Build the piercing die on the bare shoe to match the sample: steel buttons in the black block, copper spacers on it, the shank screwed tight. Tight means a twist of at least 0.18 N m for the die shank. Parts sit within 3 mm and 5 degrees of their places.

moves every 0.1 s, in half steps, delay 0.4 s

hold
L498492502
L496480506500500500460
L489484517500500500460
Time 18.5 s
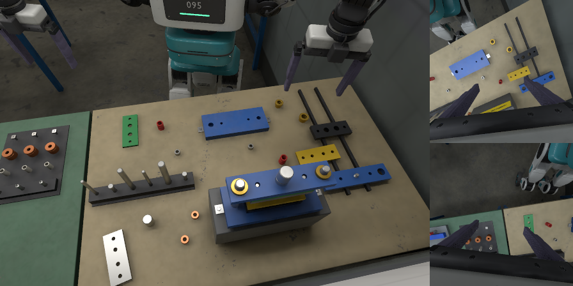C559 R376634397500600500599500488128e362577471 L566628366500600500599500488128e598572433

L479498529500500500460
L479510531500500500472
L485516525
L491514514
hold
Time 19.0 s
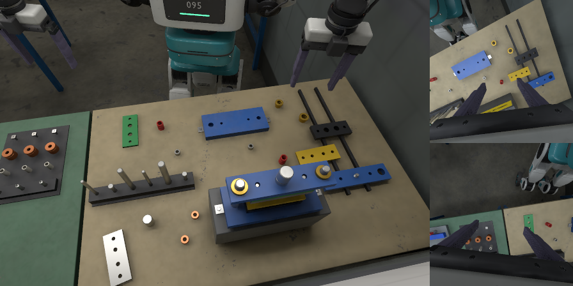C559 R376634397500600500599500488128e362577471 L564626370500600500599500488067e598571435

hold
hold
hold
L502498502
L506498504500498500500
L510496504498496500500
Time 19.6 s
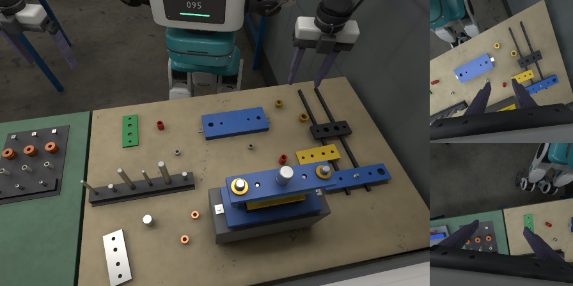C559 R376634397500600500599500488128e362577471 L561628374500600500599500488060e600572437

L514494505498494500500
L518492507498494502500e509500522
L522492509496492502500e511500526
L525490511496490502500e513502527
L529490515496490502500e515504529
L531490517496490504500e517508533
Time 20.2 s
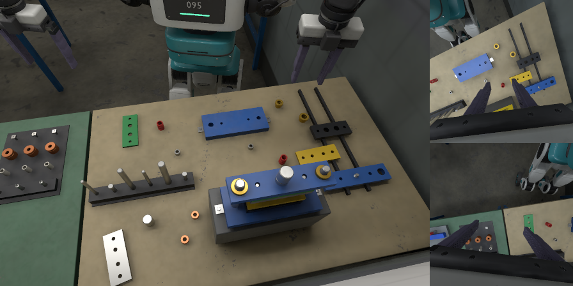C559 R376634397500600500599500488128e362577471 L565627375499600499600501492060e602572440

L531492517496488504500e518512535
L531494519496488504500e518514535
L531494521496488506500e520516537
L529494523494488508500e522520539
L527498523494488508500e522524539
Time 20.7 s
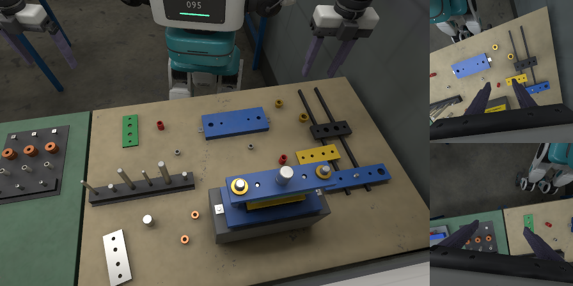C559 R376635397500600500599500488128e362577471 L572624379496600494600504502060e606575449

L525502523496488510500e522528535
L523506523496490510500e521532533
L519508523496490510500e519536531
L513510523499492512500e519538527
L507512520499494514500e519542523
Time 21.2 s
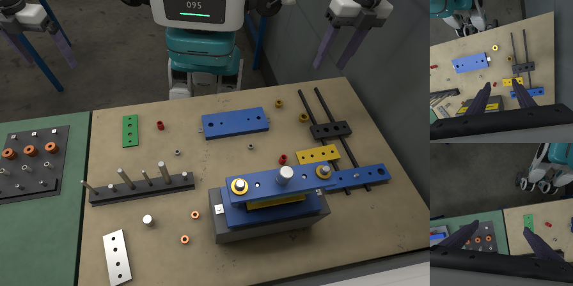C559 R376634397500600500599500488128e362577471 L580623385489599488598513513060e613581459

L501514516497496514500
L497514514497496514500
L491514512499498514500e514546507
L484516509499502514500e514548499
L480518505499504514500e514552491
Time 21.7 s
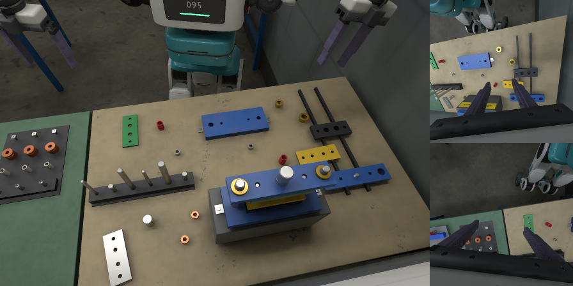C559 R376634397500600500599500488128e362577471 L583626390477596483595526519060e618593467

L478518499501506512500e511548483
L474518495501508512500e509548476
L469520489503510512500e506546466
L467518483503512512500e504540456
L467518481504514510500e502532450
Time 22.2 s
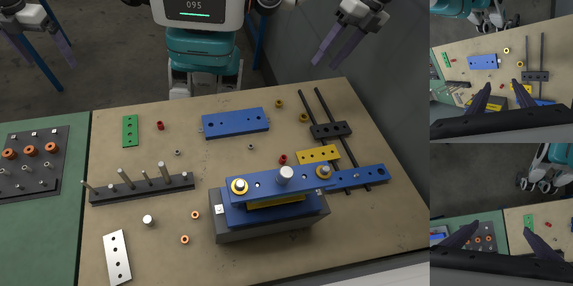C559 R376634397500600500599500488128e362577471 L579630392464592482591539517060e622607466

L465516480504514506500e498524446
L463516478504516504500e494518444
L463512478504516502500e489512440
Re500496500 L465510478504516498500e488498444
L465506480504516492500e484488449
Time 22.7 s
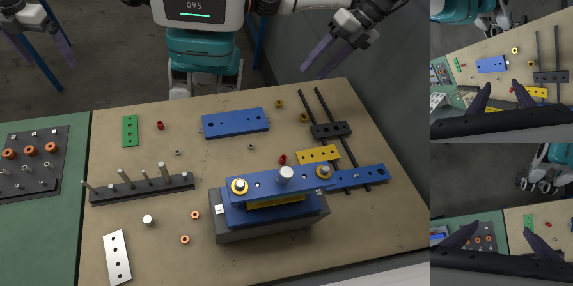C559 R376634397500600500599500488128e362577471 L570635388454588489588547508060e622616454

Re502498500 L465500478502516490500e482478445
L471500479501514488500e480472451
L479498483501512486500e482468463
L483494485501510484500e480466463
L487492487499508482500e481464469
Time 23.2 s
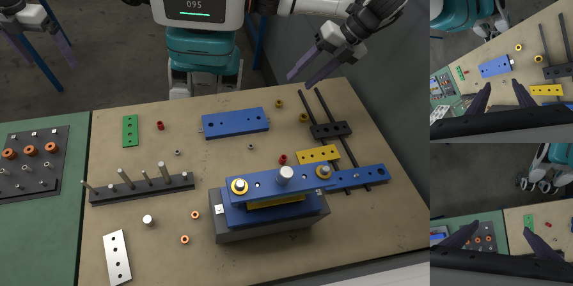C559 R376634397500600500599500488128e362576471 L560638382456590500590544496060e619616439

L493492486499506482500e483462479
L499490488499504482500e481456483
L502488490497502482500e483460489
L506486490497502482500e484462491
L508486492497502484500e484462493
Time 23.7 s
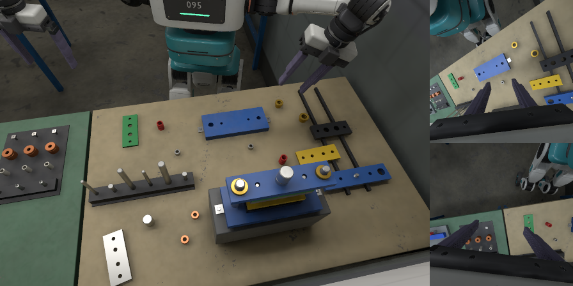C559 R376634397500600500599500488128e362576471 L556636378471596504595529487060e614606430

L510484492497500484500e486464497
L512484493497498484500e486466499
L512486493497498486500e488470503
L512488495497498488500e490474504
L510488496498498490500e492478504
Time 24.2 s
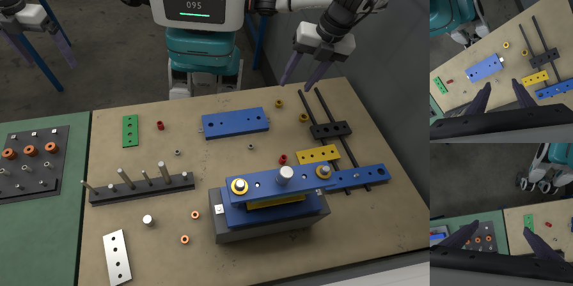C559 R376634397500600500599500488128e362576471 L557632375487599503598513486060e609595427

L510490498498498492500e492482502
L508492498500498494500e494486502
L506494498500498496500
L502496500
hold
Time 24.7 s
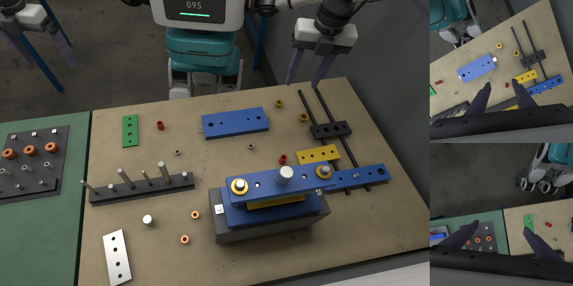C559 R376634397500600500599500488128e362576471 L560629374498600500599502487060e606588428

hold
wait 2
R500500500498504498500
R498502500498508496500
R496502498496512494500
R494502496494518492500
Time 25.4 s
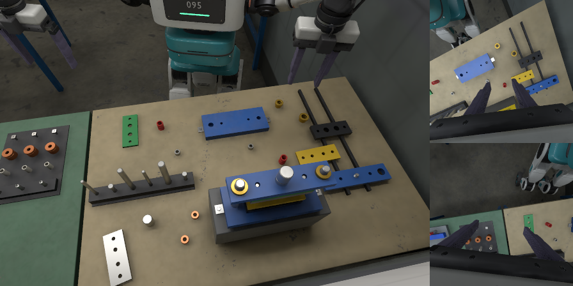C559 R376634397500600500599500488128e362576471 L561628374500600500599500488060e606587428

R494504496491524488500e491512522
R496506496489530486500
R496506494487536483500e487520531
R498508492487538479500
R499508488489542474500e485528531
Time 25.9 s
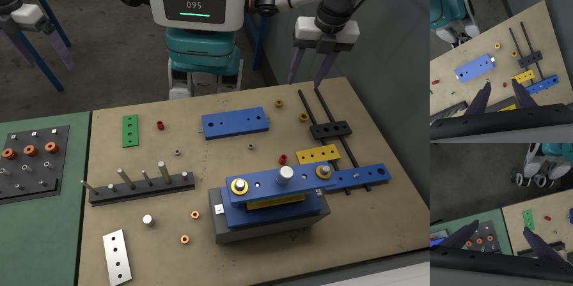C559 R375635397506600494596492474128e360579474 L561628374500600500599500488060e606587428

R501508484489546470500e485530531
R505506480488548464500e483538531
R511506475490548460500e483546529
R517506469492550456500e483552523
R522504465494550450500e483556519
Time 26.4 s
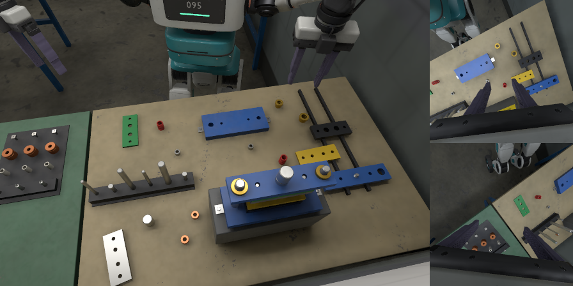C559 R375637394523595477575468442128e356587483 L561628374500600500599500488060e606587428

R530500461498548446500e485558515
R536496456502546444500e484564501
R542492454503542442500e486566495
R546492456508534444500e489558488
R548496462512526447500e489556480
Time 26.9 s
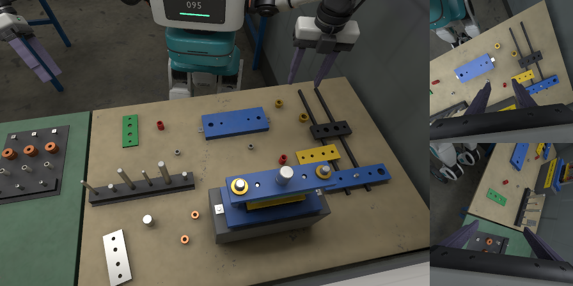C559 R380638385546577455520442421128e351601489 L561628374500600500599500488060e606587428

R549502470516518457500e493552474
R547506480517508469500e496542466
R544516490517500481500e496536464
R540524498518492491500e500526460 Le500498500
R534530504518488501500e500516456
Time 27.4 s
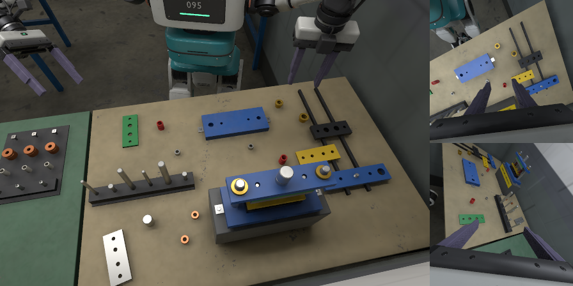C559 R392637374564554445468454417128e348617485 L561628374500600500599500488060e606587428

R530532509520486509500e502510454 Le498500500
R527534511519484515500e502502452
R521530511519484519500e504496452
R515528511519486521500e504486454
R507524512517488523500e506482456
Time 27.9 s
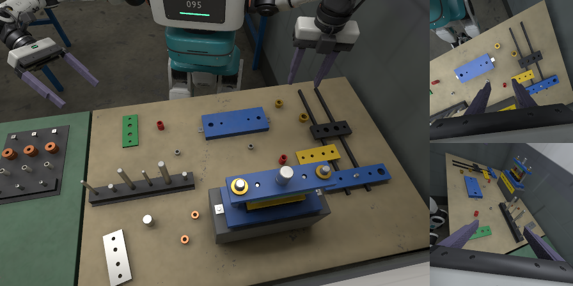C559 R403644374570559460471471409128e348624473 L561628374500600500599500488060e606587428

R500518510515490525500e508480458 Le500500500
R494514510515492527500e510474460 Le500500500
R486508509515494529500e512468459
R480502509513496531500e512462465
R474498509513498531500e513464469
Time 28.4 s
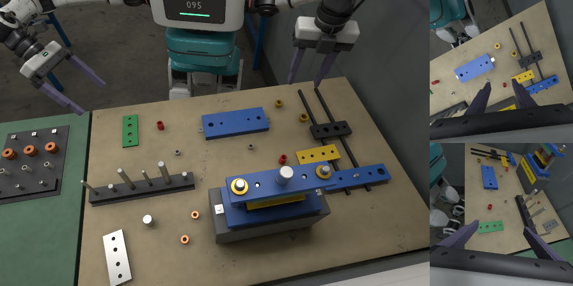C559 R406651377560578480488483402128e350620461 L561628374500600500599500488060e606587428

R470494507511500530500e513464473
R468490505509500530500e513462477
R466486507507502528500e511462485
R466484507507504526500e512464489
R468482505507506526500e512468489
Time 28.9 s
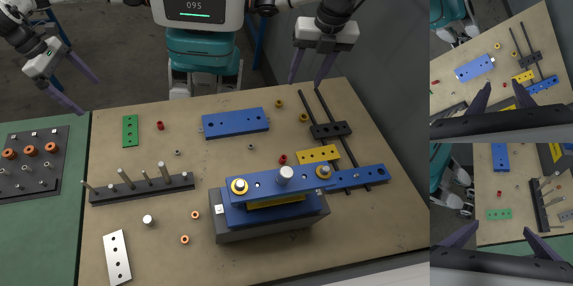C559 R400651379536593493494494400128e353611452 L561628374500600500599500488060e606587428

R470482505505506524500e512470489
R472482505503504520500e508472498
R474482505503504516500e508476498
R478484505503504514500e508482496
R484488505502504510500e506486498
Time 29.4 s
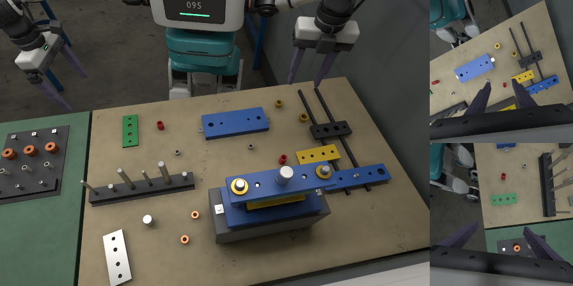C559 R391647381512599498491499400128e356602449 L561628374500600500599500488060e606587428

R490492502502502506500
hold
R498500500500500502500
hold
hold
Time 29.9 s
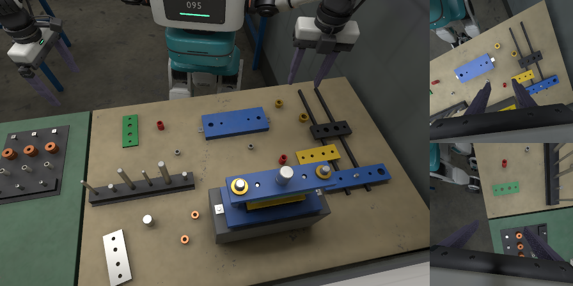C559 R386643382501600500488500401128e358597449 L561628374500600500599500488060e606587428

B500500502
B500500511
B500500526
R504500500 L504500500 B500500542
B500500555
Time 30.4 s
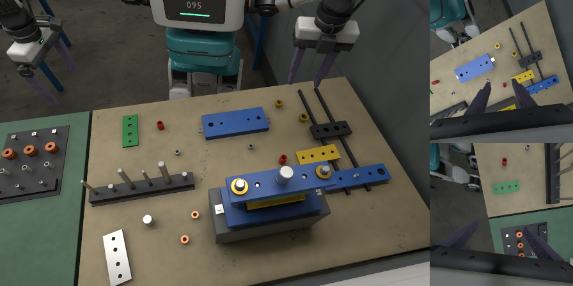C559 R386643382500600500488500401128e358597448 L561628374500600500599500489060e606587428

L502500502 B500500563
R502500498 B500500567
L500500502 B500500568
B500500564
B500500555
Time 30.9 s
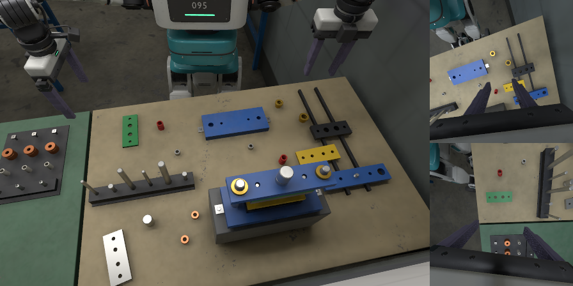C559 R405643367500600500505500400128e366597427 L579628388500600500600500505060e614587449

R498500500 B500500543
R496500500 L498500498 B500500528
B501500512
R496500500 L498500496 B508500497
B523500485
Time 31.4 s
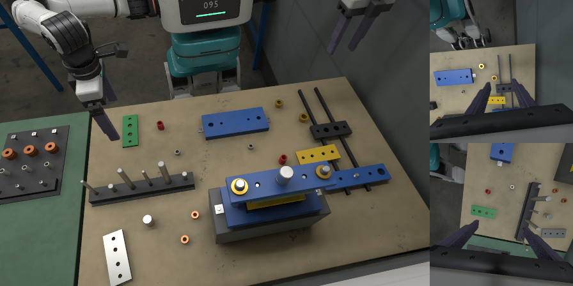C559 R433643351500600500527500404128e382597401 L598628411499600500596501527060e618587479

B538499477
R502504494 B547499473
L500502496 B548499472
B540499476
B526499485
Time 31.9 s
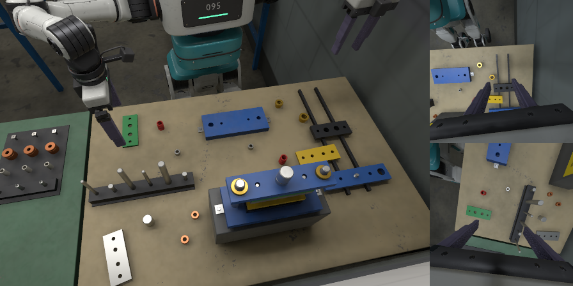C559 R433643344500600500525500403128e383597395 L599628400500600500597501526060e620587467

L500498506
hold
hold
hold
hold
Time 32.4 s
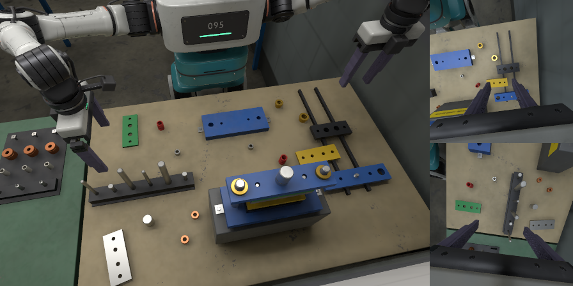C559 R427643330500600501518501402128e381597385 L597628374500600501598500519060e623587440

hold
hold
R508496498 L500488500500510500500
R516496493 L502478500500518500500
R529512487 L504486500500520500500
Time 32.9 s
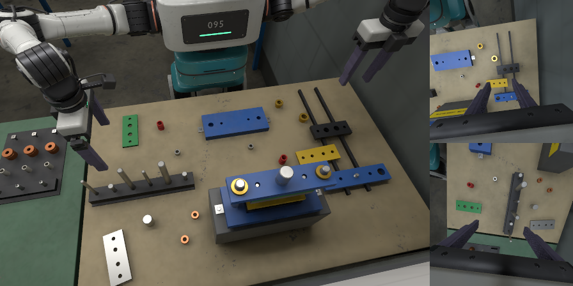C559 R428643331500600500519500402128e381597386 L597628376500600500598500519060e623587441

R545532480500500500460 L506506500500522500500
R555550474500500500460 L510534500500532500500
R559556473500500500460 L512558501500542500500
R555550476 L512570501500548500500
R549540478498500498460 L510572502500552500516
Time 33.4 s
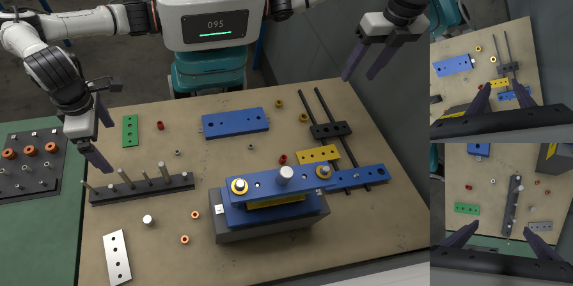C559 R434646328500600500519500402128e385596382 L598626376500600500600500504060e623587441

R537528484498500498460 L508572502500552500500e513528513
R524518489498500500460 L510572502500552500500
R512508493498500500474 L510570502498552500500
L510572500498552500500
L510572500500552500500
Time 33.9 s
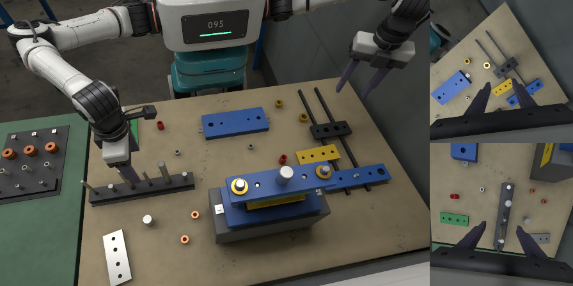C559 R448658322500600500519500402066e394599374 L601644376500600501591501459066e627596443

R500500500 L510572502500552500500
L510572502498552500500
L512572501498552500500
L512566501500548500500e504516508
L512558501500542500500e502510504
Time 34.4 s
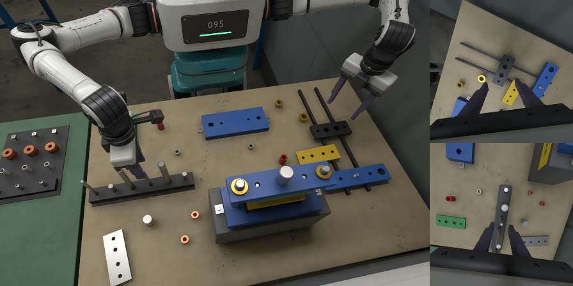C559 R449659321500600500518500402040e395599373 L604664376500600501561501420076e630605446

L510542500498532500500
L508528500498520500500
L504512502500510500500
L502502500
hold
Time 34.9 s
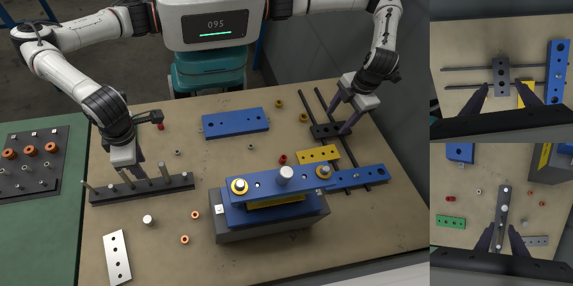C559 R449659321500600500518500402040e395599373 L607681377500600500523500403076e631609448

L500500500
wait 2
R500518500
R500540500502500498500
R500558500
R500566500e496518498
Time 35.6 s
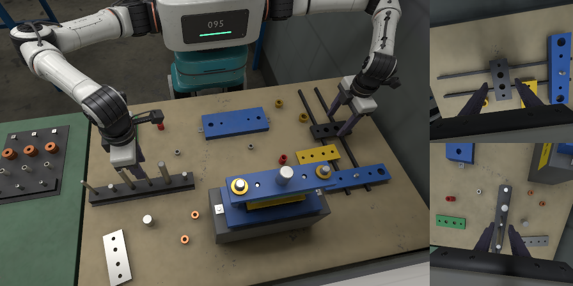C559 R449659321500600500518500402040e395599373 L608682377500600500518500402076e631610448

R502564500
R502558500
R500546500
R498532500
R500514500
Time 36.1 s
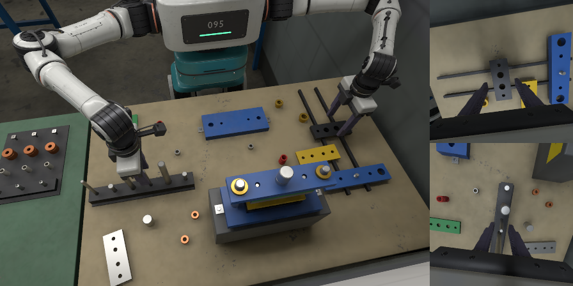C559 R450674321500600501519500402040e394604372 L608682377500600500518500402076e631610448

R500504502
hold
hold
hold
R500500500500500500460
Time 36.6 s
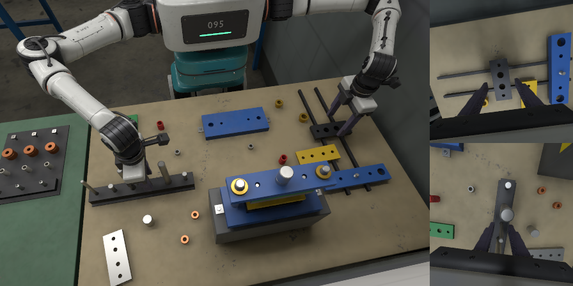C559 R449681321501600500519500402040e394607371 L608682377500600500518500402076e631610448

hold
hold
hold
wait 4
R500488500
R500466500
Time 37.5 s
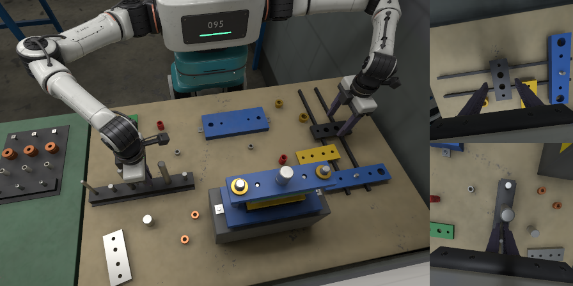C559 R449681321501600500518500402009e394607371 L608682377500600500518500402076e631610448

R500452502
R500456510
R507464530
R521470557
R537474576
R552478582e504478504
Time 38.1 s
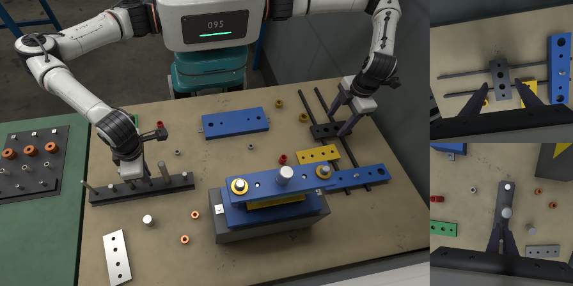C559 R449674322501600500519500402009e393604372 L608682377500600500518500402076e631610448

R566482579e522474493
R575486575
R583488568
R587490564
R591494560
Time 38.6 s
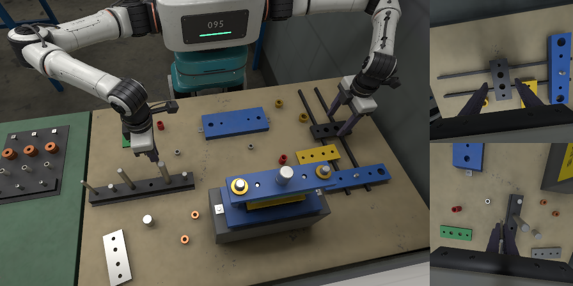C559 R459667339500600500518500402009e393599374 L608682377500600500518500402076e631610448

R593496556e577476475
R594498554e583474478
R594498552e589478482
R594502552
R592506550
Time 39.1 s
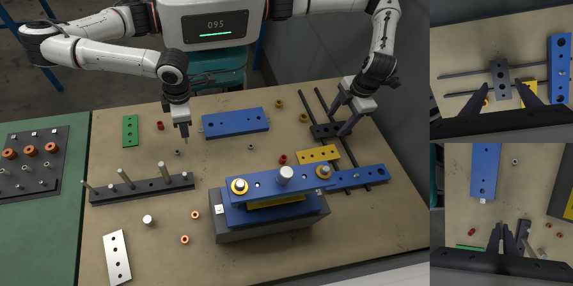C559 R482664357500600500518500402009e410593367 L608682377500600500518500402076e631610448

R592510552
R592512554
R586518552
R576526549
R560528539e567504513
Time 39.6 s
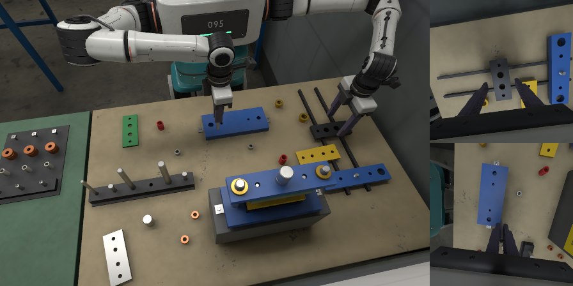C559 R508665372500600501518501402009e437589364 L608682377500600500518500402076e631610448

R539526528
R521518515
R508508506
hold
hold
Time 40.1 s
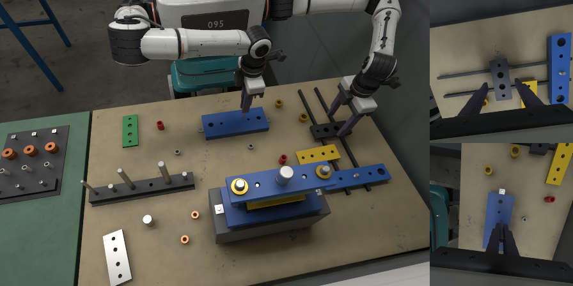C559 R528671385500600501519501402009e458590366 L608683377500600500518500402076e631610448

R498500500
hold
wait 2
R508504508
R515510513498500502500
R510512510
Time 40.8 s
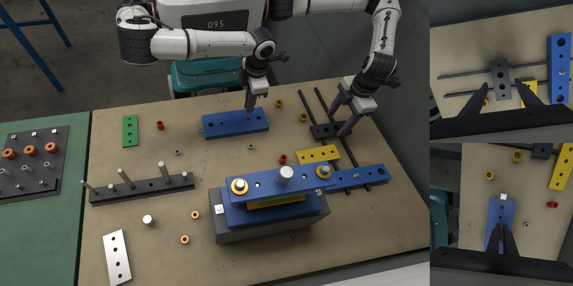C559 R530673386501600501519500402009e458591366 L608682377500600500518500402076e631610448

R504512504
R500512500
R500512500
R500508500
R498504500500500500500
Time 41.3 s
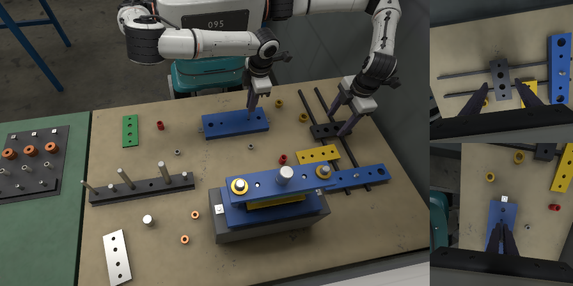C559 R532675388499600500518500402009e462592367 L608682377500600500518500402076e631610448

hold
hold
R500508500
R500516500
R500518500
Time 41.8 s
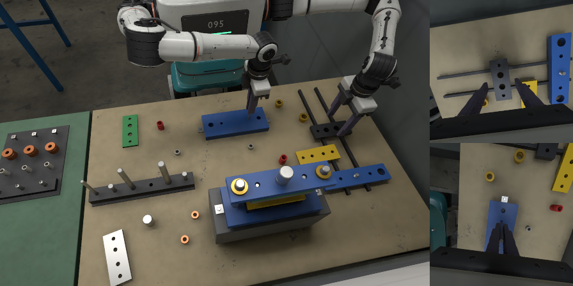C559 R532677388501600500518500402009e462593367 L608682377500600500518500402076e631610448

R500516500
hold
hold
hold
R498502500500500500517
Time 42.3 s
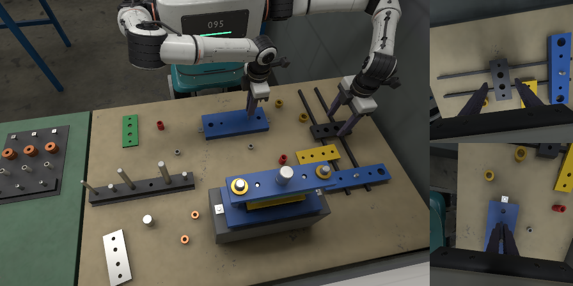C559 R532681388500600500518500402009e463594366 L608682377500600500518500402076e631610448

hold
hold
R500500500
R502486500
R502462500
R500440500
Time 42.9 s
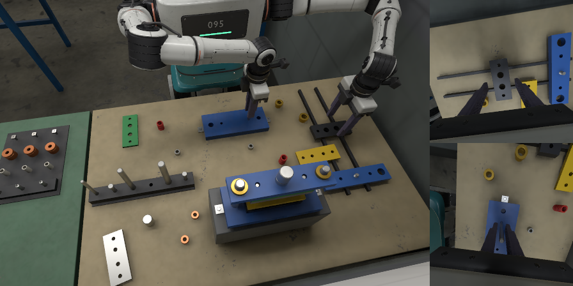C559 R532681388500600500518500402026e462594366 L608682377500600500518500402076e631610448

R500424500
R496426496
R486444491
R465456480
R440460465
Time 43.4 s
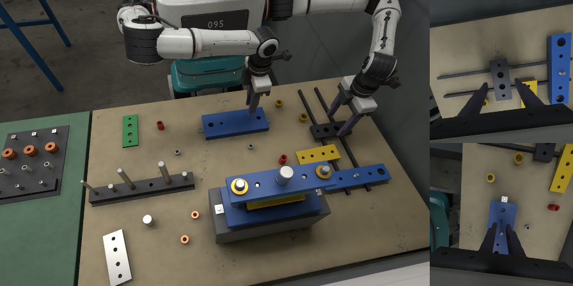C559 R532669388500600500519500402026e461589368 L608682377500600500518500402076e631610448

R422462453
R414466450
R410472448e406496498
R410474446e408500504
R409476444e410506506
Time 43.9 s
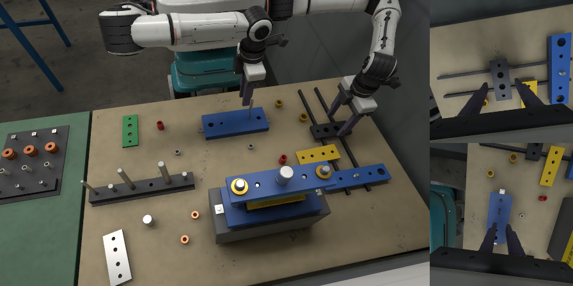C559 R520656381501600500518500402026e446585366 L608682377500600500518500402076e631610448

R407480444e412510510
R408484446500500502514
R408486446
R407488444
R407490444
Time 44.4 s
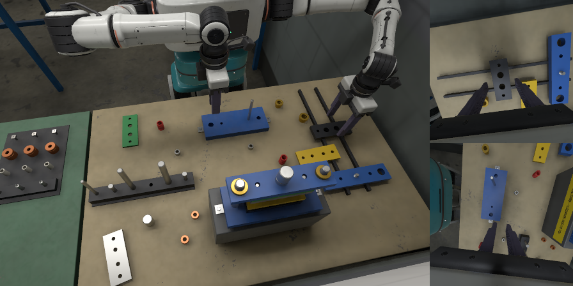C559 R495649366501600500519500402026e419586367 L608682377499600500518500402076e631610448

R407494444
R407496444e445516526
R407500444e449516528
R407502444e455520526
R405506444e461524522
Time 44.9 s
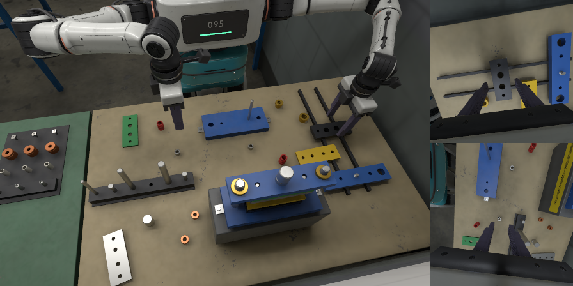C559 R469646350501600500519500402040e398593373 L608682377500600500518500402076e631610448

R407510444e467520519
R407514444
R409518444
R410522446
R410528446
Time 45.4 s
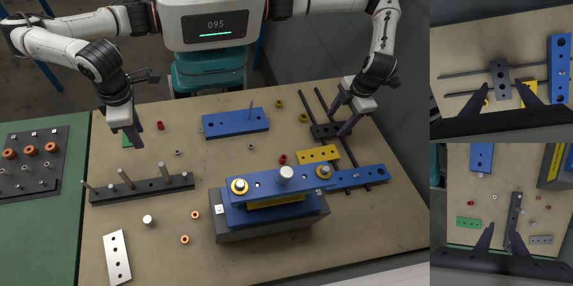C559 R444647335501600500519500402040e386598380 L608682377500600500518500402076e631610448

R416530448
R424532453
R438528461
R455522472
R473514483
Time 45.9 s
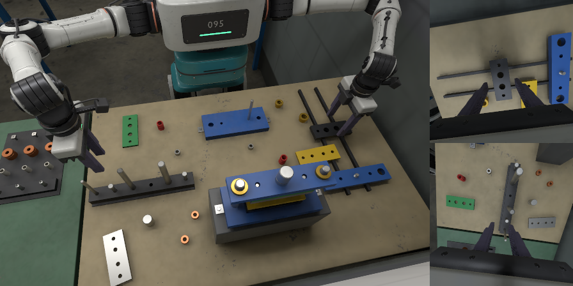C559 R419654320501600500519500402040e381604383 L608682377500600500518500402076e631610448

R490506492
hold
hold
hold
hold
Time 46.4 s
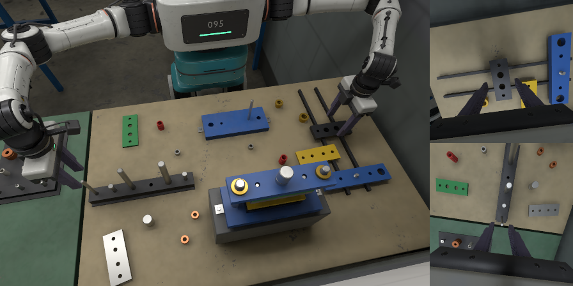C559 R408659314500600500519500402040e381606382 L608682377500600500518500402076e631610448

R502520498e500498500
R504540498
R502556498
R500566500
R500566500
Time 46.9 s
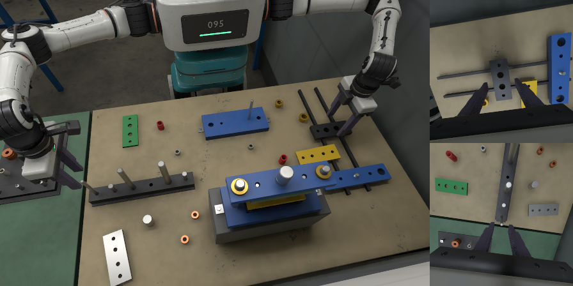C559 R408660314500600500519500402040e381606382 L608682377500600500518500402076e631610448

R500560500
R500546500
R500530500
R500514500
hold
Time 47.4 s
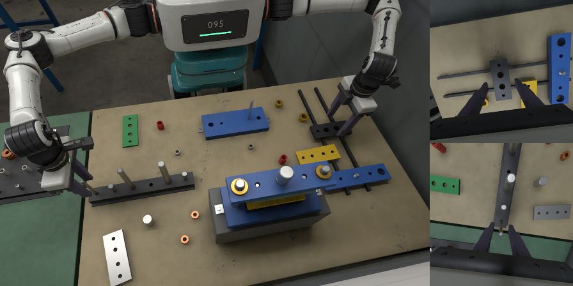C559 R408677313500600500519500402040e380611383 L608682377500600500518500402076e631610448

R500500500
hold
hold
R498500502
R498500502502502500460
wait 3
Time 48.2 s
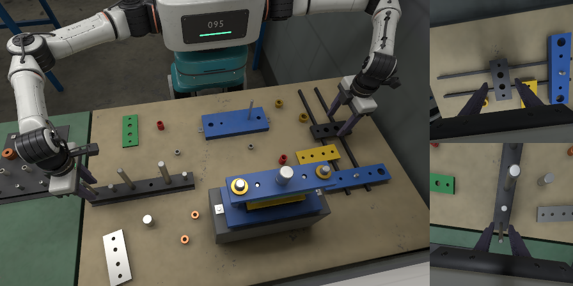C559 R408681313500600500519500402040e379613383 L608682377500600500518500402076e631610448

hold
hold
R500496500
R500478500
R500456502
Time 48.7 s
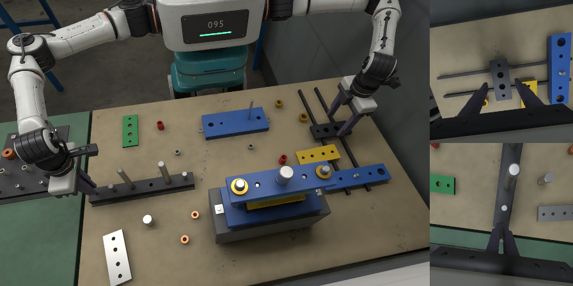C559 R408681314500600501518500402009e379613383 L608682377500600500518500402076e631610448

R504446508
R513448517
R532454537
R553462556
R569472565e491486514
R579478567e498484506
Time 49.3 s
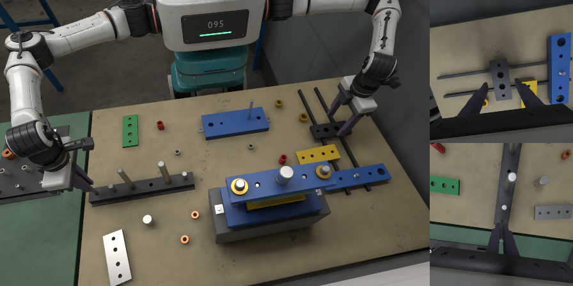C559 R409672315500600500518500402009e379610384 L608682377500600500518500402076e631610448

R585484564502500500500
R589490562
R591494560
R591496558
R591498556e529480475
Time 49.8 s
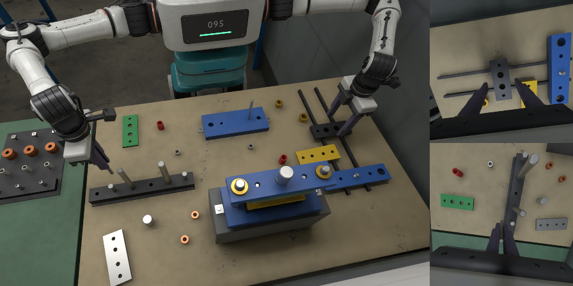C559 R426663330499600500518500402009e378607386 L608682377500600500518500402076e631610448

R591500556e539476470
R593502556e545478466
R592504554
R590508554500498498500
R591512556
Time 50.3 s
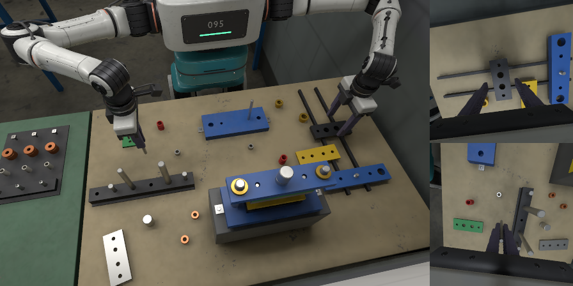C559 R450662346499600500518500402009e385602379 L608682377500600500518500402076e631610448

R591514558
R589516558e579480468
R587518556
R585520556
R578524553
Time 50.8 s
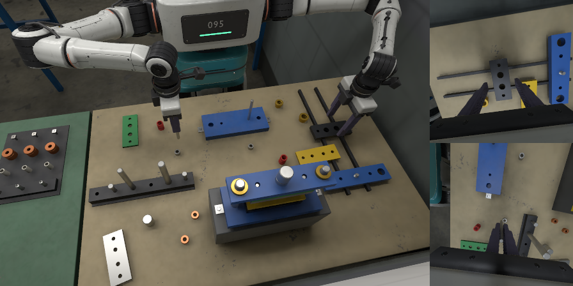C559 R475664362499600500518500402009e403597368 L608682377500600500518500402076e631610448

R568524547
R552520536
R535514522
R517508511
hold
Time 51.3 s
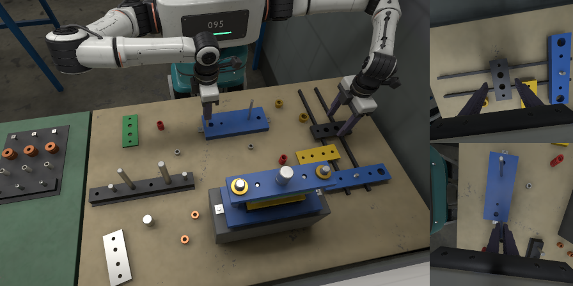C559 R498670377499600500519500402009e427595362 L608682377500600500518500402076e631610448

hold
hold
hold
hold
hold
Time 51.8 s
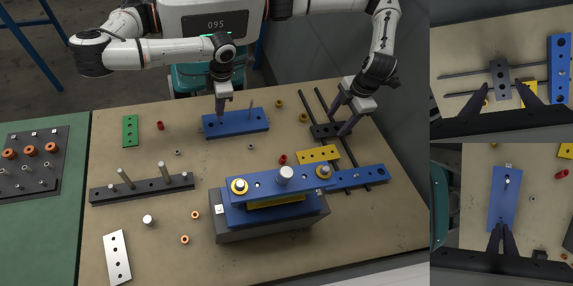C559 R504673382500600500518500402009e432595361 L608682377500600500518500402076e631610448

R510504504498500500500
R518508509
R514512509
R504512504
R500512500
R500512500
R500508500
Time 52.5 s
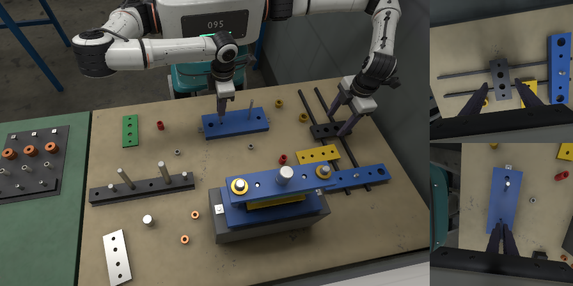C559 R507674383500600499519499402009e436596361 L608682377500600500519500402076e631610448

hold
hold
hold
R500508498 L500514500
R500516500 L500528500
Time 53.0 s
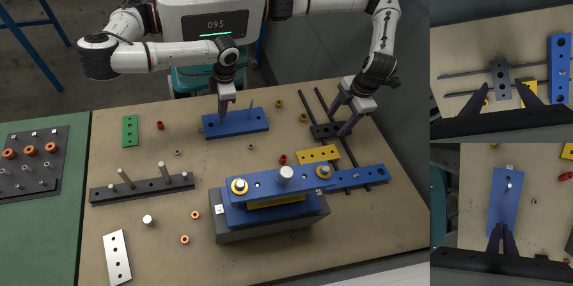C559 R507677383500600500519500402009e436597361 L608682377500600500518500402076e631610448

R500518500 L500538500500500498500
R500516500 L500540500
Re500498500 L500532500
R500502498 L500522500
L500512500
L500504500
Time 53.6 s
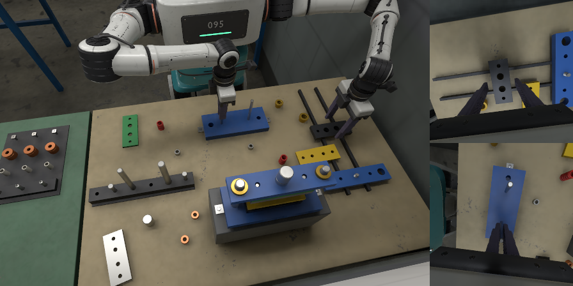C559 R507680383500600500519500402009e437599360 L608689377500600500518500402076e631612447

hold
hold
hold
R500500500498502500517 L500500500500500500468
hold
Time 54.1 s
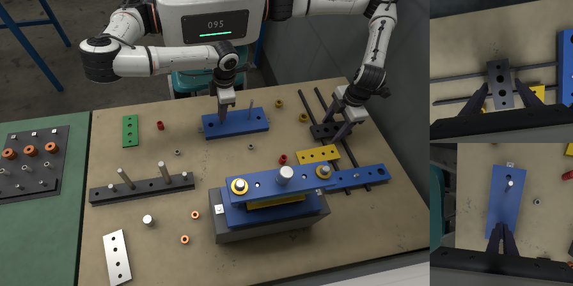C559 R507681383500600500519500402009e437598360 L607693377500600500518500402076e631612447

hold
hold
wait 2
R500488500 L496490500
R500466500 L488474499
R500444500 L466450498e496478490
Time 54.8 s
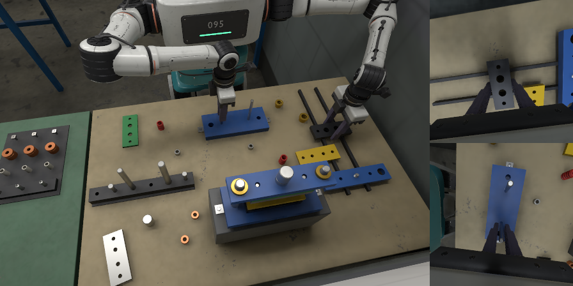C559 R507681383500600499518499402026e437598360 L607693377500600500518500402056e631612447

R498426500 L438434499
R496426500 L418428500
R492442500 L408432498
R472468497 L404438498
R446492490 L402442500e476454451
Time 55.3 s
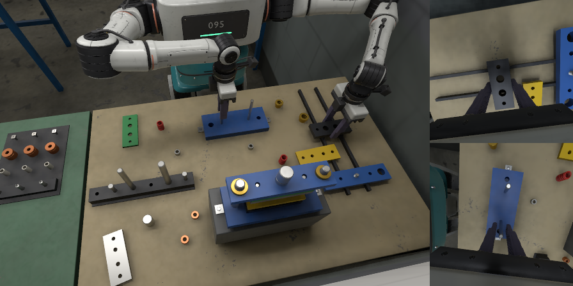C559 R507672383500600499518499402026e435593362 L602687377500600500519500402056e631609445

R427514479502500500524 L400444498e470450447
R416532468 L400448498e463452444
R418544458 L398452499e455450442
R426548449 L398454499e449452442
R433550441 L398458499e443456440
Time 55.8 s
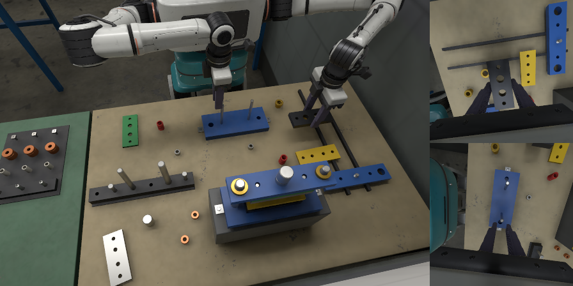C559 R499662381500600499518499402026e423591364 L577671377501600500519500402056e625598431

R439552435 L396464499e435458441
R445552436 L396472499e431462445
R453550440 L402484498e432470449
R464540452 L420496500e442480459
R475528467 L446506500e459490472
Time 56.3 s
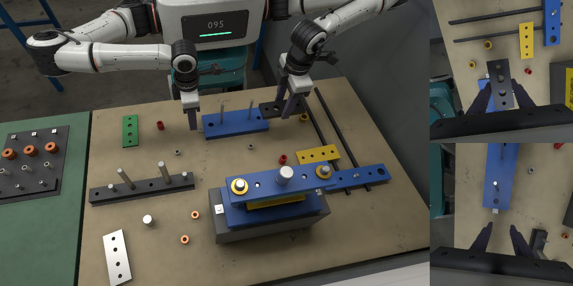C559 R478674367500600500518500402050e401603368 L549659376501600500519500402056e610585415

R485516481 L470508501e479498485
R494508492 Le494500494
hold
hold
R500498502500498500500
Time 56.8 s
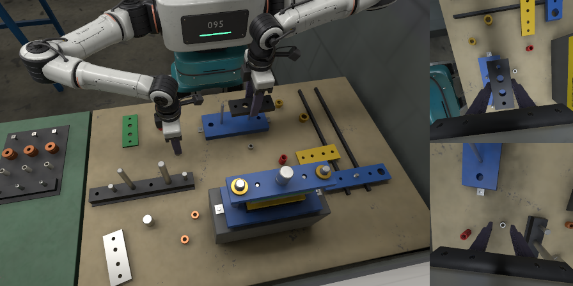C559 R468685354500600500518500402050e395609370 L528659376501600500518500402056e596581404

hold
hold
hold
hold
L490496510
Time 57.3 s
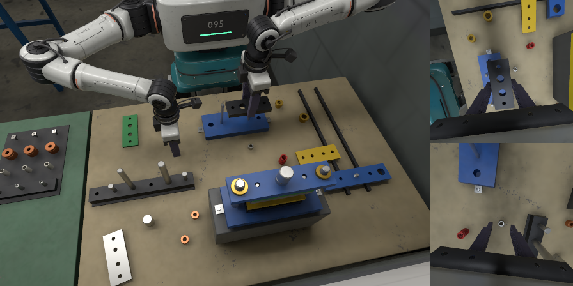C559 R467686354500600500519500402050e395609370 L527659376500600500518500402056e596581404

L481498523
L473500533
L470500535
L473500531e480486497
L481500523e484488499
L491504512e492496498
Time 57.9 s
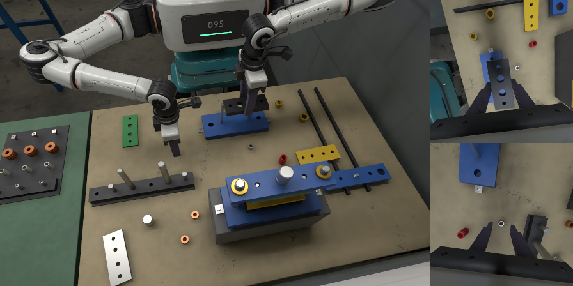C559 R467686354500600500519500402050e395609370 L524660380501600500519500402056e594580404

L496506504e496502498
L500508500e498504496
L500508500e498504496
Le500502498
hold
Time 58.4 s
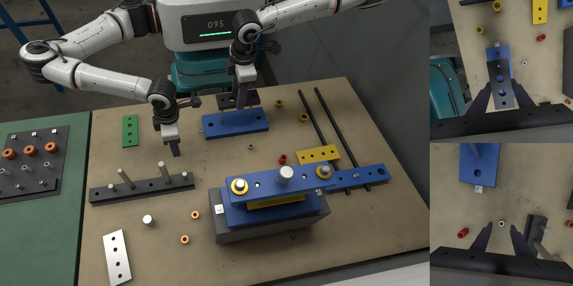C559 R467686354500600500519500402050e395609370 L519662386501600500519500402056e590578402

L500494500
hold
R500504500 L500498500
R500522500 L500514500
R500540500 L500532500
R500542500500502500500 L500544502e491514486
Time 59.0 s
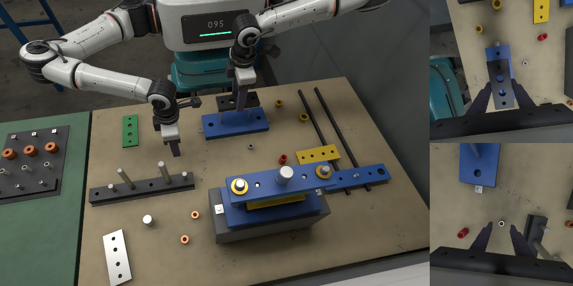C559 R467686354500600500519500402050e395609370 L519664385500600500518500402056e590579402

R500532502 L500550500e489516484
R500518500 L500554500e491520482
L500554502e489522482
R500500500 L500550502e489520484
L500544500e491522484
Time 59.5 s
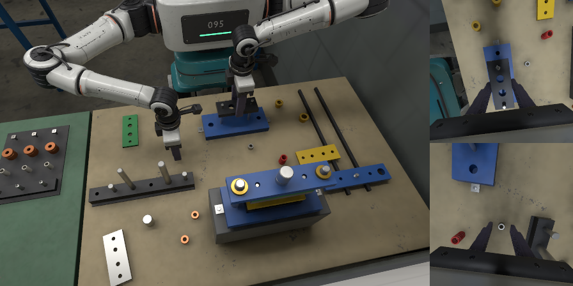C559 R467694354500600500518500402050e395613369 L519674385501600500519500402056e589583398

L500532500e493518488
L500520502e492512492
L500506502500502500500e496502498
L500498502
hold
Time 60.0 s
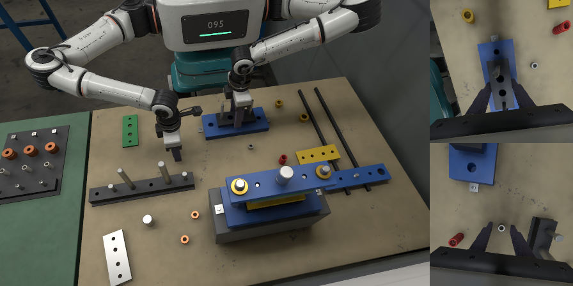C559 R467695354500600500518500402050e395613369 L519689385501600500519500402056e587589394

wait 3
R500500500500500500460 L500500500500500500516
R500500500500500500460
R500500500500500500460
R500500500500500500460
hold
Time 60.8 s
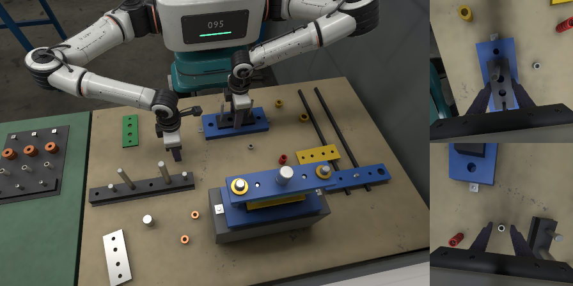C559 R467695354500600500518500402050e395613369 L519690386501600500518500402056e586590393

hold
hold
hold
L500490500
L500470498
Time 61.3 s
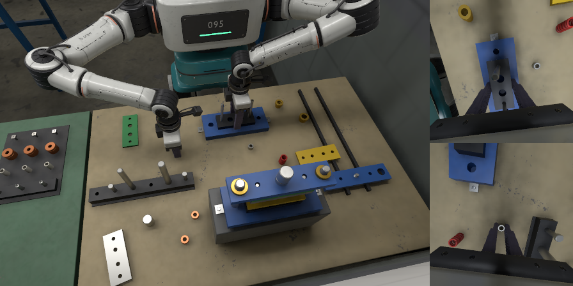C559 R467695354500600500518500402019e395613369 L519690386501600500518500402068e586590393

L503448484
L510434460
R502494500 L517430441
R504482502 L525430431e517484519
R514472507 L535432426500500500478e517486519
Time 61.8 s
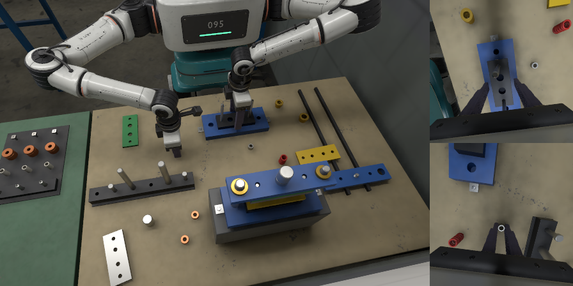C559 R467695354500600500518500402019e395613369 L520684384500600500518500402072e588587395

R533466519e526476489 L543436428e517492515
R549466526e541472480 L551438430e517494513
R561466531 L559440433e515496513
R568468533 L563442437e515496513
R572472535 L567444441e513496511
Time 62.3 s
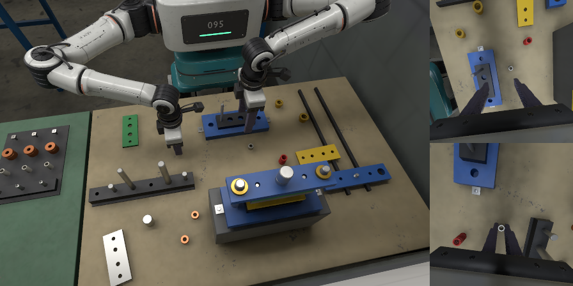C559 R471689356500600500518500402019e398610368 L528665366500600500518500402072e593584400

R574474535 L568446443498498500500e508496510
R574478535 L566452449
R572484535500498498500 L554462460
R572490535 L539476470
R569496531 L521488481
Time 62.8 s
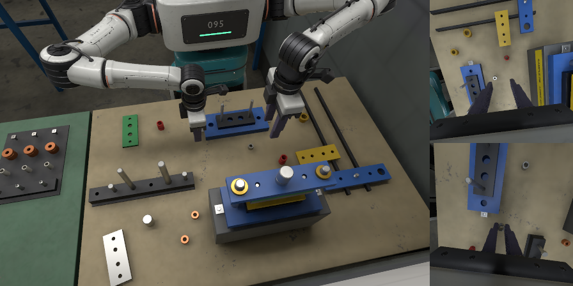C559 R490681365499600500518500402019e416604362 L545649349499600500518501402050e597583403

R561504525 L510496492
R545510518
R528514509 L500500500
R514512503
R506506502
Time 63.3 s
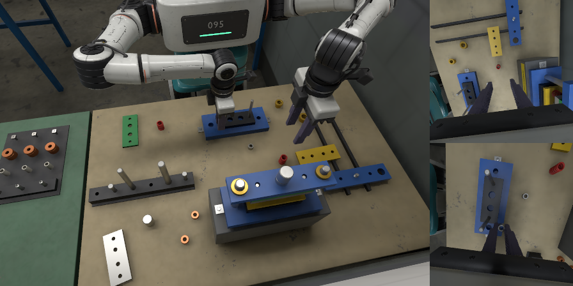C559 R508679374499600500518500402019e436602359 L554643342499600500518500402050e597584403

hold
hold
hold
hold
hold
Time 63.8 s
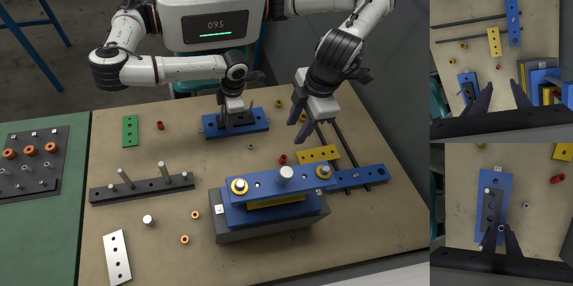C559 R513681375500600500518500402019e440604359 L554643342500600500518500402050e597584403

hold
R503504520
R508506540
R510506544500500502500e530490505
R510506538
R505508524 L500500500
R500510508
R500510500
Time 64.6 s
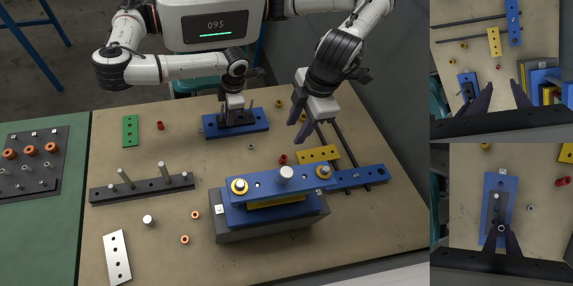C559 R514682382499600500518500402019e444603360 L554643342500600500518500402050e597584403

R500510500
R500510500
R500510500
R500506500
hold
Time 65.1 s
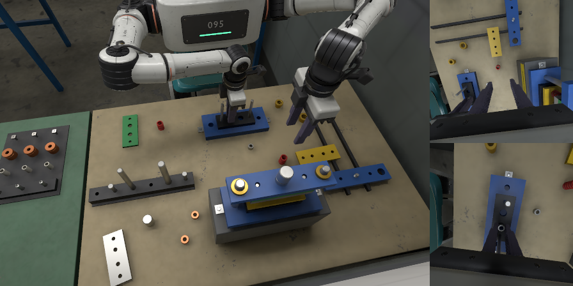C559 R515685385499600500518501402019e446603360 L554643342500600500518500402050e597584403

hold
R500500500500500500517
hold
hold
hold
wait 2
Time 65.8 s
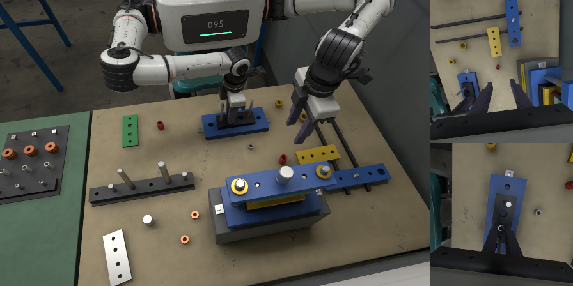C559 R515686385499600500518500402019e446604359 L554643342500600500518500402050e597584403

R500496500
R500476500
R500448500
R500420498
R500402496500502500500
R495406486500508498500
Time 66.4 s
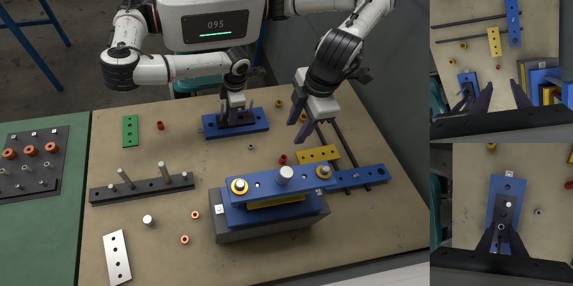C559 R515684385499600500518500402036e445603360 L554643342500600500518500402050e597584403

R489420470502514494500
R477444443502518492500
R466468419502518492500
R460490406500520492500
R460506400500520492500 L498500500
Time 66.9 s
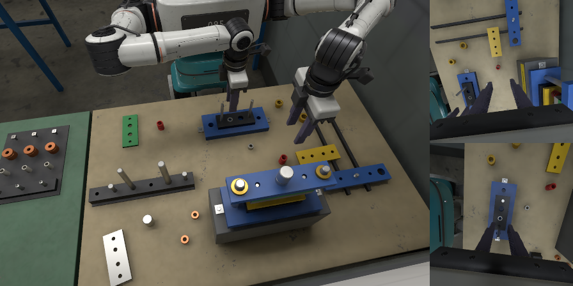C559 R513661381502600500513500401036e439593362 L554643342500600500518500402050e597584403

R460518400500520492500e440522503 L492504506
R460522400498520490519 L487514513
R460526402498522490500 L479528519
R462530402498522492500 L471544525
R464534402498520492500 L467556529e504508498
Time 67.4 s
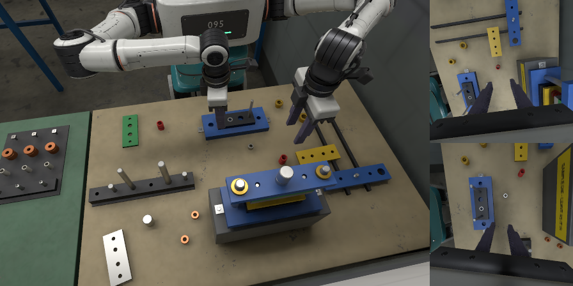C559 R503658356511599500494501400036e422597362 L554643342500600500518500402050e597584403

R466536401496520492500 L465560530e502508496
R466536401496520492500 L465562530e500512492
R468538401496520490500 L467564529
R470540399496522490500 L467566527
R472538399494522492500 L467566527
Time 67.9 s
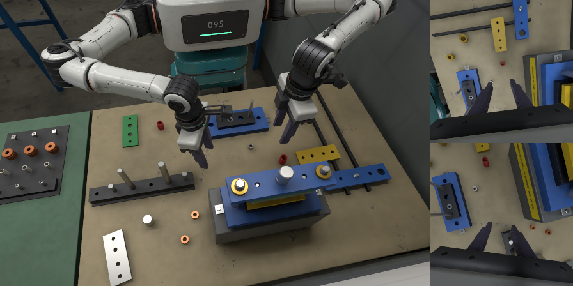C559 R493667329519598496475501403055e412606363 L546655349500600500518500402050e598586403

R476538399494520492500 L471566525
R478540401494520492500 L473564523e489516484
R482536405494520492500 L477556519
R484530413494518492500 L483546515
R489522434494514494500 L490536510
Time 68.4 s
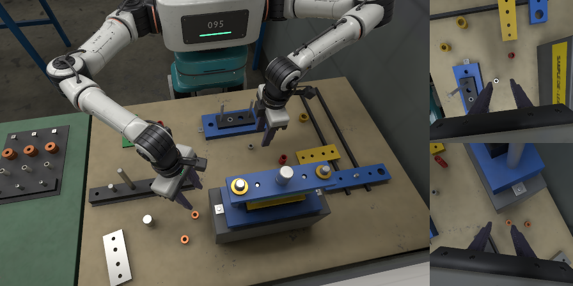C559 R484678301525596489456501410055e413614361 L537674357500600500519500402050e597591399

R494516456496510496500 L494524506
R499506476 L498510502
L500504500
hold
hold
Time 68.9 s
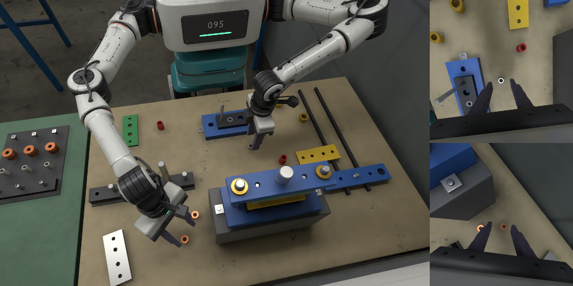C559 R479685281528594482444501417055e422620358 L533685360500600500518500402050e595595396

hold
L500520500
L500540500500502500500
L500542500
L500532500e494510492
L500518500
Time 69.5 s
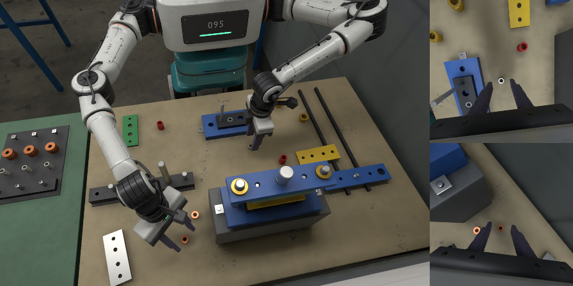C559 R480686280528594481443500418055e423620358 L533686360500600500518500402050e595596395

hold
hold
hold
hold
L500500500500500500460
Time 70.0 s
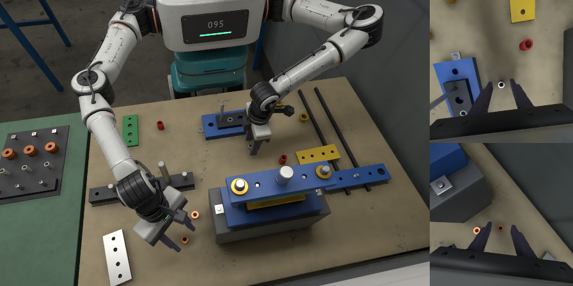C559 R480686280528594481443500418055e423620358 L533695360500600500518500402050e594599394

L500500500500500500460
L500500500500500500460
L500500500500500500467
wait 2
L500490502
L498474506
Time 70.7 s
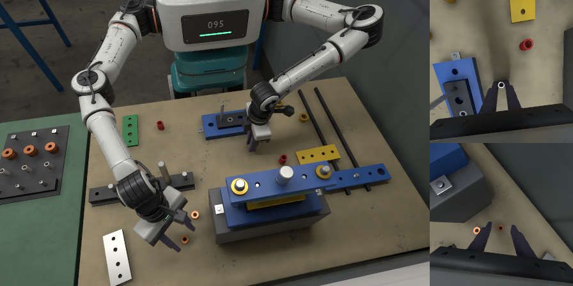C559 R480686280528594481443500418055e423620358 L533695360500600500518500402018e594599394

L491456516
L478442535
L470442551e493456514
L463450564
L461468566
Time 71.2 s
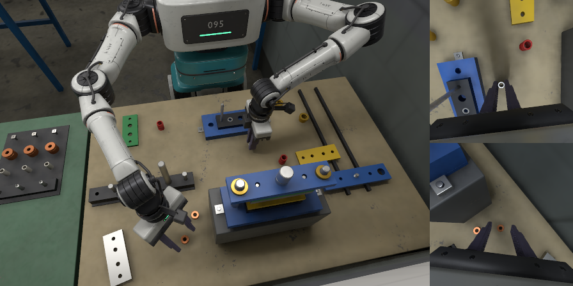C559 R480686280528594481443500418055e423620358 L532689362500600500518500402018e595596395

L465492562
L472508549
L481516531
L489514517
hold
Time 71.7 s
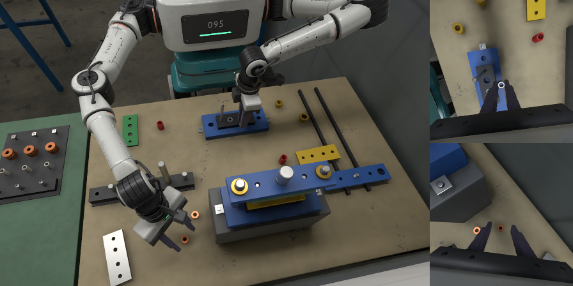C559 R480686280528594481443500418055e423620358 L523679378500600499518499402018e591588397

hold
L500500500
hold
hold
hold
hold
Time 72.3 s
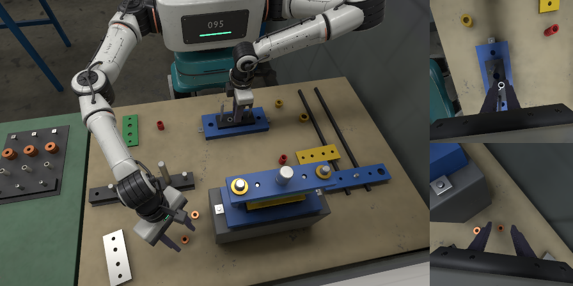C559 R480686280528594481443500418055e423620358 L520681383500600500518500402018e589588396

L510502508500498500500
L519506515
L521506519e519496513
L519506517e515494511
L512508509
L504510504
L500512500
L498510500
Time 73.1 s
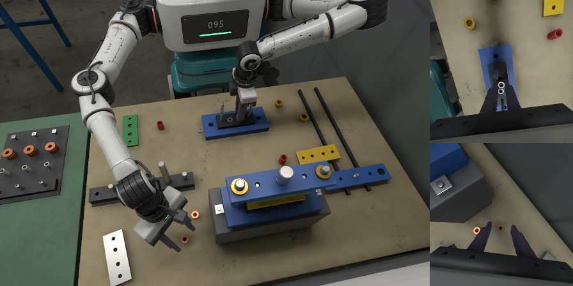C559 R480686280528594481443500418055e423620358 L523682386499600500518500402018e593587398

L500510500
L500510500
hold
hold
hold
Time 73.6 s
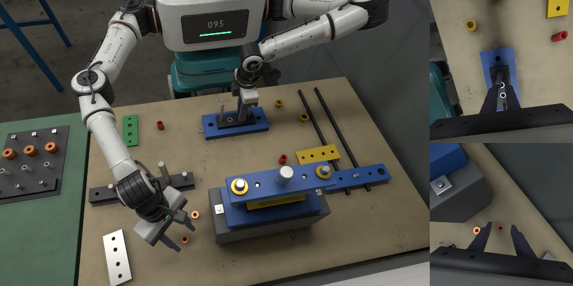C559 R480686280528594481443500418055e423620358 L524685387500600500518500402018e593589397

L500500500500500500517
hold
hold
hold
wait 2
R500506500 L500490498
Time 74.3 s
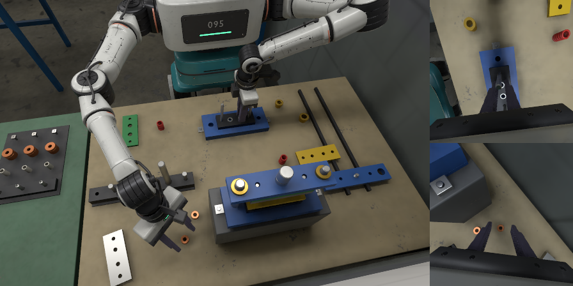C559 R480686280528594481443500418055e423620358 L524686387500600500518500402034e593589397

R500520500 L500474492
R500532500 L503464472500500498500
R502538500498500500500 L508464444
R502536500 L525474427502500496500e502500502
R500528500 L549486426502500496500e514506507
R500514500 L571496437500500496540e531512517
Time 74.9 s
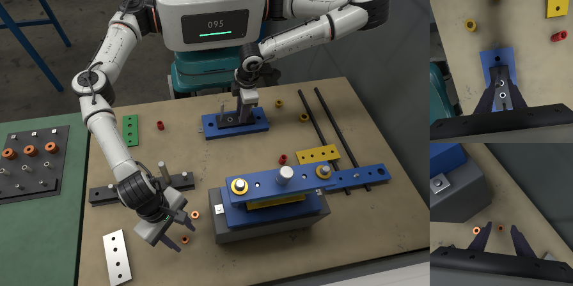C559 R480689280528594481443500418055e423622358 L524682385500600500518500402035e593588398

R500506500 L590506452500500494540e543516524
L598510464500500494540e549518530
L603514473500500494540e550514536
L603516477500500494540
L603516475500500494500
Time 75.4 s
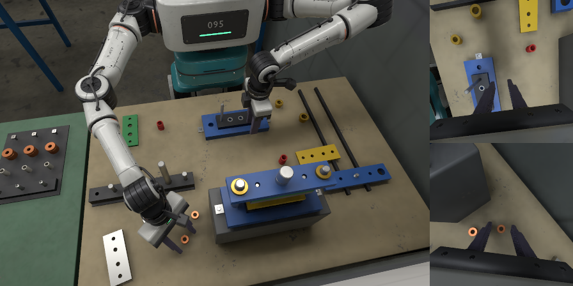C559 R480696280528594480443500418055e423625358 L537678367503600501518501402035e600590401

L603516473500500494500
L601514470500502494500e527512527
L597514470
L587510470500500496500
L571508475500500494500
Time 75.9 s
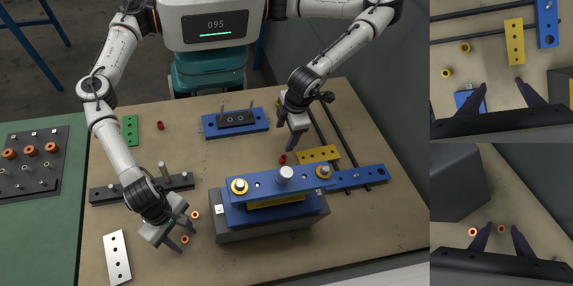C559 R480696280528594480443500418055e423625358 L565682360508600502518500402086e612596411

L551504480
L530502489
L514502495500500498500
hold
hold
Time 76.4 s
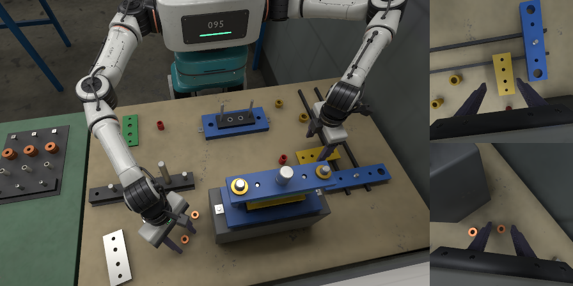C559 R480696280528594480443500418055e423625358 L588685352511599502517500401086e616599415

hold
hold
R500500500500500500460
R500500500500500500460
R500500500500500500460
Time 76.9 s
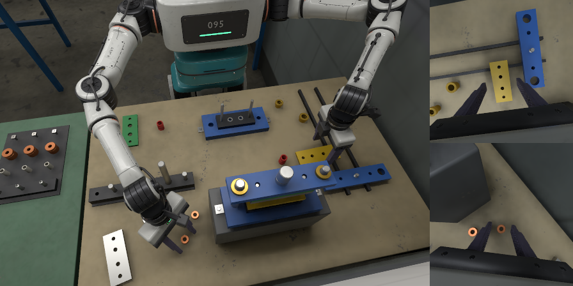C559 R480696280528594480443500418055e423625358 L591685351512599502517500401086e616600415

hold
R500500500500500500468
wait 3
R502490504500498500500
R505474512500496500500
R507458532500492500500
R517450561500484500500
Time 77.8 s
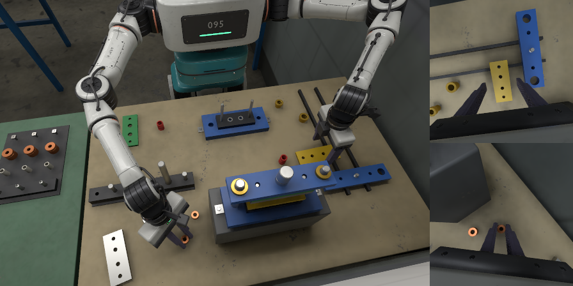C559 R480696280528594480443500418023e423625358 L591685351512599502517500401086e616600415

R524448583502480500500e449466514
R526452593502478500500e455466514
R526458597502478500500 L500500500
R526462599502478500500 Le498494498
R526462601502476500500
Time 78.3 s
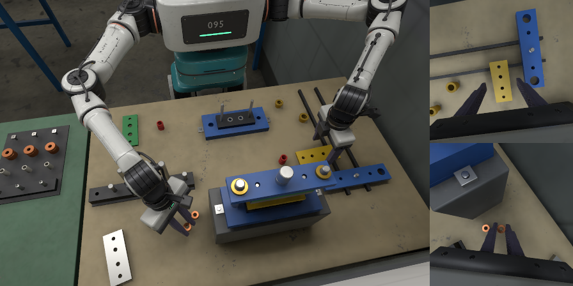C559 R483685292530594483452499412023e414619361 L591685351512599502517500401086e616600415

R526464601504476500500
R526466601504478500500
R527466603502478500500
R527468603502478500500
R526468601502478500500
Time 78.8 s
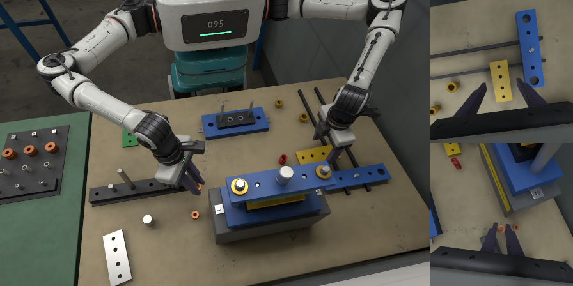C559 R490674319533594489472499404023e404612365 L591685351512599502517500401086e616599414

R527470603502478500500
R527472605502476500500
R525474605502476500500e510478500
R523474603502478500500e514472499
R520478599502480500500
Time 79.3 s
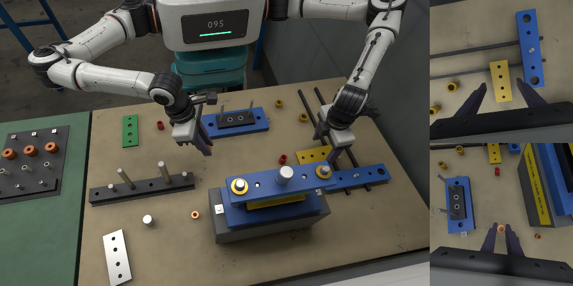C559 R497665347534594496492499400023e401608367 L591685351512599502517500401086e616599414

R516482595502480500500
R509488578502482498500
R502496554502488498500
R497502532502494500500
hold
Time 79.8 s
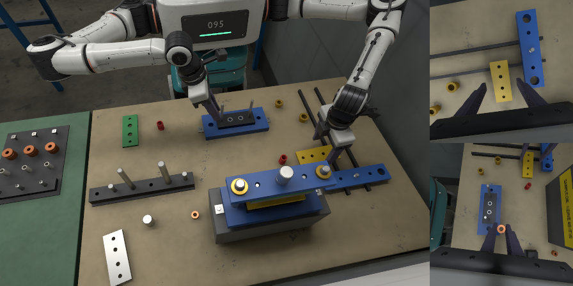C559 R503659375534594504512499401023e406602366 L591685351512599502517500401086e616599415

hold
hold
hold
R500500500
hold
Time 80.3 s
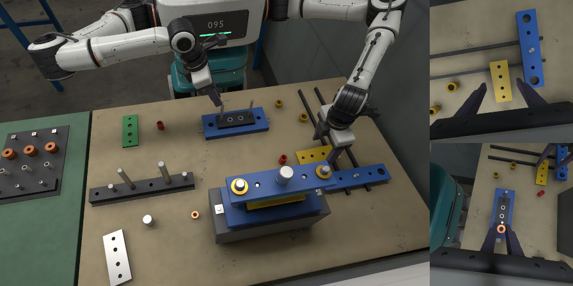C559 R503659383534594506518500402023e406602366 L591685351512599502517500401086e616599415

hold
R510502502
R520506503498498500500
R522506503
R520506501
R512508499
R504510500
R500512500
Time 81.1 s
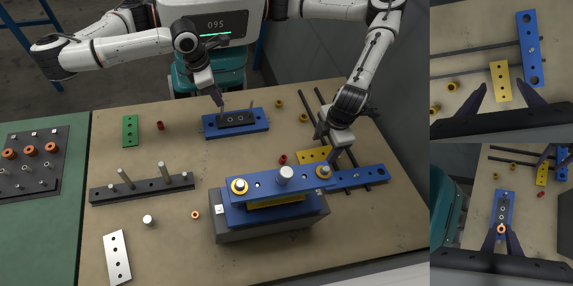C559 R506660383534594506519499402023e410601364 L591685351512599502517500401086e616599415

R498512500
R500508500
hold
hold
hold
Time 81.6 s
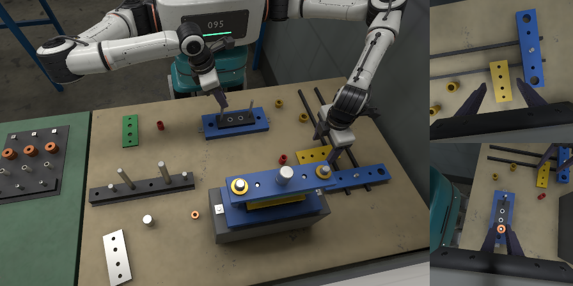C559 R508662383534594506519499402023e412603363 L591685351512599502517500401086e616599415

R498522500
R500544500
R500556500
R500562500e498526494
R500562500e502524496
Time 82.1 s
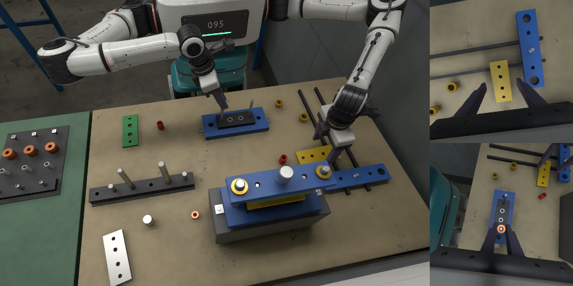C559 R508665383534594506519499402023e412604363 L591685351512599502517500401086e616599415

R500558500
R500546500
R500530500
R500514500
R500504500
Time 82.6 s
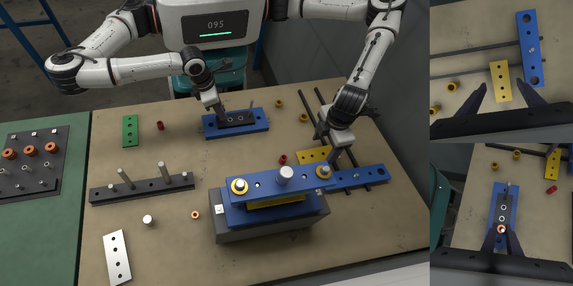C559 R508681383534594506519499402023e412611362 L591685351512599502517500401086e616600415

hold
hold
R500500500500500500517
hold
hold
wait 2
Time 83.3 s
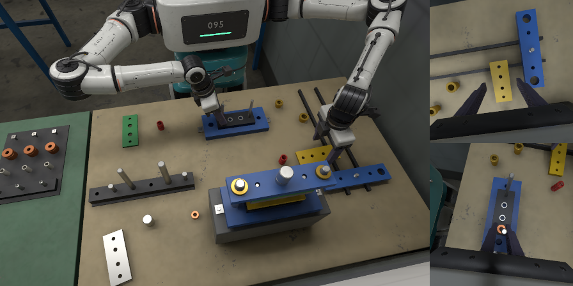C559 R508685383534594506519499402023e413614361 L591685351512599502517500401086e616599415

hold
R500488500
R500464500
R500434500
R500410500
R498406498
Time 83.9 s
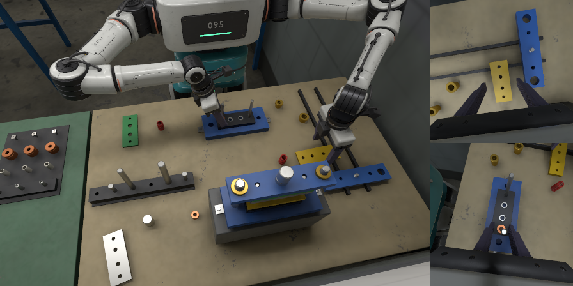C559 R508684383534594506519499402040e413613361 L591685351512599502517500401086e616599415

R496420494e492460510
R483438475500500502500e483472513
R466450447500500504500e467484517
R453464426500500504500
R446480410500500504500
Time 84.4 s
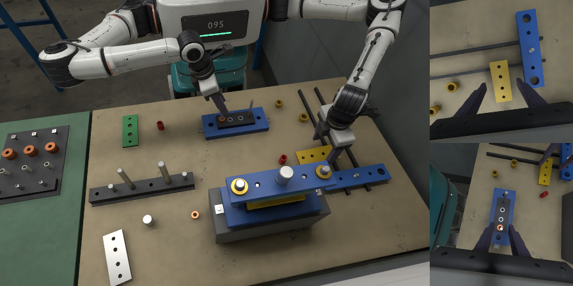C559 R507663383534594505519499402040e411603364 L591685351512599502517500401086e616599415

R446494404500500506500
R450506402500500506500
R456516400498502506514
R461524398498502506500
R467530397498500506500
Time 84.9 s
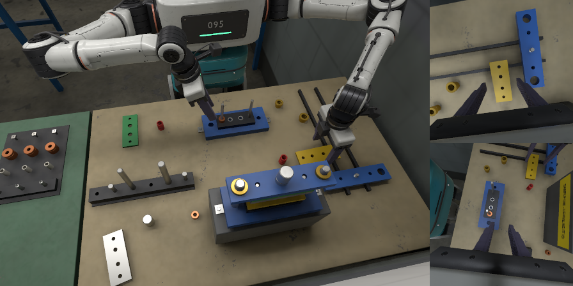C559 R495654363531595506519500402040e401603368 L591685351512599502517500401086e616599415

R474538399496500506500e521508487
R480546401496502506500
R488550400496502506500
R496558404
R504562406496500504500
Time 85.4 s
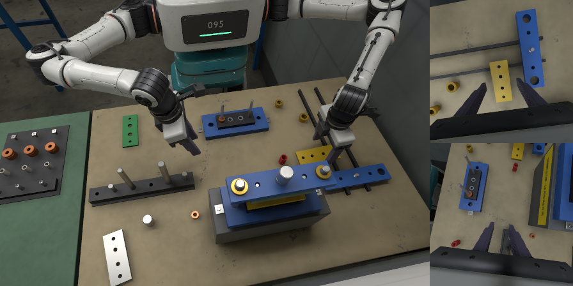C559 R485661335526596506519501402054e402608366 L591685351512599502517500401086e616599415

R510564413496500506500
R515564423
R517556437496502504500
R516542455
R513524473496500502500
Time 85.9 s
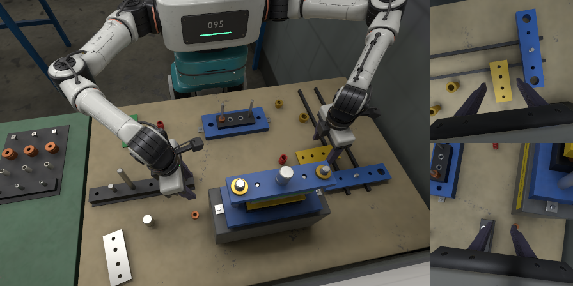C559 R483676309522597505518501402054e417614360 L591685351513599502517500401086e616599415

hold
hold
hold
hold
hold
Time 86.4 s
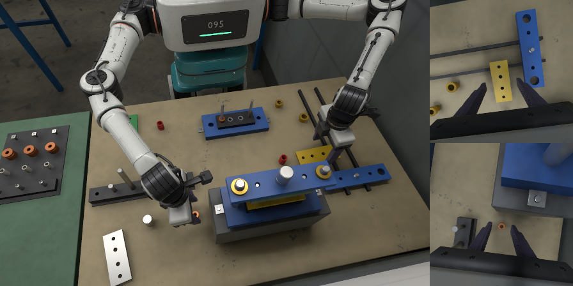C559 R486686299520598504518501402054e430619357 L591685351512599502517500401086e616599415

R502514498
R502528498
R502538500
R500540500
R500532500
R500522500
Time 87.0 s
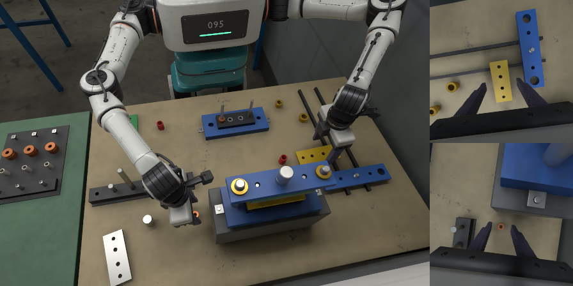C559 R487688299520598504518500402054e430620357 L591685351512599502517500401086e616599415

R500510500
hold
hold
hold
hold
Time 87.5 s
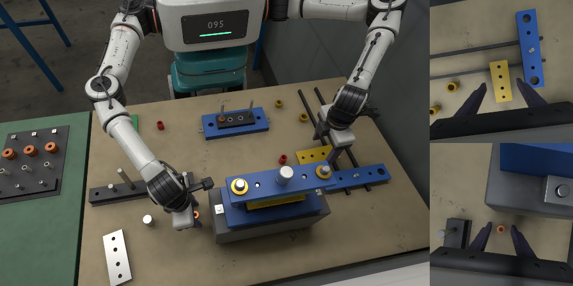C559 R487696299520598504518500402054e430624357 L591685351512599502517500401086e616599415

R500500500500500500460
R500500500500500500460
R500500500500500500460
hold
R500500500500500500475
hold
R500488500
R500464500
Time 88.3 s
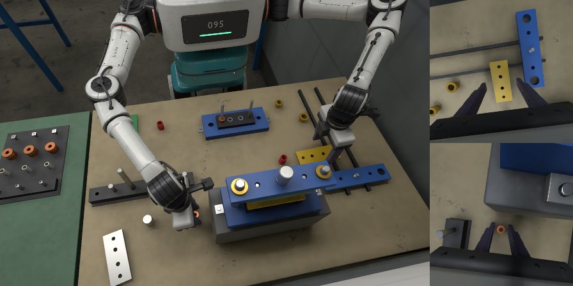C559 R487696299520598503518500402023e430624357 L591685351512599502517500401086e616599415

R500446500
R498440504
R489444519
R474448545
R469452569
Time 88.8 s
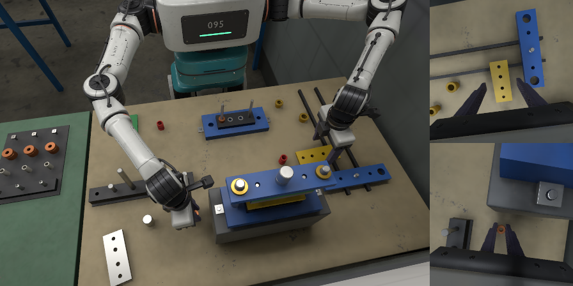C559 R487689299520598503518500402023e430621357 L591685351512599502517500401086e616599415

R476452587
R496454596e437472523
R516456597e461470518
R536460596
R552464592
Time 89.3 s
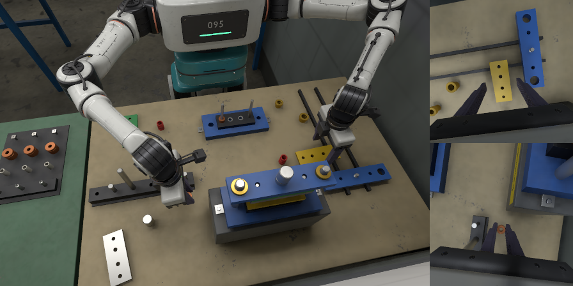C559 R481675313520598502518499402023e412614361 L591685351512599502517500401086e616599415

R562468585
R570472583
R574476581
R576478579
R576482579e560474491
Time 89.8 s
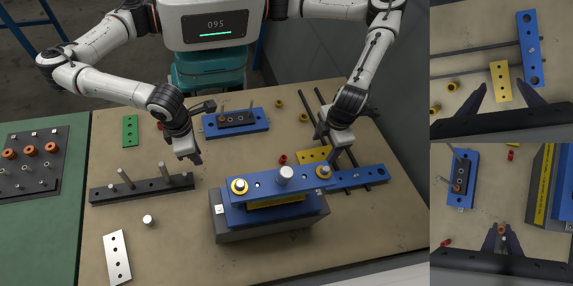C559 R492664338519598503518499402023e409607363 L591685351512599502517500401086e616599414

R574484581e562470495
R570488583
R568492587
R562496587
R552502584
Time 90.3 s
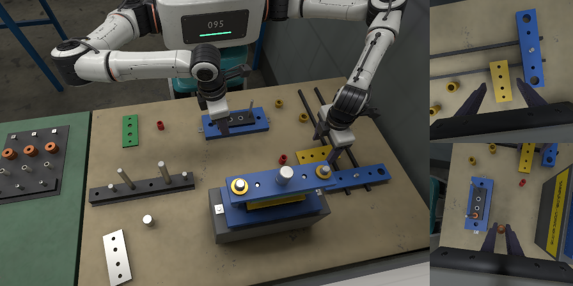C559 R512659360519598503518500402023e424600361 L591685351512599502517500401086e616599414

R539506570
R526506551
R515504531
hold
R500500502
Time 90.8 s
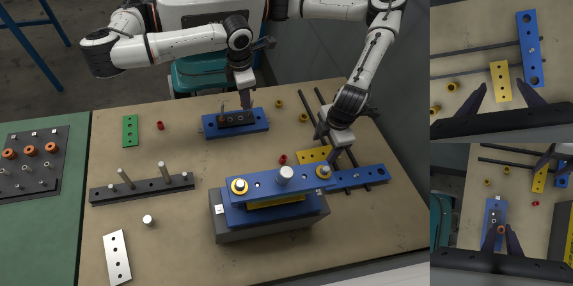C559 R527659383519598503518500402023e442595362 L591685351512599502517500401086e616599414

hold
hold
hold
hold
hold
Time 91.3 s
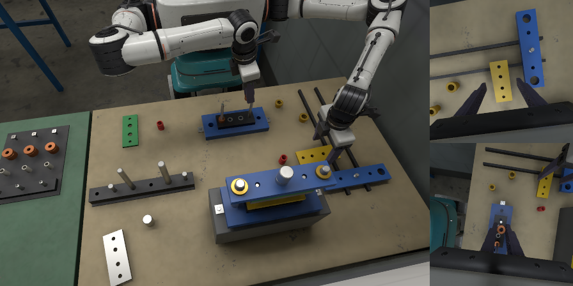C559 R529659387520598504518500402023e444594362 L591685351512599502517500401086e616599415

R510502502
R518504505
R520506507
R518506507
R512508503
R504510500
R500512500
R500514500
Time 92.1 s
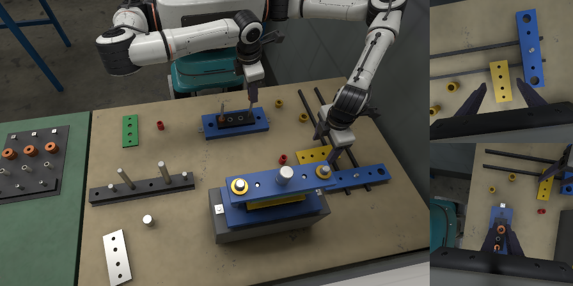C559 R533660388519598504518500402023e448595362 L591685351512599502517500401086e616599415

hold
hold
hold
R498522500 L498520500
R500544500 L498542500
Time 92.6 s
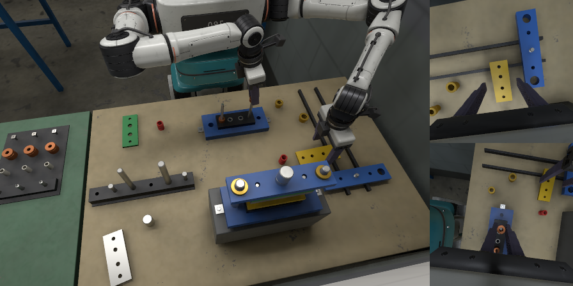C559 R534663388520598504518500402023e449596362 L591685351512599502517500401086e616599415

R502558500 L500546500
R500562500 L500534500
R500562500 L500516500
R500558500 L498504500
R500546500e506516498
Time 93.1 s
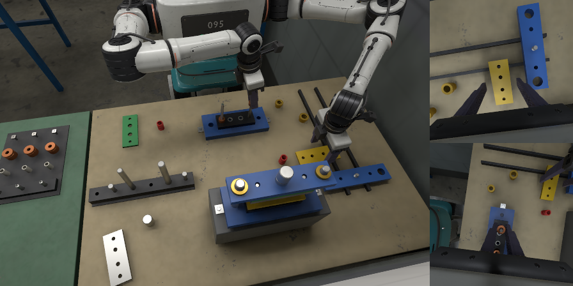C559 R534671388519598504518500402023e450600361 L591692351512599502517500402086e616602413

R500530502 L500500500
R500514500
R500504500
hold
hold
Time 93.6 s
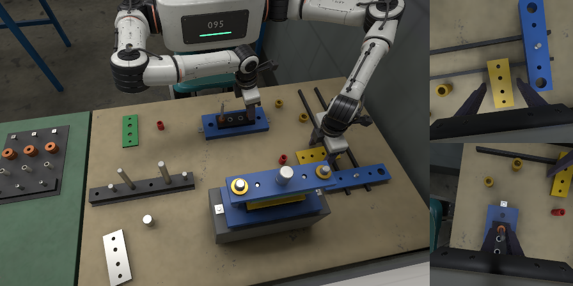C559 R534685388520598504518500402023e451606360 L591694351512599502517500401086e616603413

hold
R500500500500500500517 L500500500500500500460
L500500500500500500460
L500500500500500500460
hold
L500500500500500500466
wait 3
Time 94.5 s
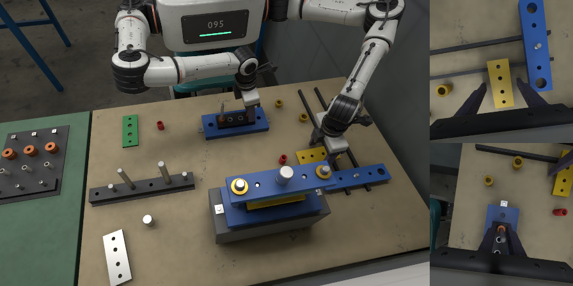C559 R534686388520598504518500402040e451606360 L591694351512599502517500401067e616603413

R498486500498502500500 L498488500
R498464500498504502500 L494468502500500502500
R482442497500508504500 L480444505e498472510
R458426492500514506500 L459424514498498502500e494462510
R435422487500516506500 L437422521498500504500e492462508
R421428485500518506500 L425432527500500504500e488466503
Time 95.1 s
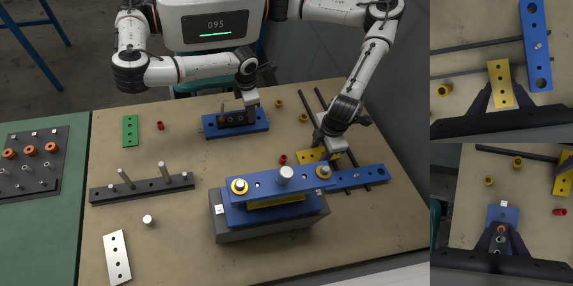C559 R533684388519598503517499401040e451604360 L591693352512599502517500402055e617602413

R413438484500518508514 L421442530500500504500e484468497
R407444484500518508500 L415450532500500504500e480470491
R405448484500518508500 L413454532500500504500e475470487
R401452482500518510500 L411458532500500506500e473472485
R399456482500518510500 L409462534500500506500e469472483
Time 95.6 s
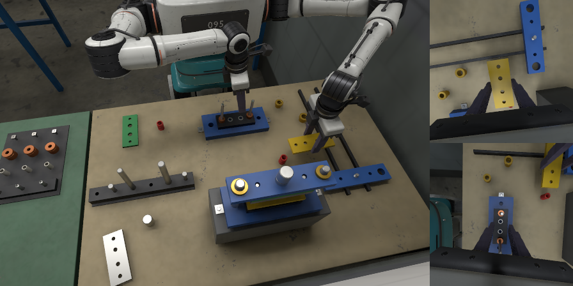C559 R518664385515599500503500400040e435593362 L576675357509600501518500402055e614593415

R399460482500518508500 L407466534500500504500e465470482
R397464483502518508500 L405468534498500504500e459472478
R395466483502518510500 L405472534498500506500e457472478
R399470482502518510500 L411478534500500506500e455474478
R405478484502516508500 L419484530e453478478
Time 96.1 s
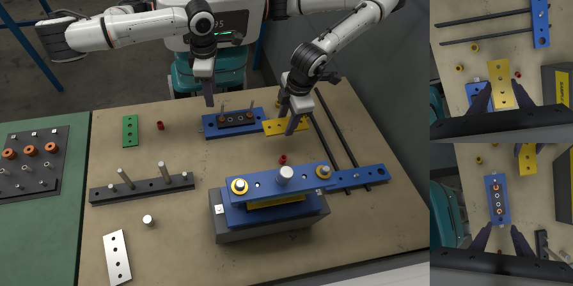C559 R492651380508600498486500401054e410589369 L552664366505600501518500402055e606585410

R419486486502514506500 L433490523500500504500e459484482
R441496489502510506500 L451494518e471490487
R466500494500506506500 L472498511e484494493
hold
hold
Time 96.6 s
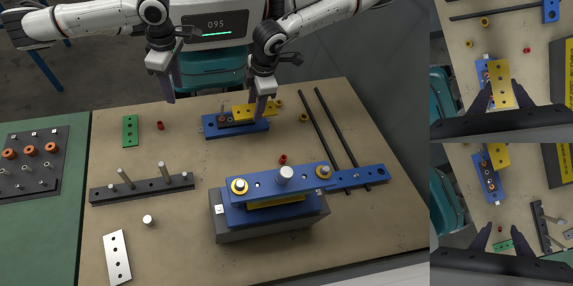C559 R465643376503600499470500405054e389592380 L528659374502600500518500402055e594579404

hold
hold
hold
hold
hold
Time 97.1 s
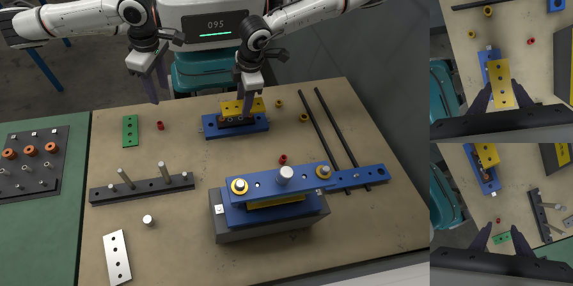C559 R459643375500600500467500406054e387593382 L523659376500600500518500402055e591578403

L493500518
L486502539
L484502545498498500500
L488504537
L493506520
L496508508
L500510502e496498498
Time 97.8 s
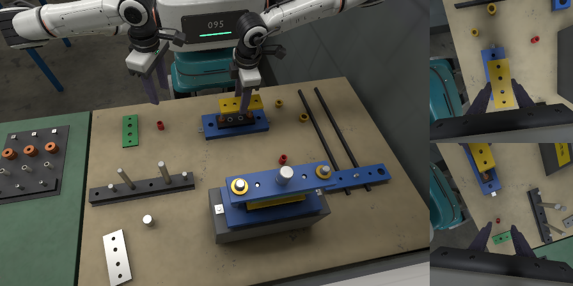C559 R459643375500600500467500406054e387593382 L520660383500600499519499402055e591577404

L500510500e496498498
L500504500e498500500
hold
R500500500 L500496500
hold
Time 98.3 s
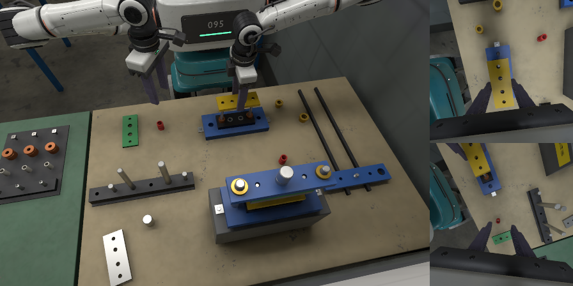C559 R459643374500600500467500406054e387593382 L519663385500600500519500402055e590576403

L500500500
L500514500
L500532500
L498546500
L498550500
L500548500500502500500e489516482
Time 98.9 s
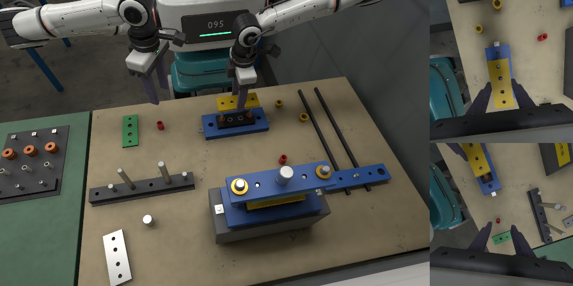C559 R459643374500600500467500406054e387593382 L520664385500600499519499402055e590577403

L500544502e487514485
L500534502e491512488
L500522500e494510492
L500508500e496502498
L500500500
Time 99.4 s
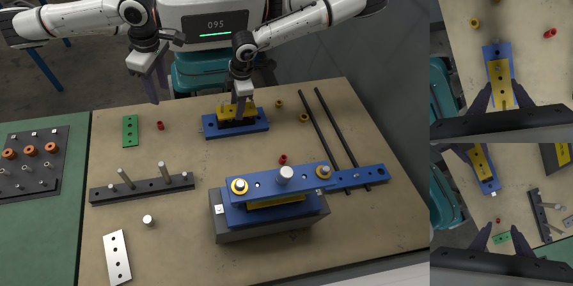C559 R459643374500600500467500406054e387593382 L519678385500600500518500402055e587582398

hold
hold
L500500500500500500516
hold
hold
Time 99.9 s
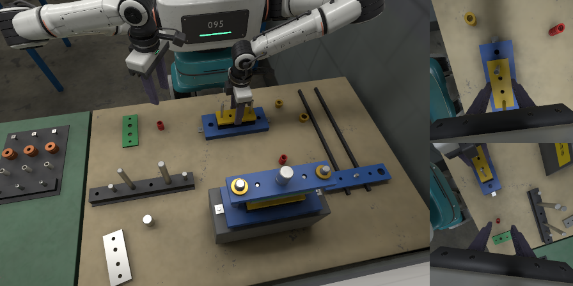C559 R459643375500600500467500406054e387593382 L519683385500600500518500402055e586583397

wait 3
R496508502502500502500 L500492500
R488522507502500506500 L502476496
R480544511505500512500 L509466476
R475570517507500520500 L520468449
R473588517509500524500 L537478426
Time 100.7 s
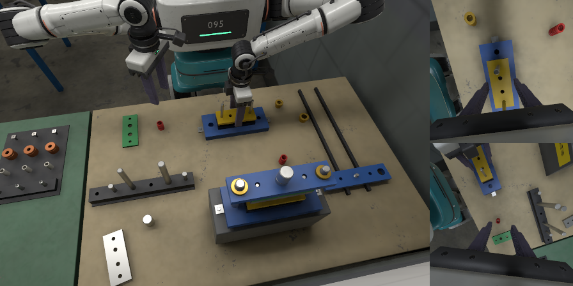C559 R459643375499600500467500406054e387594381 L519682385500600500518500402071e587583397

R475596517509500524500e521524473 L552490418e528516507
R477592515507500522500e525524471 L562498419500500500482e528518509
R479582513507500520500e529526471 L571504425e533522511
R484568511505500518500 L579510430e533524511
R492548506503500512500 L585512438
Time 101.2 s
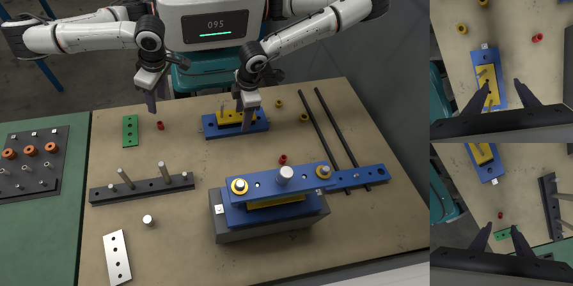C559 R452663379481598507467500406054e390599376 L527675371500600500518500402071e593585399

R496528502502500506500 L586514446
R498510500 L578516453
L564514461
L547512474
L527508485
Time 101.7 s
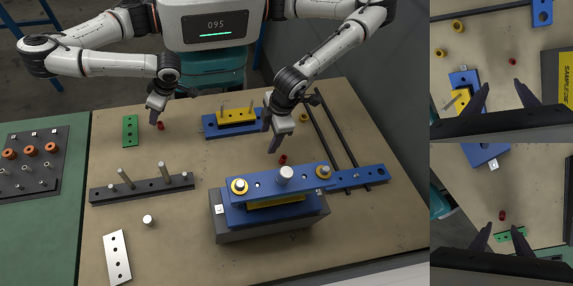C559 R449679381468594511467500406054e396605370 L549678353499600500518500402065e602592402

hold
L500500498
hold
hold
hold
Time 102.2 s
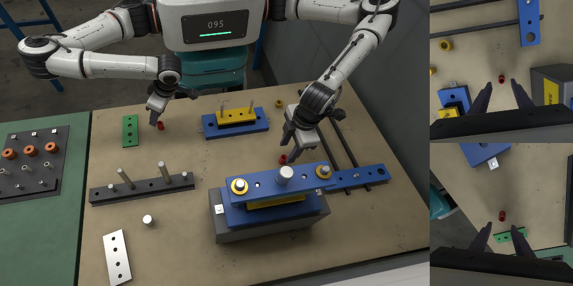C559 R449680381468594511467500406054e396605370 L560680346500600500518500402053e606596404

R500518500
R500538500
R500550500
R500552500
R500542500
R500530500
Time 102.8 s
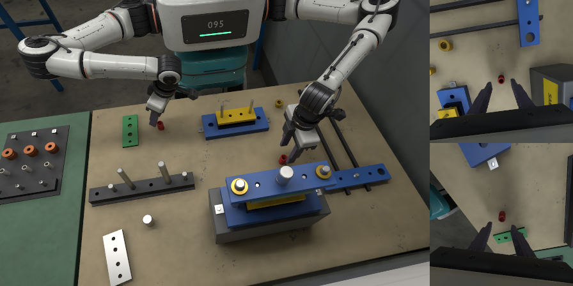C559 R449682381468594511467500406054e396607370 L559680346500600500518500402053e605596404

R502514500
R500504500
R500500500
hold
hold
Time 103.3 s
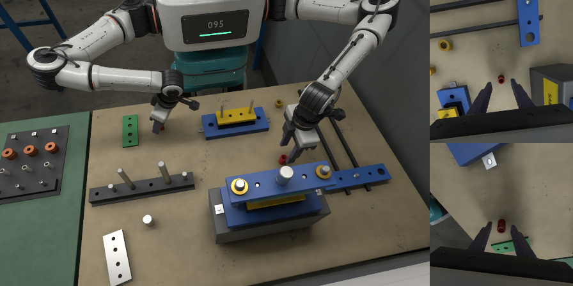C559 R449693381468594512467500406054e398612368 L559680346500600500518500402053e605596403

R500500500500500500460
R500500500500500502460
R500500500500500502460
R500500500500500500467
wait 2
R504488500500496500500
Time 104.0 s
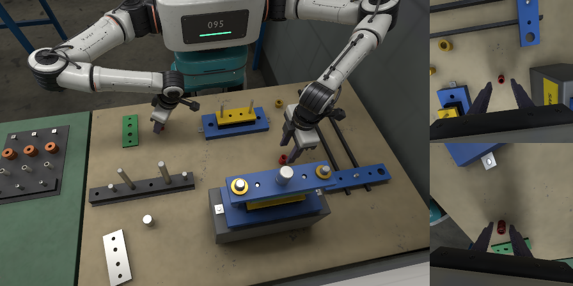C559 R449693381467594511467500406024e398613368 L559680346500600500518500402053e605596403

R510466500500490500500
R528448501500482500500
R556436500500472500500e561454477
R574432501500466500500 Le496492500
R584434502502464500500
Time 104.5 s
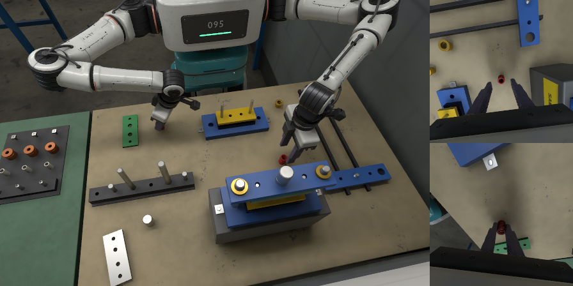C559 R450690381467594510470500405023e399611368 L559680346500600500518500402053e605596403

R588438502502464500500
R590442502500464500500e598442498
R592446502500464500500e594438508 L502500500
R594448504500464500500e593442518
R592454504500464498500e585448524
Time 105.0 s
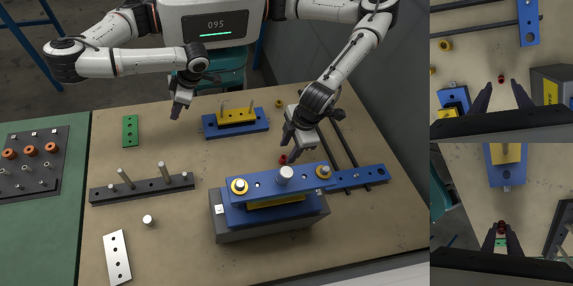C559 R469672381466594500501500400023e421599362 L559680346500600500518500402053e605595404

R588460502500466498500e575460525
R574470501500474498500e561464527
R552484502500482498500e543472524
R530494501500488498500e525488513
R512498499
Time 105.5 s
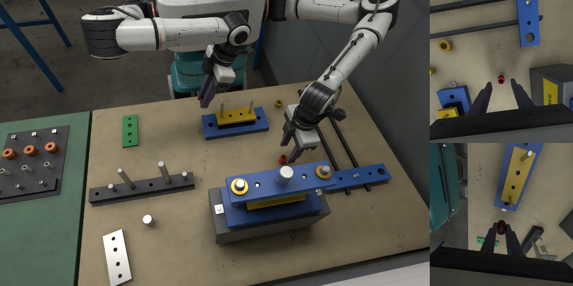C559 R495659382467594488534500406023e446584367 L560680346500600500518500402053e605595404

hold
hold
hold
hold
hold
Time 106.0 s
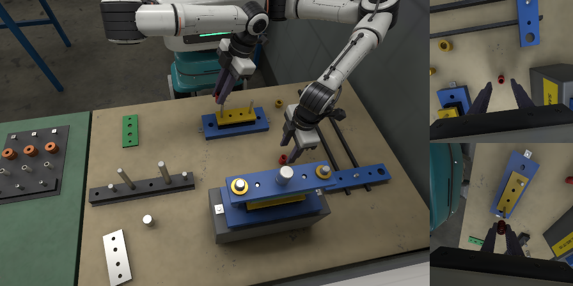C559 R502656383469594485543500410023e453581370 L560680346500600500518500402053e605595404

hold
R512506501
R522512501
R518514501
R506512500
R500512500
R500512500
R500508500
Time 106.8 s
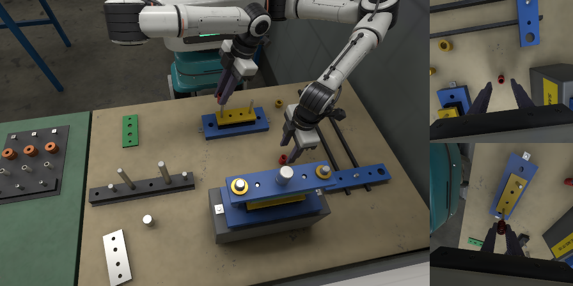C559 R505658383469594485543500410023e456582370 L560680346500600500518500402053e605595404

hold
hold
R500500500
R500502500 L500502500
R500516500 L498518500
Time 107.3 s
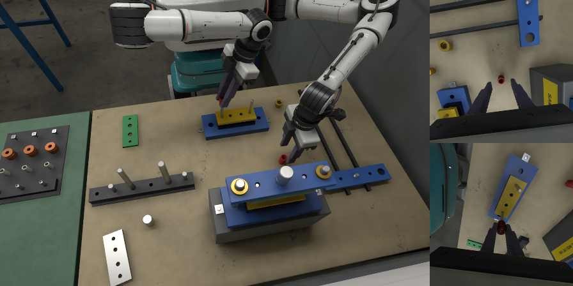C559 R506661383469594485543500410023e456583370 L560680346500600500518500402053e605595404

R500532500 L496536500502500500500
R500542500 L498548500
R500548500 L498550500
R500546502 L500542502
R502542500 L500530500
R502532500 L500514500
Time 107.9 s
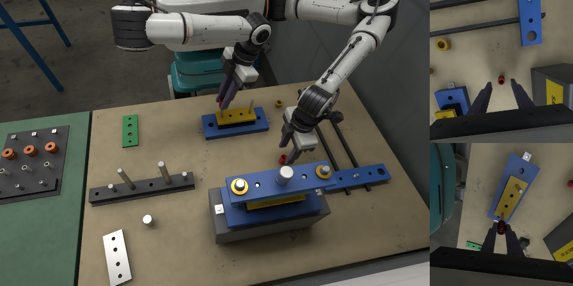C559 R506666383469594485543500410023e458586369 L559686346500600501518501402053e604598402

R500522500
hold
hold
hold
hold
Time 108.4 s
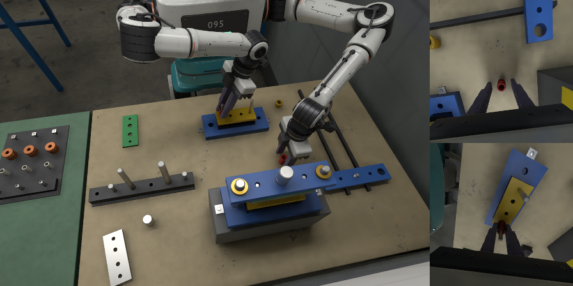C559 R506677383469594485543500410023e460591367 L559694346500600501518501402053e604602400

hold
R500502500502500500517 L500500500500500500460
L500500500500500500460
R500502500500500500500 L500500498500500500460
hold
L498500500500500500480
hold
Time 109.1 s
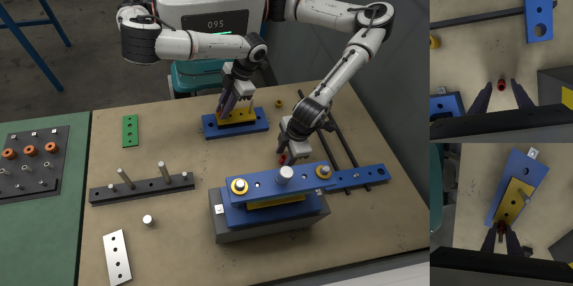C559 R506677383469594486543501410023e460591367 L559694346500600500518500402053e605601401

R500486500 L500500500
R500462500
R500438498500504498500
R498420494502510496500e470460511
R489418476504518494500
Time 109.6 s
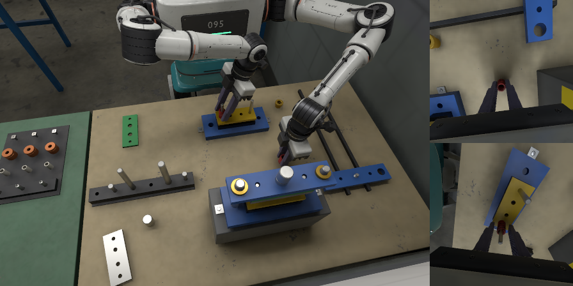C559 R506676383469594486543500410040e459590367 L559694346500600500518500402023e604601400

R482432451504524492500
R473454427503530488500 L498492500
R466472411503532488500 L498480502e498484504
R462488404503534486500 L492464510
R462498402501534486500 L483452523
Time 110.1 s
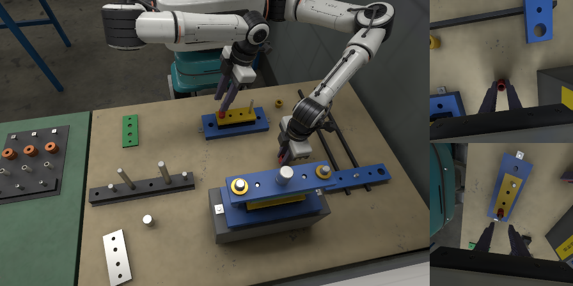C559 R504657377473596491532500405040e449582368 L559694346500600500518500402023e605602401

R458506404499534486500 L474446535
R458510404497534486500 L468444541
R454514404497534486540 L464448546e497462516
R452516406497532486540 L462452550
R450520406495532486540e458522500 L462454552
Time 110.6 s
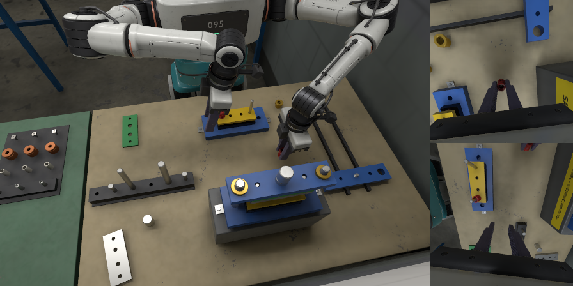C559 R493654351485599501500501400040e430587365 L555684351500600500518500402023e605596403

R448522408493534488540e464518502 L462454552
R446524410493534488521e464522502 L458456552
R444526410493534486500e466526502 L458458552
R440528413491534486500 L458460552
R438530415489534488500 L460462554
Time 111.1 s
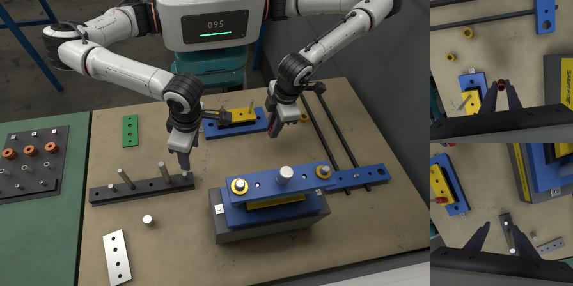C559 R480658325498600501468501405080e417594364 L545670364500600500518500402023e604586408

R436530417489534488500 L462466550
R434532417489534488500 L468474541
R432534419490532490500 L473484533
R430534421488532491500 L481492525e490486502
R431536423488534491500 L489498515e492490502
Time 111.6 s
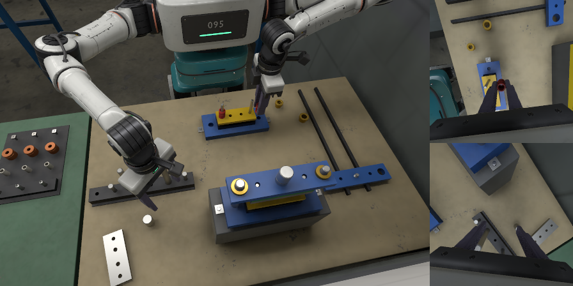C559 R463666302510599493439501421087e409601365 L534659379500600500518500402023e601579410

R429538425488534493500 Le498496500
R431542429486532495500
R437542435486530495500
R450538448488526495500
R470532465492520496500
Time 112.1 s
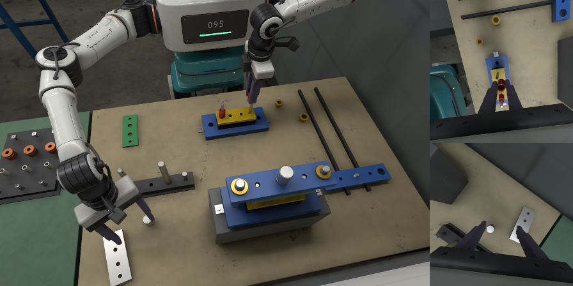C559 R443676280515597480417501444087e407610364 L530657384500600500518500402023e598576411

R487522481494512498500
R496510492
hold
hold
hold
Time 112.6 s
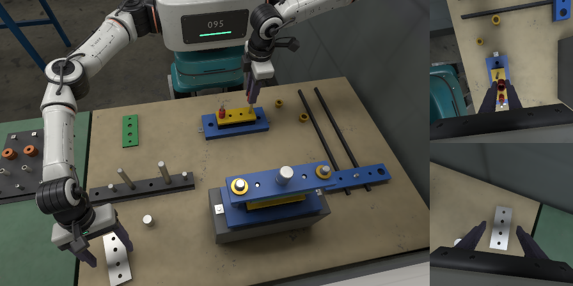C559 R432686268513594469407500462087e408616363 L530657384500600500518500402023e598576411

hold
L504502508
L509504516
L511504516
L509506514
L504508510
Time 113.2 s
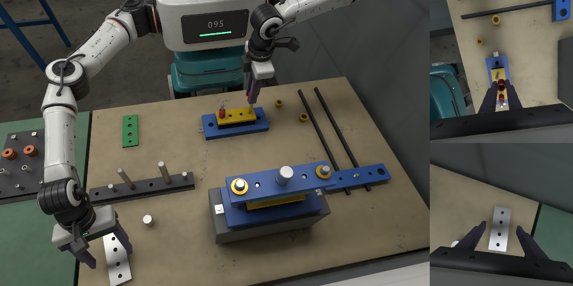C559 R431686268513594468407500463087e408616363 L530657385500600501518501402023e599576411

L502510504
L502514500
L500514500
L500508500
hold
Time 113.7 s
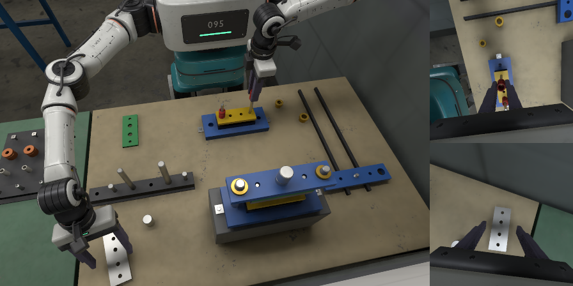C559 R431686268513594468407500463087e408616363 L532659388500600500518500402023e601577413

hold
R502522500 L500516500
R502544500 L500532500
R502548500 L500544500e495510488
R502534500 L500548500e495512486
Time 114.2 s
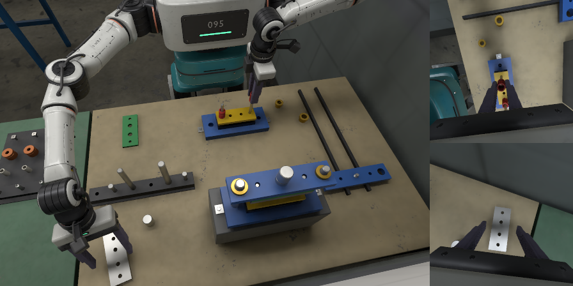C559 R431686268513594468407500463087e408616363 L532661388500600500518500402023e601577412

R500518500 L500546500e497514484
L500540500e497514486
L500530500e500510490
L500522500e500508492
Le500504496
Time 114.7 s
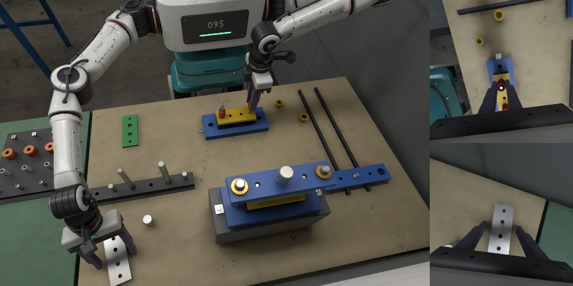C559 R432695268513594468407500463087e409621362 L532672388500600501518501402023e600581408

hold
L500500500
hold
hold
R500500500502500500460 L500500500500500500517
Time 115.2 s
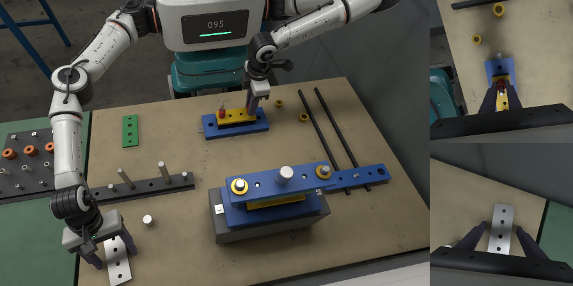C559 R432696268513594468407500463087e408621362 L532677388500600500518500402023e600583406

R500500500502500500460
R502500500500500500460
R500500500500500500464
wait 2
R500488500500498500500 L500488500
R502464502500492500500 L500468500
R510432508498486500500 L508454500
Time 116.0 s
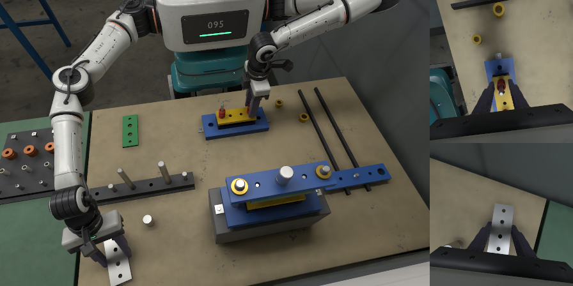C559 R432696268513594469407500463056e409621362 L532677388500600500518500402040e600583406

R519406519498478500500 L520450499
R527396533498474500500 L544458496e538496542
R536400544500472498500 L574472489e557510556
R545412556500472498500 L593488482e563526559
R551422564500470500500e467458525 L599500474e559536555
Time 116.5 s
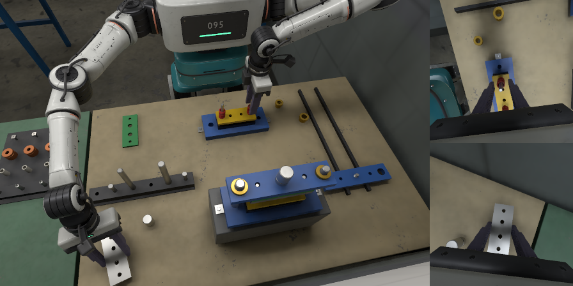C559 R433687269515594470410500455056e406616363 L533670388500600500518500402040e603581411

R553432572500470500500e471464523 L599508468e550538548
R557438576500472498500e475472521 L598512464e540536540
R559446577502472498500e479478519 L598516458500500498540e531534533
R562452581502470500500e485480517 L596518454500500498540e523530523
R564458583500470500500e487482515 L592520450498500498540e515524513
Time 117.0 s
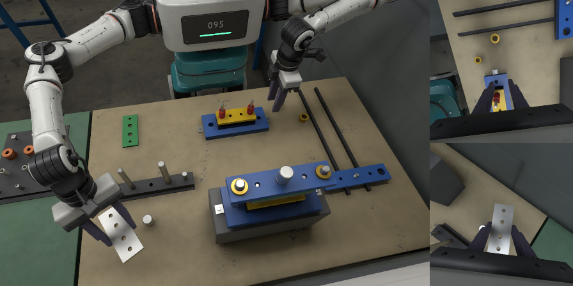C559 R444664283522594474426499433056e397605370 L555665382499600500518501402040e618588426

R566464585500472498500e491484512 L590520446498500498540
R566470585502472498500 L588520444498500498540
R566474587502472498500 L583522440500500498540
R566478587500470498500 L581522434498500496540
R566482587500470500500 L577520429498500496540
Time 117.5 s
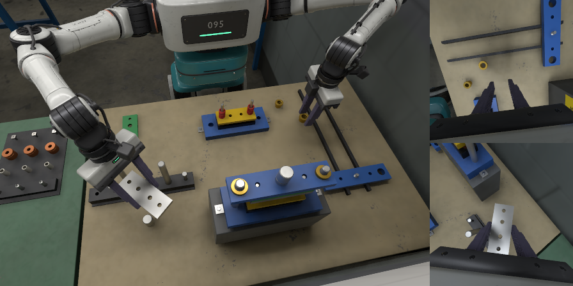C559 R461652305528594481447499415056e393599374 L581670370499600501518501402040e624596432

R566488587502472500500 L573520423e478504451
R566494587502472498500 L566520419e471506441
R566500587500472498500 L556516417e465512435
R564506589500470500500 L544512418e457516430
R564512587502470500500 L531510429
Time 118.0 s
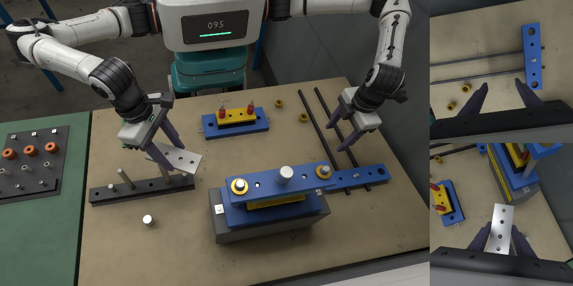C559 R478647329532594490471499404056e394597374 L603675353499600501518501402080e621600423

R562518585502472498500 L518506445
R558526580500474498500e535496482 L508504466
R551530572500474498500e537498482 L501500484
R541530556502478500500e535504482
R528526539502486500500e525506487
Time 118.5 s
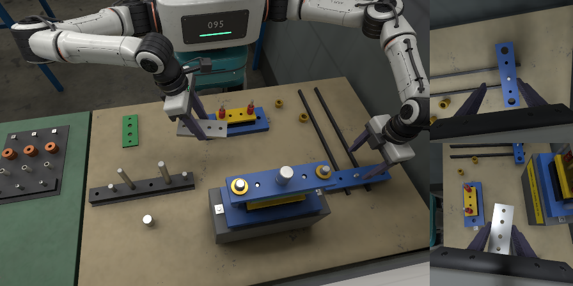C559 R496650353534594499498500400056e402595370 L616679333499600501518501402086e611604406

R515514521500492498500e514504493
R504502510e504504498
hold
hold
L500500500
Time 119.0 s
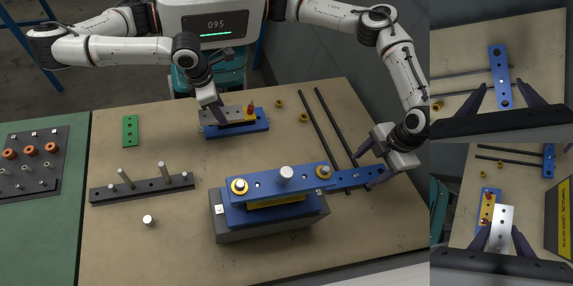C559 R508658368534594506517500402056e410595366 L616679330500600500518500402086e610605404

hold
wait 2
R511498514
R521500529
R530500539
R534500545
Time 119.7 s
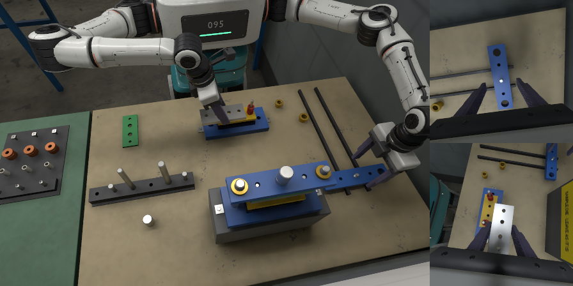C559 R508658369534594506518500402056e410596366 L616679330500600500518500402086e610605404

R536500546e546476498
R534500545500498500500
R528500539
R521500529500500500500
R511502516
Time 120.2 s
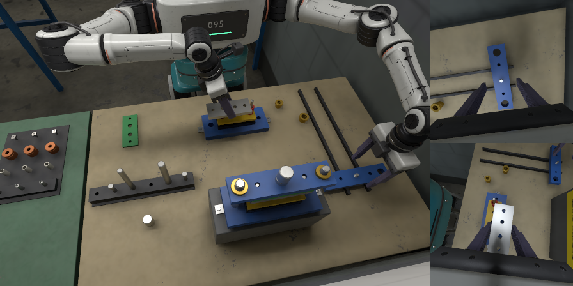C559 R515659378534594506518500402056e419592365 L616679330500600500518500402086e610605404

R502506504
R500510500
R500510500
hold
hold
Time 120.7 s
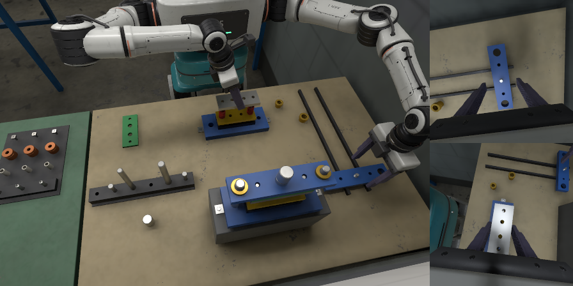C559 R521661386533594506519500402056e426590364 L616679330500600500518500402086e610605404

hold
R498506500
R500514500
R500518500
R500516500
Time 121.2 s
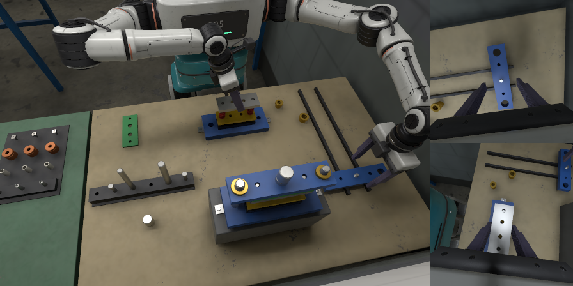C559 R521663386533594506519500402056e426591364 L616679330500600500518500402086e610605404

R498516502
R500516500
R500508500
hold
hold
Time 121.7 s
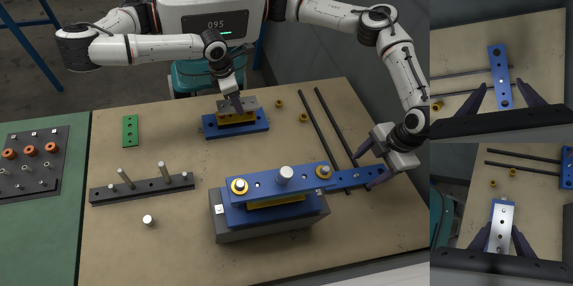C559 R521668386533594506519500402056e427593363 L616679330500600500518500402086e610605404

R500496500
hold
hold
hold
R500500500500500500516
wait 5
R500492500
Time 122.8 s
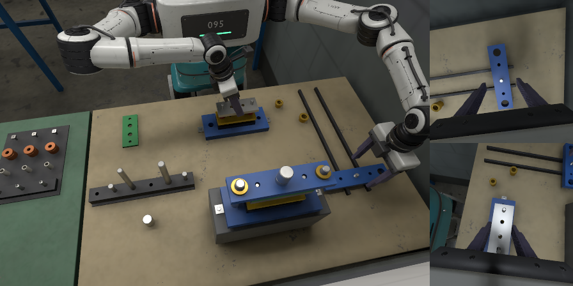C559 R521670386533594506519500402056e427594362 L616679330500600500518500402086e610605404

R498474500500500502500
R492454494500500504500
R483444479498500508500
R470446461498500510500
R455464442499500512500
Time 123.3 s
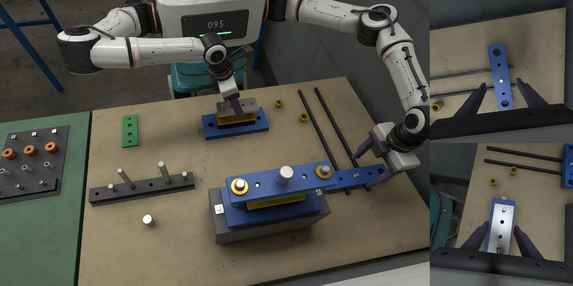C559 R521668386533594506519500402072e427593363 L616679330500600500518500402086e610605404

R443486424499500512474
R438506419497500512500
R438520417497500514500
R440526417497500514500e476514501
R440532419497500512500e478510503
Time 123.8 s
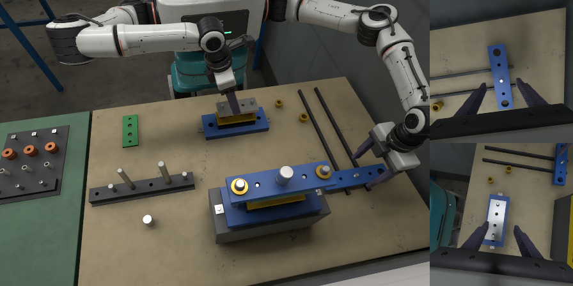C559 R513656375525597505518500402072e420591365 L616679330500600500518500402086e610605404

R438534421497500512500e482516501
R440536421497500514500e488520497
R440538421497502514500e492518496
R445538422497502512500
R447534428497500512500
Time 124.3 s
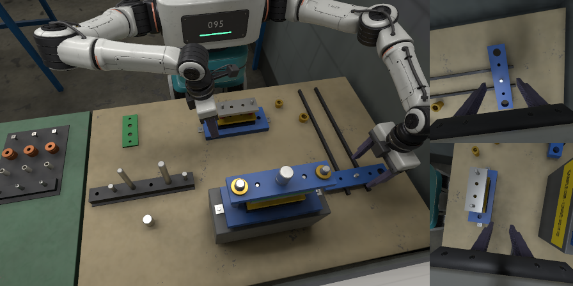C559 R496663353514599503519500402046e412595365 L616679330500600500518500402086e610605404

R455528440496500510500
R468518455496500506500
R479510473498500504500
R489502486
R498500496498500502500
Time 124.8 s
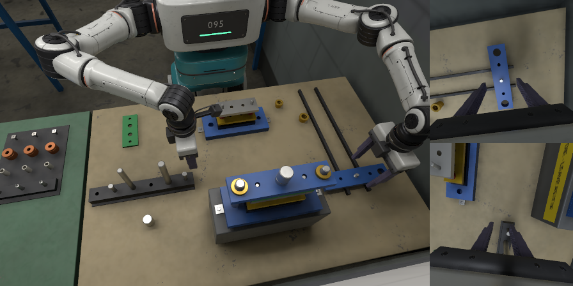C559 R480672332503600501518501402046e411600364 L616679330500600500518500402086e610605404

hold
hold
hold
R504514500
R506526500
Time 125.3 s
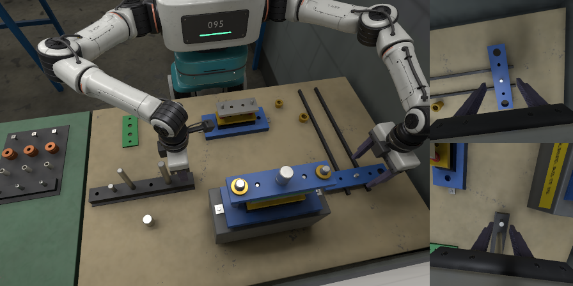C559 R477674327500600500518500402046e412601364 L616679330500600500518500402086e610605404

R502530500
R500524500
R500512500
R500504500
hold
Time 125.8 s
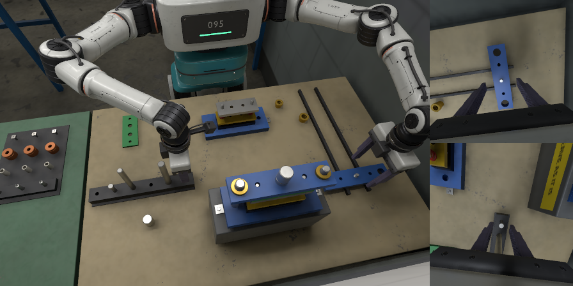C559 R477678327500600500518500402046e412603363 L616679330500600500518500402086e610605404

R500500500
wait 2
R500500500500500498461
hold
R500500500500500500500
hold
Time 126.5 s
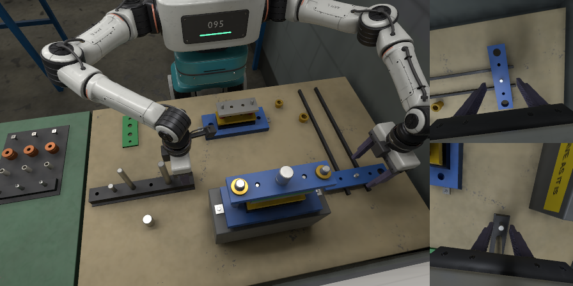C559 R477680327500600500518500402046e412604363 L616679330500600500518500402086e610605404

hold
hold
R500488500
R500470500
R502454502
R504450504
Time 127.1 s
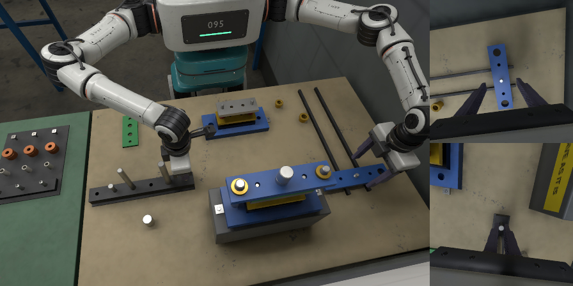C559 R477680327500600500518500402015e412604363 L616679330500600500518500402086e610605404

R515450519
R530450539e514466505
R545450556
R551450564
R553454570
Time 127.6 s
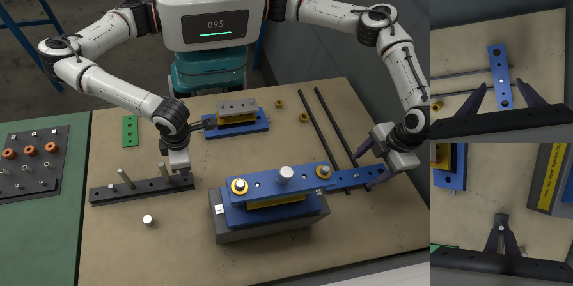C559 R478671327500600500518500402015e412599364 L616679330500600500518500402086e610605404

R555458572
R557462572
R559464573
R559470575
R559474577e554468510
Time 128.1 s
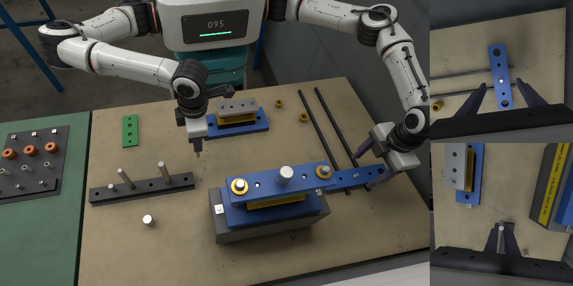C559 R491657344500600499518499402015e420590365 L616679330500600500518500402086e610605404

R561478575e559468513
R561486577
R559494575
R553502568
R542508554
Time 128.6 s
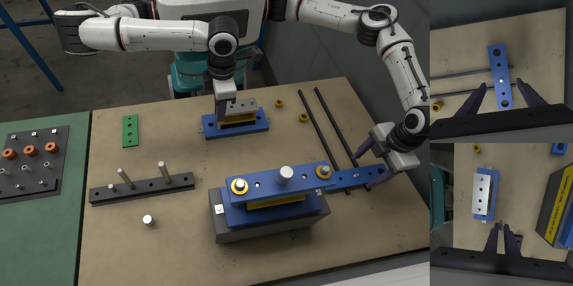C559 R507649365500600499518499402015e434582368 L616679330500600500518500402086e610605404

R532510537
R517508521
R506504508
hold
hold
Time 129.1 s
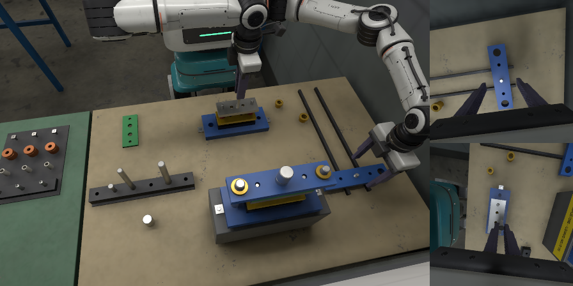C559 R521649382500600499518499402015e448579370 L616679330500600500518500402086e610605404

R500500500
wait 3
R508506508500500502500
R515512515
R511512512
R504512504
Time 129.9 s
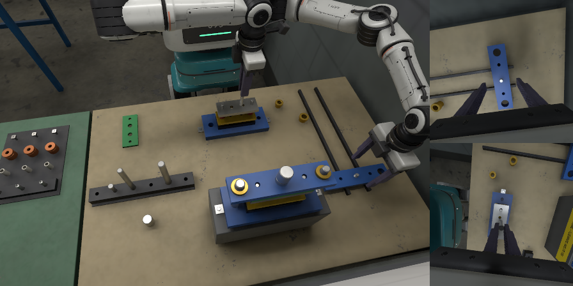C559 R523649384500600500518500402015e449579370 L616679330500600500518500402086e610605404

R500514500
R500512500
R500506500
hold
hold
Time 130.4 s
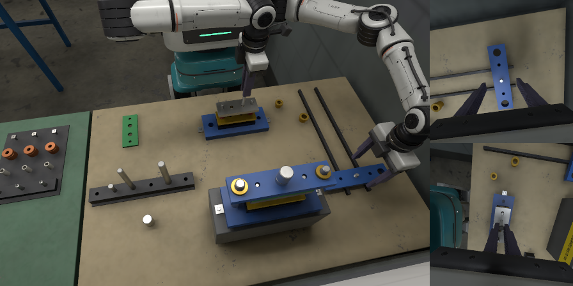C559 R525653386499600500518500402015e452580370 L616679330500600500518500402086e610605404

R498518500
R498536500
R500544500
R500542500
R498534500e504506498
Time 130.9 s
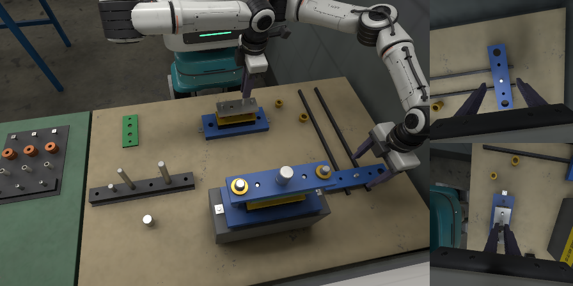C559 R525655386500600500518500402015e452581370 L616679330500600500518500402086e610605404

R500524500
R500518500
R500518500
R500510500
hold
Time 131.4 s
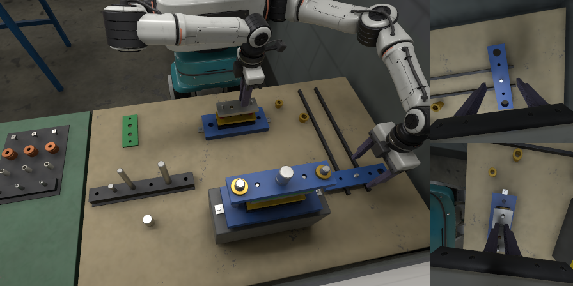C559 R525665386500600500518500402015e453584368 L616679330500600500518500402086e610605404

hold
R500502500500500500517
hold
hold
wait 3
R498488500
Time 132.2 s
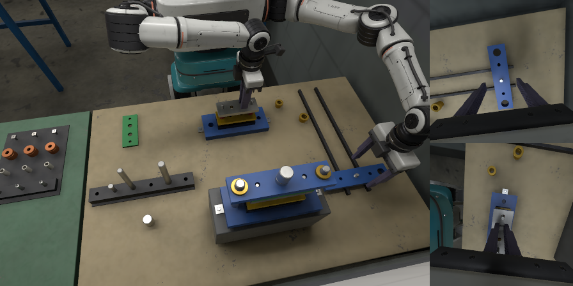C559 R525668386499600500518500402015e454585368 L616679330500600500518500402086e610605404

R498468500
R490452494
R471448487
R445456476
R422470465
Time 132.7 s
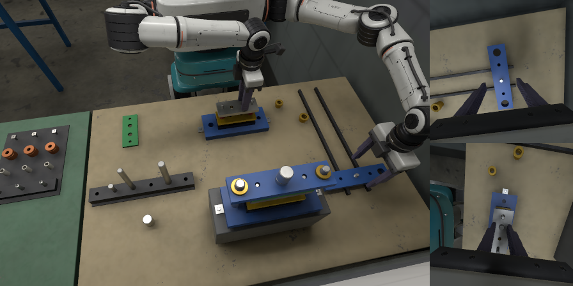C559 R524665386499600500518500402032e453584368 L616679330500600500518500402086e610605404

R410482460
R406492458
R404500460e402510506
R404504458
R406508458500500502514
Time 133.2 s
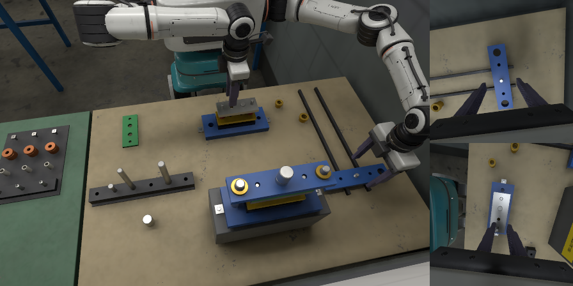C559 R508654379500600500518500402032e434581368 L616679330500600500518500402086e610605404

R406510458
R406512456
R408514456e419530530
R410516454e425530533
R410516454e430530537
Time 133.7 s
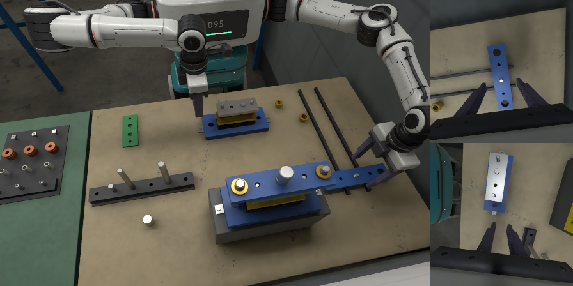C559 R482656368500600500518500402040e407587371 L616679330500600500518500402086e610605404

R410518452
R412518450
R414520448
R416522446
R415524444
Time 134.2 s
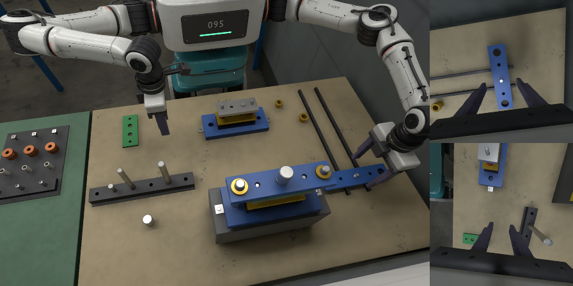C559 R457660355500600500518500402046e386597380 L616679330500600500518500402086e610605404

R419526440500500500500
R425526435e488512511
R433526429
R447524424
R465526423
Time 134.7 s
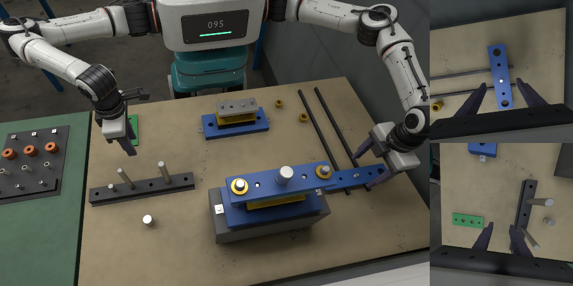C559 R434666340500600501518500402046e376606388 L616679330500600500518500402086e610605404

R485520433
R502514450
R509506470
R507502486
hold
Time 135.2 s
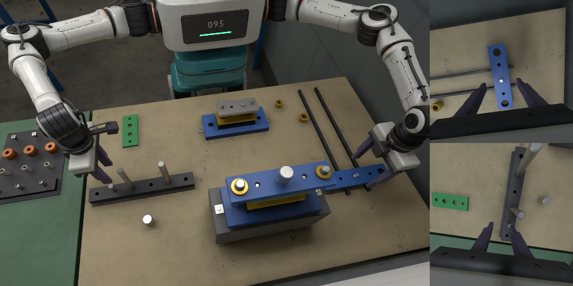C559 R421673320500600501518501402046e380607383 L616679330500600500518500402086e610605404

hold
hold
R500498500
hold
hold
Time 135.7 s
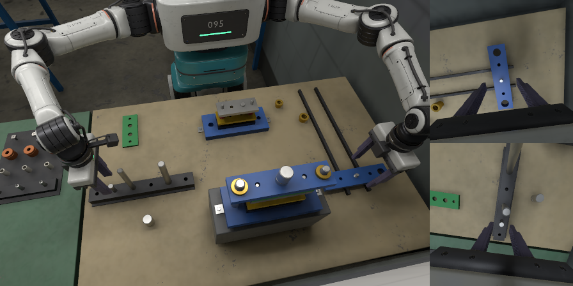C559 R422674316500600500518500402046e383607380 L616679330500600500518500402086e610605404

hold
R500516500
R502530498
R502530500
R502522500
R500514500
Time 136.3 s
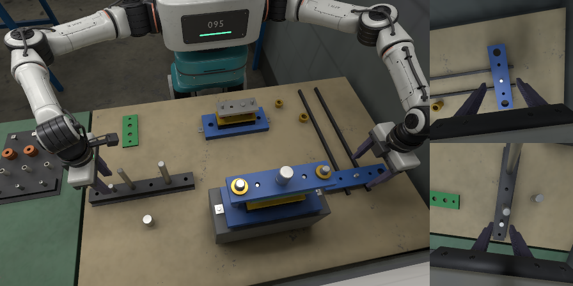C559 R422675316500600500518500402046e383608380 L616679330500600500518500402086e610605404

hold
hold
hold
hold
R500500500500500500461
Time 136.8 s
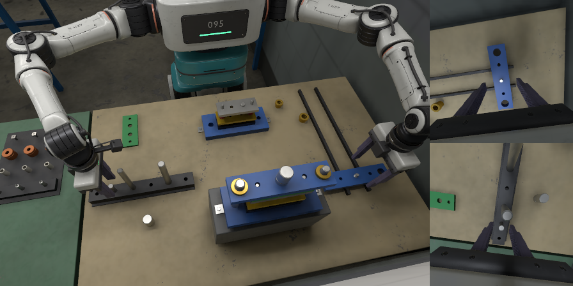C559 R422681316500600500518500402046e383609380 L616679330500600500518500402086e610605404

hold
hold
hold
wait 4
R500486500
R500462500
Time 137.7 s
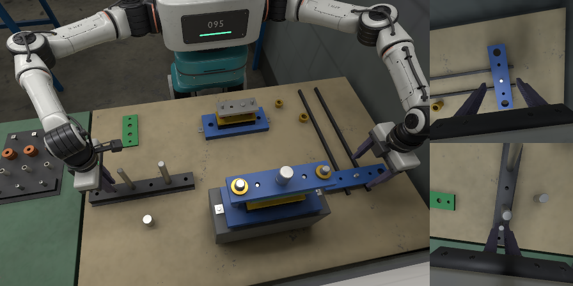C559 R422681316500600500518500402015e383609380 L616679330500600500518500402086e610605404

R502438504e500476506
R505422512e500468508
R511416530e495470514
R526422553e489474521
R539436570
R550446580
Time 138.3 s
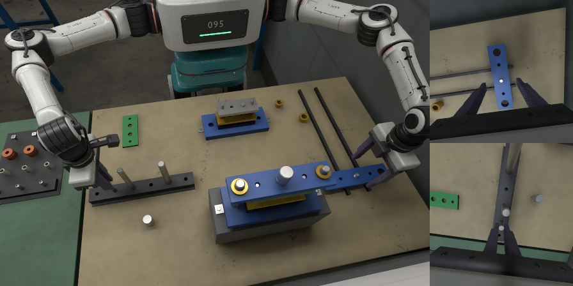C559 R422671317500600500518500402015e383605381 L616679330500600500518500402086e610605404

R560454579
R567462577
R575468573
R583472568e527466487
R589476562e537460482
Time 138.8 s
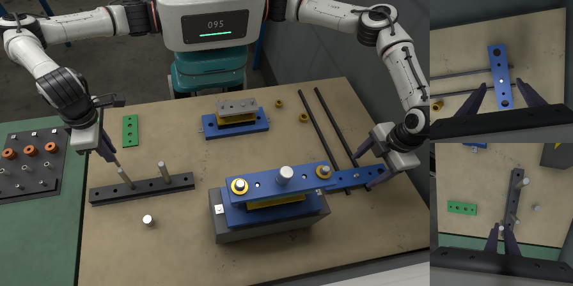C559 R432652333500600499518499402015e380599386 L616679330500600500518500402086e610605404

R593478558
R596482554
R600486550
R600490546
R602492544e579460474
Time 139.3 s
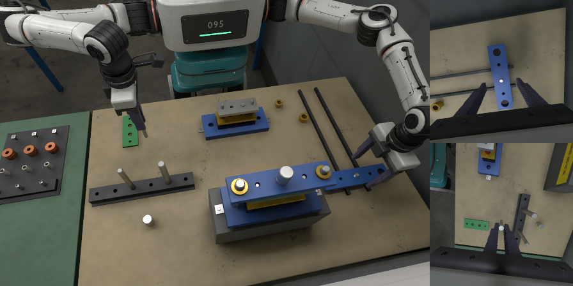C559 R454644352499600500518500402015e389590382 L616679330500600500518500402086e610605404

R604496539e585462478
R604500539e591470482
R604504539e593476486
R602508540
R592518544
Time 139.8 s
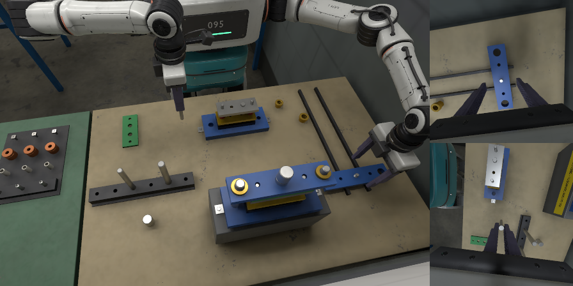C559 R481641365499600500518500402015e410580374 L616679330500600500518500402086e610605404

R578530549
R554534542
R525532531
R505524520
hold
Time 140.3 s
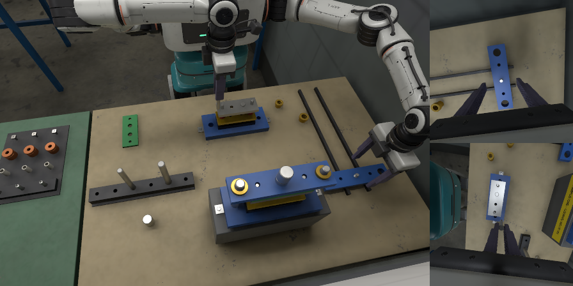C559 R507644377499600500518500402015e435575371 L616679330500600500518500402086e610605404

hold
hold
R500500500
hold
hold
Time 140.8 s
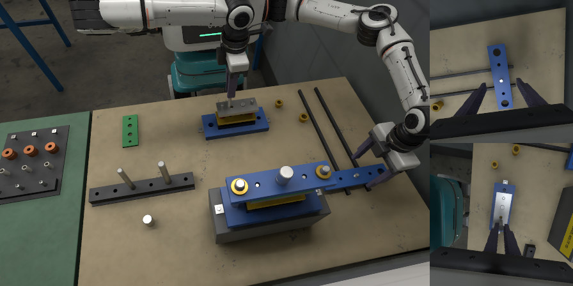C559 R512650383500600500518500402015e438576371 L616679330500600500518500402086e610605404

hold
R508506506
R516510509
R514512507
R504512502
R500514500
R500514500
hold
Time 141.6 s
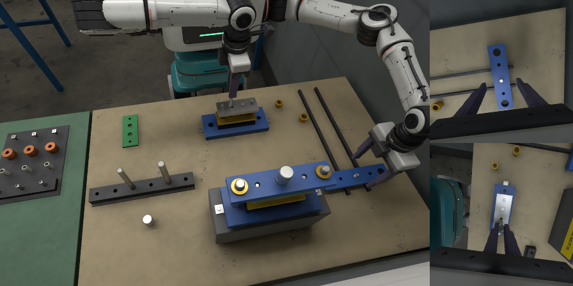C559 R515651384500600500518500402015e441577371 L616679330500600500518500402086e610605404

R500502500
hold
hold
R500518500
R500536500e506506498
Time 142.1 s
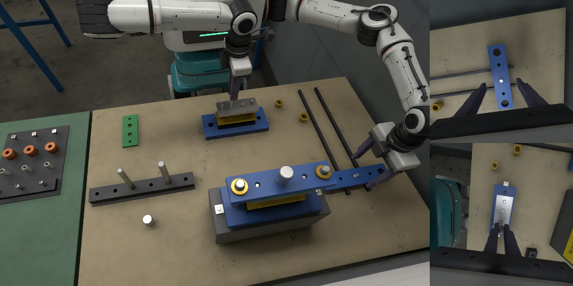C559 R515654384500600500518500402015e442578370 L616679330500600500518500402086e610605404

R498544500
R498542500
R500532500
R500522498
R500518500
R500518500
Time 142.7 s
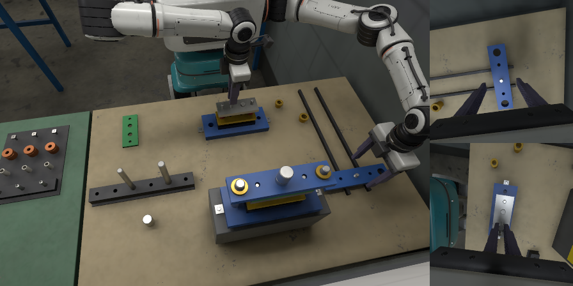C559 R515662384500600500518500402015e443580369 L616679330500600500518500402086e610605404

R500512500
hold
hold
R500504500500500500517
hold
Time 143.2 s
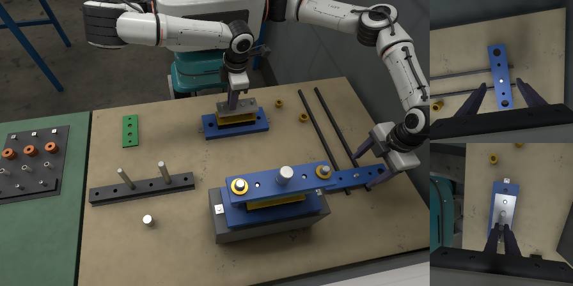C559 R515668384500600500518500402015e444582368 L616679330500600500518500402086e610605404

hold
hold
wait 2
R498490500500502502500
R494470500500508502500
R482456499500518502500
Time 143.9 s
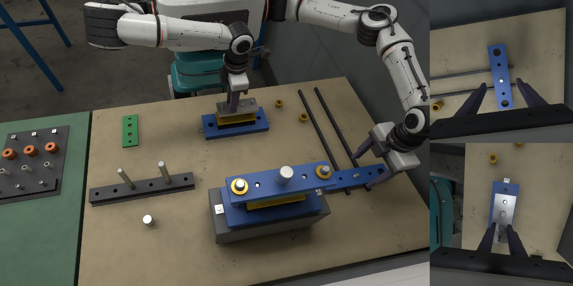C559 R515668384500600500518500402032e444582368 L616679330500600500518500402086e610605404

R458452498498528504500
R432462495500534504500
R410480494500540504500
R400498492500544506500e413486520
R398510493502544508500e413494522
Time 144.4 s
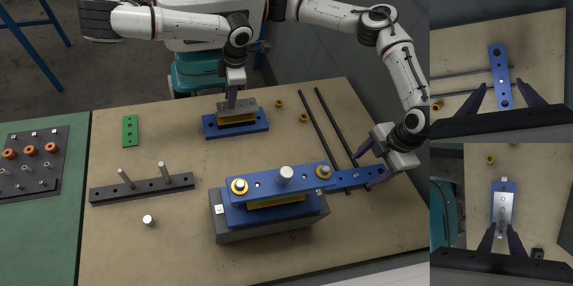C559 R510660384498600500505500400032e439577370 L616679330500600500518500402086e610605404

R398518495502544508540e411506520
R398524495502544508540e411514522
R398528495502544506540e411520528
R400530494502544506540
R402534494504544506520
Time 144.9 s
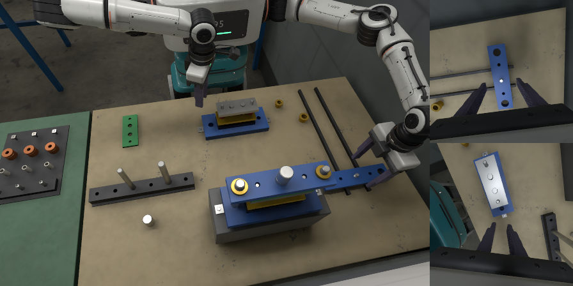C559 R483660382494600502465500406032e414576375 L616679330500600500518500402086e610605404

R404536494504544508500
R406538494504544508500
R406540494502544506500
R406544496504544504500e416590558
R408546494504544504500e427600561
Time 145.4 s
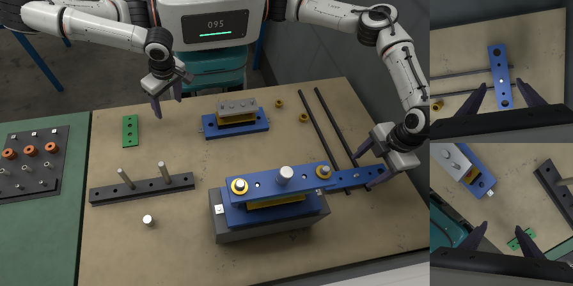C559 R456668381492599509430501429086e389586384 L616679330500600500518500402086e610605404

R414548494504542506500e443588563
R422546493504538506500e457572562
R436538495502530504500
R452528496502522504500
R472518497500514504500
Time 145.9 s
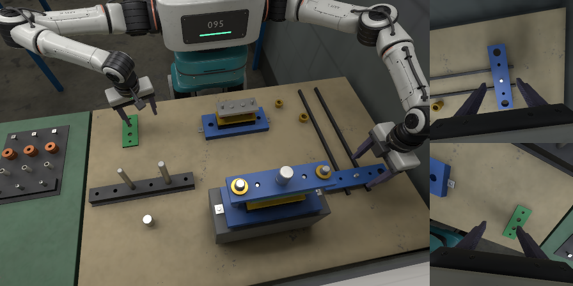C559 R431681380495598517407501464086e367609401 L616679330500600500518500402086e610605404

hold
hold
hold
hold
hold
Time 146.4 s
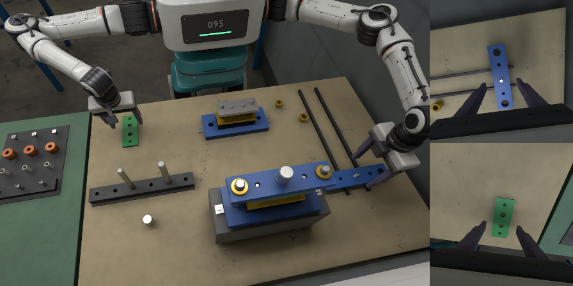C559 R421687379496598519402500482086e363617411 L616679330500600500518500402086e610605404

R500520498
R500540496
R500542498502500498500
R500532498
R500518500
hold
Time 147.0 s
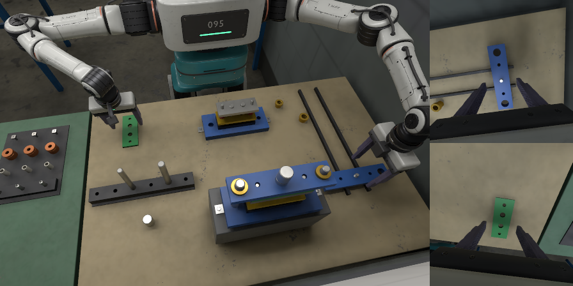C559 R421690379496598519402499482086e363617410 L616679330500600500518500402086e610605404

R502500500
hold
hold
R500500500
hold
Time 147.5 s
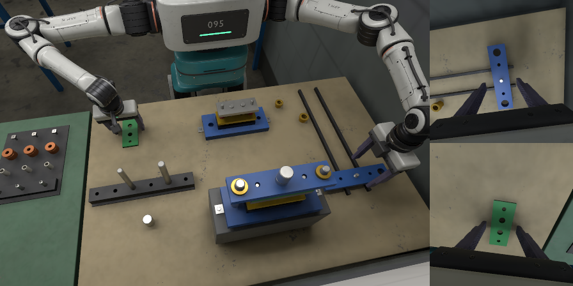C559 R421696379497598520402500482086e363618409 L616679330500600500518500402086e610605404

hold
R500500500500500500460
R500500500500500500460
R500500500500500500460
hold
R500500500500500500467
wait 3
R504490500500496500500
R510474502500492500500
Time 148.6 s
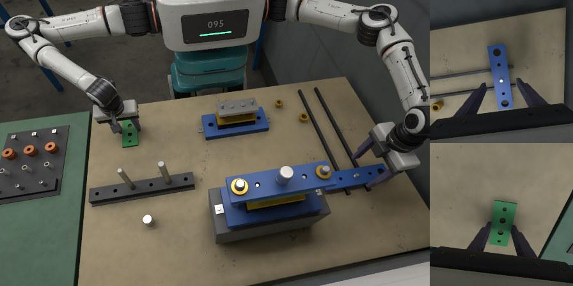C559 R421696379497598520402500482056e363618409 L616679330500600500518500402086e610605404

R528454505498482500500
R554436510500468500500
R573430513500460502500
R583434514500458500500
R587438514502458498500
R589440516502458498500
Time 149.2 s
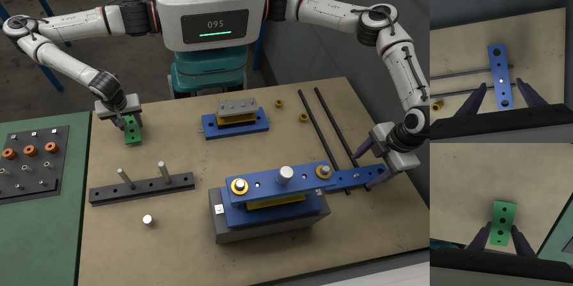C559 R427687380494598519405500467056e366613403 L616679330500600500518500402086e610605404

R591444516500458500500
R593446516500458500500e599436438
R595448514502456498500e602440449
R597452514502456498500e606448459
R599456516500458498500e611456467
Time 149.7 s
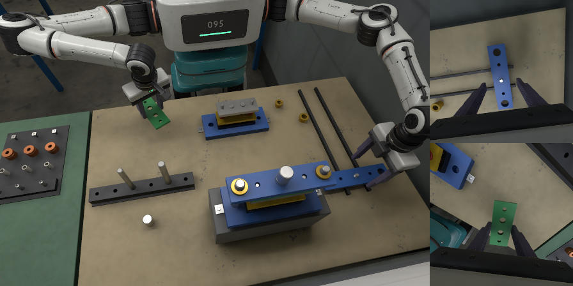C559 R451671384486598515426499433056e386596381 L616679330500600500518500402086e610605404

R601460516500458498500e613464475
R603464515502458498500e613474481
R605470515502458498500e616482487
R607480517500458498500e616488495
R607488517500456498500e614496503
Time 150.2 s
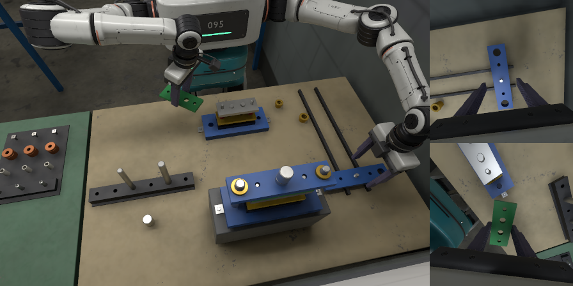C559 R477659389481598508460500408056e417583370 L616679330500600500518500402086e610605404

R603500515500458498500e606506507
R595512512500462498500e597512510
R578518509500468498500e577516511
R554518506500478498500e552516508
R532512503500488498500e526508505
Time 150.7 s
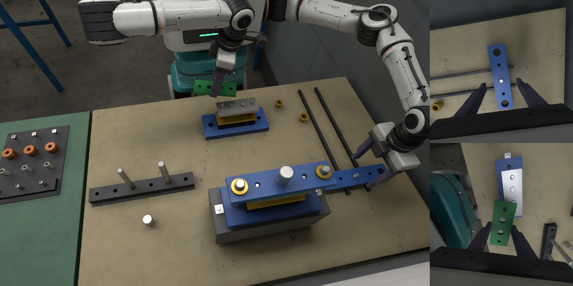C559 R505655394479598500500500400056e449581369 L616679330500600500518500402086e610605404

hold
hold
R500496498500500498500
hold
hold
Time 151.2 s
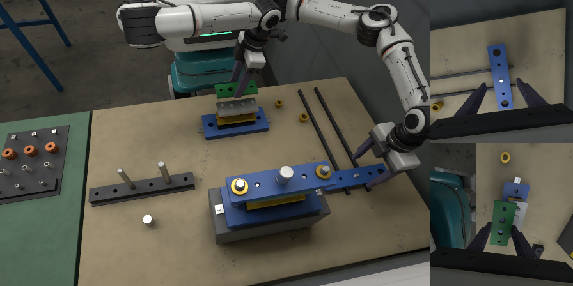C559 R518659396479598497518501402056e462584371 L616679330500600500518500402086e610605404

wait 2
R503502480500500502500
R506504458
R506504452
R504504458
R501506478
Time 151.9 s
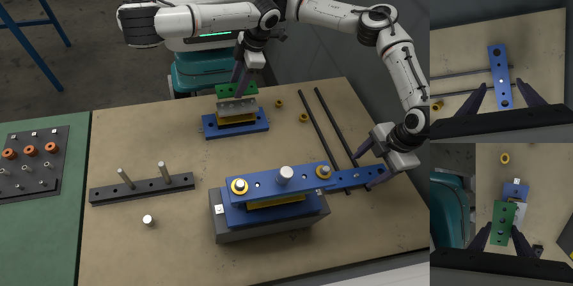C559 R518659395480598497518500402056e461584371 L616679330500600500518500402086e610605404

R500508492
R500510500
R500510502
R500506502
hold
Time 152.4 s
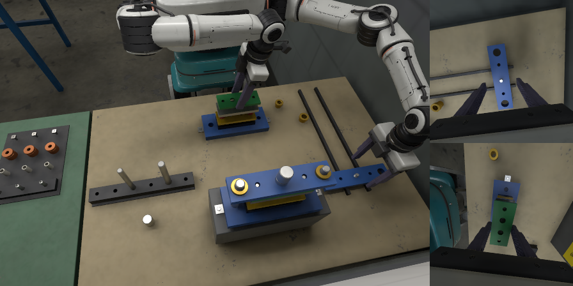C559 R519661385479598497518501402056e460587369 L616679330500600500518500402086e610605404

hold
hold
R502506500
R500512500
R500516500
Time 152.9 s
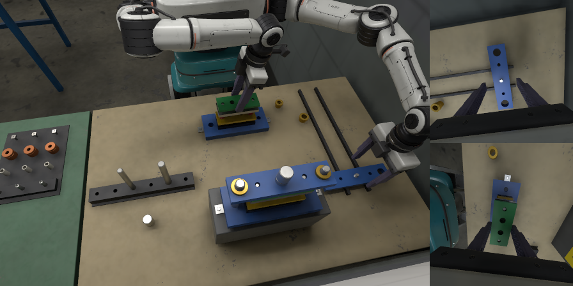C559 R519663385479598497518500402056e461588369 L616679330500600500518500402086e610605404

R500514500
hold
hold
R500498500
hold
R500500500500500502516
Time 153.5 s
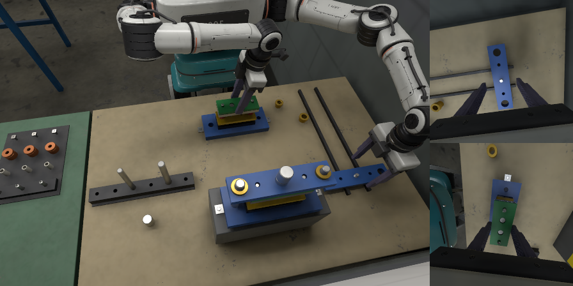C559 R519667385479598497518500402056e461589368 L616679330500600500518500402086e610605404

hold
hold
hold
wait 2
R500498500
R498482498500500498500
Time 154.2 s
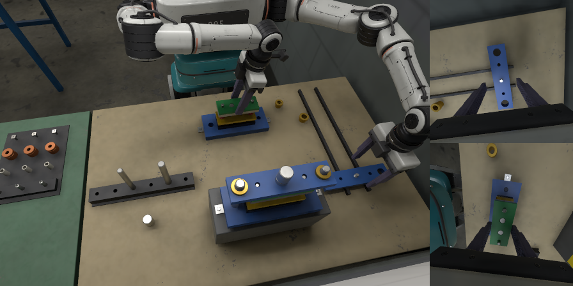C559 R519667385479598497518501402072e461589368 L616679330500600500518500402086e610605404

R492462490
R471454467502500496500
R452456446502500494500
R437462433502500492500
R433470427502500494478
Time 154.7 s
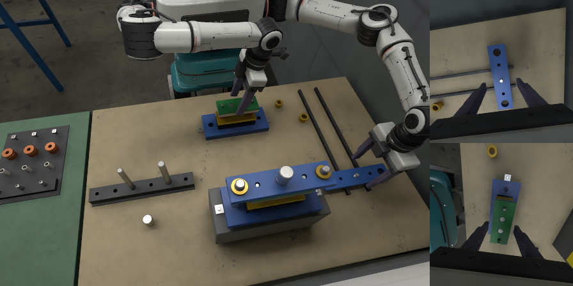C559 R518663384480598497518500402072e459588368 L616679330500600500518500402086e610605404

R431478423502500494500
R431484423500500494500
R429486423500500494500e418508504
R428488421500500494500e424510507
R428490421500500494500e430518507
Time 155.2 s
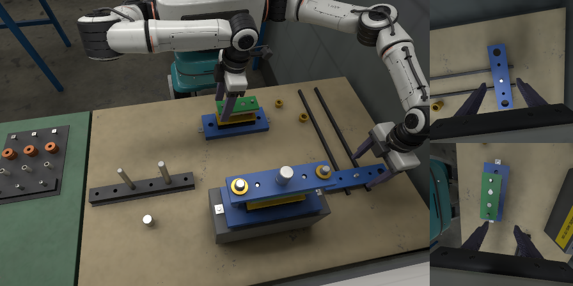C559 R501654366487599498518501402072e435587364 L616679330500600500518500402086e610605404

R428494421502500494500e436520509
R428496421502502494500
R431498423500502494500
R435500427500500494500
R441502435500500494500
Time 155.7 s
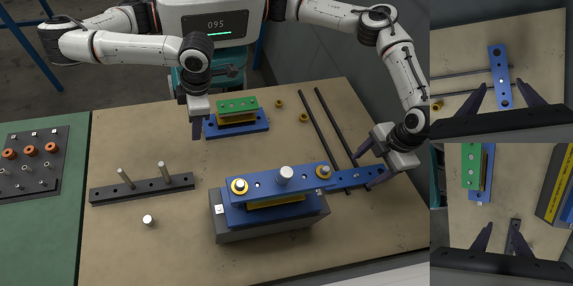C559 R482651345494600500518501402050e414592366 L616679330500600500518500402086e610605404

R454504450
R471504467498500498500
R487502483
R496500494
hold
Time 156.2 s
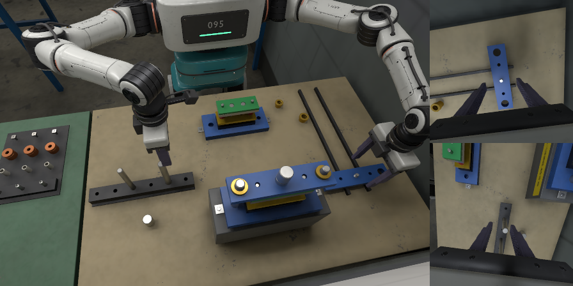C559 R465651326500600501518501402050e405597368 L616679330500600500518500402086e610605404

hold
hold
R502520500
R502540500
R500556498
R500564498
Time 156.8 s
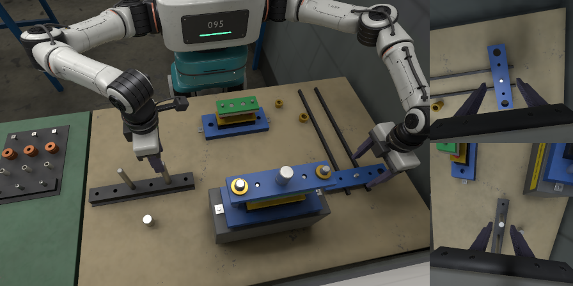C559 R463651324500600500518500402050e404597368 L616679330500600500518500402086e610605404

R500566500e496520496
R500560500
R500544502
R498530502
R500514500
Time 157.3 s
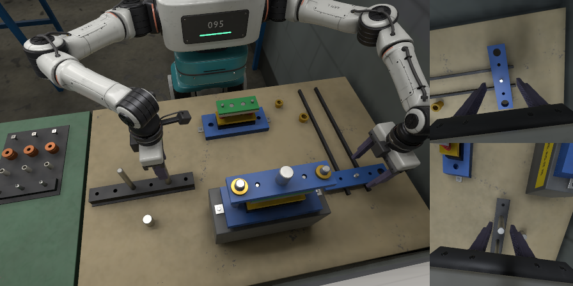C559 R463666324500600500518500402050e402603367 L616679330500600500518500402086e610605404

R500506500
hold
hold
hold
R500498500500500500460
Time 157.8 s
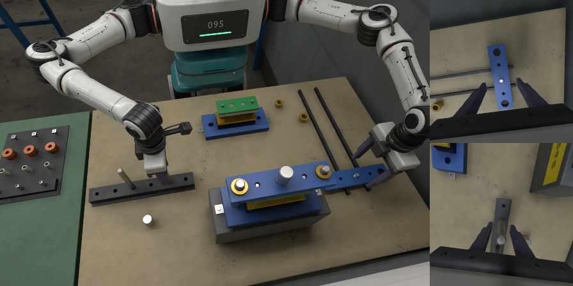C559 R463673324500600500518500402050e402606367 L616679330500600500518500402086e610605404

R500498500500500500460
R500500500500500500460
R500500500
hold
R500500500500500500476
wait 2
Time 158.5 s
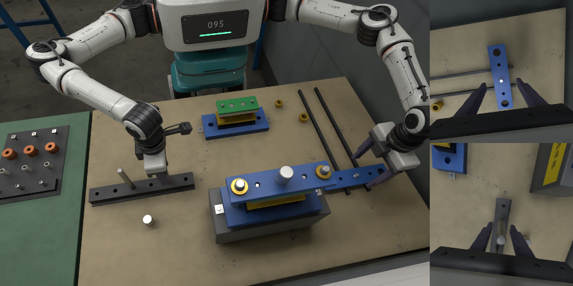C559 R463673324500600500518500402033e402606367 L616679330500600500518500402086e610605404

R500488500
R500466500
R504450502
R506450508
R517460527
R533474557
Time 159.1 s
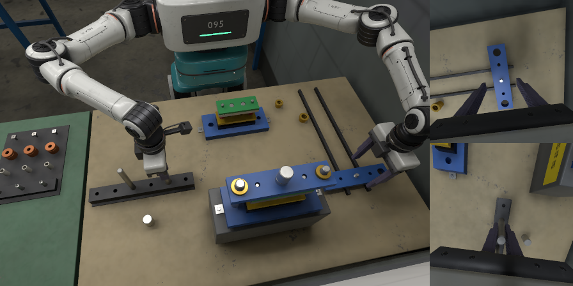C559 R463670324500600500518500402019e402605367 L616679330500600500518500402086e610605404

R544484580
R550490592e508482502
R554496598e516482497
R554500598e524480495
R552502598
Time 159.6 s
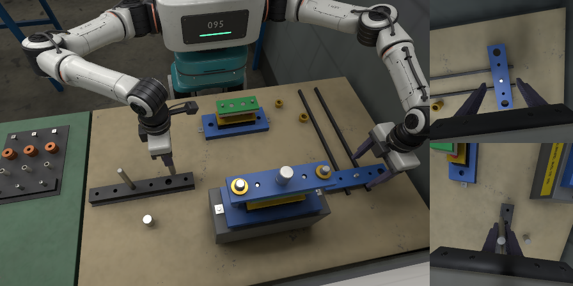C559 R470662335500600499518499402019e402601368 L616679330500600500518500402086e610605404

R550504598
R548506596
R542506590
R531508577
R516508555
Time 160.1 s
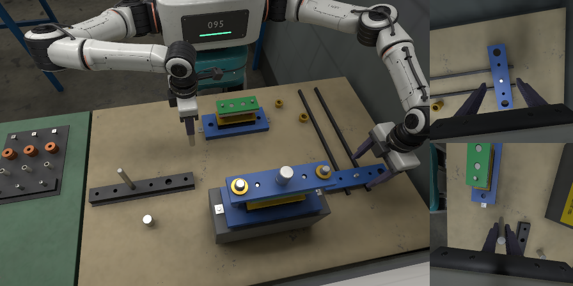C559 R484662362500600499518499402019e409595366 L616679330500600500518500402086e610605404

R507504532
R503500512
hold
hold
hold
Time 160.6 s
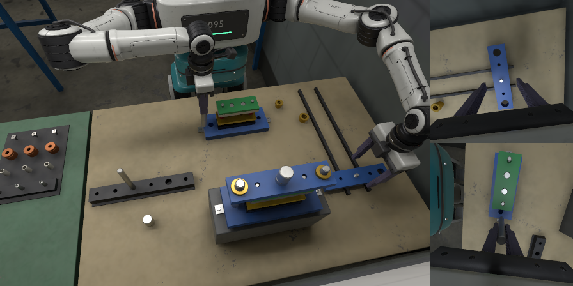C559 R491665380500600500518500402019e418593365 L616679330500600500518500402086e610605404

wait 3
R512500503
R524504505
R528504505
R524504505
R514506503e516496499
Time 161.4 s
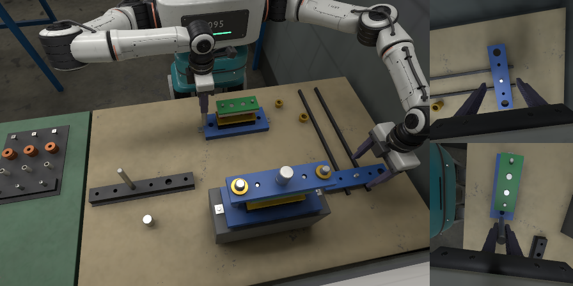C559 R491665380500600500518500402019e419593364 L616679330500600500518500402086e610605404

R504510502e506498500
R500512500e502500500
R500512500e502506498
Re500504498
hold
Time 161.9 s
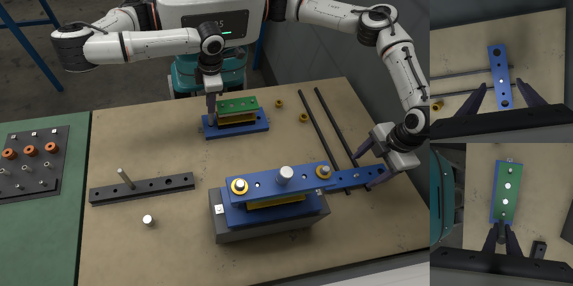C559 R497667381500600500518500402019e425593363 L616679330500600500518500402086e610605404

R500498502
hold
hold
R502504500
R502512500
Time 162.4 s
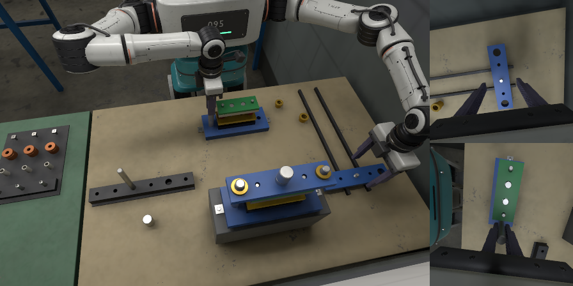C559 R497669381499600500518500402019e425593363 L616679330500600500518500402086e610605404

R500516500
R500514500
R500508500
hold
hold
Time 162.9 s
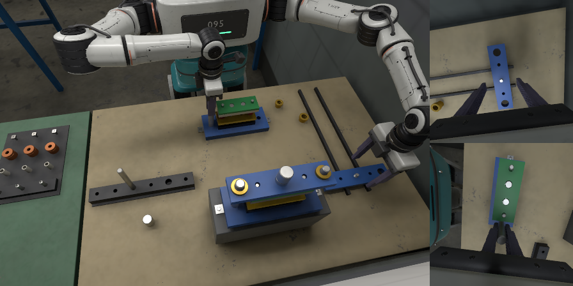C559 R497671381499600500518500402019e425595362 L616679330500600500518500402086e610605404

R502500502500500500517
hold
hold
hold
hold
hold
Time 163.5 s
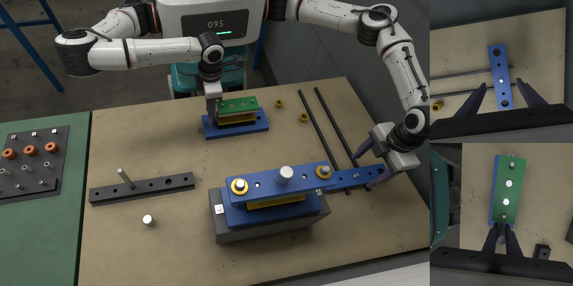C559 R497673381499600500518500402019e426595362 L616679330500600500518500402086e610605404

R498496500
R498476500
R500452500
R500432498
R500420498
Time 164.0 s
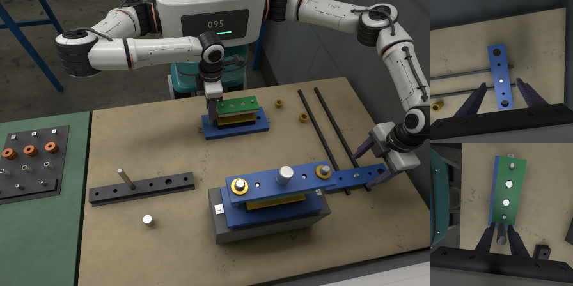C559 R497673381500600500518500402036e425595362 L616679330500600500518500402086e610605404

R492430492
R481448483
R460464460
R441472437e435506517
R429482427
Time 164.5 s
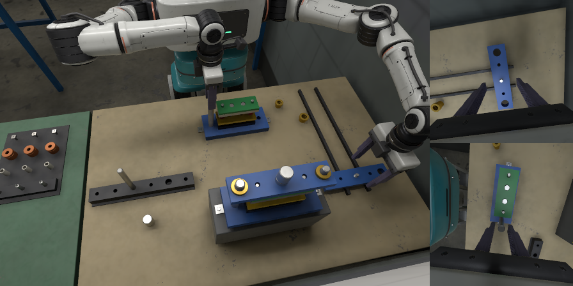C559 R496655381500600500518500402036e423588365 L616679330500600500518500402086e610605404

R425488425500500500510
R425494423
R424496421
R425498423
R423500423e461516518
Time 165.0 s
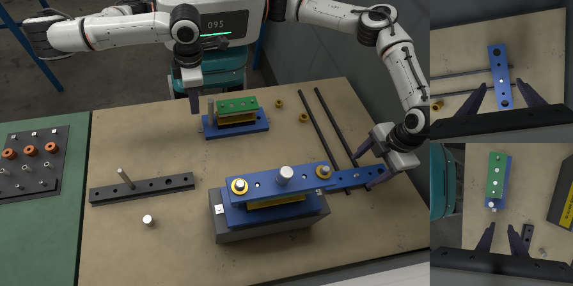C559 R480648365501600500518500402036e406591370 L616679330500600500518500402086e610605404

R423504423e467512517
R425506423
R426506421
R427508423
R431510429
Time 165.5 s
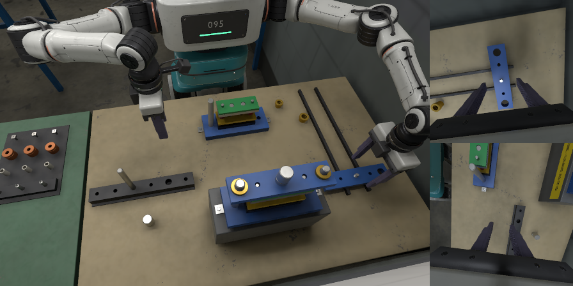C559 R459648343501600501518500402046e393597375 L616679330500600500518500402086e610605404

R437510437
R452508450
R468506465
R485504483
hold
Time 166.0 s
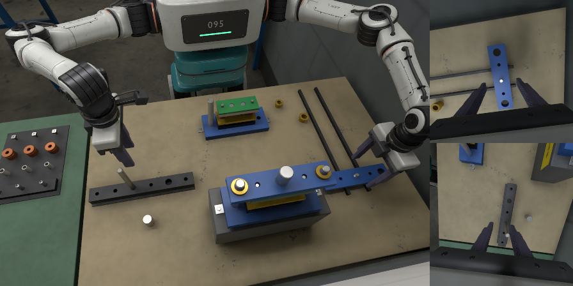C559 R440650324501600501518501402046e389602376 L616679330500600500518500402086e610605404

hold
hold
hold
R502518498
R504538498
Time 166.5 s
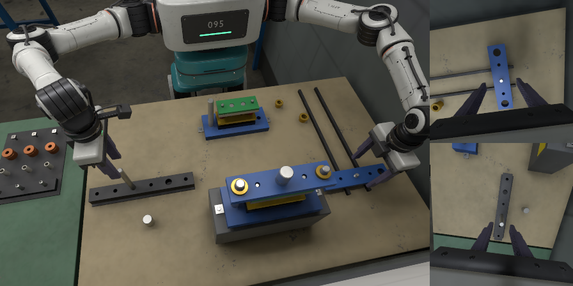C559 R435651319500600500518500402046e390602375 L616679330500600500518500402086e610605404

R502556498
R500564500e492516502
R500566500
R502560500
R500546500500500500500
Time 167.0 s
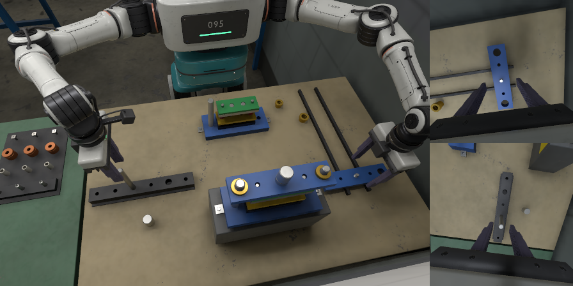C559 R436658319500600500518500402046e389605375 L616679330500600500518500402086e610605404

R500530500
R500514500
hold
hold
hold
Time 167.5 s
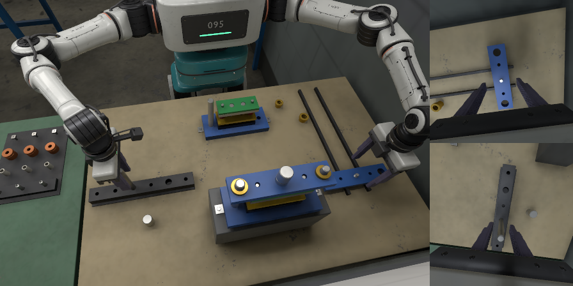C559 R436673318500600500518500402046e387610376 L616679330500600500518500402086e610605404

hold
R500500502
R498500502500500500461
hold
R500500500
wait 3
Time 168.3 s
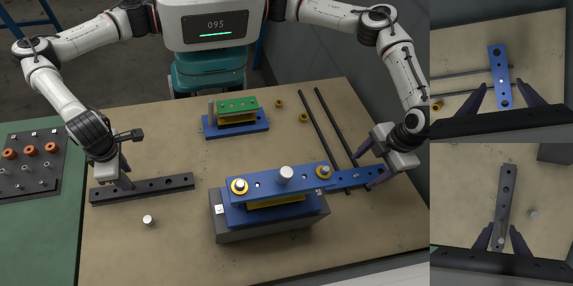C559 R436673319500600500518500402046e387610376 L616679330500600500518500402086e610605404

hold
hold
R500496500
R500476500
R502452500
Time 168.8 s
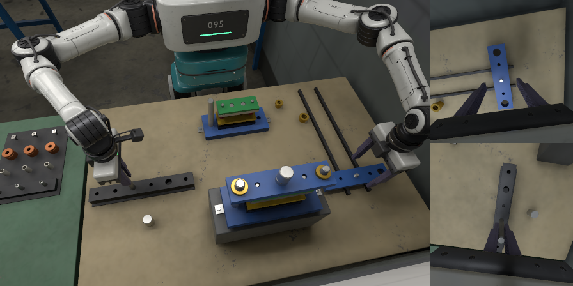C559 R436673319500600500518500402015e387610376 L616679330500600500518500402086e610605404

R510442504
R524442507
R553448514
R581458520
R597468526
R603474529e555472474
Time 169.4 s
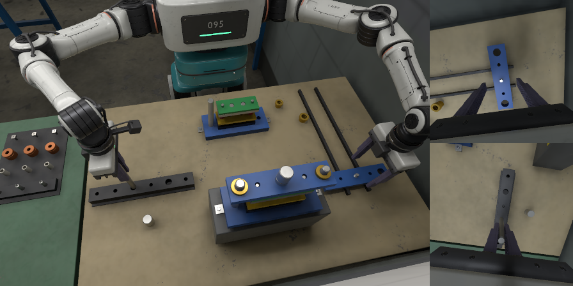C559 R438662320500600500518500402015e389606375 L616679330500600500518500402086e610605404

R603480531
R604484533
R604488535
R604490535
R604492537
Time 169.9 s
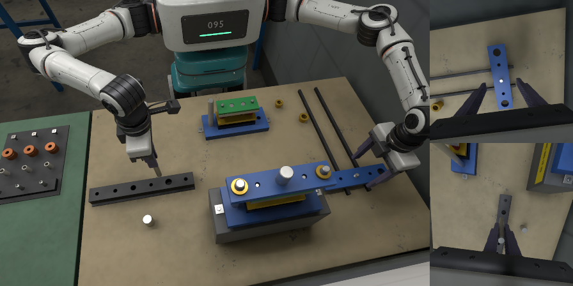C559 R464654327499600500518500402015e403599368 L616679330500600500518500402086e610605404

R602494542
R600496544e578482493
R600496546
R598500548
R596502550
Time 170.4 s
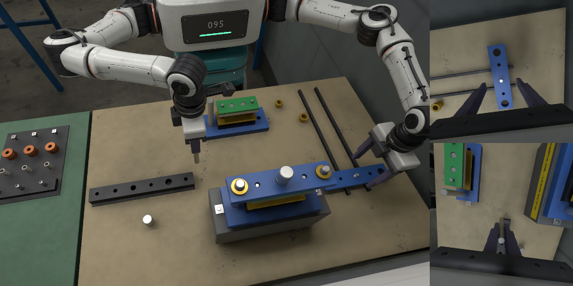C559 R492652337499600500518500402015e423596362 L616679330500600500518500402086e610605404

R594506554
R593508558
R587512564
R581516570
R573524577
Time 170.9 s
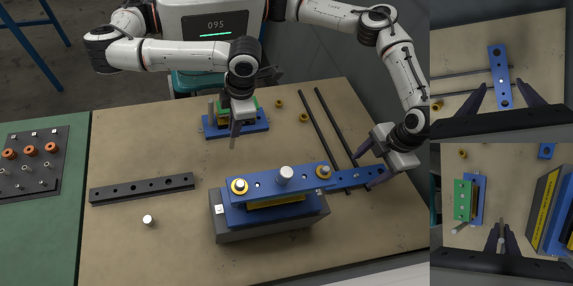C559 R519652351499600500518500402015e446593363 L616679330500600500518500402086e610605404

R562528581
R540532584
R524532579
R509526562
R498518542
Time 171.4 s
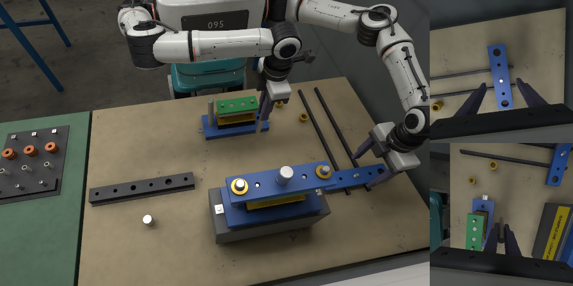C559 R541658371499600500518500402015e466594368 L616679330500600500518500402086e610605404

R497510520
R498502506
hold
hold
hold
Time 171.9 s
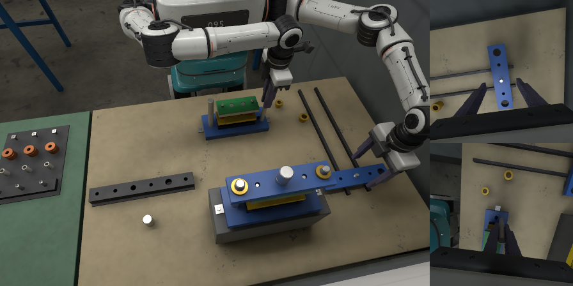C559 R543664385500600500518500402015e470595369 L616679330500600500518500402086e610605404

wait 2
R496500508
R495504516
R495506520
R497506518
R499508512
R500510504
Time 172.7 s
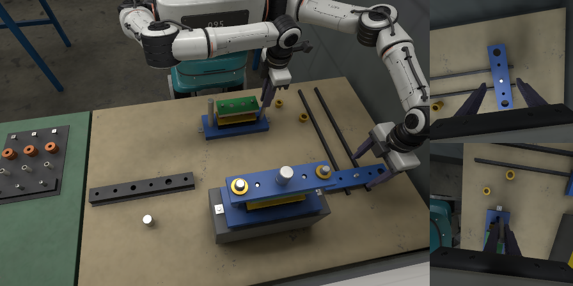C559 R543665387500600500518500402015e470595369 L616679330500600500518500402086e610605404

R500512500
R500512500
R500506500
hold
hold
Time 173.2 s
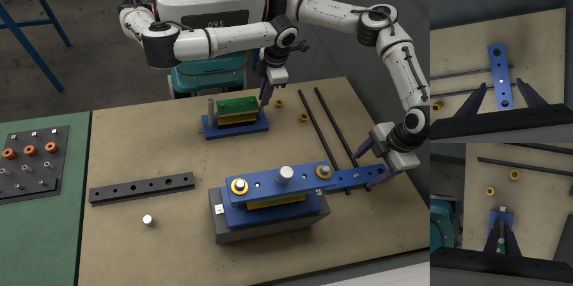C559 R542668390500600500518500402015e470596369 L616679330500600500518500402086e610605404

R500506500 L500518500
R500514500 L500538502
R500518500e502500500 L500550502
R500516500 L500552500
L500542500
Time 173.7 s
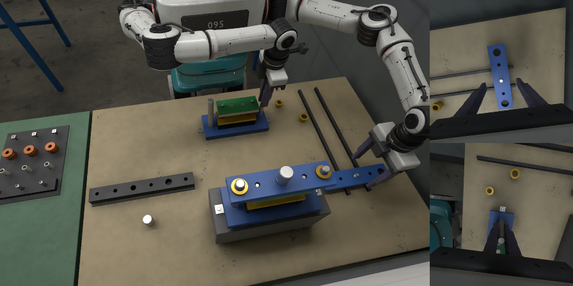C559 R542669390500600500518500402015e470597369 L616681330500600500518500402086e610606404

R500502500 L500530500
L500514500498498500500
hold
hold
hold
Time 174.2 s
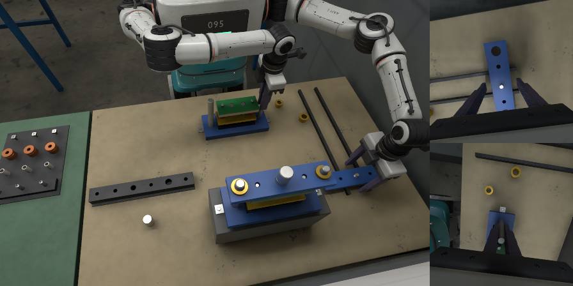C559 R542673390500600500518500402015e471598369 L616693330500600500518500402086e610611404

hold
R500500500500500500517 L500500500500500500460
L500500500500500500460
L500500500500500500460
hold
hold
L500500500500500500473
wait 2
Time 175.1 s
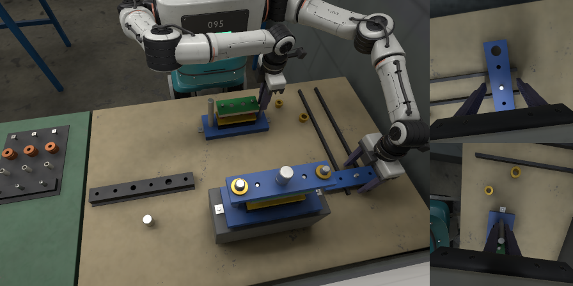C559 R542673390500600500518500402022e470598369 L616693330500600500519500402082e611611404

R500486500 L498492502
R500464500 L494478504
R500438500 L480462511
R498418502 L459442516e511462520
R492418498 L441428527e513454525
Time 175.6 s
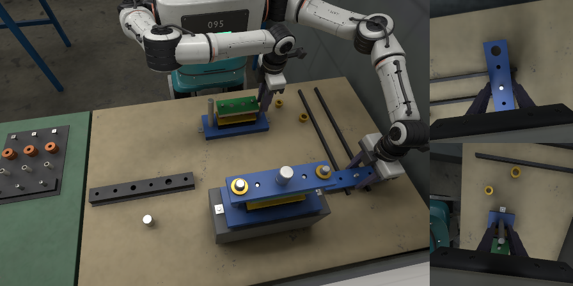C559 R542673390500600500518500402032e470597369 L616693330500600500519500402056e611611404

R483434489 L433434533e513460527
R469456469 L429444535500502502500e509464524
R448478446 L426452537e505466520
R431492431 L426452537e503470518
R425504425 L424452537e499472512
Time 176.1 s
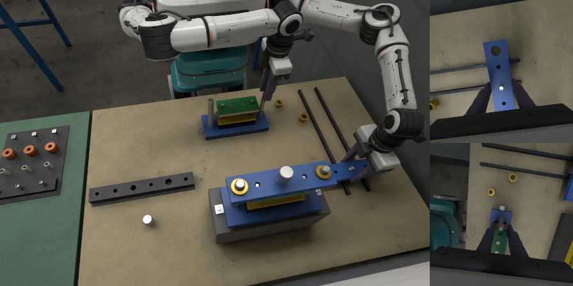C559 R541654389500600500518500402032e468589371 L607683335501600500519500402056e614603410

R425512423 L426454537e496472510
R425516423 L424456537e494472508
R427518425498500502526 L424458539e490474502
R427522425 L424458539e488472503
R427524425 L426460539e484472499
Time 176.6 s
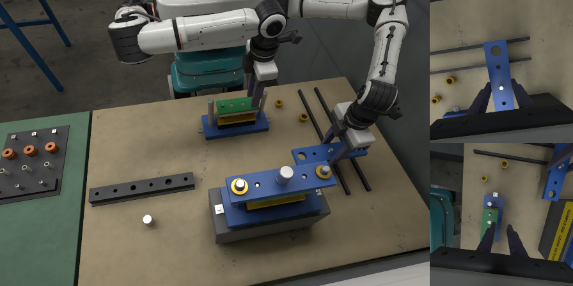C559 R526651372500600500518500402032e448591364 L587673345500600500519500402056e615595415

R427524425500500500500 L424460537e482472495
R427526425 L424460539e478472493
R429526425 L422462540e474470491
R429526425 L424464539e471470489
R427528425 L424464539e467468487
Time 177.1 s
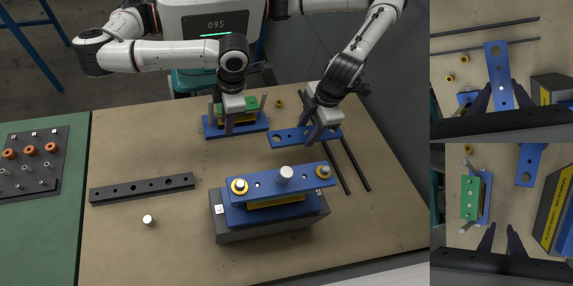C559 R505657351500600500518500402039e430597361 L566664356500600500519500402056e612588415

R429528427 L424464539e463468488
R429528427 L424466539e461468488
R429530427 L430470537e459470488
R429528425 L437474533e462474490
R429530425 L449480526e468482491
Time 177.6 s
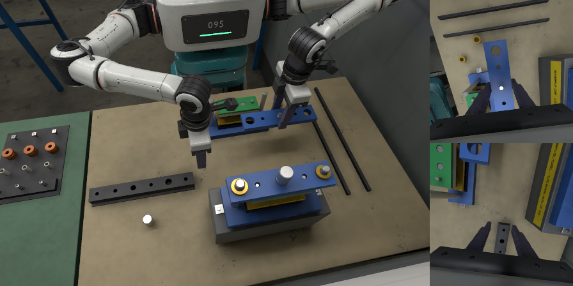C559 R486664330500600500518500402058e417603362 L545656367500600500519500402056e604580412

R429530425 L465486518e478488493
R431528429 L480490511e486492495
R437524433 L492492504e494496498
R449520444 L498492502e498498500
R464512460 Le498498502
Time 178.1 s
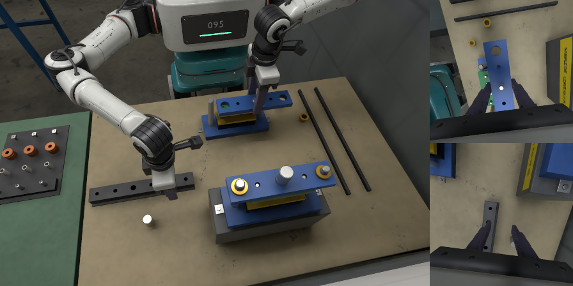C559 R466673309500600501518501402058e413609362 L529652375500600500518500402056e595574409

R479506477
hold
hold
hold
R500498500500500500500
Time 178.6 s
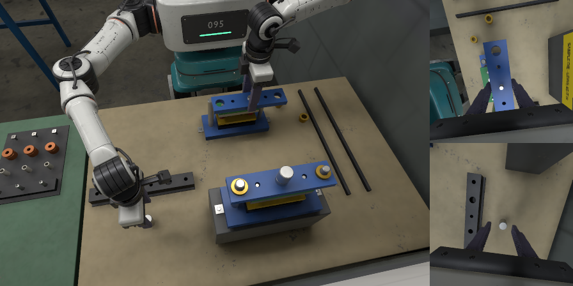C559 R452678294500600500518500402058e417613360 L527652376500600500518500402056e594574409

hold
hold
hold
L489494515
L477496531500500498500
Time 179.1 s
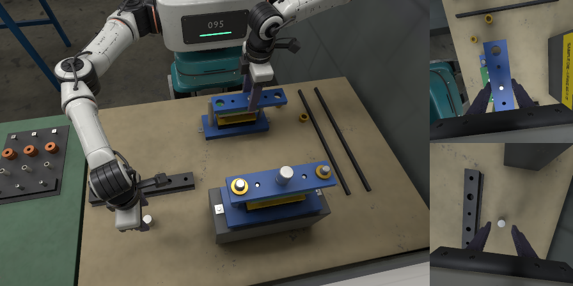C559 R451678293500600500518500402058e417612360 L527652376499600500518500402056e594574409

L470498541
L470500541e480484501
L477510529e484490497
L489520515e490500492
L496526506e496506492
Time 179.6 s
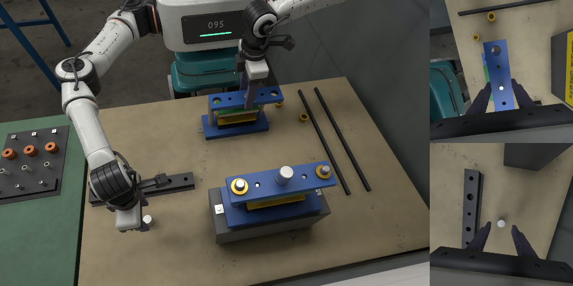C559 R451678293500600500518500402058e417612360 L523653381500600500518500402056e592572408

L500526502e496508492
L500516500e498506492
L500506500e498502496
L500504500e498500498
L500506502e498502498
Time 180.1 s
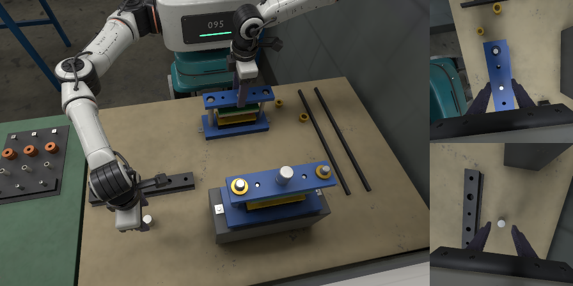C559 R451678293500600500518500402058e417613360 L520660385500600500518500402056e589573406

L500506502e498502498
L500506502498498500500e498502498
Le498500500
hold
hold
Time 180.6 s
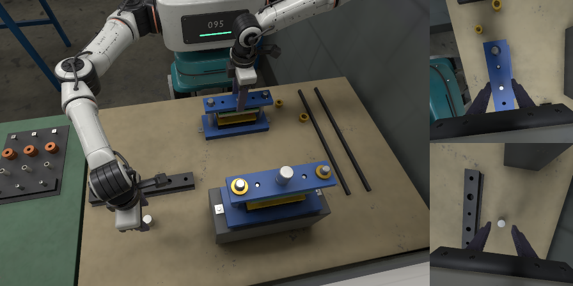C559 R451678293500600500518500402058e417612360 L520665385500600500518500402056e588574405

L500500500500500500516
hold
hold
hold
hold
hold
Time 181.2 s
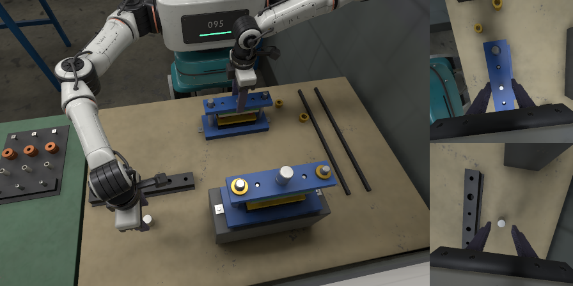C559 R451678293500600500518500402058e417612360 L520666386500600499519499402056e588574404

hold
hold
L500490502
L500468502
L508454502e511484524
L522456501e521486529
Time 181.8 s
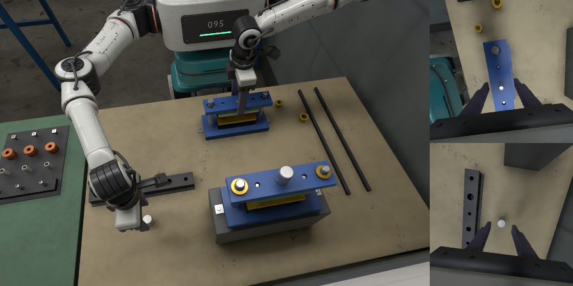C559 R451678293500600500518500402058e417612360 L520666385500600499519499402072e588574404

L548464504e544498536
L580472506e572514551
L601486510e585528560
L609498511e585538566
L609510511502500498494e581546566
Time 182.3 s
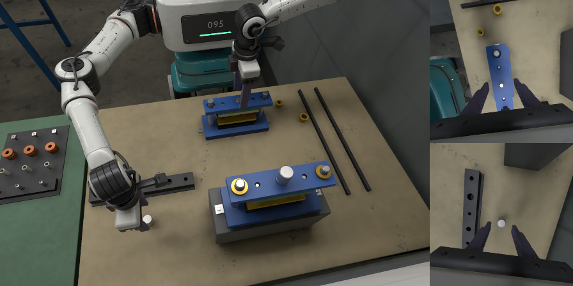C559 R451678293500600500518500402058e417612360 L523656386500600499519499402072e594572411

L607522511e573554567
L605536509e565560565
L601546510e557564566
L595558510e547566562
L588568508e539568558
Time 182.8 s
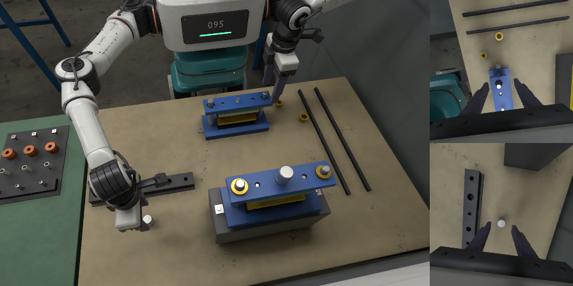C559 R451678293500600500518500402058e417613360 L551655389499600499519499402072e617583429

L576574507500502498500e528562551
L564576505e520554541
L548566504e513548529
L532550503e509538520
L520530501
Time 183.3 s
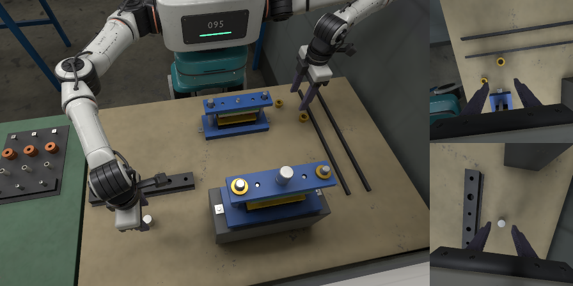C559 R451678293500600500518500402058e417613360 L576670391499600500519500402072e630602446

L508512500
hold
hold
hold
hold
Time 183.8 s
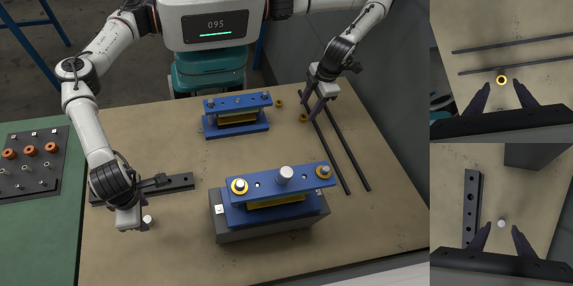C559 R451678293500600500518500402058e417612360 L586683392500600500518500402066e632610451

L498520500
L498540500
L500542500e502514496
L500532500e502516498
L500518500
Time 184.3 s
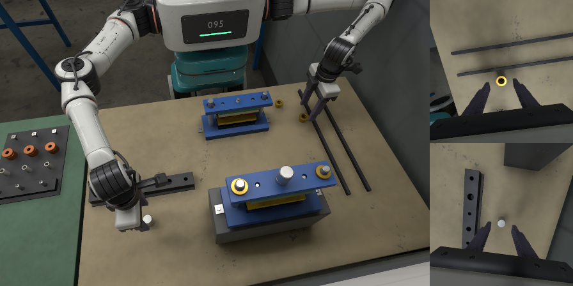C559 R451678293500600500518500402058e417612360 L586685392500600500518500402066e632610451

hold
hold
hold
hold
L500500500502500500460
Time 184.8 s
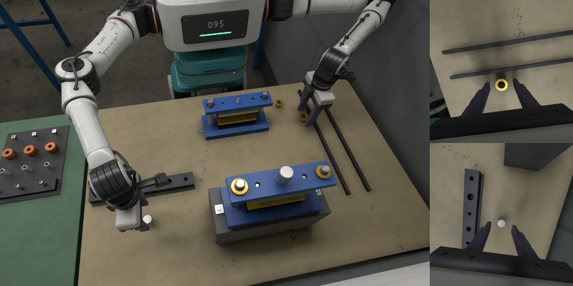C559 R451678293500600500518500402058e417612360 L586692392500600500518500402066e632613450

L500500500502500500460
L500500500500500500460
hold
L500500500500500502471
hold
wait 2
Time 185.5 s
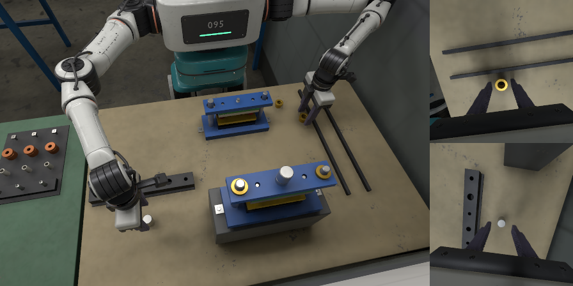C559 R451678293500600500518500402058e417612360 L586692392500600500518500402034e632613450

L498488498
L494468496
L479444485
L463428472500500498500
L446424462
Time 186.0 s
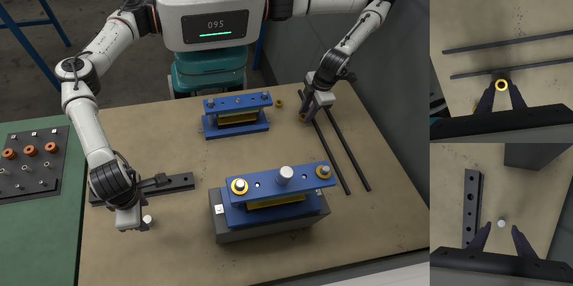C559 R451678293500600500518500402058e417612360 L586691392499600500518501402034e632613450

L436428459e473442429
L430432459e465440429
L424436461e459444432
L420440463e453448434
L416444468e447452436
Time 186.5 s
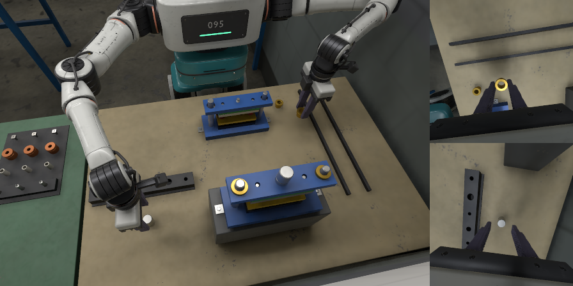C559 R451678293500600500518500402058e417612360 L574673384501600500518500402034e627602436

L413448472e441454441
L409454478e437458445
L405458486e434460451
L402464496e432462455
L400470506e430466461
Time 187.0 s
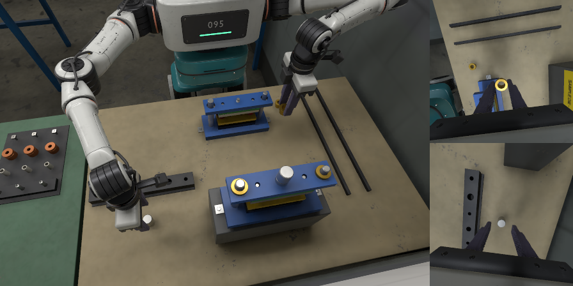C559 R451678293500600500518500402058e417612360 L552657375501600500518500402034e613587418

L399478517e428470465
L405488528e433474473
L416496536e439476481
L433500535
L453502528
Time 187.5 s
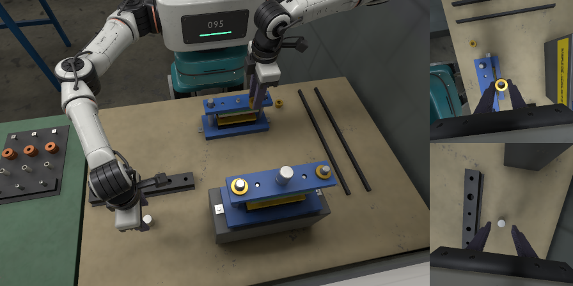C559 R451678293500600500518500402058e417613360 L525648375501600500518500402034e593577405

L473502519
hold
hold
hold
hold
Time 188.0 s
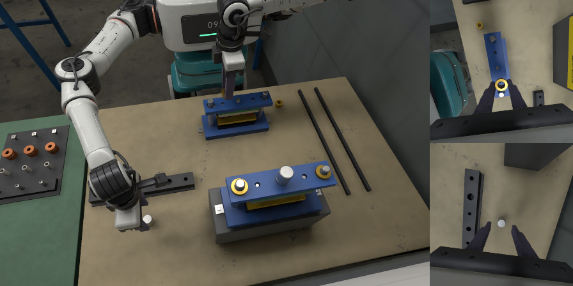C559 R451678293500600500518500402058e417612360 L509648383500600500518500402034e581573402

hold
L500500500
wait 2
L486502499
L472504495
L460504494498500500500
L456504494
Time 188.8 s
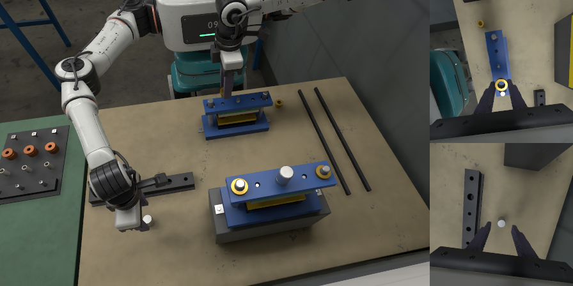C559 R451678293500600500518500402058e417612360 L509648383500600500518500402034e581573402

L462504496e462494492
L470504495
L484506497
L496510500
L502512502
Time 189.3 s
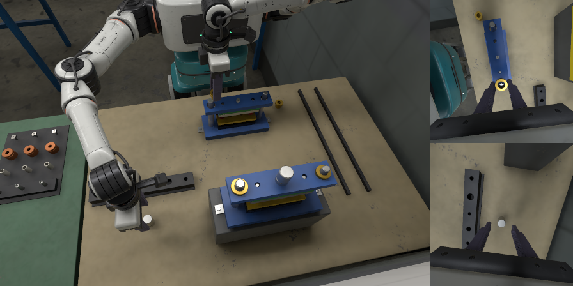C559 R451678293500600500518500402058e417612360 L499649381501600500518500402034e571572398

L502512500
L500508500
hold
L500500500
hold
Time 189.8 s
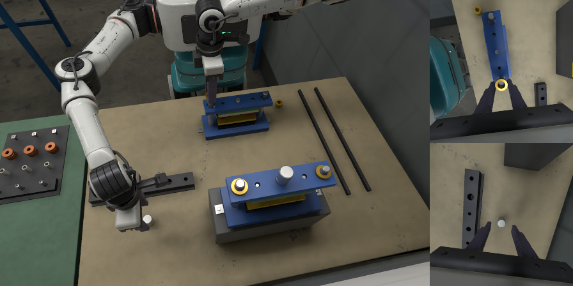C559 R451678293500600500518500402058e417612360 L497652381500600499518499402034e570573397

L500502500
L500512500
L500522500
L502524500
L500520500
L500516500
L500516500
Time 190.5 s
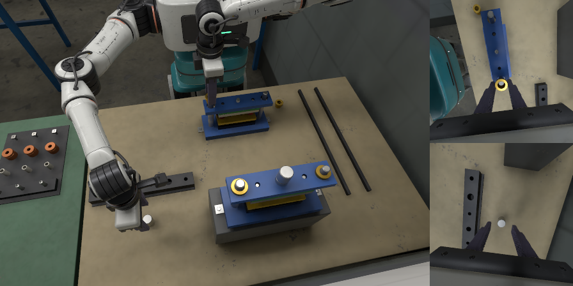C559 R451678293500600500518500402058e417612360 L497654381500600499519499402034e569574396

L500518500
L500518502e494500500
hold
L500502500
hold
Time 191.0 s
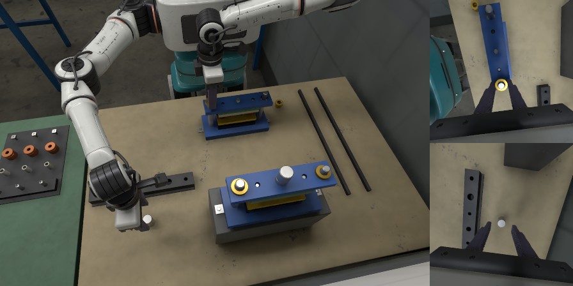C559 R451678293500600500518500402058e417612360 L497660381500600499518499402034e569576395

hold
L500502500500500500518
hold
hold
hold
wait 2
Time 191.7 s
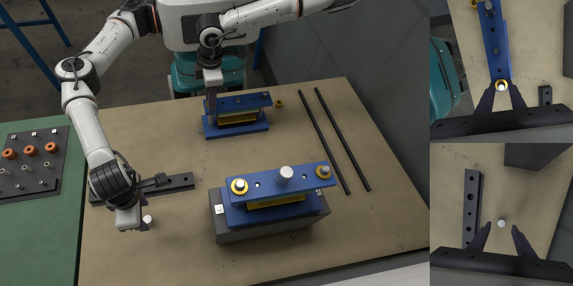C559 R451678293500600500518500402058e417612360 L497661381500600500518500402034e569576395

L502488500500502500500
L506468500500504502500
L522452501498508504500
L546442504498516506500
L568446507500520508500
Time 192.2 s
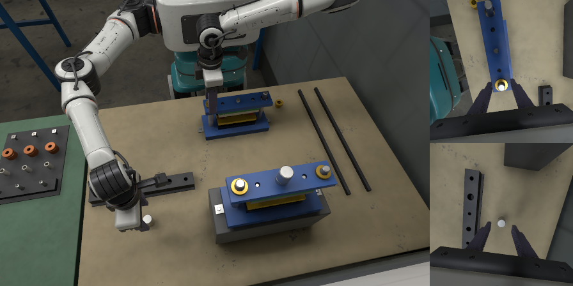C559 R451678293500600500518500402058e417612360 L497661381500600500518500402052e569576395

L585456510500522510500e602510544
L593468514500522510500e604518551
L595478516500522508500e602532554
L597490518502522508510e597544556
L597500522502522508500e591550562
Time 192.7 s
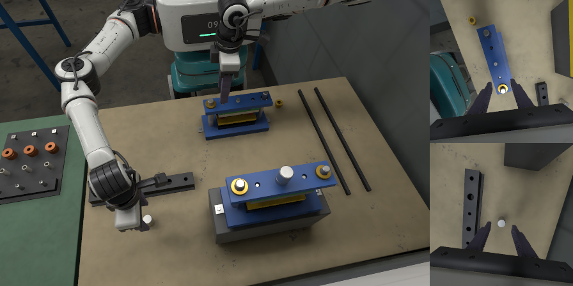C559 R451678293500600500518500402058e417612360 L511647383493600499503499400052e589576403

L597508524502522508500e583556566
L595518528502522508500e573560571
L589532530504522508500e565564575
L584544534504522508500e553564576
L574554539504522508500
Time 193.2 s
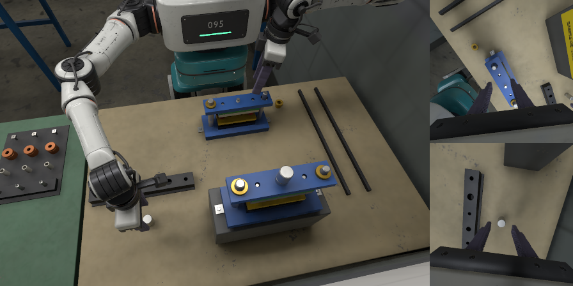C559 R451678293500600500518500402058e417612360 L538645388483599502482499402061e615588420

L562566541504520506500
L548578542504520506500
L534584543504522508500
L520584541504522508500
L506578536504518506500
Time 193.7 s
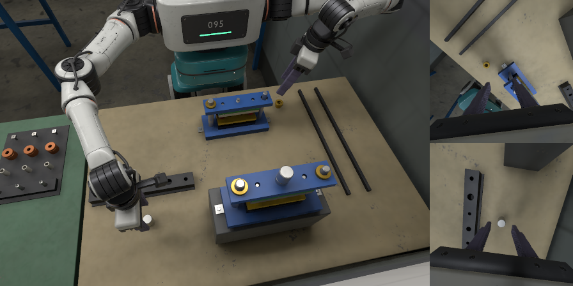C559 R451678293500600500518500402058e417612360 L559658398476597509463499407062e630606442

L499564530504514504500
L497546522502512502500
L497528512502508502500
L498512504
hold
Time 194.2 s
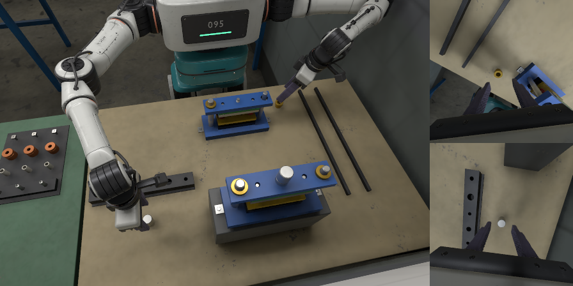C559 R451678293500600500518500402058e417612360 L564679408472594518446500416062e632617453

hold
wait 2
L500520500498500500500
L500540500498498500500
L500542500
L500532498
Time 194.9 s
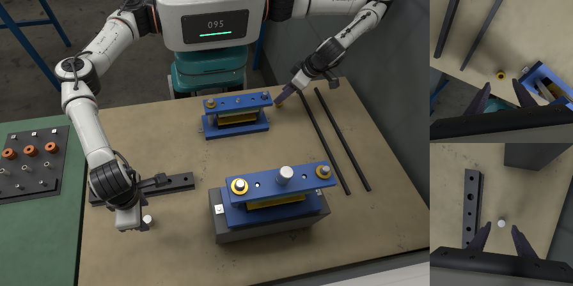C559 R451678293500600500518500402058e417612360 L563683410472594520443500418062e632618453

L500518498
L500506500
hold
hold
hold
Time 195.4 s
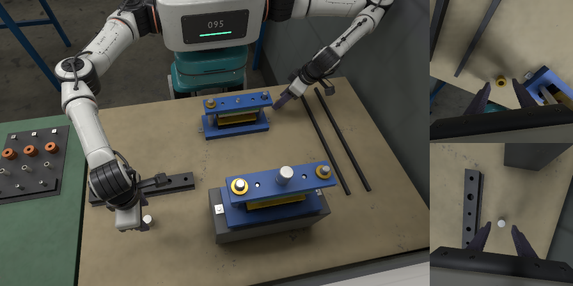C559 R451678293500600500518500402058e417612360 L563692410471594519444500417062e632619452

L500500500500500500460
L500500500500500500460
L500500500500500500460
hold
L500500500500500500479
hold
L500486500500498500500
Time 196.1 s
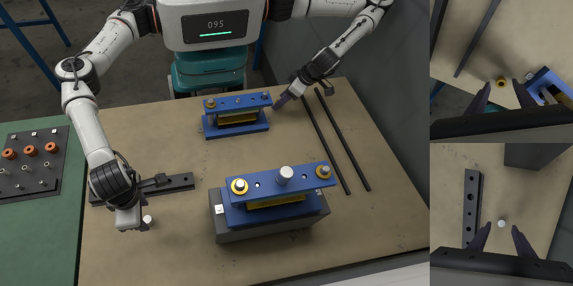C559 R451678293500600500518500402058e417612360 L563692410471594519444500417041e632619453

L500462498500492500500
L496434496500486500500
L490410492500478500500e498478510
L483398489500472500500e498472500
L477396483502470500500
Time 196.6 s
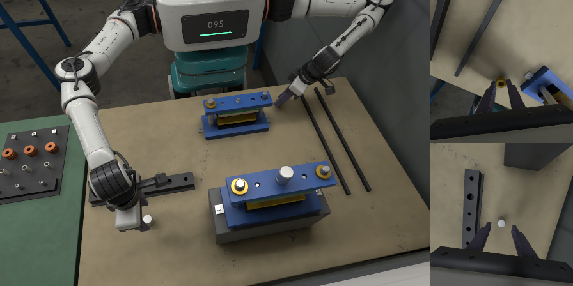C559 R451678293500600500518500402058e417612360 L563688410471594518446499416030e633619454

L467400475502472502500
L455406468502472502500
L442420463502472502500
L434440457500472502500e477448433
L440462459500478502500e475454441
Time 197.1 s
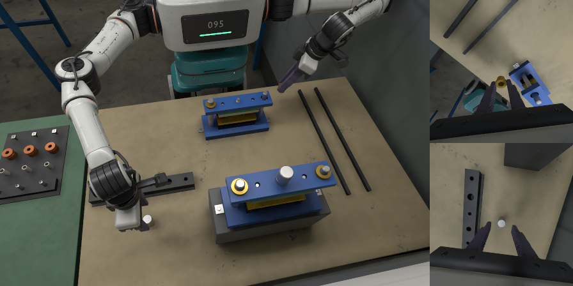C559 R451678293500600500518500402058e417612360 L558662406468594510469499405030e632612451

L455484468500484502500e480470457
L473498481500490502500
L490502492
hold
L500500500
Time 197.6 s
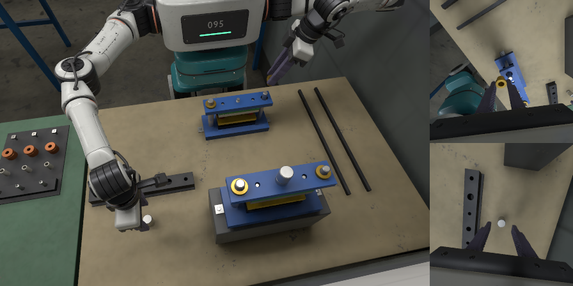C559 R451678293500600500518500402058e417612360 L543648396466594504491500400030e626599435

hold
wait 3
L498502490
L497504480498500498500
L497506476
L497506480
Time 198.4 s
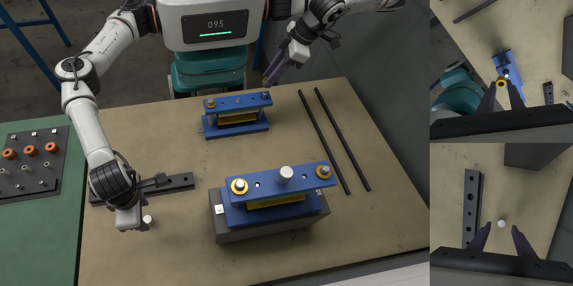C559 R451678293500600500518500402058e417612360 L542648395466594503492500400030e626599434

L499508488
L500510498
L500512502
L500512500
L500508500
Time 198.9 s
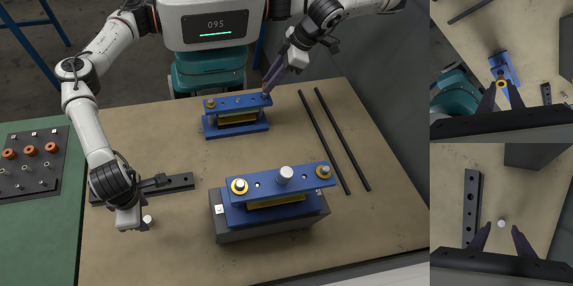C559 R451678293500600500518500402058e417612360 L541649390466594502492500400030e625599430

hold
hold
hold
R500518500 L502512500
R500536500 L502524500
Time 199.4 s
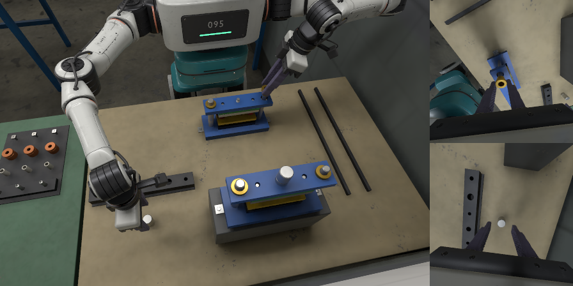C559 R451678293500600500518500402058e417612360 L541652390466594502492499400030e625600430

R500548498 L500526500
R500550500 L500520500
R500540500 L500516500
R500528500 L500516500
R500514498 L500518500
L500518500e502500504
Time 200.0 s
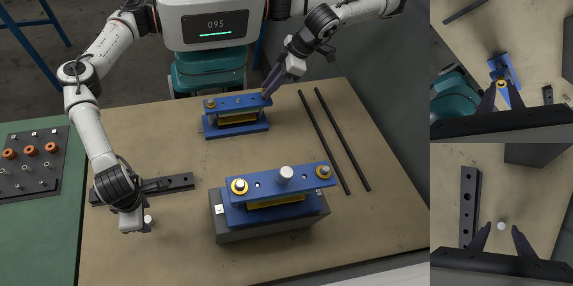C559 R451686293500600500518500402058e417617360 L541657390466594502492499400030e626602430

L500510500
hold
hold
hold
hold
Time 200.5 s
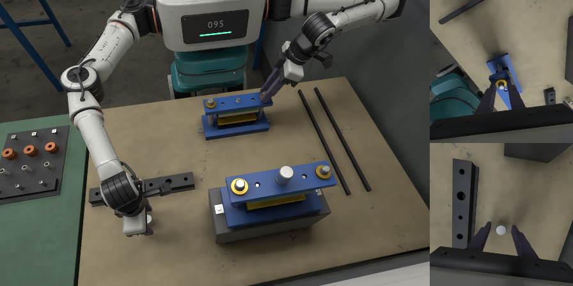C559 R451692293500600500518500402058e417619360 L541661390466594502492499400030e626603431

R500500500500500498460 L500502500500500500518
R500500500500500498460
R500500500500500500460
hold
R500500500500500500475
hold
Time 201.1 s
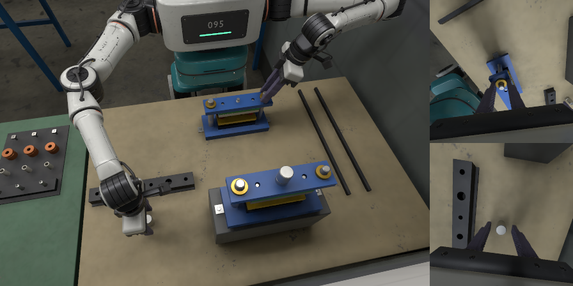C559 R451691293501600500518500402058e416619360 L541661390466594502492500400030e626603431

R502492504 L502494502
R506478510 L506480500500500498500
R517462523 L524466495498500492500
R534450545 L552458492497500486500
R547446562 L575458487499500482512
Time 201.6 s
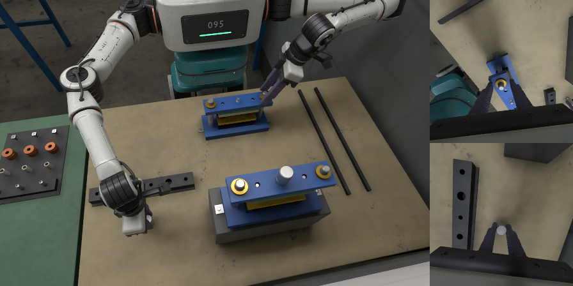C559 R451691293500600500518500402027e416619360 L541661390466594502492500400048e626603431

R551448572 L589460486499500480500
R553452576 L595464486499500478500e503488522
R557454578 L597468486499500478500e503488522
R557454578502500500500 L596472488499500478500
R557456578 L590478494499500480500
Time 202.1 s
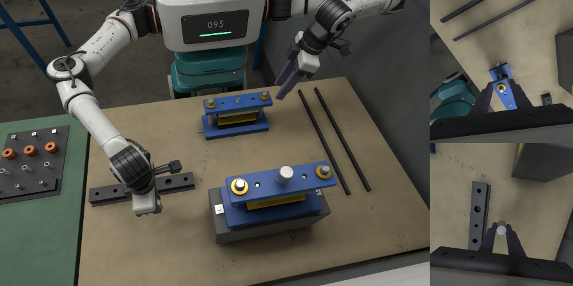C559 R461679306500600499518499402027e410612362 L557650387479598501492499400048e627600435

R557460578 L572484499499500482500
R560460579e520470499 L550494504499500486500
R560462579 L530500505
R560464579 L512500503500500496500
R560466579
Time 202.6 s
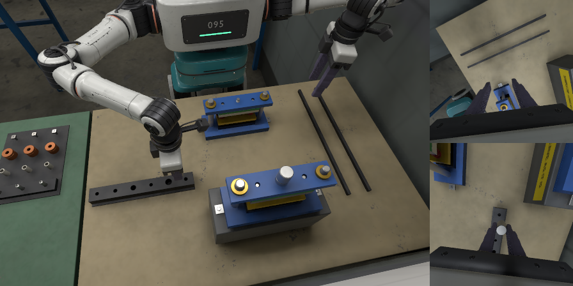C559 R476667328500600499518499402027e410605363 L580643385496600500492500400060e628600440

R558466580 L500500500
R558470580
R560472581
R562474581
R562478581e560468505
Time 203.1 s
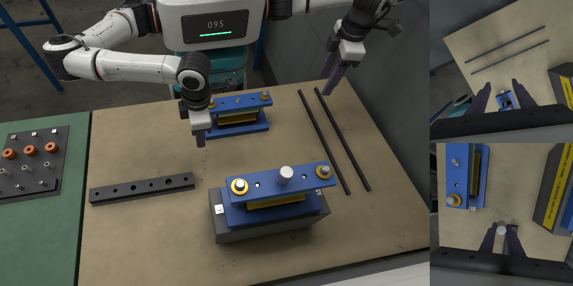C559 R493657350500600500518500402027e419598363 L584643386500600500492500400060e628600441

R558484580
R553488574
R545492560
R532498543
R519500525
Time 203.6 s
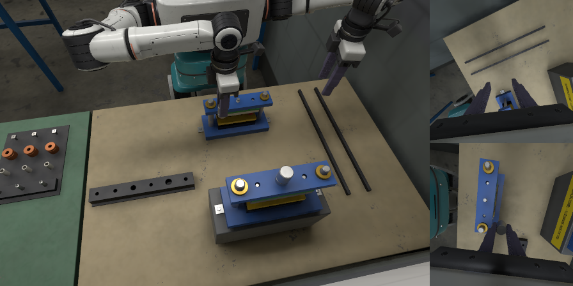C559 R509651372500600500518500402027e435590363 L584643386500600500492500400060e628600441

hold
hold
R500498500
hold
hold
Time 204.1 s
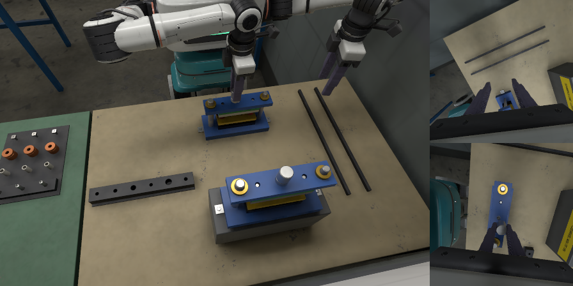C559 R517651382500600500518500402027e444588365 L584643386500600500492500400060e628600441

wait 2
R506502506
R513506513
R515508517 L500500500
R513506515500498500500
R506508508
R502510502500500500500
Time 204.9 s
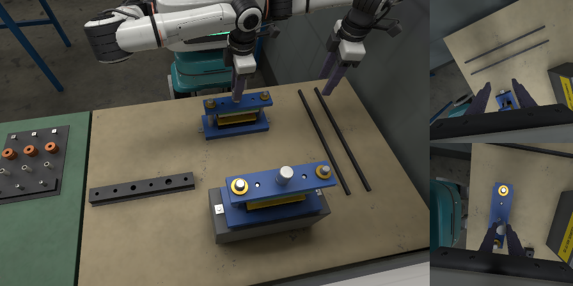C559 R518651384500600500518500402027e445588365 L584643386500600500492500400060e628600441

R500512500
R500514500
hold
hold
hold
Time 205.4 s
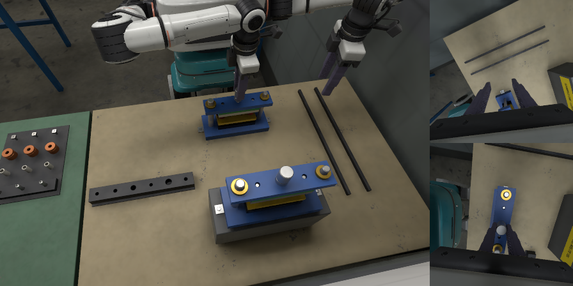C559 R520654386500600500519500402027e447589365 L584643386500600500492500400060e628600441

R500500500
hold
hold
hold
R500498500
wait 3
R500502500500542500500
R500504500500586500500
R500504500500600500500
R500504500500602500500
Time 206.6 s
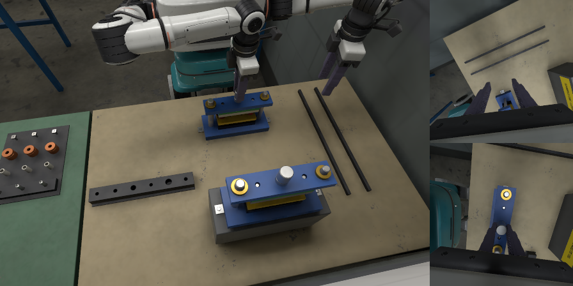C559 R519655385500600500519500402027e447589365 L584643386500600500492500400060e628600441

R500504500500602500500
R500504500500602500500e499466520
R500504500500602500500
R500504500500602500500
R500504500500602500500
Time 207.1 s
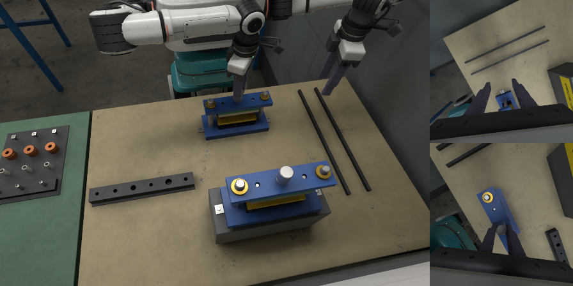C559 R519655386500600500443500418027e447582368 L584643386500600500492500400060e628600441

R500504500500600500500
R498504498500600500500
R498504498500602500500
R498504500500602502500
R498504500498596502500
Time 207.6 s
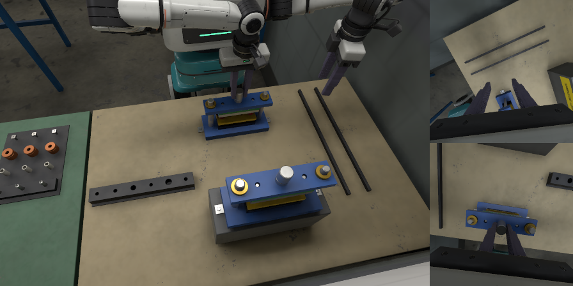C559 R520655386500600501400500500027e447573374 L584643386500600500492500400060e628600441

R498504500500560502500
R498504498500520500500
hold
hold
R500498500500500500500
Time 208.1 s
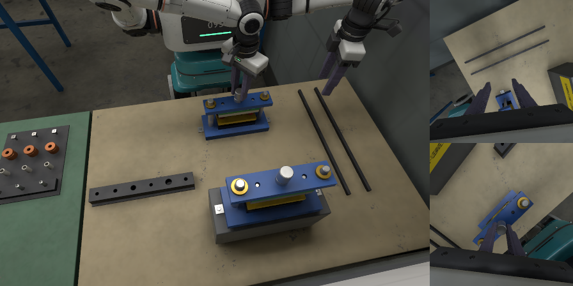C559 R520655386500600500438500579027e448565381 L584643386500600500492500400060e628600441

hold
hold
hold
R500500500500500500510
R500500500500500500509
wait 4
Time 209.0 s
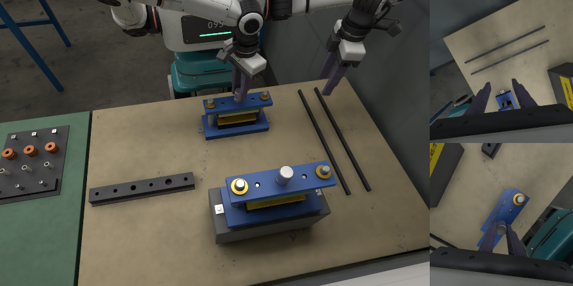C559 R520655386501600500441500581027e448565381 L584643386500600500492500400060e628600441

R500500500500496500500
R498502500500462500500
R498504500500420502500
R498504498500398500500
R500502498500394500500
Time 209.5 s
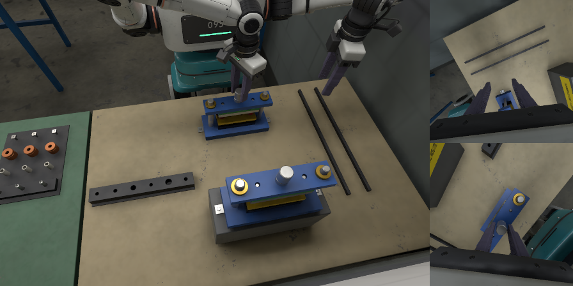C559 R520655386500600500440500580036e448565381 L584643386500600500492500400060e628600441

R500502500500392500500
R500500500500392500500
R500500500500394500500
R500500500500394500500
R500502500500392500500
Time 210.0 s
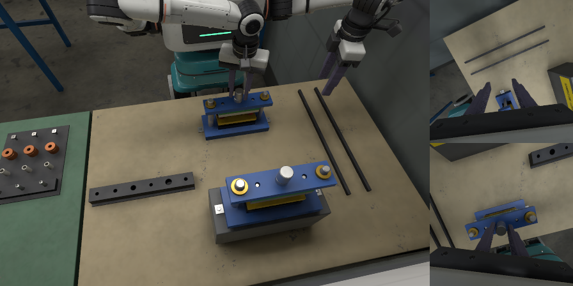C559 R520656385500600500400500503036e447575373 L584643386500600500492500400060e628600441

R500502500500392500500
R500500500500394500500e501526486
R500500500500394500500
R500500500500392500500
R500500502500392500500
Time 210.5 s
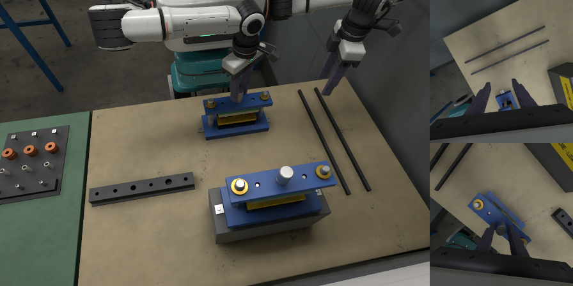C559 R519656385500600500446500416036e447585367 L584643386500600500492500400060e628600441

R500500502500394500500
R500500500500394500500
R500500500500392502500
R500502500500392502500
R500502500500392500500e504522494
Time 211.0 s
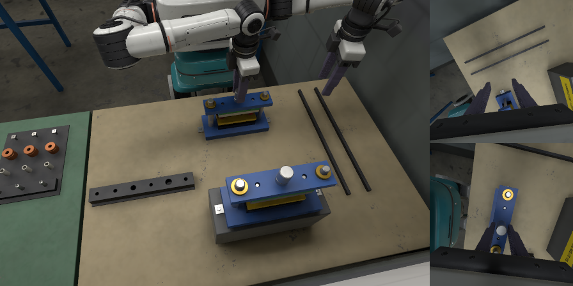C559 R519655386500600500543499410036e448592363 L584643386500600500492500400060e628600441

R500500500500394500500
R500498500500394500500
R500500500500392500500
R500500500500392502500e502494502
R500500500500394502500
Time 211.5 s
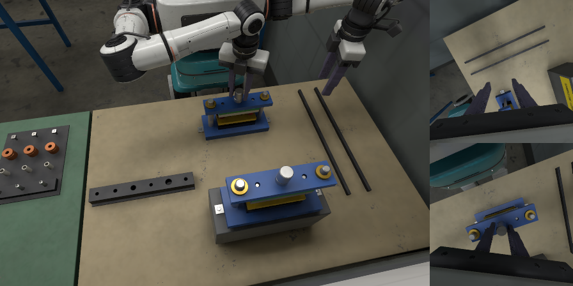C559 R519656386500600500599500489036e449599361 L584643386500600500492500400060e628600441

R500500500500394500500e502504500
R500502500500392500500e498494502
R500500500500392500500
R500498500500396500500e502508498
R500500500500430500500
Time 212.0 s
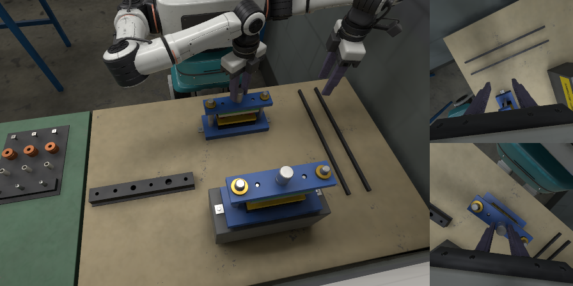C559 R519656386500600500561500579036e450602361 L584643386500600500492500400060e628600441

R500502500500472500500
hold
R500500500500500500484
hold
hold
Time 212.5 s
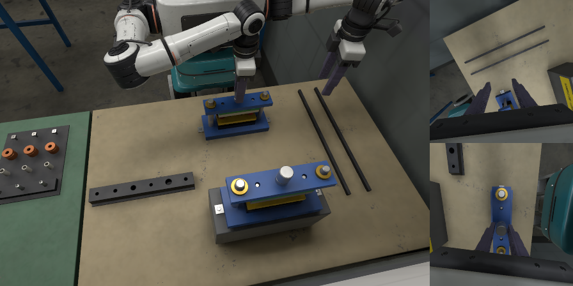C559 R519656386500600500493500600036e450603360 L584643386500600500492500400060e628600441

hold
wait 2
R500500500500546500500
R500500500500592500490
R500500500500606500500
R500500500500606500500
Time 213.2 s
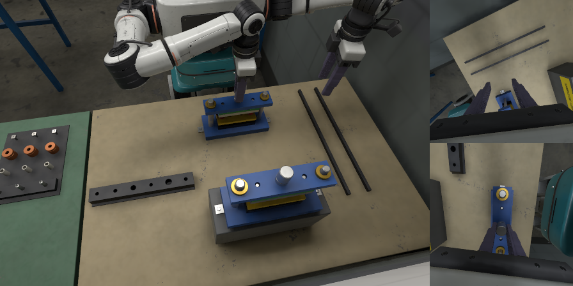C559 R519656385500600500493500600027e450603360 L584643386500600500492500400060e628600441

R500500500500608500500e494470508
R500500500500608500500
R500500500500608500500
R500500498500608500500
R500500498500606500500
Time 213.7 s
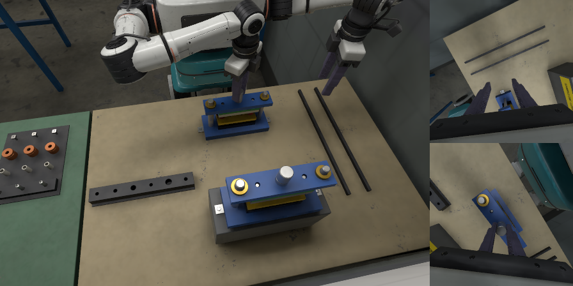C559 R520656386500600500570500572027e449597362 L584643386500600500492500400060e628600441

R498500498500606500500e497466514
R498500500498608500500
R498500500498608502500
R498500498500608500500
R498500498500608500500
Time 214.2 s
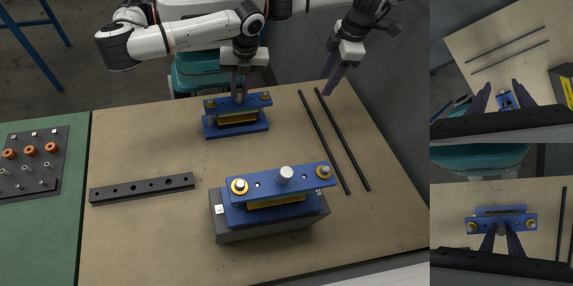C559 R520656386500600500598500478027e447589364 L584643386500600500492500400060e628600441

R498500500500606502500e499462522
R498500500500606500500
R498500500500608500500
R498500500500608502500
R498500500500608502500
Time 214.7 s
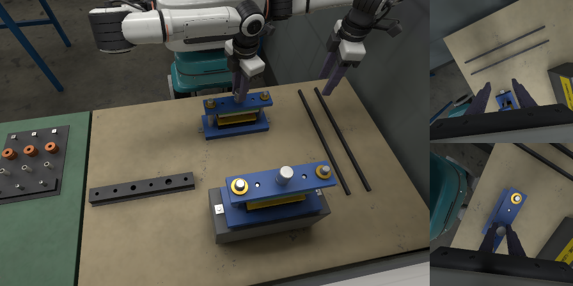C559 R520656385500600500532500405027e447581369 L584643386500600500492500400060e628600441

R498500500500606500500e503460532
R498500500500606500500
R498500502500608502500
R498500502500608502500
R498500502500606500500
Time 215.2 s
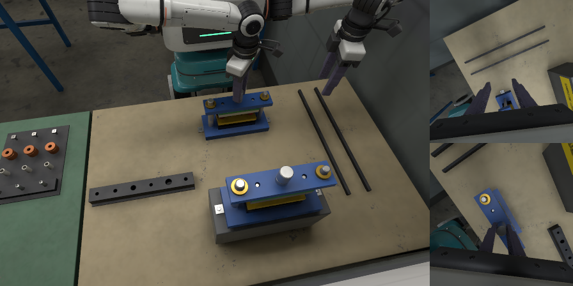C559 R520656385500600500436500424027e447571376 L584643386500600500492500400060e628600441

R498500502500606500500
R498500502500608502500
R498500500500608502500e518466551
R500500500500600500500
R500500500500562500500
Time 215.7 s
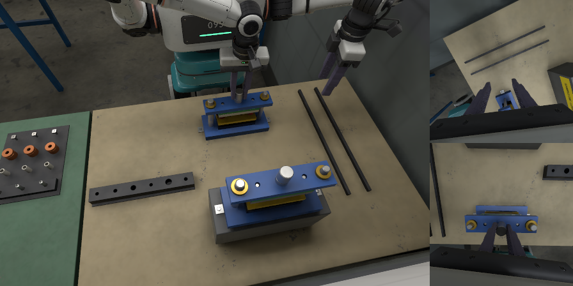C559 R520656385500600500401500515027e449561386 L584643386500600500492500400060e628600441

hold
hold
hold
R500500500500500500510
R500500500500500500509
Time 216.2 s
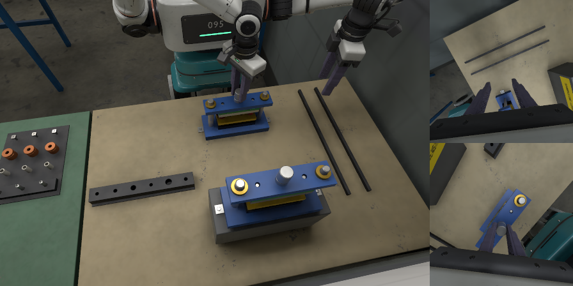C559 R520656385500600500441500581027e453556395 L584643386500600500492500400060e628600441

hold
hold
R500500500500492500500
R500500500500454500500
R500500500500414500500
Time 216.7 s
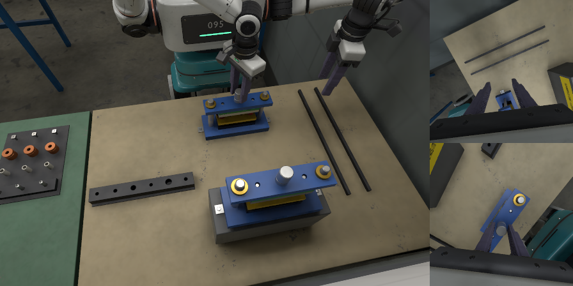C559 R520656385500600500441500581036e453556395 L584643386500600500492500400060e628600441

R500500500500396500500
R500500500500394500500
R500500500500394500500
R500500500500392500500
R500500500500392500500
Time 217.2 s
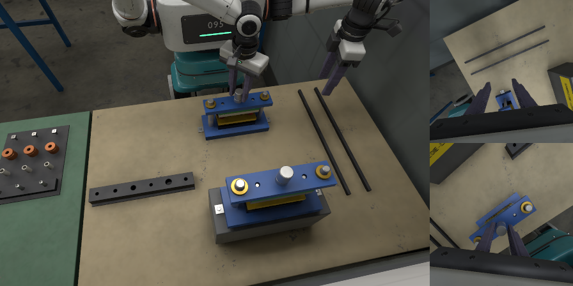C559 R520656385500600500408500538036e450560388 L584643386500600500492500400060e628600441

R500500500500394500500e495530470
R500500500500394500500
R500500502500394500500
R500500500500394500500
R500500500500392500500
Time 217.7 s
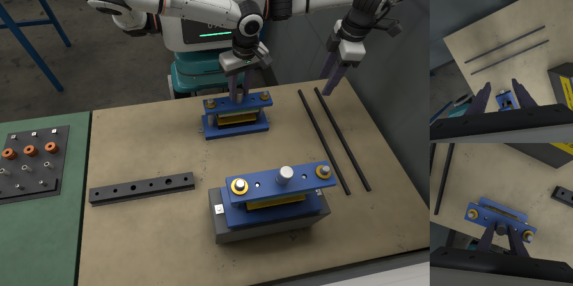C559 R519656385500600500419500441036e447570377 L584643386500600500492500400060e628600441

R500502500500392500500
R500502500500394500500e501530482
R500500500500394502500
R500500502500392502500
R500500502500392500500
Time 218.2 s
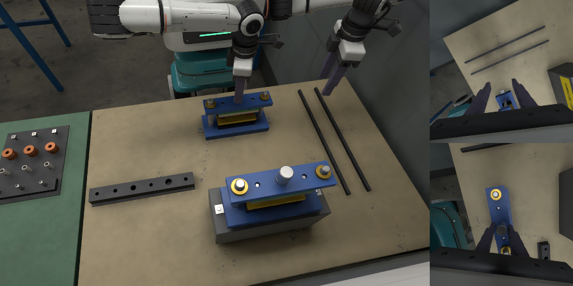C559 R519656385500600500508500400036e446580369 L584643386500600500492500400060e628600441

R500500500502394500500
R500500500502394500500e503528488
R500500500500392500500
R500500500498392500500
R500502500500392500500
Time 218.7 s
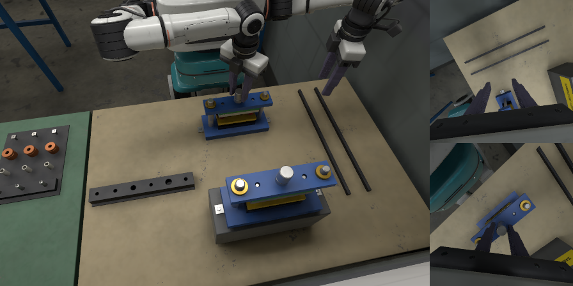C559 R519656385500600500589500454036e447589364 L584643386500600500492500400060e628600441

R500502500500394502500e506522494
R500500500500394502500
R502498502500392500500
R500500500500392500500
R498502500500394500500
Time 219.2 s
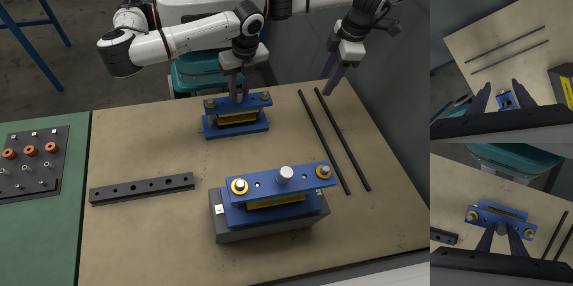C559 R519656385500600500585500552036e448596362 L584643386500600500492500400060e628600441

R500500500500400500500e504516496
R500500500500438500500
hold
R500500500500498500500
R500500500500500500484
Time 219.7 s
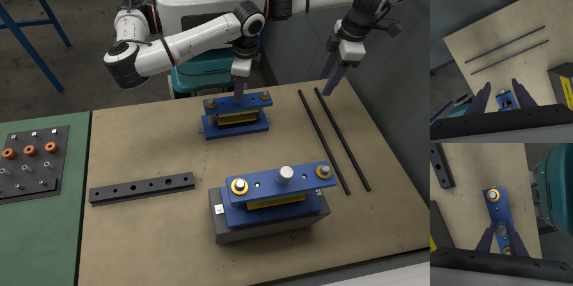C559 R519656386500600500502500600036e450603360 L584643386500600500492500400060e628600441

hold
hold
hold
hold
hold
hold
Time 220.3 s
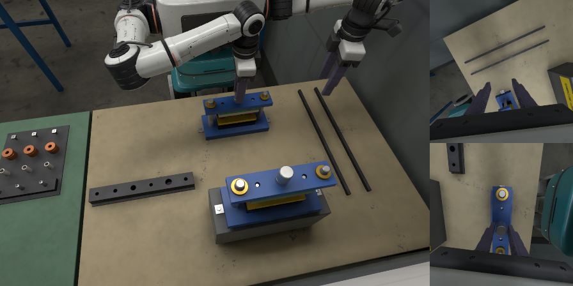C559 R519656386500600500493500600028e450603360 L584643386500600500492500400060e628600441

R500500500500500500490
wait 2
R500500500500546500500
R500500500500590500500
R500500500500606500500
R500500500498608500500
R500500500498608500500e494470508
R500500498500606500500
R500500498500606500500
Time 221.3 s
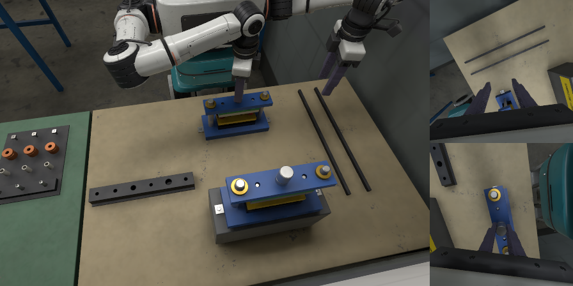C559 R519656386500600500536499593027e449601361 L584643386500600500492500400060e628600441

R500500498500608500500
R500500498498608502500e497466512
R498500498498608502500
R498500500498608500500
R498500498500606500500
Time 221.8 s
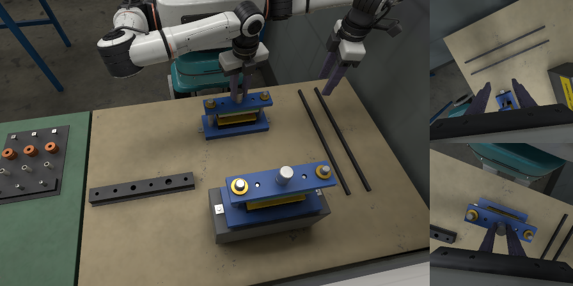C559 R520656386500600500598499518027e448594363 L584643386500600500492500400060e628600441

R498500498500606500500e499466516
R498500500500608500500
R498500500498608500500
R498500500500608502500
R498500500500608500500e499462524
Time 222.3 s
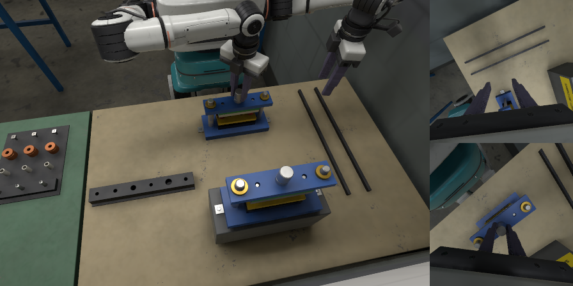C559 R520656386500600500567500426027e447585366 L584643386500600500492500400060e628600441

R498500500500606500500
R498500500500606502500
R498500500500608500500
R498500502500608500500e504460534
R498500502500606502500
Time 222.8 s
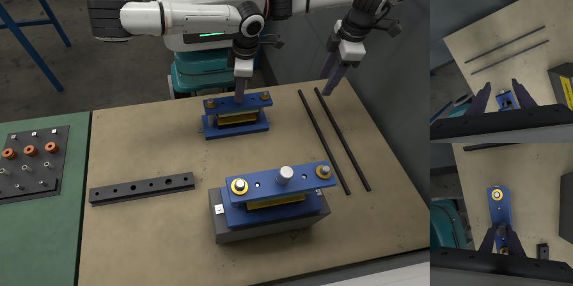C559 R520656385500600500471500404027e447576372 L584643386500600500492500400060e628600441

R498500502500606500500
R498500502500608500500
R498500502500608502500
R498500502500606500500
R498500502500606500500
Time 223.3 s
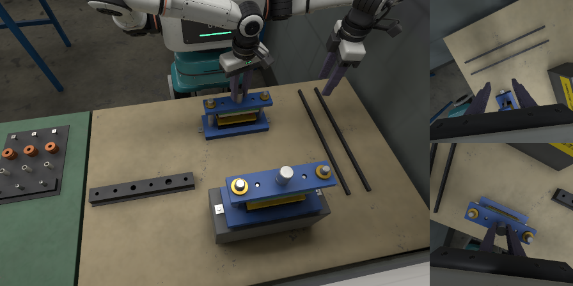C559 R520656385500600500403500474027e448566381 L584643386500600500492500400060e628600441

R500500500500600502500e520470549
R500500500500562500500
R500500500500520500500
hold
hold
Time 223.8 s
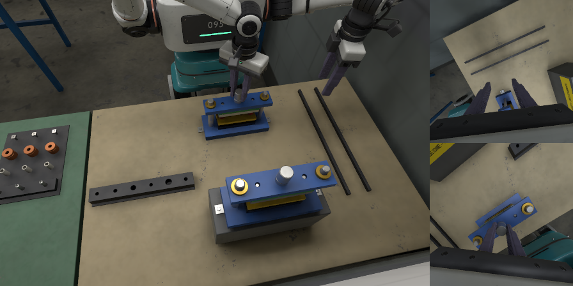C559 R520656385500600500427500569027e452557392 L584643386500600500492500400060e628600441

R500500500500500500510
R500500500500500500509
hold
hold
hold
hold
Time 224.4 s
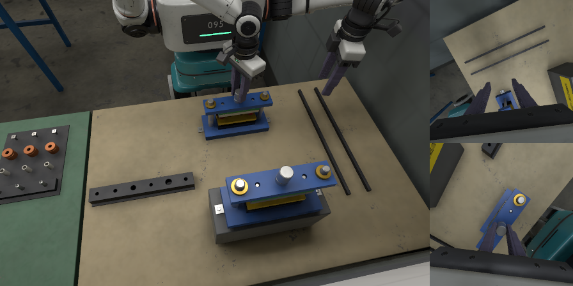C559 R519656385500600500441500581027e452556394 L584643386500600500492500400060e628600441

R500500500500492500500
R500500500500454500500
R500500500500414500500
R500500500500396500500
R500500500500394500500
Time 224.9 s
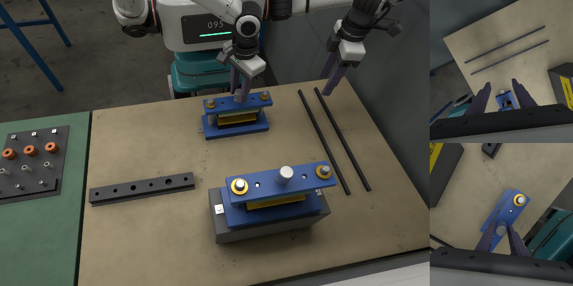C559 R520656385500600500439500579036e452556394 L584643386500600500492500400060e628600441

R500500500500394500500
R500500500500394500500
R500500500500394500500
R500500500500392500500e495532470
R500500500500392500500
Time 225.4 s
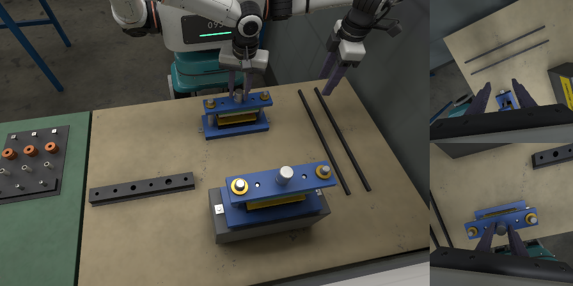C559 R519656386500600500400500499036e448565382 L584643386500600500492500400060e628600441

R500500500500394500500
R500502500500394500500
R500502500500392500500
R500500500500392500500e501530480
R500500500500394500500
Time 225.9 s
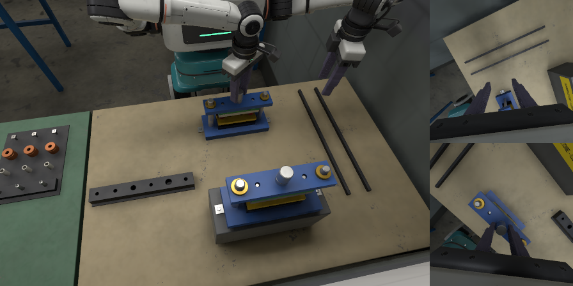C559 R519656386500600500449500414036e447575373 L584643386500600500492500400060e628600441

R500500500500394500500
R500500500500392502500
R500500500500392502500
R500502500500394500500e503528488
R500502500500394500500
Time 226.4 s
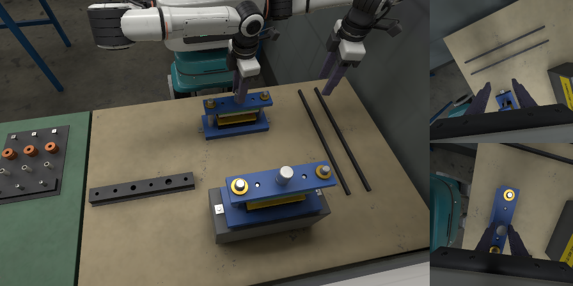C559 R519656385500600500546500411036e447584367 L584643386500600500492500400060e628600441

R500500502500392500500
R500500500500392500500
R500500500500394502500
R500500500500394502500e506520494
R500500500500392500500
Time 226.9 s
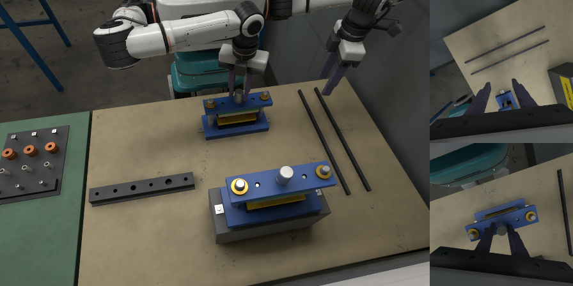C559 R520656385500600500600500494036e448593363 L584643386500600500492500400060e628600441

R500500500500392500500
R500500500500394500500
R500500500500394500500
R500500500500400500500
R500502500500438500500
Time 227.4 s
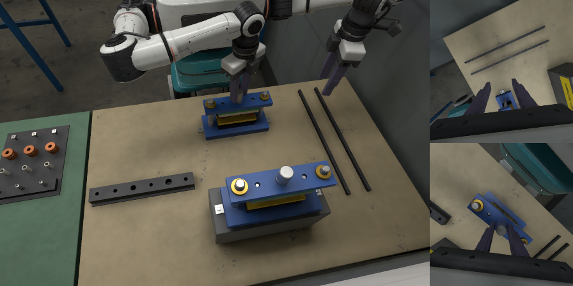C559 R519656386500600500558500582036e449600361 L584643386500600500492500400060e628600441

R500500500500478500500
hold
R500500500500500500484
hold
hold
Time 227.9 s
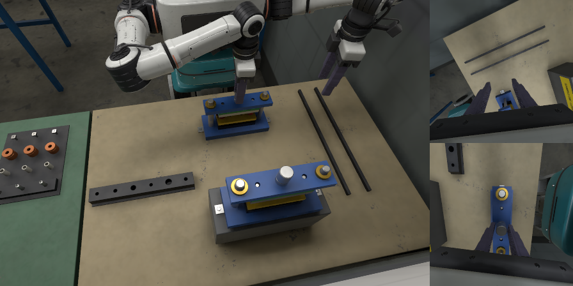C559 R519656385500600501493500600036e450605360 L584643386500600500492500400060e628600441

hold
hold
hold
hold
hold
R500500500498546500490e498482504
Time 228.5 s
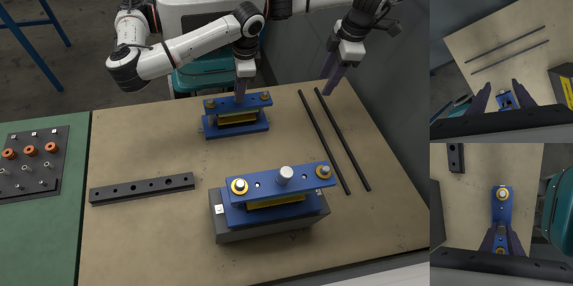C559 R519656385500600501493500600027e450605360 L584643386500600500492500400060e628600441

R500500500498592500500
R500500500500606500500
R500500500500606500500
R500500500500608500500
R500500500500608500500e494470508
R500500500500608502500
R500500500500608500500
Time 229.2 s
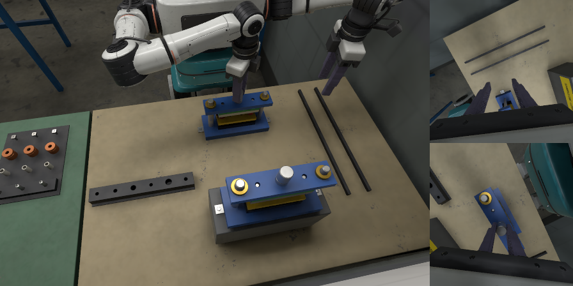C559 R520656386500600500562500578027e449600361 L584643386500600500492500400060e628600441

R500500500500608500500
R500500500500606500500
R498500500500606500500e497466514
R498500500500608500500
R498500500500608500500
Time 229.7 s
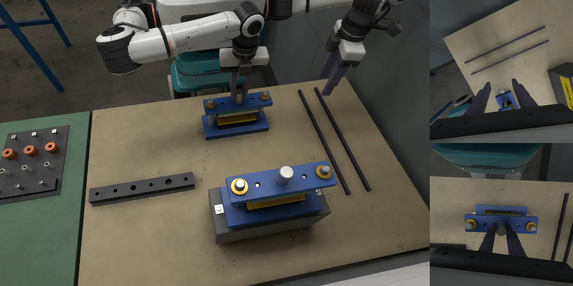C559 R520657386500600500599500487027e448593363 L584643386500600500492500400060e628600441

R498500500500606500500
R498500500500606500500
R498500500500608500500e499462522
R498500500500608500500
R498500500500608500500
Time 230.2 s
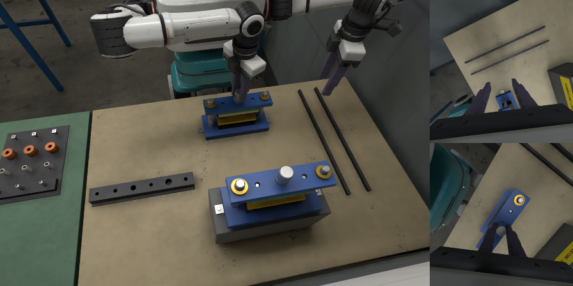C559 R520657386500600500541500409027e447584367 L584643386500600500492500400060e628600441

R498500500500608500500
R498500500500606500500
R498500500500606500500e503462532
R498500500500608500500
R498500500500608500500
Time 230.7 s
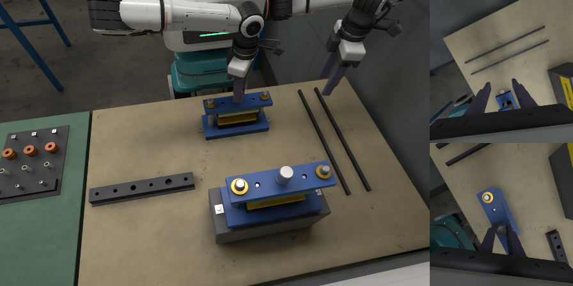C559 R520657385500600500444500417027e447575373 L584643386500600500492500400060e628600441

R498500500500606500500
R498500500500606500500
R498500500500608500500
R498500502500608502500
R500500500500600502500e518466549
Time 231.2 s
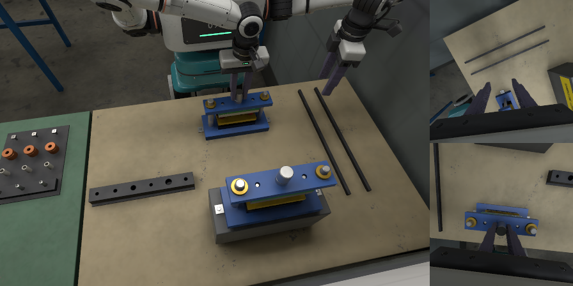C559 R520657385500600500400500505027e448565381 L584643386500600500492500400060e628600441

R500500500500562500500
hold
hold
hold
R500500500500500500510
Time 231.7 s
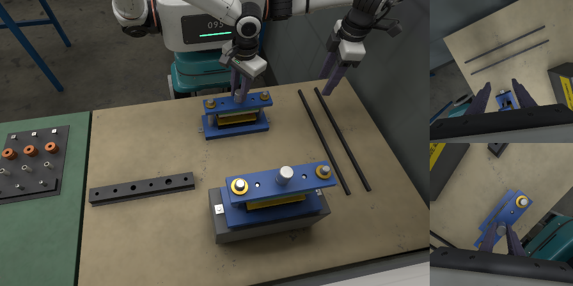C559 R520657385500600500440500580027e452557392 L584643386500600500492500400060e628600441

R500500500500500500509
hold
hold
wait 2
R500500500500476500500
R500500500500432500500
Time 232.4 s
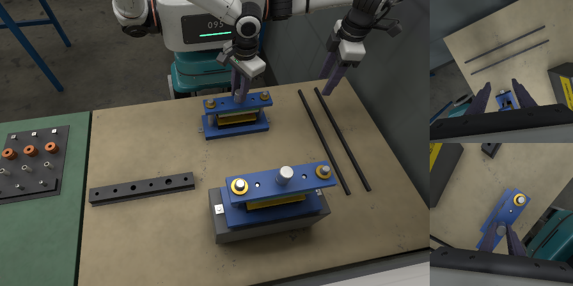C559 R520657385500600500441500581037e452557393 L584643386500600500492500400060e628600441

R500500500500402500500
R500500500500394500500
R500500500500394500500
R500500500500394500500
R500500500500392500500
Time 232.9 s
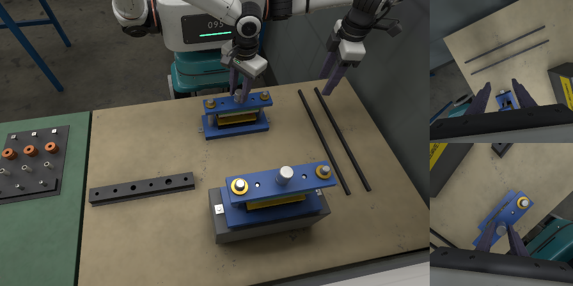C559 R520657386500600500417500556036e450561387 L584643386500600500492500400060e628600441

R500500500500392500500
R500500500500394500500
R500502500500394500500e497530474
R500502500500392500500
R500500500500392500500
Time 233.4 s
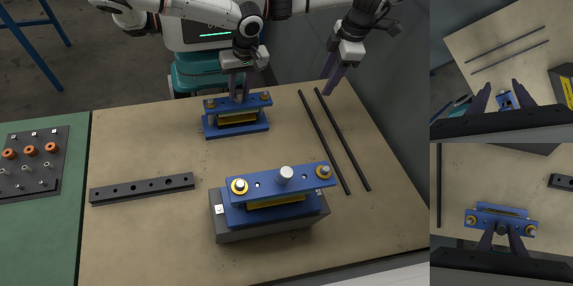C559 R520657386500600500409500459036e447571376 L584643386500600500492500400060e628600441

R500500500500394500500
R500500500500394500500
R500500500500392500500e501530484
R500500500500392500500
R500500500500394500500
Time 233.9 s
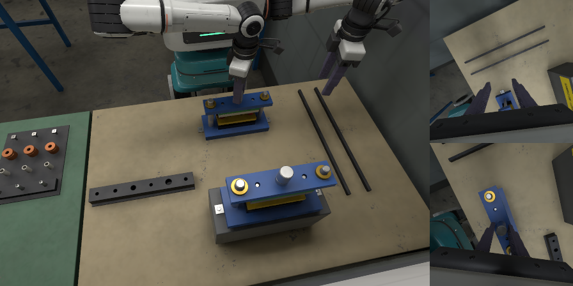C559 R520657385500600500487500401036e447581369 L584643386500600500492500400060e628600441

R500500500500394500500
R500502500500392502500
R500502500500392502500e506524492
R500500500500394500500
R500498502500394500500
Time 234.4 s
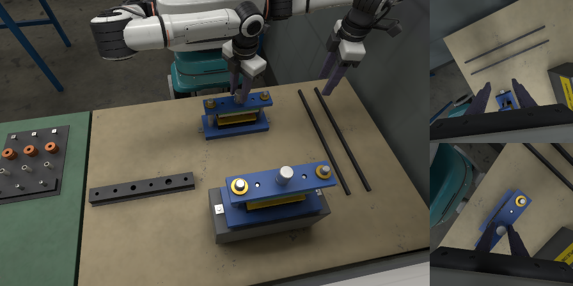C559 R520657385501600500578499437036e447590364 L584643386500600500492500400060e628600441

R500500500500392502500
R500502500500392502500
R500500500500394500500
R500500500500394500500e504518496
R500500500500392500500
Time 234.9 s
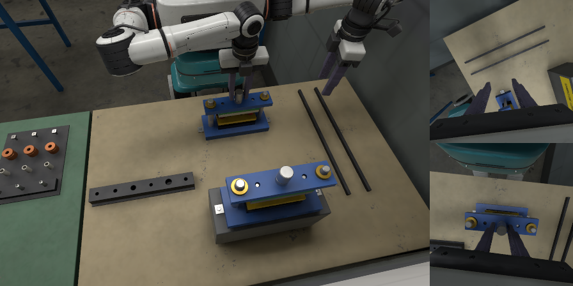C559 R519657386500600500594500534036e449597362 L584643386500600500492500400060e628600441

R500500500500392500500
R500500500500418500500
R500500500500460500500
hold
hold
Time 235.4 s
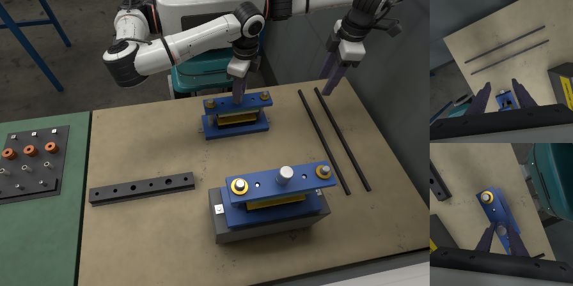C559 R520657386500600500520500598036e450604360 L584643386500600500492500400060e628600441

R500502500500502500479
hold
R500500500
hold
hold
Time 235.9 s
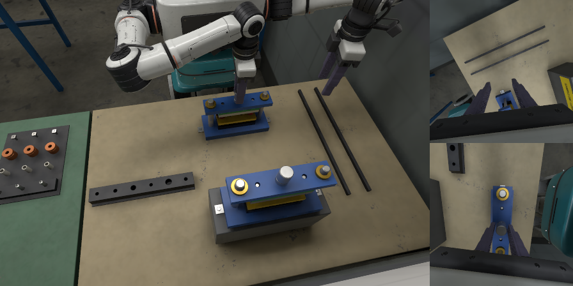C559 R519657385500600500493500600036e450605360 L584643386500600500492500400060e628600441

hold
hold
hold
hold
hold
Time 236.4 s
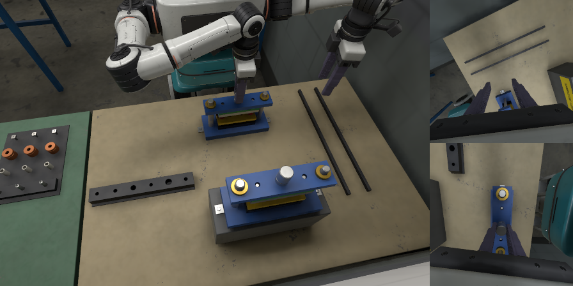C559 R520657385500600500493500600027e450605360 L584643386500600500492500400060e628600441

R500502500500520500500
R500508500500558500500
R500514500500584500500
R500518500500592500500
R500520500500592500500
R500518500500592502500
R500516500500594502500
R500516500502594500500
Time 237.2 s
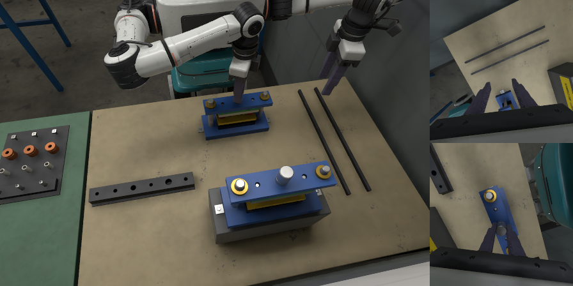C559 R520657386501600500546500589027e450602360 L584643386500600500492500400060e628600441

R500516500502594500500
R500516500500592500500
R500516500500592500500
R500516500502594500500
R498516500502594500500
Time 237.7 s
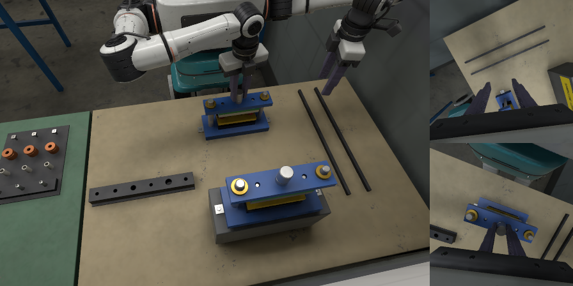C559 R520657386500600500598500521027e449598362 L584643386500600500492500400060e628601441

R498516500500592500500
R498516500500592500500
R498516500500594500500
R498516500500594500500
R498516500500592500500
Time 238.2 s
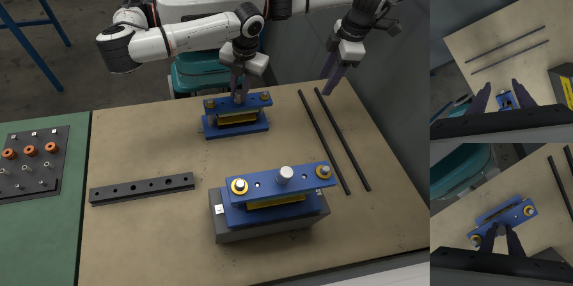C559 R520657386500600500579500438027e448592363 L584643386500600500492500400060e628600441

R498516500500592500500
R498516500500594500500
R498516500500594500500
R498518500500592500500
R498518500500592500500
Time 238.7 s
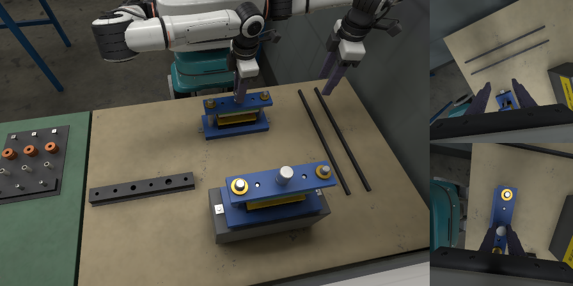C559 R520657386500600500503500400027e447587366 L584643386500600500492500400060e628600441

R498518500500592500500
R498518500500592502500
R498516500500594502500
R498516500500594500500
R498518500500590500500
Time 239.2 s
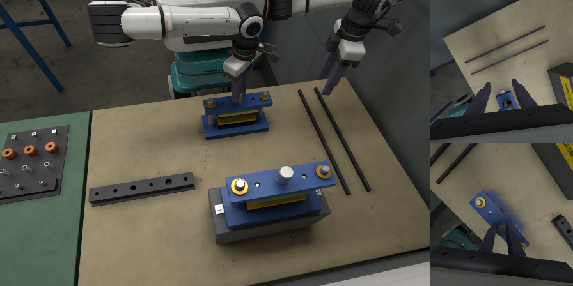C559 R520657385501600500425500434027e447580369 L584643386500600500492500400060e628600441

R498516500500572502500
R498516500500552502500
R498518500500540500500
R498518500500538500500
R498516500502540502500
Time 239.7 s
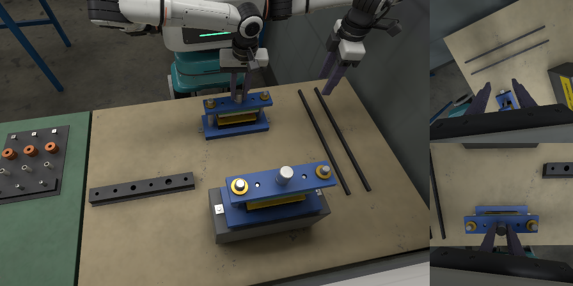C559 R520657385500600500400500509027e447573374 L584643386500600500492500400060e628600441

R498516500502540502500
R498516500500540500500
R498516500500540500500
R500516500500540502500
R498516500500542502500
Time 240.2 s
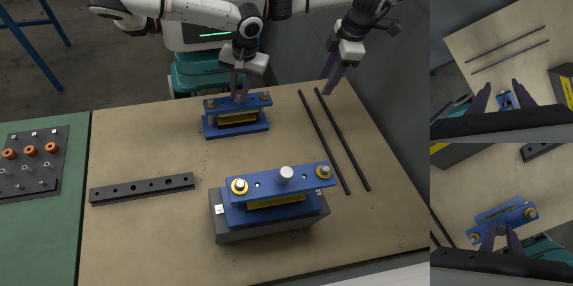C559 R520657385500600500410500544027e448570377 L584643386500600500492500400060e628600441

R498514500500542500500
R498514500500538500500
R500514500500526500500
hold
R498514500
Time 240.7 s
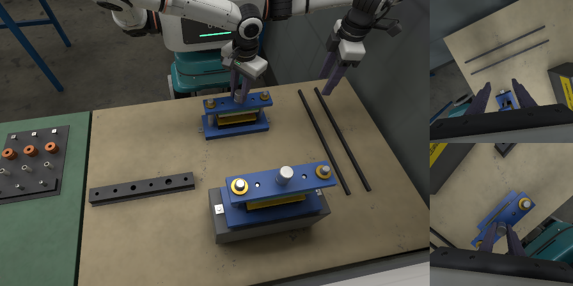C559 R520658385500600500432500573028e449566381 L584643386500600500492500400060e628600441

R498516500
hold
R498518500
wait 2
R498518500500504502500
R498516500500516502500
R498516500500524500500
R500516500502528500500
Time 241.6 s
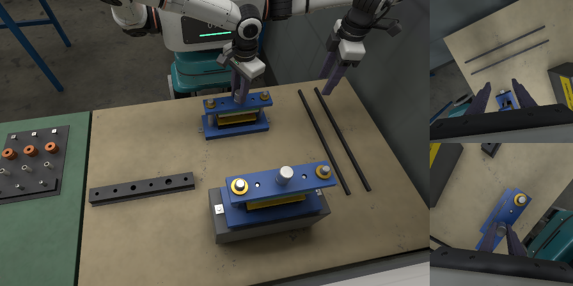C559 R520658386500600500441501581027e449565382 L584643386500600500492500400060e628600441

R500516500500530500500
R498516500500530500500
R498516500500524500500
hold
R498514500500504502500
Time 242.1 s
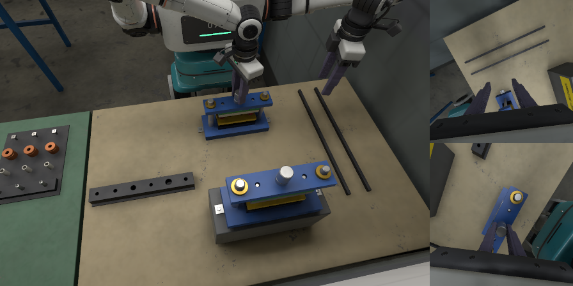C559 R520659386500600500457500590028e450564384 L584643386500600500492500400060e628600441

R498516500
hold
hold
hold
hold
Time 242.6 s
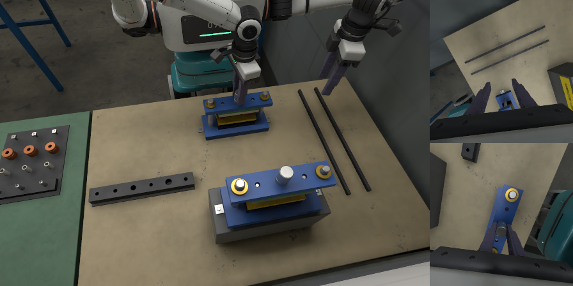C559 R520659386501600500467500594028e450563385 L584643386500600500492500400060e628600441

R498516500500500502517
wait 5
R500490500
R500470500e493480520
R496448498500496500500e485472529
R486434495500490500500e469478517
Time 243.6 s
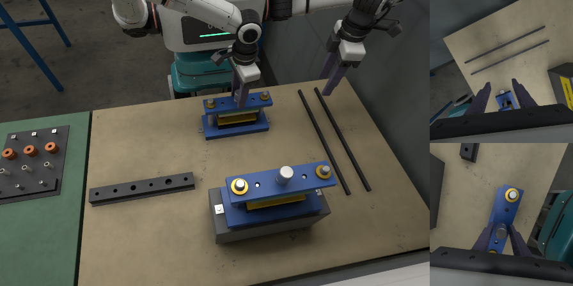C559 R520661386500600500467500594045e451563384 L584643386500600500492500400060e628601441

R467432489500482500516e448486504
R443440481500476500500e428494499
R423454473502474500500e414502494
R413466470502474500500
R411478470500474502500
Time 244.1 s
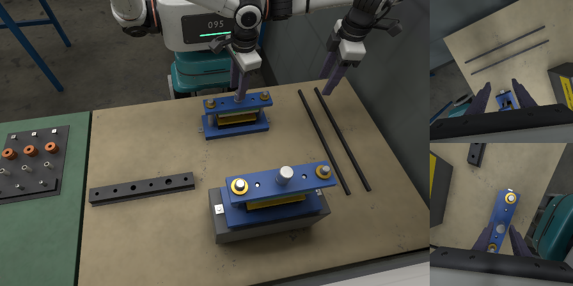C559 R516647384500600500460500592045e444558389 L584643386500600500492500400060e628600441

R417488472500476502500
R431496477500480502500
R449502482500486502500
R469502489500492502500
hold
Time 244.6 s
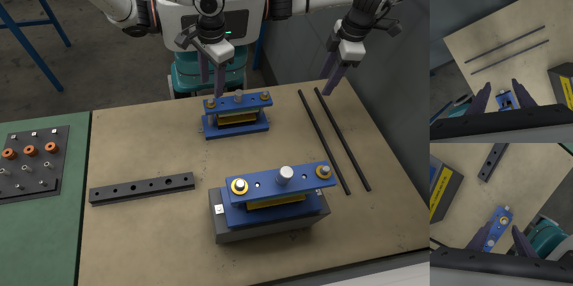C559 R493638377501600500439500579061e419561387 L584643386500600500492500400060e628600441

hold
hold
hold
hold
R512494503500494500500
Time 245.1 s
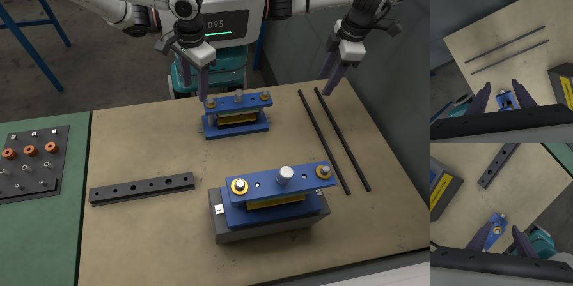C559 R486638374500600501433500574061e412564387 L584643386500600500492500400060e628600441

R530492509500488500494
R555504518500482500500
R575520527500478500500
R585530528498476500500
R585534528500474498500
R581534528500476498500
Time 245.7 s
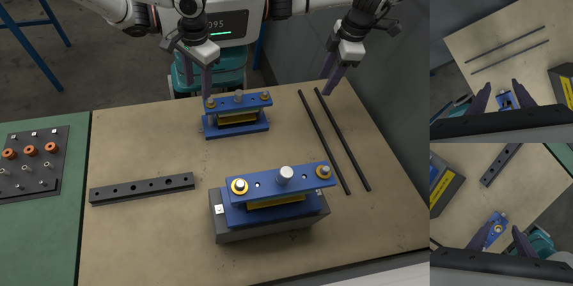C559 R491638376500600501429500570061e419563385 L584643386500600500492500400060e628600441

R573532525500478498500
R555526518500482498500
R534524510500490498500
R516532505500496498500
R504540502
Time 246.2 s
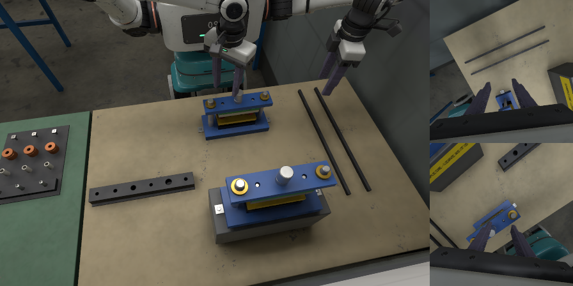C559 R513646383499600500415499552055e442564381 L584643386500600500492500400060e628600441

R500540500
R500532500
R500518500
hold
hold
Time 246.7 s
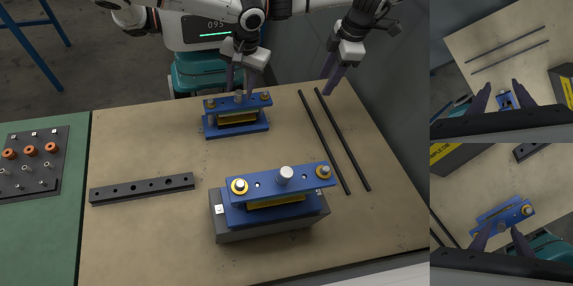C559 R519655386500600500411500546055e448567379 L584643386500600500492500400060e628600441

R500498500500500500461
hold
R500500500
hold
hold
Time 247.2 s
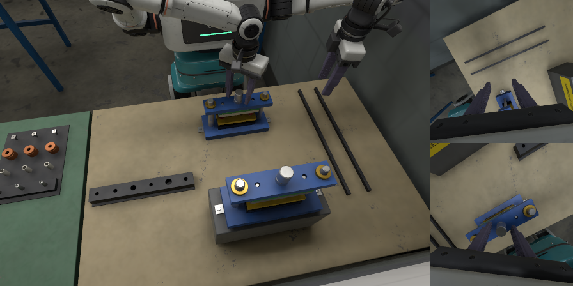C559 R519658386500600500411500546055e448568379 L584643386500600500492500400060e628600441

hold
hold
hold
hold
hold
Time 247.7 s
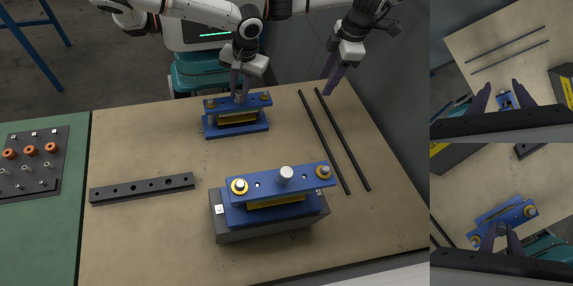C559 R520658386500600500411500546027e448568379 L584643386500600500492500400060e628600441

R498502500
R498506500
R500508500
hold
R498510500500506500500
R498510500500520500500
R498510500500530500500
R498508500500534500500
R498508500500536500500
R498508500500536502500
R498508500500528502500
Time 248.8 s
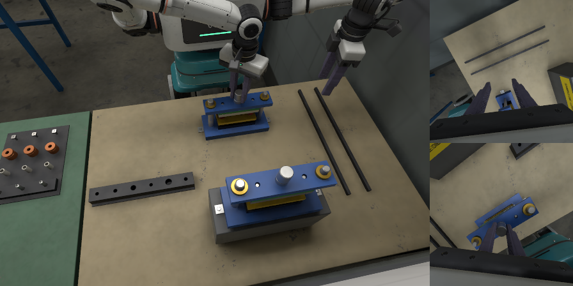C559 R520658386500600500417500556027e449567380 L584643386500600500492500400060e628600441

R500510500
hold
R498510500502502500500
hold
hold
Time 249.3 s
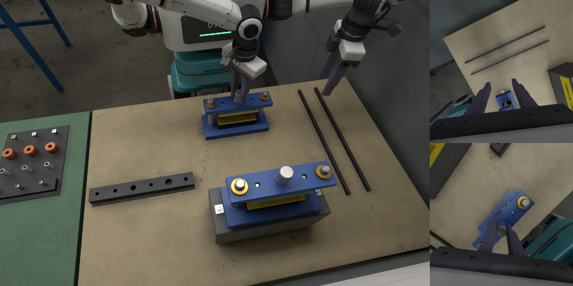C559 R520659386500600500432500574027e450565382 L584643386500600500492500400060e628600441

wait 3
R498512500
R498514500500504500500
R498514500500508500500
R498512500500512500500
R500500498500500500500
hold
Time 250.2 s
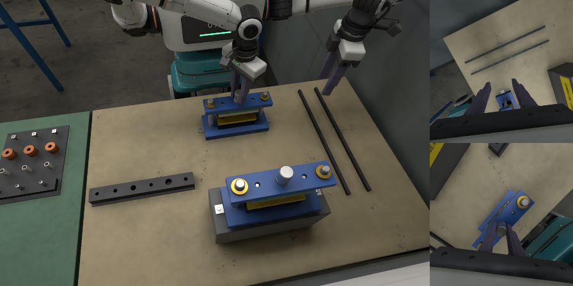C559 R520659386500600500433500574027e449565382 L584643386500600500492500400060e628600441

hold
hold
hold
hold
R500504500
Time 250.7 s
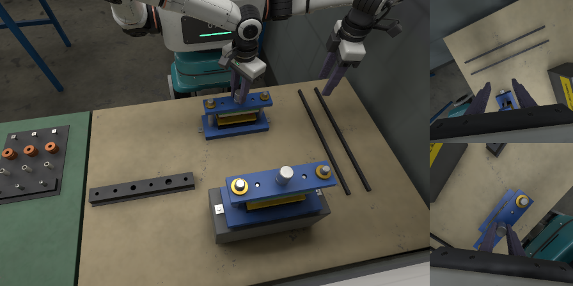C559 R520658385500600500435500576027e449564382 L584643386500600500492500400060e628600441

R500508500
R500512500
R500514500
R500514500500504500500
R500512500500514500500
R500512500500524500500
R500512500500528500500
R500512498500530500500
R500510498500532500500
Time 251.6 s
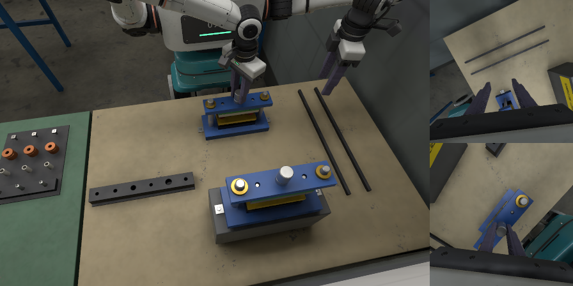C559 R520658385500600500438500579027e449564383 L584643386500600500492500400060e628600441

R500510500500526500500
R500510500
R500512500500506500500
hold
hold
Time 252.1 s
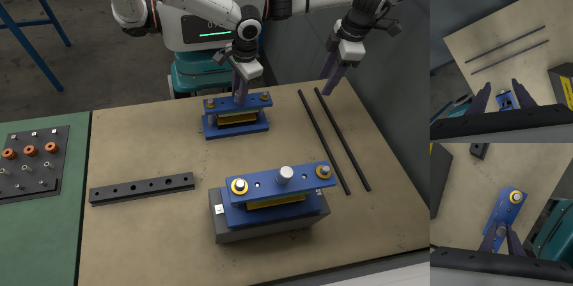C559 R520659385500600500458500591028e450562385 L584643386500600500492500400060e628600441

hold
hold
R500512500500502500517
hold
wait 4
R500494500
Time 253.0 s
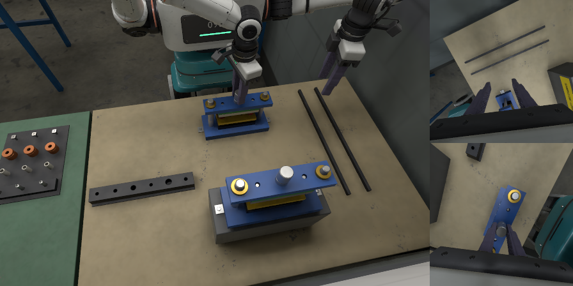C559 R520659385500600500460500592029e450562385 L584643386500600500492500400060e628600441

R500476500
R498454498500498500500
R490438496500492500500
R476432491500484500516
R449436482500478500500
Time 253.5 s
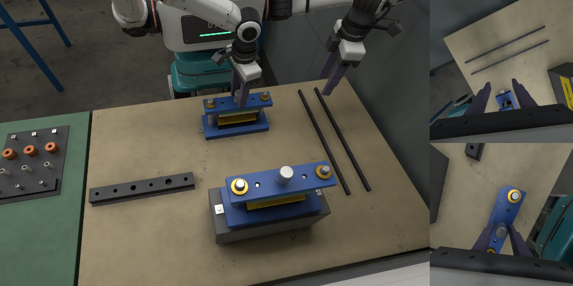C559 R520658385500600500461500592044e450562386 L584643386500600500492500400060e628600441

R427448475500474500500
R415462472500472500500
R411476470500474502500
R417486472500476502500
R425494475500478502500
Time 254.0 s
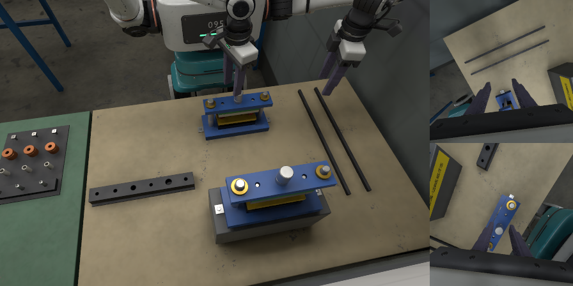C559 R509641382501600500446501584048e435559387 L584643386500600500492500400060e628600441

R443500481500484502500
R465502488500490502500
R484502495
hold
hold
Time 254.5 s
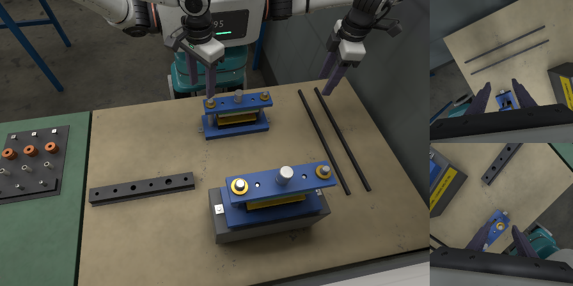C559 R488638375501600500430501571060e413565386 L584643386500600500492500400060e628600441

hold
hold
hold
hold
hold
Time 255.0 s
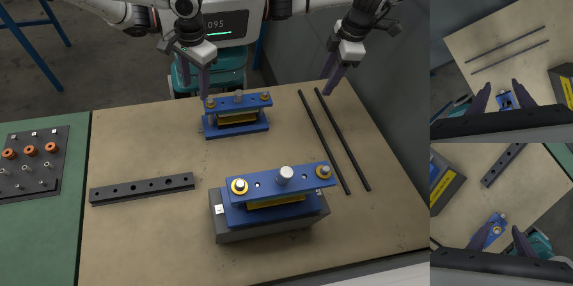C559 R486638374500600500428500570060e412565386 L584643386500600500492500400060e628600441

hold
hold
hold
hold
hold
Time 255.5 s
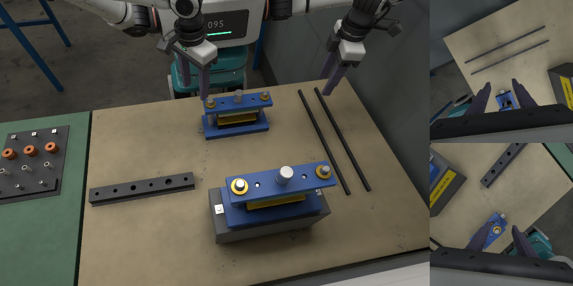C559 R486638374500600500428500570060e412565386 L584643386500600500492500400060e628600441

done
